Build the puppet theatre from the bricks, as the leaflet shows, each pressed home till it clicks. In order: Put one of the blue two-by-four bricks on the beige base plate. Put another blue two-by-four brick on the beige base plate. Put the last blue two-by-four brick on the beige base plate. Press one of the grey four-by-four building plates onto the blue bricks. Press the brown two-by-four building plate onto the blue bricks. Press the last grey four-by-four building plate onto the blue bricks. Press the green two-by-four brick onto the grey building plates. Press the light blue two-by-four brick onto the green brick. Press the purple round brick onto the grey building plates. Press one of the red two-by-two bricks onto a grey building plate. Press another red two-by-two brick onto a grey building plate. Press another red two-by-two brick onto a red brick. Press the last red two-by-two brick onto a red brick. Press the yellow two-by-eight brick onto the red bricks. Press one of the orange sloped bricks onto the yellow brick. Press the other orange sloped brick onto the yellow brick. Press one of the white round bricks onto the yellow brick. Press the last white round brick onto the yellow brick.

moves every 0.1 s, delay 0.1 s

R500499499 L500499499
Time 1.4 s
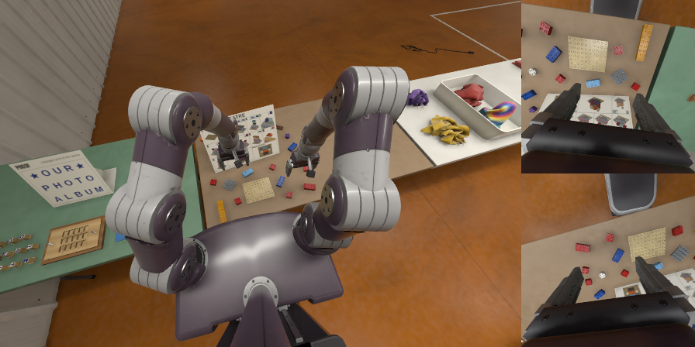C562 R545664341500600499402500478094e544545308 L476663349500600499402500479094e465552306

R500502499 L500502499
R499508499e500509500 L499508499e500509500
R499517499e500518500 L499517499e500518500
R499524499e500524501 L499524499e500524501
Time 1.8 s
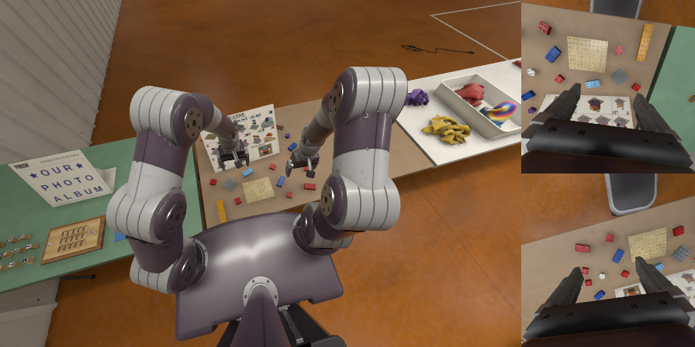C562 R545665341500600499402500478094e544544309 L476664349500600499402500479094e465551306

R500526499e500525503 L500526499e501525502
R500524499e500524502 L500525499e500524501
R500522498e500523501 L500523499e500523500
R499520498e500521499 L499520498e500521499
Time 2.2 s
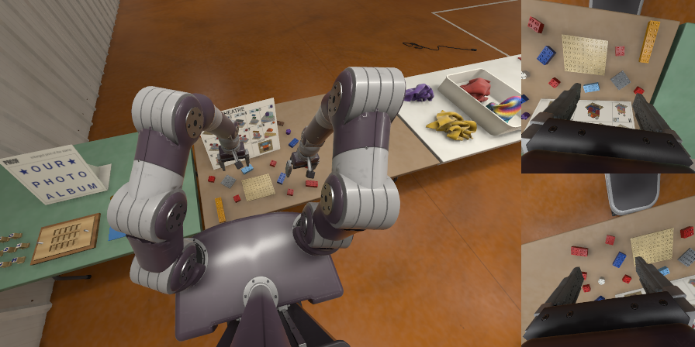C562 R545666341500600499402500478094e544545309 L476665349500600499402500479094e465552306

R499515499e500518496 L499515498e499518497
Re500511495 Le499511497
hold
R500499499
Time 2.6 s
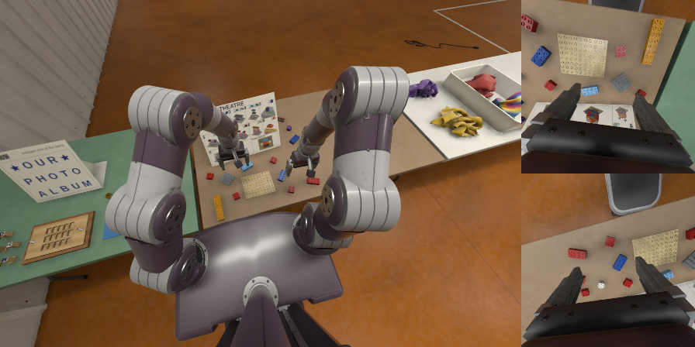C562 R545664341500600499402500478094e544545308 L476663348500600499402500479094e465552305

hold
hold
L494500498
L486501495
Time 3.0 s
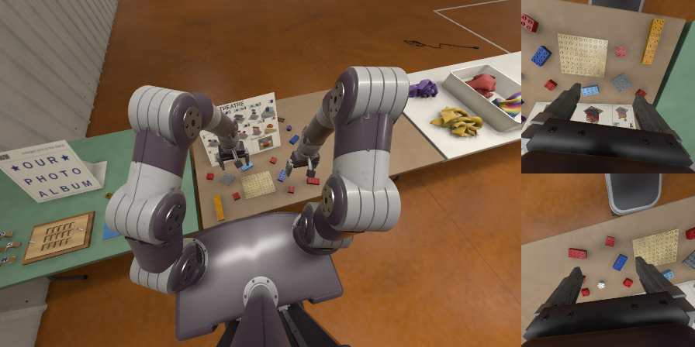C562 R545664341500600499402500478094e544545308 L476663348500600499402500479094e465552306

L474502492
L462503489
L451504486
L445505484
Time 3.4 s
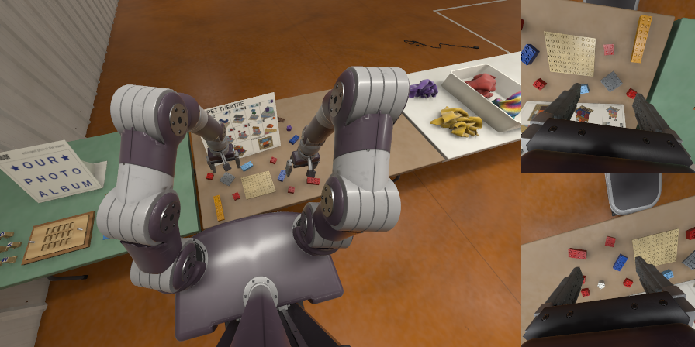C562 R545664341500600499402500478094e544545308 L464664345500600500402500479094e459551305

L443506483
L444507483501500501500
L449509484
L456510487
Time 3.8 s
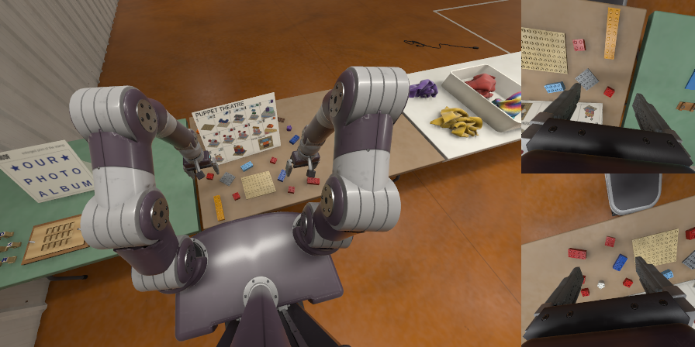C562 R546664341500600499402500478094e545545308 L439668338501600501402501479094e444550303

L470510491
L483509495
L493506497
hold
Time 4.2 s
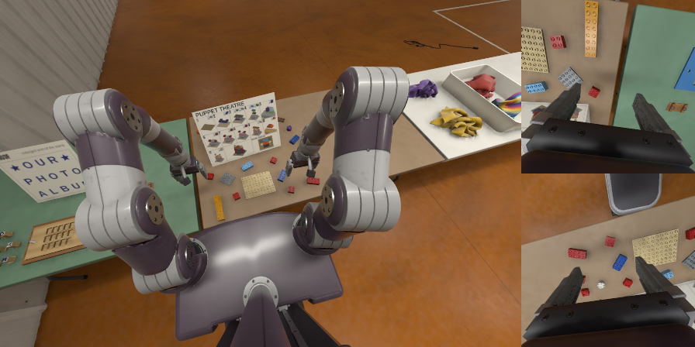C562 R546664341500600499402500478094e545545308 L431672336501600500402501479094e439552304

hold
hold
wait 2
L500499499
L500498499
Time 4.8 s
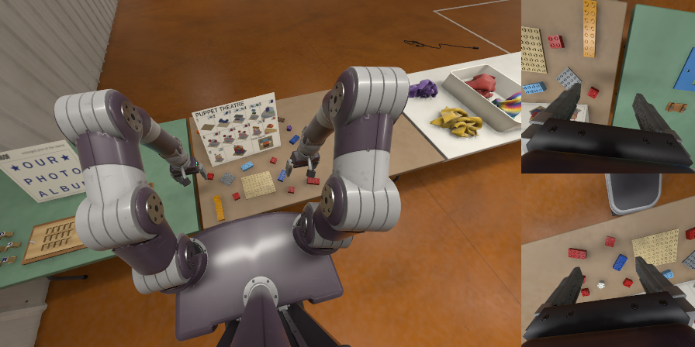C562 R546664341500600499402500478094e544545308 L430672336500600500402500479094e438552304

hold
hold
hold
B500498502
B502493510
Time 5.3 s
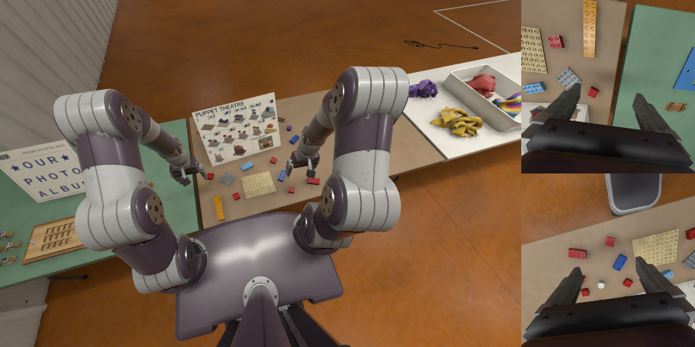C562 R546664341500600499402500478094e545545308 L430672336500600500402500479094e438552304

B504485521
B506477532
B507469542
B510462553
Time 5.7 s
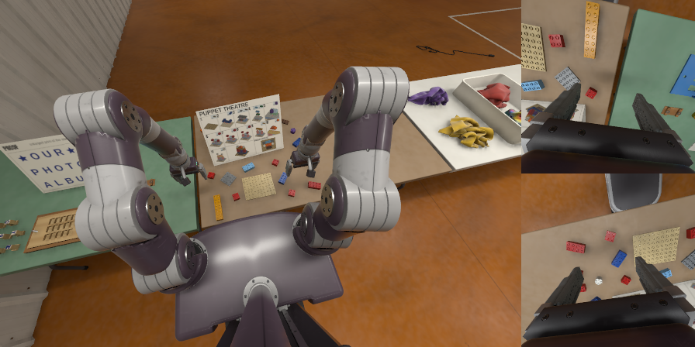C562 R546664341500600499402500478094e545545308 L431672336500600500402500479094e439552304

B512456561
B514451569
B515447574
B516444579
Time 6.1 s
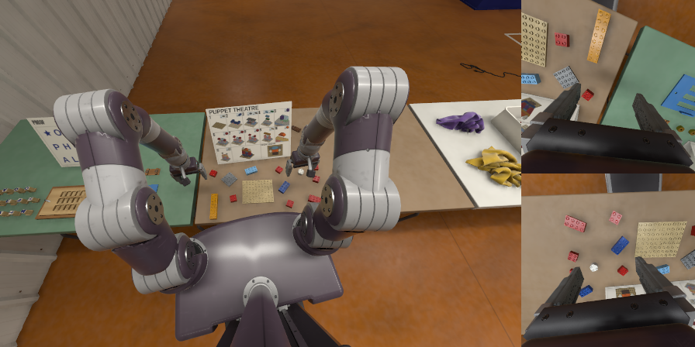C562 R546664341500600499402500478094e544545306 L430671336500600500402500479094e437552305

B517441582
B517440584
B517441583
B517443581
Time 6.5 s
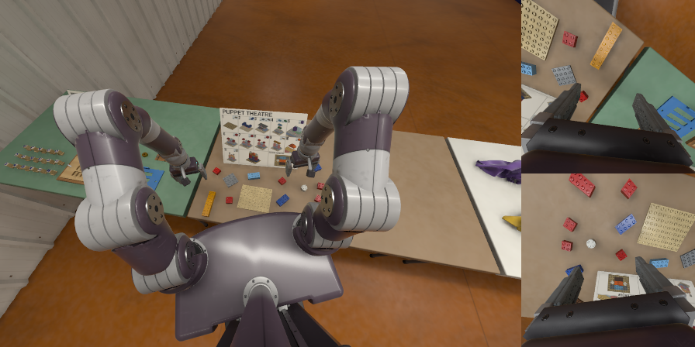C562 R545664341500600499402500478094e543545306 L430671336500600500402500479094e437552305

B516445577
B514449572
B513453565
B511458558
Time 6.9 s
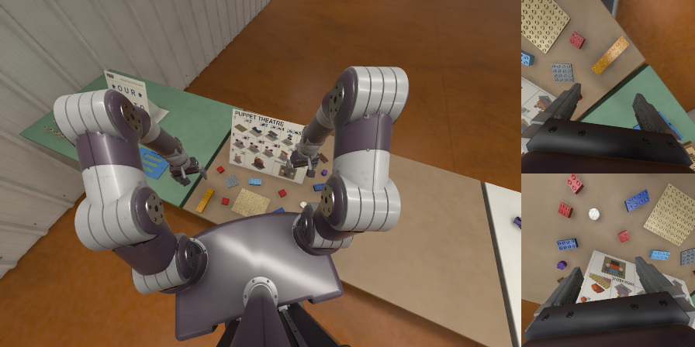C562 R545664341500600499402500478094e543545306 L430671336500600500402500479094e437552304

B509465548
B507473538
B505480528
B503488517
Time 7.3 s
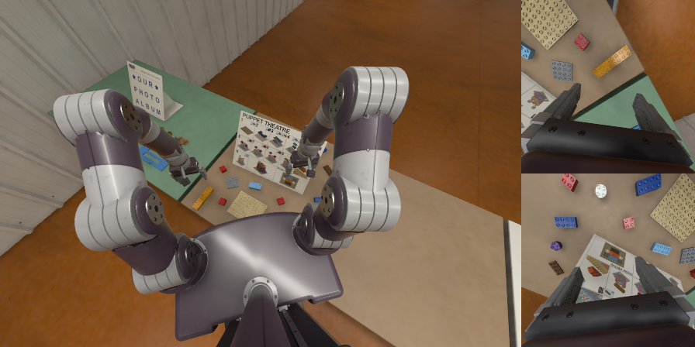C562 R545664341500600499402500478094e543545307 L430671336500600500402500479094e437552304

hold
hold
hold
hold
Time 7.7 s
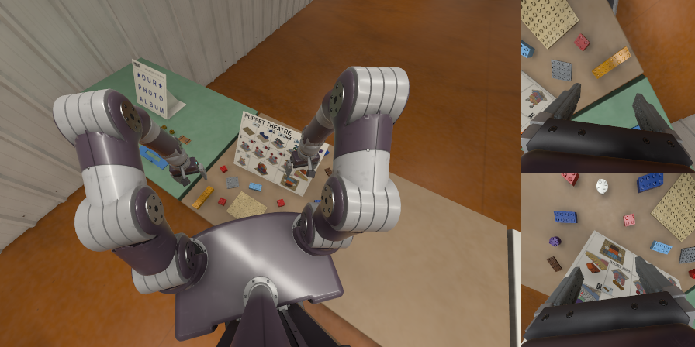C562 R545664341500600499402500478094e544545308 L430671336500600500402500479094e438552304

hold
R507498498500500500487
R515497497
R530499494
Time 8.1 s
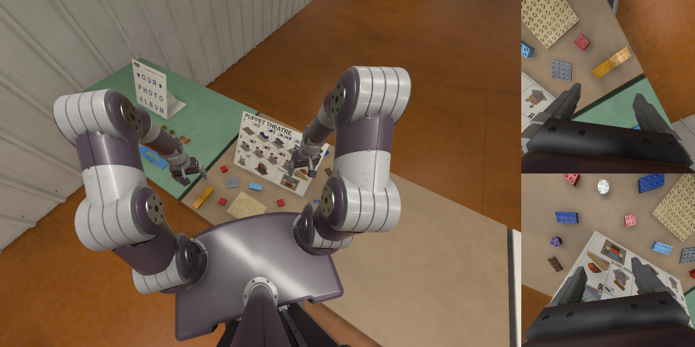C562 R547664341500600499402500478081e545545308 L430672336500600500402500479094e438552304

R544504492500499500500
R556509491500498499500
R563511491500497499500
R565513493500496499500
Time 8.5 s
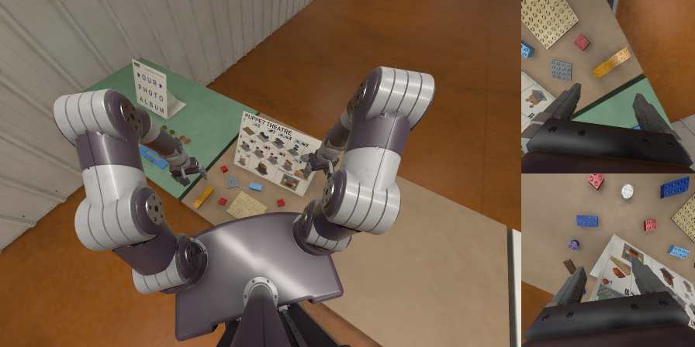C562 R569667338499600499403499476081e558547308 L430671336500600500402500479094e438552304

R565514497500496498500
R564516502500496498500
R561518508500496498500
R549520520500496498500
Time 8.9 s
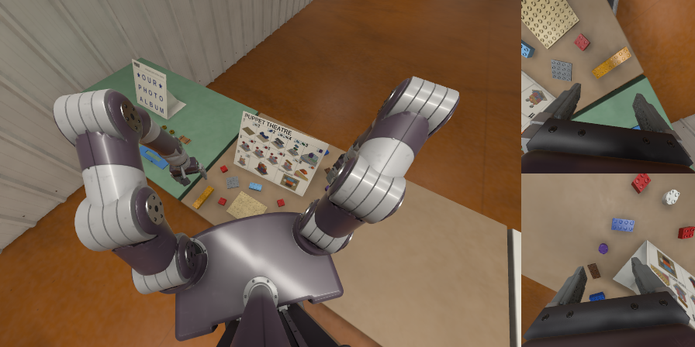C562 R592673338498600500404498471081e570553311 L430671336500600500402500479094e438552304

R535521532500496498500
R516521546500495498500
R501521556501495499500
R491521561501496499500
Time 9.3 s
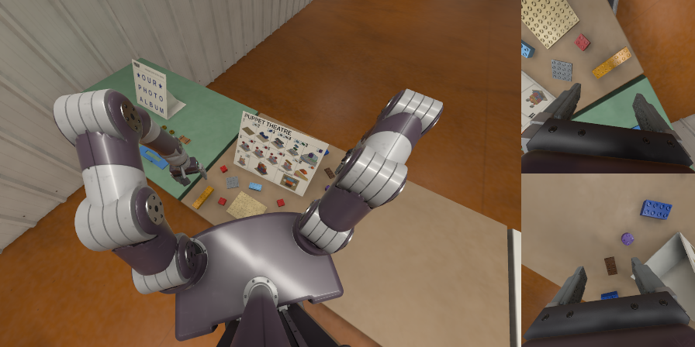C562 R604682353499600499406499465081e580565320 L430671336500600500402500479094e438552304

R487521561501496499500
R485521561502496499500
R484522560502496500500
R484523555
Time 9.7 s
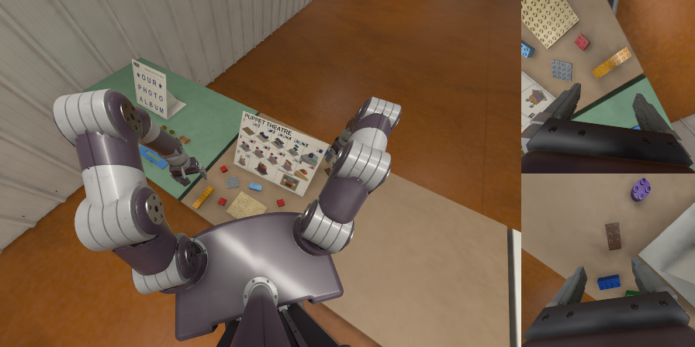C562 R599692381499600499409499459081e576585337 L430671336500600500402500479094e438552304

R485523548
R490520532502499499500
R494515517
R497508507
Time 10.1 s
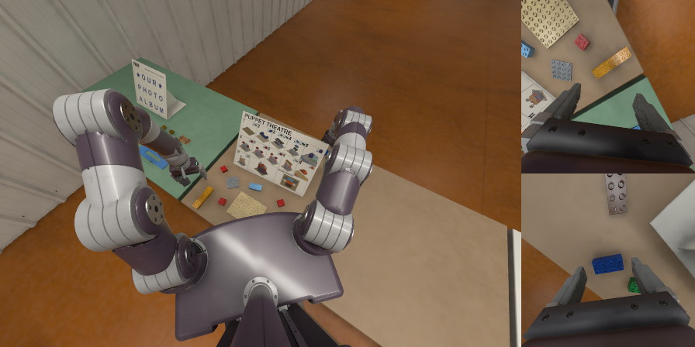C562 R595700394500600499409499458081e573599343 L430672335500600500402500479094e438552303

R498502502
hold
hold
hold
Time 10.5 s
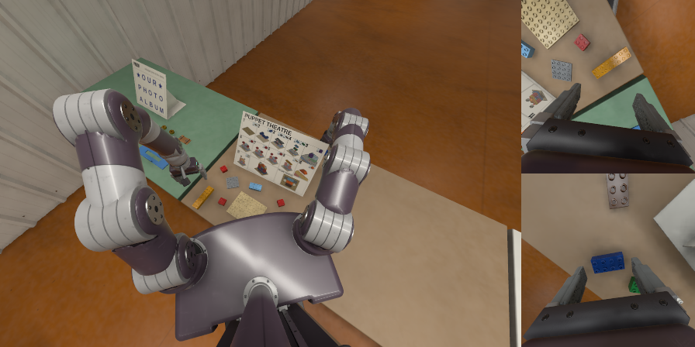C562 R595702396500600500409500458081e573602344 L430671335500600500402500479094e438552303

hold
R499498499
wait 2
R499498498
hold
R499498499
R499501500
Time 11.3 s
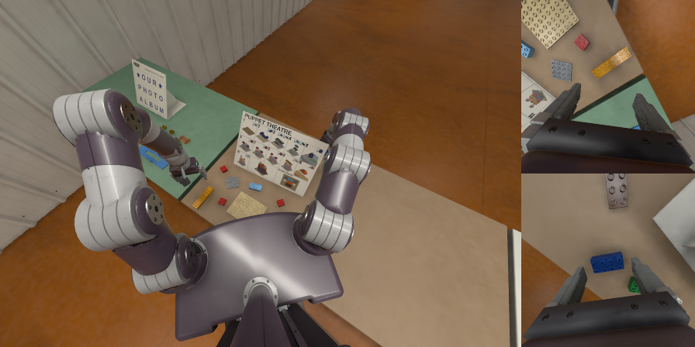C562 R594701396500600500409500458081e573601344 L430671335500600500402500479094e438552303

R500505500
R500511500
R500516500
R499516500500499500500
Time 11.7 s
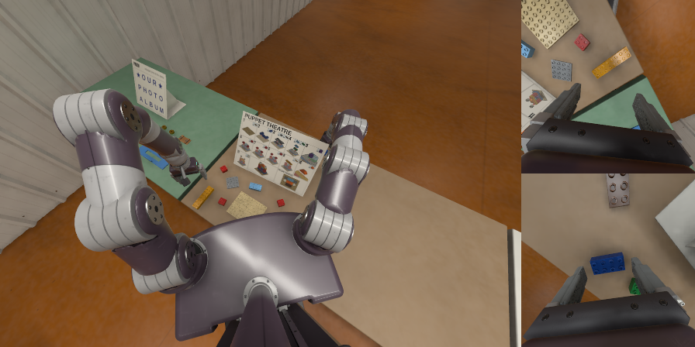C562 R594705396500600500409500458081e573606345 L430671335500600500402500479094e438552303

R499512499
R500506500501500500460
R500501499501500500460
R499499499500500500460
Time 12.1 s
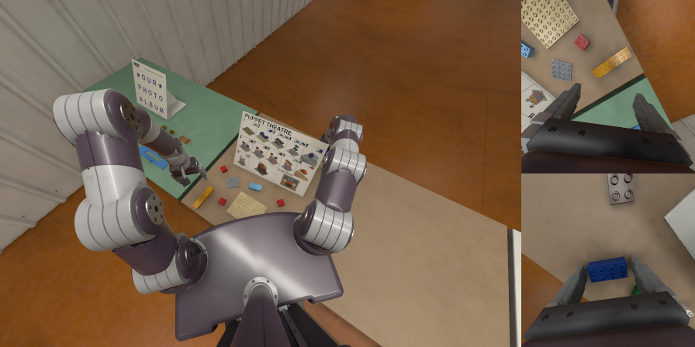C562 R594710396500600500410500457070e573610345 L430671335500600500402500479094e438552303

R499499499500500500490
R499496499500500500490
R500490498500500500490
R502482491
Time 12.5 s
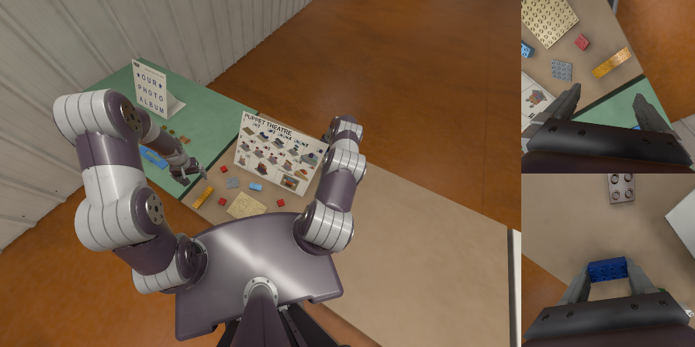C562 R594709396500600500410500457062e573610345 L430671335500600500402500479094e438552303

R505475478
R508472462
R511472449
R513473440
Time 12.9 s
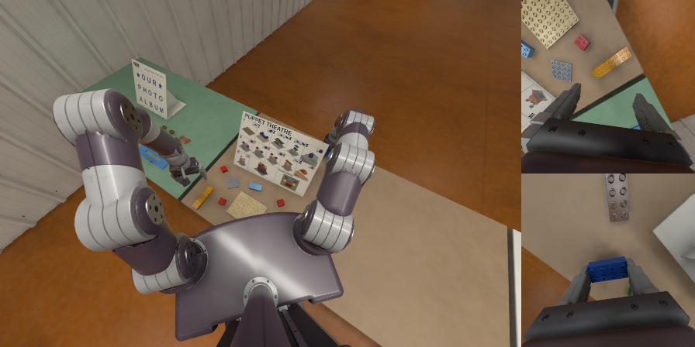C562 R596701388500600501410500457062e575596341 L430672335500600500402500479094e438552303

R513475437
R508476437
R502476437
R491475439
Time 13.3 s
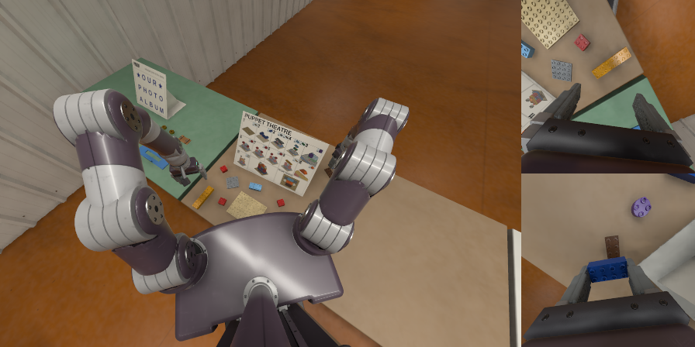C562 R601691364500600501410500457062e579576329 L430671336500600500402500479094e438552304

R479473443
R465473451
R454475460
R445478470
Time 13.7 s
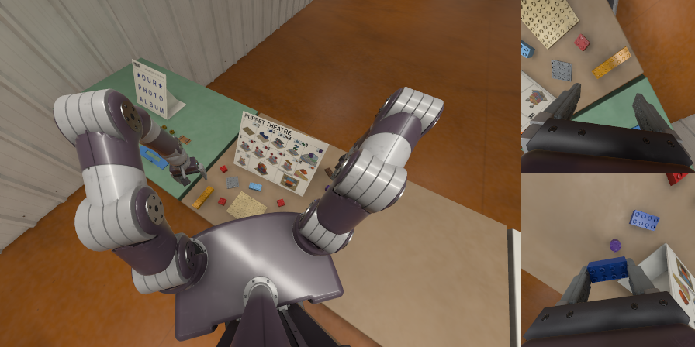C562 R591679340500600501410501457062e571557314 L430671336500600500402500479094e438552304

R440480478499501501500
R437483483499505501500
R435486485500510502500
R434492486500516502500
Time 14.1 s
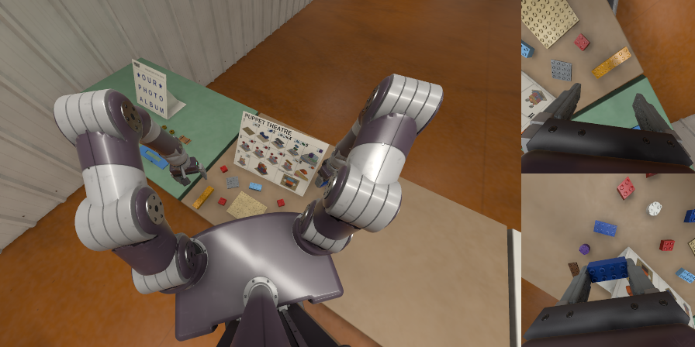C562 R567671332502600500408501462062e555548307 L430672336500600500402500479094e438552304

R433498488500521502500
R434507491500524502500
R436516494500525503500
R437523493500525503500
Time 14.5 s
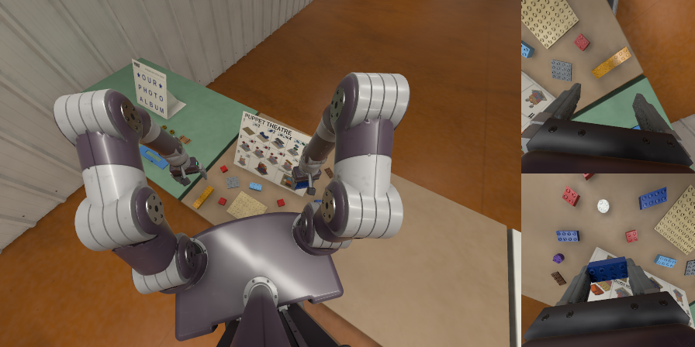C562 R544671328502600500401502487062e543547307 L430671336500600500402500479094e438552304

R438527490500525503500e455523513 Le500500501
R439528487500526502500e454527503 Le500500502
R441529483500527502500
R441528481500525501500
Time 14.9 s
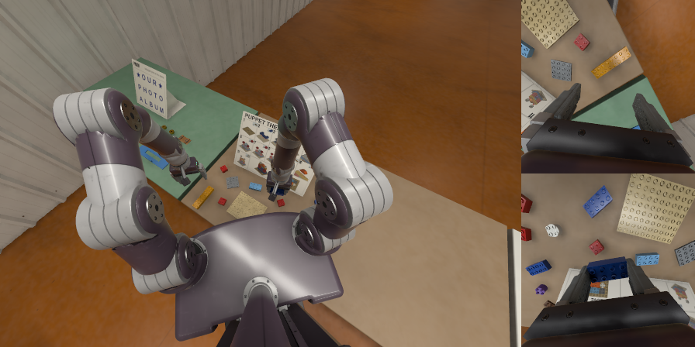C562 R519682325501600500402501522062e524556313 L430671336500600500402500479094e438552304

R443529480500522501500
R445528483500517501500
R451526484500511502500
R463523487500506502500
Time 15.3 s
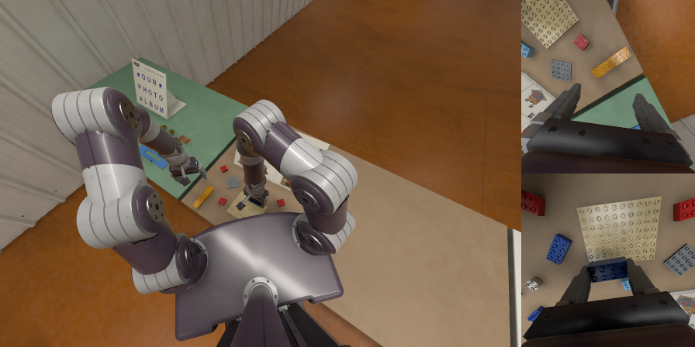C562 R495696316501600500415501552062e498571310 L430671336500600500402500479094e439552304

R477518493
R489511497
hold
hold
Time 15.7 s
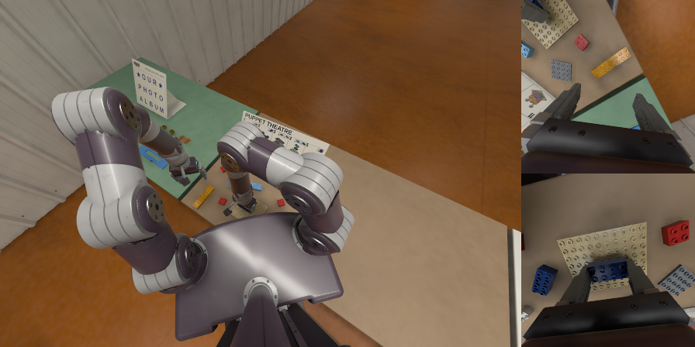C562 R487703313500600500417500555062e495576308 L430671336500600500402500479094e439552304

hold
hold
hold
hold
R501500500
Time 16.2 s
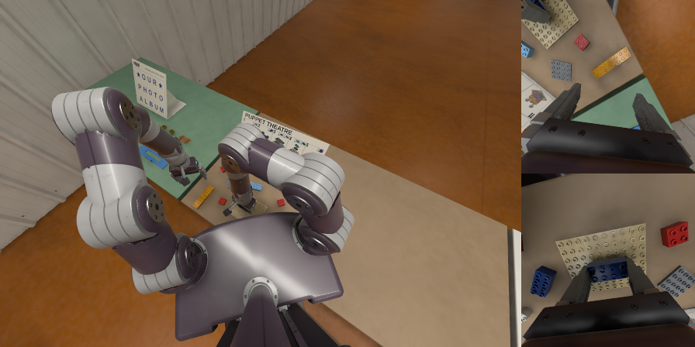C562 R487703313500600500417500555062e495576308 L430671336500600500402500479094e438552304

hold
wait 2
R503503499500500499500
R506507498500500498500
R505507499
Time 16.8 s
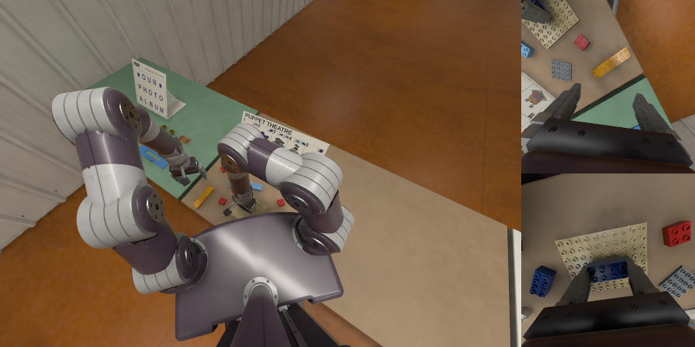C562 R487704313501600500417501555062e494577308 L430671336500600500402500479094e438552304

R502505499
R501502498
R502501498
R502500500
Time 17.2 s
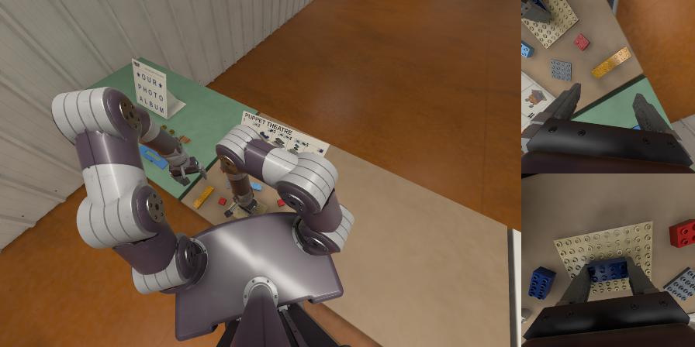C562 R488706313501600500417501555062e493579309 L430671336500600500402500479094e438552304

R501500502
R499500501
R497500499
R499501498
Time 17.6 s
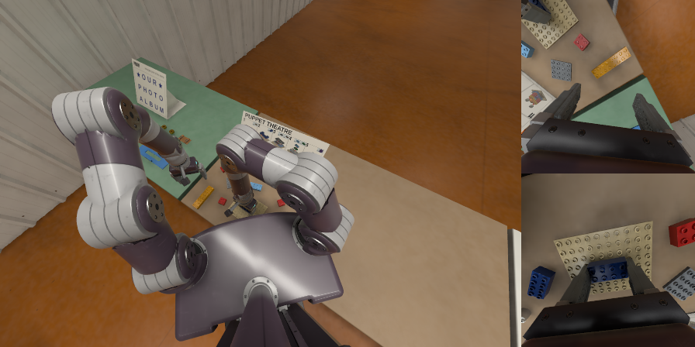C562 R488706313501600500417501555062e492579309 L430671336500600500402500479094e438552304

R501503499
R502507499
R502511499
R502511499
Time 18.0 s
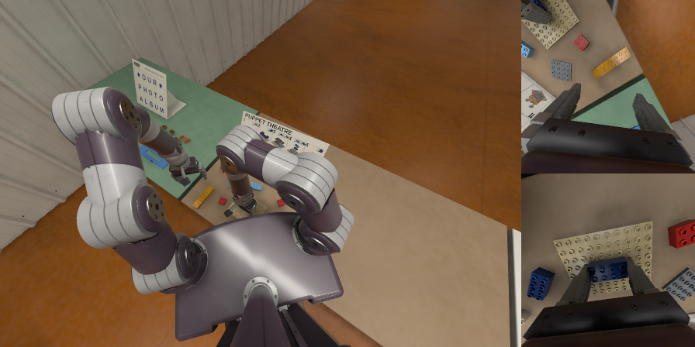C562 R487707314501600500417501555063e493580309 L430671336500600500402500479094e438552305

hold
hold
R502504499
R502500499500499499514
R502499499500499499508
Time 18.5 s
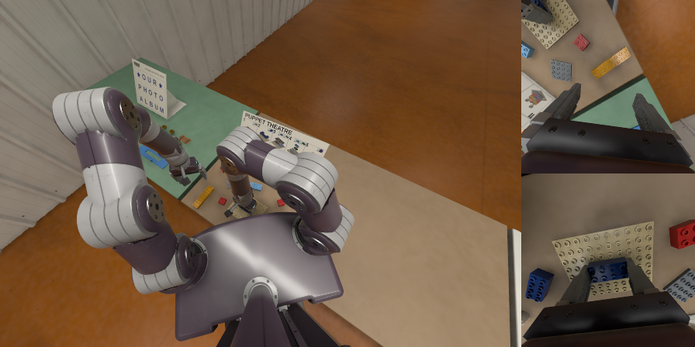C562 R488707314501600500417501555065e493580309 L430671336500600500402500479094e438552305

R501498499500500500500
R502494499
R502489499
R502481500
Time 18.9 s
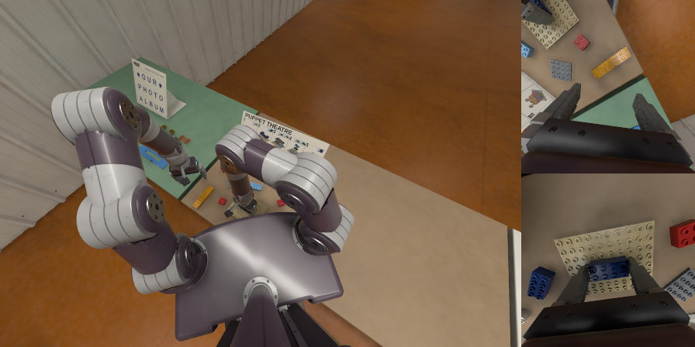C562 R488705313502600500416501555070e493578309 L430671336500600500402500479094e438552304

R505474503500499500500
R515469511500495500500
R527468520500490500511
R537468527500482500500
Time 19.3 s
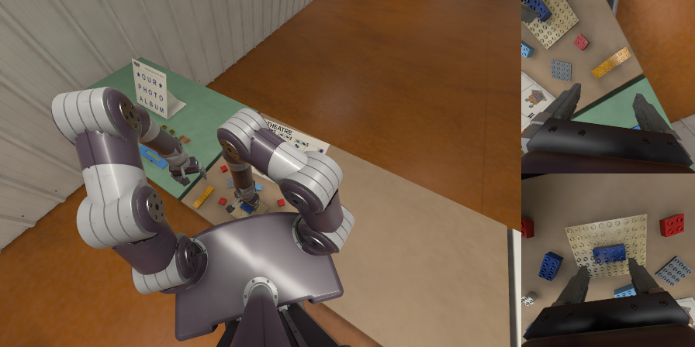C562 R492695317501600500414501551070e496569311 L430671336500600500402500479094e439552304

R541469529500475500500
R541473528501473499500e532473528 Le500500499
R539477526501474499500
R533483520500479499500
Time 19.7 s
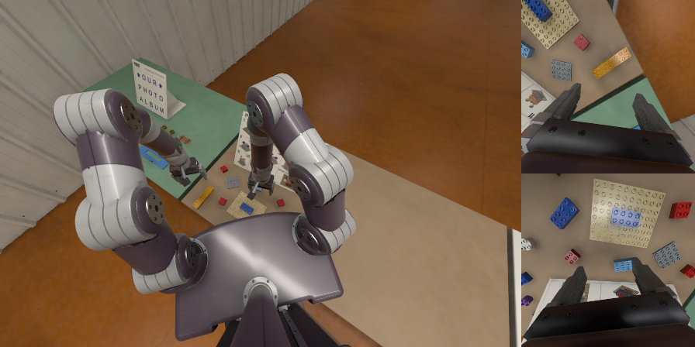C562 R508682330500600500401500515081e513555322 L430672336500600500402500479094e438553304

R524490513500485500500
R517494507501490500500
R515495506501492499500
R514494507500492499500
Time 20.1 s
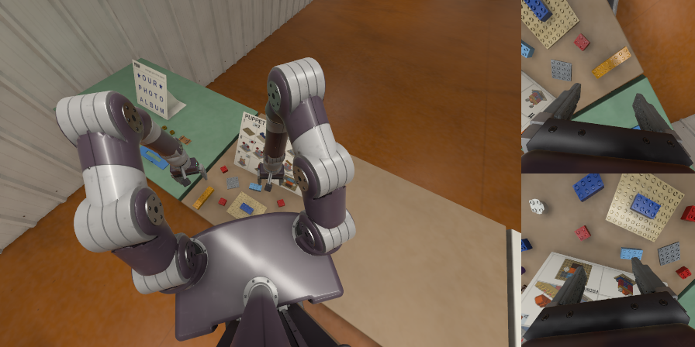C562 R515678335499600500400499499081e520552324 L430672336500600500402500479094e438553304

R514494508500492499500
R514493508500492499500
R518490512500492499500
R525486519500492500500
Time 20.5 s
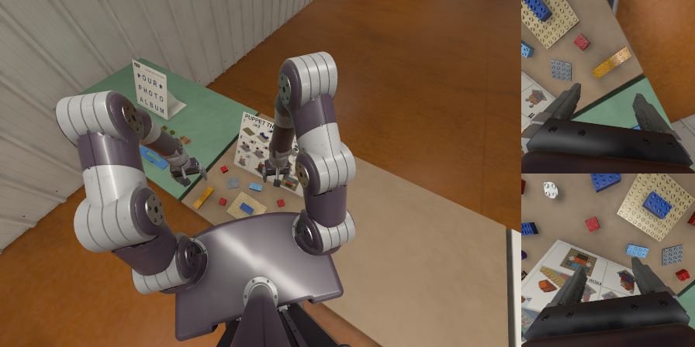C562 R521676339500600500401500487081e525550325 L430673336500600500402500479094e438553304

R528487521500493500500
R522495515
R513500508
R505501503
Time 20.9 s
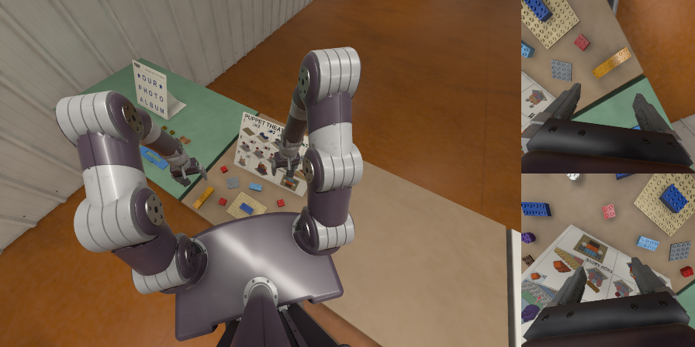C562 R530672346499600500402499479081e534548325 L430672336500600500402500479094e438553304

hold
hold
hold
R500499499500499500500 B498500496
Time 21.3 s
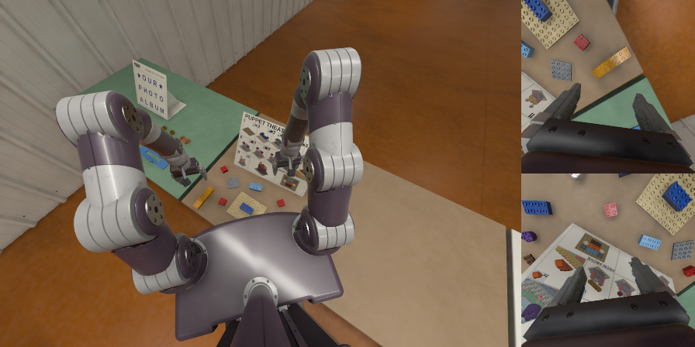C562 R531672347500600500402500479081e535548326 L430672336500600500402500479094e438553304

B492499484
B482499466
R502499497501500500500 B474499449
B469499439
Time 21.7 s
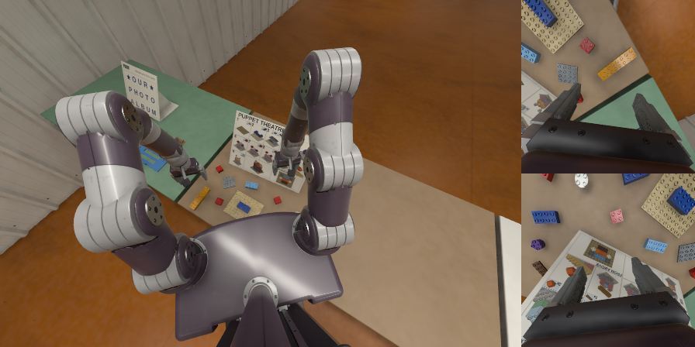C562 R531673345500600499402500479081e533548326 L431673335500600500402500479094e438553302

B467499437
B470499442
B477500454
B486500472
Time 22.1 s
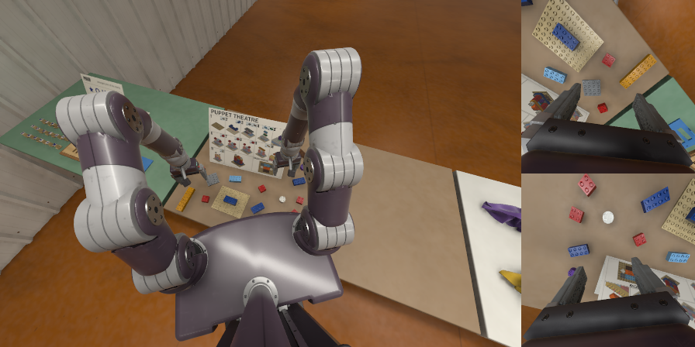C562 R531672347500600500402500479081e532548328 L430672336500600500402500479094e436553305

hold
hold
hold
hold
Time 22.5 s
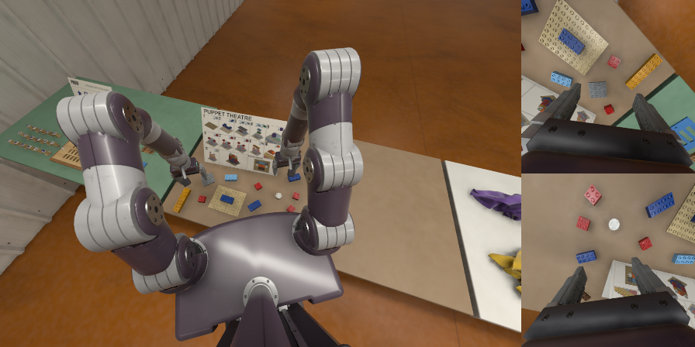C562 R531673347500600500402500479081e535548326 L430673336500600500402500479094e438553304

hold
hold
hold
hold
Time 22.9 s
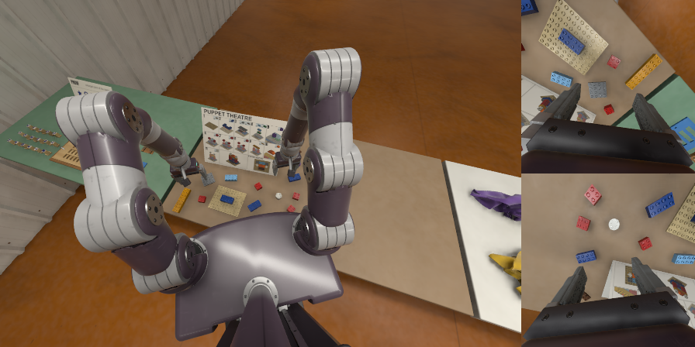C562 R531672347500600500402500479081e534548326 L430672336500600500402500479094e438553304

R503504501 L507502498500500500487
R508510503 L517506494
R516520507 L533512490500498500500
R523529510500499500500 L546517487500495500500
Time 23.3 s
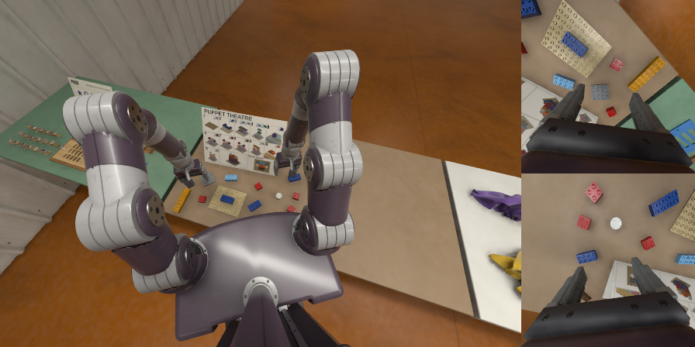C562 R534677348500600500402500479081e537552330 L437675334500600500402500478081e443554305

R528538513500498500500 L556521485500492500500
R531543515500497500500 L561523484500489499500
R529542513501497500500 L563524482500488499500
R523537511 L563524482500488499500
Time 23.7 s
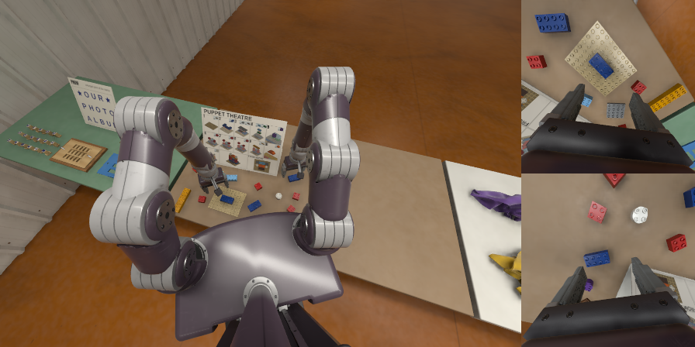C562 R544692353500600499403499476081e543563339 L457683328499600500406499466081e454558308

R514527506 L562524482500488499500
R507517502 L561525482500488498500
R503508500 L557526483501490498500
L551525485501493499500
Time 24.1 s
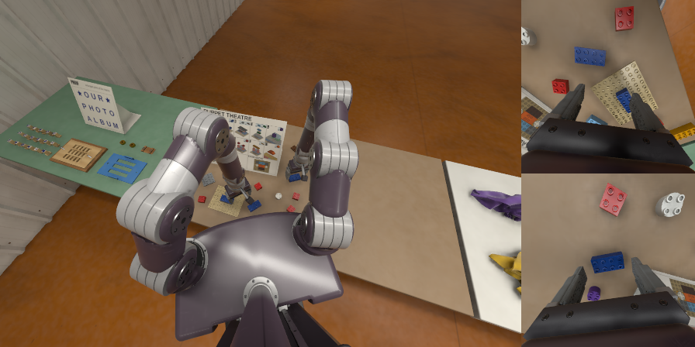C562 R549702356500600500403500475081e548575345 L485696321500600500414499450081e479569309

L535521489
L521515494
L508508497
L502503499500500499500
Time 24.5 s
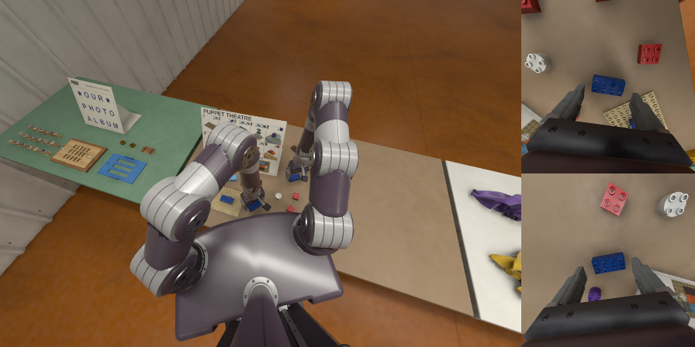C562 R549703356500600500403500475081e548576345 L495702318499600500415500447081e488575308

L500500499
hold
hold
R499499499
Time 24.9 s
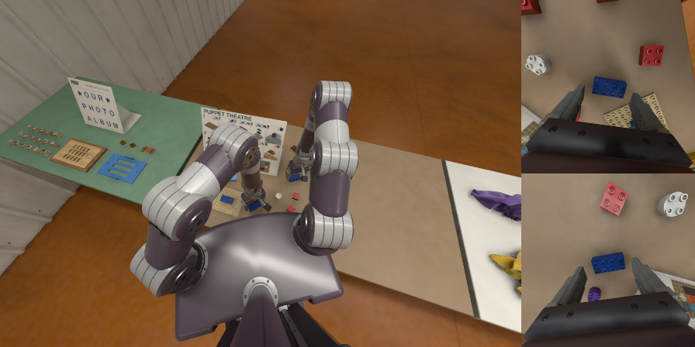C562 R549703356500600500403500475081e548576345 L495703318500600500415500447081e489576308

hold
L499501499
L499505498
Re500500500 L499510498e500511499
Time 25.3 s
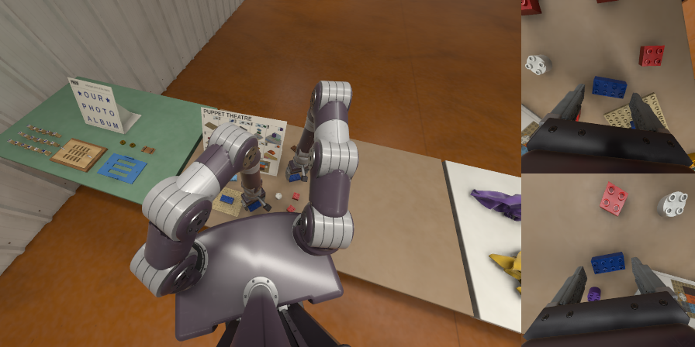C562 R549703356500600500403500475081e548576345 L495704318500600500415500447081e489577308

Re500500500 L499515498e500516499
L499515499e501516500
L499511499
L499506499501500500460
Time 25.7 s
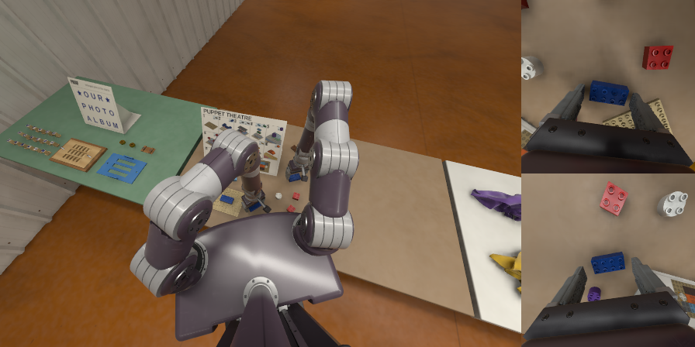C562 R549701356500600500403500475081e548575345 L495708318500600500415500447081e489582308

L499501499501500500460
L499500499500500500460
L500499499500500500490
L500496499500500500490
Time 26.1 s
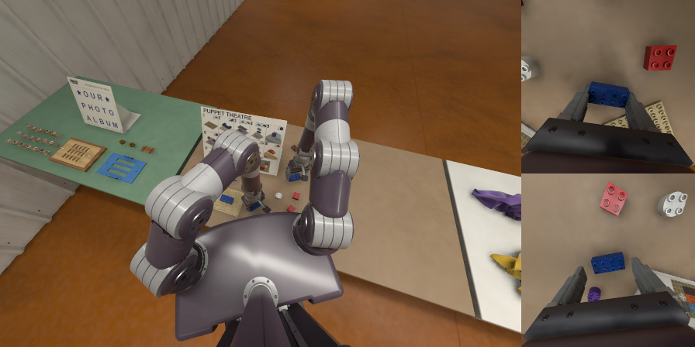C562 R549701356500600500403500475081e548575345 L495709318500600500415500447062e489582309

L499491499500500500490
L492485502500498500500
L479481506500495500500e480483501
Re500499503 L463480512500487500500e467482504
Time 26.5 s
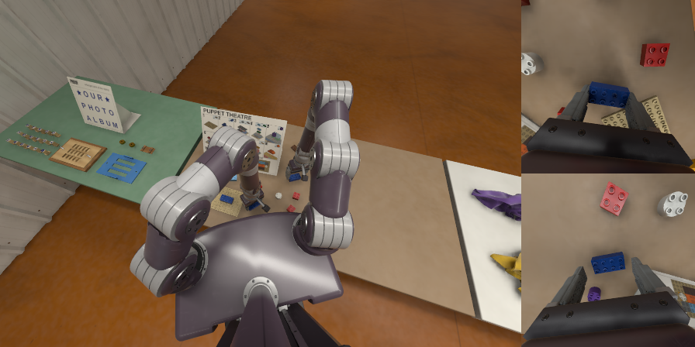C562 R549701356500600500403500475081e548575345 L493705318500600500416500446062e487579308

L448483515500476500500
L440486518500467500500
L437491519500464501500
L439493518500467501500
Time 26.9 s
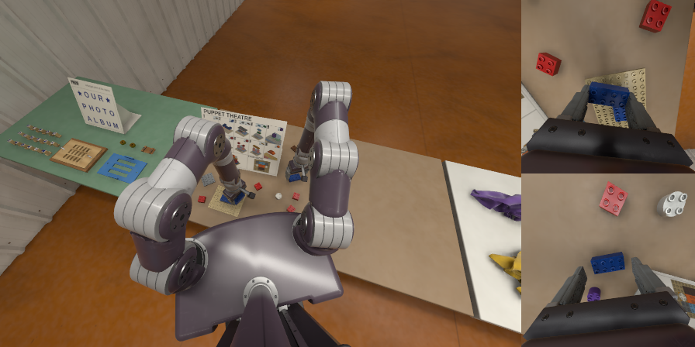C562 R549703356500600500403500475081e549576345 L473699325501600500441501420062e471574311

L443497516500475501500
L456501513500484501500
L471505508500492501500
L486506504
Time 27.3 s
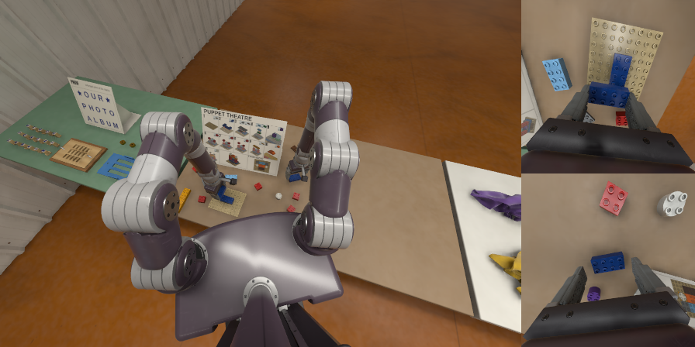C562 R550702356500600500403500475081e549576345 L453699332501600500468500405062e453573315

L494503501
hold
hold
hold
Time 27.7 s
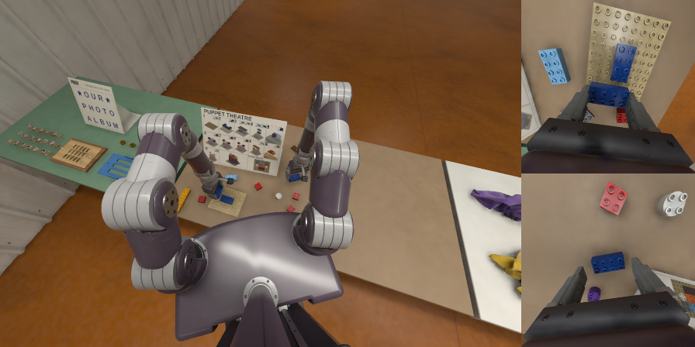C562 R549702356500600500403500475081e549576345 L450700332500600500469500405062e450575316

L500501499
L500504499500501500500
L500508499
L500511499
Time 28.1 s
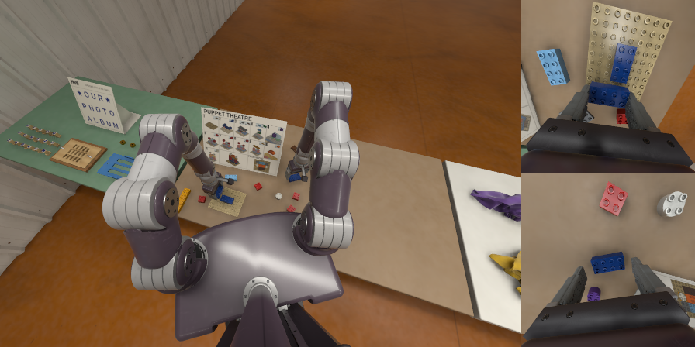C562 R549703356500600500403500475081e549576345 L450701332500600500468500405062e450575317

L500512499501500500500
L500512499
L500509499
L501506499
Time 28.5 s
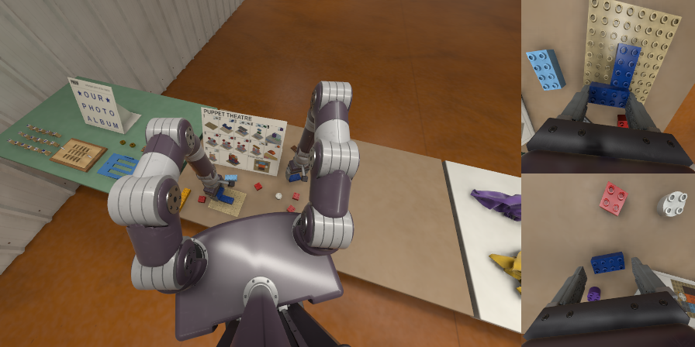C562 R549703356500600500403500475081e549576345 L450707332500600500468500405062e451580318

L500502500
hold
L499500499
L499500497
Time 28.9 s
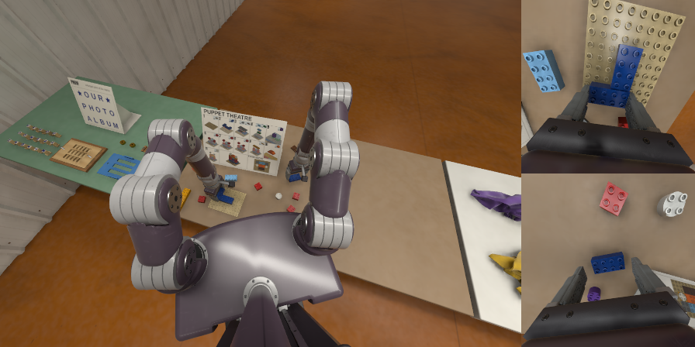C562 R549703356500600500403500475081e549576345 L450708333500600500468500405062e451582319

L500500497
L502500498
L502501499
L500503500
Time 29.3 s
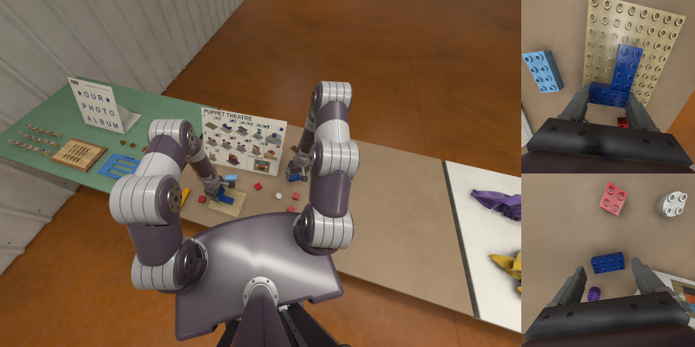C562 R550703356500600500403500475081e549576345 L451708332500600500468500405062e451581319

L499507500
L498511500
L498511500
hold
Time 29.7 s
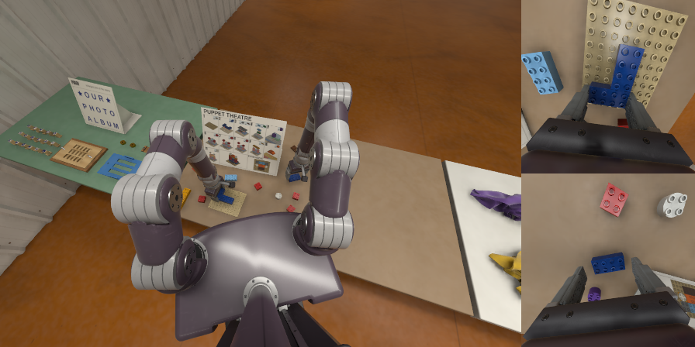C562 R549703356500600500403500475081e548576346 L450709333500600500468500405062e450583320

hold
R499503500 L499504500
R499508501 L499500500
R499513501
R499515500 L499499499
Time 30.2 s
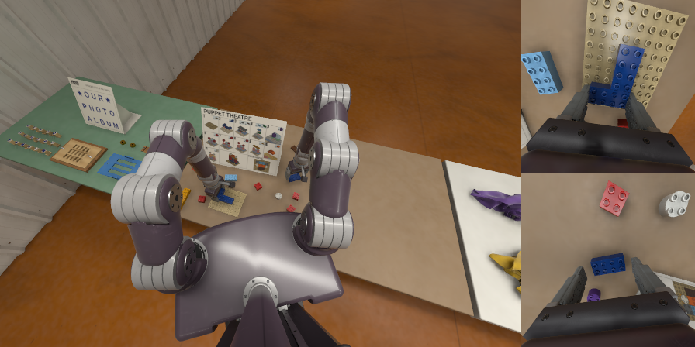C562 R549704356500600500403500475081e549577346 L451709333500600500468500405062e451583320

R499513498
R500508499501499500460 L500499499500500500514
R500503499501499500460 L500499499500500500508
R500500499500500501460
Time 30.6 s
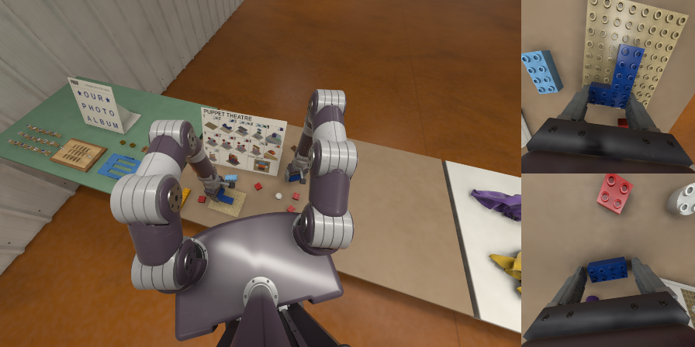C562 R549710356500600500403500474080e549583347 L451709332500600500468500405070e451582319

R499499499500500501490
R499499499500500500490
R499494498501500500490 L499495499
R498488498 L499489500
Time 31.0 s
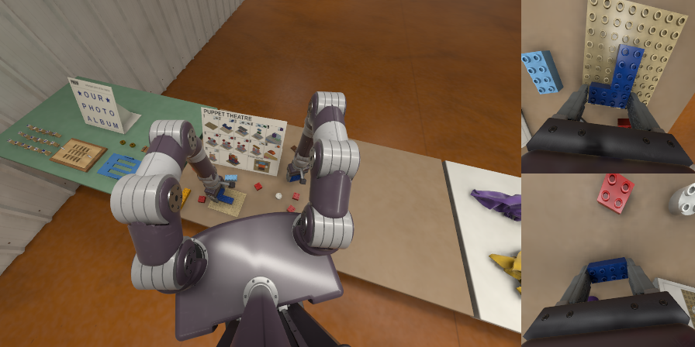C562 R549710356500600500403500474062e549583346 L451709332500600500468500405070e451582319

R487483493 L499481500
R474482487 L496476502
R458484481 L485477512
R446487477499500501500 L474481522
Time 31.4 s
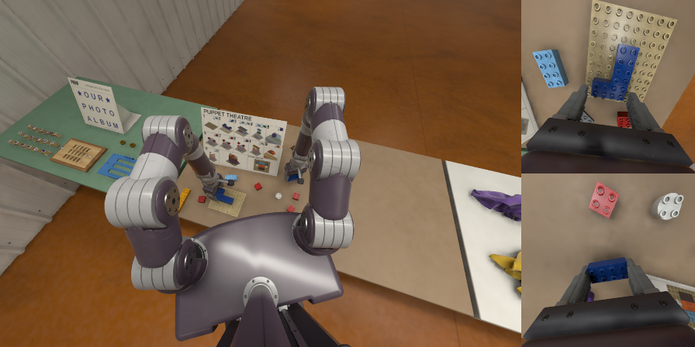C562 R544705354500600501403500474062e544577343 L450702333500600500468500405070e450576317

R440490475 L464488532
R439491476499498501500 L459493536
R440493476499489501500 L460498535
R441493477499478501500 L465503531
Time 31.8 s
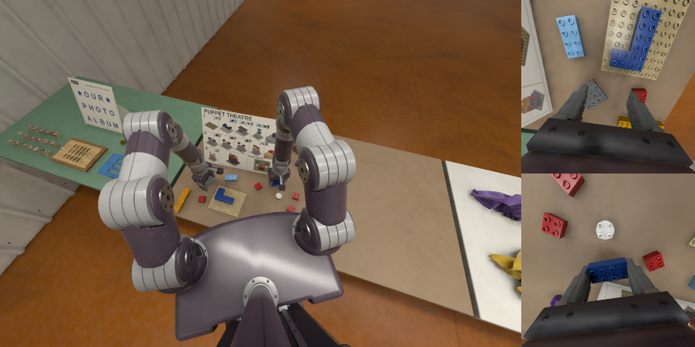C562 R522700344501600501404501473062e524573335 L437696345500600500468500405070e441575318

R446494478500468501500 L477507520
R450494480500461501500 L488508511
R452495481500458501500 L496505504
R452496481499459500500
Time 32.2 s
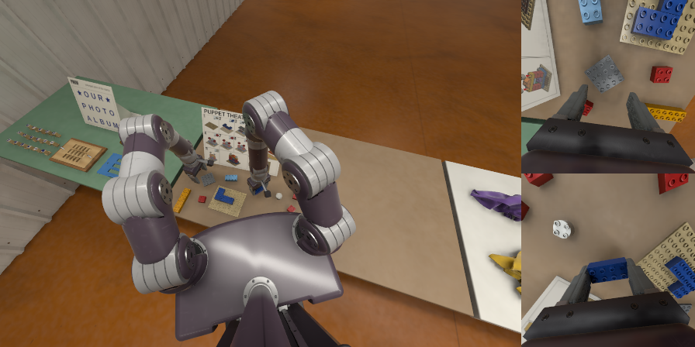C562 R498698333500600501428501431062e501571325 L427699355500600500468500405070e435581321

R454498482500466500500
R457500484500474500500
R468503488500484500500
R480506492
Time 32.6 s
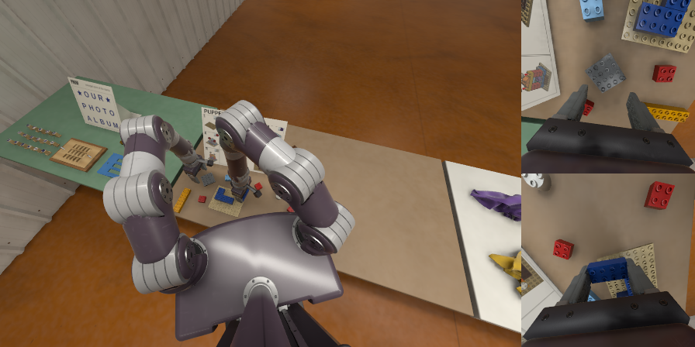C562 R482698327500600500462500408062e492572318 L427699355500600500468500405070e435581321

R491505496500498501500
Re490502504
hold
hold
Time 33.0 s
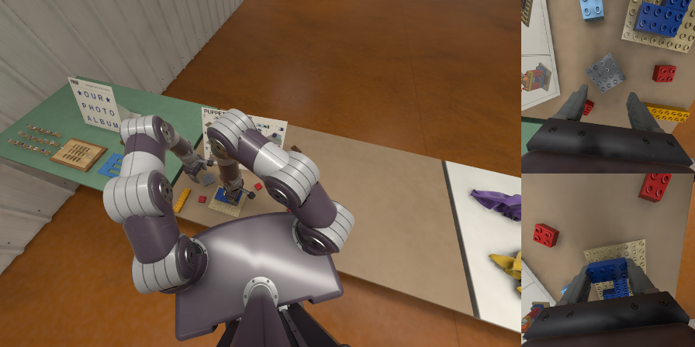C562 R476700325500600500468500405062e488574315 L427700355500600500468500405070e435581321

hold
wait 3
R500501499
R500504499501499500500
R500508499
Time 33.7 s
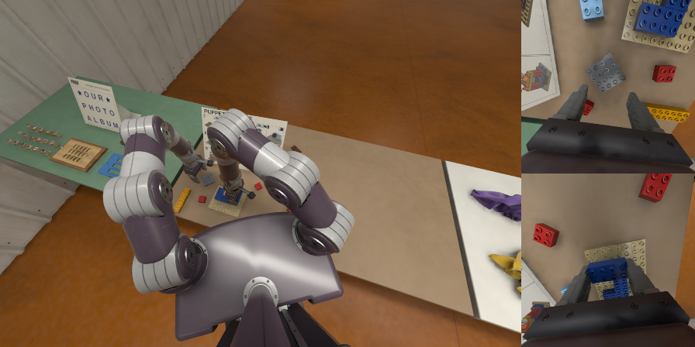C562 R476701325500600500468500405062e488575315 L427700355500600500468500405070e435581321

R500511499
R500512499
R500512499
R501510499
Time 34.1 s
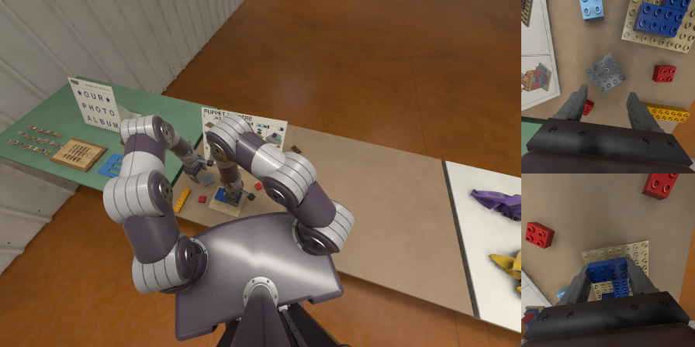C562 R476705325500600501469500405062e487578316 L427700355500600500468500405070e435581321

R500506500
R501503498
hold
R502500500
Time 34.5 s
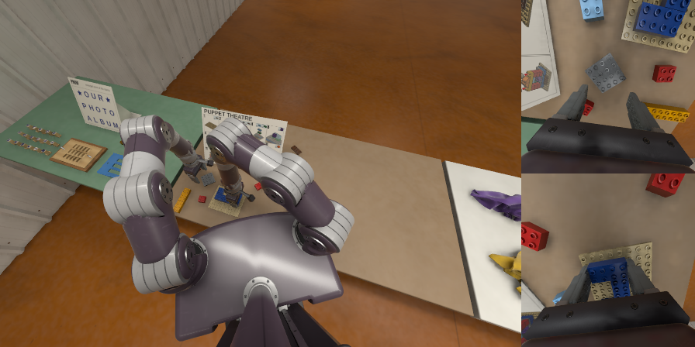C562 R476708325500600501469500405062e486581316 L427700355500600500468500405070e435581321

R502500502
R500499501
R498500500 L502499500
R499501499
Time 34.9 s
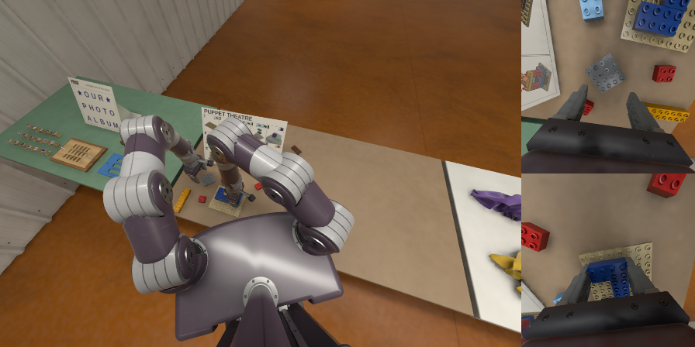C562 R476708325500600501469500405062e486581317 L427700355500600500468500405070e435581321

R501502499
R502506499
R502510499 L500499499
R502511499
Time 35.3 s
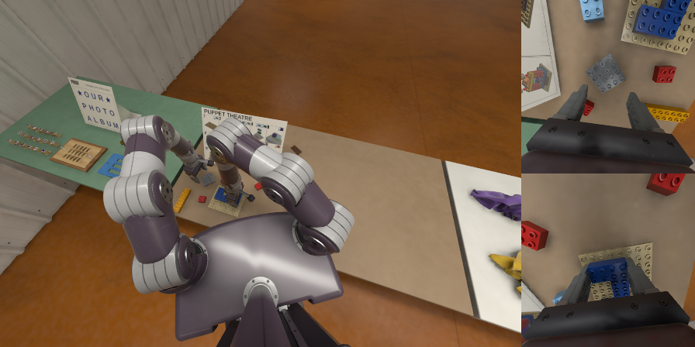C562 R475708325499600501469501405062e486582317 L427699355500600500468500405070e435581321

hold
hold
R502504499
R502500498499500500515
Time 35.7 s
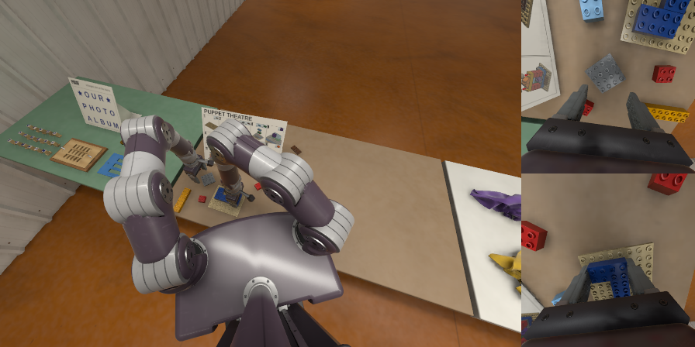C562 R475709326499600501469501405062e486582317 L427700355500600500468500405070e435582321

R502500498499500500508
hold
R501499499500500500500
R501497499 L502498499500500500511
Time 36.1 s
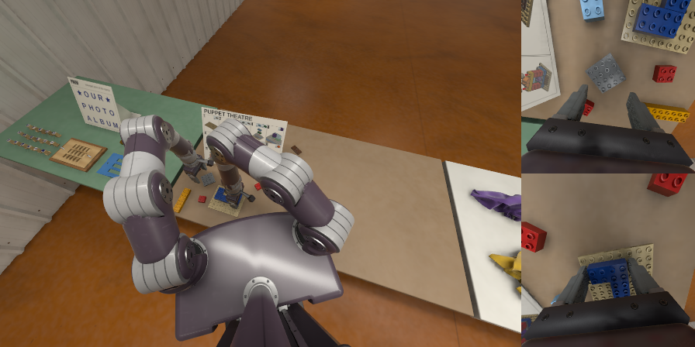C562 R476709325500600500469500405070e486582317 L427699355500600500468500405070e435581321

R501493500 L503498499500502500500
R502487500 L505497500500505500500
R506479501 L506498500500514500500
R513475503500501500500 L506500499500523500500
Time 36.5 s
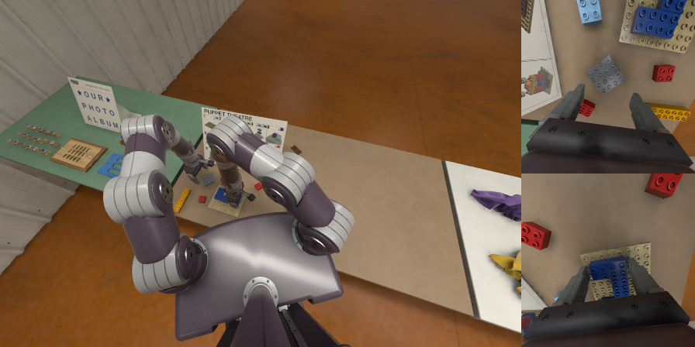C562 R476704325500600500469500405070e487578316 L428699355500600500460500409081e436581321

R528478510500504500500 L506501499500531500500
R544485517500508500511 L506502500500536500500
R557491523500511500500 L506502500500536501500
R562495525500513500500 L506503500500532501500
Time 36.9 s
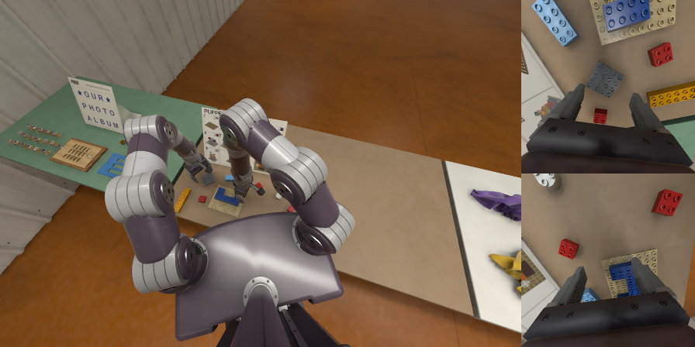C562 R489697330499600501462500408081e495571320 L430700355500600500426500433081e437581321

R565497525500514500500 L506504499500522500500
R566497526500515500500 L506505499501511500500
R566497526500516499500 L504503499501504500500
R567498528500515499500
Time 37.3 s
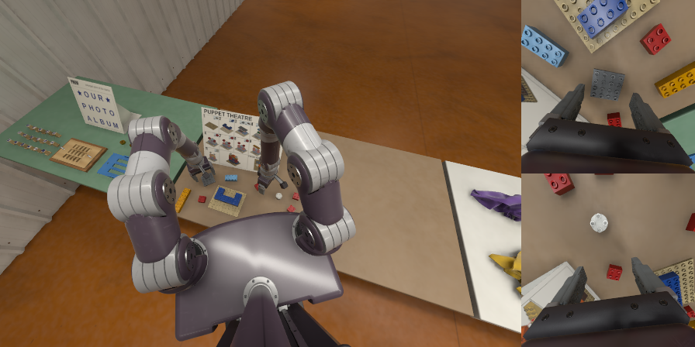C562 R515696340499600501444500417081e515569333 L432702355500600500410500456081e438583322

R563499534500512499500
R557500541500505499500
R547501551500489499500
R538502558500471500500
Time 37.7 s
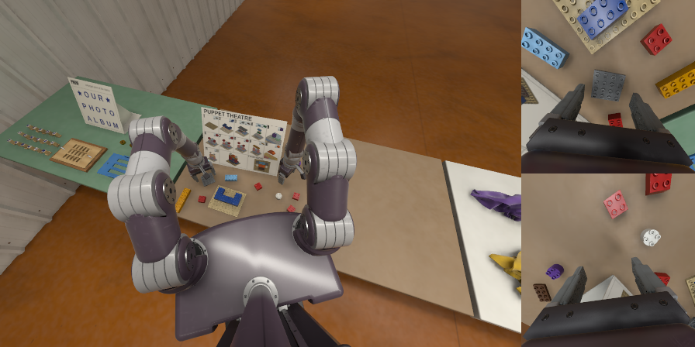C562 R539697354500600500435500424081e537570341 L432702355500600500410500456081e438583322

R531503559501456499500
R526502559501448499500
R521501559501444498500
R517501559502444499500
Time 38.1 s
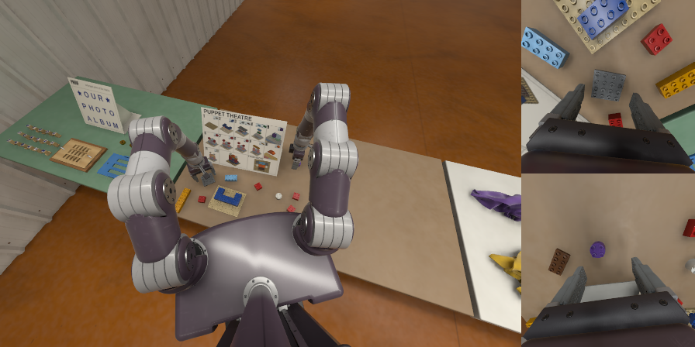C562 R551698379499600499493499400081e548577346 L432702355500600500410500456081e438583321

R514502556502449499500
R513504550501457499500
R509508535501473499500
R504510520
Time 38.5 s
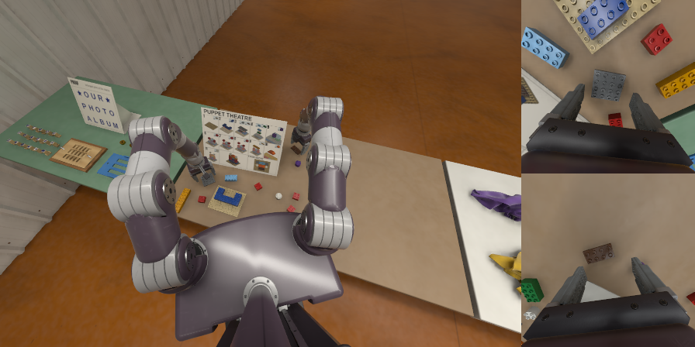C562 R557700400499600499556499417081e552591350 L432702354500600500410500456081e438583321

R501507509
hold
hold
hold
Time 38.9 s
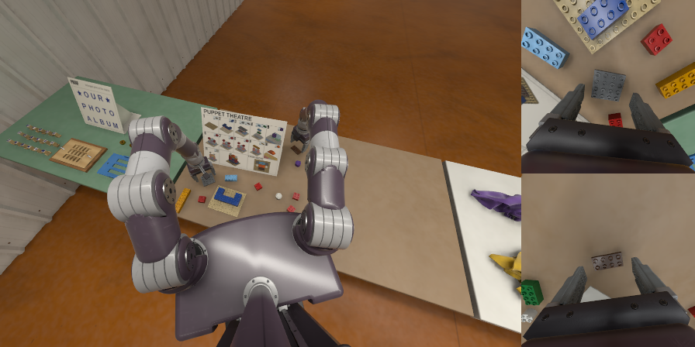C562 R558703404500600500560500420081e552599352 L432702354500600500410500456081e438583321

hold
hold
L499500499
R499498499
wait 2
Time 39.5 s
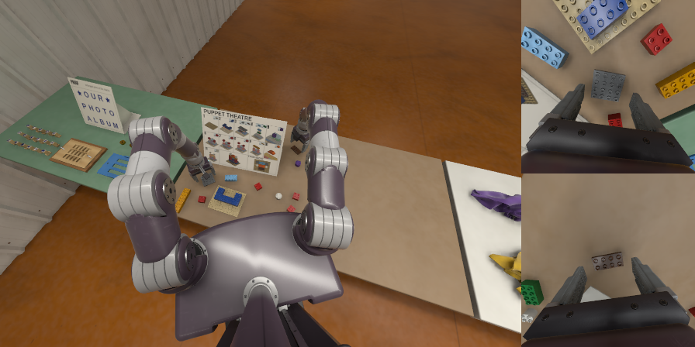C562 R558702404500600500560500420081e552598352 L432702354500600500410500456081e438583321

hold
L500504500
L501510500
L501517500
L500520499
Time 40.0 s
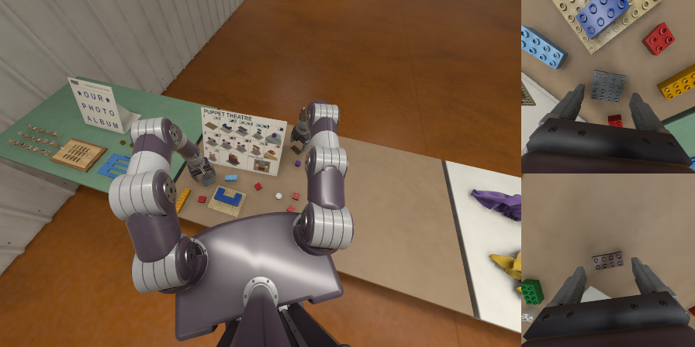C562 R557702404500600500560500420081e552598352 L432704355500600500410500456081e438585322

L500517499500500500500
L500510499500500500460
L500504499500500500460
L500501499500500500460
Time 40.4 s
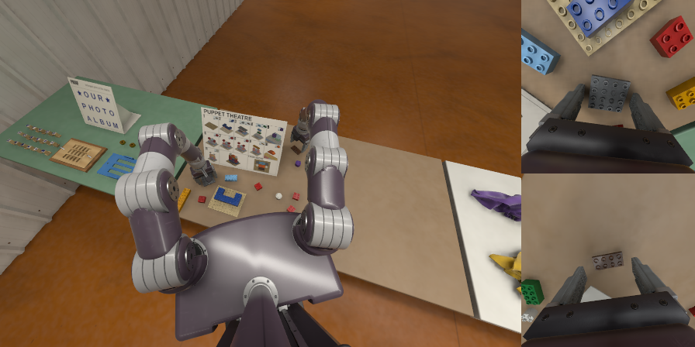C562 R557702404500600500560500420081e552598352 L432711355500600500410500456073e438591324

L500500499500500500490
L500499499500500500490
L500494499500500500490
L501487497
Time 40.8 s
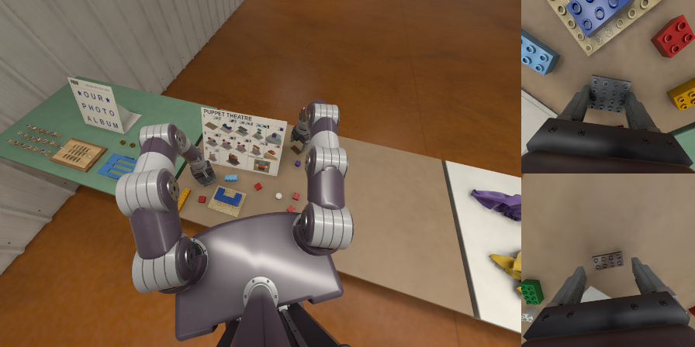C562 R557702404500600500560500420081e552598352 L432711355500600500410500456063e438591324

L510478491500496500500
R500499498 L521473483500490500500
L536476472500478500500
L547483464500468499500
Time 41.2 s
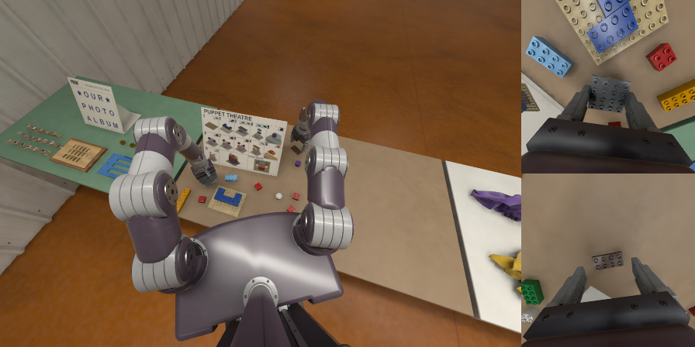C562 R558703404500600500560500420081e552598352 L440701348499600501418500442063e444580320

L553491459500462499500
L553496458499461499500
L549500461499468499500
L543503466500477499500
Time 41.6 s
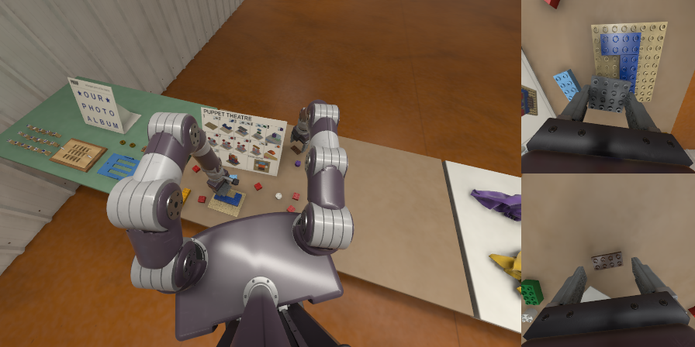C562 R557703404500600500560500420081e552599352 L459699334499600500453500411063e456574316

L530507475500488499500
L517509485500495499500
L507506493
hold
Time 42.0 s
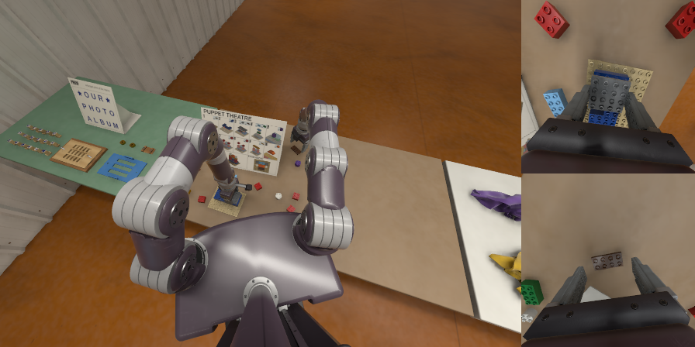C562 R557703404500600500560500420081e552599352 L470702326500600500468500405063e467576313

hold
hold
L499501499
L499504499499500500500
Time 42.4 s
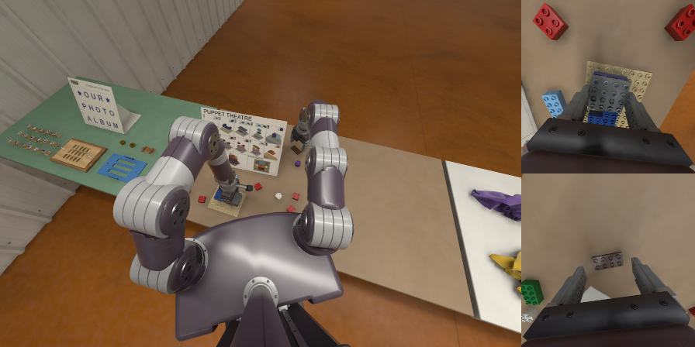C562 R557703404500600500560500420081e552599352 L470702326500600500468500405063e467576313

L499505500
L499504500
L498502500
hold
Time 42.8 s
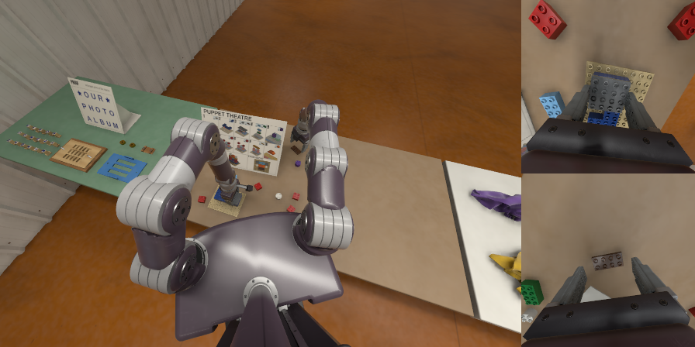C562 R557703404500600500560500420081e552599352 L470704326500600499468499405063e467578314

L498501498
L499501496
L501501497
L502501499
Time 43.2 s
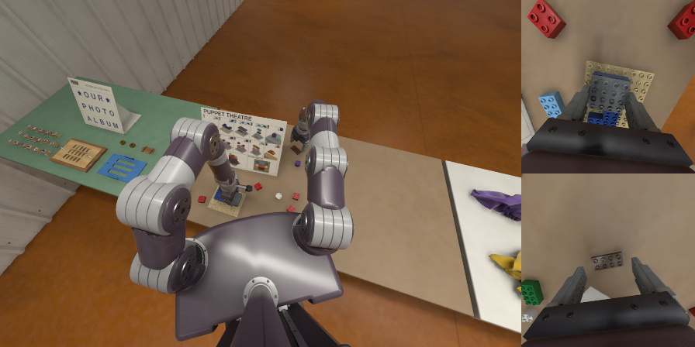C562 R557703404500600500560500420081e552599352 L470704326500600499468499405063e467578314

hold
L499503499
L498505499
L498506499
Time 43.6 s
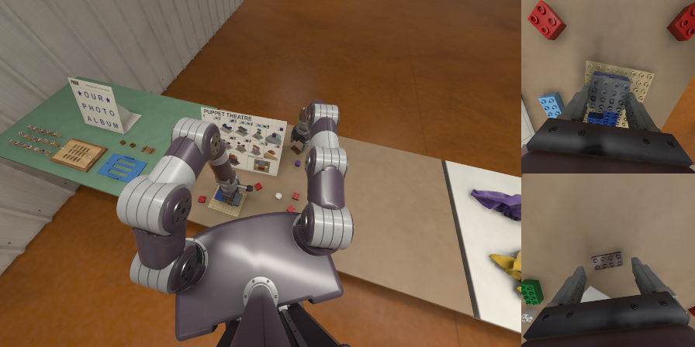C562 R557703404500600500560500420081e551599352 L470704326500600499468499405063e467578315

hold
hold
L498503499
L498500499501500500514
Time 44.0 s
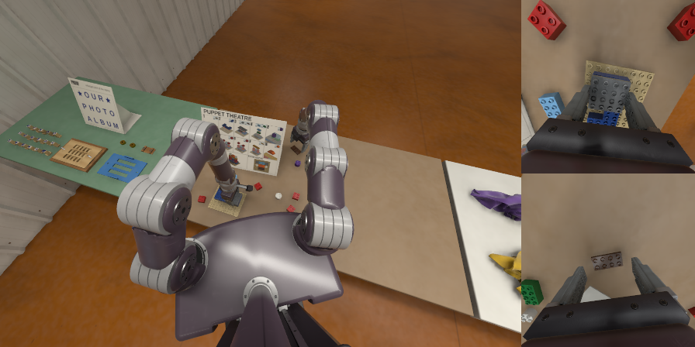C562 R557703404500600500560500420081e551599352 L470704326500600499468499405063e467578315

L498499499501500500508
hold
L500499499500500500500
hold
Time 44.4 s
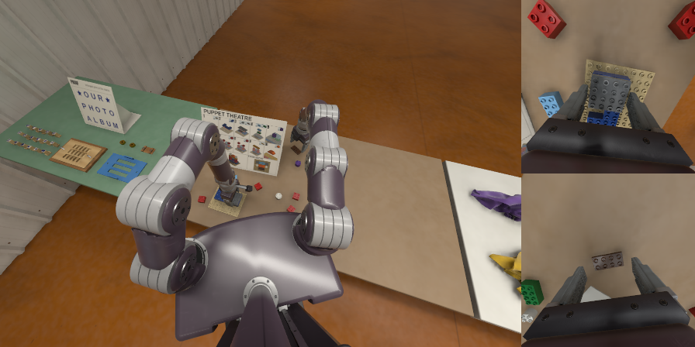C562 R557702404500600500560500420081e552599352 L470704326500600500468500405071e467578314

L500496499
L500492499
L500492499
L500495499
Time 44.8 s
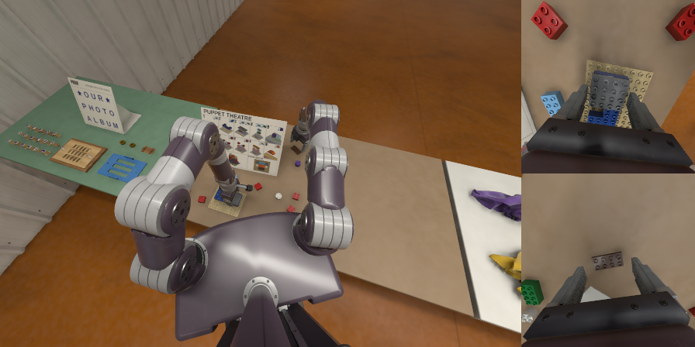C562 R557703404500600500560500420081e552599352 L470702326500600500468500405071e467576314

L500497499
hold
hold
L499500499500500500460
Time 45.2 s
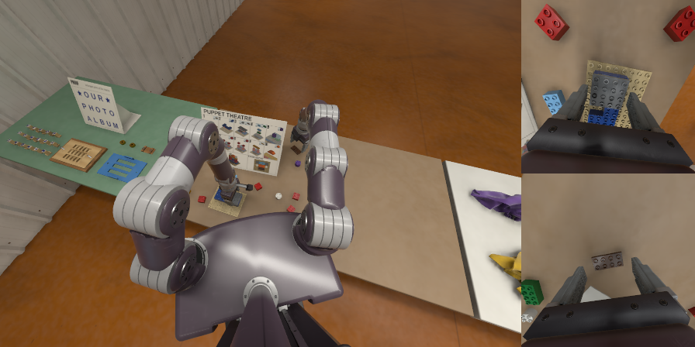C562 R557703404500600500560500420081e552599352 L470701326500600500468500405071e467575313

L499500499500500500460
L500499499500500500460
L500499499
L500499498
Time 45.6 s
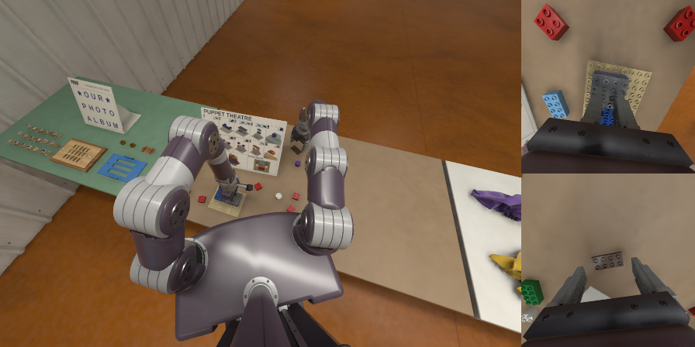C562 R557703404500600500560500420081e552599352 L470701326500600499468499405023e467575313

L501501495
L503502492
L502504493
Re500502501 L500504497e500506498
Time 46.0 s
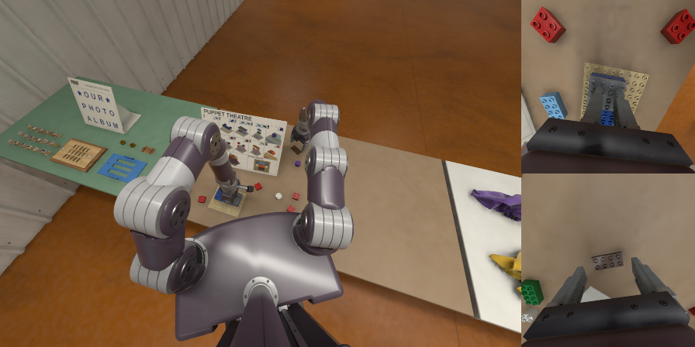C562 R557703404500600500560500420081e552599352 L471702324500600499468499405023e468576313

Re500502501 L499507498e499508498
L499510498
L499513498
L499515498
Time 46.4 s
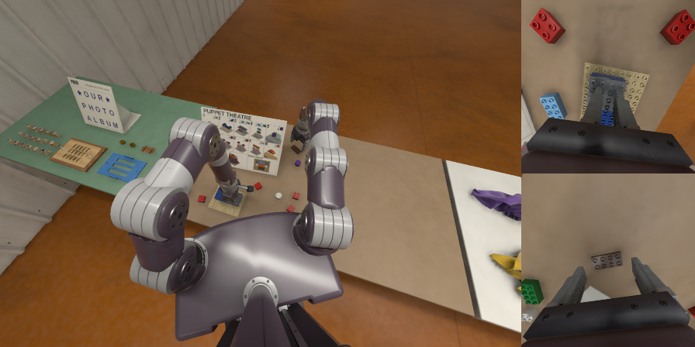C562 R557702404500600500560500420081e551598353 L471702325500600500468500405023e467575313

hold
hold
R499503501500499500500e500499499 L499505498e499505496
R498509502e500509501 L499498498
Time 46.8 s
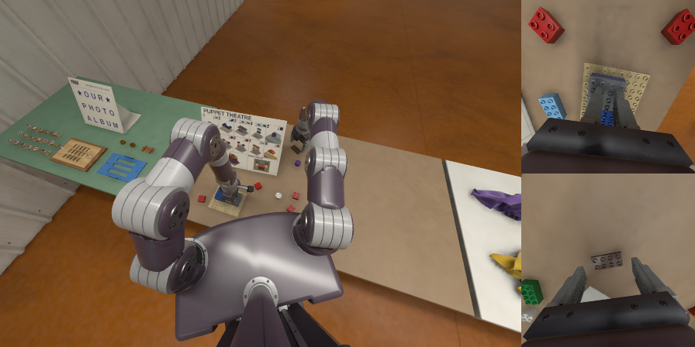C562 R557702405500600500560500420081e551598353 L471702325500600500468500405023e467576313

R498516501500499500500e499517501 L499497498e499499497
R499519499 L500497498
R500514499501499500500
R500509499501499500460
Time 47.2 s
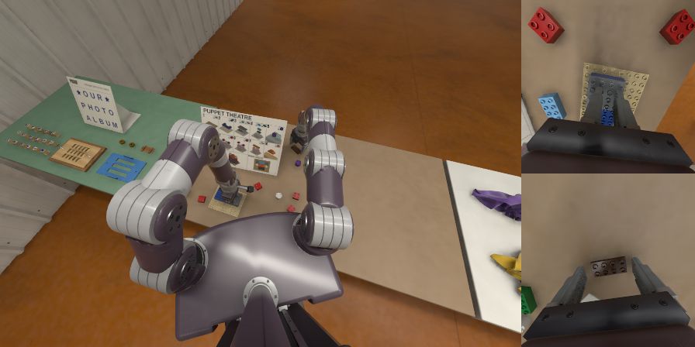C562 R557709404499600500561500421081e552604352 L471701324500600499468499405023e467575310

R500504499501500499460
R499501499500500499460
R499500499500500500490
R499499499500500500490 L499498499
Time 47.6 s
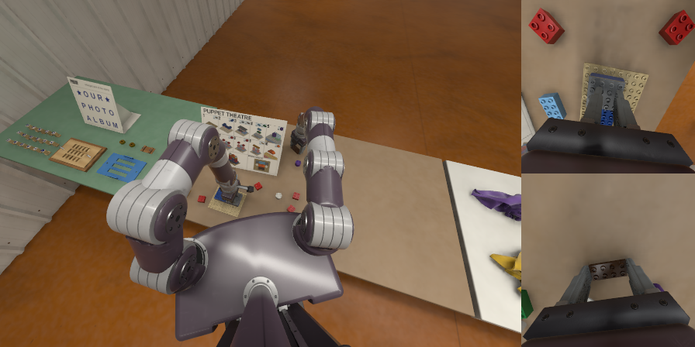C562 R557710405500600500561500421063e551606353 L471701324500600499468499405023e467575310

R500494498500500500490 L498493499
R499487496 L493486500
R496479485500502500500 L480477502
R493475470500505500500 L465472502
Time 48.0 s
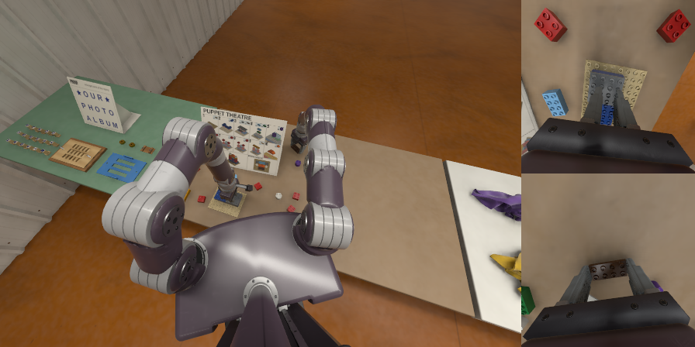C562 R557708404500600500561500421063e551604352 L469697324500600499468499405023e466573309

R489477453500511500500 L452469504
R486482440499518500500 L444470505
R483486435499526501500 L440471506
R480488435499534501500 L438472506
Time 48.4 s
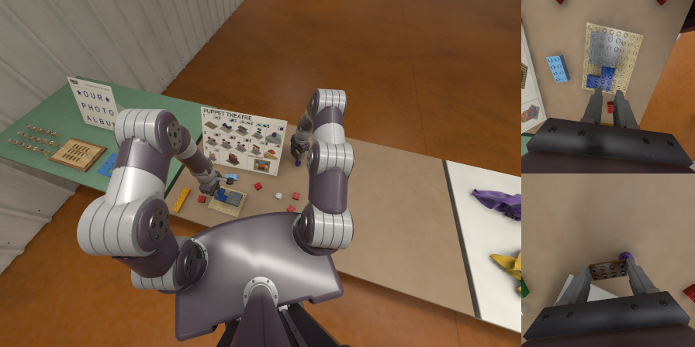C562 R552699381500600502540502408056e549579347 L447683327501600500468500405023e448560304

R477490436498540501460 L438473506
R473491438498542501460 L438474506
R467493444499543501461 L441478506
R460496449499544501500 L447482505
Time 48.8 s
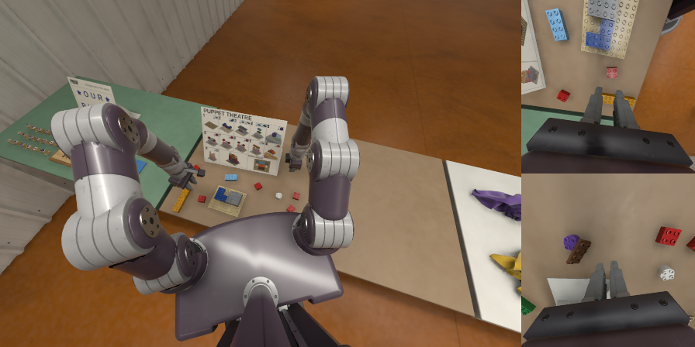C562 R542695359500600501490501401000e544570342 L425674329501600500468500405023e437555299

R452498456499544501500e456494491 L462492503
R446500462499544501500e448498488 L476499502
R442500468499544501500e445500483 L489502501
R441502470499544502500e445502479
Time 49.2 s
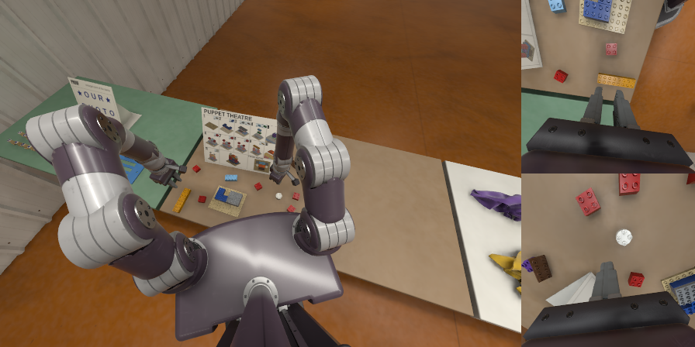C562 R520695340501600501428501431000e521568335 L411672331501600499468500405023e428556298

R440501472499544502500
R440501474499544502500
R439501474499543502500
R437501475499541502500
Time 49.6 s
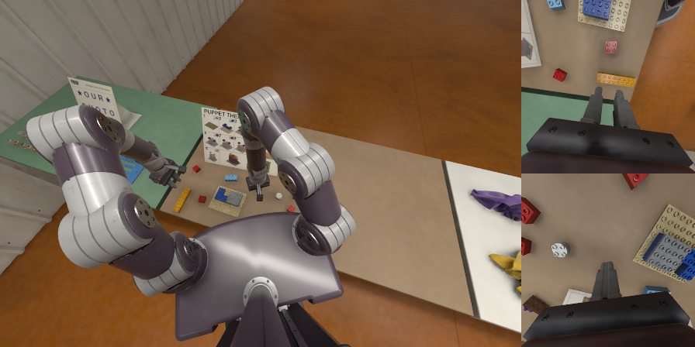C562 R496697329501600501401501487000e499569324 L411673331500600499468499405023e428556298

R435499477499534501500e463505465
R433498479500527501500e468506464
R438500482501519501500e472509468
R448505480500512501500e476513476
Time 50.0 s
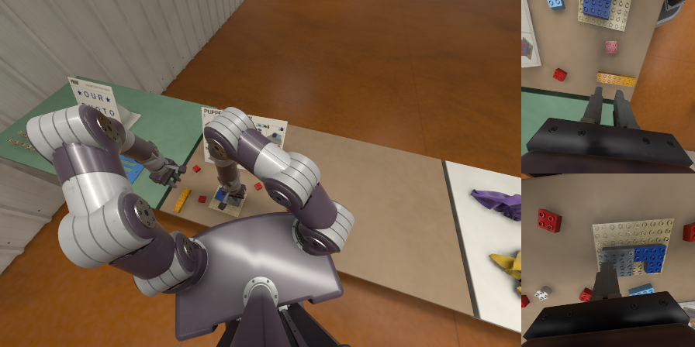C562 R470697321501600501404501527000e485572310 L411672331500600499468499405023e429556298

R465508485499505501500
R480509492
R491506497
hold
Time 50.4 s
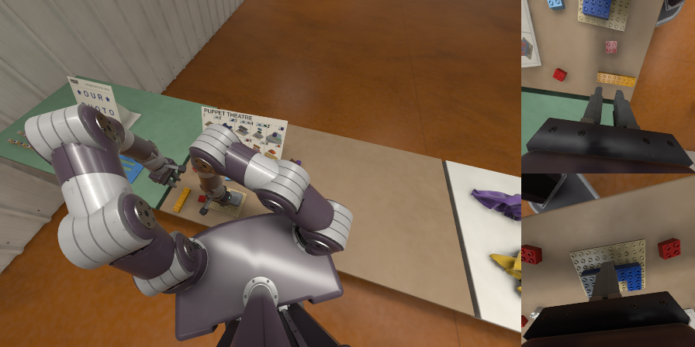C562 R460700317501600500405501531000e480576306 L412672331500600499468500405023e429555298

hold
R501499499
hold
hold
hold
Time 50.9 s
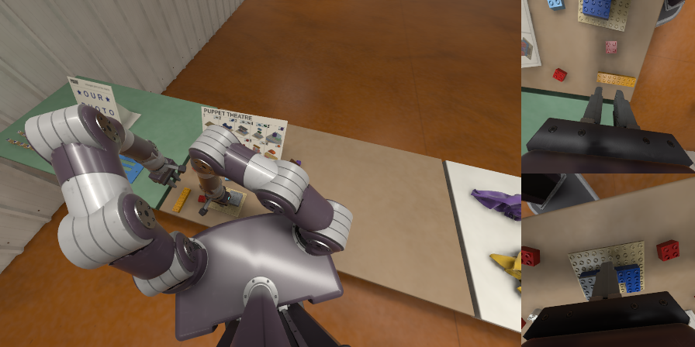C562 R460700317500600500405500531000e480576306 L412672331500600499468500405023e429555298

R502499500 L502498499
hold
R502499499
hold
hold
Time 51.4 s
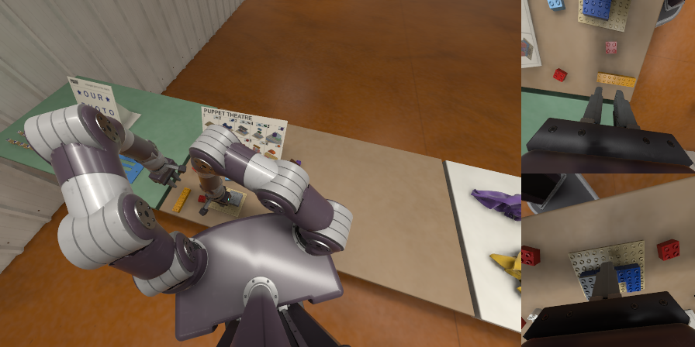C562 R460700317500600500405500531000e480576306 L412671331500600499468500405023e429555298

R504494501500501500540
R510488503500501500540
R525484508500501500540
R540484514500502500540
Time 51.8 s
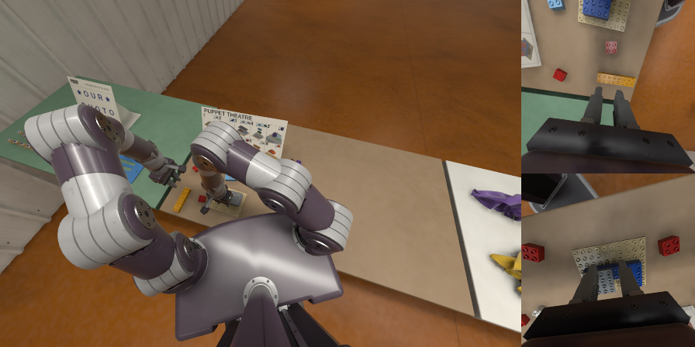C562 R465696318500600500405500532046e484572308 L412672331500600499468500405023e429555298

R552486518500504500536
R559489521500506500500
R562492522500509500500 L501499500
R563494523500510499500
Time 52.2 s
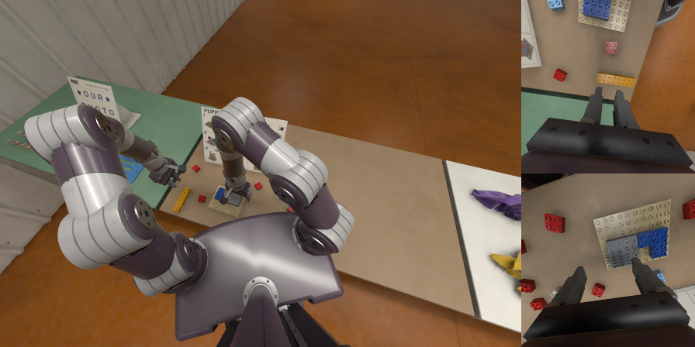C562 R487691327499600500408499540082e497565317 L412672331500600499468500405023e429555298

R562495522500511499500
R562495523500511499500
R561496525500511500500
R561498526500511500500
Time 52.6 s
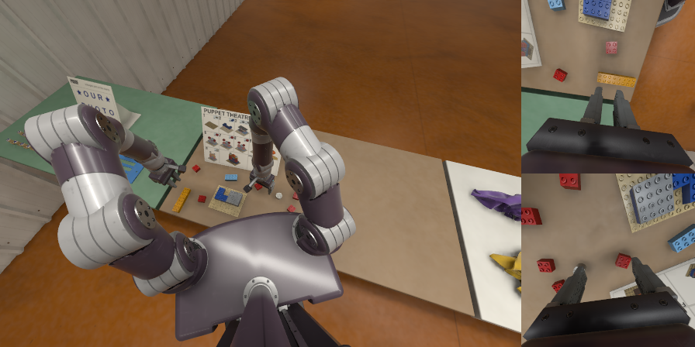C562 R509690335500600500414500552082e510563326 L412672331500600499468500405023e429555298

R560499527500511500500
R560499529500511499500
R557501533500511499500
R553503538500510500500
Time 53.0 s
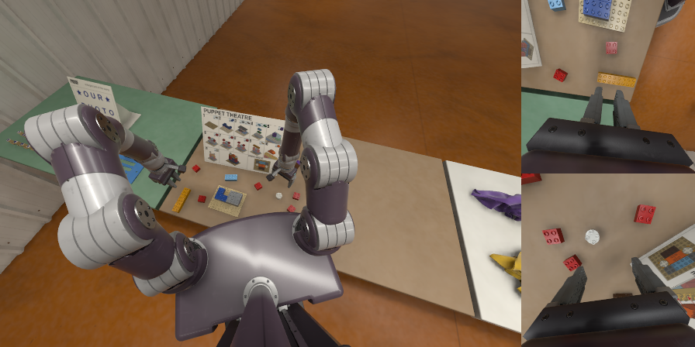C562 R536691347500600500425500566082e537564337 L411671331500600499468500405023e428555298

R542505548500509500500
R530509555501508500500
R520513555501506499500
R513515549
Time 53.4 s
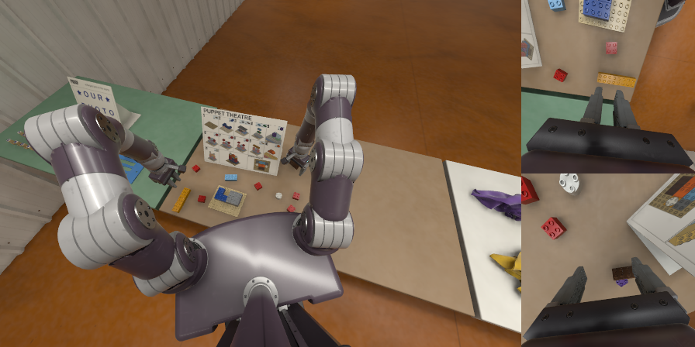C562 R548694365499600499432500573082e547569341 L411671331500600499468500405023e428555298

R507515534501501499500
R503513518
R501507507
hold
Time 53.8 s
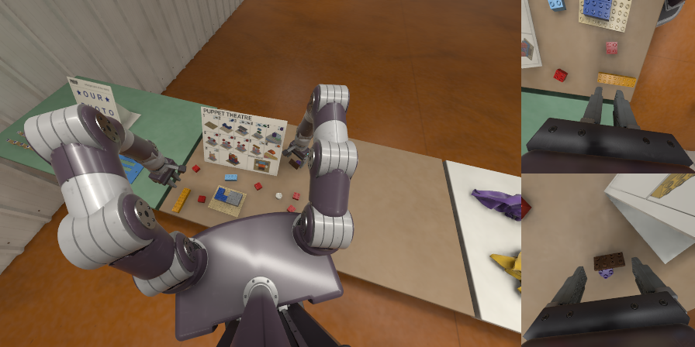C562 R551700377500600500433500574082e549579346 L411671331500600499468499405023e428555297

R500500500
R500500499
hold
R501504500
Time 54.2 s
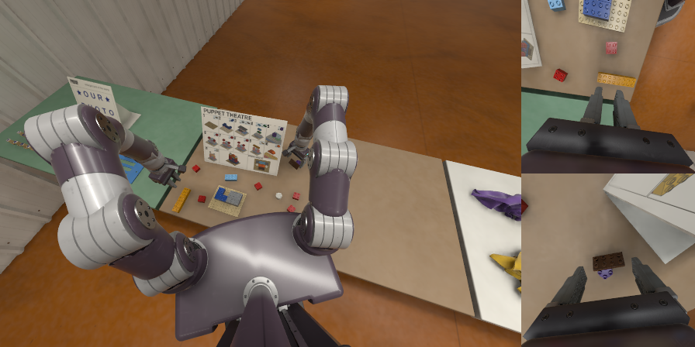C562 R551700377500600500433500574082e549579346 L411671331500600499468499405023e428555297

R502510502
R503518502
R502522501
R501519499
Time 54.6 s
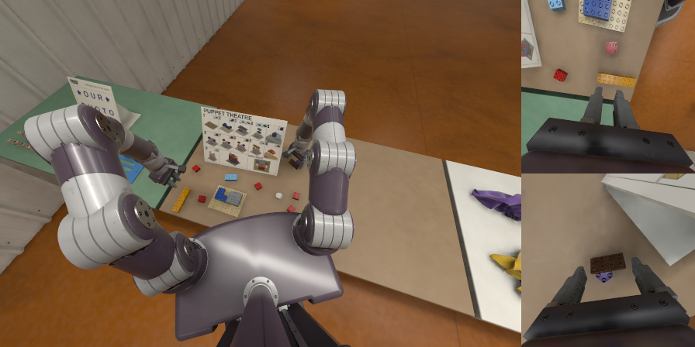C562 R552706378500600500433500574082e549583348 L411671331500600499468499405023e428555298

R500512499
R500505499
hold
hold
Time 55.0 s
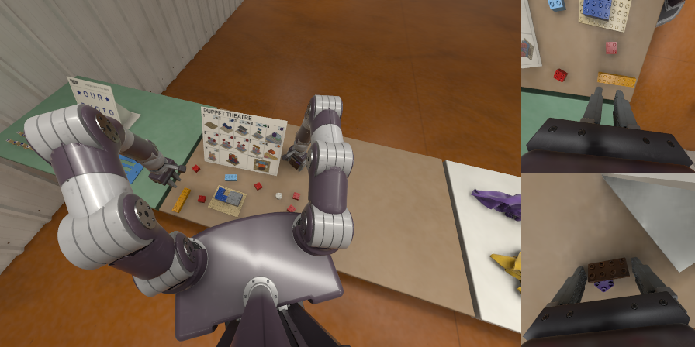C562 R552711378500600500433500574082e550589349 L411671331500600499468499405023e428555297

R500499499500499500460
R500499499500499500460
R500499500500500500460
R500499500500501500490
R499499498500500500490
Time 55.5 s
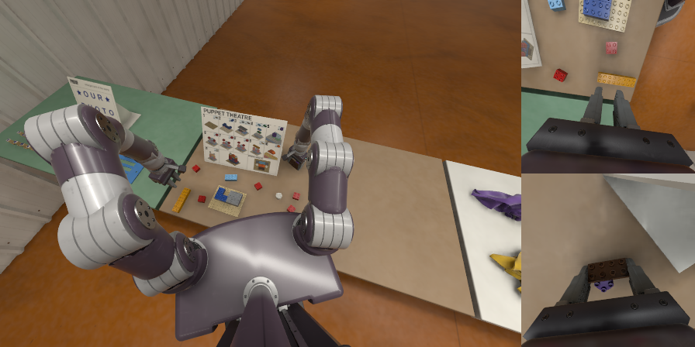C562 R552711378500600500433500574063e550589349 L411671331500600499468499405023e428555297

R496499493500500500490
R493498489
R491498486
R491499486500500500515
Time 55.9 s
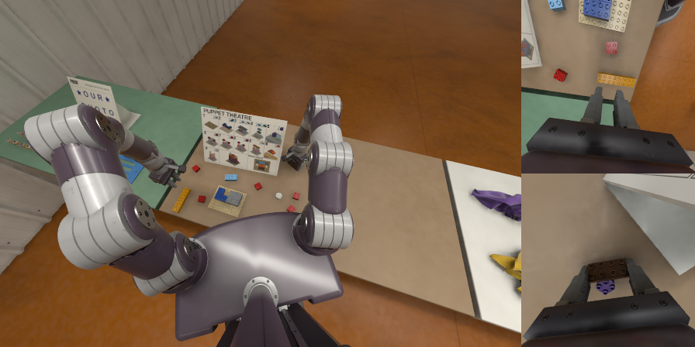C562 R550710376500600500433500574063e548588349 L411671331500600499468499405023e428555297

R494499491
hold
R500500498
hold
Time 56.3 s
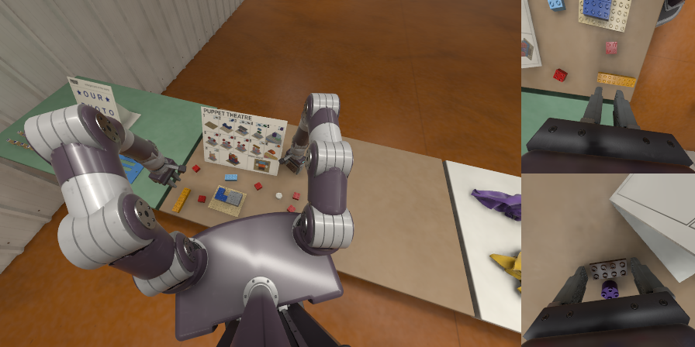C562 R548710372500600500433500574078e547587349 L412671331500600499468499405023e429555298

hold
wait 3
R499499499
hold
R499499499
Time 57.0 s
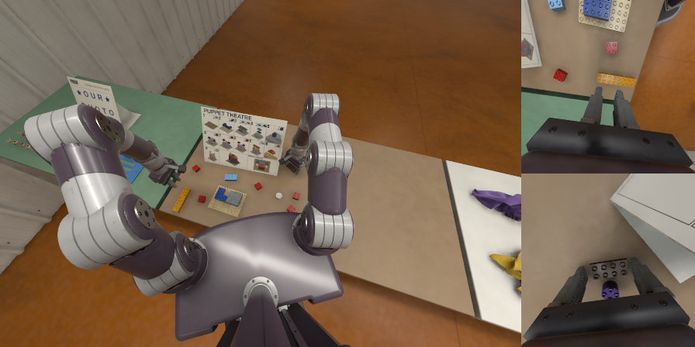C562 R548710372500600500433500574078e547587349 L411671331500600499468499405023e428555297

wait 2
R500500499500501500500
R499501500500502500460
R499500500500502500460
R500499499500501500460
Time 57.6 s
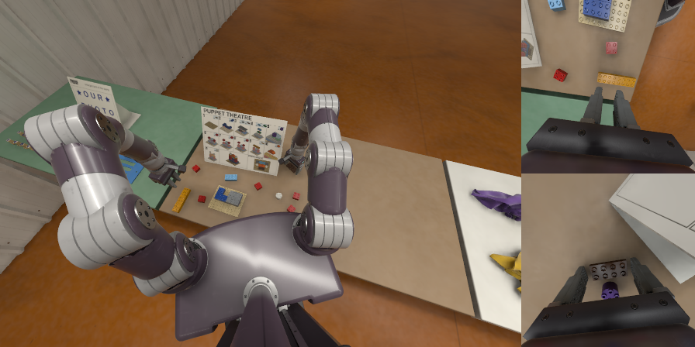C562 R547711372500600500434500575064e546587349 L411671331500600499468499405023e428555298

R500499499501500500490
R500498499501500500490
R500493499500500500490
R500487499
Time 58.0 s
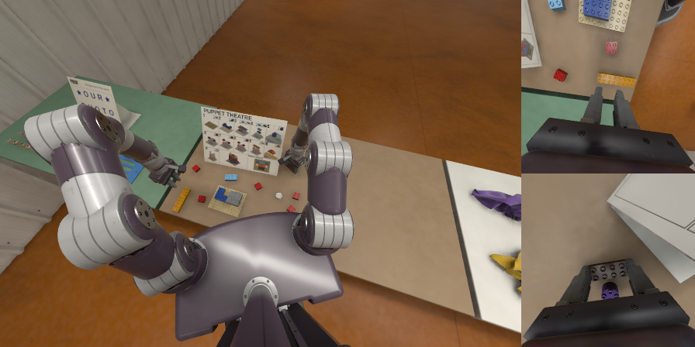C562 R547711372500600501434500576063e546587349 L411671331500600499468499405023e428555297

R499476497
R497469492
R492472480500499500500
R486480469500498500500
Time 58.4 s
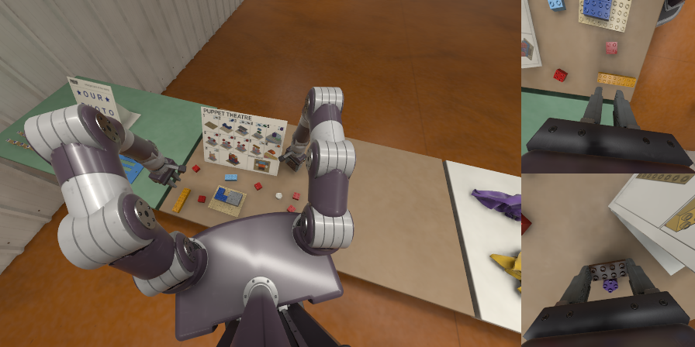C562 R546701370500600501434499575063e545576344 L411671331500600499468499405023e428555297

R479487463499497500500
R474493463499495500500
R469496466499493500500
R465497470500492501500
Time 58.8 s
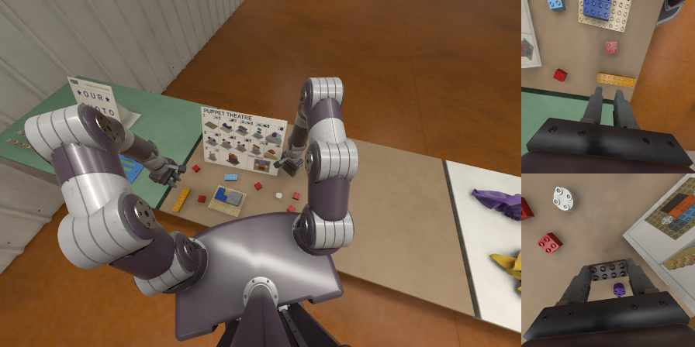C562 R537696356500600501430500572063e537569340 L411671331500600499468499405023e428555298

R462497474500492501500
R460499476500492500500
R458499478500491500500
R458499479499491500500e464500481 Le500500501
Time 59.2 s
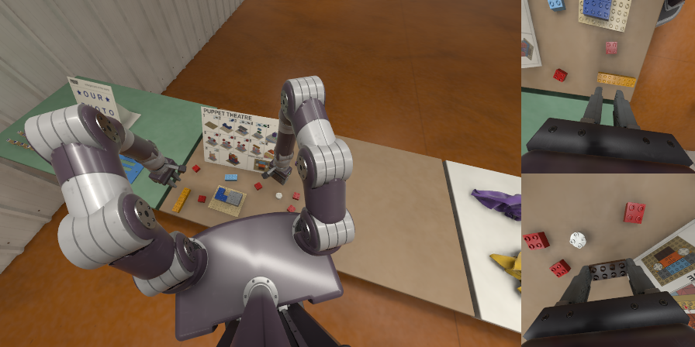C562 R524695347500600501423499564063e526568337 L412671331500600499468499405023e429555298

R458499481500491500500e466501478 Le500500502
R457499481500491500500
R457498481500491500500
R457499481500491500500
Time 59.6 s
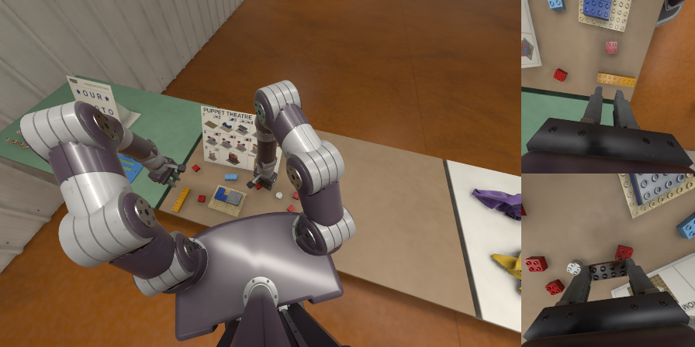C562 R505694337500600500415500553063e508567328 L412670331500600499468499405023e429554298

R456499482500491500500
R457499481500492500500
R457499481500492500500
R457499480500492500500
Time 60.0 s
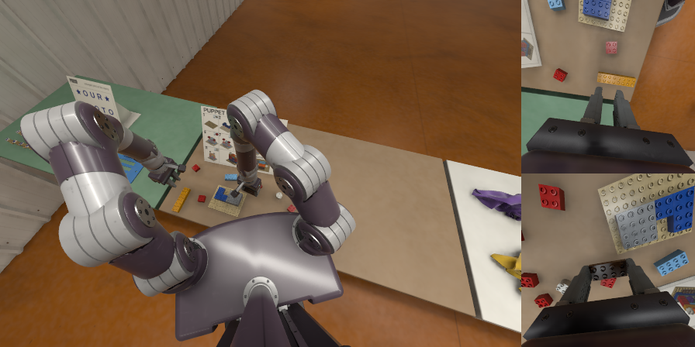C562 R488695329500600500409500542063e495568319 L412671331500600499468499405023e429554298

R457500479500493500500
R458501479500494501500
R459503480500496501500
R461506481500497501500
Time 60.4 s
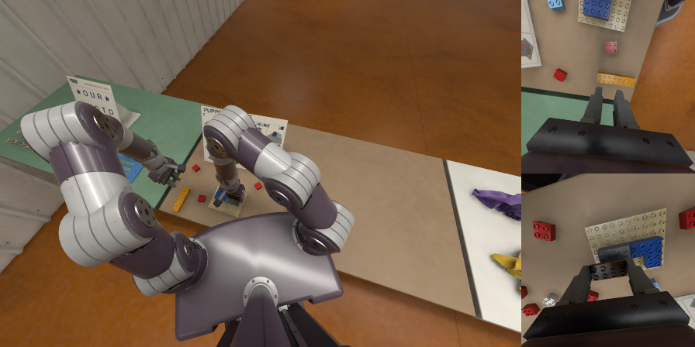C562 R470695321501600500406500533063e485571309 L412671331500600499468499405023e429554298

R472509486
R483509491
R492506496
hold
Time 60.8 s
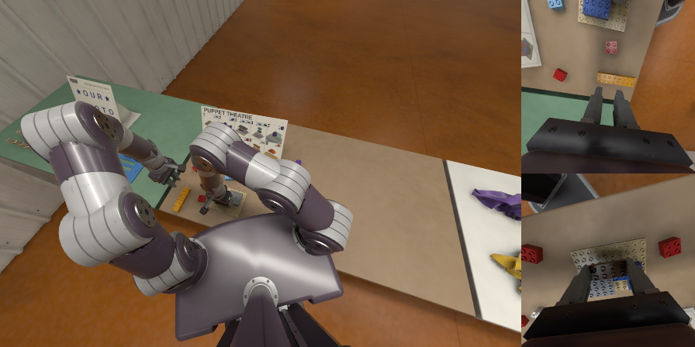C562 R461698317501600500405501532063e481574306 L412671331500600499468500405023e429554298

hold
hold
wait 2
R502499500
hold
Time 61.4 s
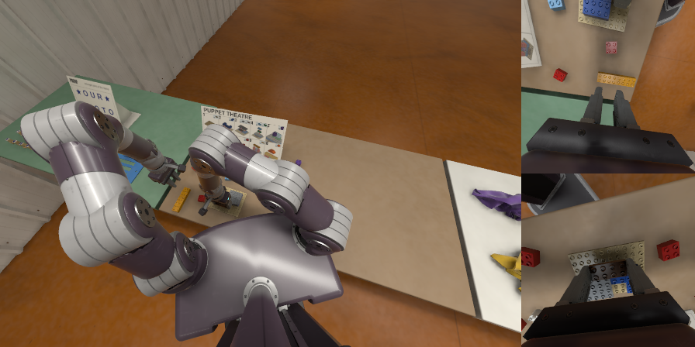C562 R460699317500600500405500532063e480575306 L412671331500600499468500405023e429554298

hold
hold
R501501499
R502504498501500499500
R502508498
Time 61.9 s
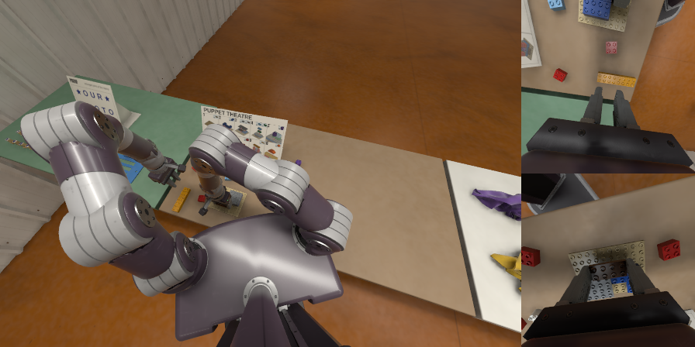C562 R460699317500600500405500532063e480575306 L412671331500600499468500405023e429554298

R502512499
R501513500
R501513501
R501510501
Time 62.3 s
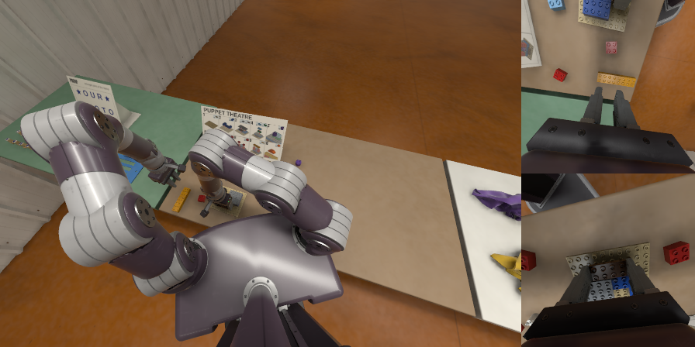C562 R460704316501600501405501532063e479579306 L412671331500600499468500405023e429554298

R501506500
R500502499
R499500499
R501500498
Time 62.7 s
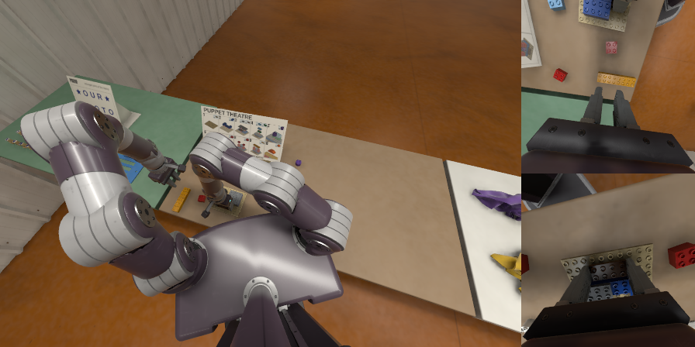C562 R460707317501600501405501532063e478582306 L412671331500600499468500405023e429554298

R503500498
R504500500
R502500503
R501501502
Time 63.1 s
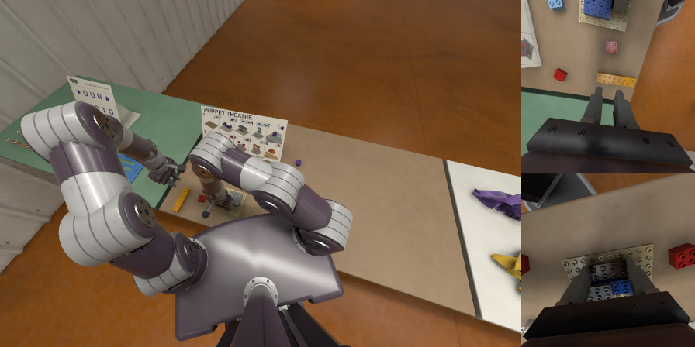C562 R461707317501600501405501531063e478582307 L412671331500600499468500405023e429554298

R500502499
R500504498
R500505498
R501505498
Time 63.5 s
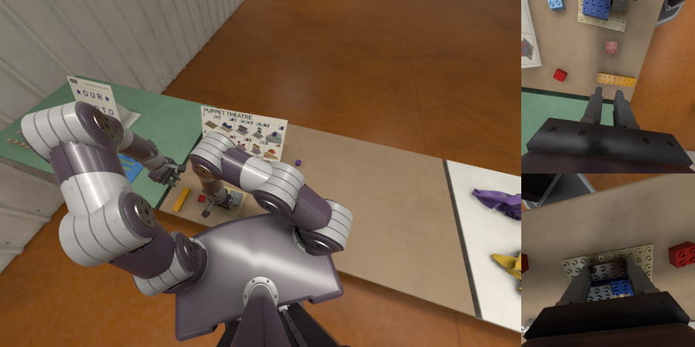C562 R460707317501600501405501532063e478583307 L412671331500600499468499405023e429554298

hold
hold
R501503498
R501500498499500500514
R501500498499500500507
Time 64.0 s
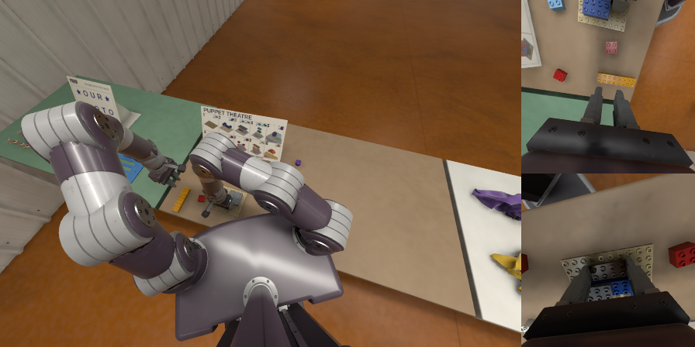C562 R460707317501600502405501532063e478583307 L412671331500600499468499405023e428554298

hold
hold
R501498500
R501495500500500501500
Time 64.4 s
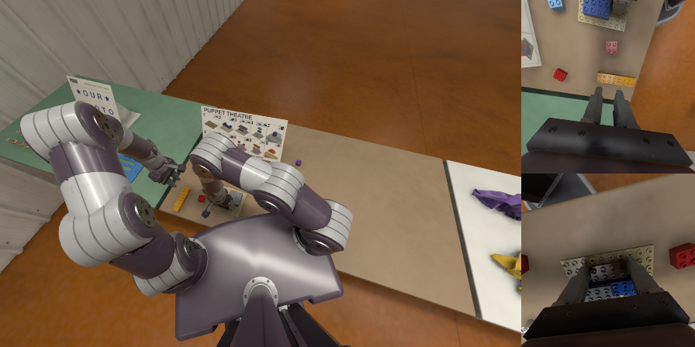C562 R461707317501600501405501532070e478583307 L412670331500600499468500405023e429554298

R501493501499500501500
R501493500
R501495500
R501497499
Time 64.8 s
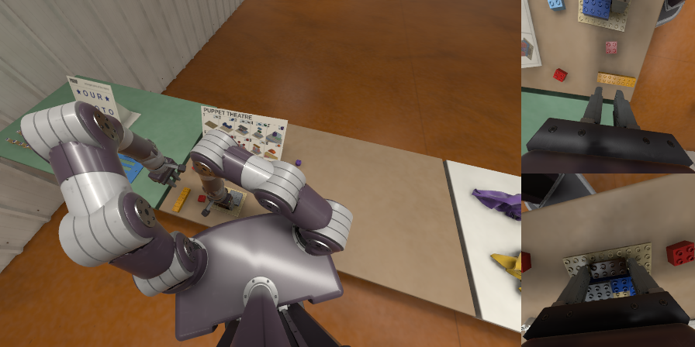C562 R461705317501600500405501532070e479581307 L412671331500600499468500405023e429554298

hold
R501499499500500500470
hold
hold
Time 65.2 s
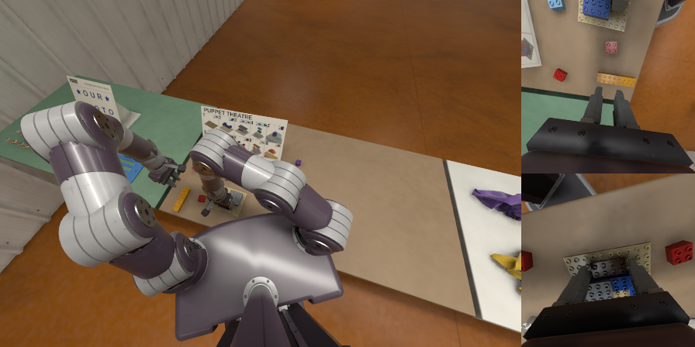C562 R461705317501600500405501532056e479580307 L412671331500600499468500405023e429554298

hold
hold
R501501500
R501502500
R501503499
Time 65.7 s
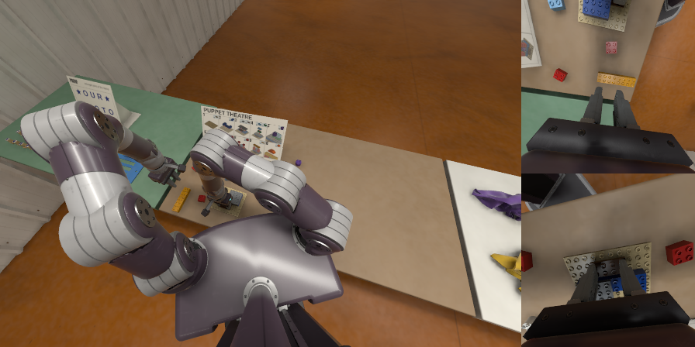C562 R461705317501600500405501532040e479581307 L412671331500600499468500405023e429554298

R501504499
R501506499
R501509499
R501511499
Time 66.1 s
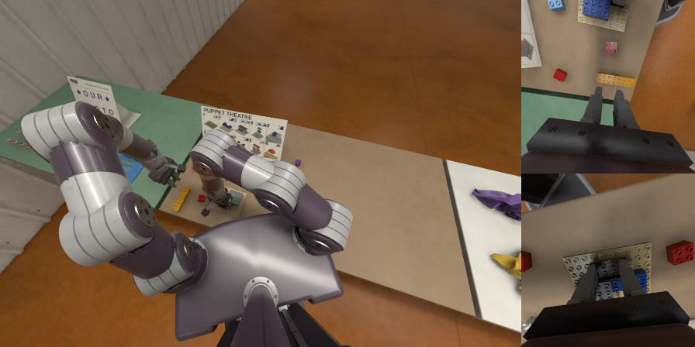C562 R460706318501600500405501532040e478581308 L411671332500600499468500405023e428554299

R501512499
hold
hold
hold
R501504499
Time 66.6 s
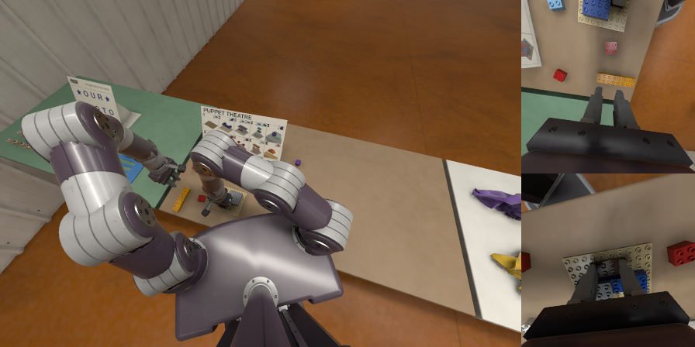C562 R460706318501600500405501532040e478582308 L411671332500600499468500405023e428554299

R501497499 L500499500500500500540
R501492499 L502494498501500500540
R501485499 L505489493501500500540
R505478499 L512487481500500500529
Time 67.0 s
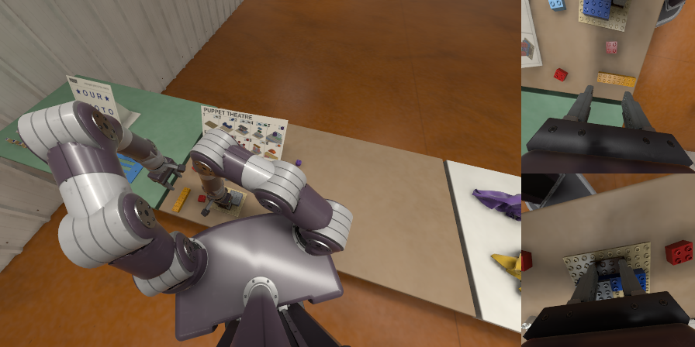C562 R461703317501600500405501532040e480579307 L413669330500600500468500405063e430552296

R512474499 L519488470
R527478499 L525494460500499500500
R543485499 L528500454
R552495500500500500500 L527505456499499500500
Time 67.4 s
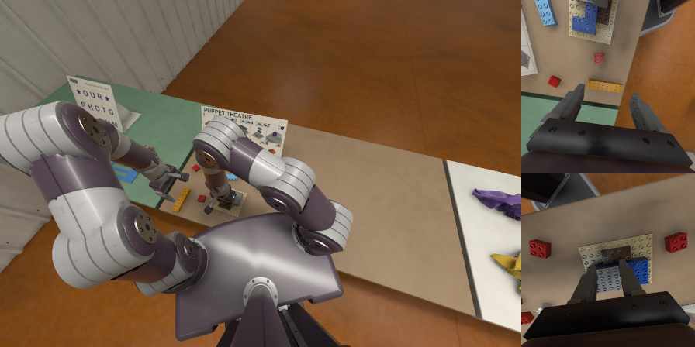C562 R468695317500600500405500531040e484571307 L420666318500600501469501405081e434547290

R551502500 L523507463499499500500
R538508500e506504517 L515509476e504499494
R521510499500500500500e501504511 L509509486e500504502
R508508500e497507507 L503506494e499503503
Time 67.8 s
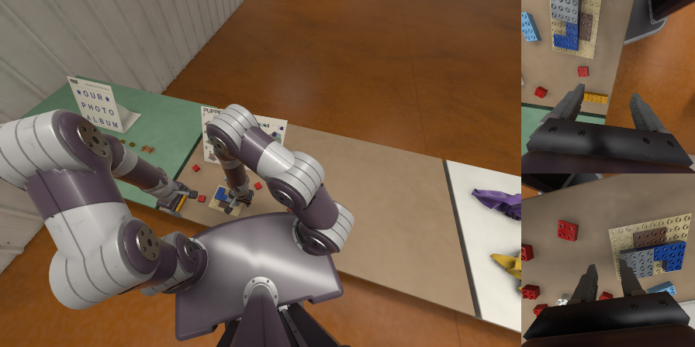C562 R485697317500600500405500532040e489569313 L427670305500600500470500405081e437546284

R503503500
hold
L502500499
hold
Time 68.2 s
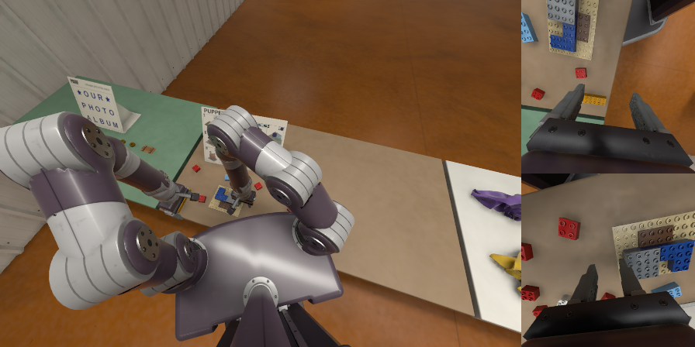C562 R487699317500600500405500532040e489571315 L428671304500600500470500405081e437547285

B501501494
B504504485
B507507473
B510510463
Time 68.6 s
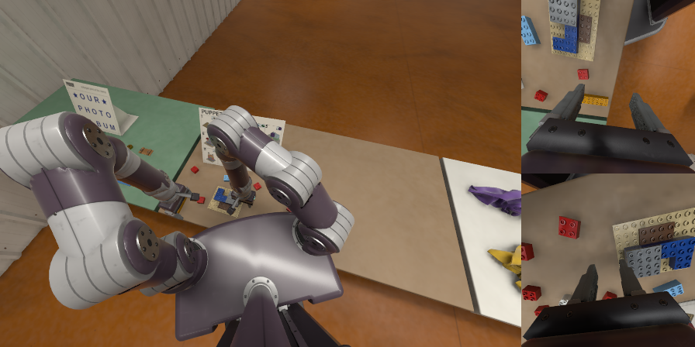C562 R486698317500600500405500531040e489571315 L428671304500600500470500405081e436547285

B512513452
R500500500 B514515443
B517516435
B519518429
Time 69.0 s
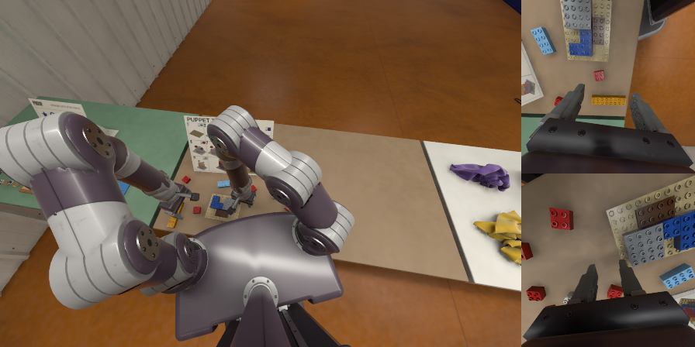C562 R486699317500600500405500532040e489571314 L428671304500600500470500405081e437547283

B520520423
B521520419
B522520417
B522521417
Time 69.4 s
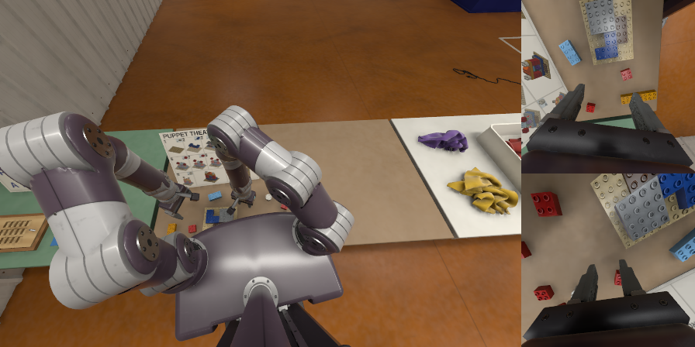C562 R487699317500600500405500532040e490571315 L428672304500600500470500405081e437547285

B521521417
B521520420
B520519424
B518518430
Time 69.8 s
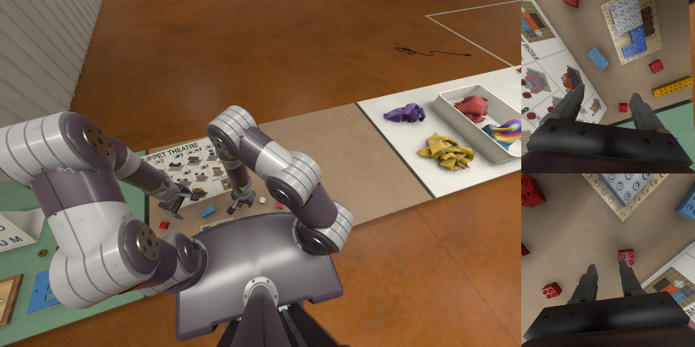C562 R487699317500600500405500532040e489571314 L428672304500600500470500405081e437547283

B516516438
B514514446
B511511456
B509508466
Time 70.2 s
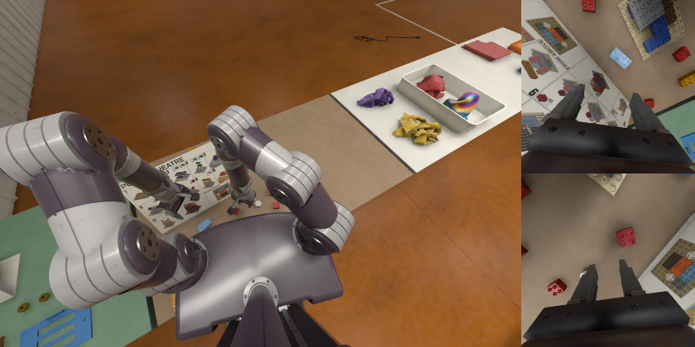C562 R487699317500600500405500532040e489571314 L428672304500600500470500405081e437547283

B506506477
B503503488
hold
hold
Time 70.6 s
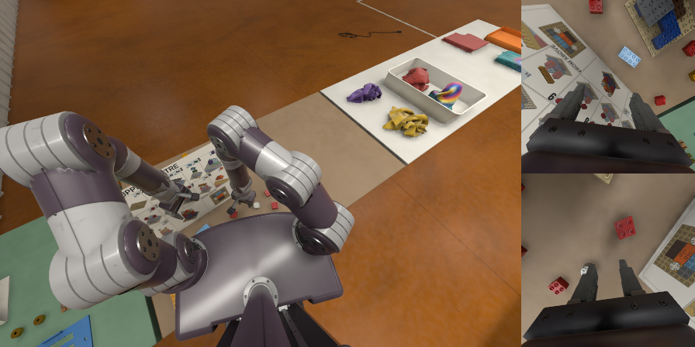C562 R487699317500600500405500532040e490571314 L428672304500600500470500405081e437547285

hold
hold
L498493502
L495485504
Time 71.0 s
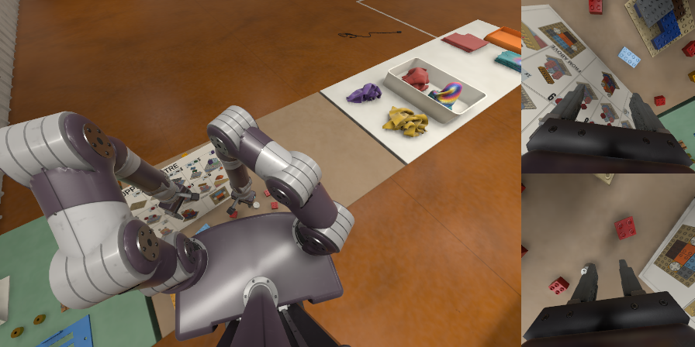C562 R486699317500600500405500531040e489571315 L428671304500600500470500405081e437547285

L490474507
L486466510
L483462512
L482462513
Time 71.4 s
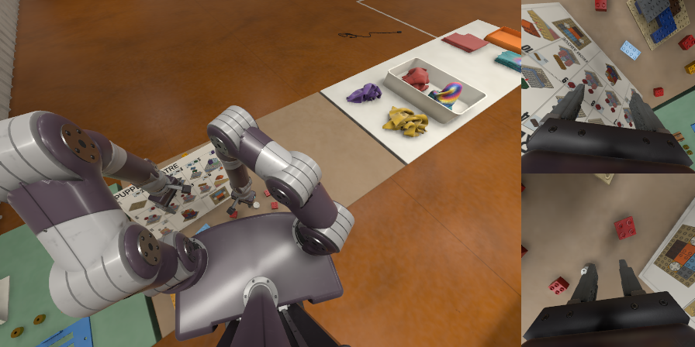C562 R486699317500600500405500532040e489571315 L423660308500600500470500405081e438542279

L481463514
L480464515
L479465517
L478466519
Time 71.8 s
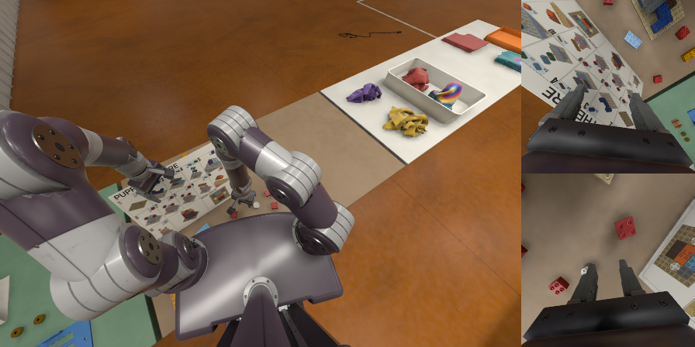C562 R486699317500600500405500532040e489571315 L415645314500600500470500405081e439537274

L476470521
L474474524
L472483527
L470493528
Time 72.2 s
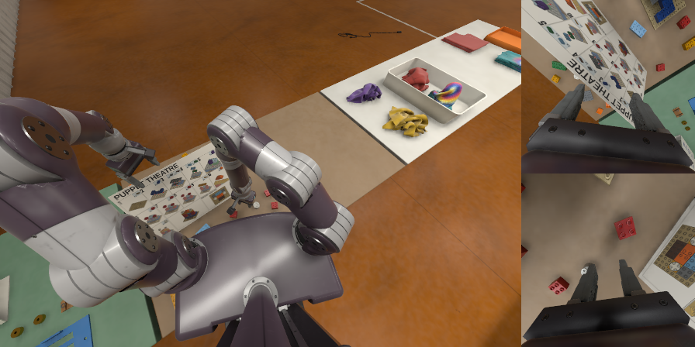C562 R486699317500600500405500531040e489571315 L404633324501600500470500405081e437536275

L470505528
L470514527
L472521525501499501500
L473525523501497501500
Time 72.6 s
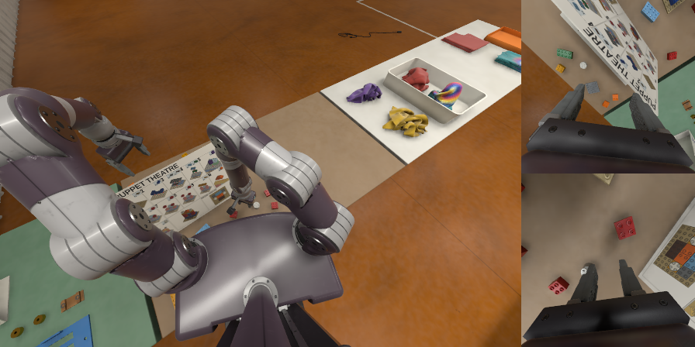C562 R486699317500600500405500532040e489571315 L392637335501600499470500405081e428542286

L475528522501495501500
L476530521501493501500
L477531520501492501500
L477532519501491501500
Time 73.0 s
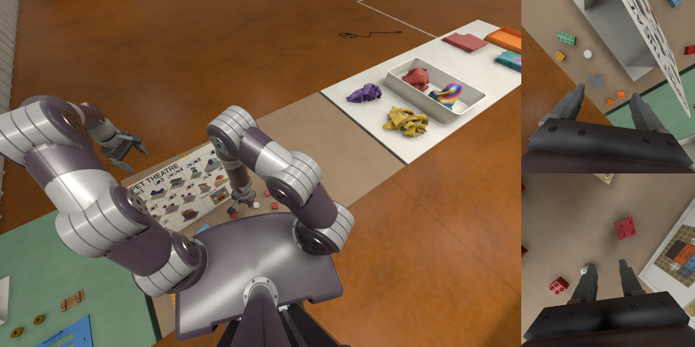C562 R487699317500600500405500532040e489571315 L380650345501600499479500402081e416556298

L479534518501491501500
L481535517501491501500
L483537515501491501500
L485539513501491501500
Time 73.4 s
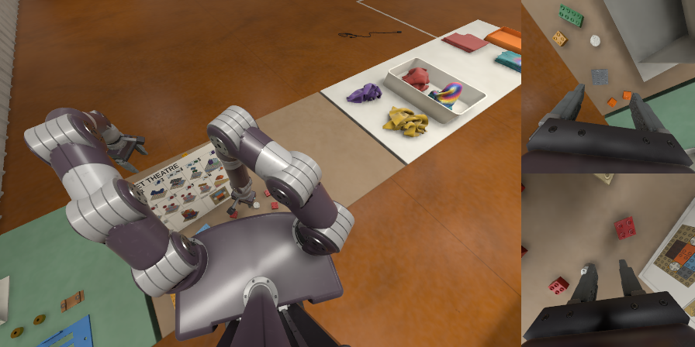C562 R487699317500600500405500532040e490571314 L372663351501600499490499401081e410567304

L487541511501491501500
L489542509501491501500
L491542508501492501500
L493543506501492501500
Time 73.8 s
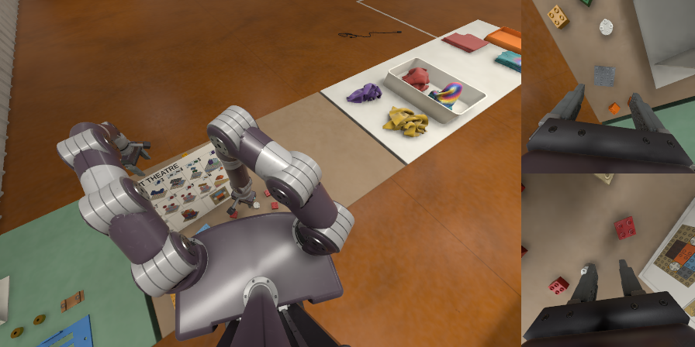C562 R487699317500600500405500532040e490571314 L366682356501600499504499400081e404587311

L496544504501494501500
L498542503501496501500
L499533501
L500523500
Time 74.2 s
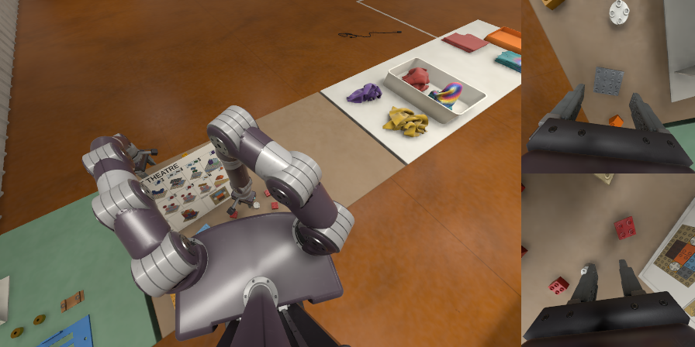C562 R487699317500600500405500532040e490571314 L365697357501600500510499401081e402600313

L501511500
L502503500500500501500
hold
hold
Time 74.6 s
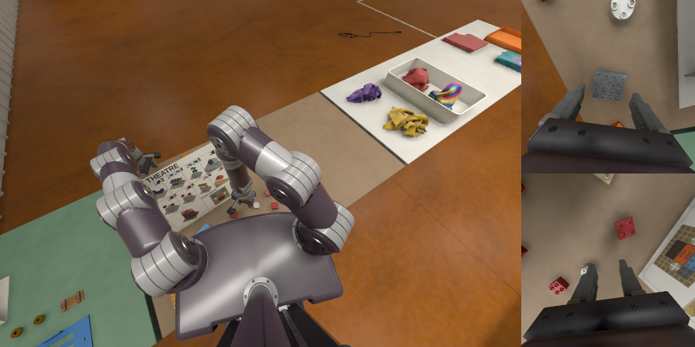C562 R487699317500600500405500532040e490571314 L365702358500600500510500401081e402605313

L501504499
L502510499
L502516499
L502519499
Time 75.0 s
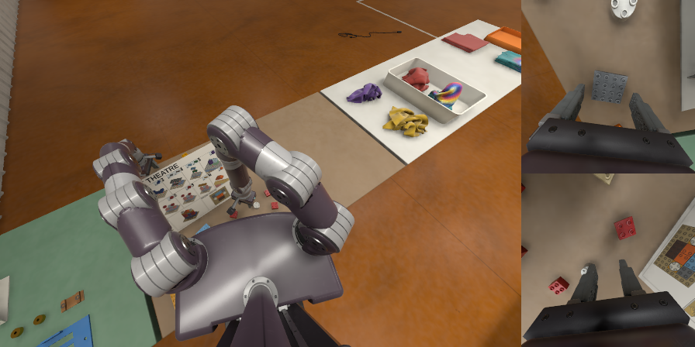C562 R487699317500600500405500532040e490571314 L365706358500600500510500401081e402609313

L502516499
L501510499501500500460
L501504499501500500460
L501500499500500500460
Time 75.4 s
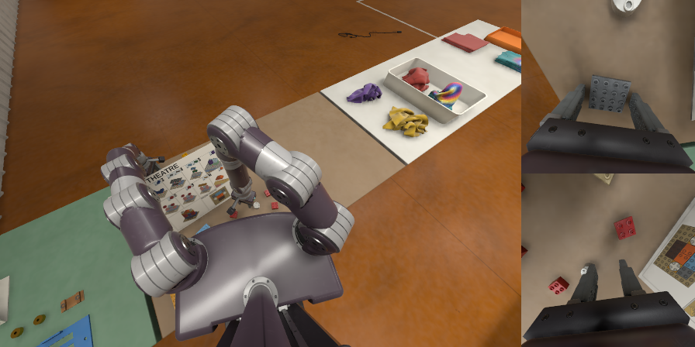C562 R487699317500600500405500532040e490571314 L365711358500600500510500401065e402614313

L501499499500500500490
L501498499500500501490
L501493499500500501490
L500487497
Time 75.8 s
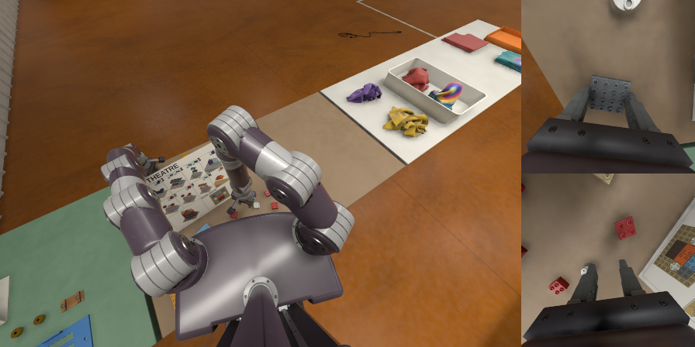C562 R487699317500600500405500532040e490571314 L365711357500600500510500401063e402614313

L495482486500499500500
L489480471500498499500
L481482456500495499500
L476487445500493500500
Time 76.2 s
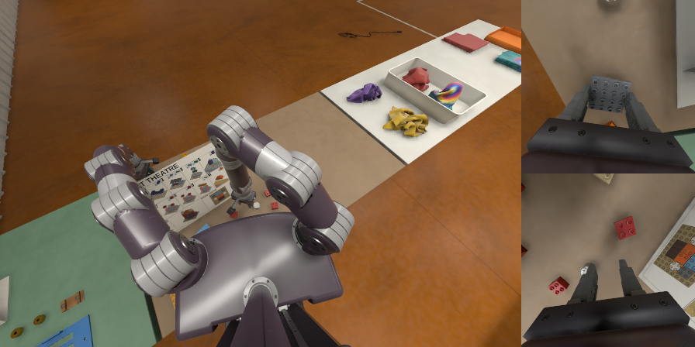C562 R487699317500600500405500532040e489571314 L360703347500600501514501401063e398601308

L473492440499490500500
L473493438499489500500
L473494438499489500500
L473493438499489500500
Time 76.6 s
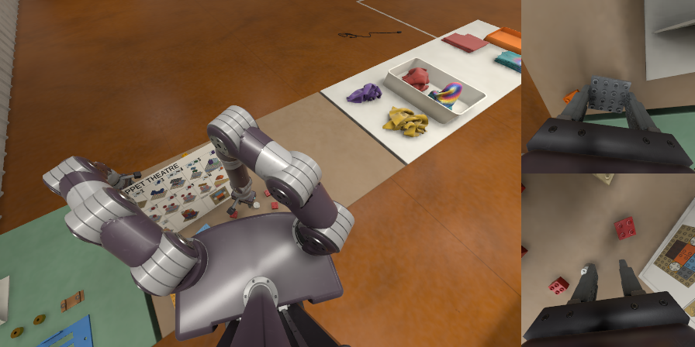C562 R487699317500600500405500532040e490571315 L351701326500600501526501403063e392595299

L473493437499488500500
L475493437499489500500
L480493436499491500500
L488492435499494501500
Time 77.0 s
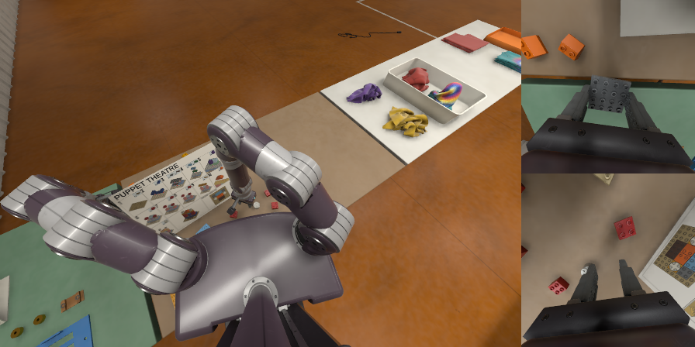C562 R487699317500600500405500532040e490571315 L340699301500600501540500409063e384590284

L507493439499497501500
L526494444
L542496451
L551497457
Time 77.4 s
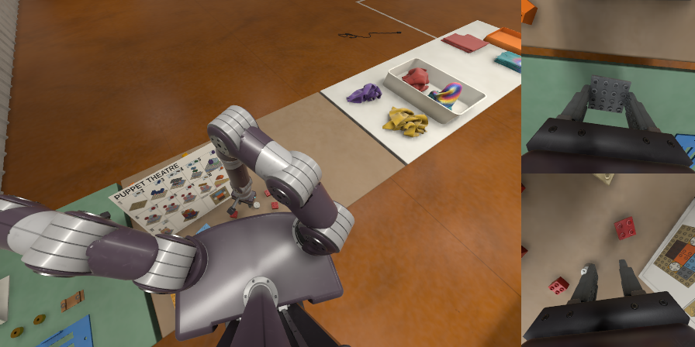C562 R487699317500600500405500532040e490571315 L344696277499600501544501410063e384583270

L556497461
L557497461
L557498461
L556499462
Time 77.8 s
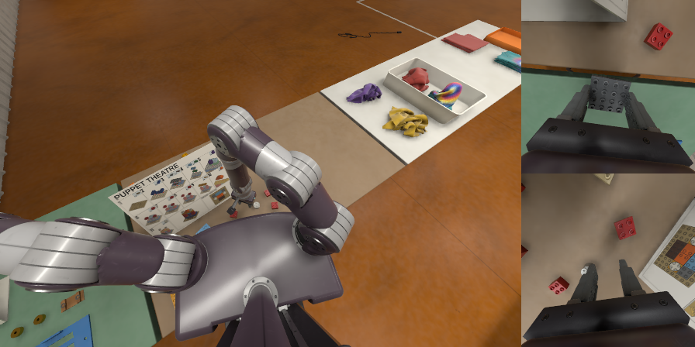C562 R487699317500600500405500532040e490571315 L366695261499600500544501410063e390573260

L553501464
Re499500500 L547503469e517499475
Re498500500 L533507478e514505482
Re498500500 L520509487e510509489
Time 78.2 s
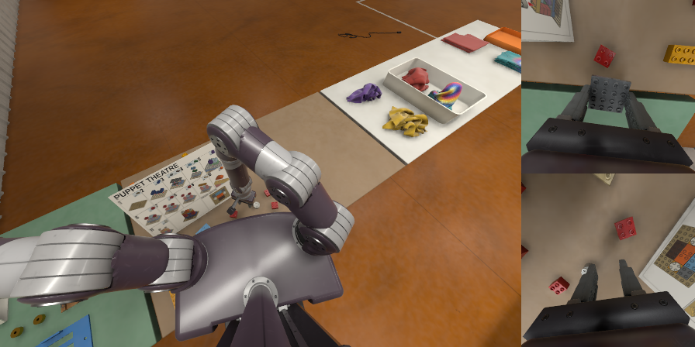C562 R487698317500600500405500532040e489571315 L386696248499600500544500410063e396569250

L509506494e504507495
Le502503498
hold
hold
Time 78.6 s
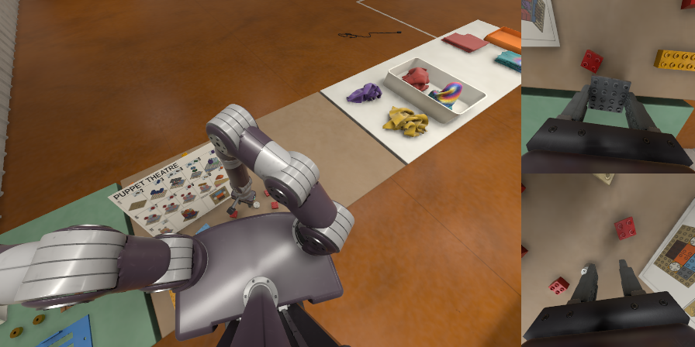C562 R487698317500600500405500532040e489571315 L390698246500600500544500410063e399571247

hold
hold
hold
L500499501
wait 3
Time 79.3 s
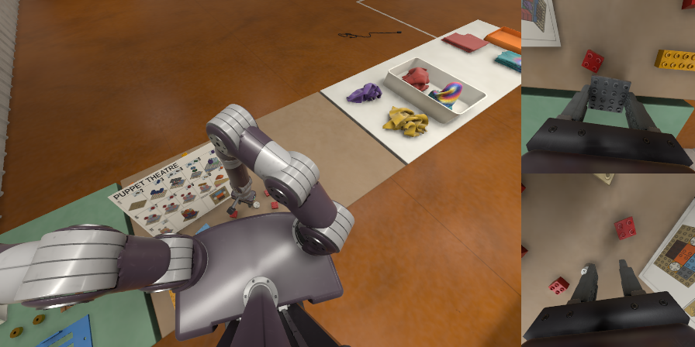C562 R487698317500600500405500532040e489571315 L389698246500600500544500410063e398571247

Re501500500 Le494500499 B501497500
B504489502
B508476505
B512463507
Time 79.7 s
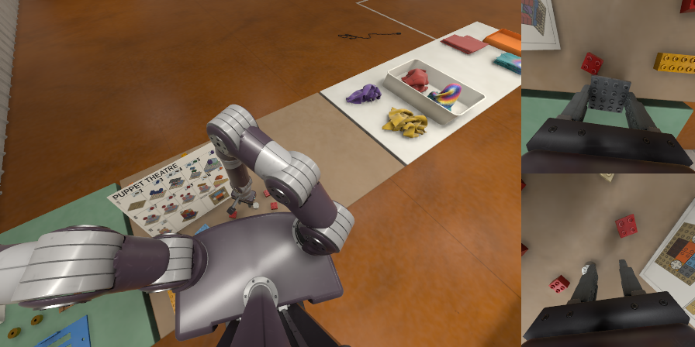C562 R488698318500600500405500532040e492571317 L391699247500600500544500410063e399571248

B516452509
L503498501 B519445510
B521440511
B521438512
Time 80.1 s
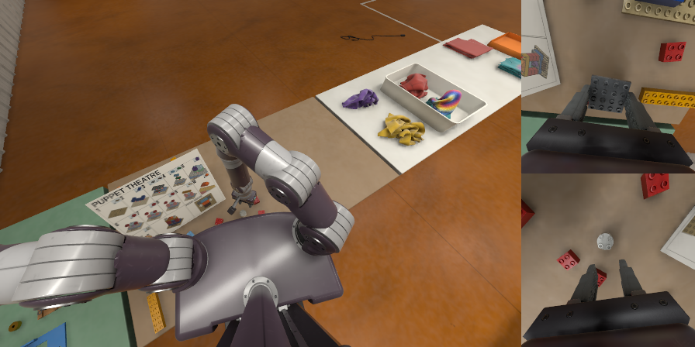C562 R487698317500600500405500532040e487571314 L390698246500600500544500410063e394571246

B521440512
B519443511
B517450509
B513460507
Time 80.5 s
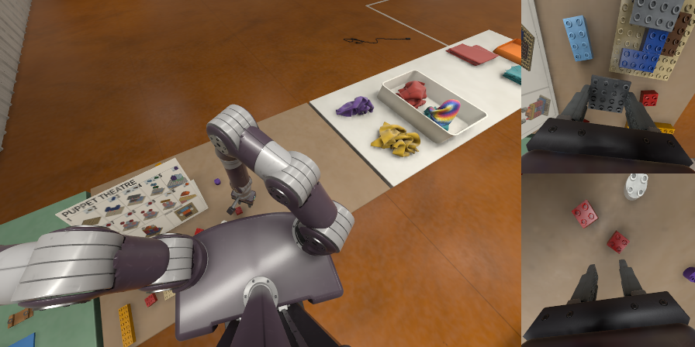C562 R486698317500600500405500532040e488571315 L389698245500600500544500410063e396571246

B510472505
B505485503
hold
hold
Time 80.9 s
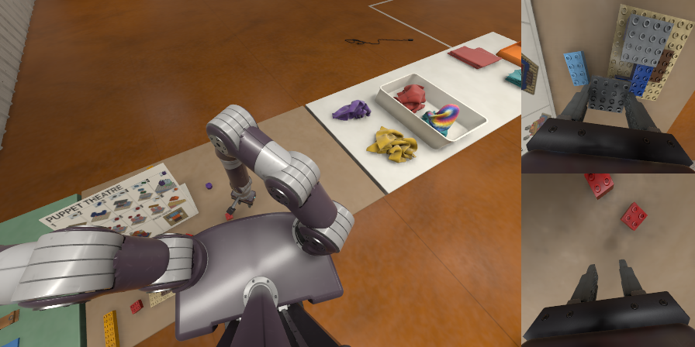C562 R486698317500600500405500532040e488571314 L389698245499600500544500410063e395571246

hold
hold
hold
R498494503500500500509 L505494499
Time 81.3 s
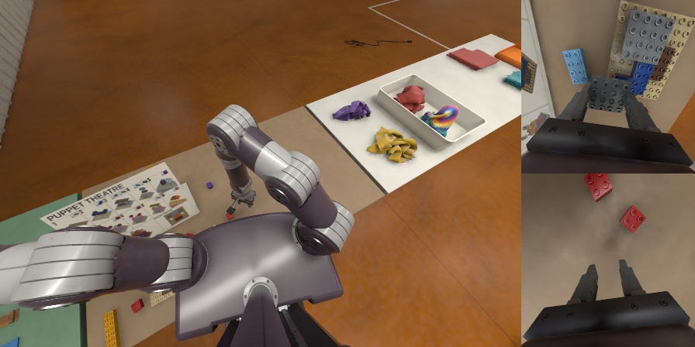C562 R487698317500600500405500531040e489571315 L390698246500600500544500410063e397571247

R490490506500498500500e502495498 L510491495e501491495
R475489514500492500500e500495496 L521493489e504493489
R460492522500484500500 L530499485500499500500e507499484
R450496528500475500500 L527505488e504505485
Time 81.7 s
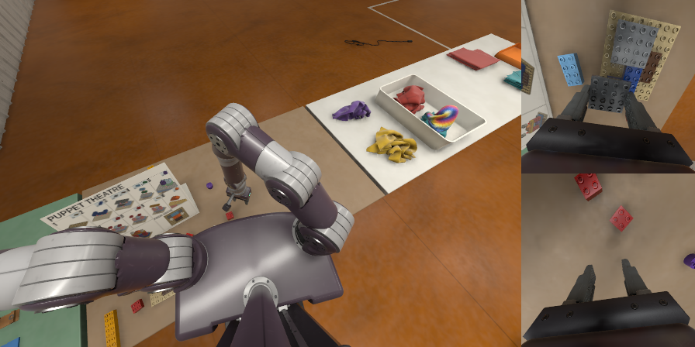C562 R479695322500600500403500524049e490569314 L395696243500600500544501410063e398569244

R445500531500468501500 L516507493
R443504533500464501500 L508506497
R444506532501465501500
R448508530501471501500
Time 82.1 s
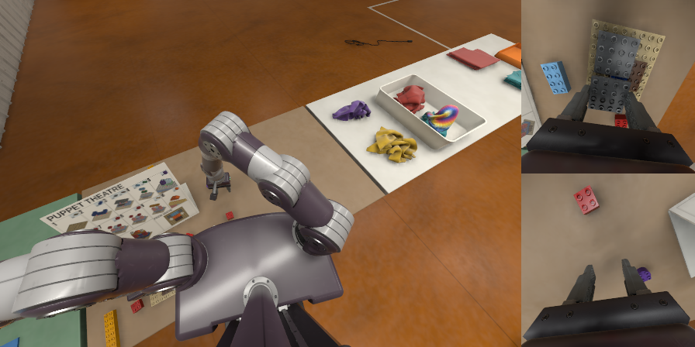C562 R457696334500600499402500479049e485575315 L401699240500600500545500411063e399571239

R454509526501479501500
R468510518501488501500
R482510511
R493507505
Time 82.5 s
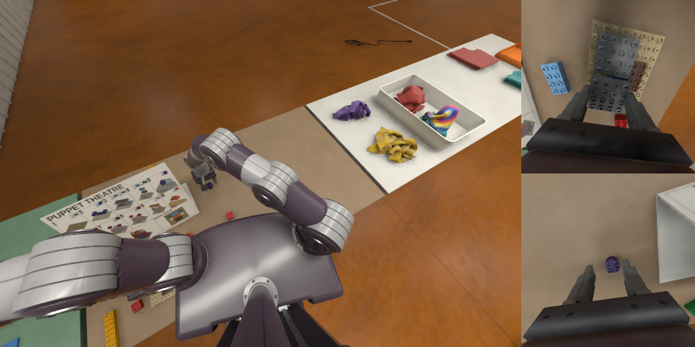C562 R439700344500600500412500453049e479592317 L401698240500600500545500411063e399571239

hold
hold
hold
L499501499
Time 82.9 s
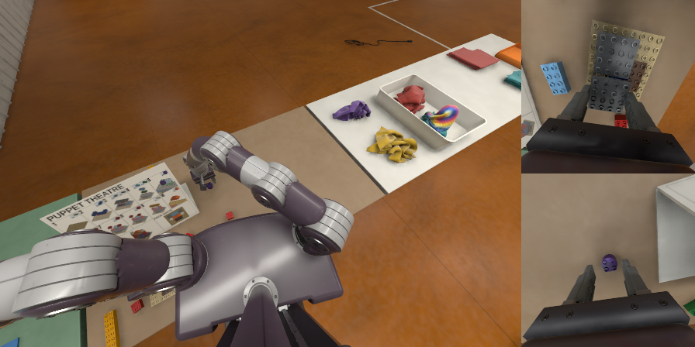C562 R439701345500600500411500454049e479593318 L401698240500600500545500411063e399571239

L498503499500501499500
L499506499
L500508499
L502508500
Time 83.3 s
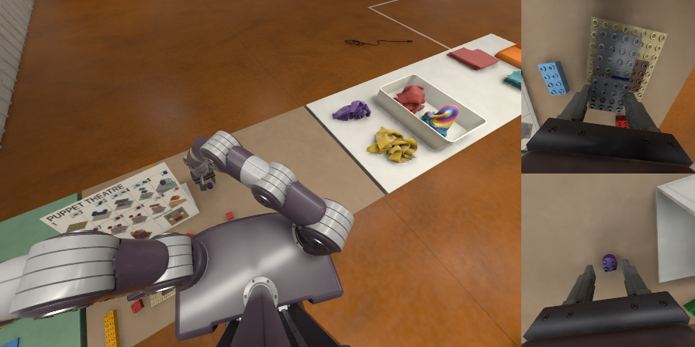C562 R439701345500600500411500454049e479593318 L400701240501600500544500410063e398574239

L502505500
L500502501
hold
L500500499
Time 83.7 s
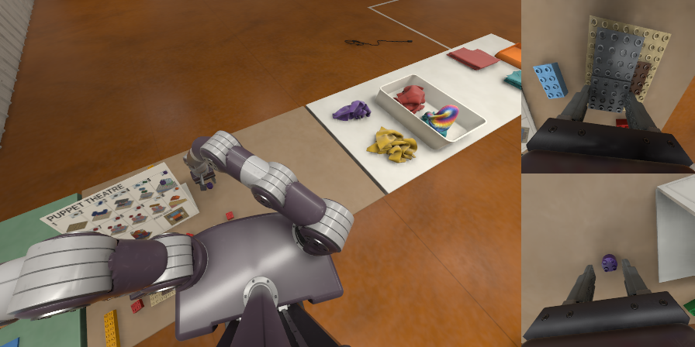C562 R439701345500600500411500454049e479593318 L400703240501600500544500410063e397575239

L502500497
L503500498
L504500501
L502501501
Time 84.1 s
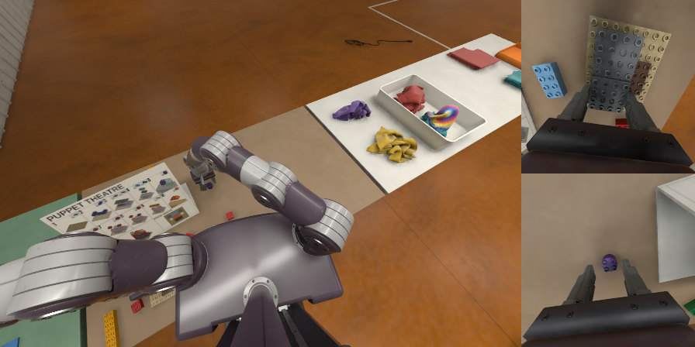C562 R439701345500600500411500454049e479593318 L401703240500600500544500410063e397575238

L500502500
L500504500
L500505500
hold
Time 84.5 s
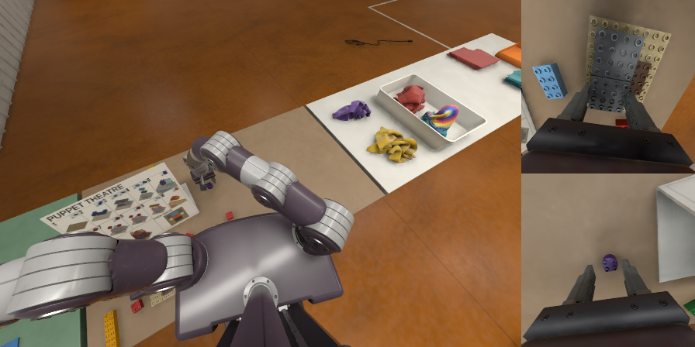C562 R438701344499600500411500454049e478593317 L400703240500600500544500410063e396576239

hold
L500502500
L500500500500500500514
L500499500500500500508
hold
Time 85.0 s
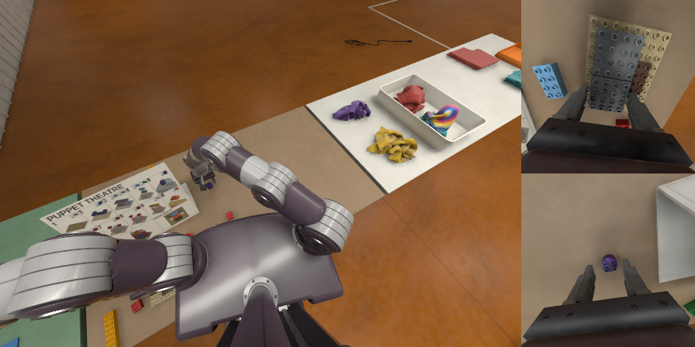C562 R439701344500600500411500454049e479593317 L401703240501600500544499410070e397576239

hold
L502498499
L502495499
L502492500
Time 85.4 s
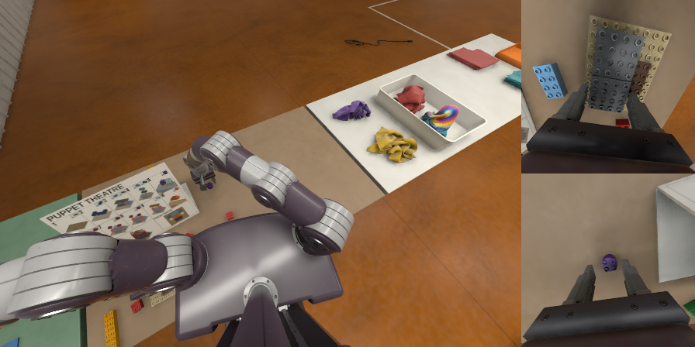C562 R439701345500600500411500454049e479593318 L401703240501600500544499410071e397575239

L501492500500500501500
L501494500
hold
hold
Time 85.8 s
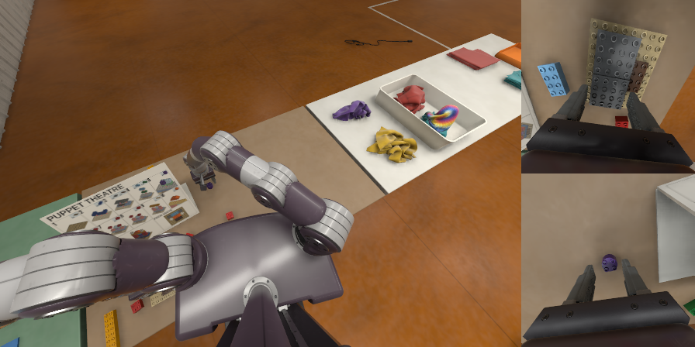C562 R439701345500600500411500454049e479593318 L401700240500600500544500410071e398573239

L500499500500500500460
L500499500500500500460
L501499499500500500470
hold
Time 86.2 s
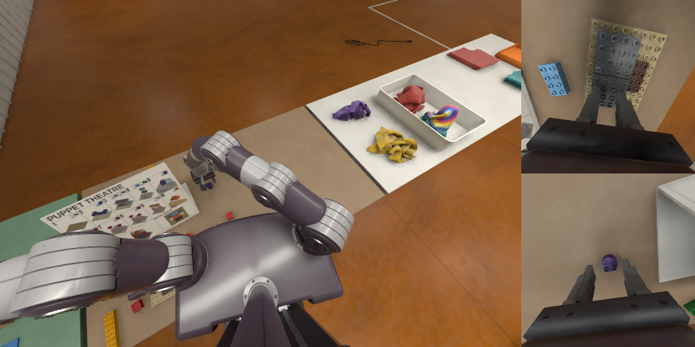C562 R439701345500600500411500454049e479593317 L401700240500600500544500410023e398573239

hold
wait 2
L499501496
L498502492
L499503493
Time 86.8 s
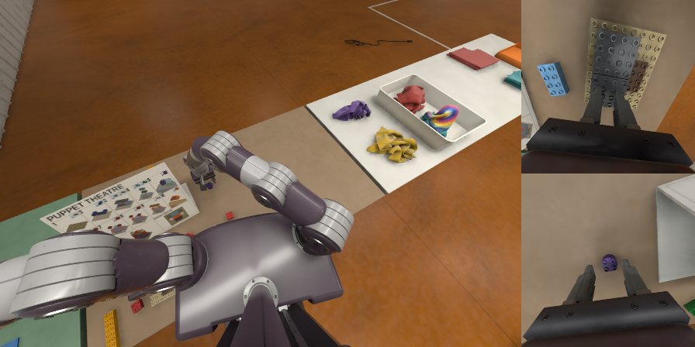C562 R439701344500600500411500454049e479593317 L401700239500600500544500410023e398573239

L501504497
L501507499
L501509500
L500512500
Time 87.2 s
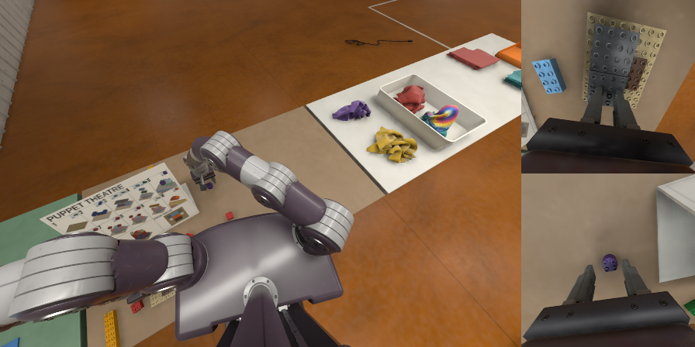C562 R438701344499600500411500454049e478593317 L400701238500600500544500410023e397574237

L500514500
L501512500
hold
hold
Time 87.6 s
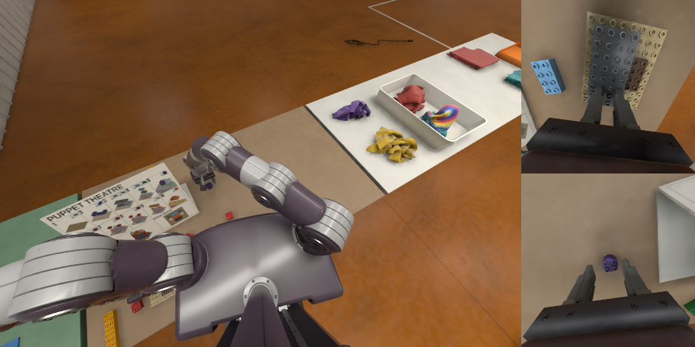C562 R438701344499600500411500454049e478593317 L399702238500600500544500410023e396574237

L501504500
L501497500
L501489500
L500481502
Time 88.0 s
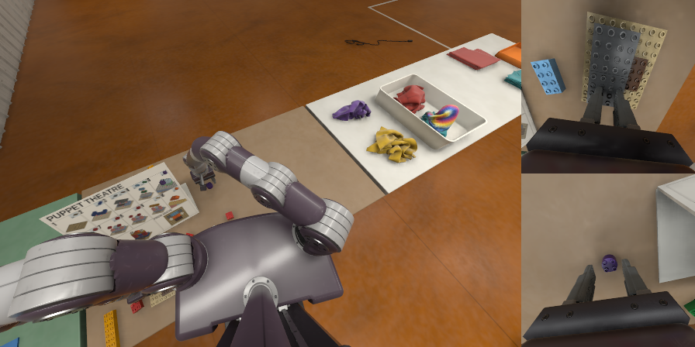C562 R439701345500600500411500454049e479593318 L400701238500600500544500410023e399572238

L500472509500501500500
L496465516500503500540
L494463522500506500540
L492464527500508500540
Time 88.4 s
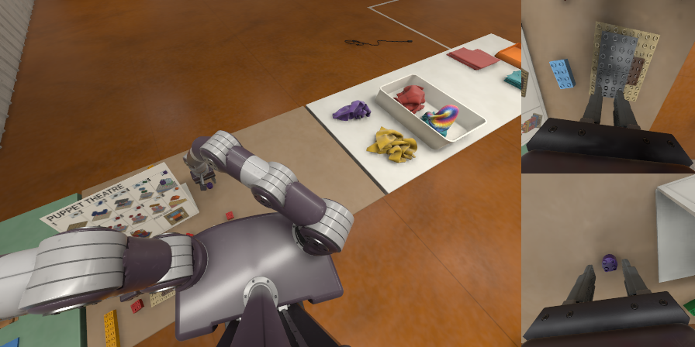C562 R439701345500600500411500454049e479593318 L399691241500600499543500410025e402563242

L491466530501511499525
Re500502500 L490468530500512499500e492470526
L491474526500511500500
Re500502500 L494480523500510500500e492481520
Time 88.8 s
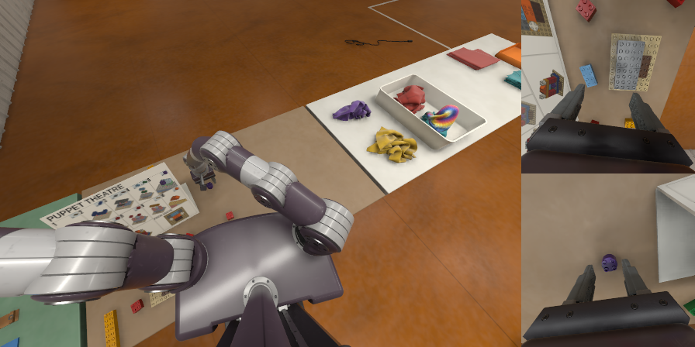C562 R439701344500600500411500454049e479593317 L395677253500600500530500404081e404550253

L494482520500509500500e503486516
L495481522500510500500
L493476528500512500500
L493472533500514500500e528485516
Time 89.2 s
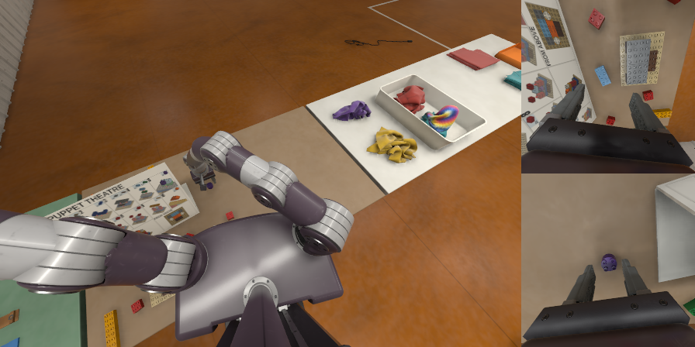C562 R439701345500600500411500454049e479593317 L393669262500600500516500401081e407543260

L492472536500515500500e528488513
L493473537501515500500
R500499499 L493473537501515499500
L493473537501515499500
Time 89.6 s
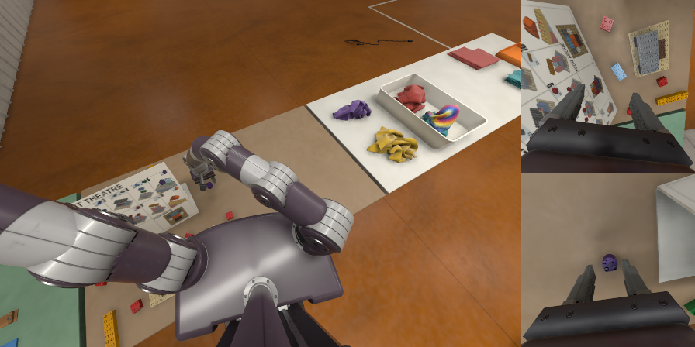C562 R439700344500600500411500454049e479592317 L389657276499600499496499400081e418536266

L494474538501515499500
L494475539501515500500
L494476539501514500500
L494477539501513500500
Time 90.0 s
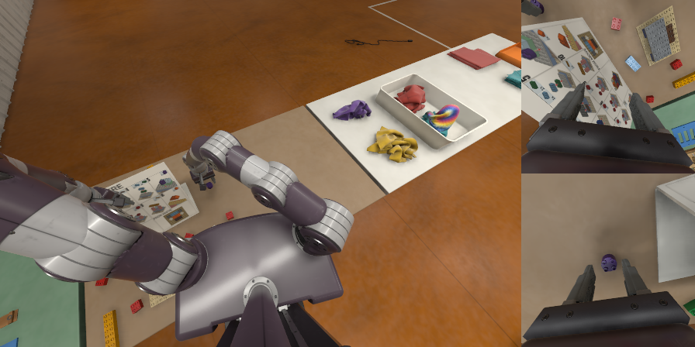C562 R439700344500600500411500454049e479592317 L386647291500600499474499403081e424534270

L495477540501511499500
L495479541501508499500
L495480541501505500500
L495485542501503500500
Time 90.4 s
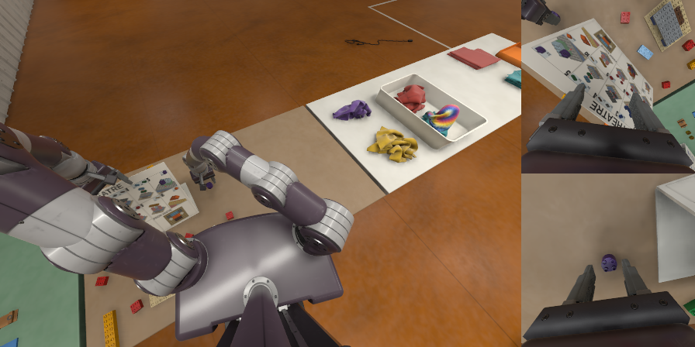C562 R439700344500600500411500454049e479592317 L383637310500600499459499409081e425536277

L494492543
L493501543
L491511541
L490519539
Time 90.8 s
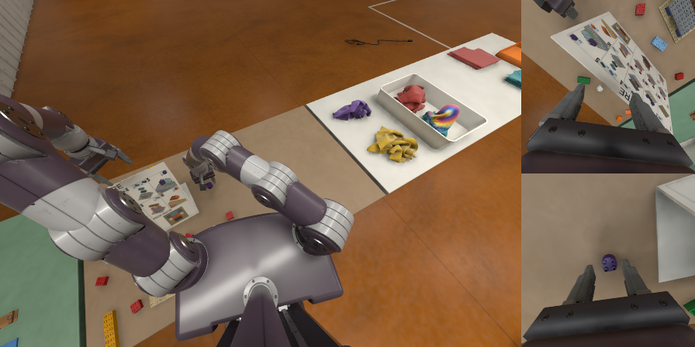C562 R439700344500600500411500454049e479592317 L380634325500600499457499410081e422540284

L490525536
L490528533
L490531530
L491534528
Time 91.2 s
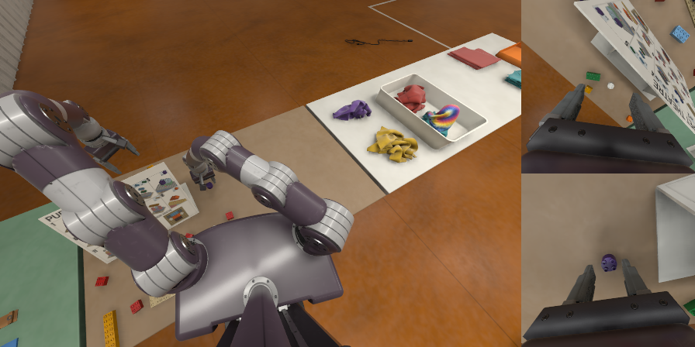C562 R439700344500600500411500454049e479592317 L376644340500600499457499410081e415550296

L492537524
L493540521
L494542517
L495543514
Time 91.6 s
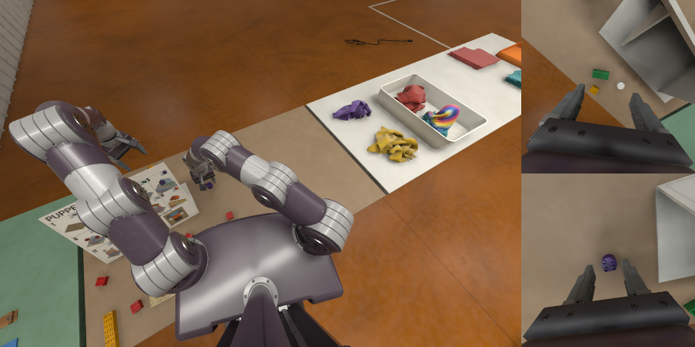C562 R439700344500600500411500454049e479592317 L372661352500600499457499410081e408568307

L496544511
L497545508
L498545506
L499545505
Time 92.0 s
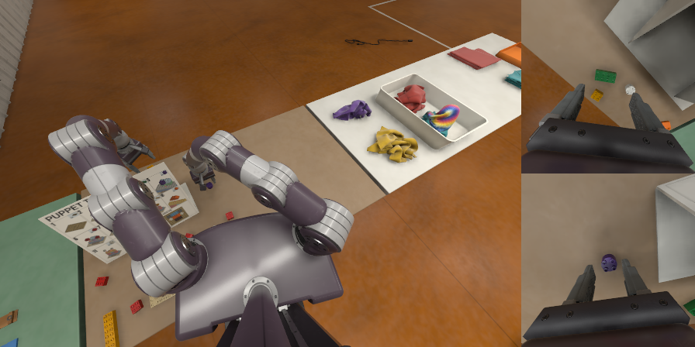C562 R439700344500600500411500454049e479592317 L370679356500600499457499410081e405583313

L500545503
L500540501
L501531500
L501519499
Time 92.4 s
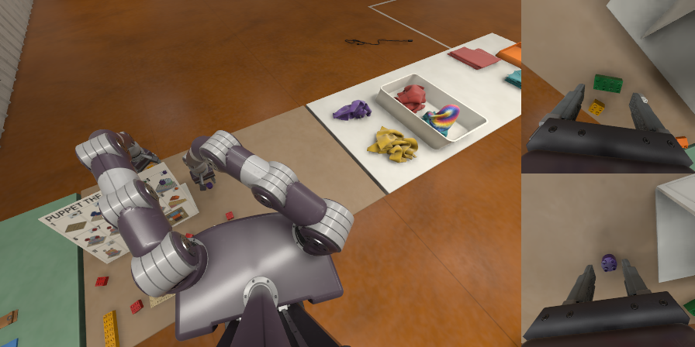C562 R439700344500600500411500454049e479592316 L369697358500600499457499410081e403597315

L501508499
hold
hold
hold
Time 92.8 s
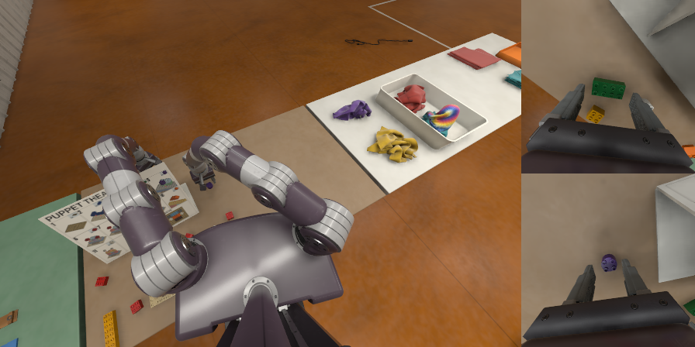C562 R439700344500600500411500454049e479592317 L369700358500600500457500410081e403598315

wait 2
L502499498
hold
L501498499
hold
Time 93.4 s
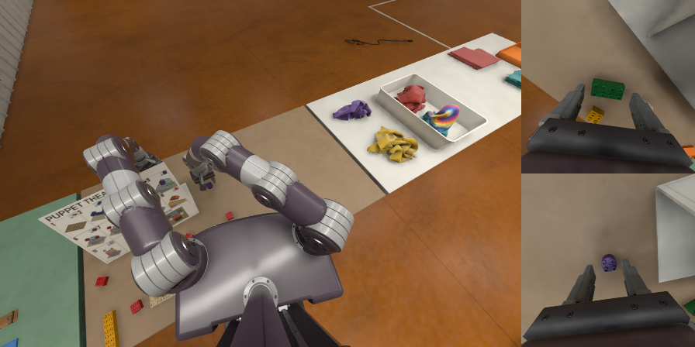C562 R439700344500600500411500454049e479592317 L369700358500600500457500410081e403598315

hold
L500503500
L500508500
L500513500
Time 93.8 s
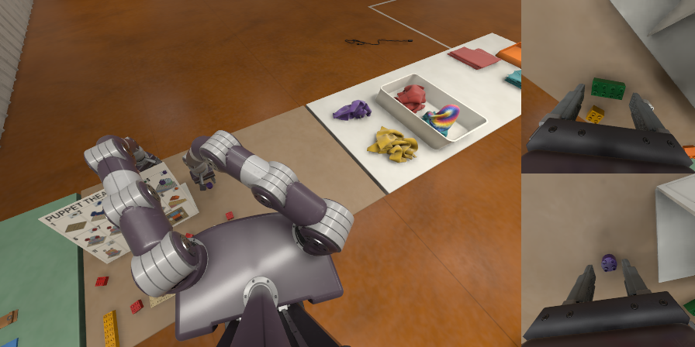C562 R439700344500600500411500454049e479592317 L369702358500600500457500410081e403600316

L500516499
L501514499
L501508499
hold
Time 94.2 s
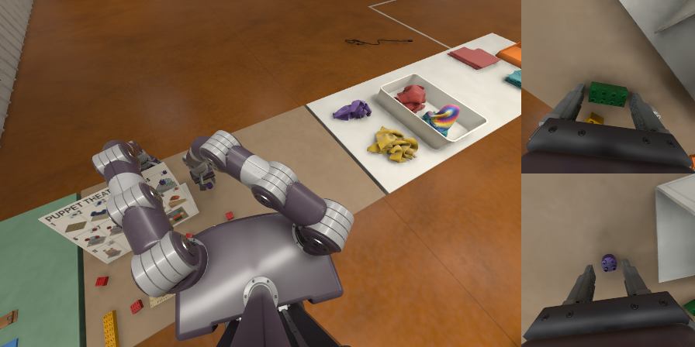C562 R439700344500600500411500454049e479592317 L369708358500600500457500410081e402605316

L501500499
L501499499500500500460
L501499500500500500460
L501498500500500500460
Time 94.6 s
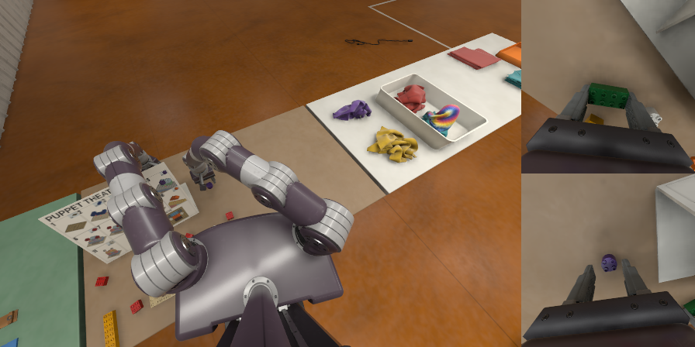C562 R439700344500600500411500454049e479592317 L369708358500600500457500410062e402606316

L502499499500500500490
L501498499500500500490
L501499499500500500490
hold
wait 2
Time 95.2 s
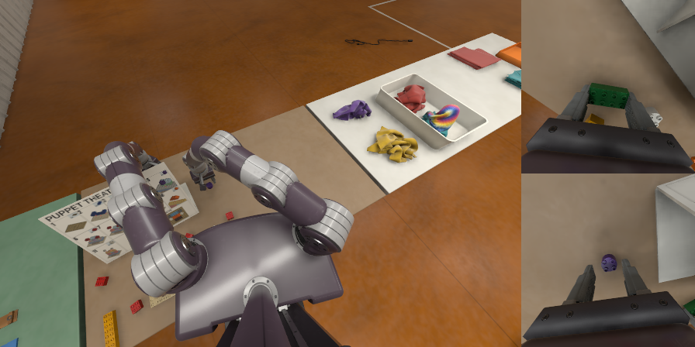C562 R439700344500600500411500454049e479592317 L369708358500600500457500410062e402606316

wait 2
L501493499
L502485499
L502473498
L502464497500501500500
L502457496500504500500
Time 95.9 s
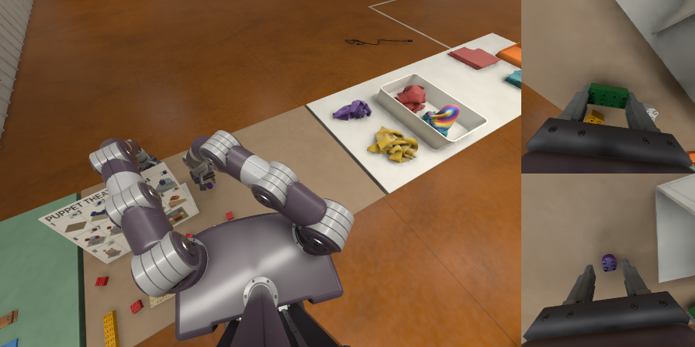C562 R439700344500600500411500454049e479592316 L369701358500600500457500410062e403597315

L502455495500506500500
L503454493500507500500
L504454490499509500500
L505455488499510500500
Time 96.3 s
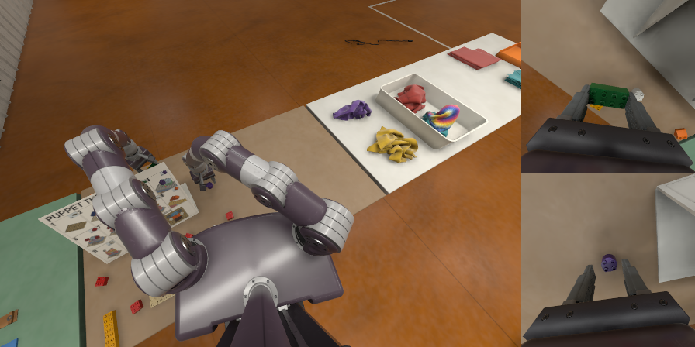C562 R439700344500600500411500454049e479592317 L369685356500600501451500413062e404584313

L505456486499511499500
L506457484499511499500
L507458482499512500500
L508459479499512500500
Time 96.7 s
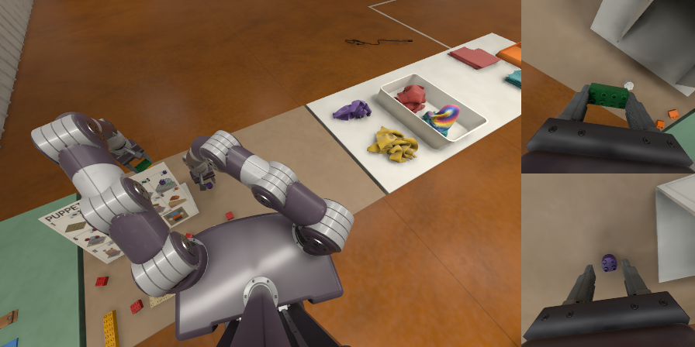C562 R439700344500600500411500454049e479592317 L371668351500600500438500421062e407569307

L509460477499511500500
L509462475500511499500
L509464474499511499500
L510466471499512500500
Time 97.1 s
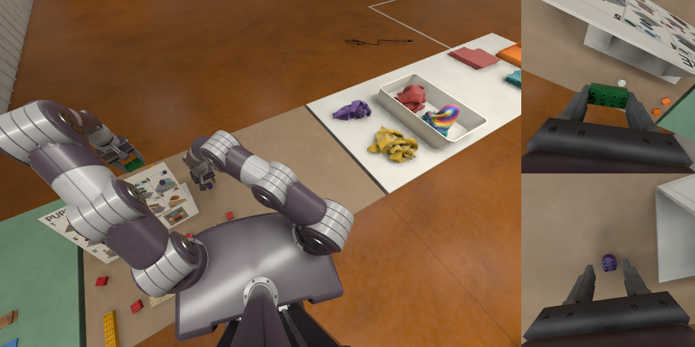C562 R439700344500600500411500454049e479592317 L375650341500600501425500434062e414552296

L512468468499512500500
L513473464499511500500
L513478462499510500500
L514487460499509500500
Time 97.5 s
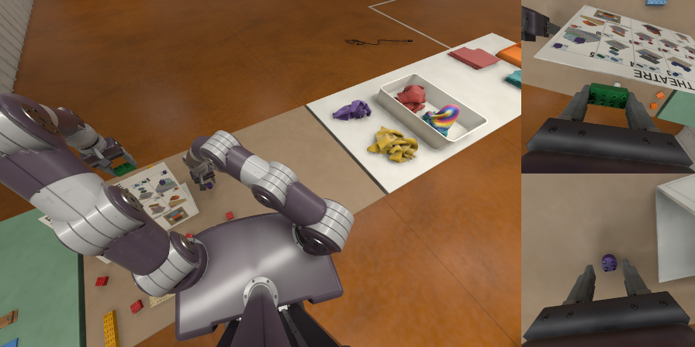C562 R439700344500600500411500454049e479592317 L379639328499600500415500447062e421541285

L514496458499508499500e511482477
L514506458499505499500e507487480
L513513460499503500500e505492485
L513520462e502497488
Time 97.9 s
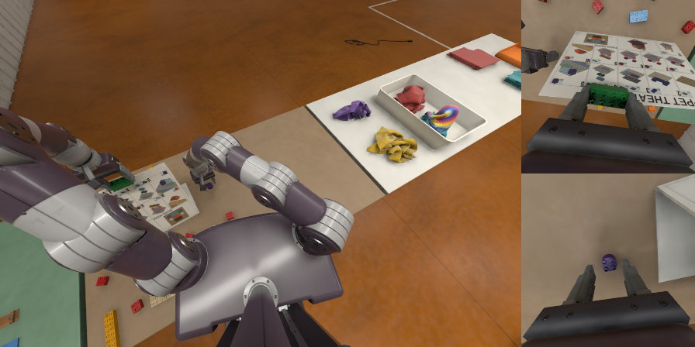C562 R438701344500600500411500454049e479593317 L384639313500600500411500454062e424537278

L513523464e498499491
L512525465e494501494
L512525465e492503495
L512525466500500500500e489505495
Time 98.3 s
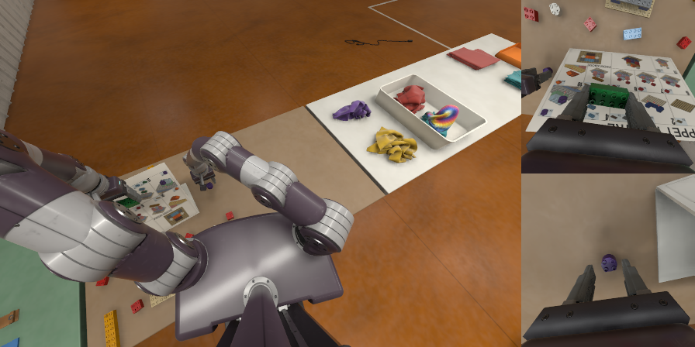C562 R439701344500600500411500454049e479593317 L388648298500600500410500456062e424536273

L512526466e487507495
L512526466
L512526466
Re499501500 L512526467e483514492
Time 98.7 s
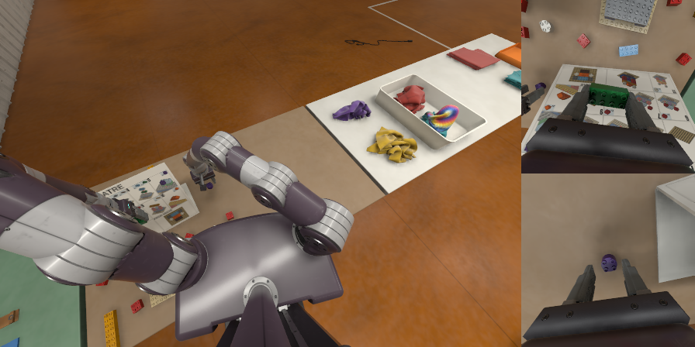C562 R439701344500600500411500454049e479593317 L393660285500600501410501456062e418538271

L512527467
L512528466
L512527466
L512528467
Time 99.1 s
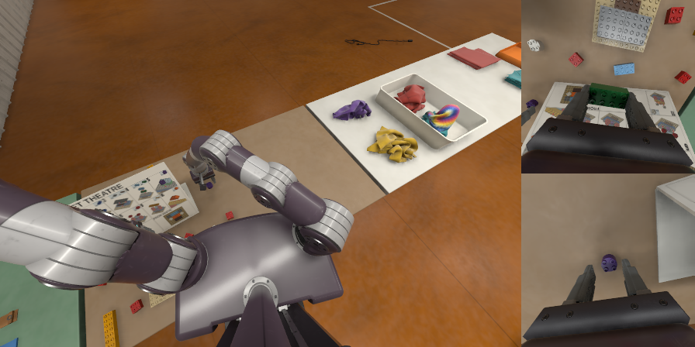C562 R439700344499600500411500454049e479592317 L398672269500600500410500456062e407546265

L512528468
L512528468
L511529469
L511530470
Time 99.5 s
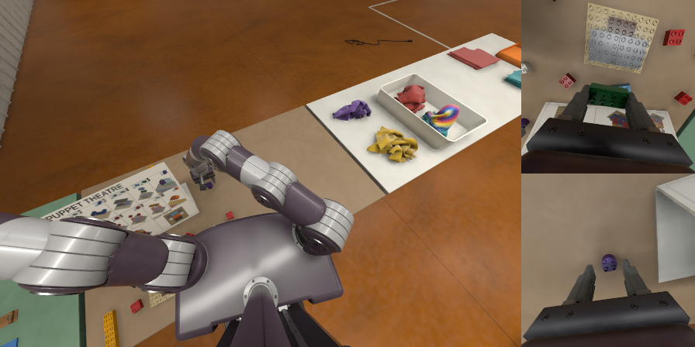C562 R439700344500600500411500454049e479592317 L403684257501600501410501456062e395559254

L509529473
L507524481
L504517489
L502509495
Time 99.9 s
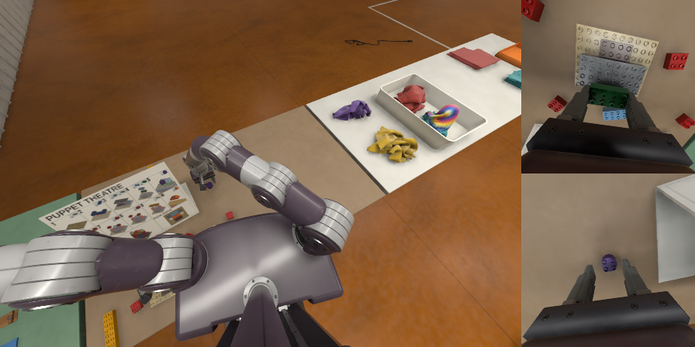C562 R439700345500600500411500454049e479592318 L406695248500600501410501456062e389571244

hold
hold
hold
L501501500
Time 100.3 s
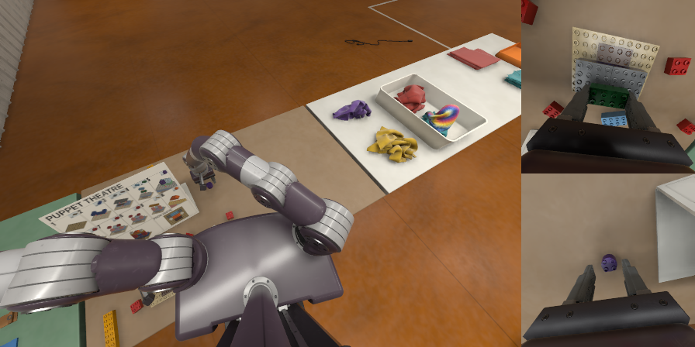C562 R439700344500600500411500454049e479592317 L406697247500600500410500456062e389572244

L501504500499500500500
L501505500
L500504499
L500502498
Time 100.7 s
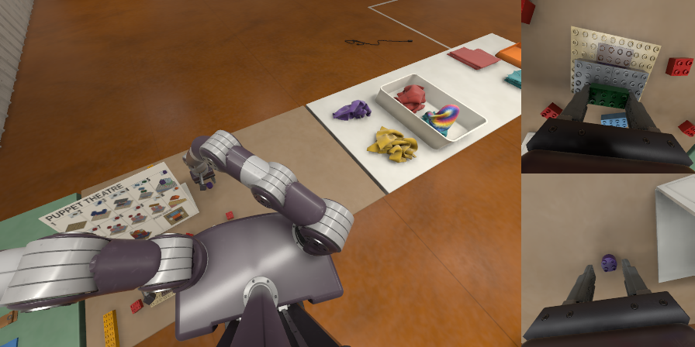C562 R439700344500600500411500454049e479592317 L406698247500600499410500456062e388573244

L501500498
L502500499
L503500502
L502500502
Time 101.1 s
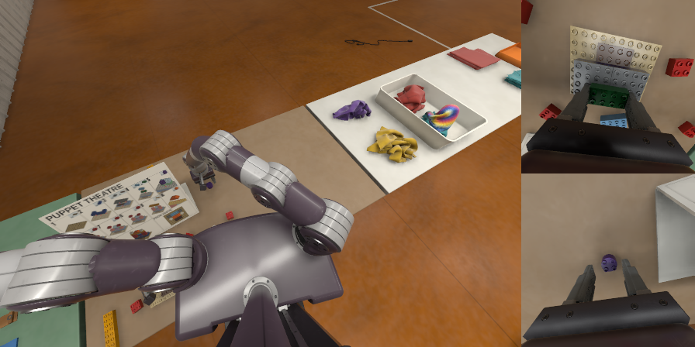C562 R439700345500600500411500454049e479592318 L406699247500600499410500456062e387574244

L499500501
L499501500
L501503499
L502507499
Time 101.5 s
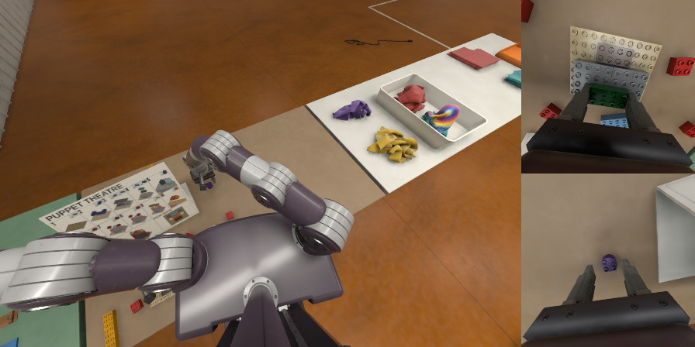C562 R439700344500600500411500454049e479592317 L406699247500600499410500456062e387574245

L502511499
L502510499500500500500
L502508499
hold
hold
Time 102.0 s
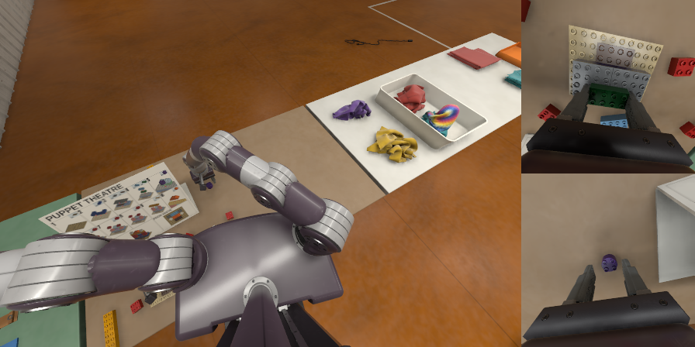C562 R438701344500600500411500454049e478592317 L405700247500600500410499456062e386576244

L502503499
L502500499500500500515
L502499499500500500508
L501497499
L501492499
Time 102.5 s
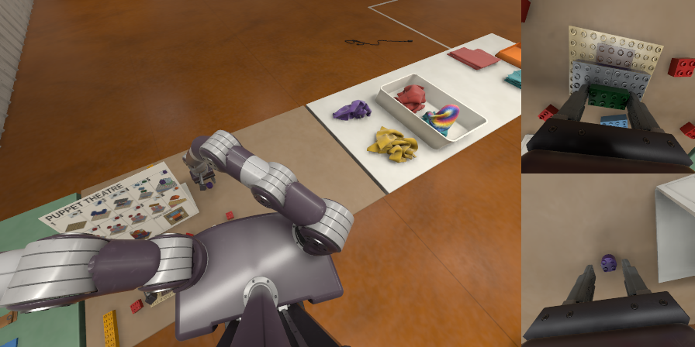C562 R439700344500600500411500454049e479592317 L406700247500600500410500456070e387575244

L501487500
L499480502
L494477506500498500511
L483485516500492500500
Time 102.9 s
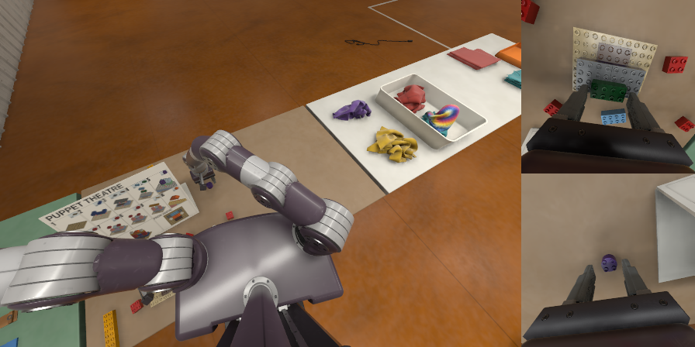C562 R439700345500600500411500454049e479592317 L406694247500600500411499455070e390570245

L473498527500485500500
L465510533501480500500
L465517533501479500500
L475519523501486500500
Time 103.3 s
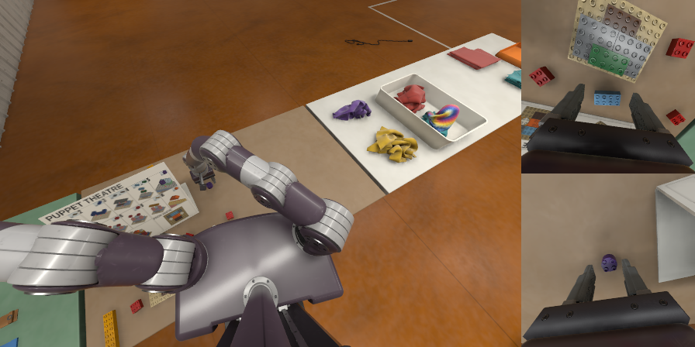C562 R439700344500600500411500454049e479592317 L394694258500600499423499437081e390566257

L487515512501494500500
L496508504
hold
hold
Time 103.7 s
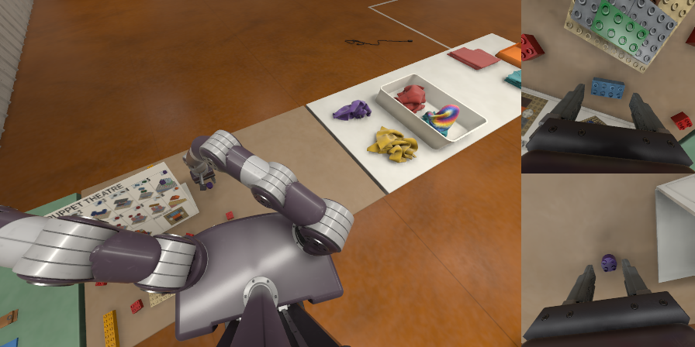C562 R439700344500600500411500454049e479592317 L389700263500600499429500430081e387572264

hold
L501504500
L501509500
L501514500
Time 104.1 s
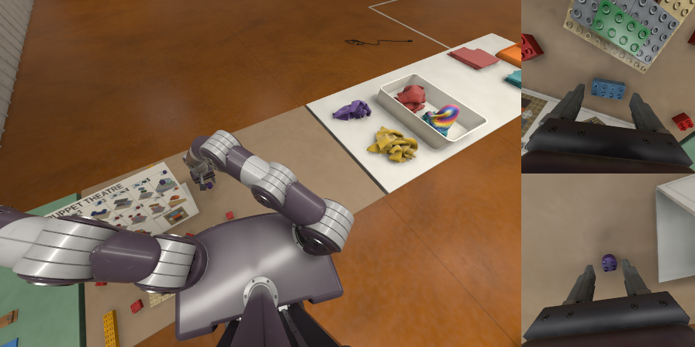C562 R439700344500600500411500454049e479592317 L389701263500600500429500430081e386573264

L501516500
L501514500
L501509499
L501504499
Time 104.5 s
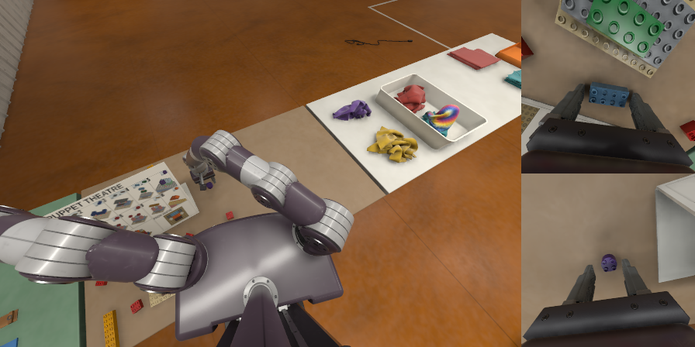C562 R439700344500600500411500454049e479592317 L389707263500600500429500430081e384579264

hold
hold
L501498500500500501460
L501499500500500501460
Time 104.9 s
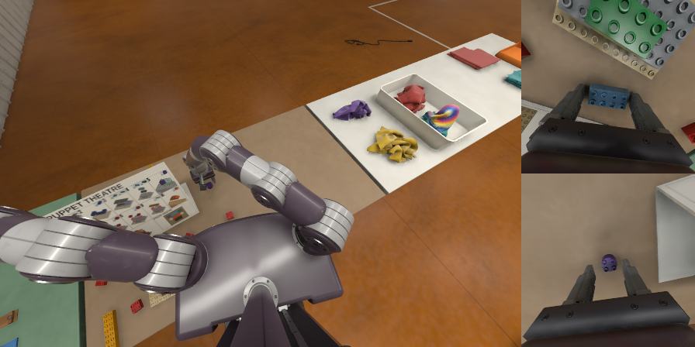C562 R439700344500600500411500454049e479592317 L389708263500600500429500430080e383581264

L501499499500500500460
L501499499500500500490
L501498499500500500490
L501494500500500500490
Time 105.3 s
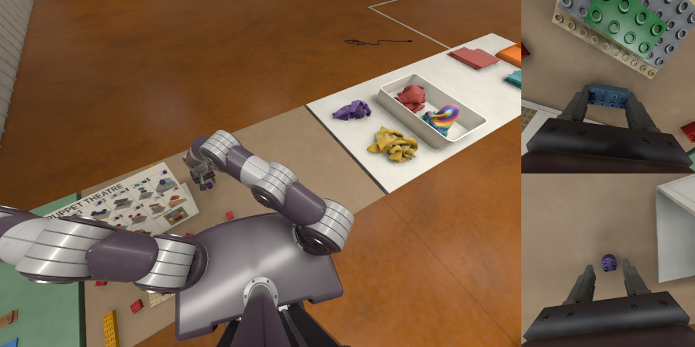C562 R439700344500600500411500454049e479592317 L389708263500600500429499430062e383581264

L501488499
L504480497500502500500
L508473494500504500500
L516472487500509500500
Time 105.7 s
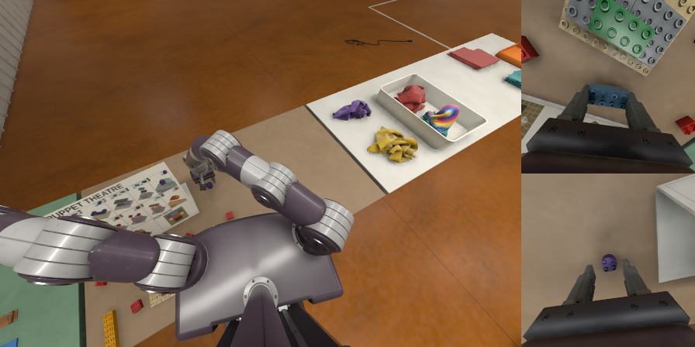C562 R439700344500600500411500454049e479592317 L390702263500600500427499431062e385576264

L522475479500513500500
L528476472500516500500
L530477468500517499500
L528485473499513499500
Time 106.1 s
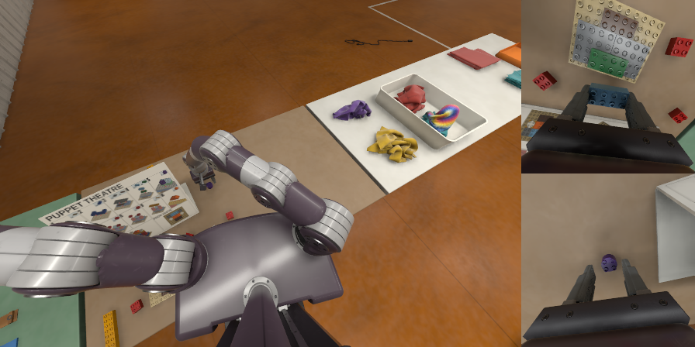C562 R439700344500600500411500454049e479592317 L399691254499600501416500446062e391566255

L522496481499508500500
L513505489
L506510495
L503507498
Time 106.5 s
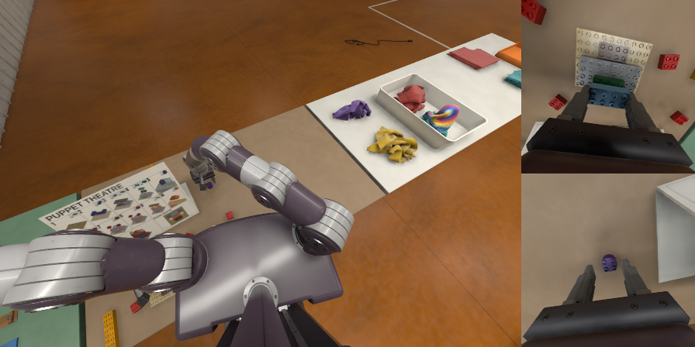C562 R439700344500600500411500454049e479592317 L406691247499600500411500455062e392565245

hold
hold
hold
L501502500
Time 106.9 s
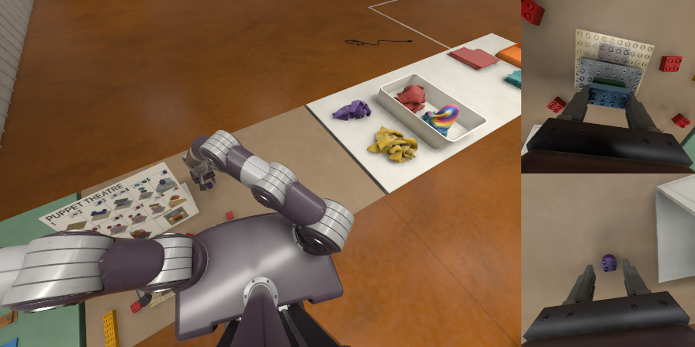C562 R439700344500600500411500454049e479592317 L406692247499600500411499455062e392566245

L500504500
L500505500500501500500
L501504499
L501502498500500500500
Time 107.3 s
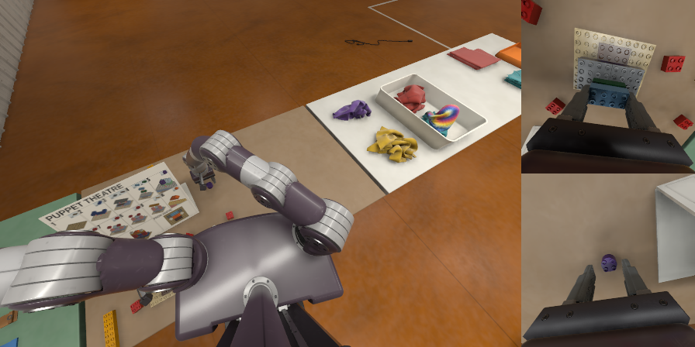C562 R439700344500600500411500454049e479592317 L406694247500600500410500456062e391568245

L501500498
L502500500
L503500502
L501500502
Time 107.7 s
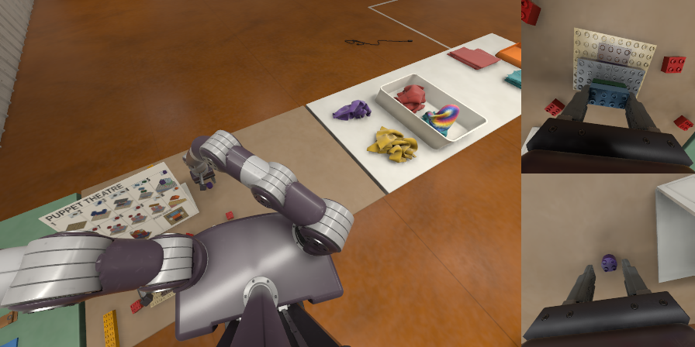C562 R439700345500600500411500454049e479592318 L406694247500600500410500456062e391569244

L498500501
L499501499
L501503498
L502507498
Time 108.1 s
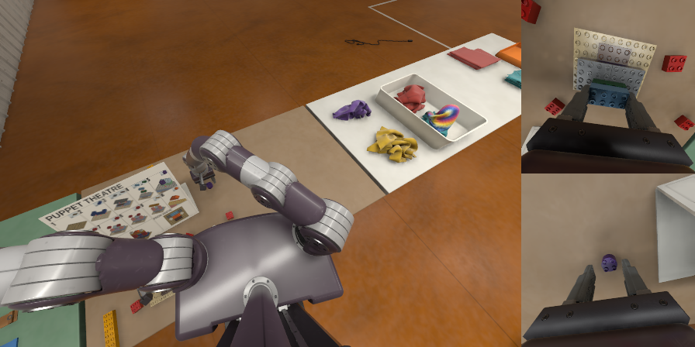C562 R439700344500600500411500454049e479592317 L406694247500600500410500456062e390569245

L502511499
L502511499
hold
hold
R500503499500499500500 L502504499
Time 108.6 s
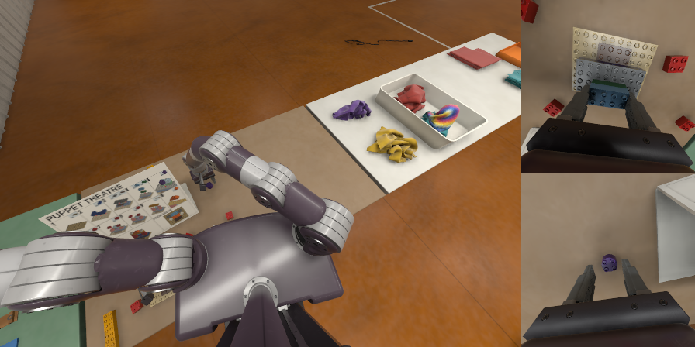C562 R438701344499600500411500454049e478593317 L405695247499600500410499456062e389570244

R499508499 L502500499
R499513499500498500500
R500515499
R501514499500499500500
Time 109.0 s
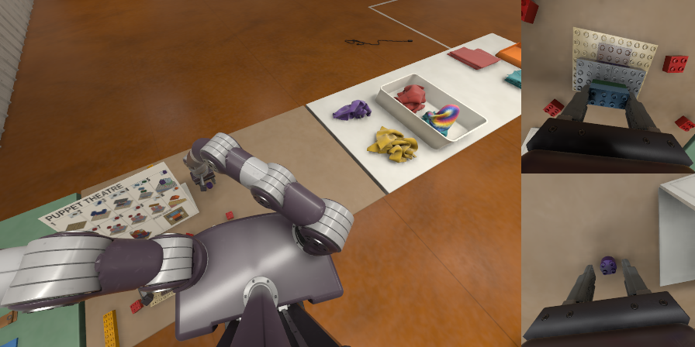C562 R438704344500600500412500452049e478595317 L406695247499600500410499456062e390570244

R501509500500500500460 L502500499500500499514
R501504500500500500460 L502500499500500499508
R501500500500500500465
L501499500
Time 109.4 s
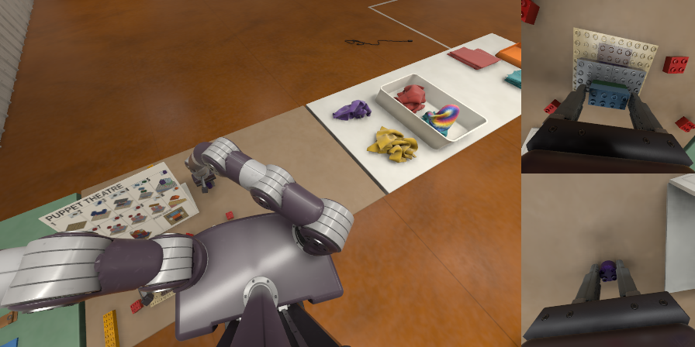C562 R438708344500600500412500452030e478600318 L406695247500600500410500456070e390570244

L500498500
R501494499 L501494500
R503488499 L501488500
R510477495500503501500 L501481502
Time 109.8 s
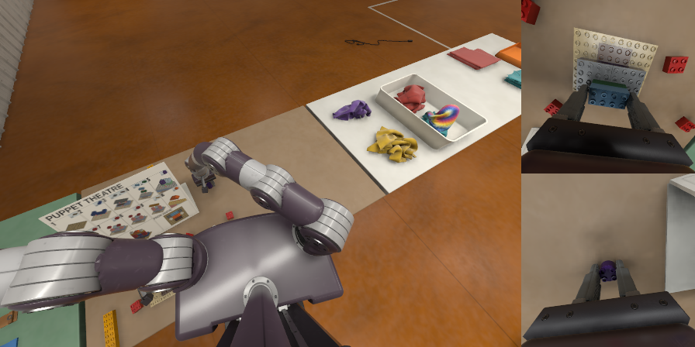C562 R438708344500600500412500452030e478599318 L406695247500600500410500456070e391569244

R520468491500507500500 L501477506500500501479
R532462485500513500500 L502480519
R541462480499517499500 L502487530500500500500
R543468479499517499500 L502496528
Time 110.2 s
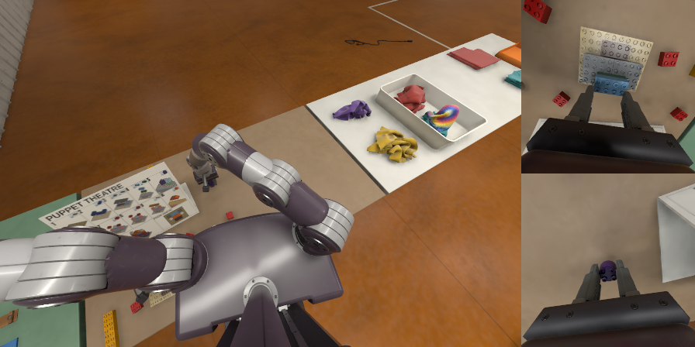C562 R445696341499600501408499461030e481583317 L406687251499600500410499456049e396560250

R538475481499513499500 L501503518
R527488485499507499500 L501504508
R517498491
R509502496 L501500500
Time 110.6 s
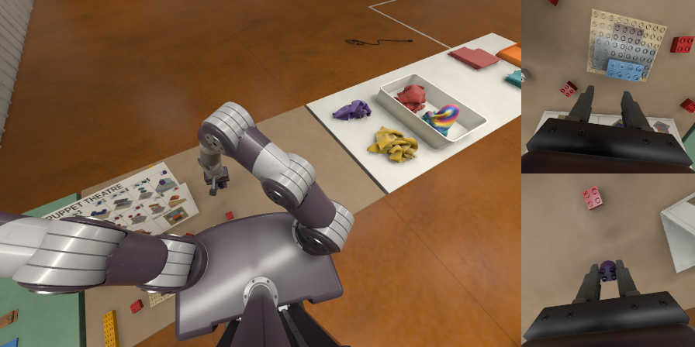C562 R460686333499600500402499478030e488567313 L406686259500600499410499456049e396560260

hold
hold
hold
B498502502
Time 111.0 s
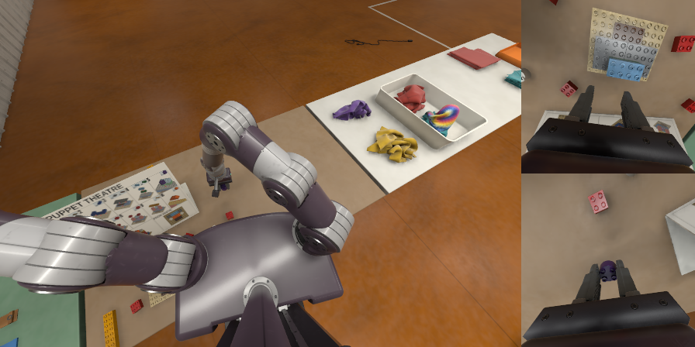C562 R462687333500600499402500478030e489567314 L406687259500600500410500456049e396560260

B491507506
B481514513
B471522520
B462529526
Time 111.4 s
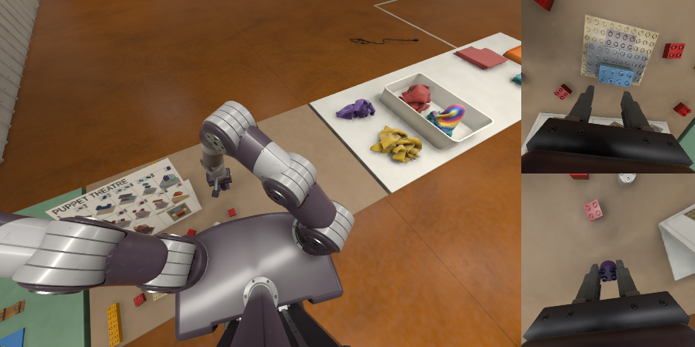C562 R461687331500600499402499478030e489567313 L406687258499600499410499456049e396560260

B455534530
B450537534
B447539535
B446540536
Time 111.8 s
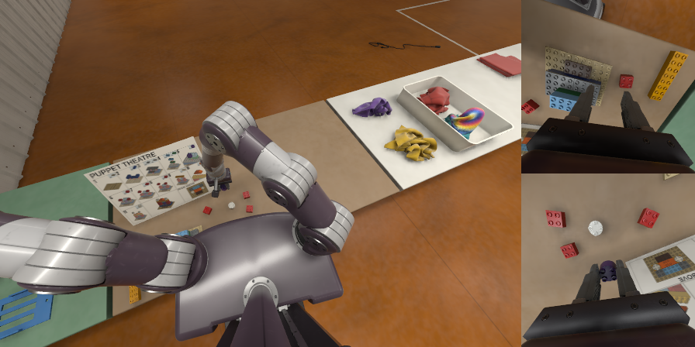C562 R462686332500600500402500478030e491567316 L406687259500600500410500456049e398560264

B447539536
B450536534
B456532530
B463528525
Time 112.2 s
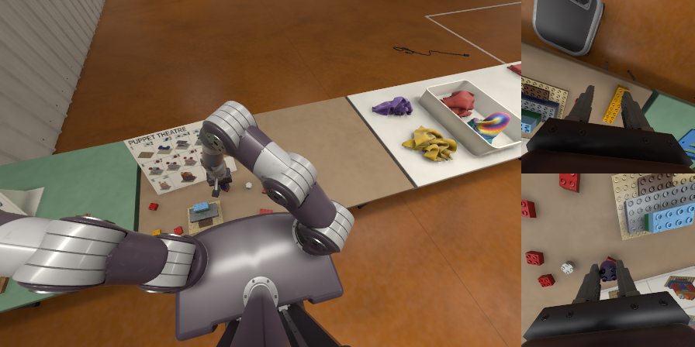C562 R462686333500600500402500478030e489567315 L407687260500600500410500456049e396560261

B473521519
B482514512
B492506506
hold
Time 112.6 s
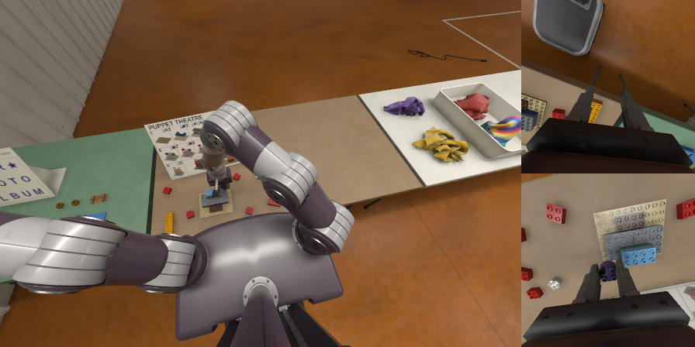C562 R462686333500600500402500478030e490567316 L407687260500600500410500456049e397560263

hold
hold
hold
hold
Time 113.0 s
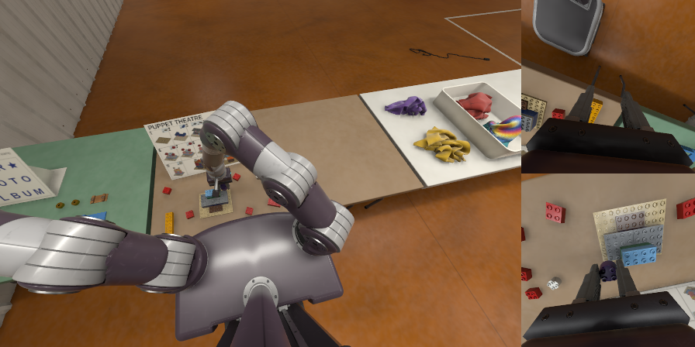C562 R462687333500600499402500478030e489567313 L406687259500600500410500456049e396560260

hold
hold
hold
hold
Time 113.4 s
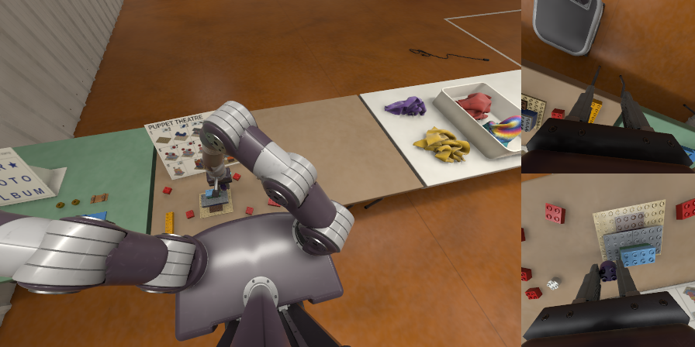C562 R462687333500600500402500478030e489567314 L406687259500600500410500456049e396560260

hold
R499494498 L499500506
R496490495 L496501516500499500500
R488490487500501500500 L492503531500496500500
R479494480 L488504544501492500500
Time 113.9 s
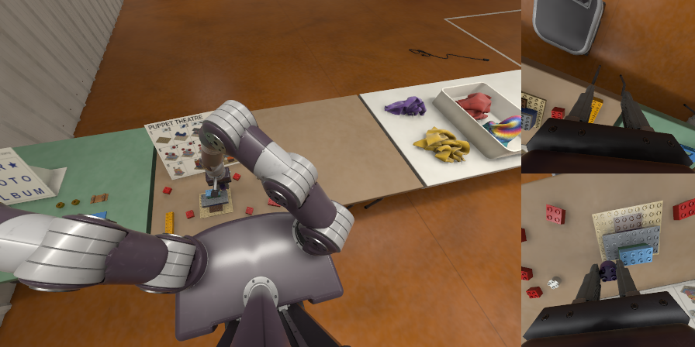C562 R461685332500600500402500478030e489566313 L405687262500600500411500455049e396560264

R473500476500501500500 L484505554501485500500
R475506476 L483506560501478500500
R483509483500501501500 L482506563501473500500
R492509491 L483505562501472500500
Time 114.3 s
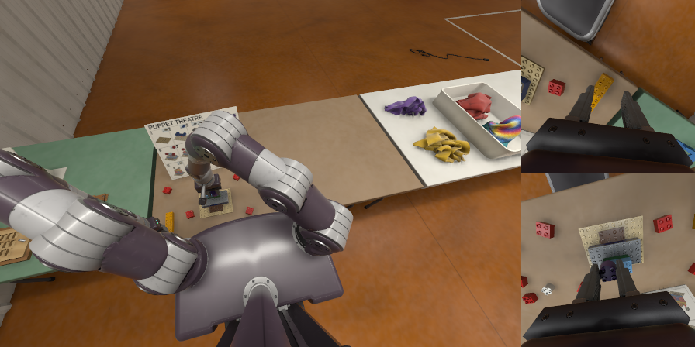C562 R450685322501600500402501480030e483568305 L399690286500600499424499435049e401563288

R498506496 L484504555501475500500
L485503548501479501500
L485502547501480501500
L485505551501478501500
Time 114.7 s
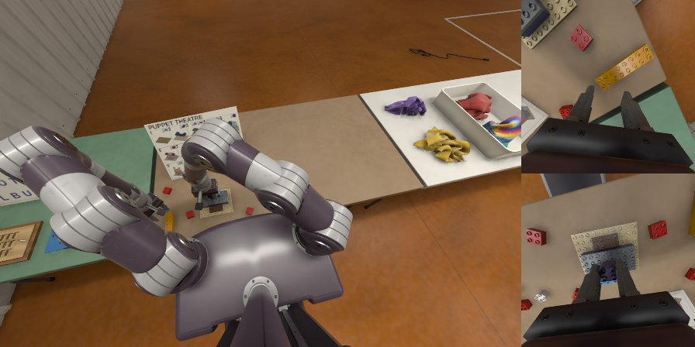C562 R449687321500600500402500480030e482570304 L393692305500600499448500415049e403566296

L484507557501477500500
L484509556501482500500
L487511549501489500500
L491511533501495500500
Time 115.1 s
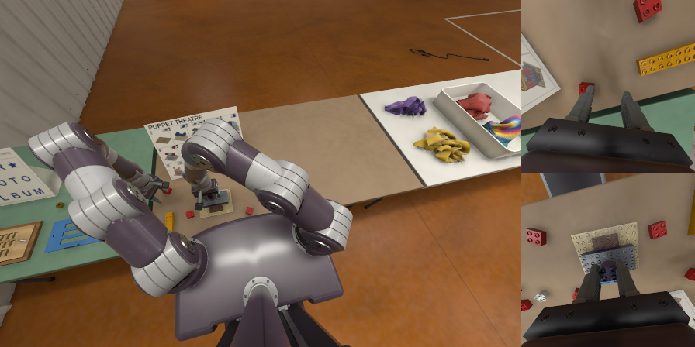C562 R449687321500600500402500480030e482570304 L386696327500600499475499403049e405574306

L495509518
L498505507
hold
L501499500501500501500
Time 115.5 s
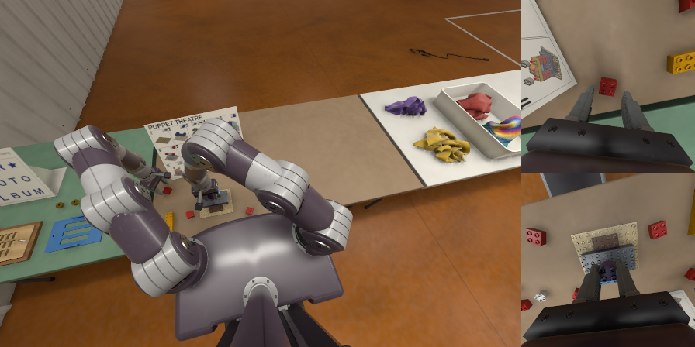C562 R449687321500600500402500480030e482570304 L383700337501600499479499402049e405581311

hold
hold
R501501499
R501504498500500499500
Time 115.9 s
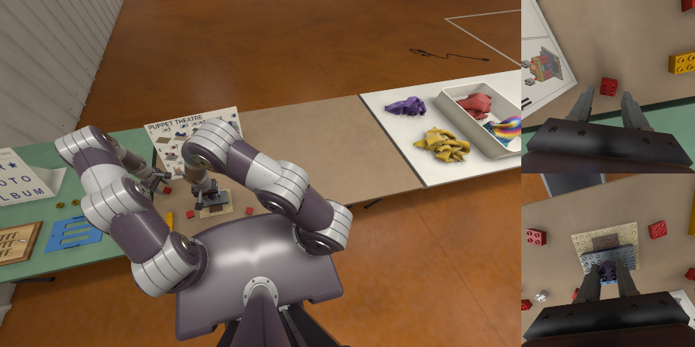C562 R449687321500600500402500480030e482570304 L383700337500600500479500402049e405581311

R501512498
R501519499
R502523500
R501521501
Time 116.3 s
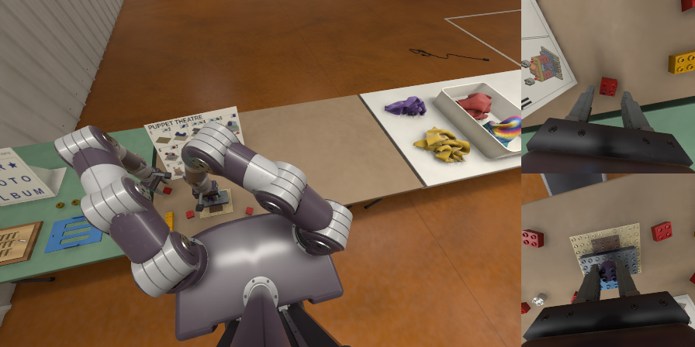C562 R449693320501600500402501480030e479576305 L383700337500600500479500402049e405581311

R501515500
R500508500
R500503499
R500500498
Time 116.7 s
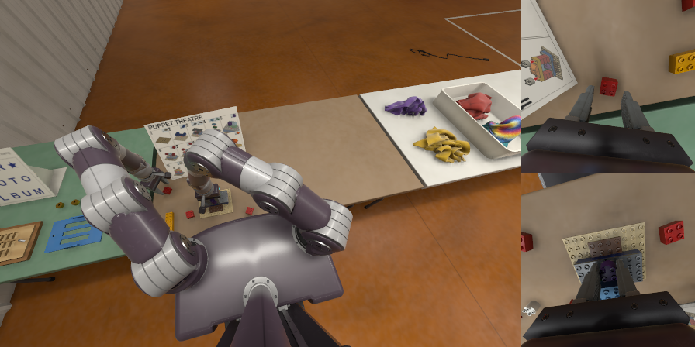C562 R449699321501600500402501480030e478579306 L383700337500600500479500402049e405581311

R502499498
R504499500
R503499502
R500500502
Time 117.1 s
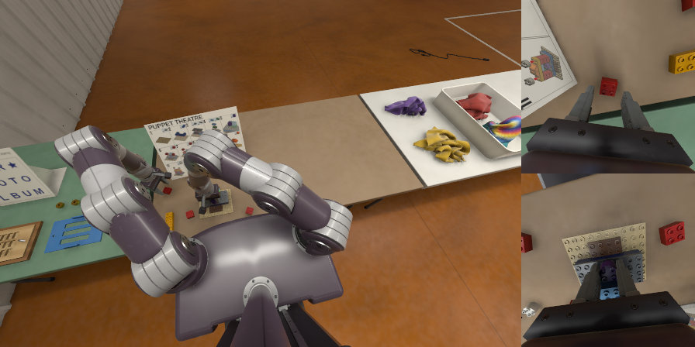C562 R449699320501600500402501480030e478579306 L383700337500600500479500402049e405581311

hold
R500502498
R501506498
R501509498
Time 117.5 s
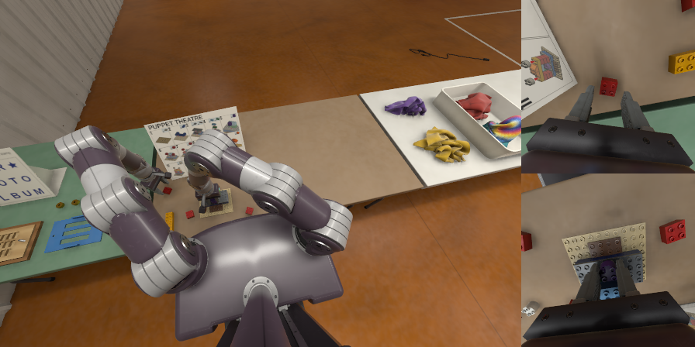C562 R448699321501600500402501480030e477580306 L383700337500600500479500402049e405581311

hold
hold
R502503498 L500503500
R502500498 L500508500
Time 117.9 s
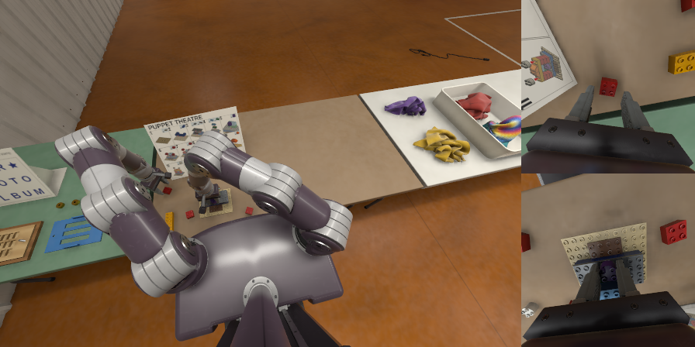C562 R448700321501600500402501480030e477581306 L383700337500600500479500402049e404582311

R502499498 L501514499
L502516499
R501499499 L502513499
R501499500500500500515 L501508499500500500460
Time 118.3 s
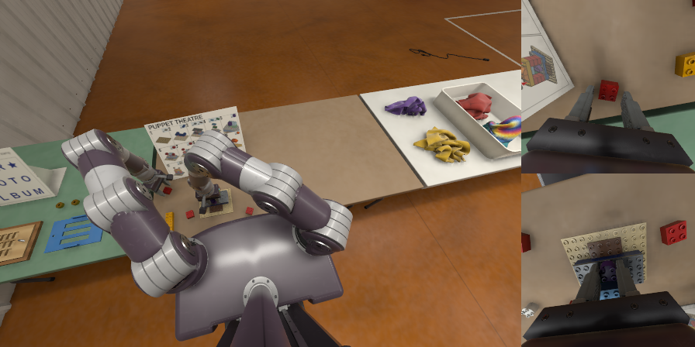C562 R449700321501600500402501480030e478580306 L383705337500600500479500402049e404586312

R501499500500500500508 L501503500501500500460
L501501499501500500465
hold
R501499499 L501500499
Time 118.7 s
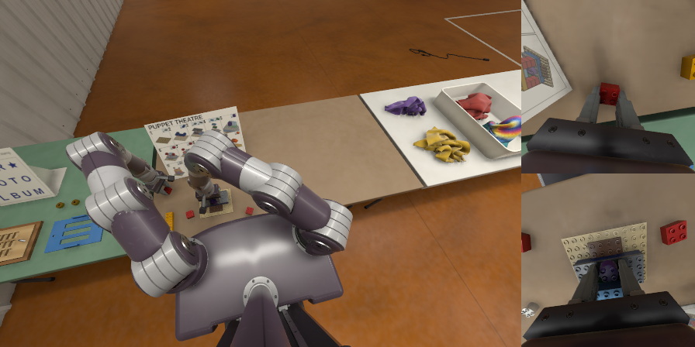C562 R449700321501600500402501480038e477580306 L383708337500600500479500402030e404588312

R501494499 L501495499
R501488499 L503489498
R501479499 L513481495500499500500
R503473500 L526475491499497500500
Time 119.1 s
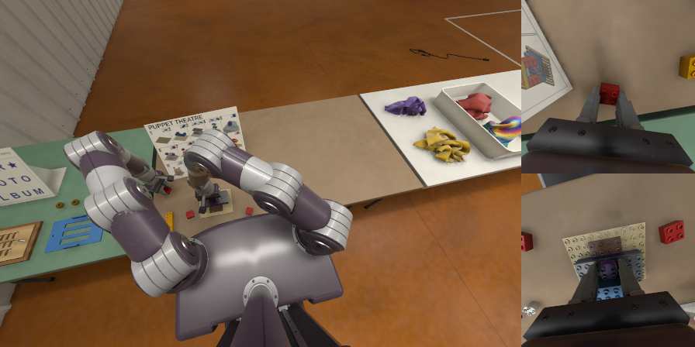C562 R449698321501600500402501480038e478578306 L384706337500600501479501402030e404586311

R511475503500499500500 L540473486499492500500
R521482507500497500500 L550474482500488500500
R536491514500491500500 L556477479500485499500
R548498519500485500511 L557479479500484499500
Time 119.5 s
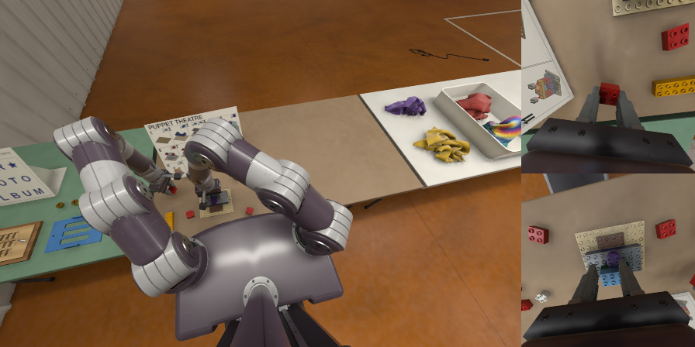C562 R454688323500600500403500477038e485568308 L401695331499600501492501400031e416570311

R555503521500477500500 L558481479499483499500
R558505522501471499500 L558482479499484499500
R559507522501468499500 L553486480500488499500
R559508522501466499500 L546490483500492499500
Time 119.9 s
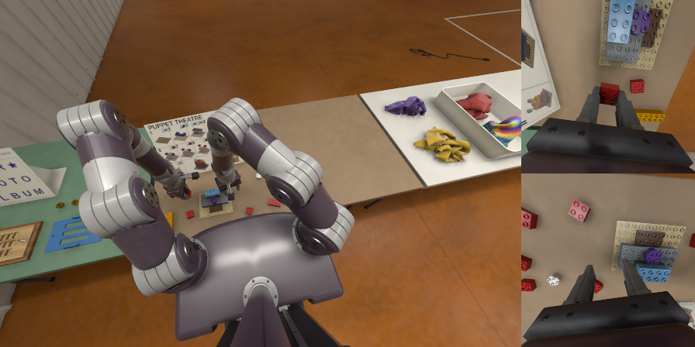C562 R474689331500600500413500450049e492566315 L421688324499600500513500401030e427562310

R559508523500466499500 L532497488
R559508523500467499500 L519502494
R558509523501469499500 L509502498
R557510522501471499500
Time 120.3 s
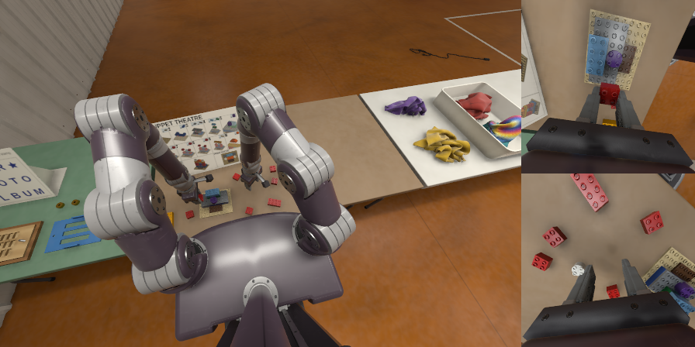C562 R500693341500600500451500413049e510567331 L435687318500600500520500402030e437560310

R553510521500478500500
R545511520500486500500
R531510515
R517508511e516511504 Le500501501
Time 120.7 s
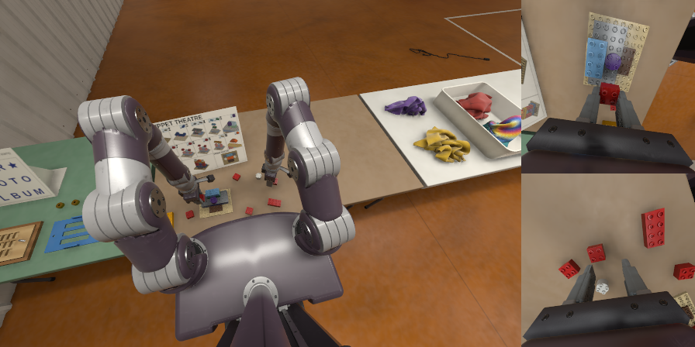C562 R519698347499600500475500403049e522571339 L435687318500600500520500402030e437560310

R506504507e507505500
Re502503497
hold
hold
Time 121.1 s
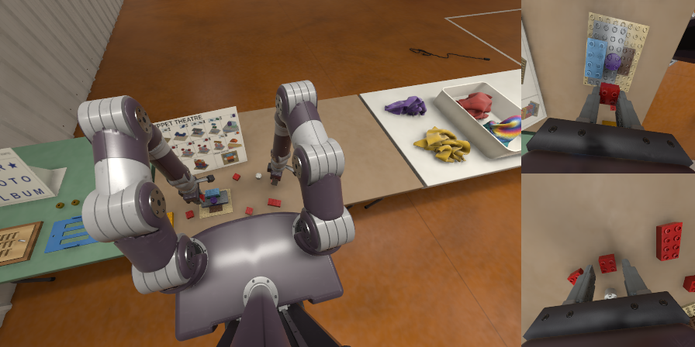C562 R523700350500600500477500403049e526573341 L435687318500600500520500402030e437560309

hold
hold
R500499499500499500500 L500500499
L499500499
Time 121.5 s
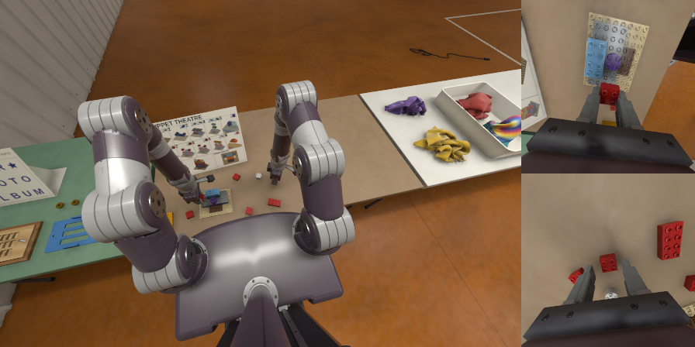C562 R523700350500600500477500403049e526573341 L435687318500600500520500402030e437560309

R500500499
R500500499
hold
hold
L500501498
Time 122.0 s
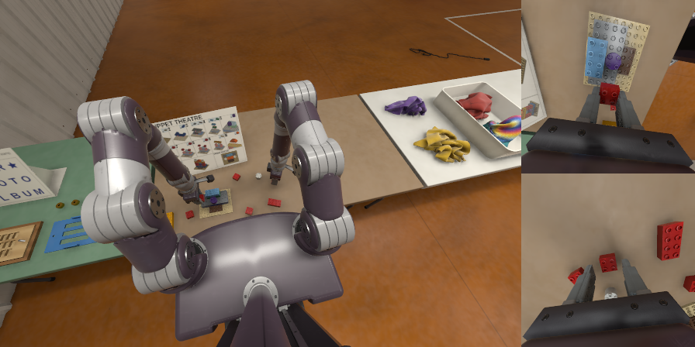C562 R523700350500600500477500403049e525573341 L435687318500600500520500402030e437560309

L500505498
L500512498500501500500e500513500
Re500500501 L501518499e500520499
Re500500502 L501522500500500500500e500523499
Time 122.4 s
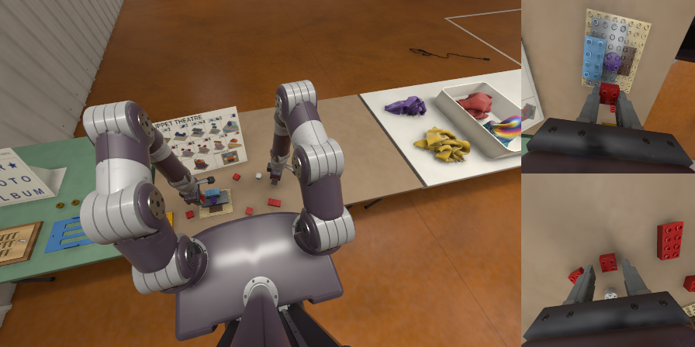C562 R523700350500600500477500403049e525573341 L435690318500600500519500402030e437562310

L501521500
L501515500
L500508500
L499502500
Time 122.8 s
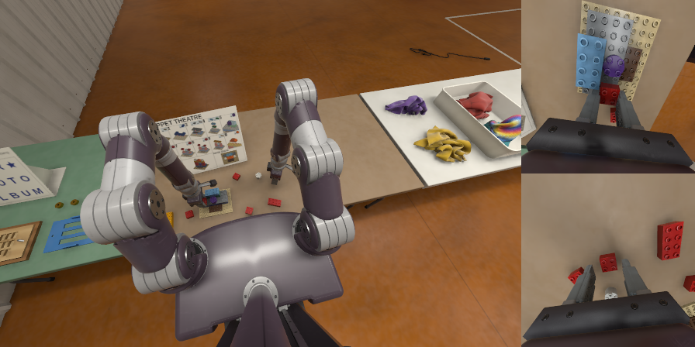C562 R523699350500600500477500403049e526572341 L435697318500600499519499402030e437570311

L498501500
L500500499
L502500498
L503500499
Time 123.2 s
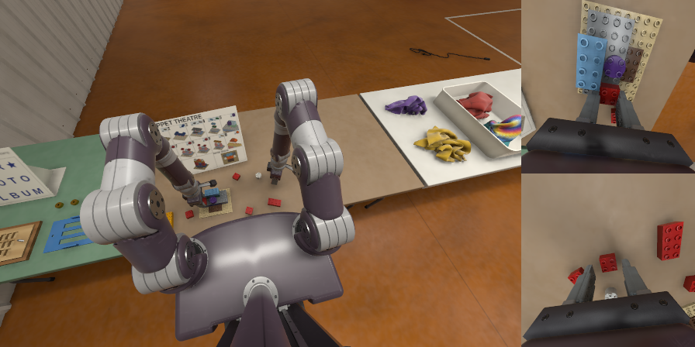C562 R523699350500600500477500403049e526572341 L435698318500600500519500402030e437571311

L502500501
L500501501
L499502500
L499506499
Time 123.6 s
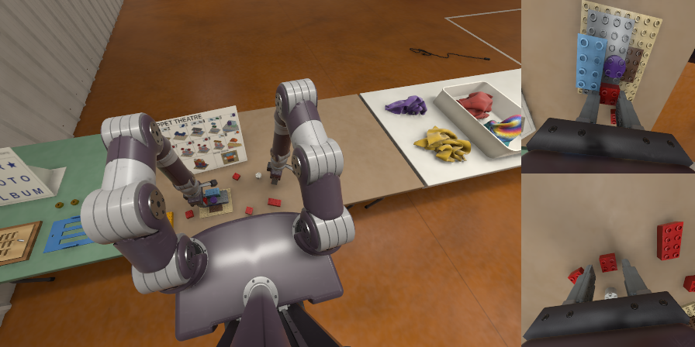C562 R523699350500600500477500403049e525572341 L435698319500600499519499402030e437571311

L499509499
L499508499
hold
hold
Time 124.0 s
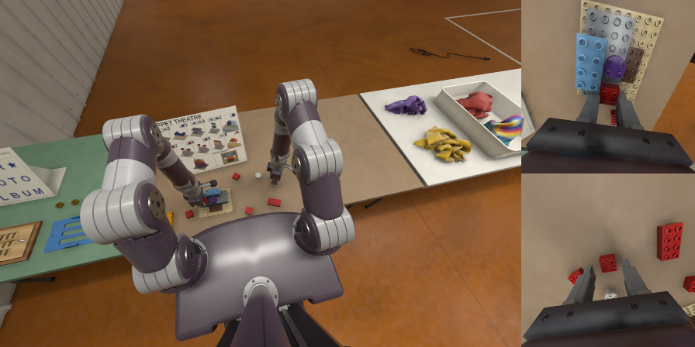C562 R523699351500600500477500403049e525572342 L435699319500600500519500402030e436572311

hold
R499503500 L499503499
R499508500 L500500499
R499514499
R500516499
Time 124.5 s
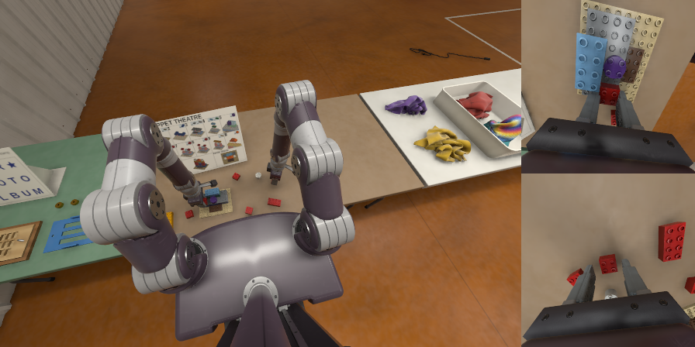C562 R523702350500600500477500403049e525576342 L435698318500600500519500402030e437571311

R500513499
R500508499500500500460 L500500499500500500514
R500503499500500500460 L500500499500500500508
R500501500500500500460
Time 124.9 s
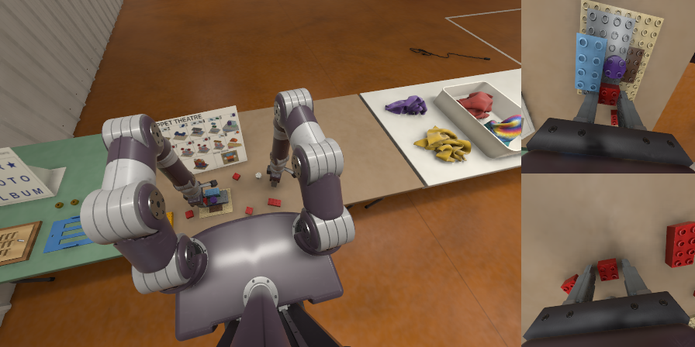C562 R523707350500600499477499403031e525580343 L435699318500600499519499402044e437572311

R500499500501500500490
R500499499501500500490 L500498499
R500494499500500500490 L500493499
R498489498 L499486498
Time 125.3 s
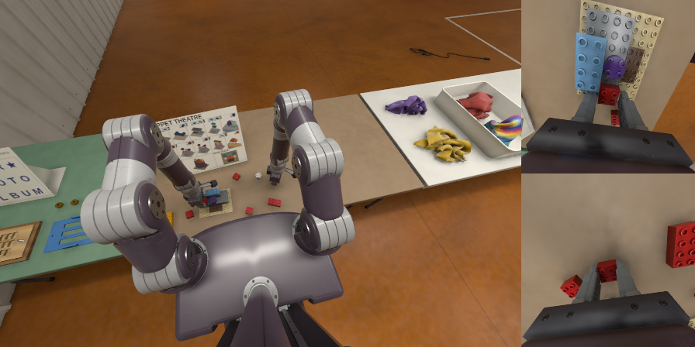C562 R523707350500600500477500403031e525579342 L435698318500600499519499402038e437571310

R489483494500499500500 L497478494
R478479489500498500500 L493472487500498500500
R463477483500494500500 L482473471500493500500
R453479477500491500500 L472478455500488500500
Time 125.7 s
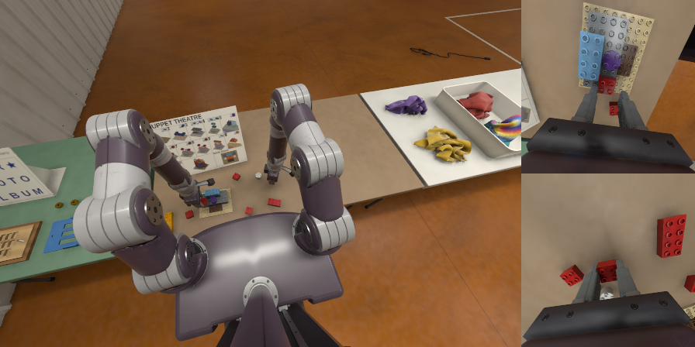C562 R518701348500600500479500402031e521574339 L433690316500600500520500402038e436564306

R446482474500488500500 L468486448500486500500
R446485472499486500500 L471493450500487500500
R445486473499485501500e477495483 L479500463500492500500e465500490
R444486474499485501500 L488505478499496500500
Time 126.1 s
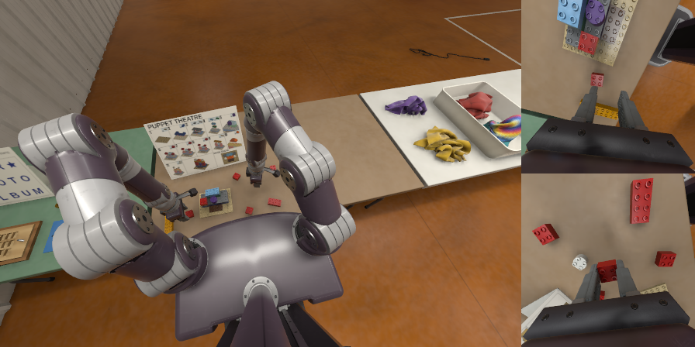C562 R498692340501600501494501400031e505566328 L422684298500600501537501407038e425557293

R443486475500486501500 L495506491
R445487475500487500500
R450490477499490501500
R458494480499494501500
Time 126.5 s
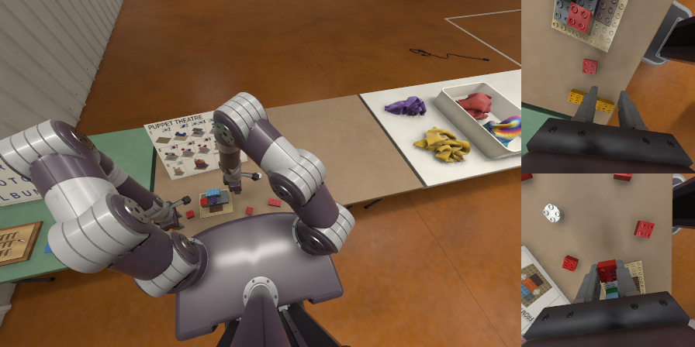C562 R475688330501600501514501401031e493564315 L419687292501600500540500408038e418559293

R471500487
R483504492
R493504496
hold
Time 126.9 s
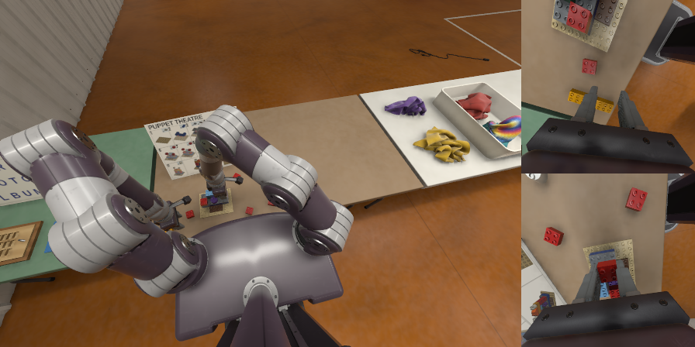C562 R462687325501600500520500402031e487566309 L419687292500600500540500408038e418559293

hold
hold
L501499499
hold
R502501499
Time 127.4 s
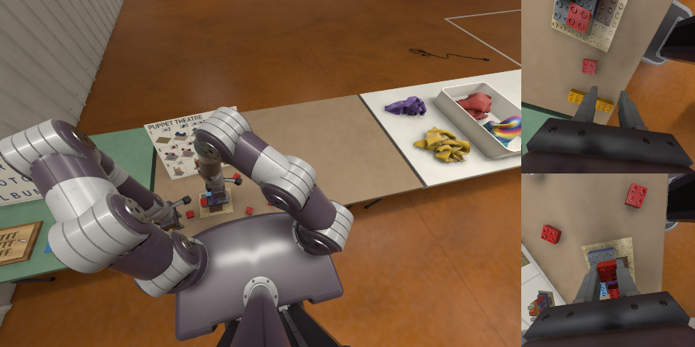C562 R461688324500600500519500402031e486567309 L419687292500600500540500408038e418559293

R503504499499500501500
R503511499
R502518500
R501521500
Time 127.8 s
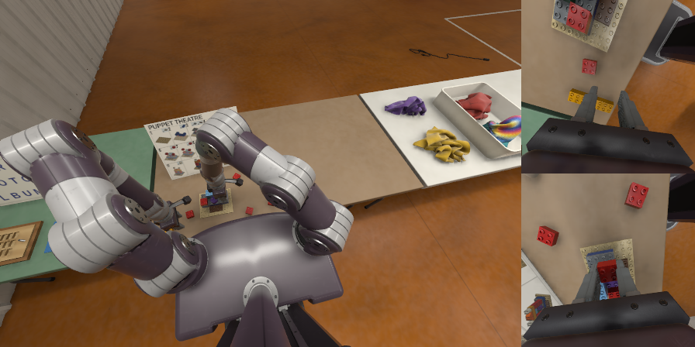C562 R461692324500600499519499402031e485570310 L419687292500600500540500408038e418559293

R500520500
R500514500
R500508500
R500502499
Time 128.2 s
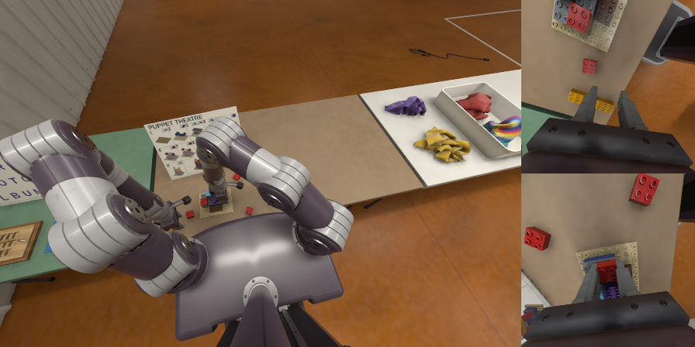C562 R461699324500600499519499402031e483575311 L419687292500600500540500408038e418559293

R501500497
R502500499
R502500502
R501500502
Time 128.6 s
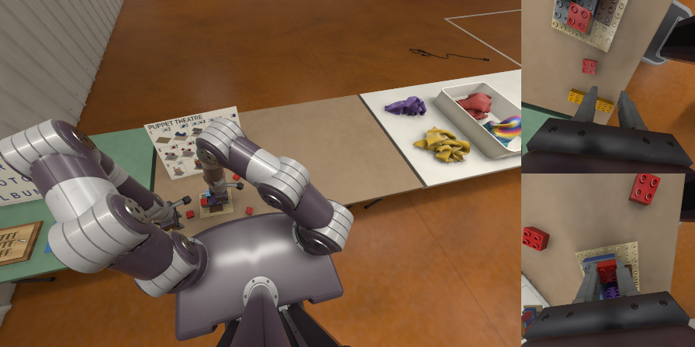C562 R461699324499600499519499402031e483576312 L419687292500600500540500408038e418559293

R498500501
R499500499
R501502498
R502505498
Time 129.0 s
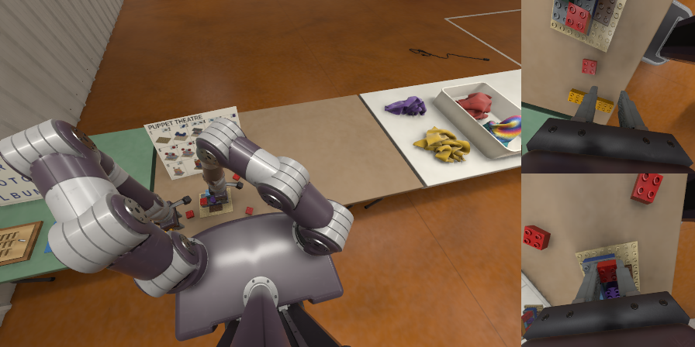C562 R461699325499600499519499402031e482576312 L419687292500600500540500408038e418559293

R503508498
R503508498
hold
hold
R502503498
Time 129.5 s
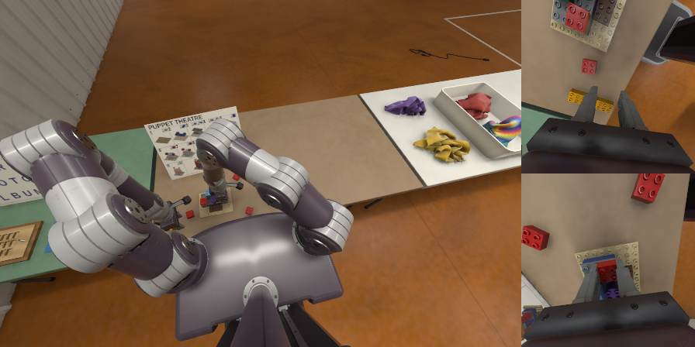C562 R461700325499600499520500402031e482577312 L419687292500600500540500408038e418559293

R502500498500500500515
R502500498500500500508
R502499499
hold
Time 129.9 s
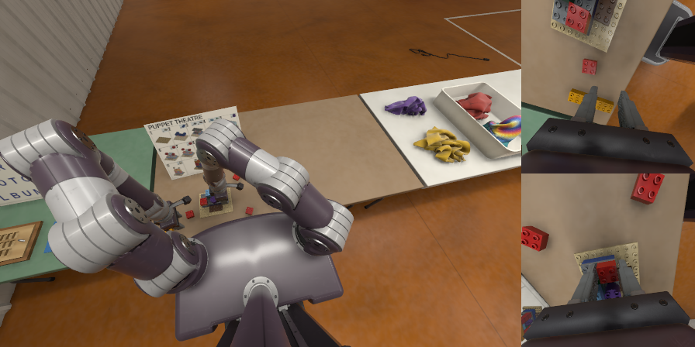C562 R461700324499600499520500402039e482577311 L419687292500600500540500408038e418559293

R501498500 L501500500500500500511
R501494500 L501504506
R501488500 L501510514
R503482500 L501520525
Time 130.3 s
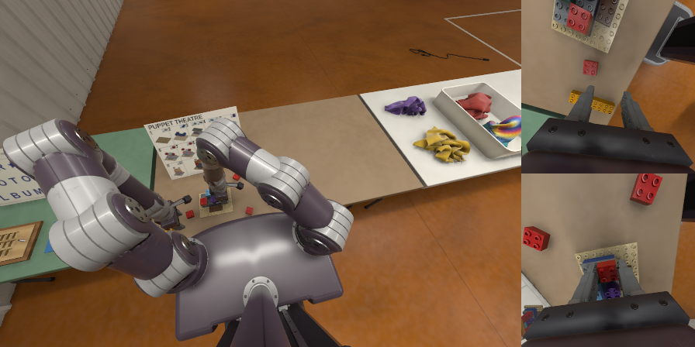C562 R461698324499600499520500402039e483575311 L419689295501600500540499408049e418561296

R506478503 L500527531
R518482512 L500525525
R530488522500501500511 L501519515
R542495530 L501509506
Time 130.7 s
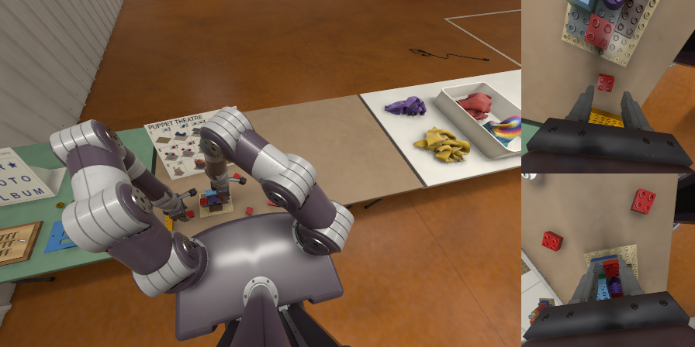C562 R466691328499600499519500402039e487569312 L419698304501600499540499408049e419570304

R549499535500501499500
R553503538500502499500
R553505538501502499500
R553506538501502499500
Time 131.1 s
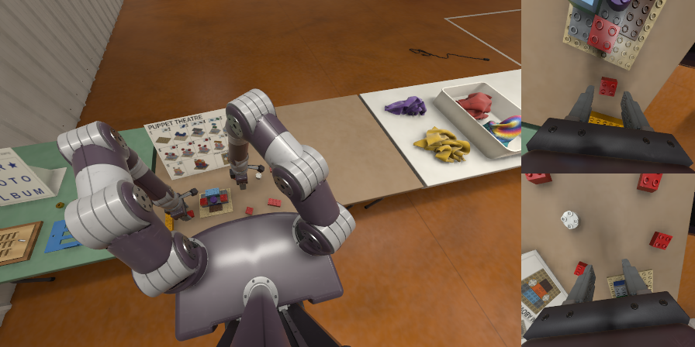C562 R485692342499600499517499401050e499568323 L418700305501600500540499408049e418572305

R552506538
R552507538501502499500
R552508538
R549509535
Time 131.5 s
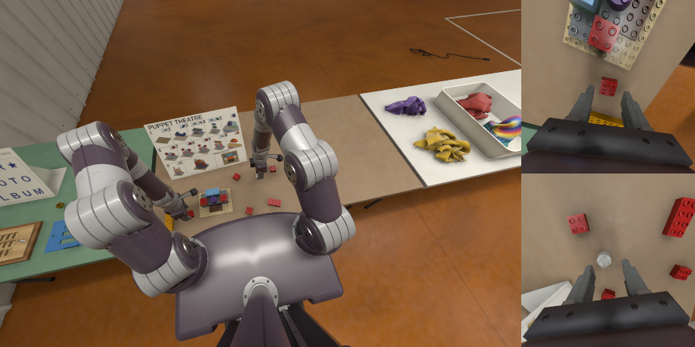C562 R509695360499600499515499401050e518572338 L418700305501600500540500408049e418572305

R542510530501501499500
R530511521
R517511512
R507506505
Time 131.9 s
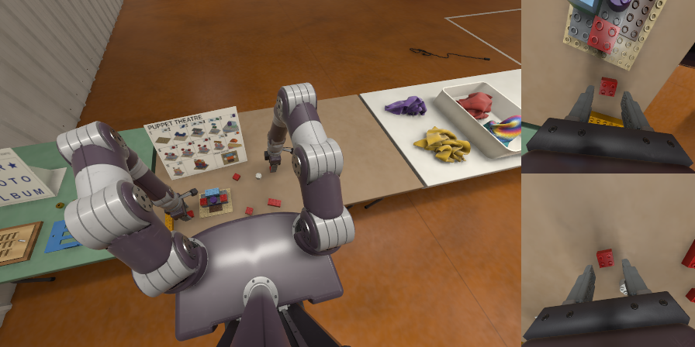C562 R521700369499600499514499401050e527577343 L418700305500600500540500408049e418572305

R503502501501500499500 L500500499
hold
hold
R500499500 L501503500
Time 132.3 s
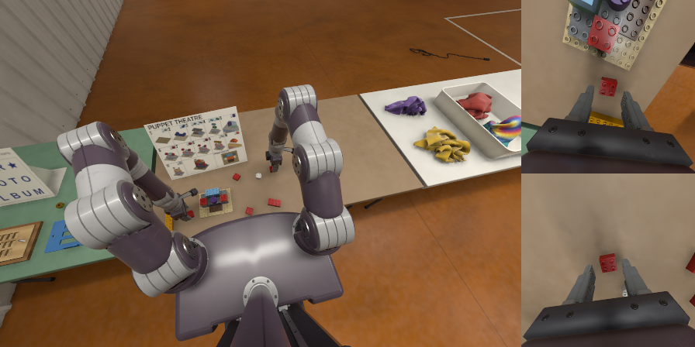C562 R522700369500600500514500401050e528578344 L418700305500600500540500408049e418572305

L501508500501501501500
L501514500
L500517499
L500515499
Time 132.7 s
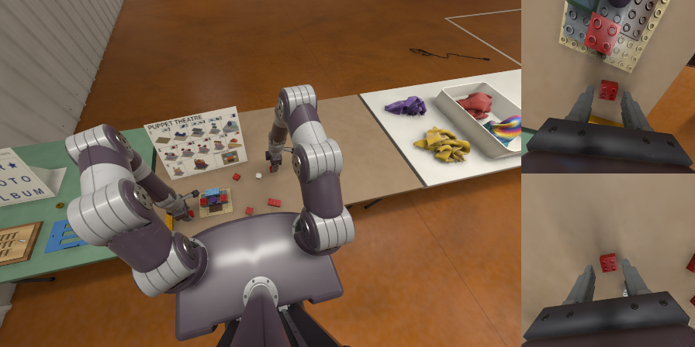C562 R522700369500600500514500401050e527578344 L418705305500600500539500408049e417578307

L500509499500500500500
hold
L501500499
L501500499500500500460
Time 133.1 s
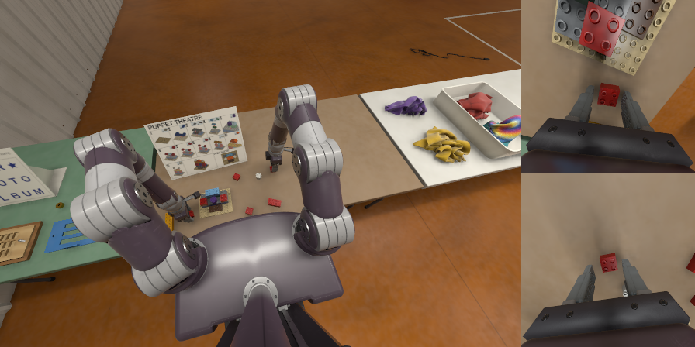C562 R522700369500600500514500401050e527578344 L418708305500600500539500408049e417581308

L501500499500500500460
L500499500500500500460
L500499500500500500490
L500498499500500500490
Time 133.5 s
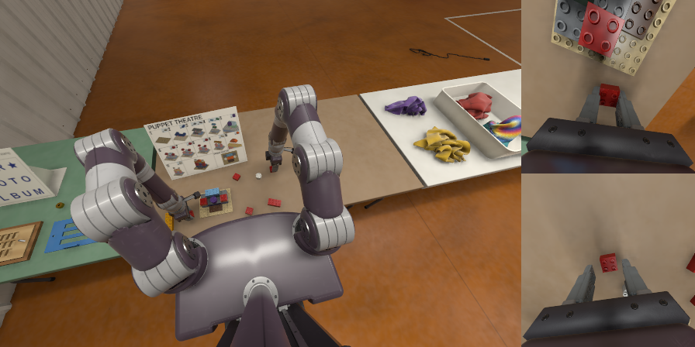C562 R522700369500600500514500401050e527578344 L418708305500600500539500408030e417581308

L501494499500500500490
L501488500
L504478502500502500500
L509468506500505500500
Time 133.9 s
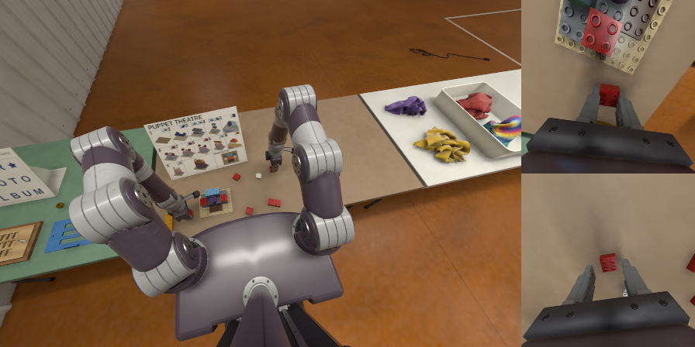C562 R522700369500600500514500401050e528578344 L419703306500600500538500408030e418576307

L521462514500509500500
L530461521500513500500
L533468524500512500500
L530478522500509499500
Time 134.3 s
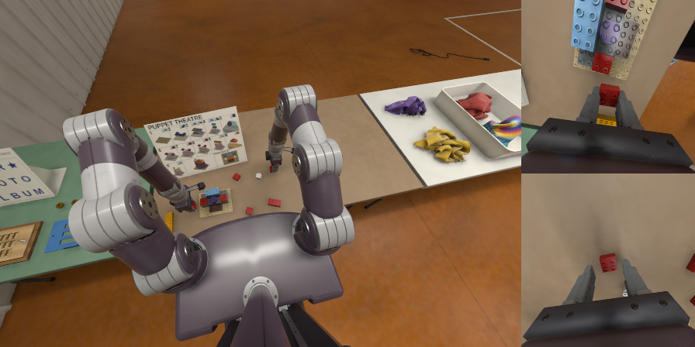C562 R521700369500600500514500401050e527578344 L429689313499600501524501403030e432562306

Re500501501 L521491516e522495499
L512500510500502500500e512503499
L505502503500501500500e505504500
L502500500e501502501
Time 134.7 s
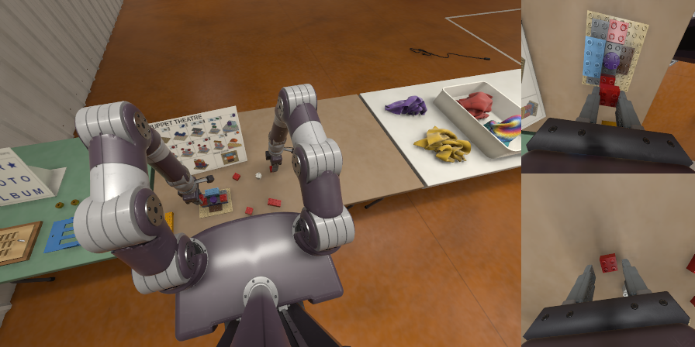C562 R522700369500600500514500401050e527577344 L435687318500600500520500402030e437560306

Le500501500
hold
hold
L499501500
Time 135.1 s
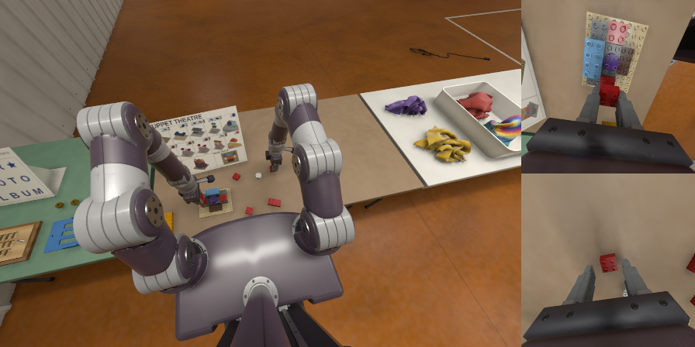C562 R522699369500600500514500401050e527577344 L435686318500600500519500402030e438560306

L498504501
L499507501
L500510500e498511510
L501512499e498511513
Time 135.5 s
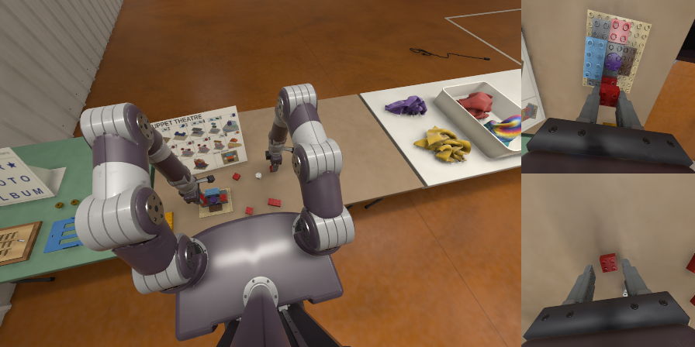C562 R522699369500600500514500401050e527577344 L435689319500600500519500402030e437562307

Re500500501 L501512500500500500500e498511514
L501509500
L501506500
L499502499
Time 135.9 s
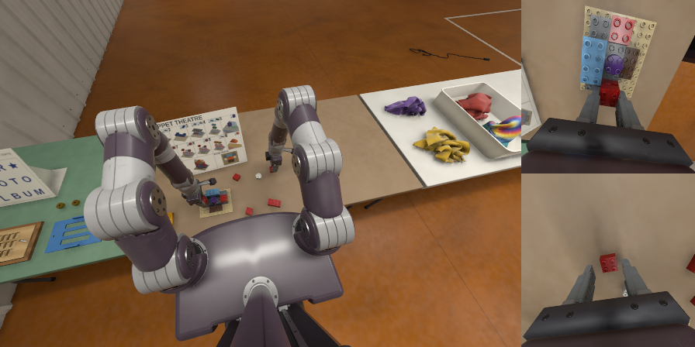C562 R522701369500600500514500401050e527578344 L435695319500600500519500402030e437568312

hold
L500501498
L502501498
L503501499
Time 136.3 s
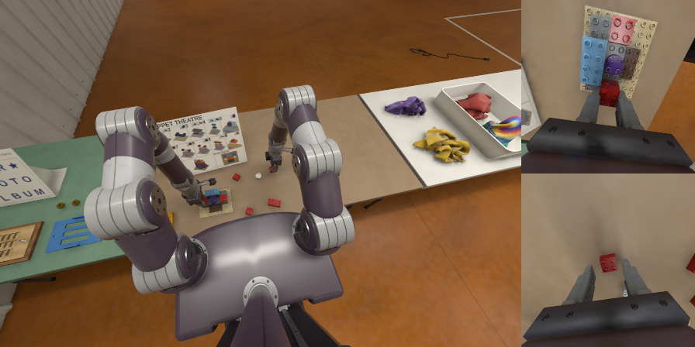C562 R522701369500600500514500401050e527578344 L435695319500600500519500402030e436568312

L502500501
L500501501
L499502499
L499506499
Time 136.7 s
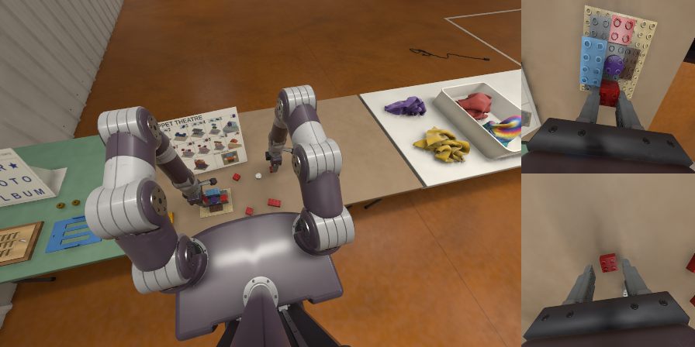C562 R521701369500600500514500401050e527578344 L435695319500600500519500402030e436568313

L499509498
L499508499
hold
hold
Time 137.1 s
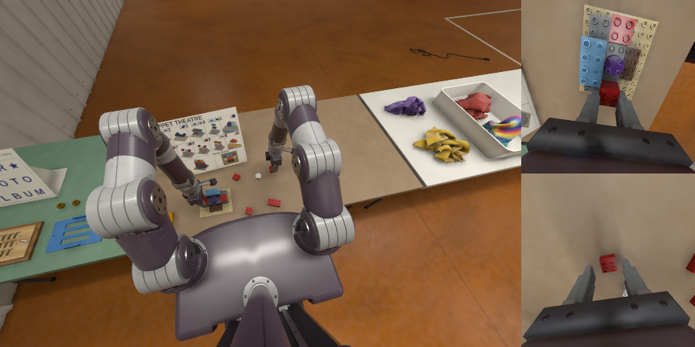C562 R521701370500600500514500401050e527578345 L435696319500600500519500402030e436569313

R499503499 L499503499
R499508499 L499500498
R499514499501499500500
R499516498
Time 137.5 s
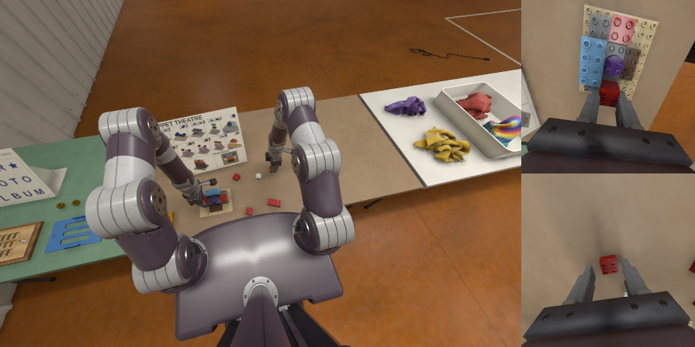C562 R521703369500600500514500401050e527580344 L435696319500600500519500402030e436569313

R500513498 L500499499
R500508499500500500460 L500499499500500500515
R500504499500500500460 L500499499500500500508
R500501499500500500462
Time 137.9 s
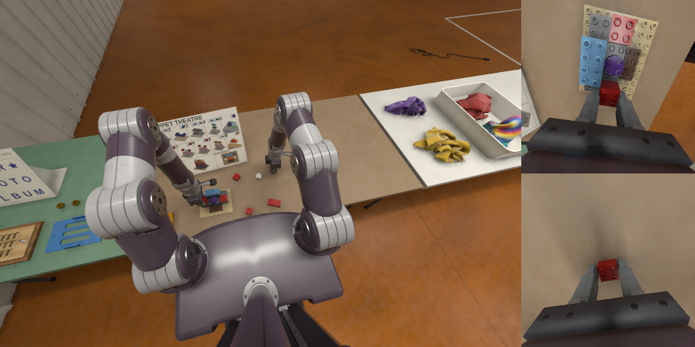C562 R521709369500600500515500401031e526585346 L435696319500600500519500402038e436569313

hold
R500499499
R500494499 L500494500
R498488497 L500488499
R488481490 L499482497
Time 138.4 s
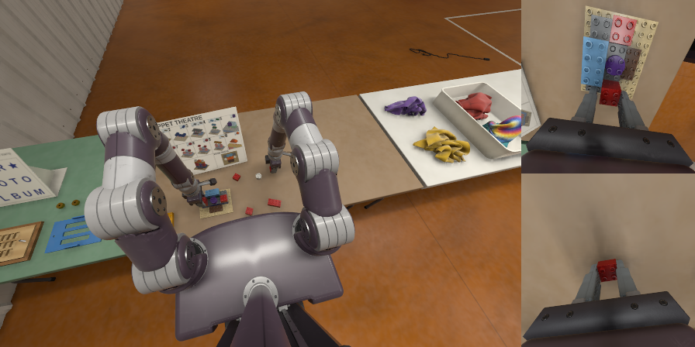C562 R521707369500600500515500401030e527584346 L435695319500600500519500402038e437568312

R476477481 L495479495500501500500
R462477471500499500500 L485484489500508500500
R453480464 L475493481500517500511
R447482461499498500500 L471500478500528500500
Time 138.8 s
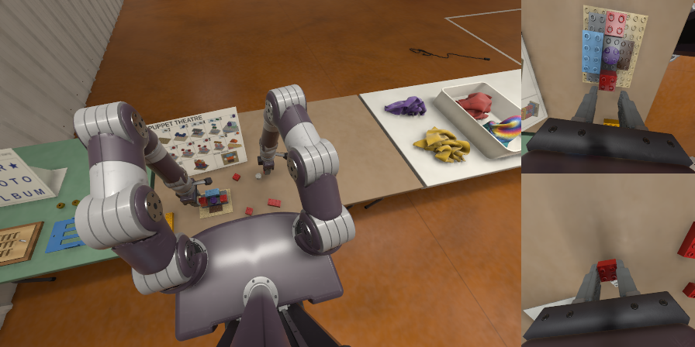C562 R510699360500600501515501401030e519576340 L431688316500600500512500401039e435561307

R446483460499498501500 L471504479499537500500
R447485459499498501500 L472505481499541501500
R448486459499498501500 L473506481500541501500
R448486460499498501500 L474506481500541501500e479508482
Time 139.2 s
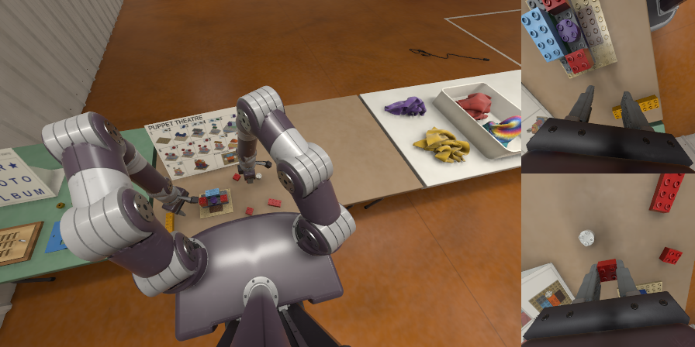C562 R488692345501600501518501402030e504569328 L420690307501600500461500408049e425563301

R448486460499498501500 L474507482500541501500e480508483
R451490463 L474508482500541501500
R457494467 L473509481500540501500
R470499476 L472511480499536502500
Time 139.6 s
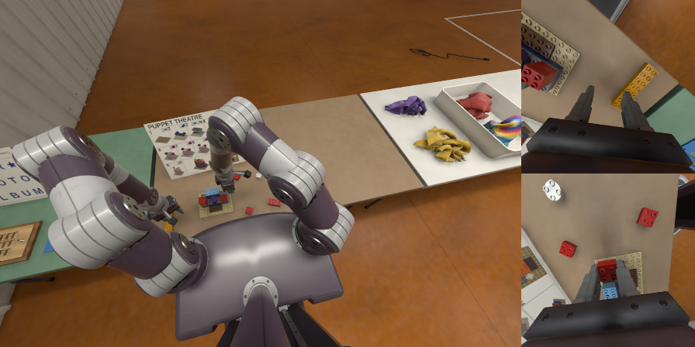C562 R468686330501600501520501402030e492565313 L409692300501600501417502445049e415565295

R483503486 L472514479499529502500
R493504494 L479514484499518501500
L487512490500508501500
L494506496500502501500e497508496
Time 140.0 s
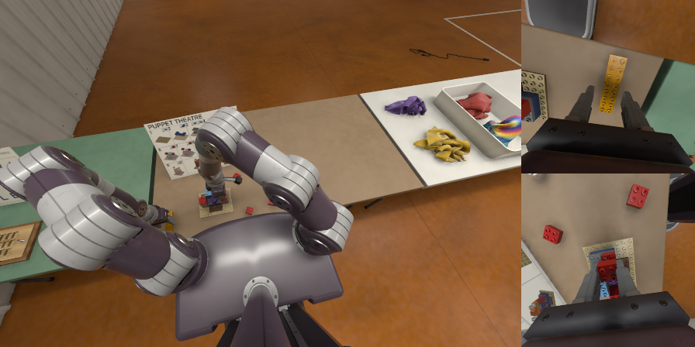C562 R461687325500600500520500402030e487567309 L399698293501600500403501477049e406570288

R501499499 Le500503499
Le500501501
Le500501501
Le500501500
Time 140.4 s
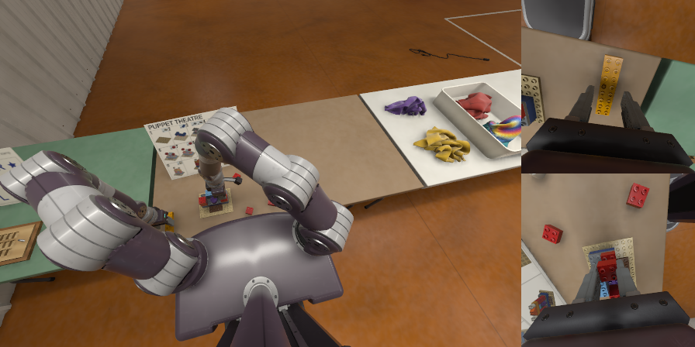C562 R461688325500600500520500402030e487567309 L398700292500600500403501478049e405573287

L501500499
hold
hold
R502501498500499500500
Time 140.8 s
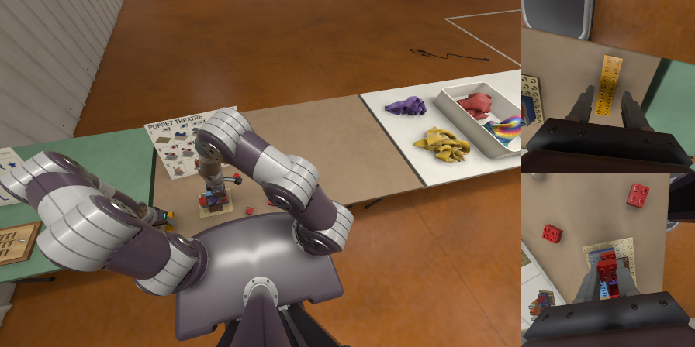C562 R461688325500600500520500402030e487567308 L398700292500600500403500478049e405573287

R502504497
R501511498500499500500
R500516499
R500514500 L501499500
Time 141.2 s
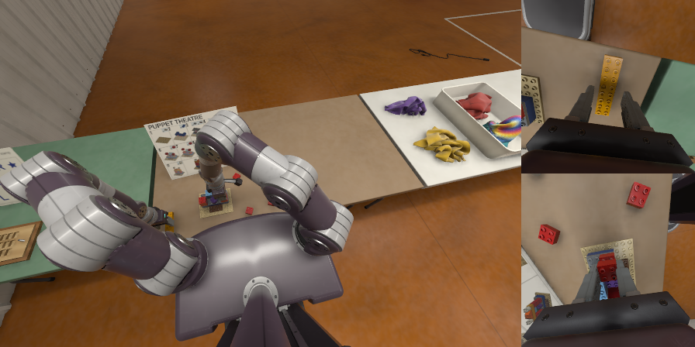C562 R461692324501600500521500402030e485570309 L398700292500600500403500478049e405573287

R500508500
R500502499
R501500497
R502500499
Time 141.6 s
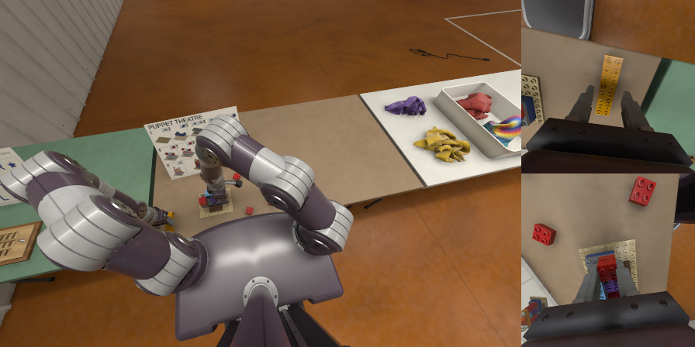C562 R461694324500600500521500402030e484572309 L398700292500600500403500478049e405573287

R503500501
R501500502
R499500501
R499501500
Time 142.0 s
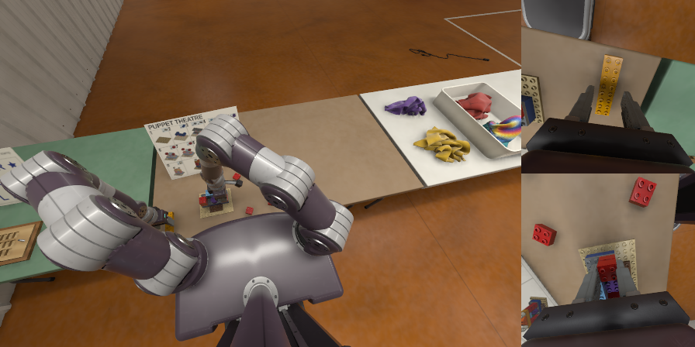C562 R461694325501600500521500402030e484572310 L398700293500600500403500478049e405573287

R501503499
R501506499
R501509499
R501508499
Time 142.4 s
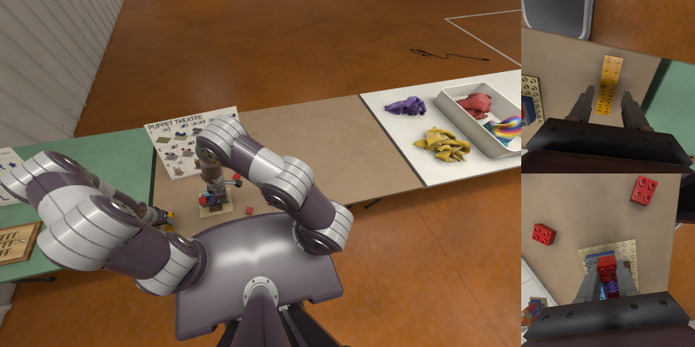C562 R460695325500600500521500402030e484573310 L398700293500600500403500478049e405573287

hold
hold
R501503499
R501500499500500500515
R501499499500500500508
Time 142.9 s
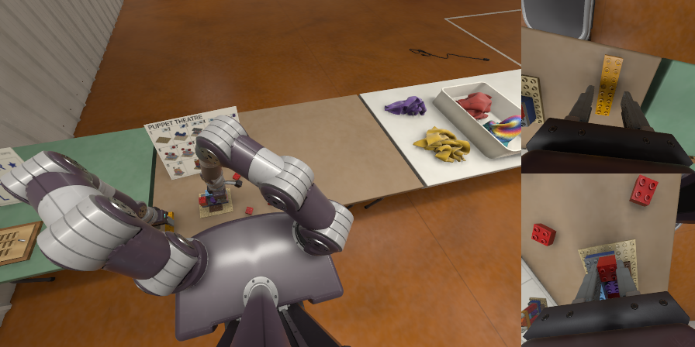C562 R460695325500600500521500402033e484573310 L398700293500600500403500478049e405573287

R501498499
R501493499
R502488499
R503482498
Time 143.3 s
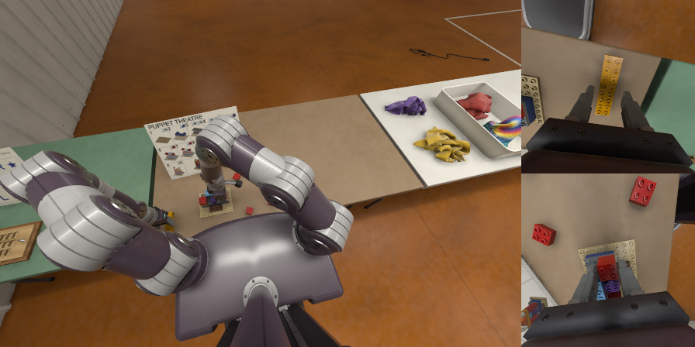C562 R461693324500600500521500402038e484572310 L398700292500600500403500478049e405573287

R508480496500501500500
R520486491500506500500
R533497486500512500511
R544509481499521500500
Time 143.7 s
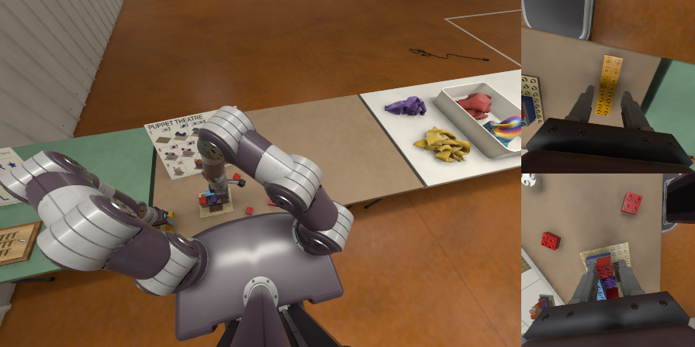C562 R466688322500600500516500401038e488566308 L398700292500600500403500478049e405573287

R551517478499528500500
R550522478500527500500
R543522481500521500500e497517509
R529519487500512500500e495517509
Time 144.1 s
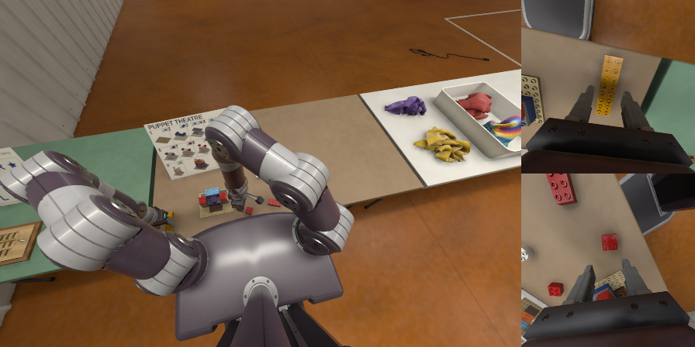C562 R485695314500600500480500402049e490567309 L398700293500600500403500478049e405573287

R515514493e495515506
R506508497e497509502
Re499503501
hold
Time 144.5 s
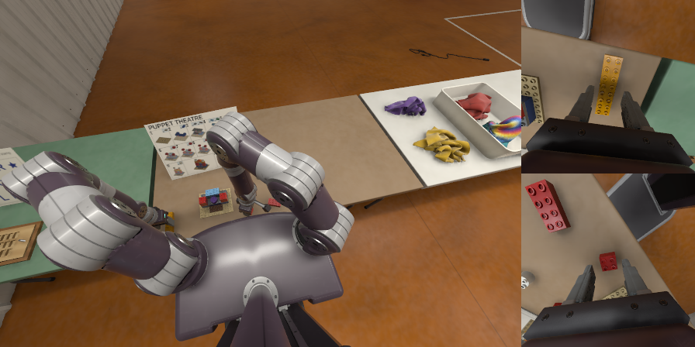C562 R491700311500600500473500404049e489573312 L398700293500600500403500478049e405573287

hold
R501504499
R501508499
R501514499
R501516499
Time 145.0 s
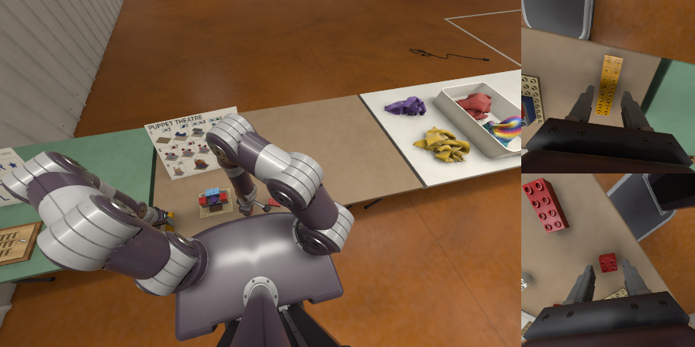C562 R491702311500600500474500404049e488575313 L398700293500600500403500478049e405573287

R501514499
R501509499500499500460
R501504499500499500460
R501500499500500500465
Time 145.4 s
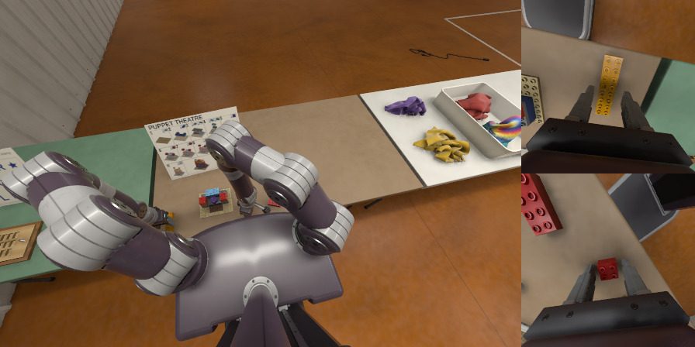C562 R491708311500600500474500403035e486581314 L398700292500600500403500478049e405573287

hold
R501499500
R501494500
R499488500
R494477503500497501500
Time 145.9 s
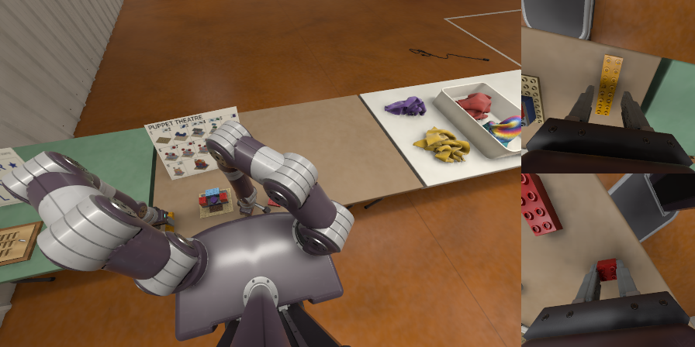C562 R491707311500600500474500403030e487580314 L398700292500600500403500478049e405573287

R486469507500493500500
R473465514500486500500
R460466520500478500500
R452468522500474500500
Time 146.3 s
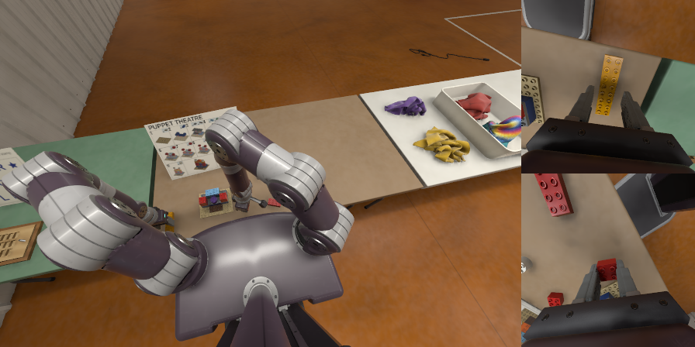C562 R485696314500600500484500401030e489569311 L398700293500600500403500478049e405573287

R451473519500475500500
R458482515500482500500
R467492512500489500500
R481502508
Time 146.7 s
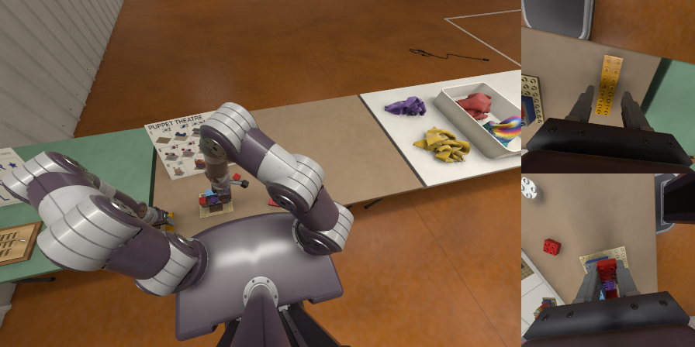C562 R464685323501600500519499402030e488564308 L398700293500600500403500478049e405573287

R491508504
R498508501501500501500
hold
hold
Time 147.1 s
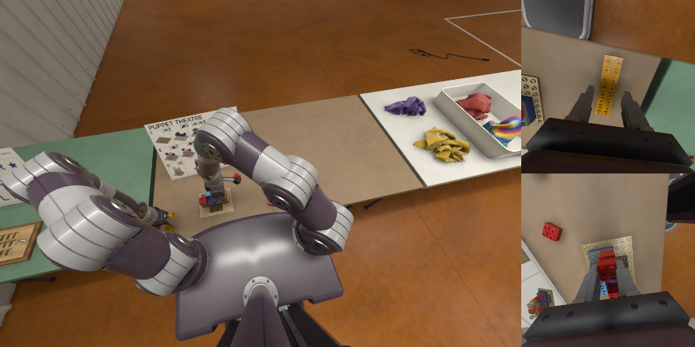C562 R460688325500600500521500402030e486567308 L398700292500600500403500478049e405573287

hold
hold
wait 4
R502501500
R502503500500499499500
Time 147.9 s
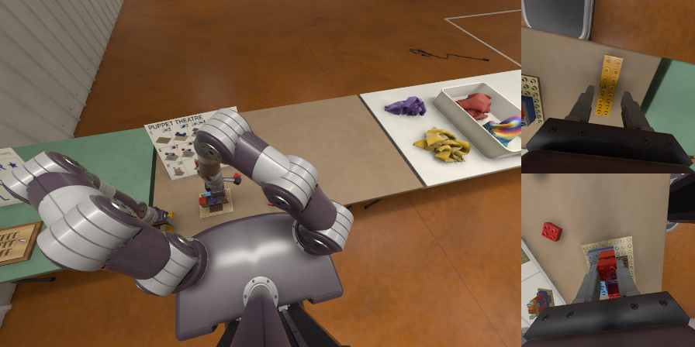C562 R460688324500600500521500402030e486567308 L398700293500600500403500478049e405573287

R501504499
R501504499500500500500
R502502499
R503500499
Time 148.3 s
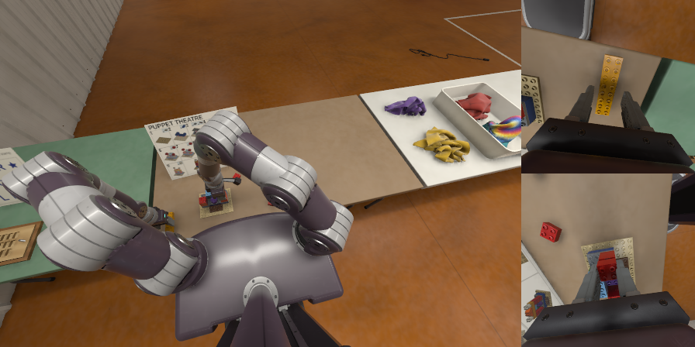C562 R460690324501600500522500402030e486569309 L398700292500600500403500478049e405573287

R502500500
R500500501
R498500500
R498500498
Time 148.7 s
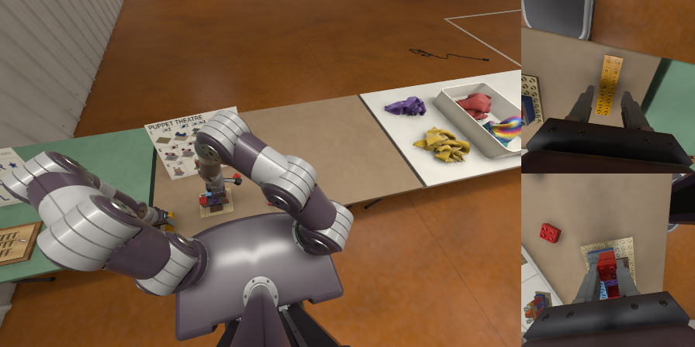C562 R460690325501600500522500402030e485569309 L398700293500600500403500478049e405573287

R500501498
R502502499
R503505500
R503509500
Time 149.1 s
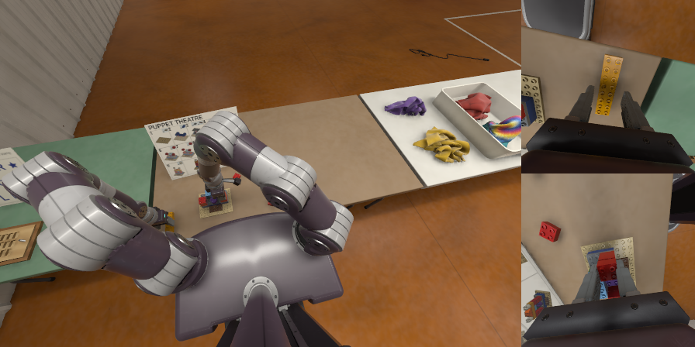C562 R460690325501600500522500402030e485569309 L398700293500600500403500478049e405573287

hold
hold
R502508499
R501510499500500500500
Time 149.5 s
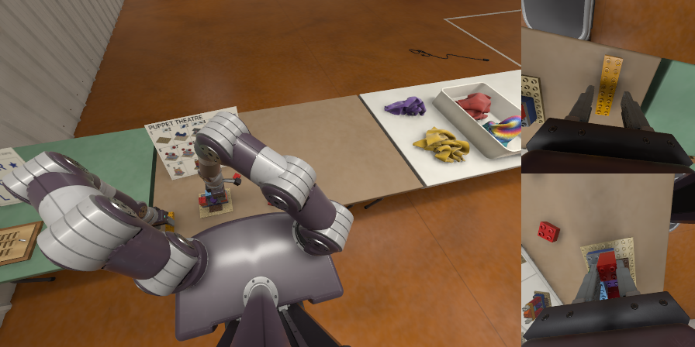C562 R460691325500600500522500402030e485570310 L398700293500600500403500478049e405573288

hold
hold
hold
R501505499
R501500499499500501514
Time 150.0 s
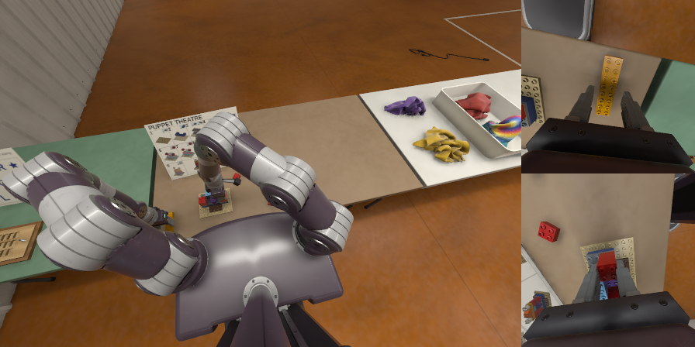C562 R459691325500600500522500402030e484570310 L398700293500600500403500478049e404574288

R501499499499499501508
R501499499500500500500
hold
hold
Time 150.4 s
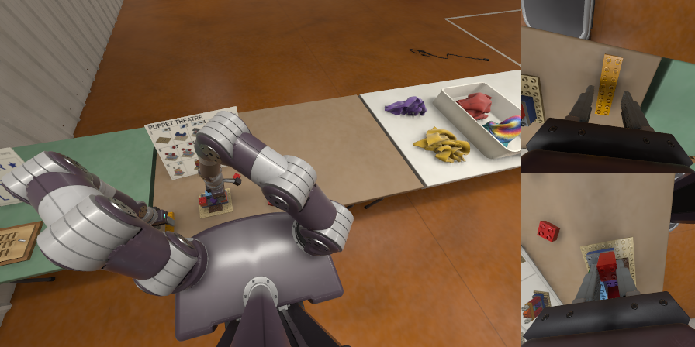C562 R460691324500600500522500402030e485570309 L398700292500600500403500478049e405573287

hold
R501498500
R501495500
R502489500
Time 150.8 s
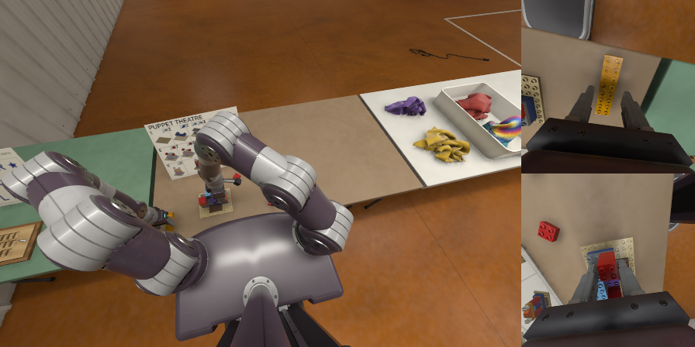C562 R460690324500600500522500402038e486569309 L398700292500600500403500478049e405573287

R503482500
R505478502
R514485508500504500500
R523495517500510500511
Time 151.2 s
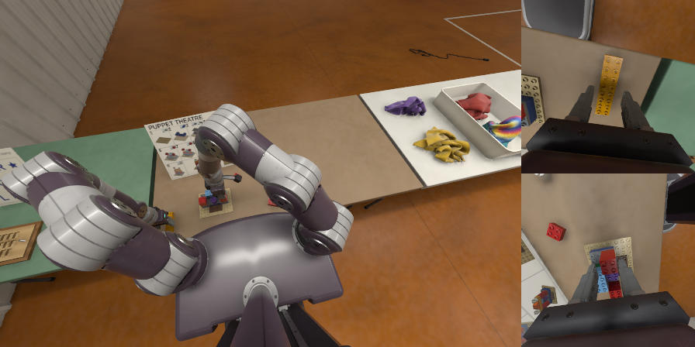C562 R462683326500600500520500402038e490563309 L398700293500600500403500478049e405573287

R531509527500520500500
R533518535500529500500
R524522543500534500500
R512523549500535500500
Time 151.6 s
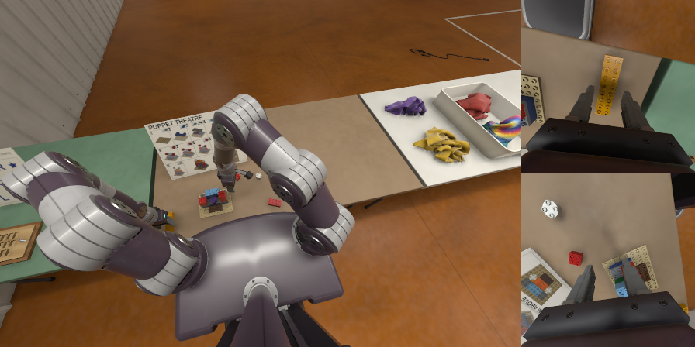C562 R474689340500600499483499401049e495568320 L398700293500600500403500478049e405573287

R501523547501529500500
R496522539501521500500
R496519525501511500500
R497514513
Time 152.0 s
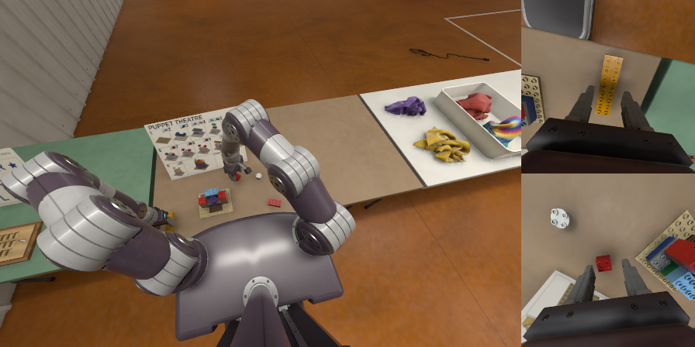C562 R473697355500600499454499411049e496578328 L398700292500600500403500478049e405573287

R499508504
hold
hold
hold
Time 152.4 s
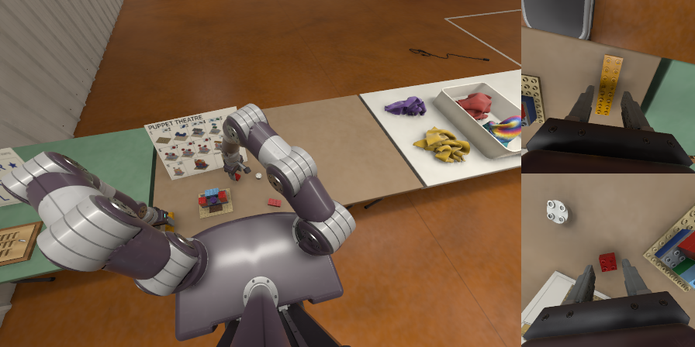C562 R473700357500600500453500412049e496582330 L398700292500600500403500478049e405573287

R500503500
R500508500
R500514499
R501518499
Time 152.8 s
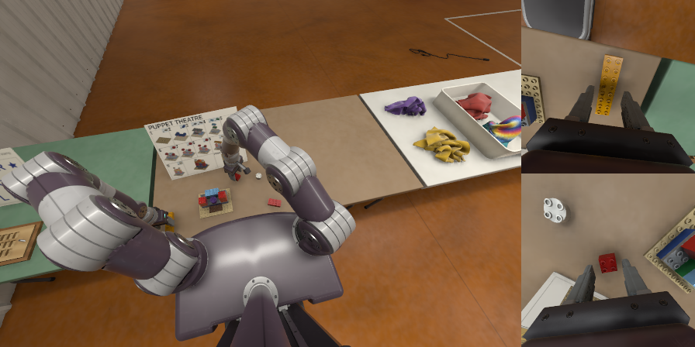C562 R472703357500600500453500412049e495584330 L398700292500600500403500478049e405573287

R501515500
R501509500501500500460
R501503500501500500460
R501500499500500500460
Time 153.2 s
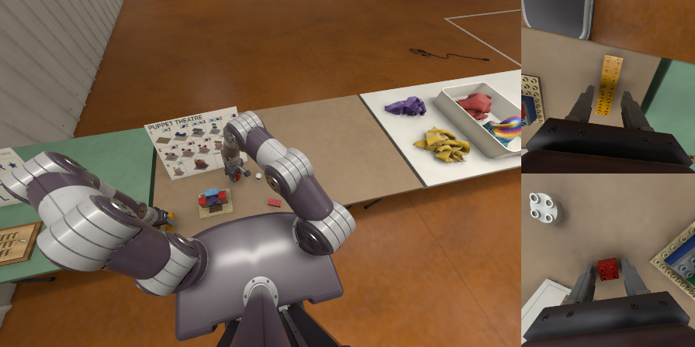C562 R473709357500600500453500412031e494589331 L398700292500600500403500478049e405573287

R501499499500500500490
R500498499500500500490
R500493499500500500490
R499486498
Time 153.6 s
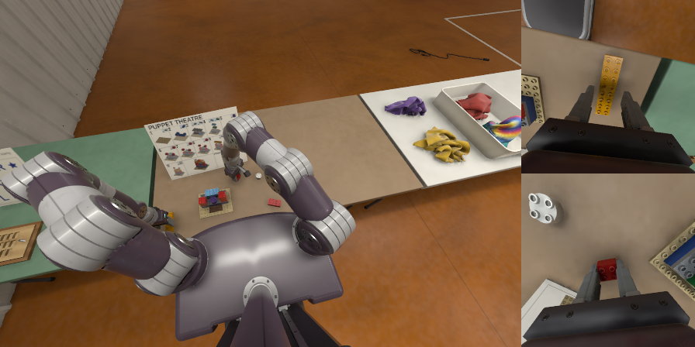C562 R472708357500600500453500412030e494589331 L398700292500600500403500478049e405573287

R493476493
R484467485
R472463474
R463465464500498500500
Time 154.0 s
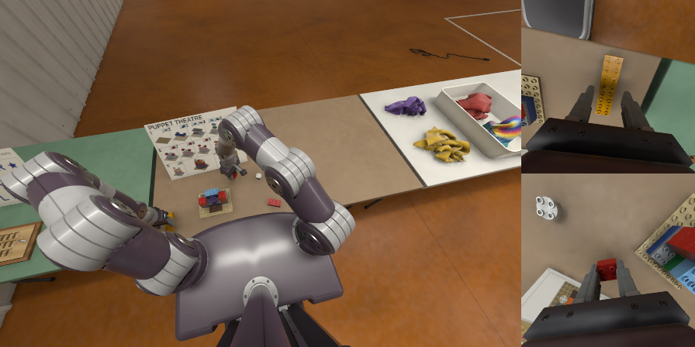C562 R468698353500600501453501412030e493582327 L398700292500600500403500478049e405573287

R460469458499490500500
R462475455499480500500
R464482455499469500500
R465489456499461500500
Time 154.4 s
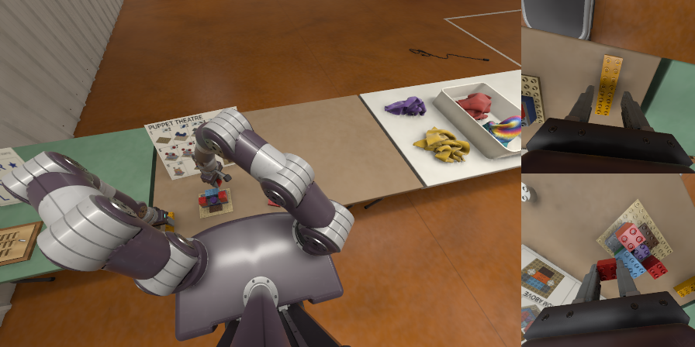C562 R452686336501600501471501404030e487573314 L398700292500600500403500478049e405573287

R466496460499463501500
R469502464500469501500
R479508475500481501500
R489511487
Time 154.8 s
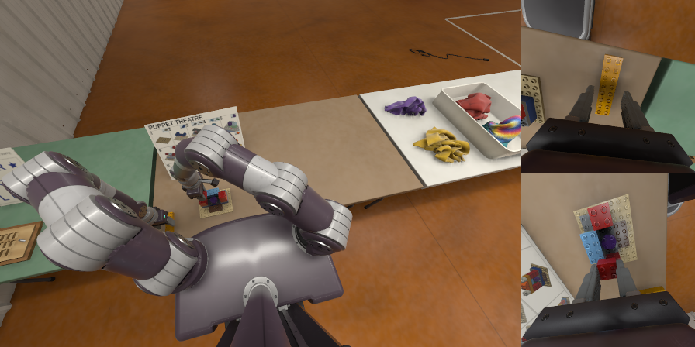C562 R438686321500600501520501402030e478574302 L398700293500600500403500478049e406573287

R497508496
hold
R501499499500500500500
hold
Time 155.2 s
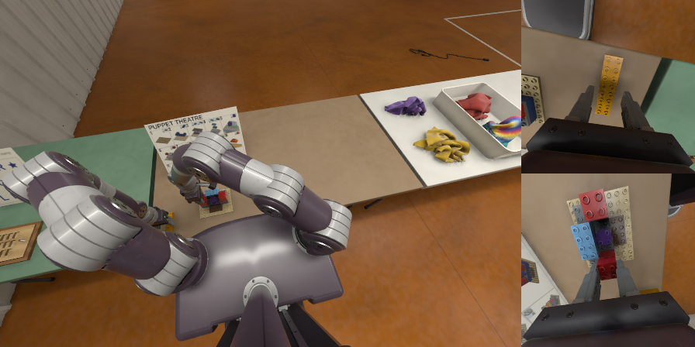C562 R436688319500600500521500402030e477576302 L398700293500600500403500478049e405573287

hold
R501502499500499500500
R501504500
R501503500
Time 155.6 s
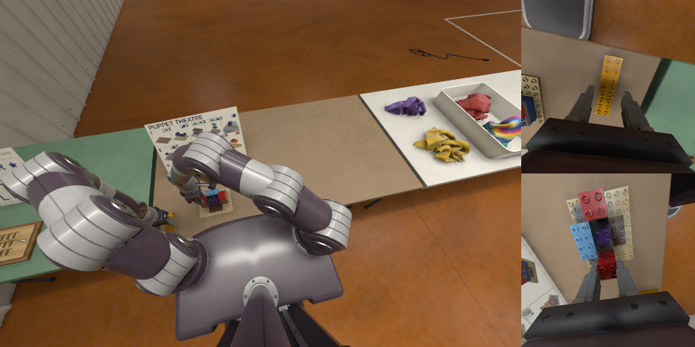C562 R436689319500600500522500402030e477577302 L398700293500600500403500478049e405573287

R500501501
R500500499
R501500497
R502500497
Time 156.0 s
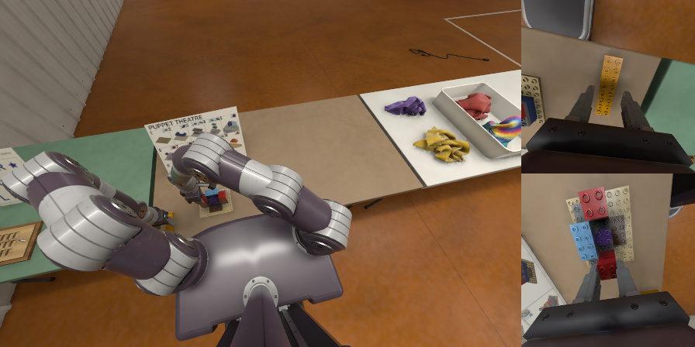C562 R436689319500600500522500402030e477578302 L398700293500600500403500478049e405573287

R504500499
R503501500
R501503500
R500506500
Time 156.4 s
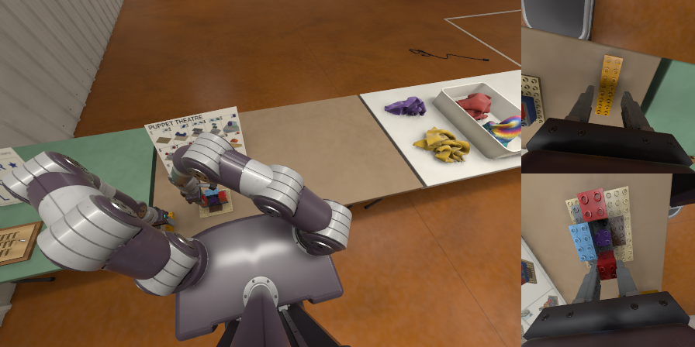C562 R436689319500600500522500402030e477577302 L398700293500600500403500478049e405573287

R500510500
hold
hold
hold
hold
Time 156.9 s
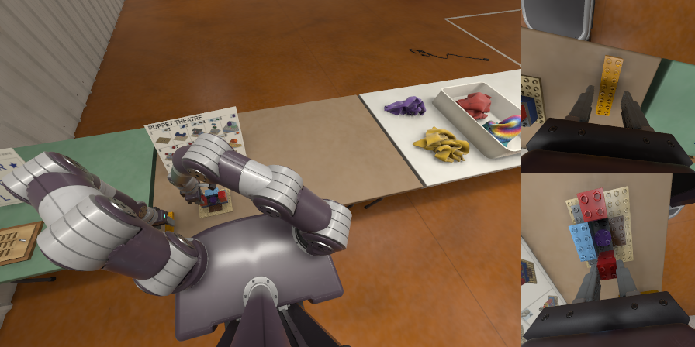C562 R436689320500600500522500402030e476578302 L397700293500600500403500478049e404574288

R500504501
R500498501
R500497501
hold
R502500500
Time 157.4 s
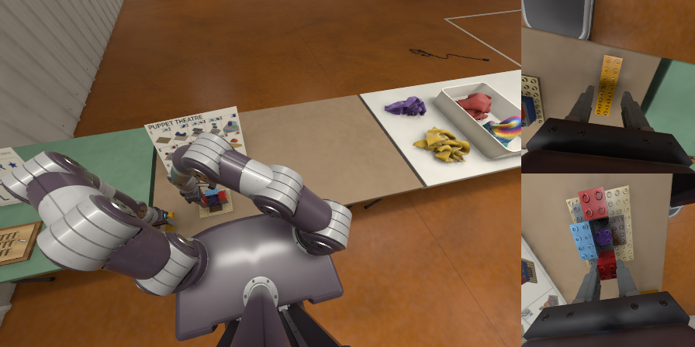C562 R436689319500600500522500402030e477577302 L398700292500600500403500478049e406573287

R502501499
R502501500
R502501501
R500501500
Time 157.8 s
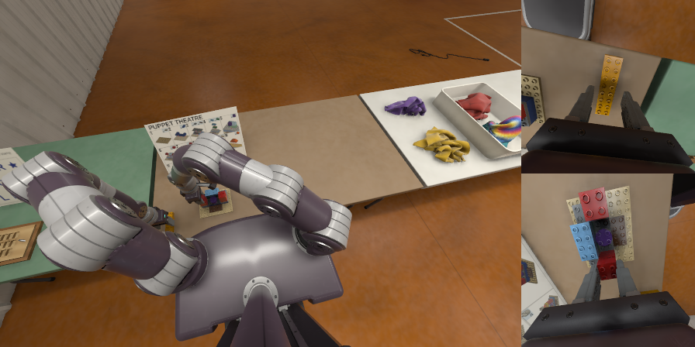C562 R436689320500600500522500402030e477577302 L398700293500600500403500478049e405573287

R499500499
R500500497500500500500
R501500497
R502501498
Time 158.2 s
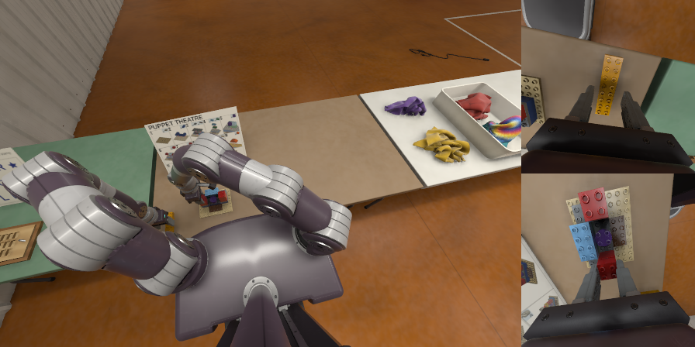C562 R436689320500600500522500402030e477578302 L398700293500600500403500478049e405573287

R502502500
R502506500
R502509500
hold
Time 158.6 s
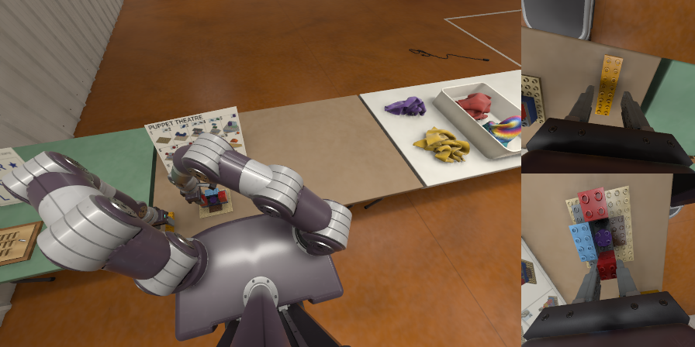C562 R436690320500600500522500402030e477578302 L398700293500600500403500478049e405573287

R502507500
hold
hold
R502503500 L501503501
R502500500 L502508501
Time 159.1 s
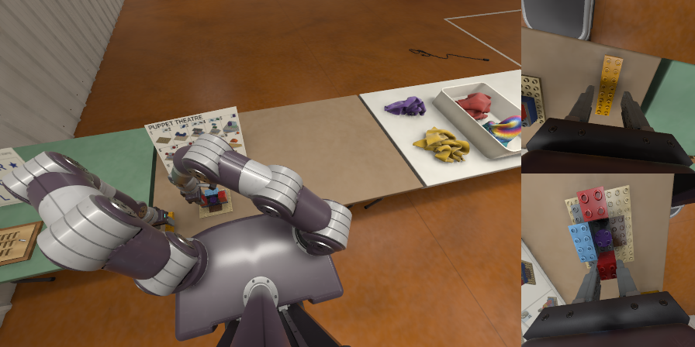C562 R436690320500600500522500402030e476578303 L398701293500600500403500478049e405574288

L502514501
L502517500
L502514500
R501499500500500500515 L501509500500501501460
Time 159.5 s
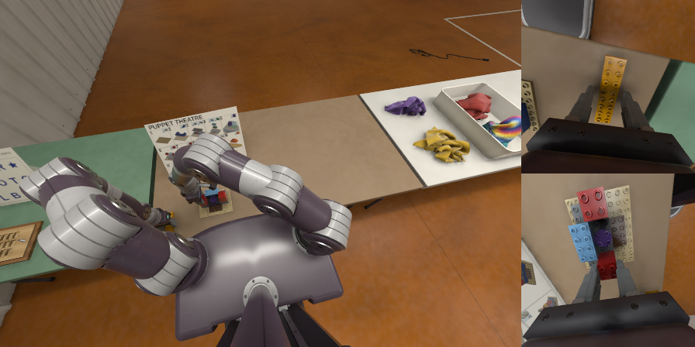C562 R436690320500600500522500402030e477578302 L399707293501600500403501478049e406580288

R501499500500500500508 L501503499500501501460
L501500499500500500468
R501499499
L500498499
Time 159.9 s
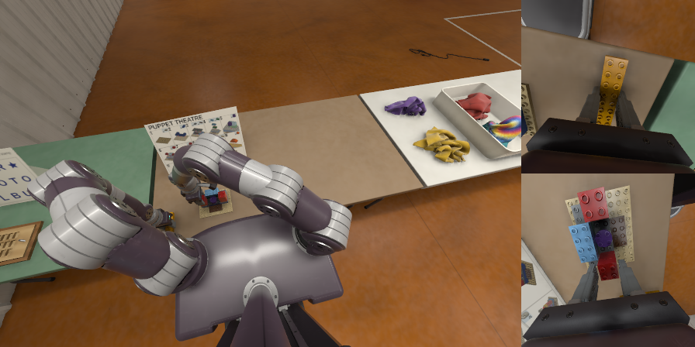C562 R436690320500600500522500402038e477578302 L398708293500600500402500478030e406581287

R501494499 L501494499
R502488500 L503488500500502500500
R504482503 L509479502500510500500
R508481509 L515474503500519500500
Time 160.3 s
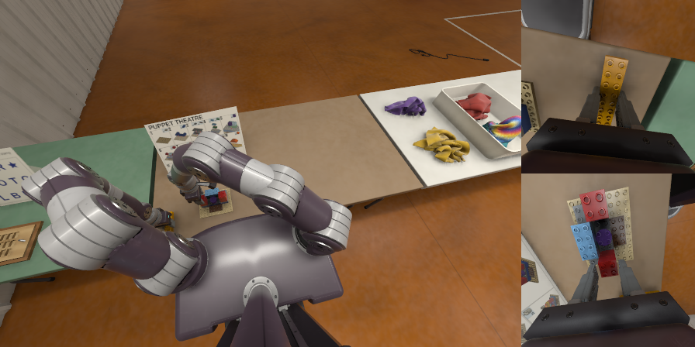C562 R437686320500600500522500402038e478575302 L400704293500600500401500484030e407577288

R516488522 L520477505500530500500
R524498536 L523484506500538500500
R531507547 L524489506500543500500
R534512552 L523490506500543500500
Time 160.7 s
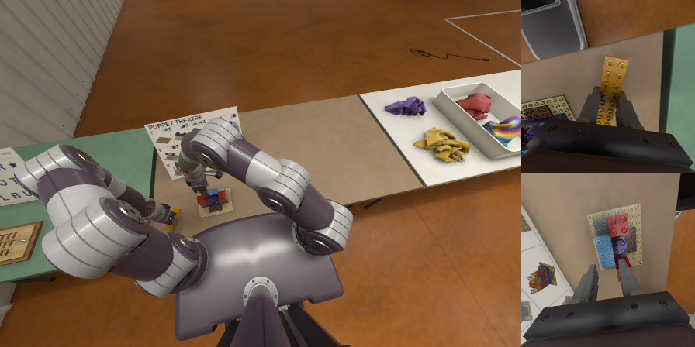C562 R443684331500600499522499402038e482573307 L407697295500600500403500526030e413570289

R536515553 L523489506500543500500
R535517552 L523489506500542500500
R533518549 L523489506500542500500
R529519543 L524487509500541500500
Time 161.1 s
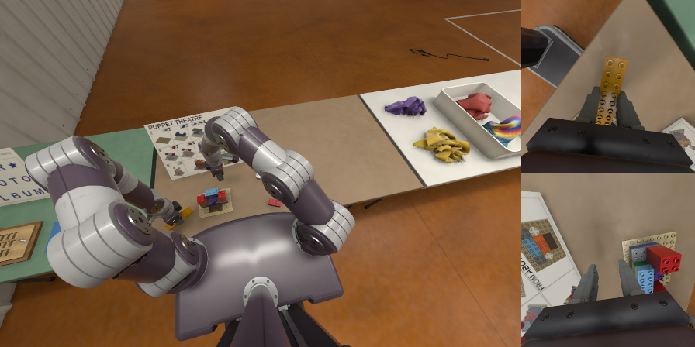C562 R459692355500600499522499402038e491580325 L417692298499600500442499582031e423565290

R520517530 L530481515500535499500
R511514517502500500500 L538476521500527499500
R505507507 L544475528500515499500
L546478533
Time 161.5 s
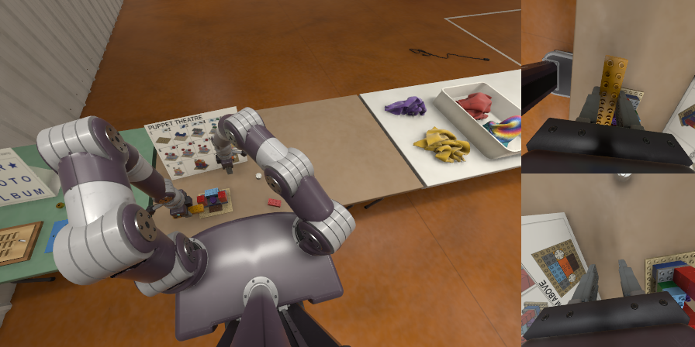C562 R464697363500600499522499402038e494585330 L428684305499600500478500597030e431559295

L541487532
L532496528
L526501524
L518506517
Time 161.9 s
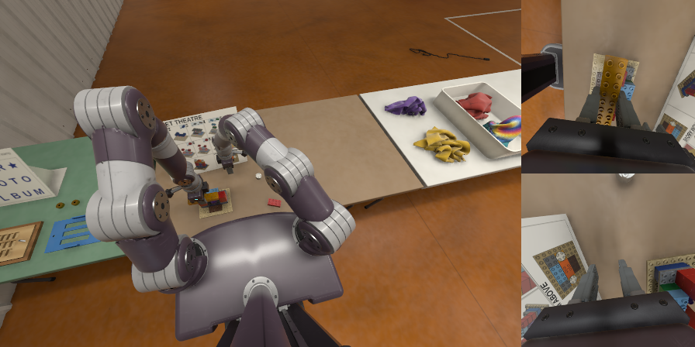C562 R464697363500600500522500402038e494586330 L444680318500600500480500598030e446553309

L511509510
L505506504
hold
L500499500500500500500
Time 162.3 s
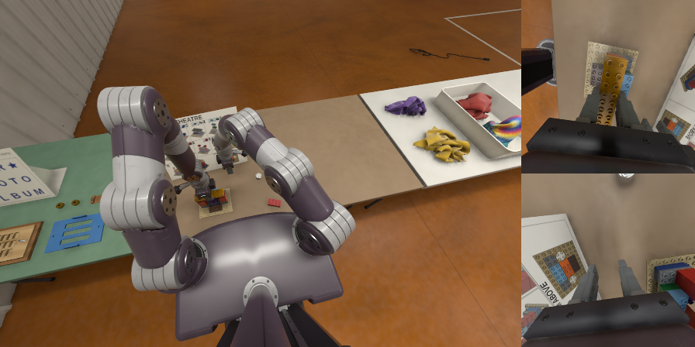C562 R464697363500600500522500402038e494585330 L447682321500600500479500598030e448556312

L500500499
hold
hold
L501501499
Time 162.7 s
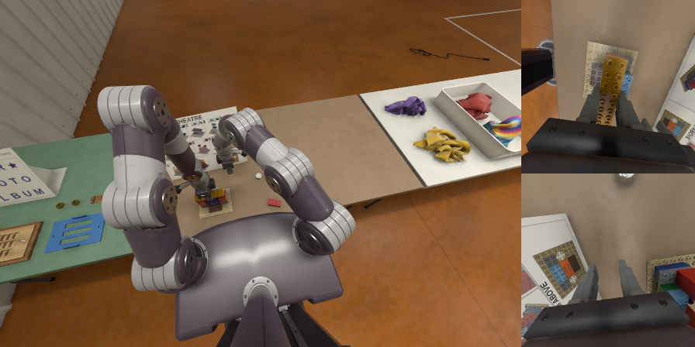C562 R464697363500600500522500402038e494586330 L447683321500600500479500598030e448556312

L502504499
L502505499
L501505499
L500503500500500499500
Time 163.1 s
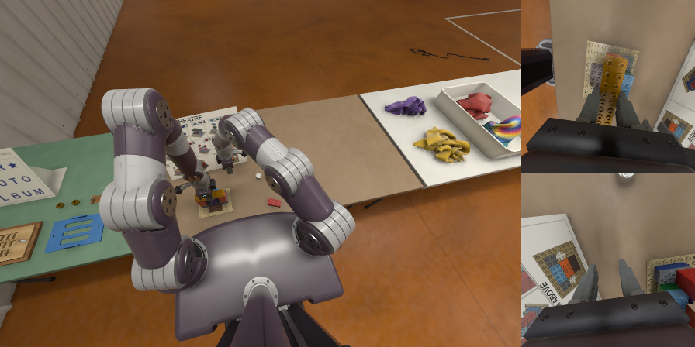C562 R464697363500600500522500402038e494585330 L447684321500600500479500598030e448557312

hold
L500500499
L500500497
L502500498
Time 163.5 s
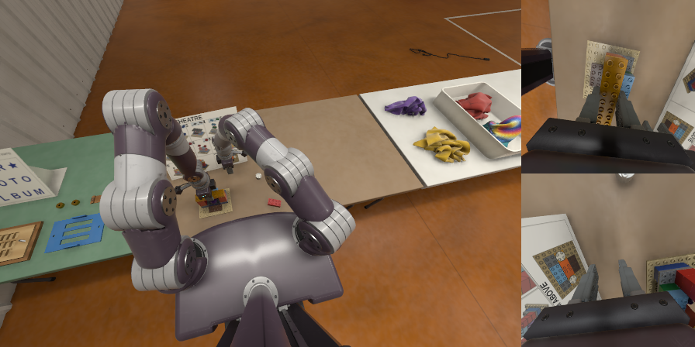C562 R464697363500600500522500402038e493586330 L447685321500600499479501598030e448558313

L503501499500500500500
hold
L500503500
R501500500 L500507500
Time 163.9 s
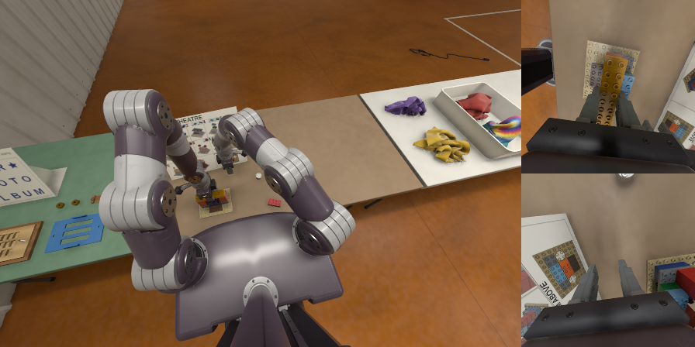C562 R464697363500600500522500402038e494586330 L448685321500600500479500598030e448558313

L500511500
L500511500
hold
hold
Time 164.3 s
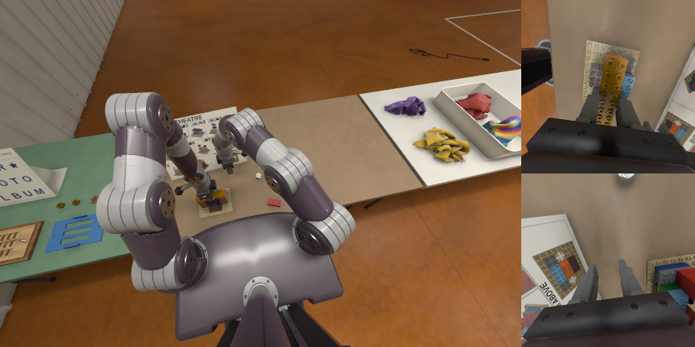C562 R464698364500600500522500402038e493586331 L447686322500600500479500598031e447559313

hold
L500503500
L500500499499500500515
L500499499500500500508
hold
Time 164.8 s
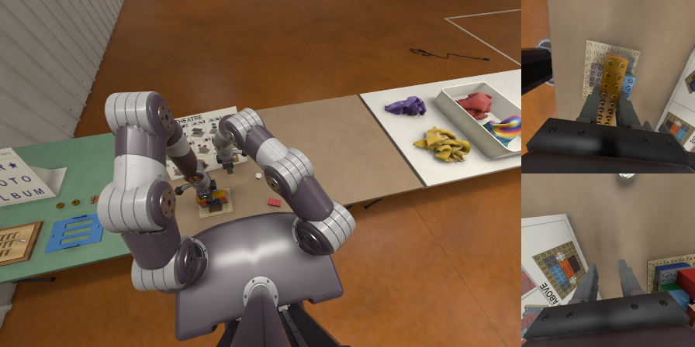C562 R464698364500600500522500402038e494586330 L447686321500600499479501598041e448559313

hold
hold
hold
hold
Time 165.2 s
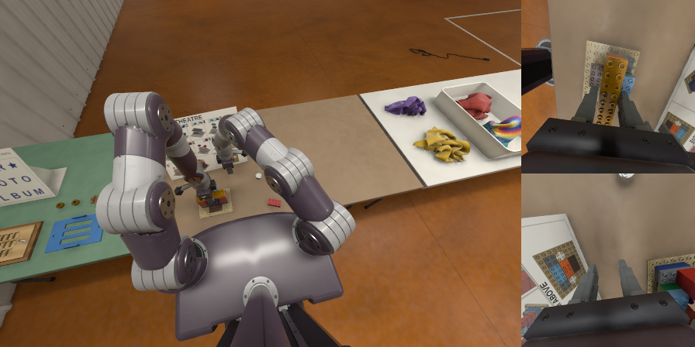C562 R464697363500600500522500402038e494586330 L447686321500600500479500598038e448559312

hold
hold
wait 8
Le499500504
Le499499512
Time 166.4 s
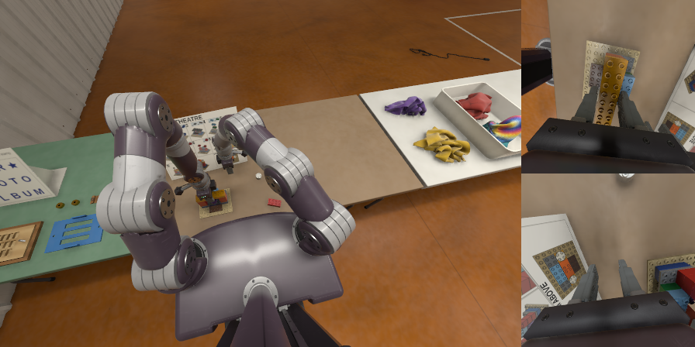C562 R465698363500600500522500402038e494586330 L447686321500600500479500598038e448559312

Le499499514
Le499499515
R502495499 L501496499
R505491498 L501491499
R513489498 L499486499
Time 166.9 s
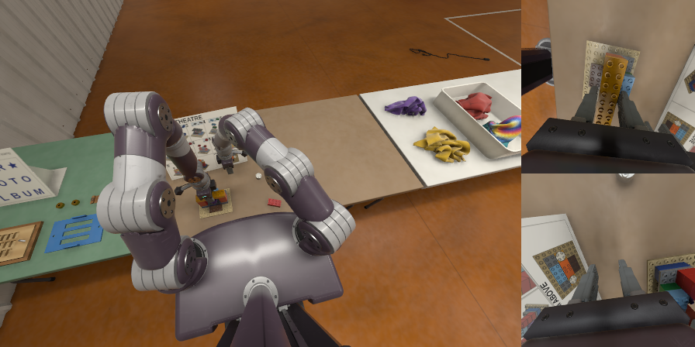C562 R465697363500600500522500402038e494585330 L447685321500600500479500598038e448558312

R522490497 L499483499499500500500
R529492497 L497483499e496486493
R540495496 L484485501500501500500
R550501493e525488506 L467490502500501500511e474495481
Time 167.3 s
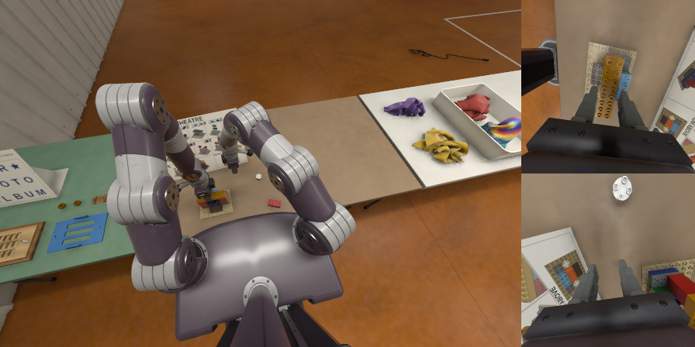C562 R474696362499600500522500402038e500579331 L446681321500600500479500598038e445554312

R550503494 L452494504499502500500
R545509494 L443500504498504500500e460508477
R529508498500500499500 L438501507498507500500e461511478
R517511497 L427502506497509501500
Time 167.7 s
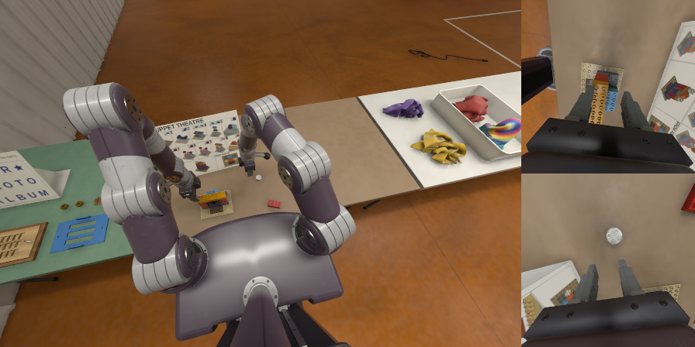C562 R492699361499600500522501402038e508579334 L431682323501600502482498598049e434555312

R507504498 L412497502496510503500e454512474
L412501501496510505500
L430509502495509504500e472525488
L438505506495509505500
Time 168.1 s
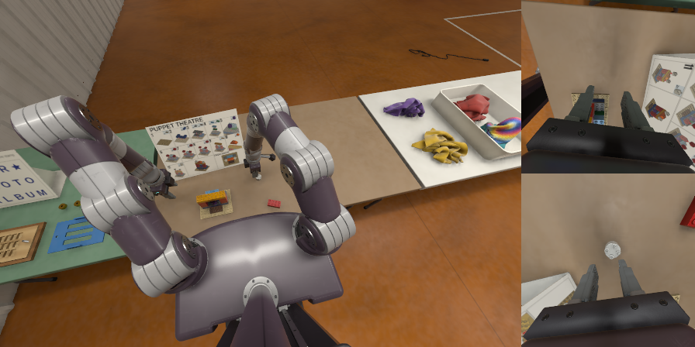C562 R496701360500600500522500402038e510580335 L403682325504600504493496600049e414559305

Re501503499 L433506507495509505500e479532489
R501499500 L432505506494509505500e483535489
L425507507493509505500e482544490
L412507508492510505500e477553490
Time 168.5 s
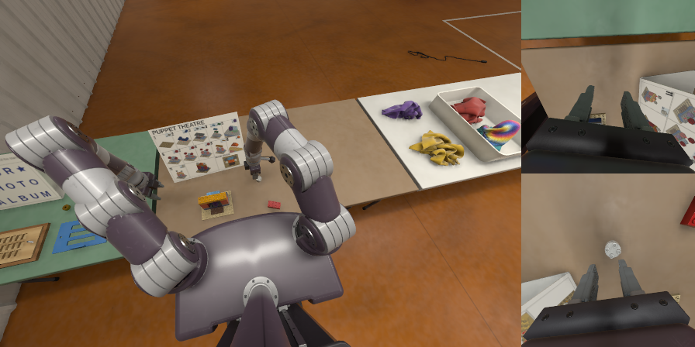C562 R496706360500600500522500402038e510584335 L384689327504600507503493600049e402568302

L403511509e473563491
L405513506490508504500e474570493
L415515505e478570497
L411518506e475577496
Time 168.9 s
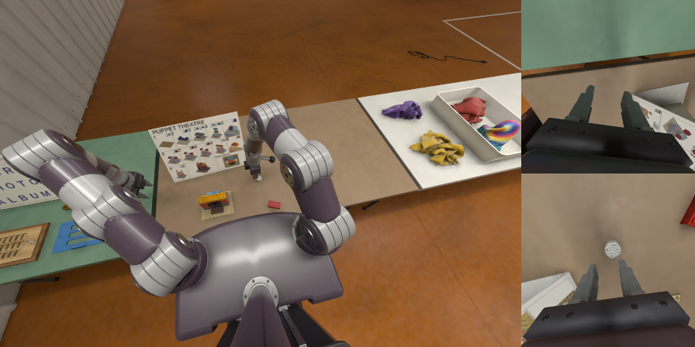C562 R496705360500600500522500402038e510583335 L372690329504599510508490599049e397573300

L408520506e474580496
Le474580496
Le473580496
Le474580496
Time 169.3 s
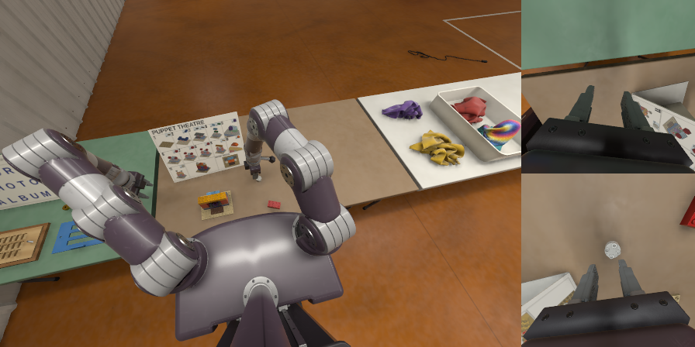C562 R496705360500600500522500402038e510583335 L372690329503599510508490599049e397573300

L501499499500500500500
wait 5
L501498501
L500498504502500501500
L498499509504500502500
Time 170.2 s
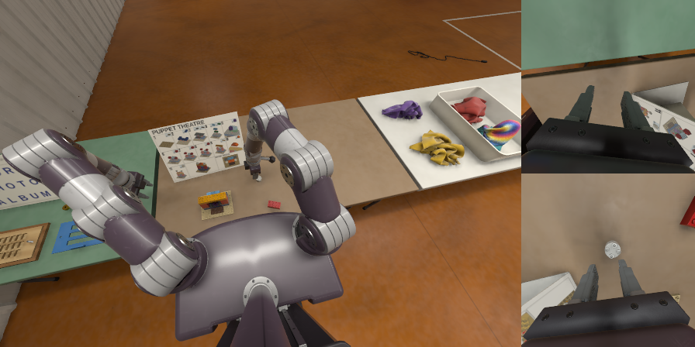C562 R496705360500600500522500402038e510583335 L372690329504599510508490599049e397573300

L495499514506500503500
L491499519508500504500
L487498523510500506500
L484497525510500507500
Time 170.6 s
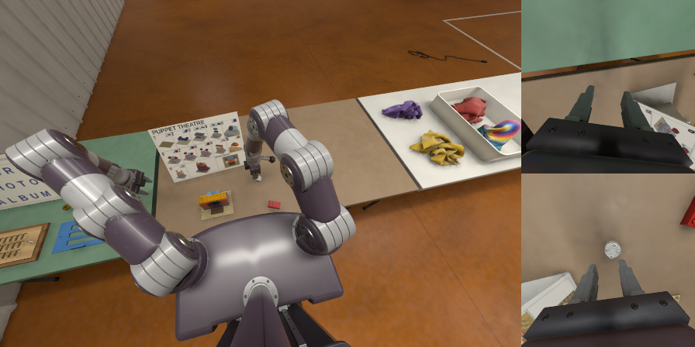C562 R496705360500600500522500402038e510583335 L369690336499598519508481598049e397574301

L480496525510499509500
L475495524510498512500
L471495520508496514500
L469496515505495514500
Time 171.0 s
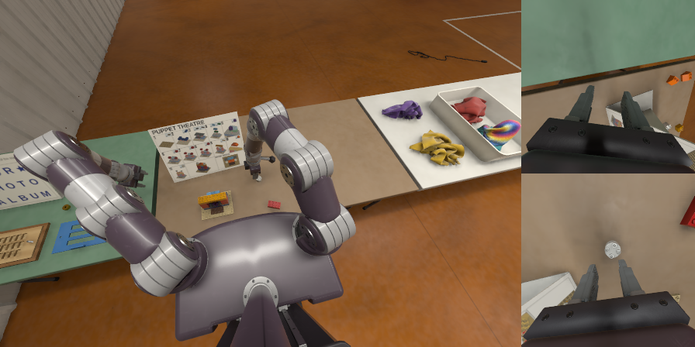C562 R496705360500600500522500402038e510583335 L361690345488594531510470595049e396576302

L466496508502495515500
L465496500498494515500
L464496490495493514500
L466499481490492512500
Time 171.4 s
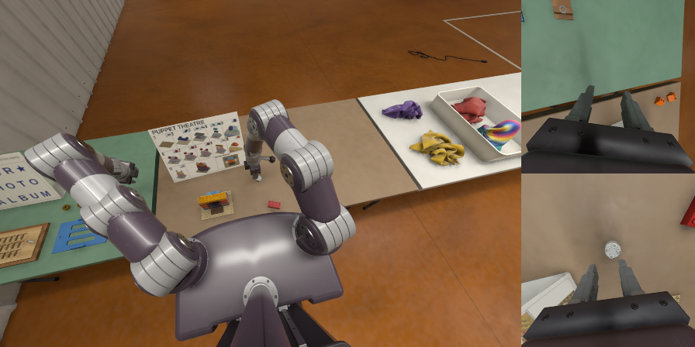C562 R496705360500600500522500402038e510583335 L345689349465588531509471595049e395581303

L472501473486492507500
L481504468483493502500
L491506467483495497500
L500508470485497492500
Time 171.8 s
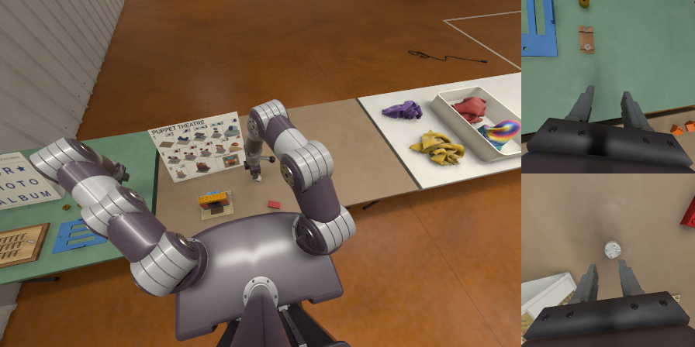C562 R496705360500600500522500402038e510583335 L335690340455588513502487599049e394584303

L507508474487499488500
L514508480490501485500
L519508488494503483500
L521506495498505483500
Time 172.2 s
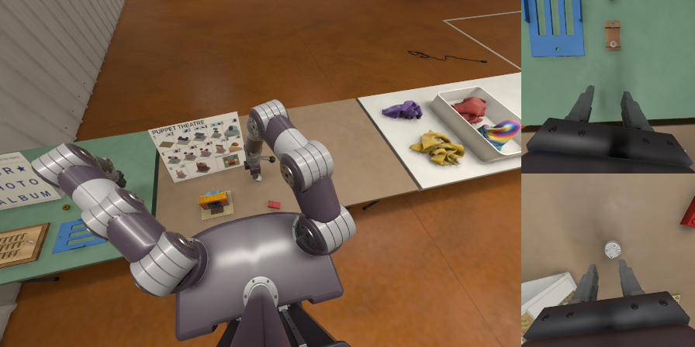C562 R496705360500600500522500402038e510583335 L337694329469595495500505600049e392587302

L521504500501505484500
L519501503502505486500
L516500505503505488500
L512499505504504491500
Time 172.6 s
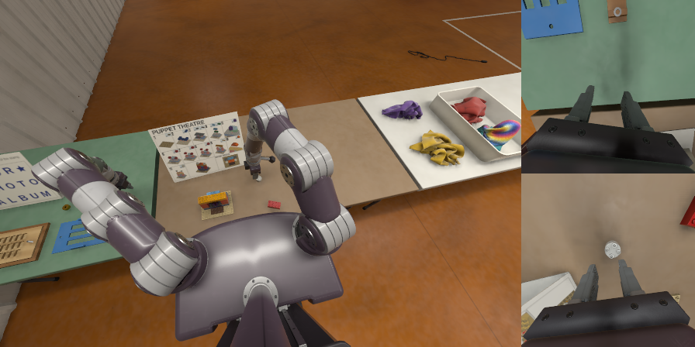C562 R496705360500600500522500402038e510583335 L345696329491599496508505600049e390590301

L508499504503503494500
L505499502
L503499500501501499500
hold
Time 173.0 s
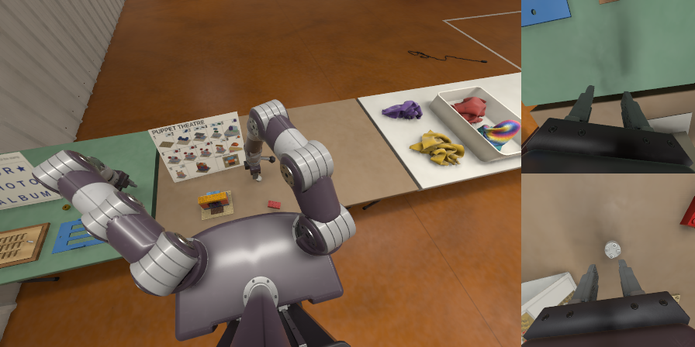C562 R496705360500600500522500402038e510583335 L348696331500600499513501599049e389591300

hold
hold
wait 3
L502498499
hold
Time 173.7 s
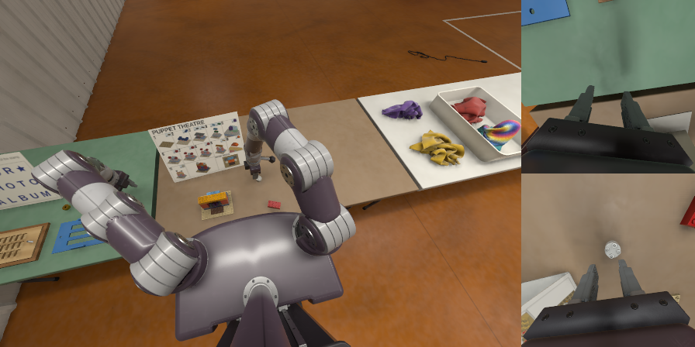C562 R496705360500600500522500402038e510583335 L348696331500600500513500599049e389591300

hold
hold
B503501498
B511504491
B524509481
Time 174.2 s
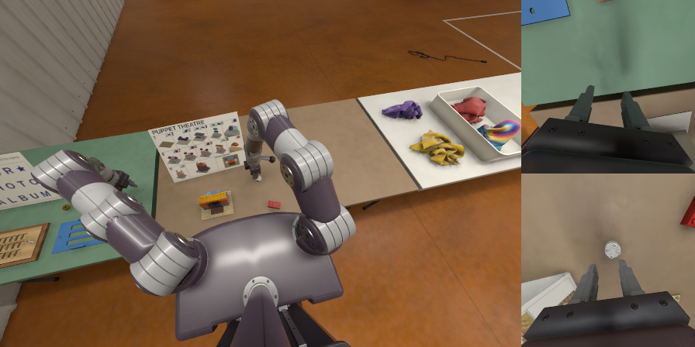C562 R496705360500600500522500402038e510583336 L348696331500600500513500599049e389590300

B537514471
B548518463
L499501503 B556520457
B559521454
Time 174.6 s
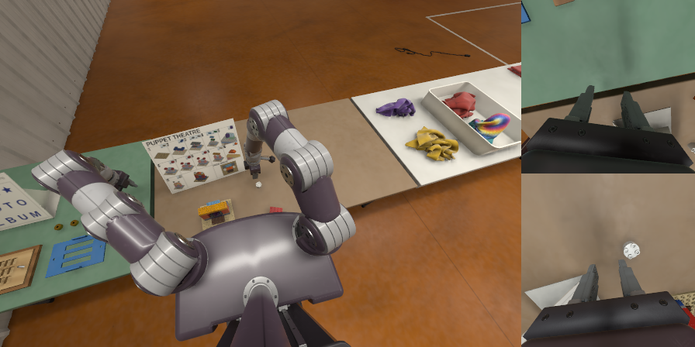C562 R496705361500600500522500402038e509584337 L348696331500600500513500599049e389591301

B558520455
B553519459
B545516465
B534512473
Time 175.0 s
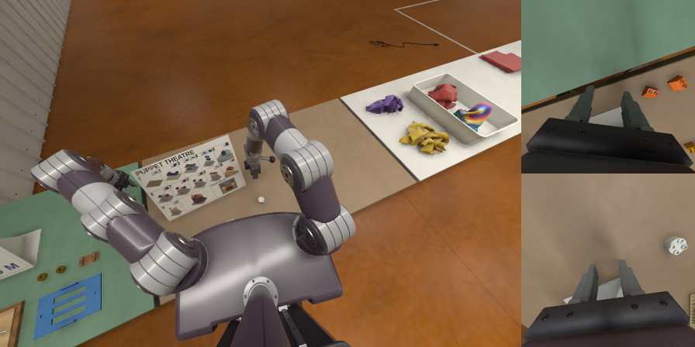C562 R497706359500600500522500402038e510583336 L349696330500600500514500599049e389590302

B520507484
hold
hold
hold
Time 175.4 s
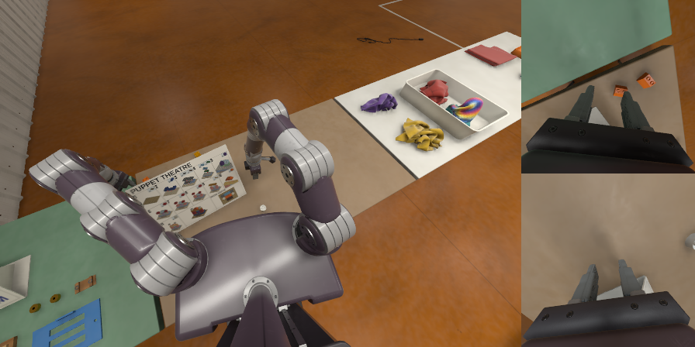C562 R497706358500600500522500402038e511583333 L349696329500600500514500599049e390589298

hold
hold
hold
hold
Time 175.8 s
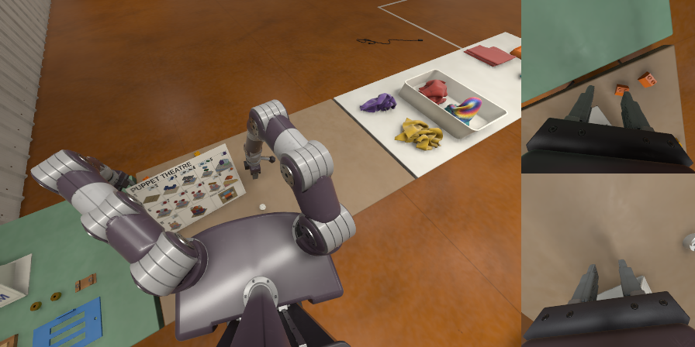C562 R496705360500600500522500402038e510583335 L348696331500600500513500599049e389590300

hold
hold
hold
L504504504
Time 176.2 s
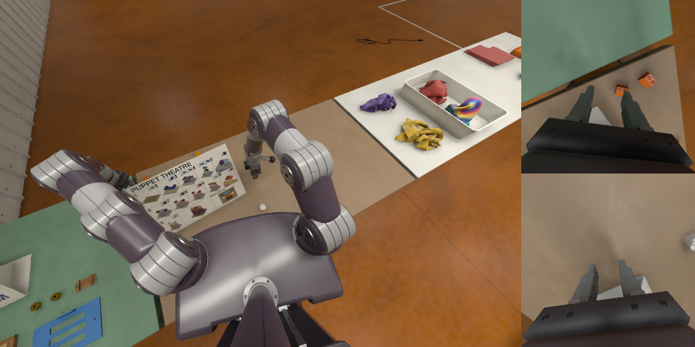C562 R496705360500600500522500402038e510583335 L348696331500600500513500599049e389590300

L509510510
L516519518
L519524523
L516523518
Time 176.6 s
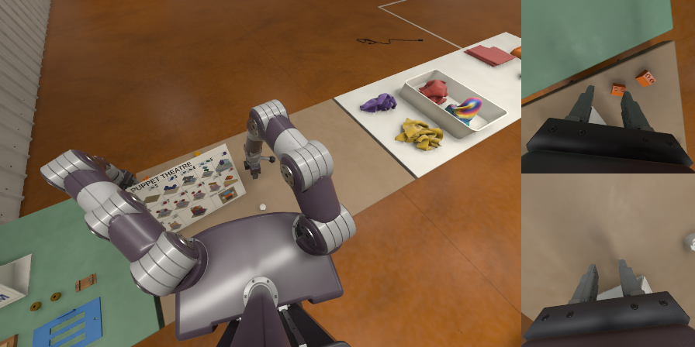C562 R496705360500600500522500402038e510583335 L351700335500600500513500599049e391594303

L510517511
L505509504
hold
hold
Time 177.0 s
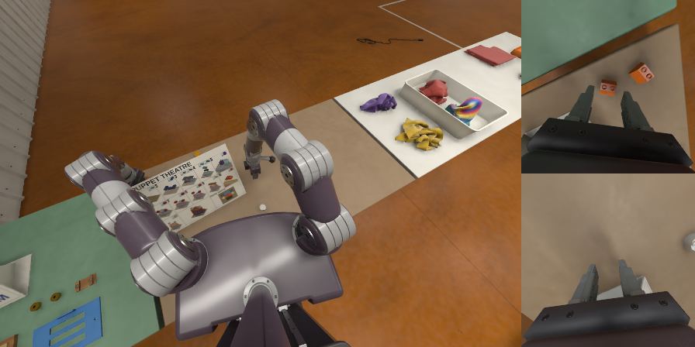C562 R496705360500600500522500402038e510583335 L356708340500600500513500599049e393602307

hold
L502503499
L503508499
L503513499
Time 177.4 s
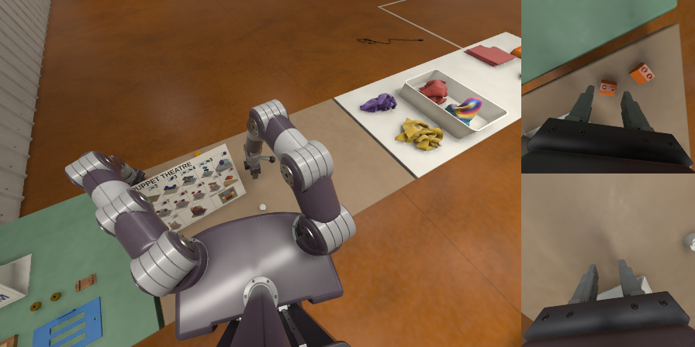C562 R496705360500600500522500402038e510583335 L356709340500600500513500599049e393603307

L501515499
L501514499500501500500
L501509499
hold
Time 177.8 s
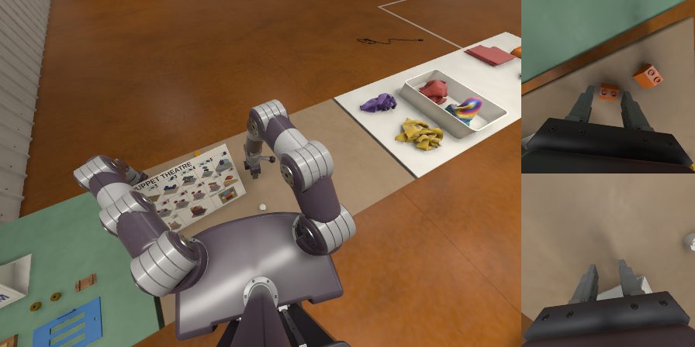C562 R496705360500600500522500402038e510583335 L356716340500600500514500599049e393609307

hold
hold
L501499500500500500460
L501499500500500500460
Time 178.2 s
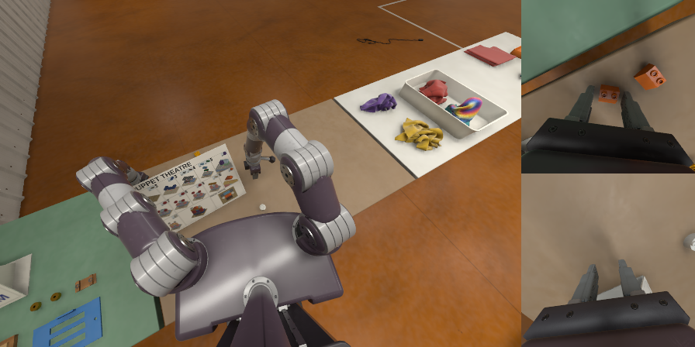C562 R496705360500600500522500402038e510583335 L356716340500600500514500599049e392609307

L501499499500500500460
L501498499500500501490
L501497499500500501490
L501493499500500500490
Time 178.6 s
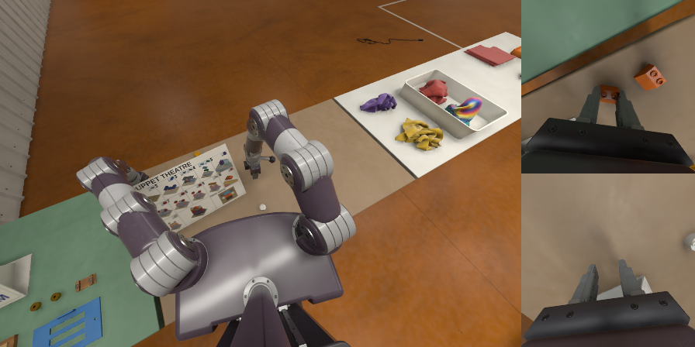C562 R496705360500600500522500402038e510583335 L356716340500600500514500599030e393609307

L500487498
L495475493
L490465487
L486461483
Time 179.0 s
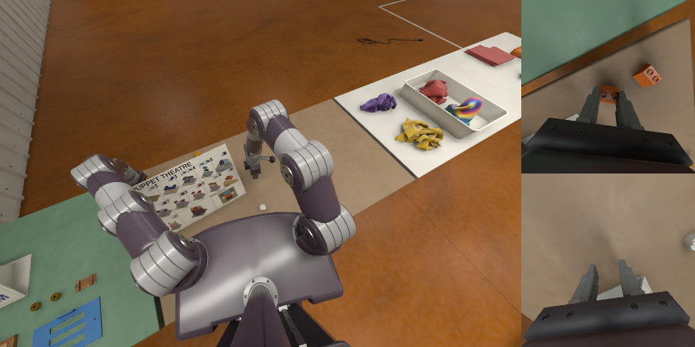C562 R496705360500600500522500402038e510583335 L355711339500600500514500599030e392604306

L485463482
L487475485
L492488490
hold
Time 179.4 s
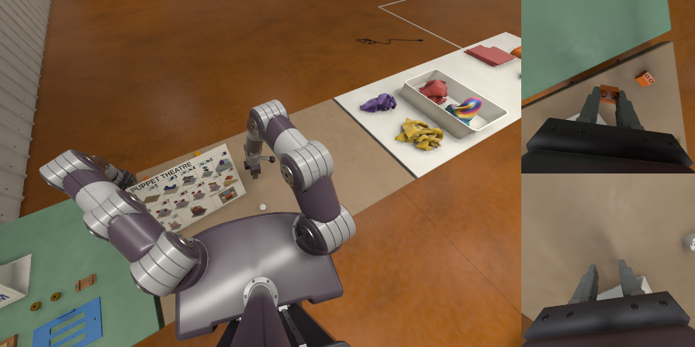C562 R496705360500600500522500402038e510583335 L349698333500600500514500599030e390592301

hold
hold
L501498499
hold
hold
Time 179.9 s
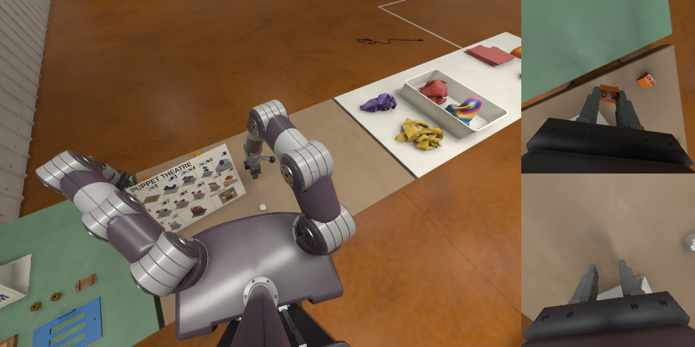C562 R496705360500600500522500402038e510583335 L348697332500600500514500599030e389592301

B497499501
B489498503
B477495505
B465492508
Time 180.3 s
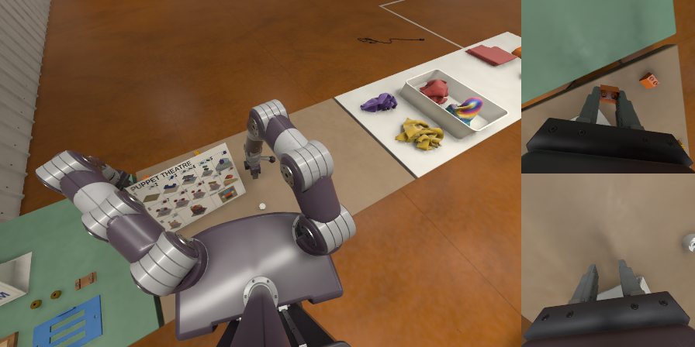C562 R497706359500600499522499402038e511583333 L349698331500600499514501599030e390592298

B455489511
B446487514
B439485515
B436485516
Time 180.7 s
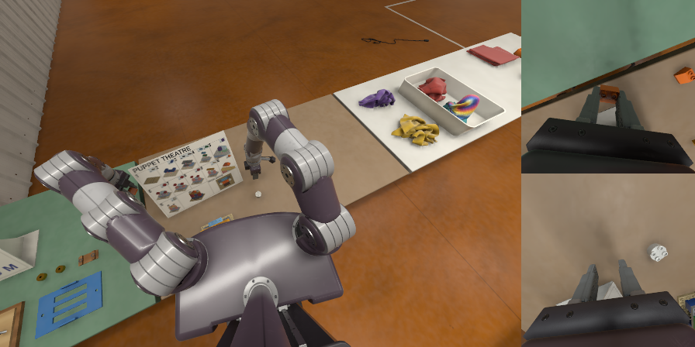C562 R497705359500600500522500402038e509583337 L348697331500600500514500599030e388591304

B434485517
B435485516
B438485515
B444486514
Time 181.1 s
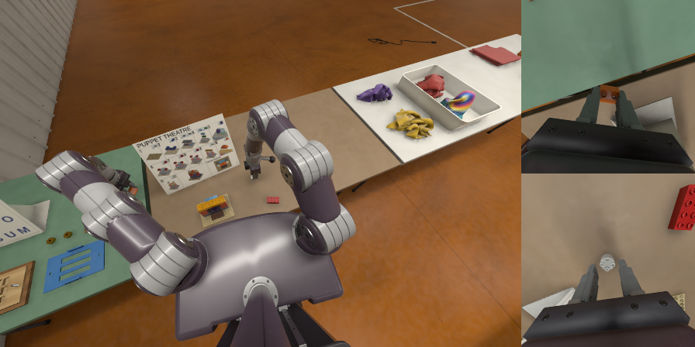C562 R496705360500600500522500402038e509583339 L348697332500600500514500599030e388592305

B453489512
B464492509
B475494506
B487497504
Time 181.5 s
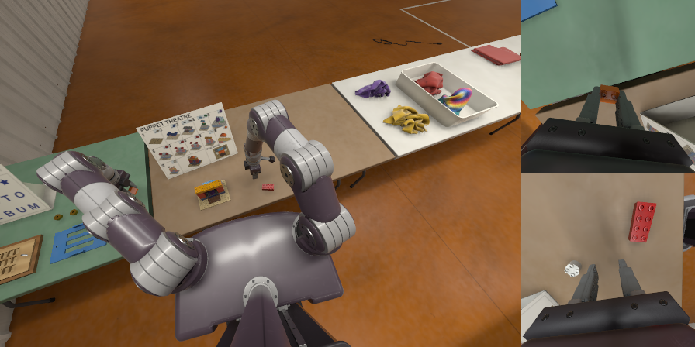C562 R496705361500600500522500402038e509584338 L348697333500600500514500599030e388593304

hold
hold
hold
hold
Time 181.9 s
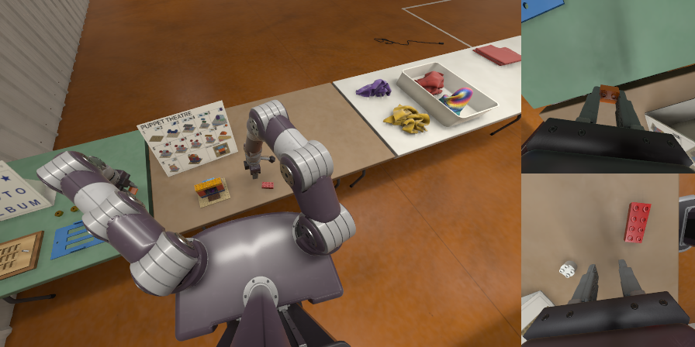C562 R496706360500600500522500402038e510584335 L348697332500600499514501599030e389593300

hold
L506492499
L513487500
L530484502500498500500
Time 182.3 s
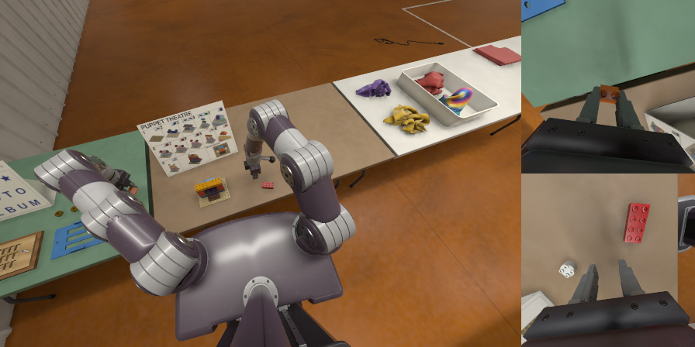C562 R496705360500600500522500402038e510583336 L349695332500600500514500599030e390591301

L546483503500496500500
L559484504500493500500
L565487504500491499500
L568490504500489499500
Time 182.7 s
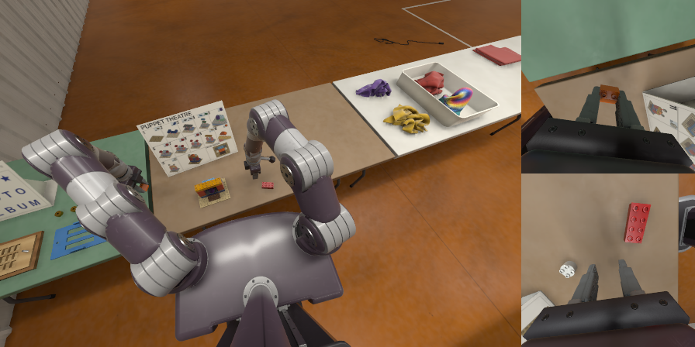C562 R496705360500600500522500402038e510583335 L372689334499600500505500600030e401574305

L568492504500488498500
L569492504500487498500
L569492505500487499500
L569491504500487499500
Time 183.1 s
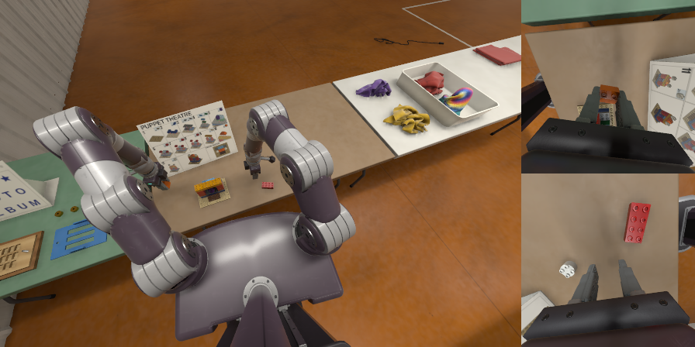C562 R496705360500600500522500402038e510583335 L396686336499600500490499599030e412567309

L569492504500487499500
L569492504500488499500
L568494505500489499500
L563496505500492499500
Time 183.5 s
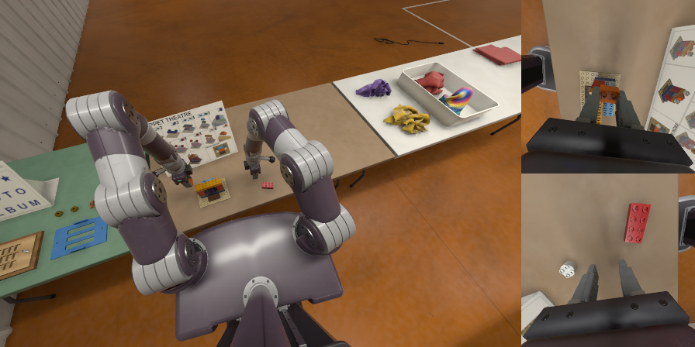C562 R496705360500600500522500402038e509583335 L424683338499600501472499596030e430560313

L556500503500495498500
L539504502
L523506501500499499500
L510505501
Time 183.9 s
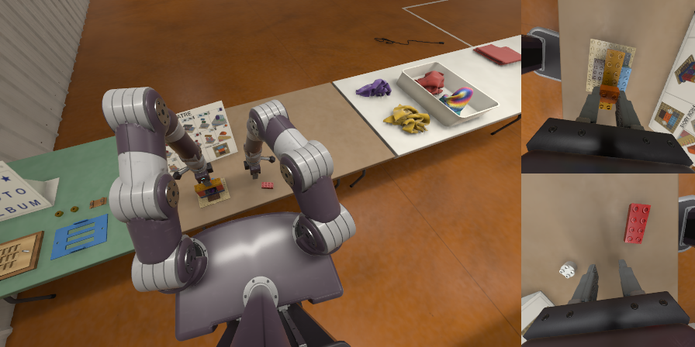C562 R496705360500600500522500402038e509583335 L443684339500600500466500594030e444560316

hold
hold
hold
hold
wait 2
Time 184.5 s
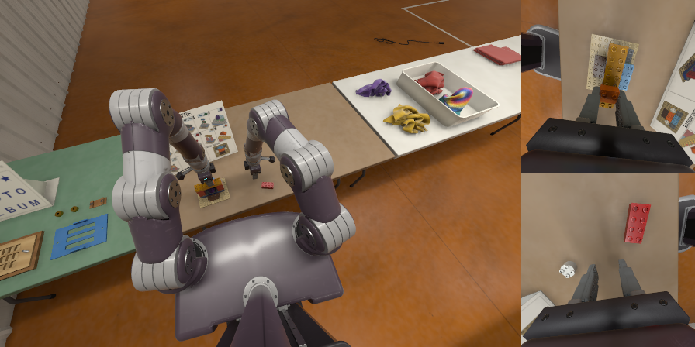C562 R496705360500600500522500402038e509583335 L444685339500600500466500594030e446561317

hold
L498504500e498506499
L497508501499501500500
L498508500
L499504501
L499503500
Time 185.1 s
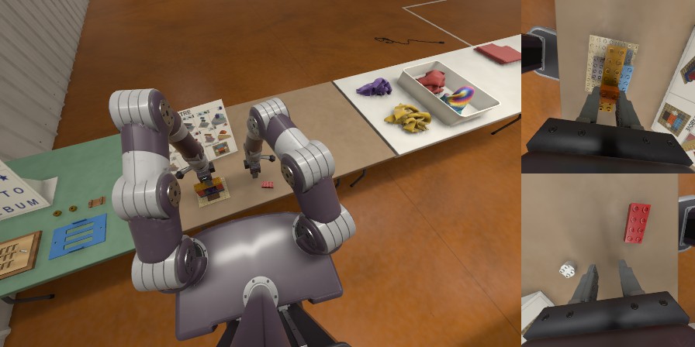C562 R496703360500600500522500402038e510582335 L444685340500600499467501594030e446562318

hold
L500500499
L500500497
L502500498
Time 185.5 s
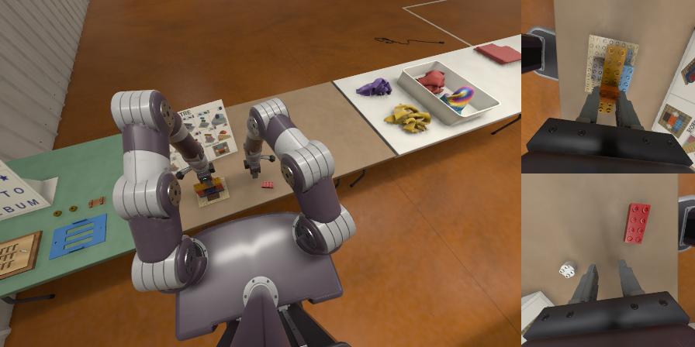C562 R496703360500600500522500402038e509582335 L443686340500600499467501594030e445562318

L503500499
L502501500
L500503500
L499506499
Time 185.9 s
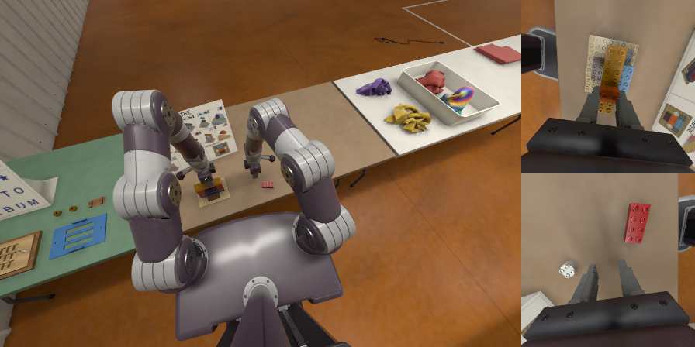C562 R496703360500600500522500402038e509582335 L444686340500600499467501594030e446562318

L499509499
hold
L499507499
hold
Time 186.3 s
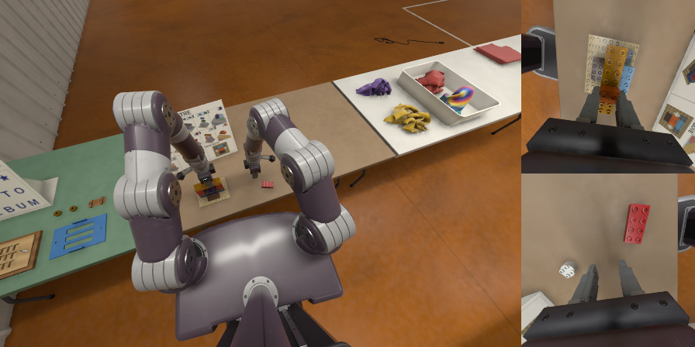C562 R496704360500600500522500402038e509582336 L443687340500600499467501594030e445563319

hold
L499503499
L499500499500500500514
L499499499500500500508
L500499499
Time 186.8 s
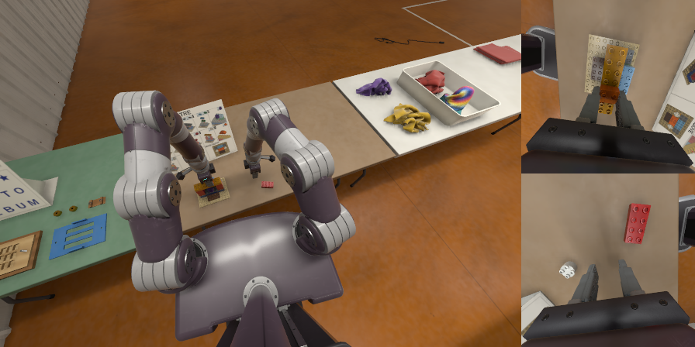C562 R496704360500600500522500402038e509582335 L443687340500600499467501594044e445563318

hold
L501498499
L501493499
L500487500
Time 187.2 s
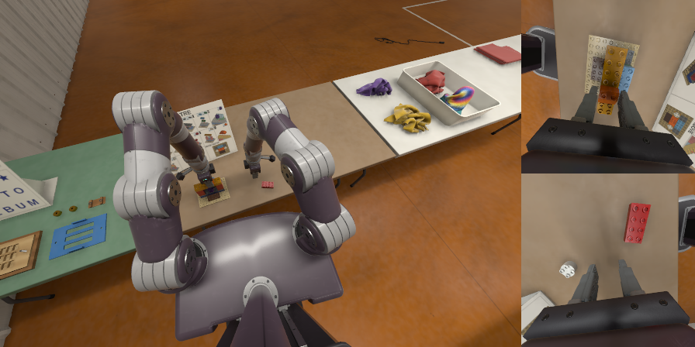C562 R496703360500600500522500402038e509582335 L443687340500600499467501594038e445562318

L497481499
L491478496500499500500
L475483493500496500500
L458491491500492500512
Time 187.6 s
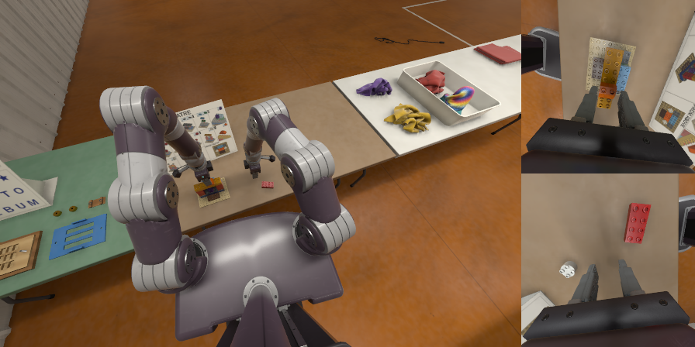C562 R496703360500600500522500402038e509582335 L441679339500600500466500594038e442556313

L444499488500483500500
L437504487500474501500
L434508485499466501500
L434509485500461501500
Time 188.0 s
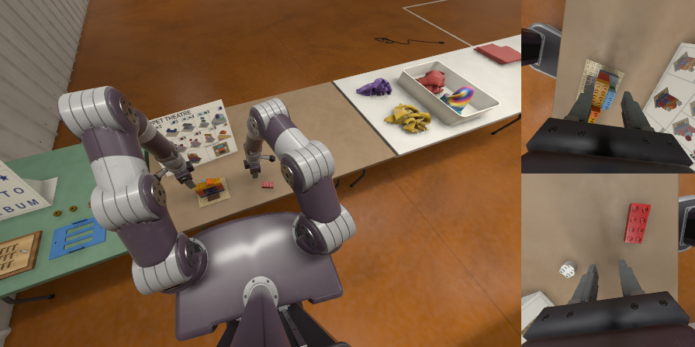C562 R496703360500600500522500402038e510582335 L418679335501600500441500581050e425558309

L434509485500458501500
L434509485500457501500
L434509485500457501500
L434509486500457501500
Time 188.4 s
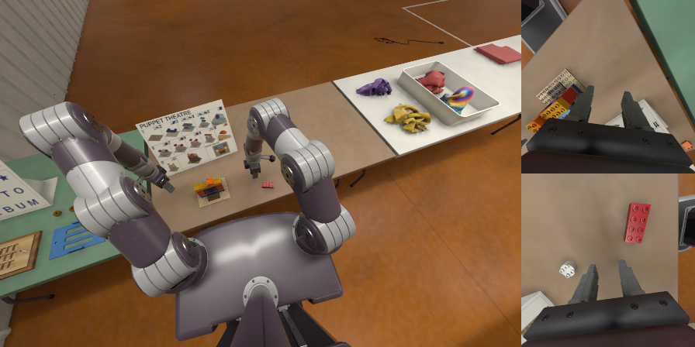C562 R496703360500600500522500402038e510582335 L391683329501600500406501534050e408564303

L434508486500458501500
L434509485500458501500
L434510485500461502500
L435510486499466502500
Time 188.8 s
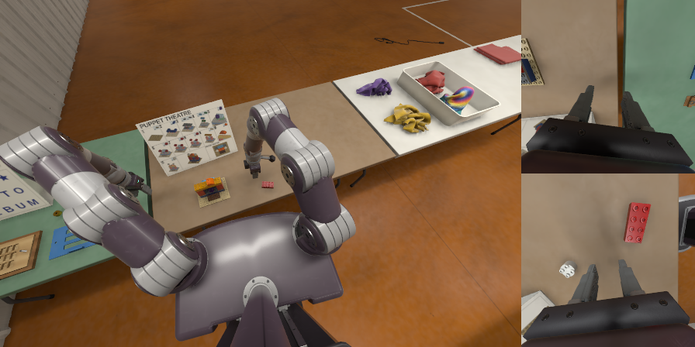C562 R496703360500600500522500402038e510582335 L367687324502600500402502482050e397572298

L439511487499476501500
L447513488500485501500
L463514491500492502500
L479512495
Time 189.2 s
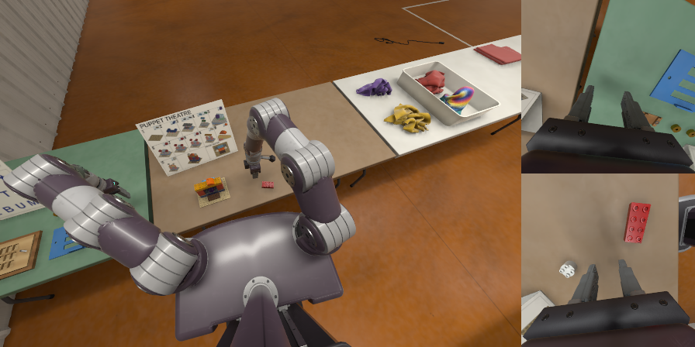C562 R496703360500600500522500402038e510582335 L342692319502600500414501448050e385587293

L492507498
L498502499501500501500
L500499499
hold
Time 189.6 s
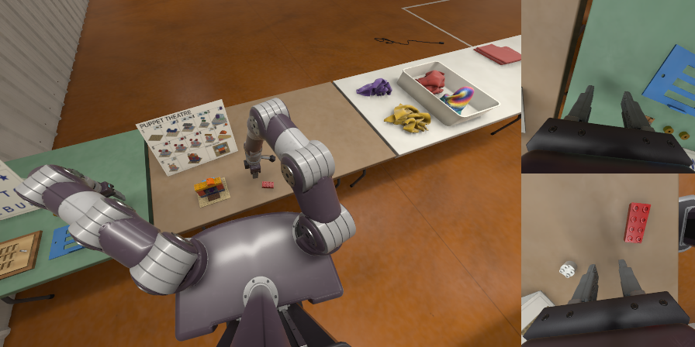C562 R496703360500600500522500402038e510582335 L336695318500600500416500446050e383593291

hold
B506501497
B516504493
B527507488
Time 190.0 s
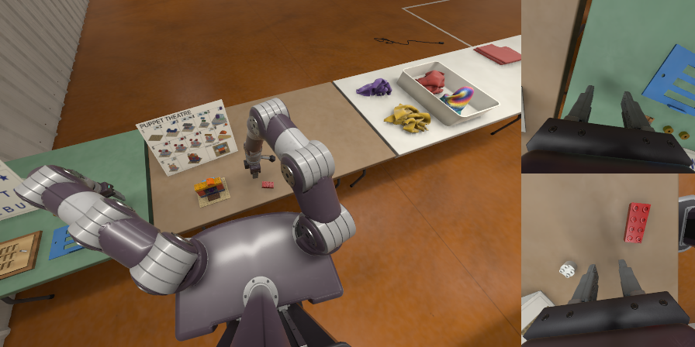C562 R496703360500600500522500402038e510582336 L336695318500600501416500446050e383593292

B538509482
B547511478
B555512475
B560513472
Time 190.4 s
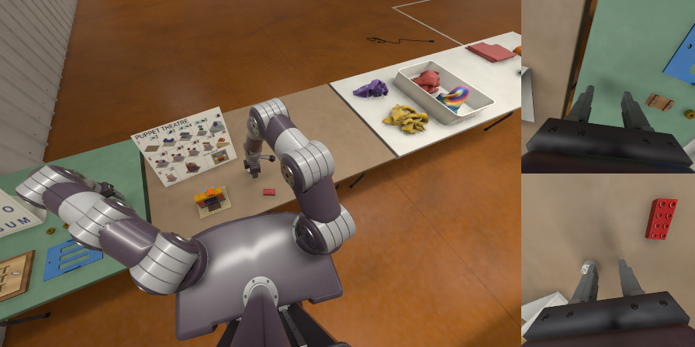C562 R496703360500600500522500402038e509582338 L336695318500600500416500446050e382593296

B563514470
B563514471
B561514472
B558513473
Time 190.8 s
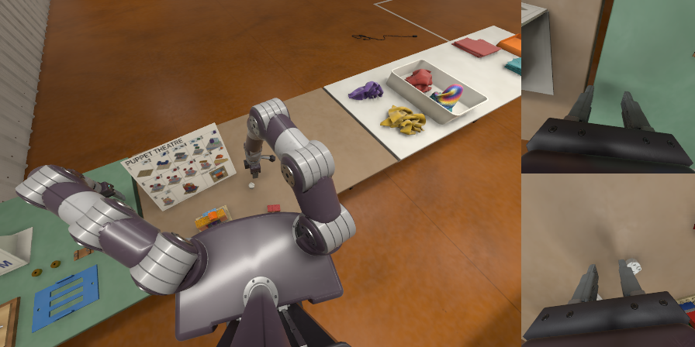C562 R497704360500600500522500402038e510582337 L336696318500600500416500446050e382593295

B552512475
B543510480
B533507485
B523505489
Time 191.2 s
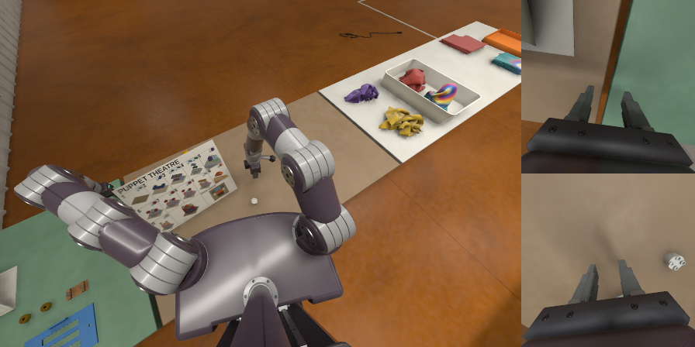C562 R497704359500600500522500402038e511582333 L337696317500600500416500446050e384593290

B511503494
hold
hold
hold
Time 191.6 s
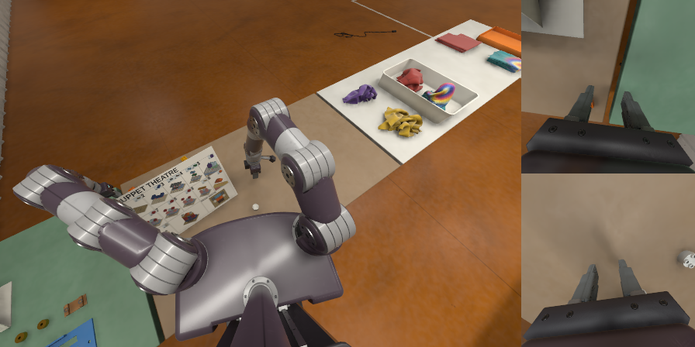C562 R497703359500600500522500402038e510581334 L336695317500600500416500446050e383592290

hold
hold
hold
hold
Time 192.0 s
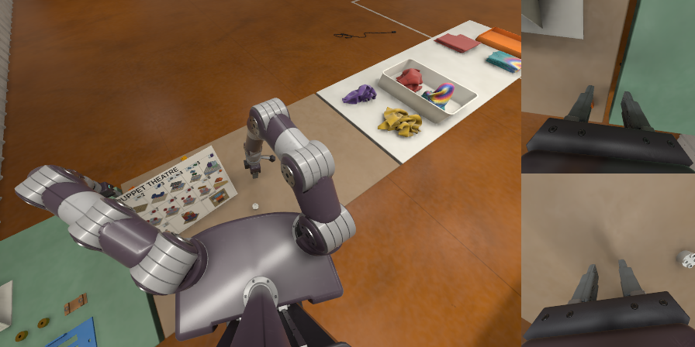C562 R496704360500600500522500402038e510582335 L336695318500600500416500446050e383593291

R501499499
hold
hold
L501502506500499500500
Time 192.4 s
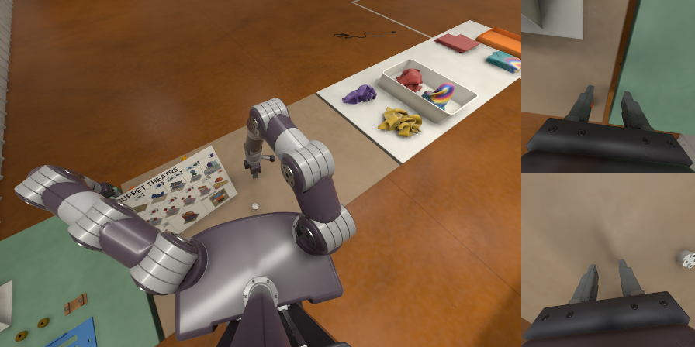C562 R496703360500600500522500402038e510582335 L336695318500600500416500446050e383593291

L501505513501497501500
L501511524504490503500
L500515533506483505500
L500518538506479506500
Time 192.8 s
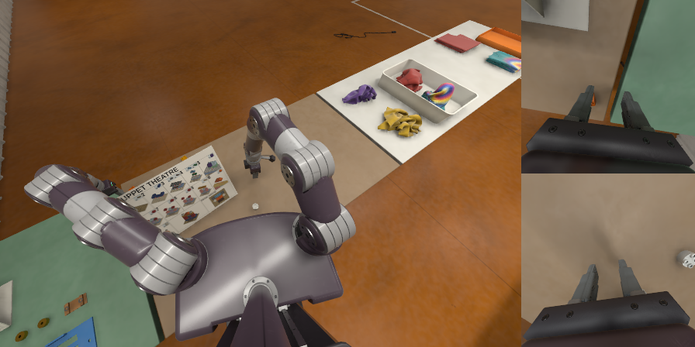C562 R496703360500600500522500402038e510582335 L336698323498600502419500441050e384597294

L499516537506479506500
L500513528505485504500
L500508519503493503500
L501503509
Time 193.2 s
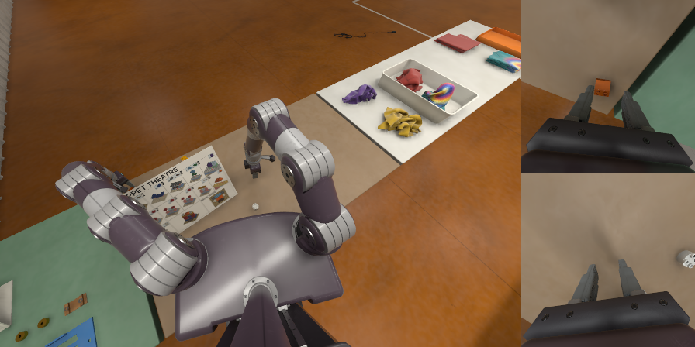C562 R496704360500600500522500402038e510582335 L335705337490599508438500421050e387607300

L501500503
hold
hold
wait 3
L502498499
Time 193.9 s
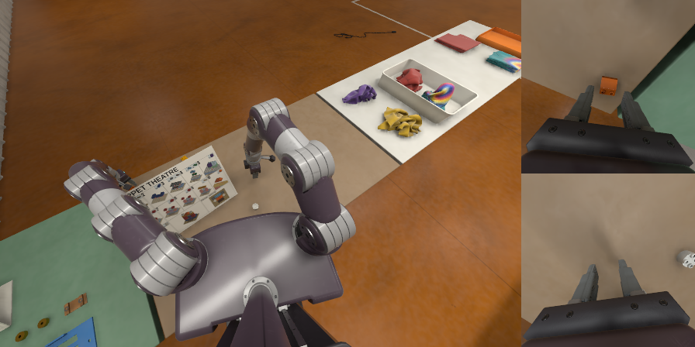C562 R496704360500600500522500402038e510582335 L335706340489599509439500420050e388609301

hold
hold
hold
L501502499
L502507499
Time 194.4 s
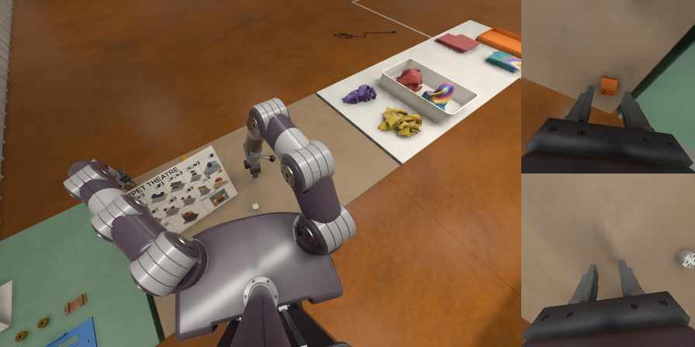C562 R496703360500600500522500402038e510582335 L335707340489599509439500420050e388609301

L502514499
L502518499
L501514499
L501508499500500500460
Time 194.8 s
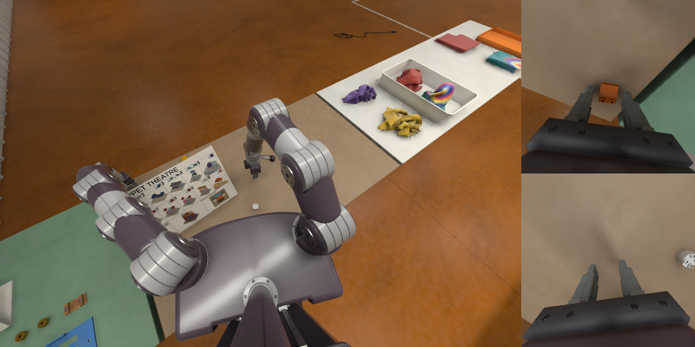C562 R496703360500600500522500402038e510582335 L336713340489599508439500420050e388617301

L501502499500500500460
L502500499500500500460
L501499500500500500490
L501499500500500500490
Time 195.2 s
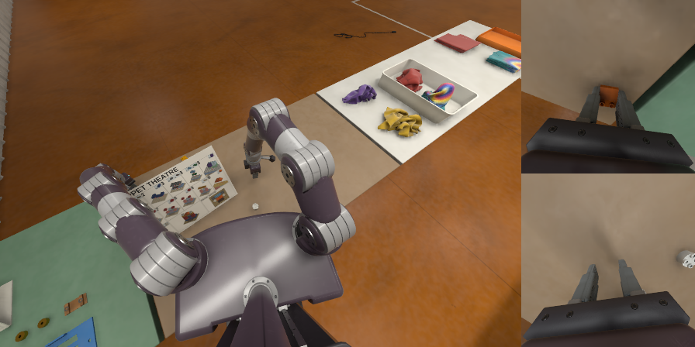C562 R496703360500600500522500402038e510582335 L336714340489599508439500420030e388618301

L501495499500500500490
L502489498
L502478493500503500500
L502470486498508498500
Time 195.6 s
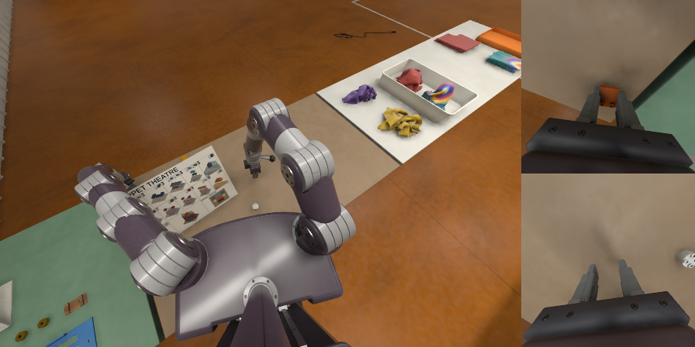C562 R496704360500600500522500402038e510582335 L336712340489599508439500421030e388616301

L502468474496515496500
L503472465494522494500
L502477460493523494500
L502482461494521495500
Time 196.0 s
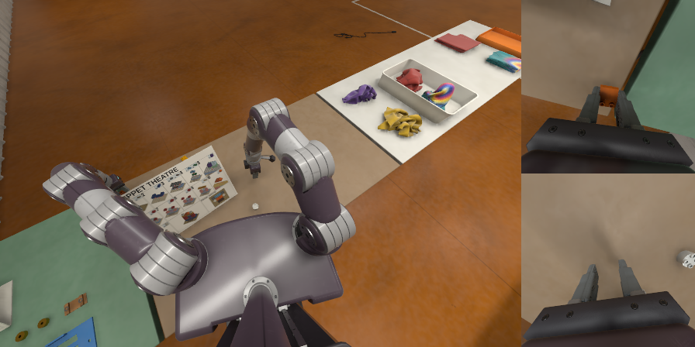C562 R496703360500600500522500402038e510582335 L336700329496600505422500437030e385601297

L502487469496514497500
L502492479497507499500
L501495489
hold
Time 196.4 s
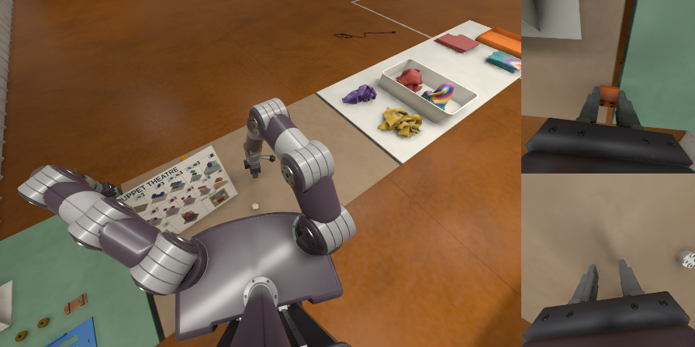C562 R496703360500600500522500402038e510582335 L336696318500600500413500451030e383593292

hold
hold
B497499501
B489497505
B477495510
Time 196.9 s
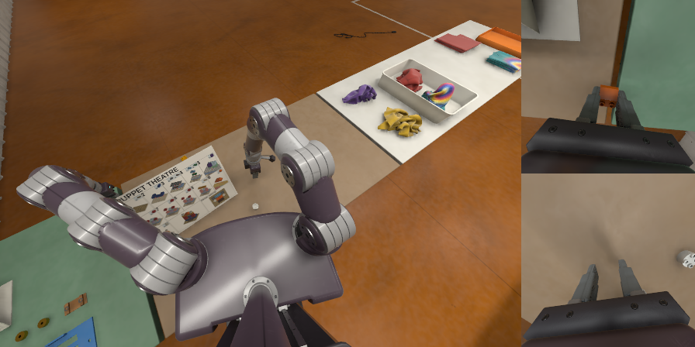C562 R496704360500600500522500402038e511582333 L336696317500600499413500451030e384593289

B465492516
B454488521
L503498497501500500500 B446485525
B439484527
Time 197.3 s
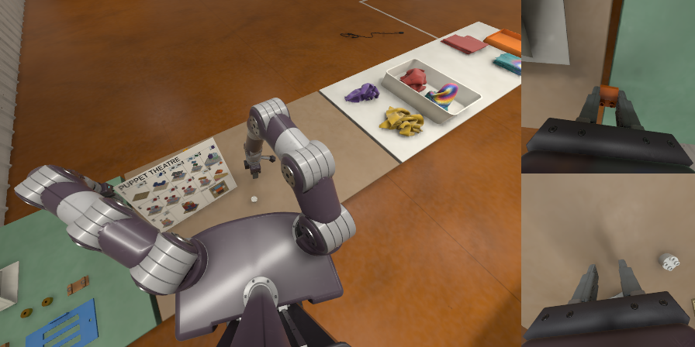C562 R497704359500600500522500402038e511581334 L337696317500600500413500451030e384593290

B436483529
B434483530
B436483529
B439484527
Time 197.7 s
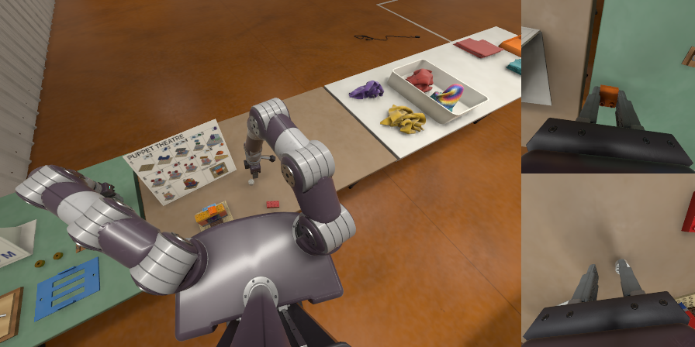C562 R496703360500600500522500402038e510582335 L336696318500600500413500451030e383593292

B446486525
B455489521
B465491516
B477494510
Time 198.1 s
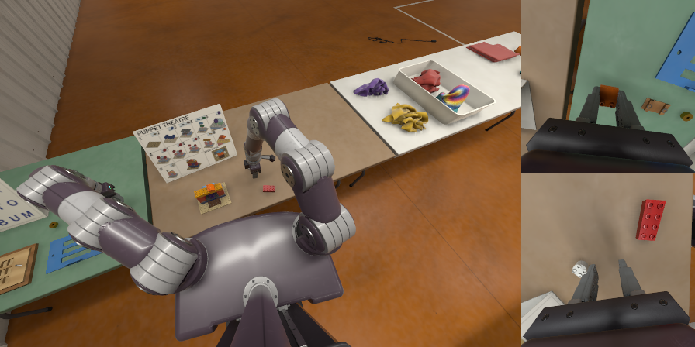C562 R496703361500600500522500402038e510582335 L336696319500600500413500451030e383594291

B490497505
hold
hold
hold
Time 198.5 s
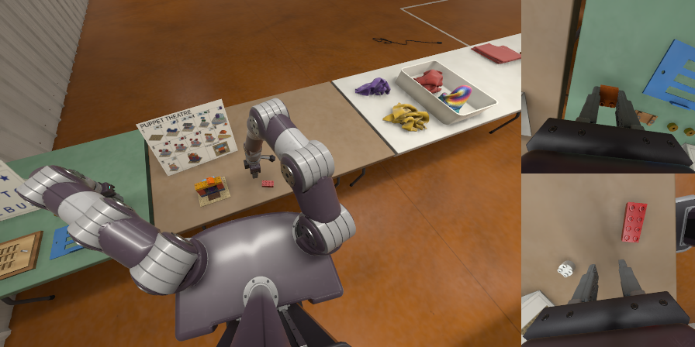C562 R496703361500600500522500402038e510582336 L336696318500600500413500451030e383594292

L501497498
hold
hold
hold
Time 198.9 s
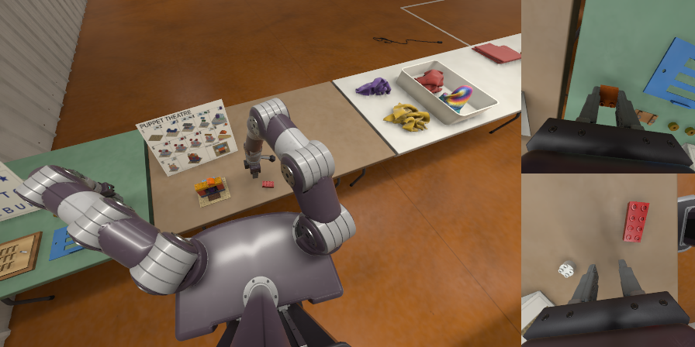C562 R496703360500600500522500402038e510582335 L336696318500600500413500451030e383593291

hold
hold
hold
L505493500
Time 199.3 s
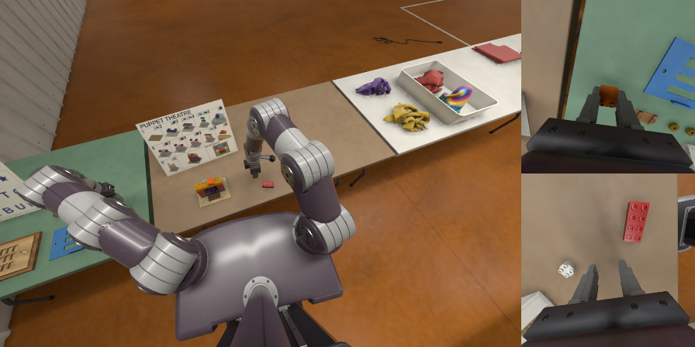C562 R496704360500600500522500402038e510582335 L336696318500600500413500451030e383594291

L511488501501501500500
L525483504501504501500
L539481507501509501500
L552482510502518501500
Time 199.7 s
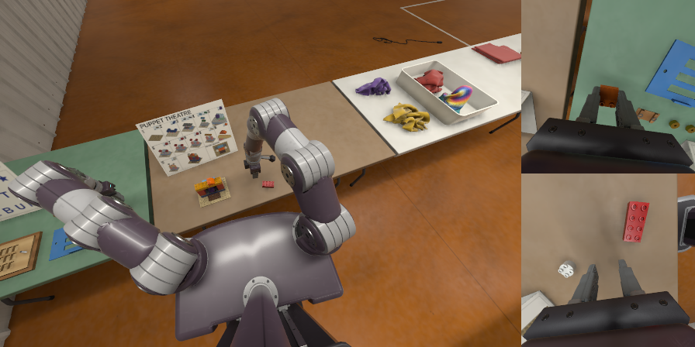C562 R496704360500600500522500402038e510582335 L343691319499600501411499455030e388582293

L559485511502527500500
L563487511502534499500
L564488512502539499500
L563489512503541499500
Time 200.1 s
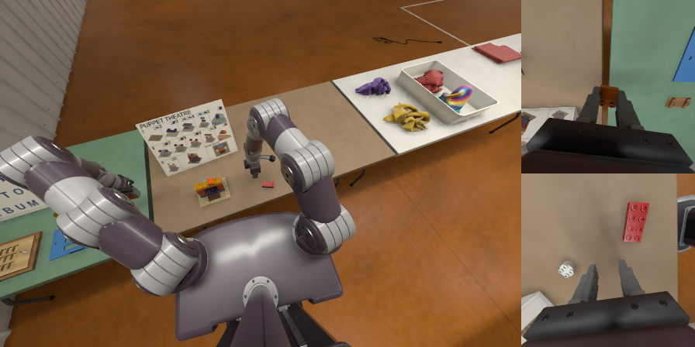C562 R496704360500600500522500402038e510582335 L366685324499600505400499493030e399568297

L564490512503541499500
L565490511502541498500
L565489511502542498500
L564489511502541497500
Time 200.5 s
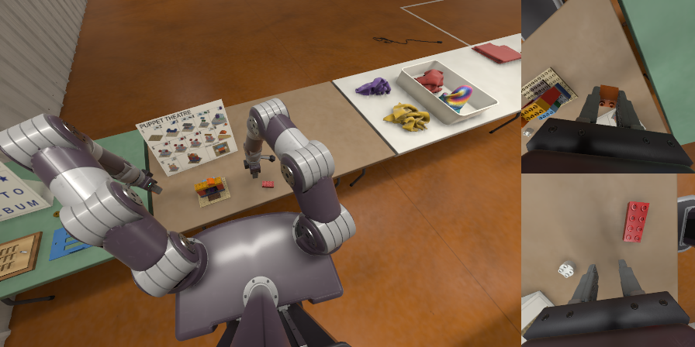C562 R496704360500600500522500402038e510582335 L392682329503600507413499549030e412560301

L565489511502541497500
L565490511502537497500
L564491511502531497500
L558494510501521497500
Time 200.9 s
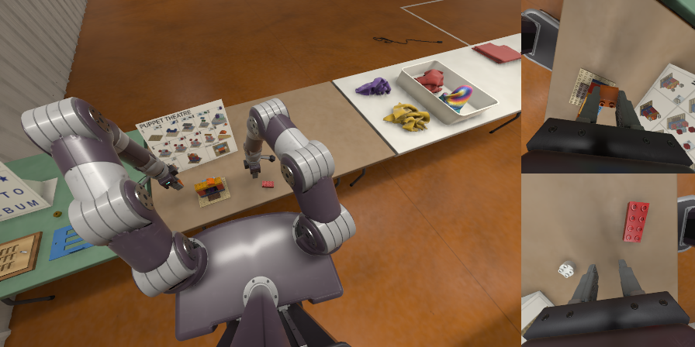C562 R496704360500600500522500402038e510582335 L418678333510599506451499587030e427556305

L549498509500512498500
L534502506500506498500
L520505503
L509504501
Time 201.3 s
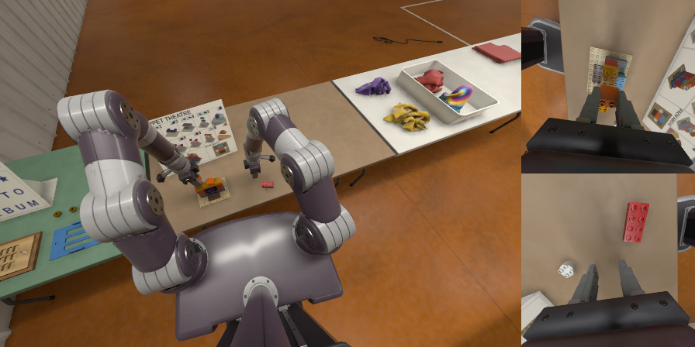C562 R496704360500600500522500402038e509582335 L434677336512599504466500594030e435556308

hold
hold
hold
L500501500500500501500
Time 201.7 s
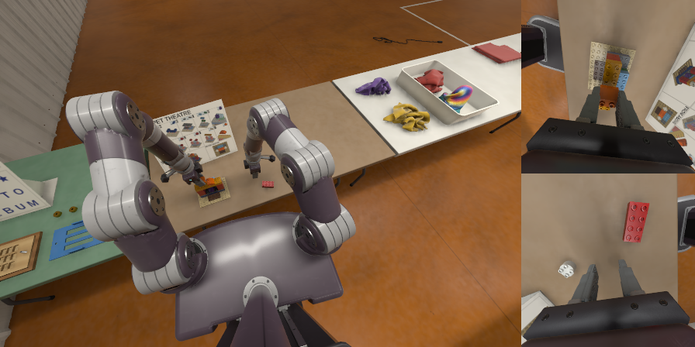C562 R496704360500600500522500402038e510582335 L436678337513599504466500594030e436557308

L500504501499500501500
L500507501
L500510500
L501512499
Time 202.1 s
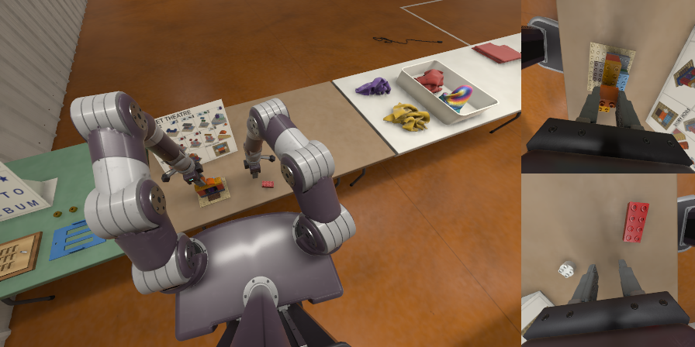C562 R496704360500600500522500402038e509582335 L436680337512599503466501594030e436558310

L501511499
L501509500
L501506500
hold
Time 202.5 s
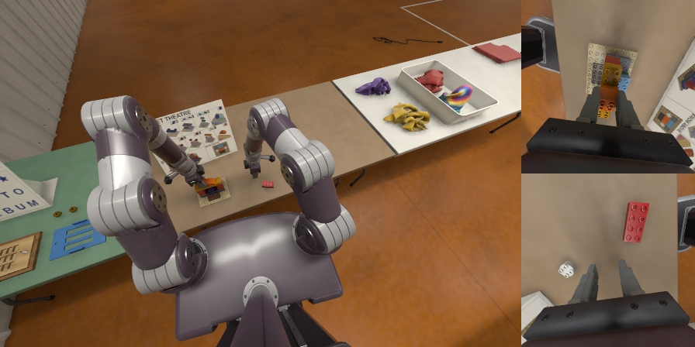C562 R496703360500600500522500402038e510582335 L436686337512599503466501594030e435563313

L500500500
L500500499
L501500497
L502500498
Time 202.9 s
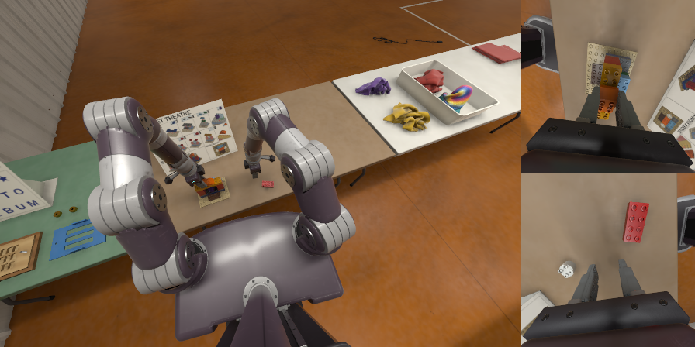C562 R496704360500600500522500402038e509582335 L436686337512599504466501594030e435563312

L503501500
L502501501
L500502499
L500506499
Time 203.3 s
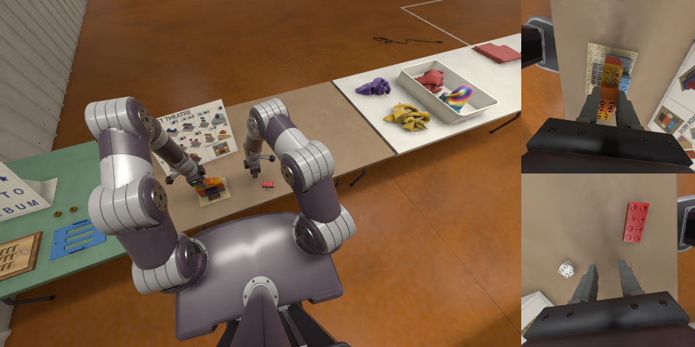C562 R496703360500600500522500402038e509582335 L437686338512599504466501594030e435563313

L500509499
hold
hold
hold
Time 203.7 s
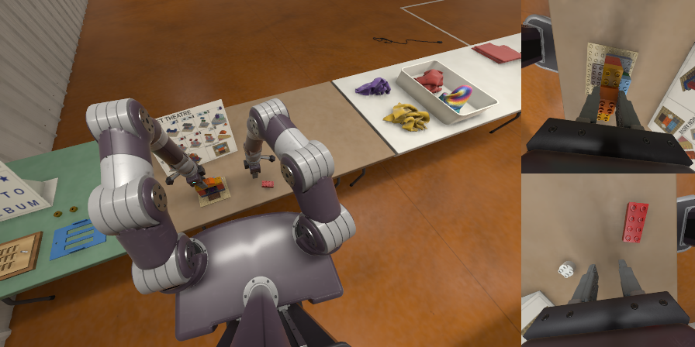C562 R496704360500600500522500402038e509582336 L436687338513599504466501594030e435564314

L500503499
L500500499500500501514
L500499499500500501508
hold
hold
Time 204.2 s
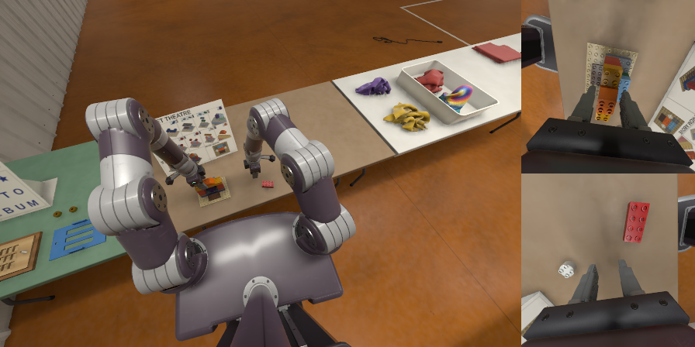C562 R496704360500600500522500402038e510582335 L437687337512599504466501594038e435564313

R501498499500500500511 L501498498
R500493503500499500500 L501493498
R498488509500496500500 L500487499
R494490522500486500500 L497476500
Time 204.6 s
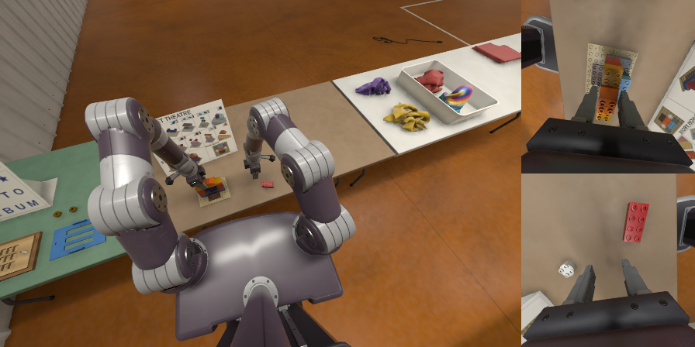C562 R496702361500600500523500403049e510580335 L437685337512599504466501594038e436561312

R491496536501475500500 L493466500500499500500
R489504544500468500500 L482456502499495502500
R489510544500468500500 L471450503498490503511
R492514531501479500500 L463448504498486504500
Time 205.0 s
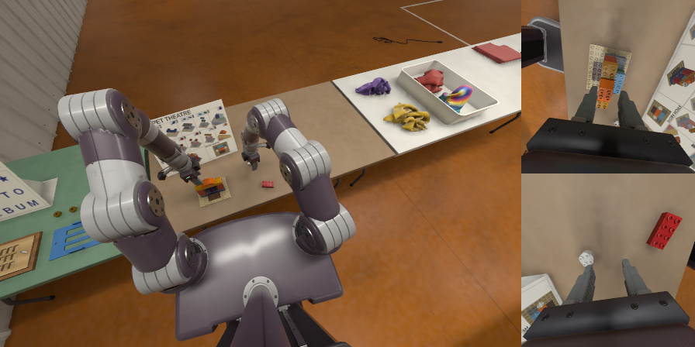C562 R492702376500600499556499417049e510590340 L431670338510599504462500592039e435550303

R496514517502491500500 L459448504497484505500
R498508506 L457448503497483506500
R500502502501499501500 L457448503496483506500
L461455503497487504500
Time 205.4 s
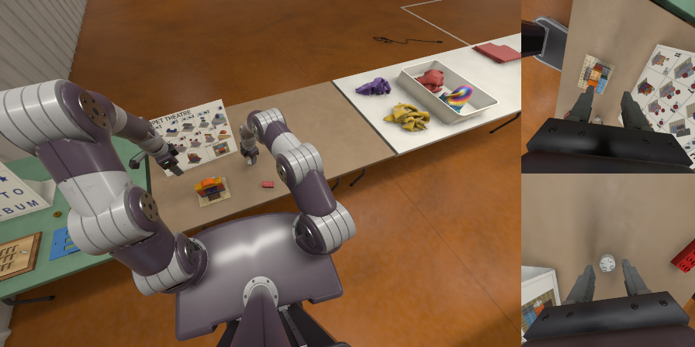C562 R490706383500600500567500426049e510596342 L415649340503600503442500581049e433541292

R501500499 L466463503498492503500
L475478502498496502500
L485490501499498501500
L493497500
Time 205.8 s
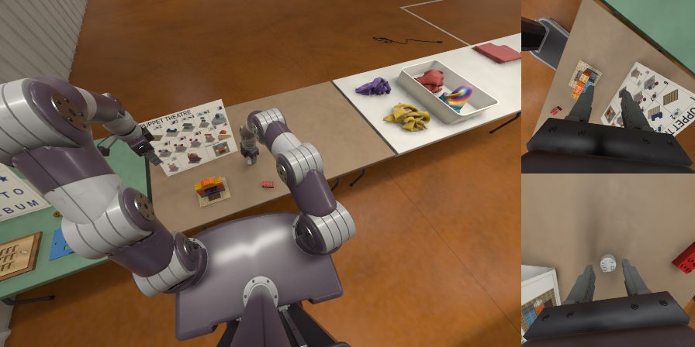C562 R490706383500600500567500426049e510596342 L403637341500600500434500575049e431540290

hold
L501499499
hold
hold
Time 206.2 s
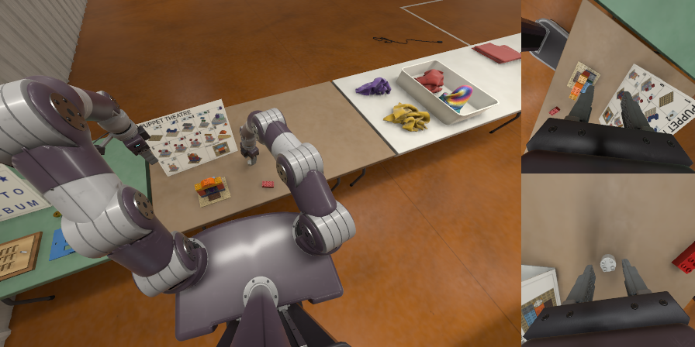C562 R490706383500600500567500426049e510596342 L401636341500600500433500575049e430541290

hold
R500503500
R500508500
R501514499
R501517499
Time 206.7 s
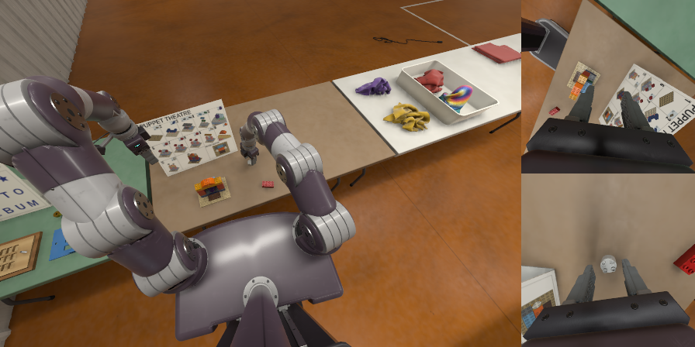C562 R490708383500600500567500426049e510597342 L401636341500600500433500575049e430541290

R501514499500500500500
R501509500500500500460
R501504499500500500460
R501500499501500500468
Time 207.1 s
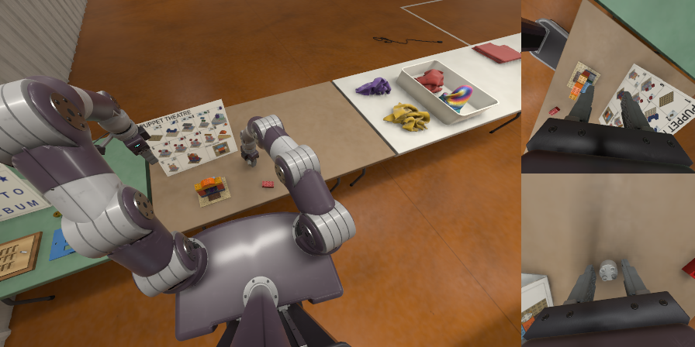C562 R490714383500600500567500426030e510603343 L401636341500600500433500575049e430541290

hold
R500499499500500500500
R500494499
R499487498
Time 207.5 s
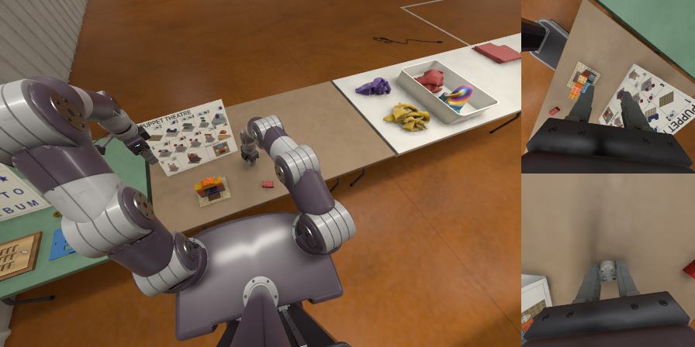C562 R490714383500600500567500426030e510603343 L401636341500600500433500575049e430541291

R492477490500501500500
R484469480500503500500
R474463470500508500500
R467462462499512500500
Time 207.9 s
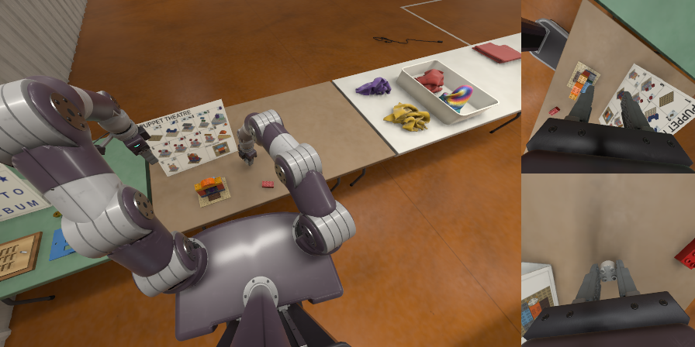C562 R486706379500600501566501425030e507594340 L401636341500600500433500575049e430541290

R463463459499514500500
R463464457499515500500
R462465456499516501500
R462467456498515501500
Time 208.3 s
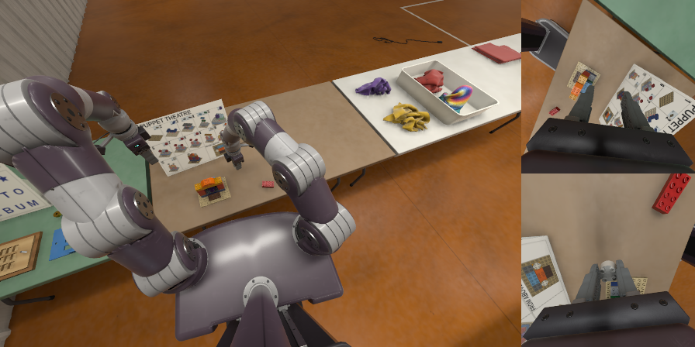C562 R472691364500600501551501414030e499579329 L401636341500600500433500575049e430541291

R465472459498511500500
R470477464499508500500
R479487475
R487496484
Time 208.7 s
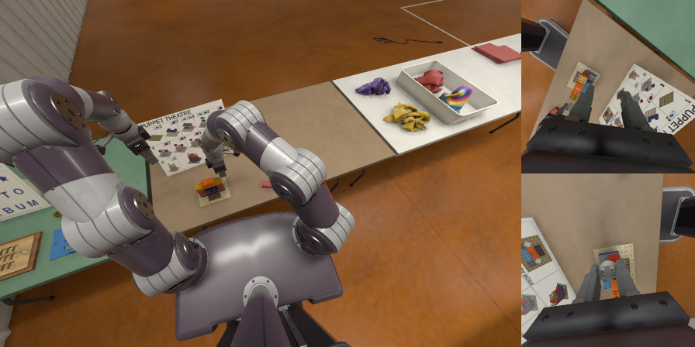C562 R458680348500600501535501406030e493570317 L401636342500600500433500575049e430541291

R494501493
R499500497
R501499499
hold
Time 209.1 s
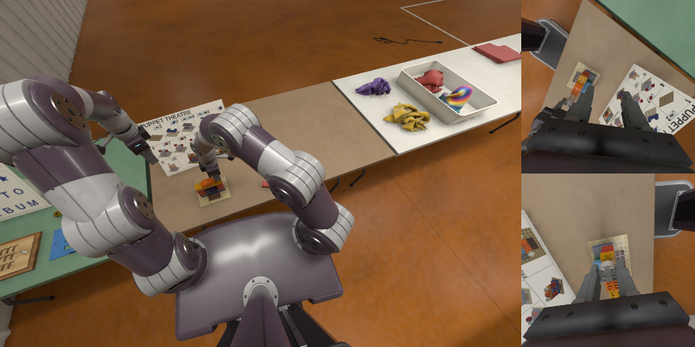C562 R454679344500600500534500406030e491570314 L401636342500600500433500575049e430541291

hold
R501501500499500500500
R501503500
R501507500499500500500
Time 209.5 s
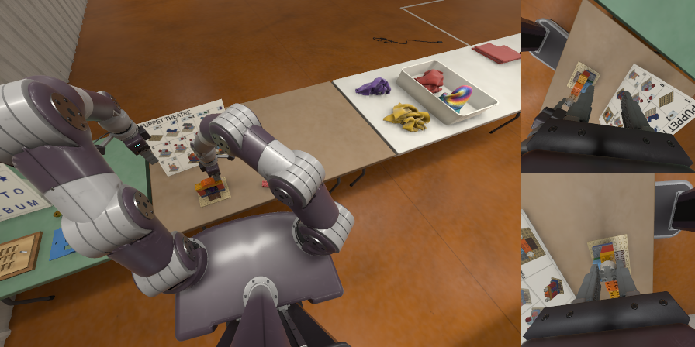C562 R454680344500600499534499406030e491570315 L401636342500600500433500575049e430541291

R501510499
R501511499
R500511499
R500509499
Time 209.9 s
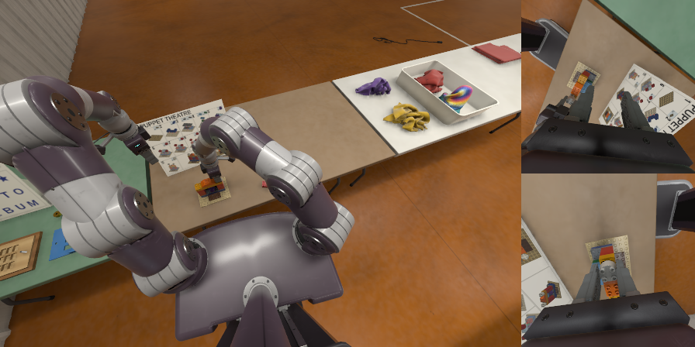C562 R454684344501600499534498406030e490573316 L401636342500600500433500575049e430541291

R500506499
R501502498
R502500498
R502499500
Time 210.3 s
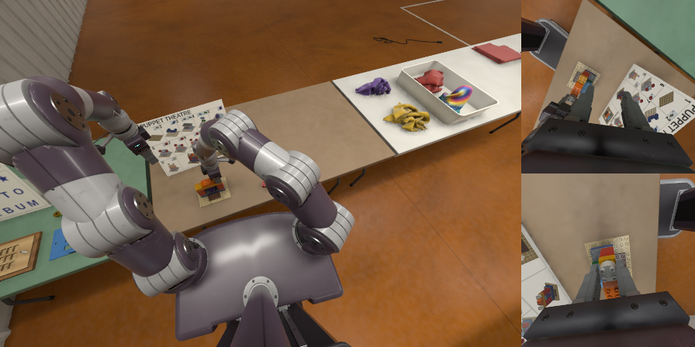C562 R454686343500600499534499406030e489575316 L401636342500600500433500575049e430541291

R501499502
R499499501
R498500498
R500500498
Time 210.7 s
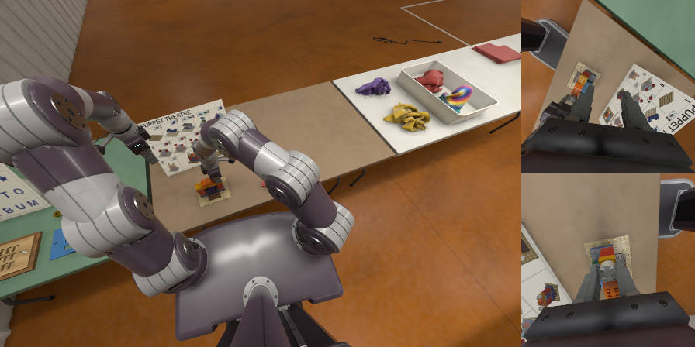C562 R453686344501600499534499406030e489575316 L401636342500600500433500575049e430541291

R502502499
R503505499
R503508499
R503509499
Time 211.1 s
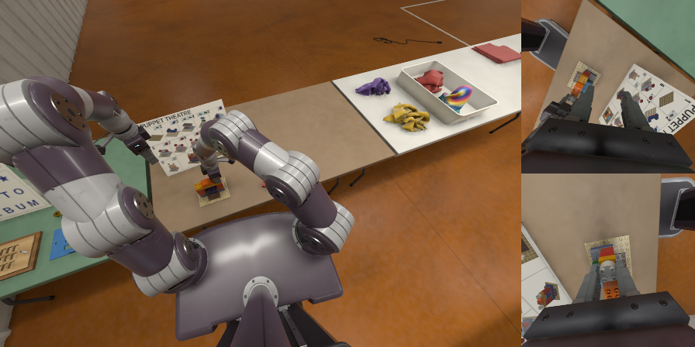C562 R453687344500600499534499406030e489576317 L401636342500600500433500575049e430541291

hold
R503506499
hold
R503505499
R503503499
R503500499500500499514
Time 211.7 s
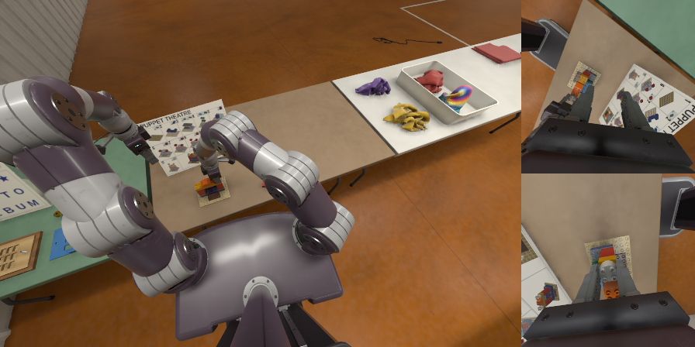C562 R453687344500600499534499406030e489576317 L401636342500600500433500575049e430541291

R503499499500500499508
hold
R501492499
R502486499
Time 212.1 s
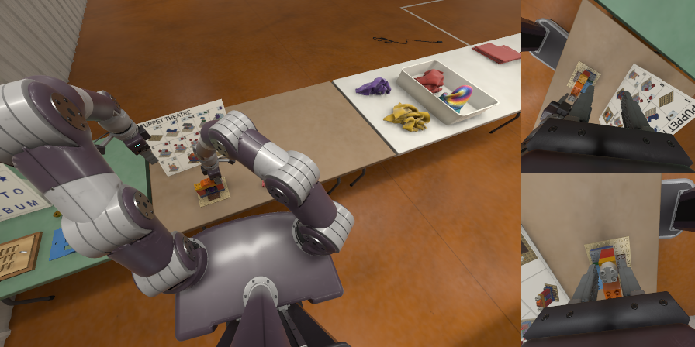C562 R454687344501600499534499406038e489576316 L401636342500600500433500575049e430541291

R506480500
R513478501
R530482503
R547490506500500500512
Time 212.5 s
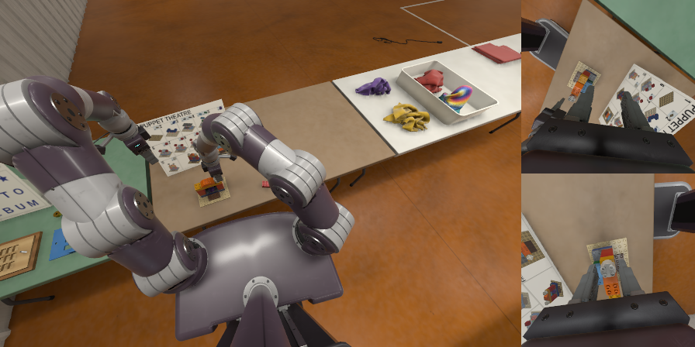C562 R457679344500600499534499406038e492570315 L401636342500600500433500575049e430541291

R561498508
R565504509501500500500
R564508509
R557511507
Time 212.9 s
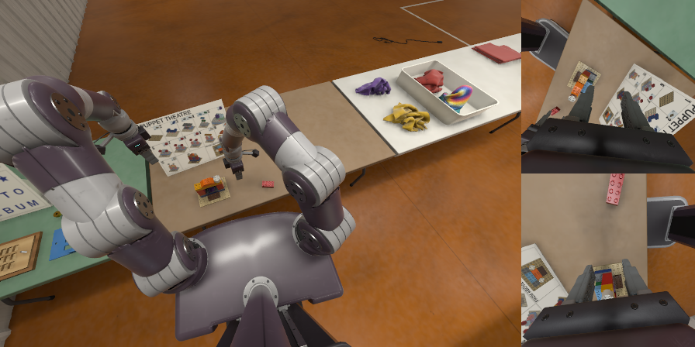C562 R481679348499600500534500406050e503562318 L401636342500600500433500575049e430541291

R540512505
R524512503
R511507501
hold
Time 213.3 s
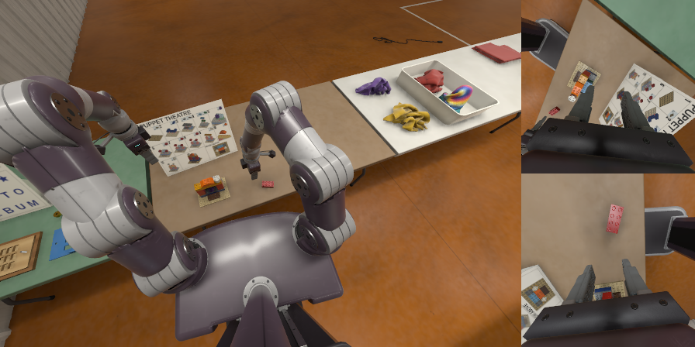C562 R495684350500600500534500406050e512563324 L401636342500600500433500575049e430541291

hold
hold
R501500499500501500500 B502501499
B510502498
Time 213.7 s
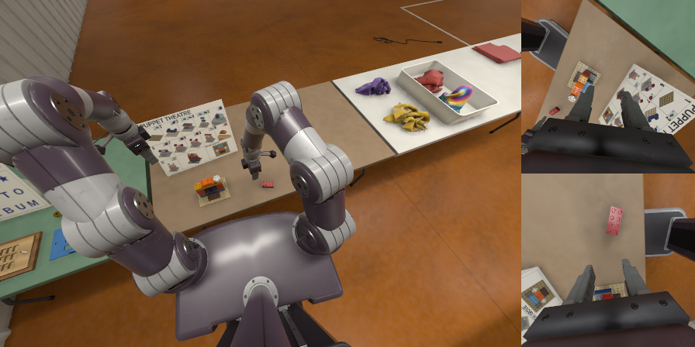C562 R495684350500600500534500406050e512563324 L401636342500600500433500575049e430541291

R500500500 B521504495
B532507492
B542510489
B551511488
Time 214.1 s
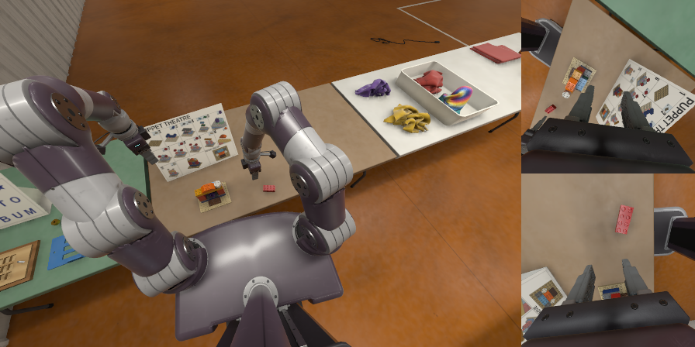C562 R495684350500600500533500406050e512564323 L401636342499600501433499575049e430541290

B557512486
B561513485
B564514484
B564514484
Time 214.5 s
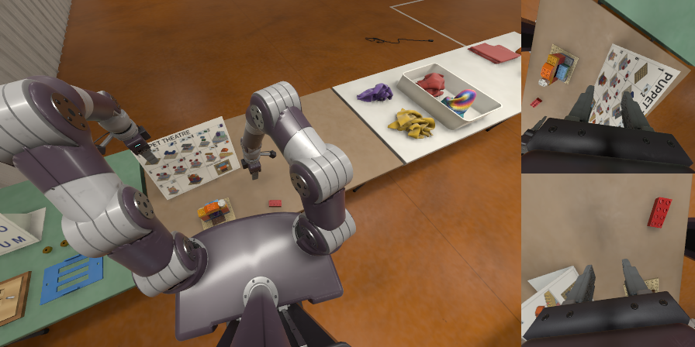C562 R495684350500600500533500406050e513564321 L401636342500600500433500575049e431541288

B562514484
B557512486
B552511487
B544510489
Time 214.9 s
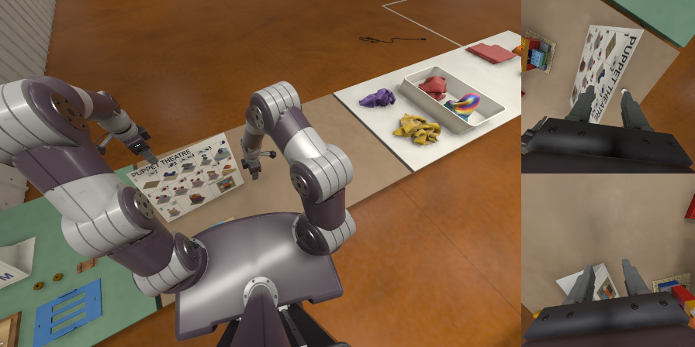C562 R496684349500600500533500406050e512563323 L401636341500600500433500575049e431540290

B534508491
B523505494
B512502497
hold
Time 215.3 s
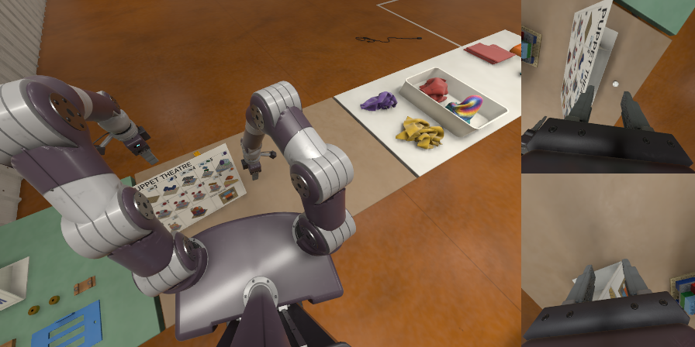C562 R496684349500600499533499406050e513563322 L402637341500600500433500575049e431540289

hold
hold
hold
hold
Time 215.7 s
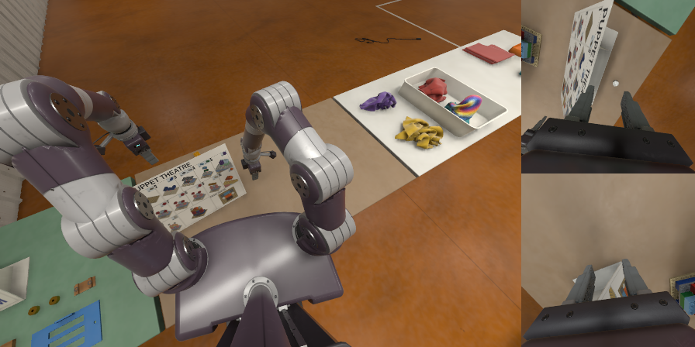C562 R495684350500600500533500406050e511563324 L401636342500600500433500575049e430540291

hold
hold
hold
hold
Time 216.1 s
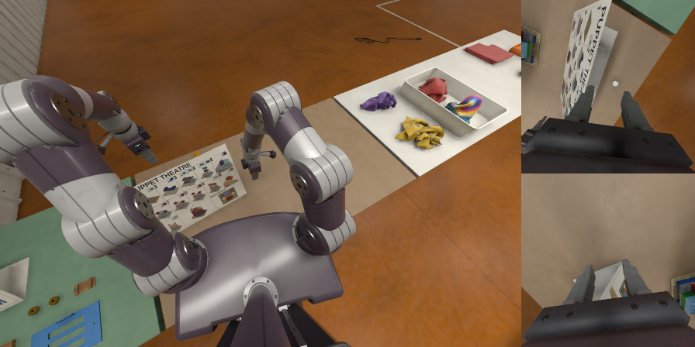C562 R495684350500600500533500406050e512563324 L401636342500600500433500575049e430541291

hold
L502504503
L503511508
L505522515500498500500
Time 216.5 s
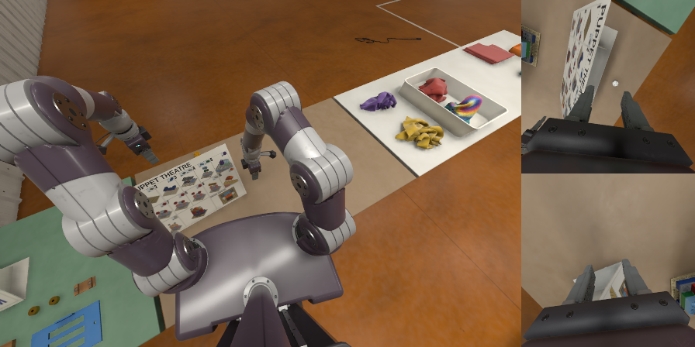C562 R495684350500600500533500406050e512563324 L401638343500600500433500574049e430541291

L507533522500497500500
L509542529500494500500
L510547532501491500500
L510550530501488500500
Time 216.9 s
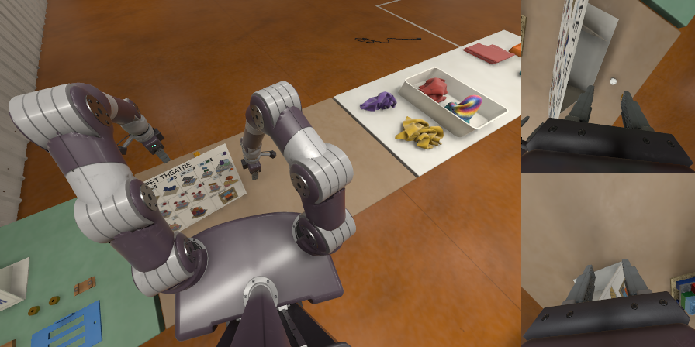C562 R495684350500600500533500406050e512563324 L404655354500600499427501569049e427553306

L509552527501487500500
L508555523501488500500
L506557518501488500500
L505559513502488501500
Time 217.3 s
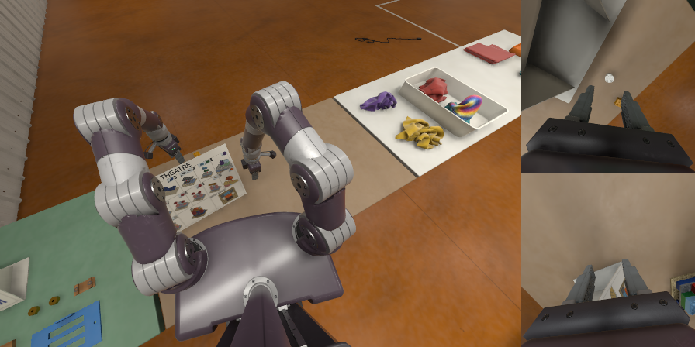C562 R495684350500600500533500406050e512563324 L407678364501600498416501555049e425571318

L504558510502489501500
L503554506501492500500
L502547503501495500500
L501534501
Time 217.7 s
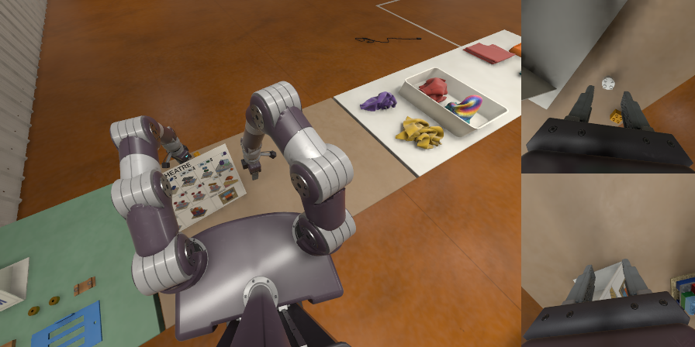C562 R495684349500600500533500406050e512563323 L408698367500600499411501545049e425586324

L501521500
L500509499
hold
L500499500
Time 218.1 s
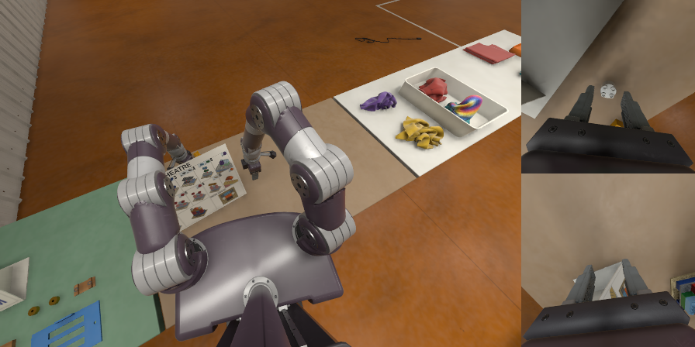C562 R495684349500600500533500406050e512563323 L408706367500600500410500544049e424595326

L501499500
hold
hold
L500503499
L500508500
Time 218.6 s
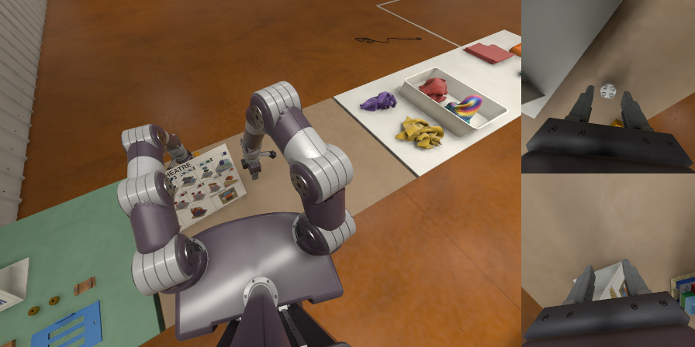C562 R495684350500600500533500406050e512563324 L408707367500600500410500544049e424595326

L500514500500499500500
L501516499
L501513499
L501508499501500500460
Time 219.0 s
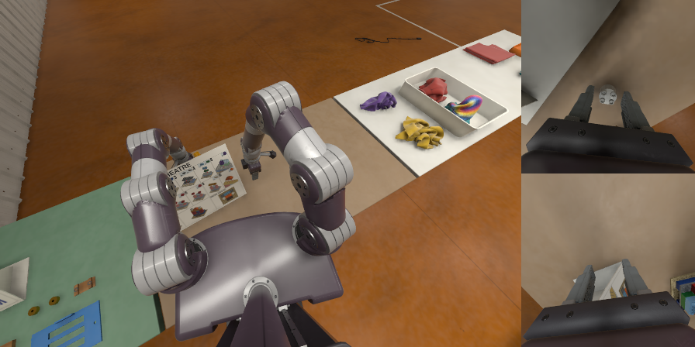C562 R495684350500600500533500406050e512563323 L408713367500600499410500543049e424600326

L501504499501500500460
L501501499500500500460
L500500499500500500490
L500499499500500500490
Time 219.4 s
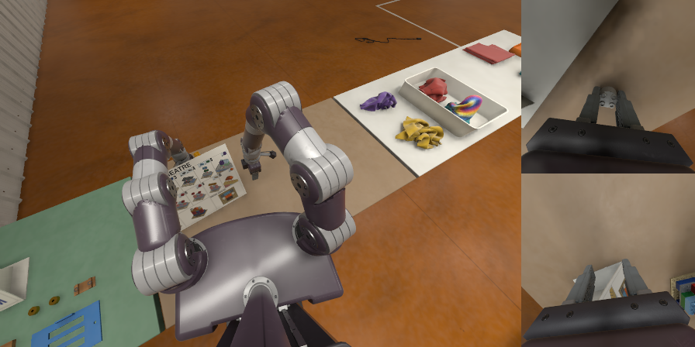C562 R495684350500600500533500406050e512563324 L408714368500600500410500543030e424602327

L500495499500500501490
L501488499
L501475499500501500500
L501463499500502500500
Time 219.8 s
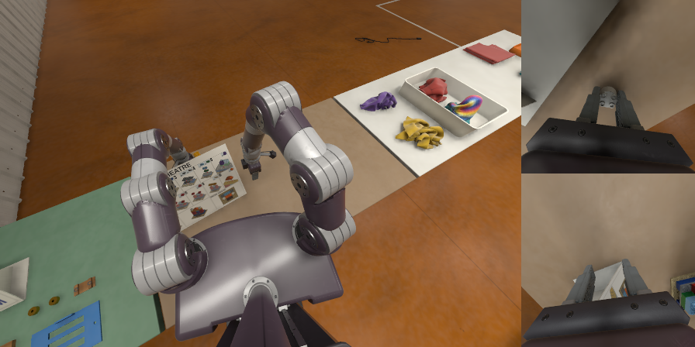C562 R495684349500600500533500406050e512563323 L408711367500600500410500543030e424600326

L502451497500506500500
L503443496499509500500
L505438494499512500500
L506438492499515500500
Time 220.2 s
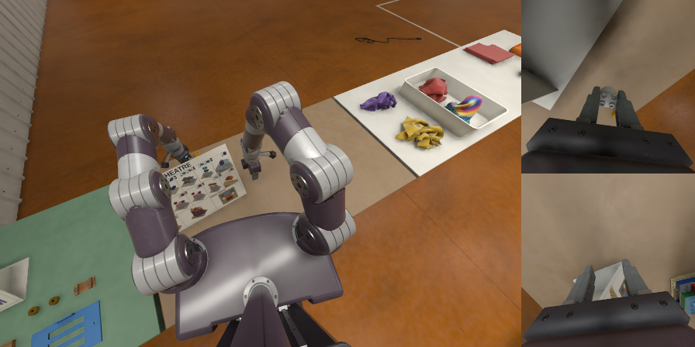C562 R495684349500600500533500406050e512563324 L409691367499600501414499552030e425584323

L507439489499516499500
L509439487499516499500
L511440483499516500500
L514441480499516500500
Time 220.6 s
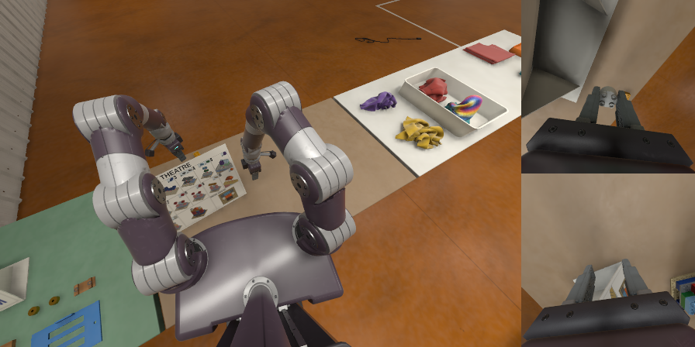C562 R495684350500600500533500406050e512563324 L412666362500600501428499569030e429564314

L516444477499514500500
L516446476499512500500
L515454477498508499500
L513464480498504499500
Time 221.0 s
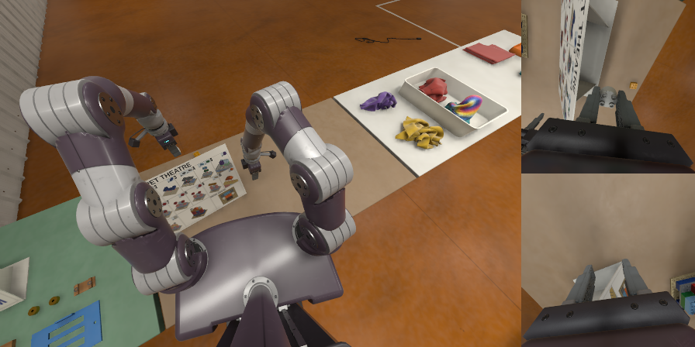C562 R495684350500600500533500406050e512563324 L417644354499600502442498582030e435547301

L510479486
L506492491
L503498496
hold
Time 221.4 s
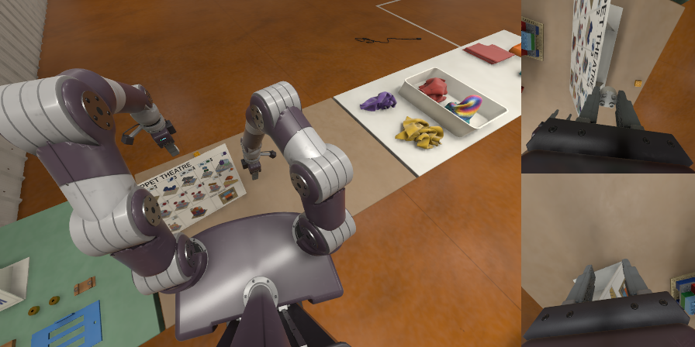C562 R495684350500600500533500406050e512563324 L420637349500600500444500583030e438541293

hold
hold
B497499501
B489498503
B478495506
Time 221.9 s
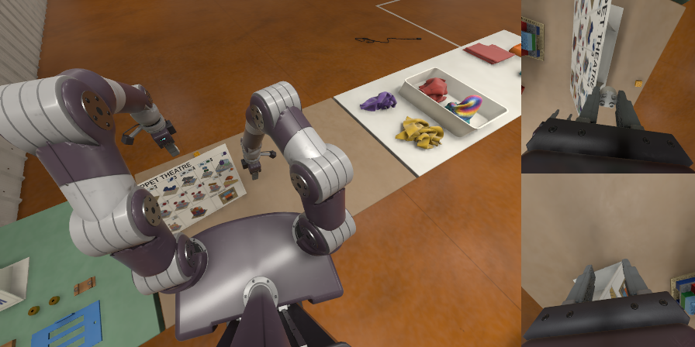C562 R495684350500600500533500406050e512563323 L421637349500600500444500583030e439541293

B465492509
B454489512
B446487514
B440486515
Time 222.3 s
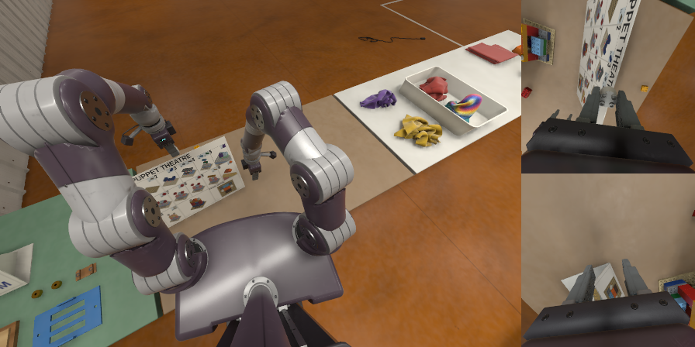C562 R496684349500600500533500406050e513563320 L421636348500600500444500583030e440540289

B435485517
B433484518
B434484517
B438485516
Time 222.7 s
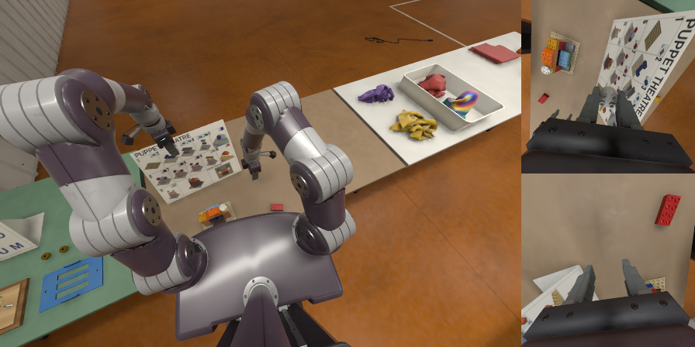C562 R495684349500600500533500406050e512563323 L421637348500600500444500583030e439540293

B444486515
B453489513
B462491510
B473494507
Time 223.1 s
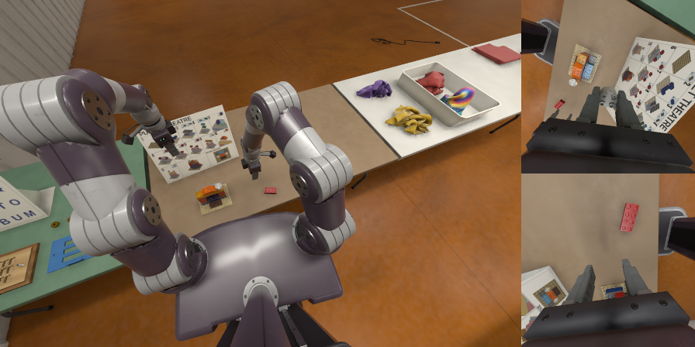C562 R495684351500600500533500406050e511564325 L420636349500600500444500583030e438541295

B486497503
hold
hold
hold
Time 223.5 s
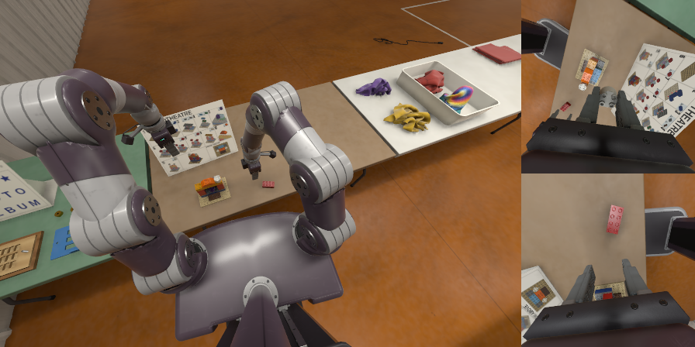C562 R495684351500600500533500406050e511564325 L420636349500600500444500583030e438541295

hold
hold
hold
hold
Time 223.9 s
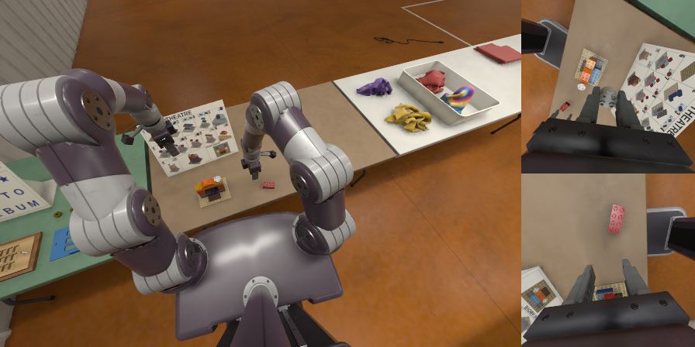C562 R495684350500600500533500406050e512563324 L421636349500600500444500583030e438541293

hold
L502507497
L505516492500501500500
L508531486500504500500
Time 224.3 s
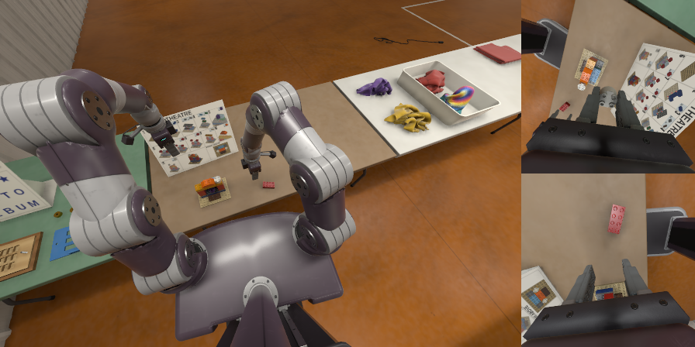C562 R495684350500600500533500406050e512563324 L421638348500600500444500583030e438541293

L511544481501508500500
L513555478501512500500
L513559476501514500500
L513557478500512501500
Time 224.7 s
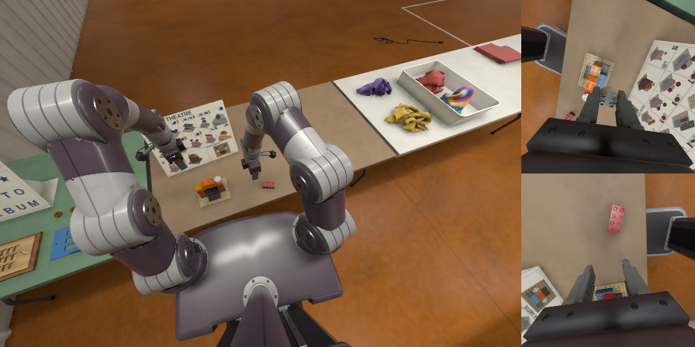C562 R495684350500600500533500406050e512563324 L425655342500600500453500588030e438545298

L511550481500509501500
L508537487501506500500
L504523492
L502510496
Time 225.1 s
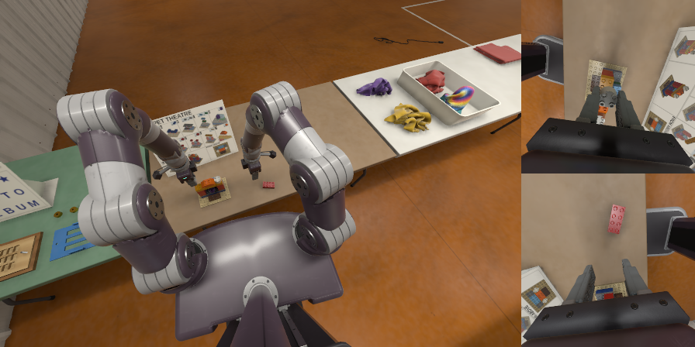C562 R495684350500600500533500406050e512563324 L429677334500600500466500594030e436556307

hold
hold
hold
L500501500499498500500
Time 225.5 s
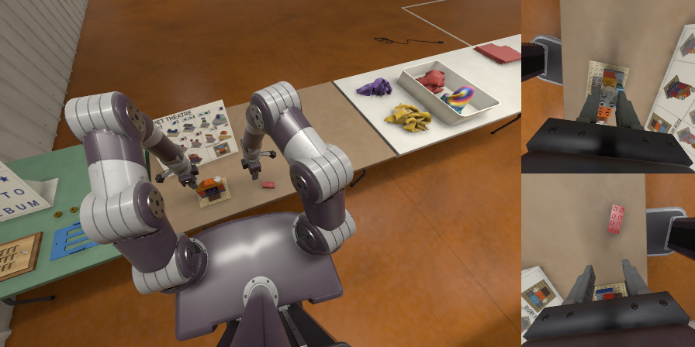C562 R495684350500600500533500406050e512563324 L429679333500600500466500594030e436556308

L500504501499496500500
L501507501
L501510500
L501511499
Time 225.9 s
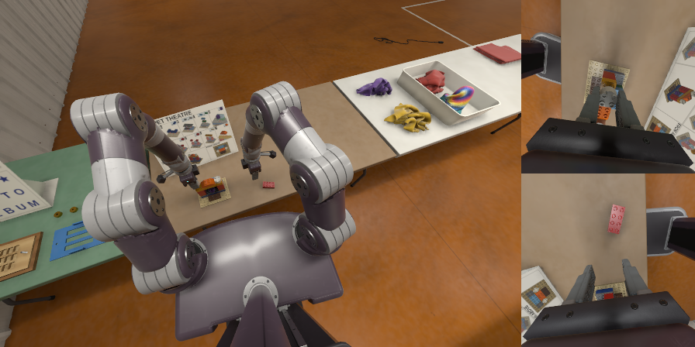C562 R495684350500600500533500406050e512563324 L429682334500600499463501593030e436559310

L501512499
L502509500
L501506500
L500502500
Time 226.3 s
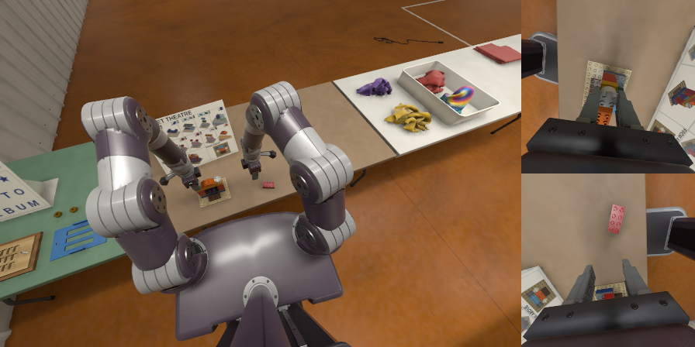C562 R495684350500600500533500406050e512563324 L430686334500600499463501593030e436562312

L499500500
L500500498
L501500497
L503500498
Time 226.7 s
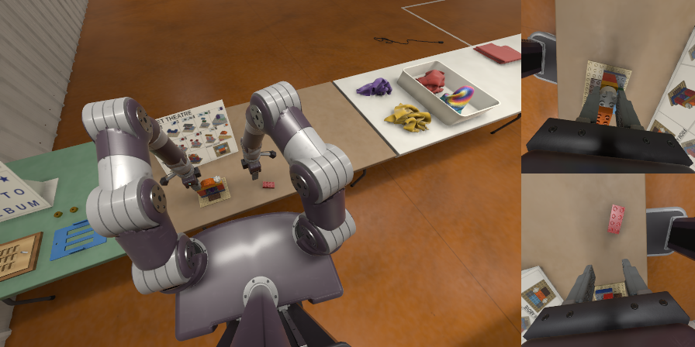C562 R495684350500600500533500406050e511563324 L429686334500600500463500593030e435562312

L503500500
L502501500
L500502499
L500506499
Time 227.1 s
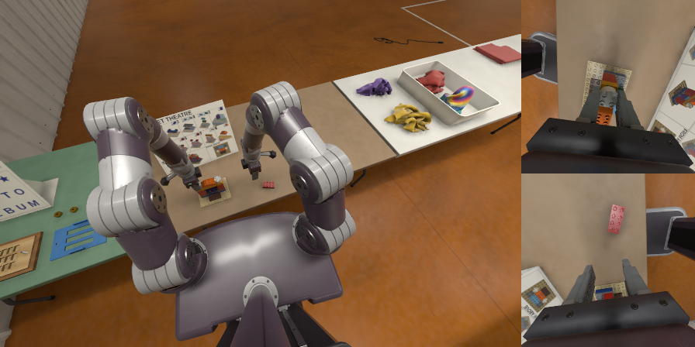C562 R495684350500600500533500406050e511563324 L430686334500600499463501593030e435563312

L500509499
L500508499
hold
hold
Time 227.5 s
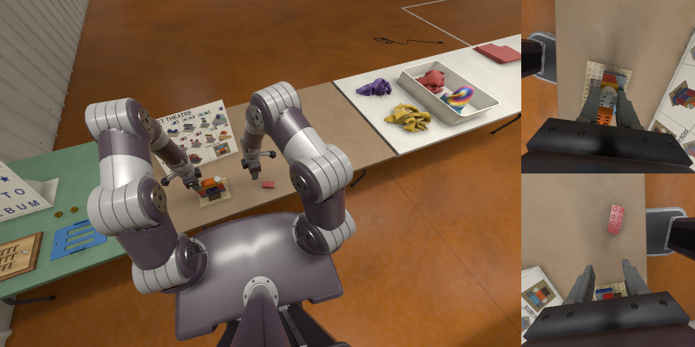C562 R495684350500600500533500406050e511564325 L429687335500600499463501593030e435563313

L500503499
L500500499500500500514
L500499499500500500508
hold
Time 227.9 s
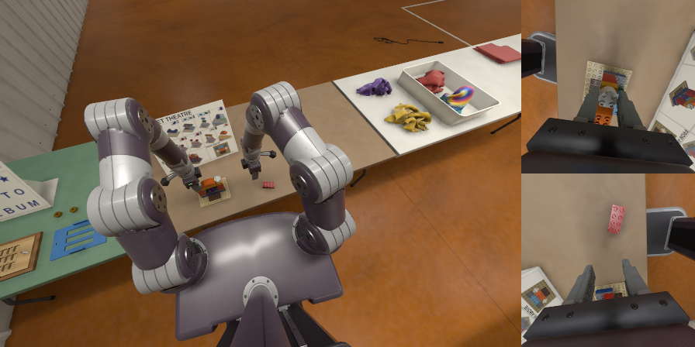C562 R495684350500600500533500406050e511564324 L430687334500600499463501593044e435563312

hold
L501498498
L501493499
L500486499
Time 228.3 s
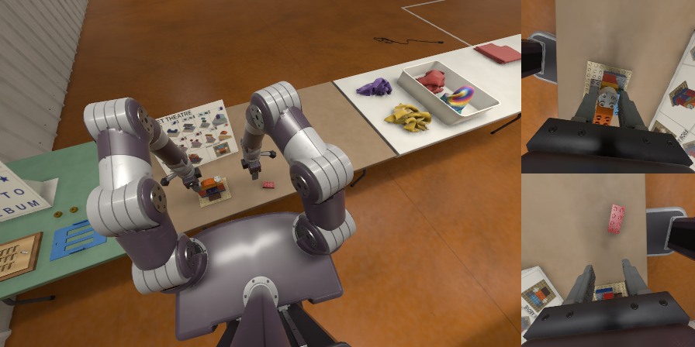C562 R495684350500600500533500406050e512563324 L430686334500600499463501593038e435563312

L495476497
L487469493500500500532
L471467485
L456469477
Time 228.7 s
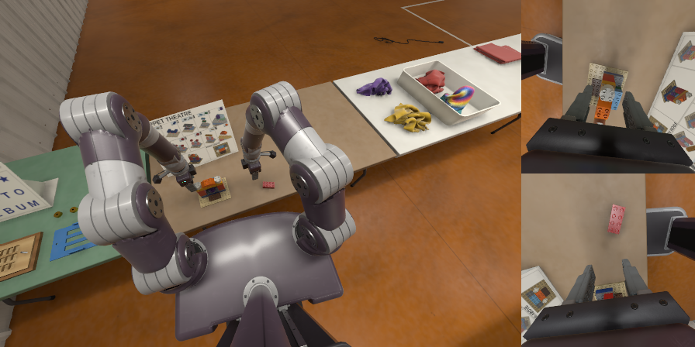C562 R495684350500600500533500406050e511563324 L426676332500600500463500593069e435556307

L449476474
L451483475500500501500
L464494482
L479502488
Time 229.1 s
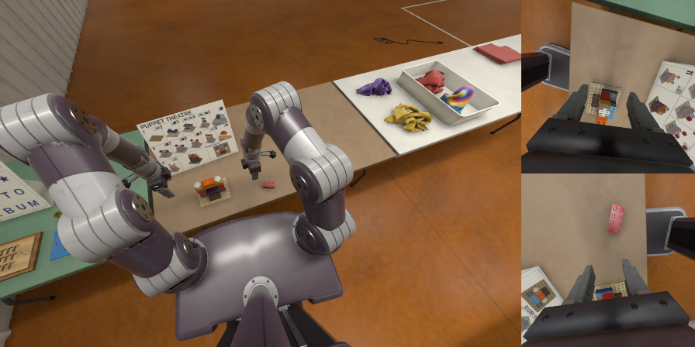C562 R495684350500600500533500406050e512563324 L405668322501600501463500593070e424549294

L491504494
hold
hold
hold
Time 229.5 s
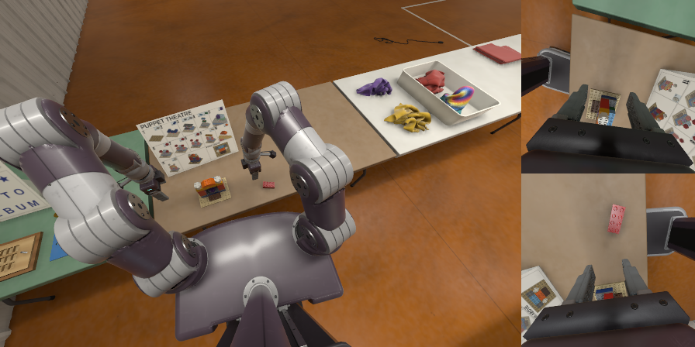C562 R495684350500600500533500406050e512563324 L403669321500600500463500593070e422550294

hold
hold
hold
hold
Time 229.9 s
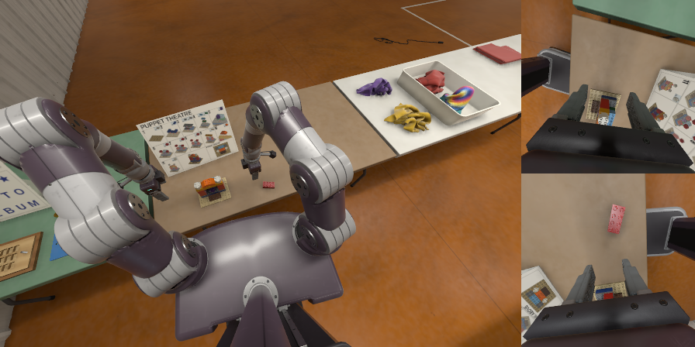C562 R495684350500600500533500406050e512563324 L403669321500600500463500593070e422550294

hold
hold
hold
hold
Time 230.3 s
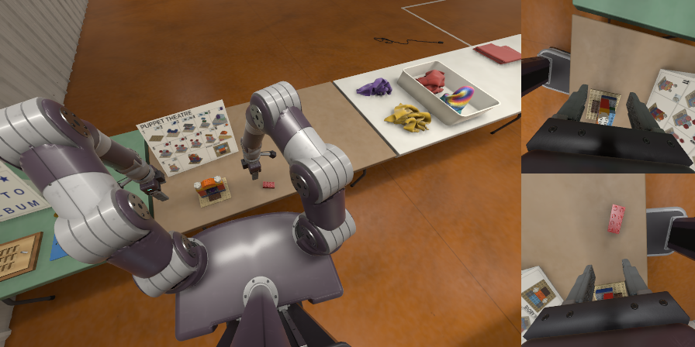C562 R495684350500600500533500406050e512563324 L403669321500600500463500593070e422550294

done
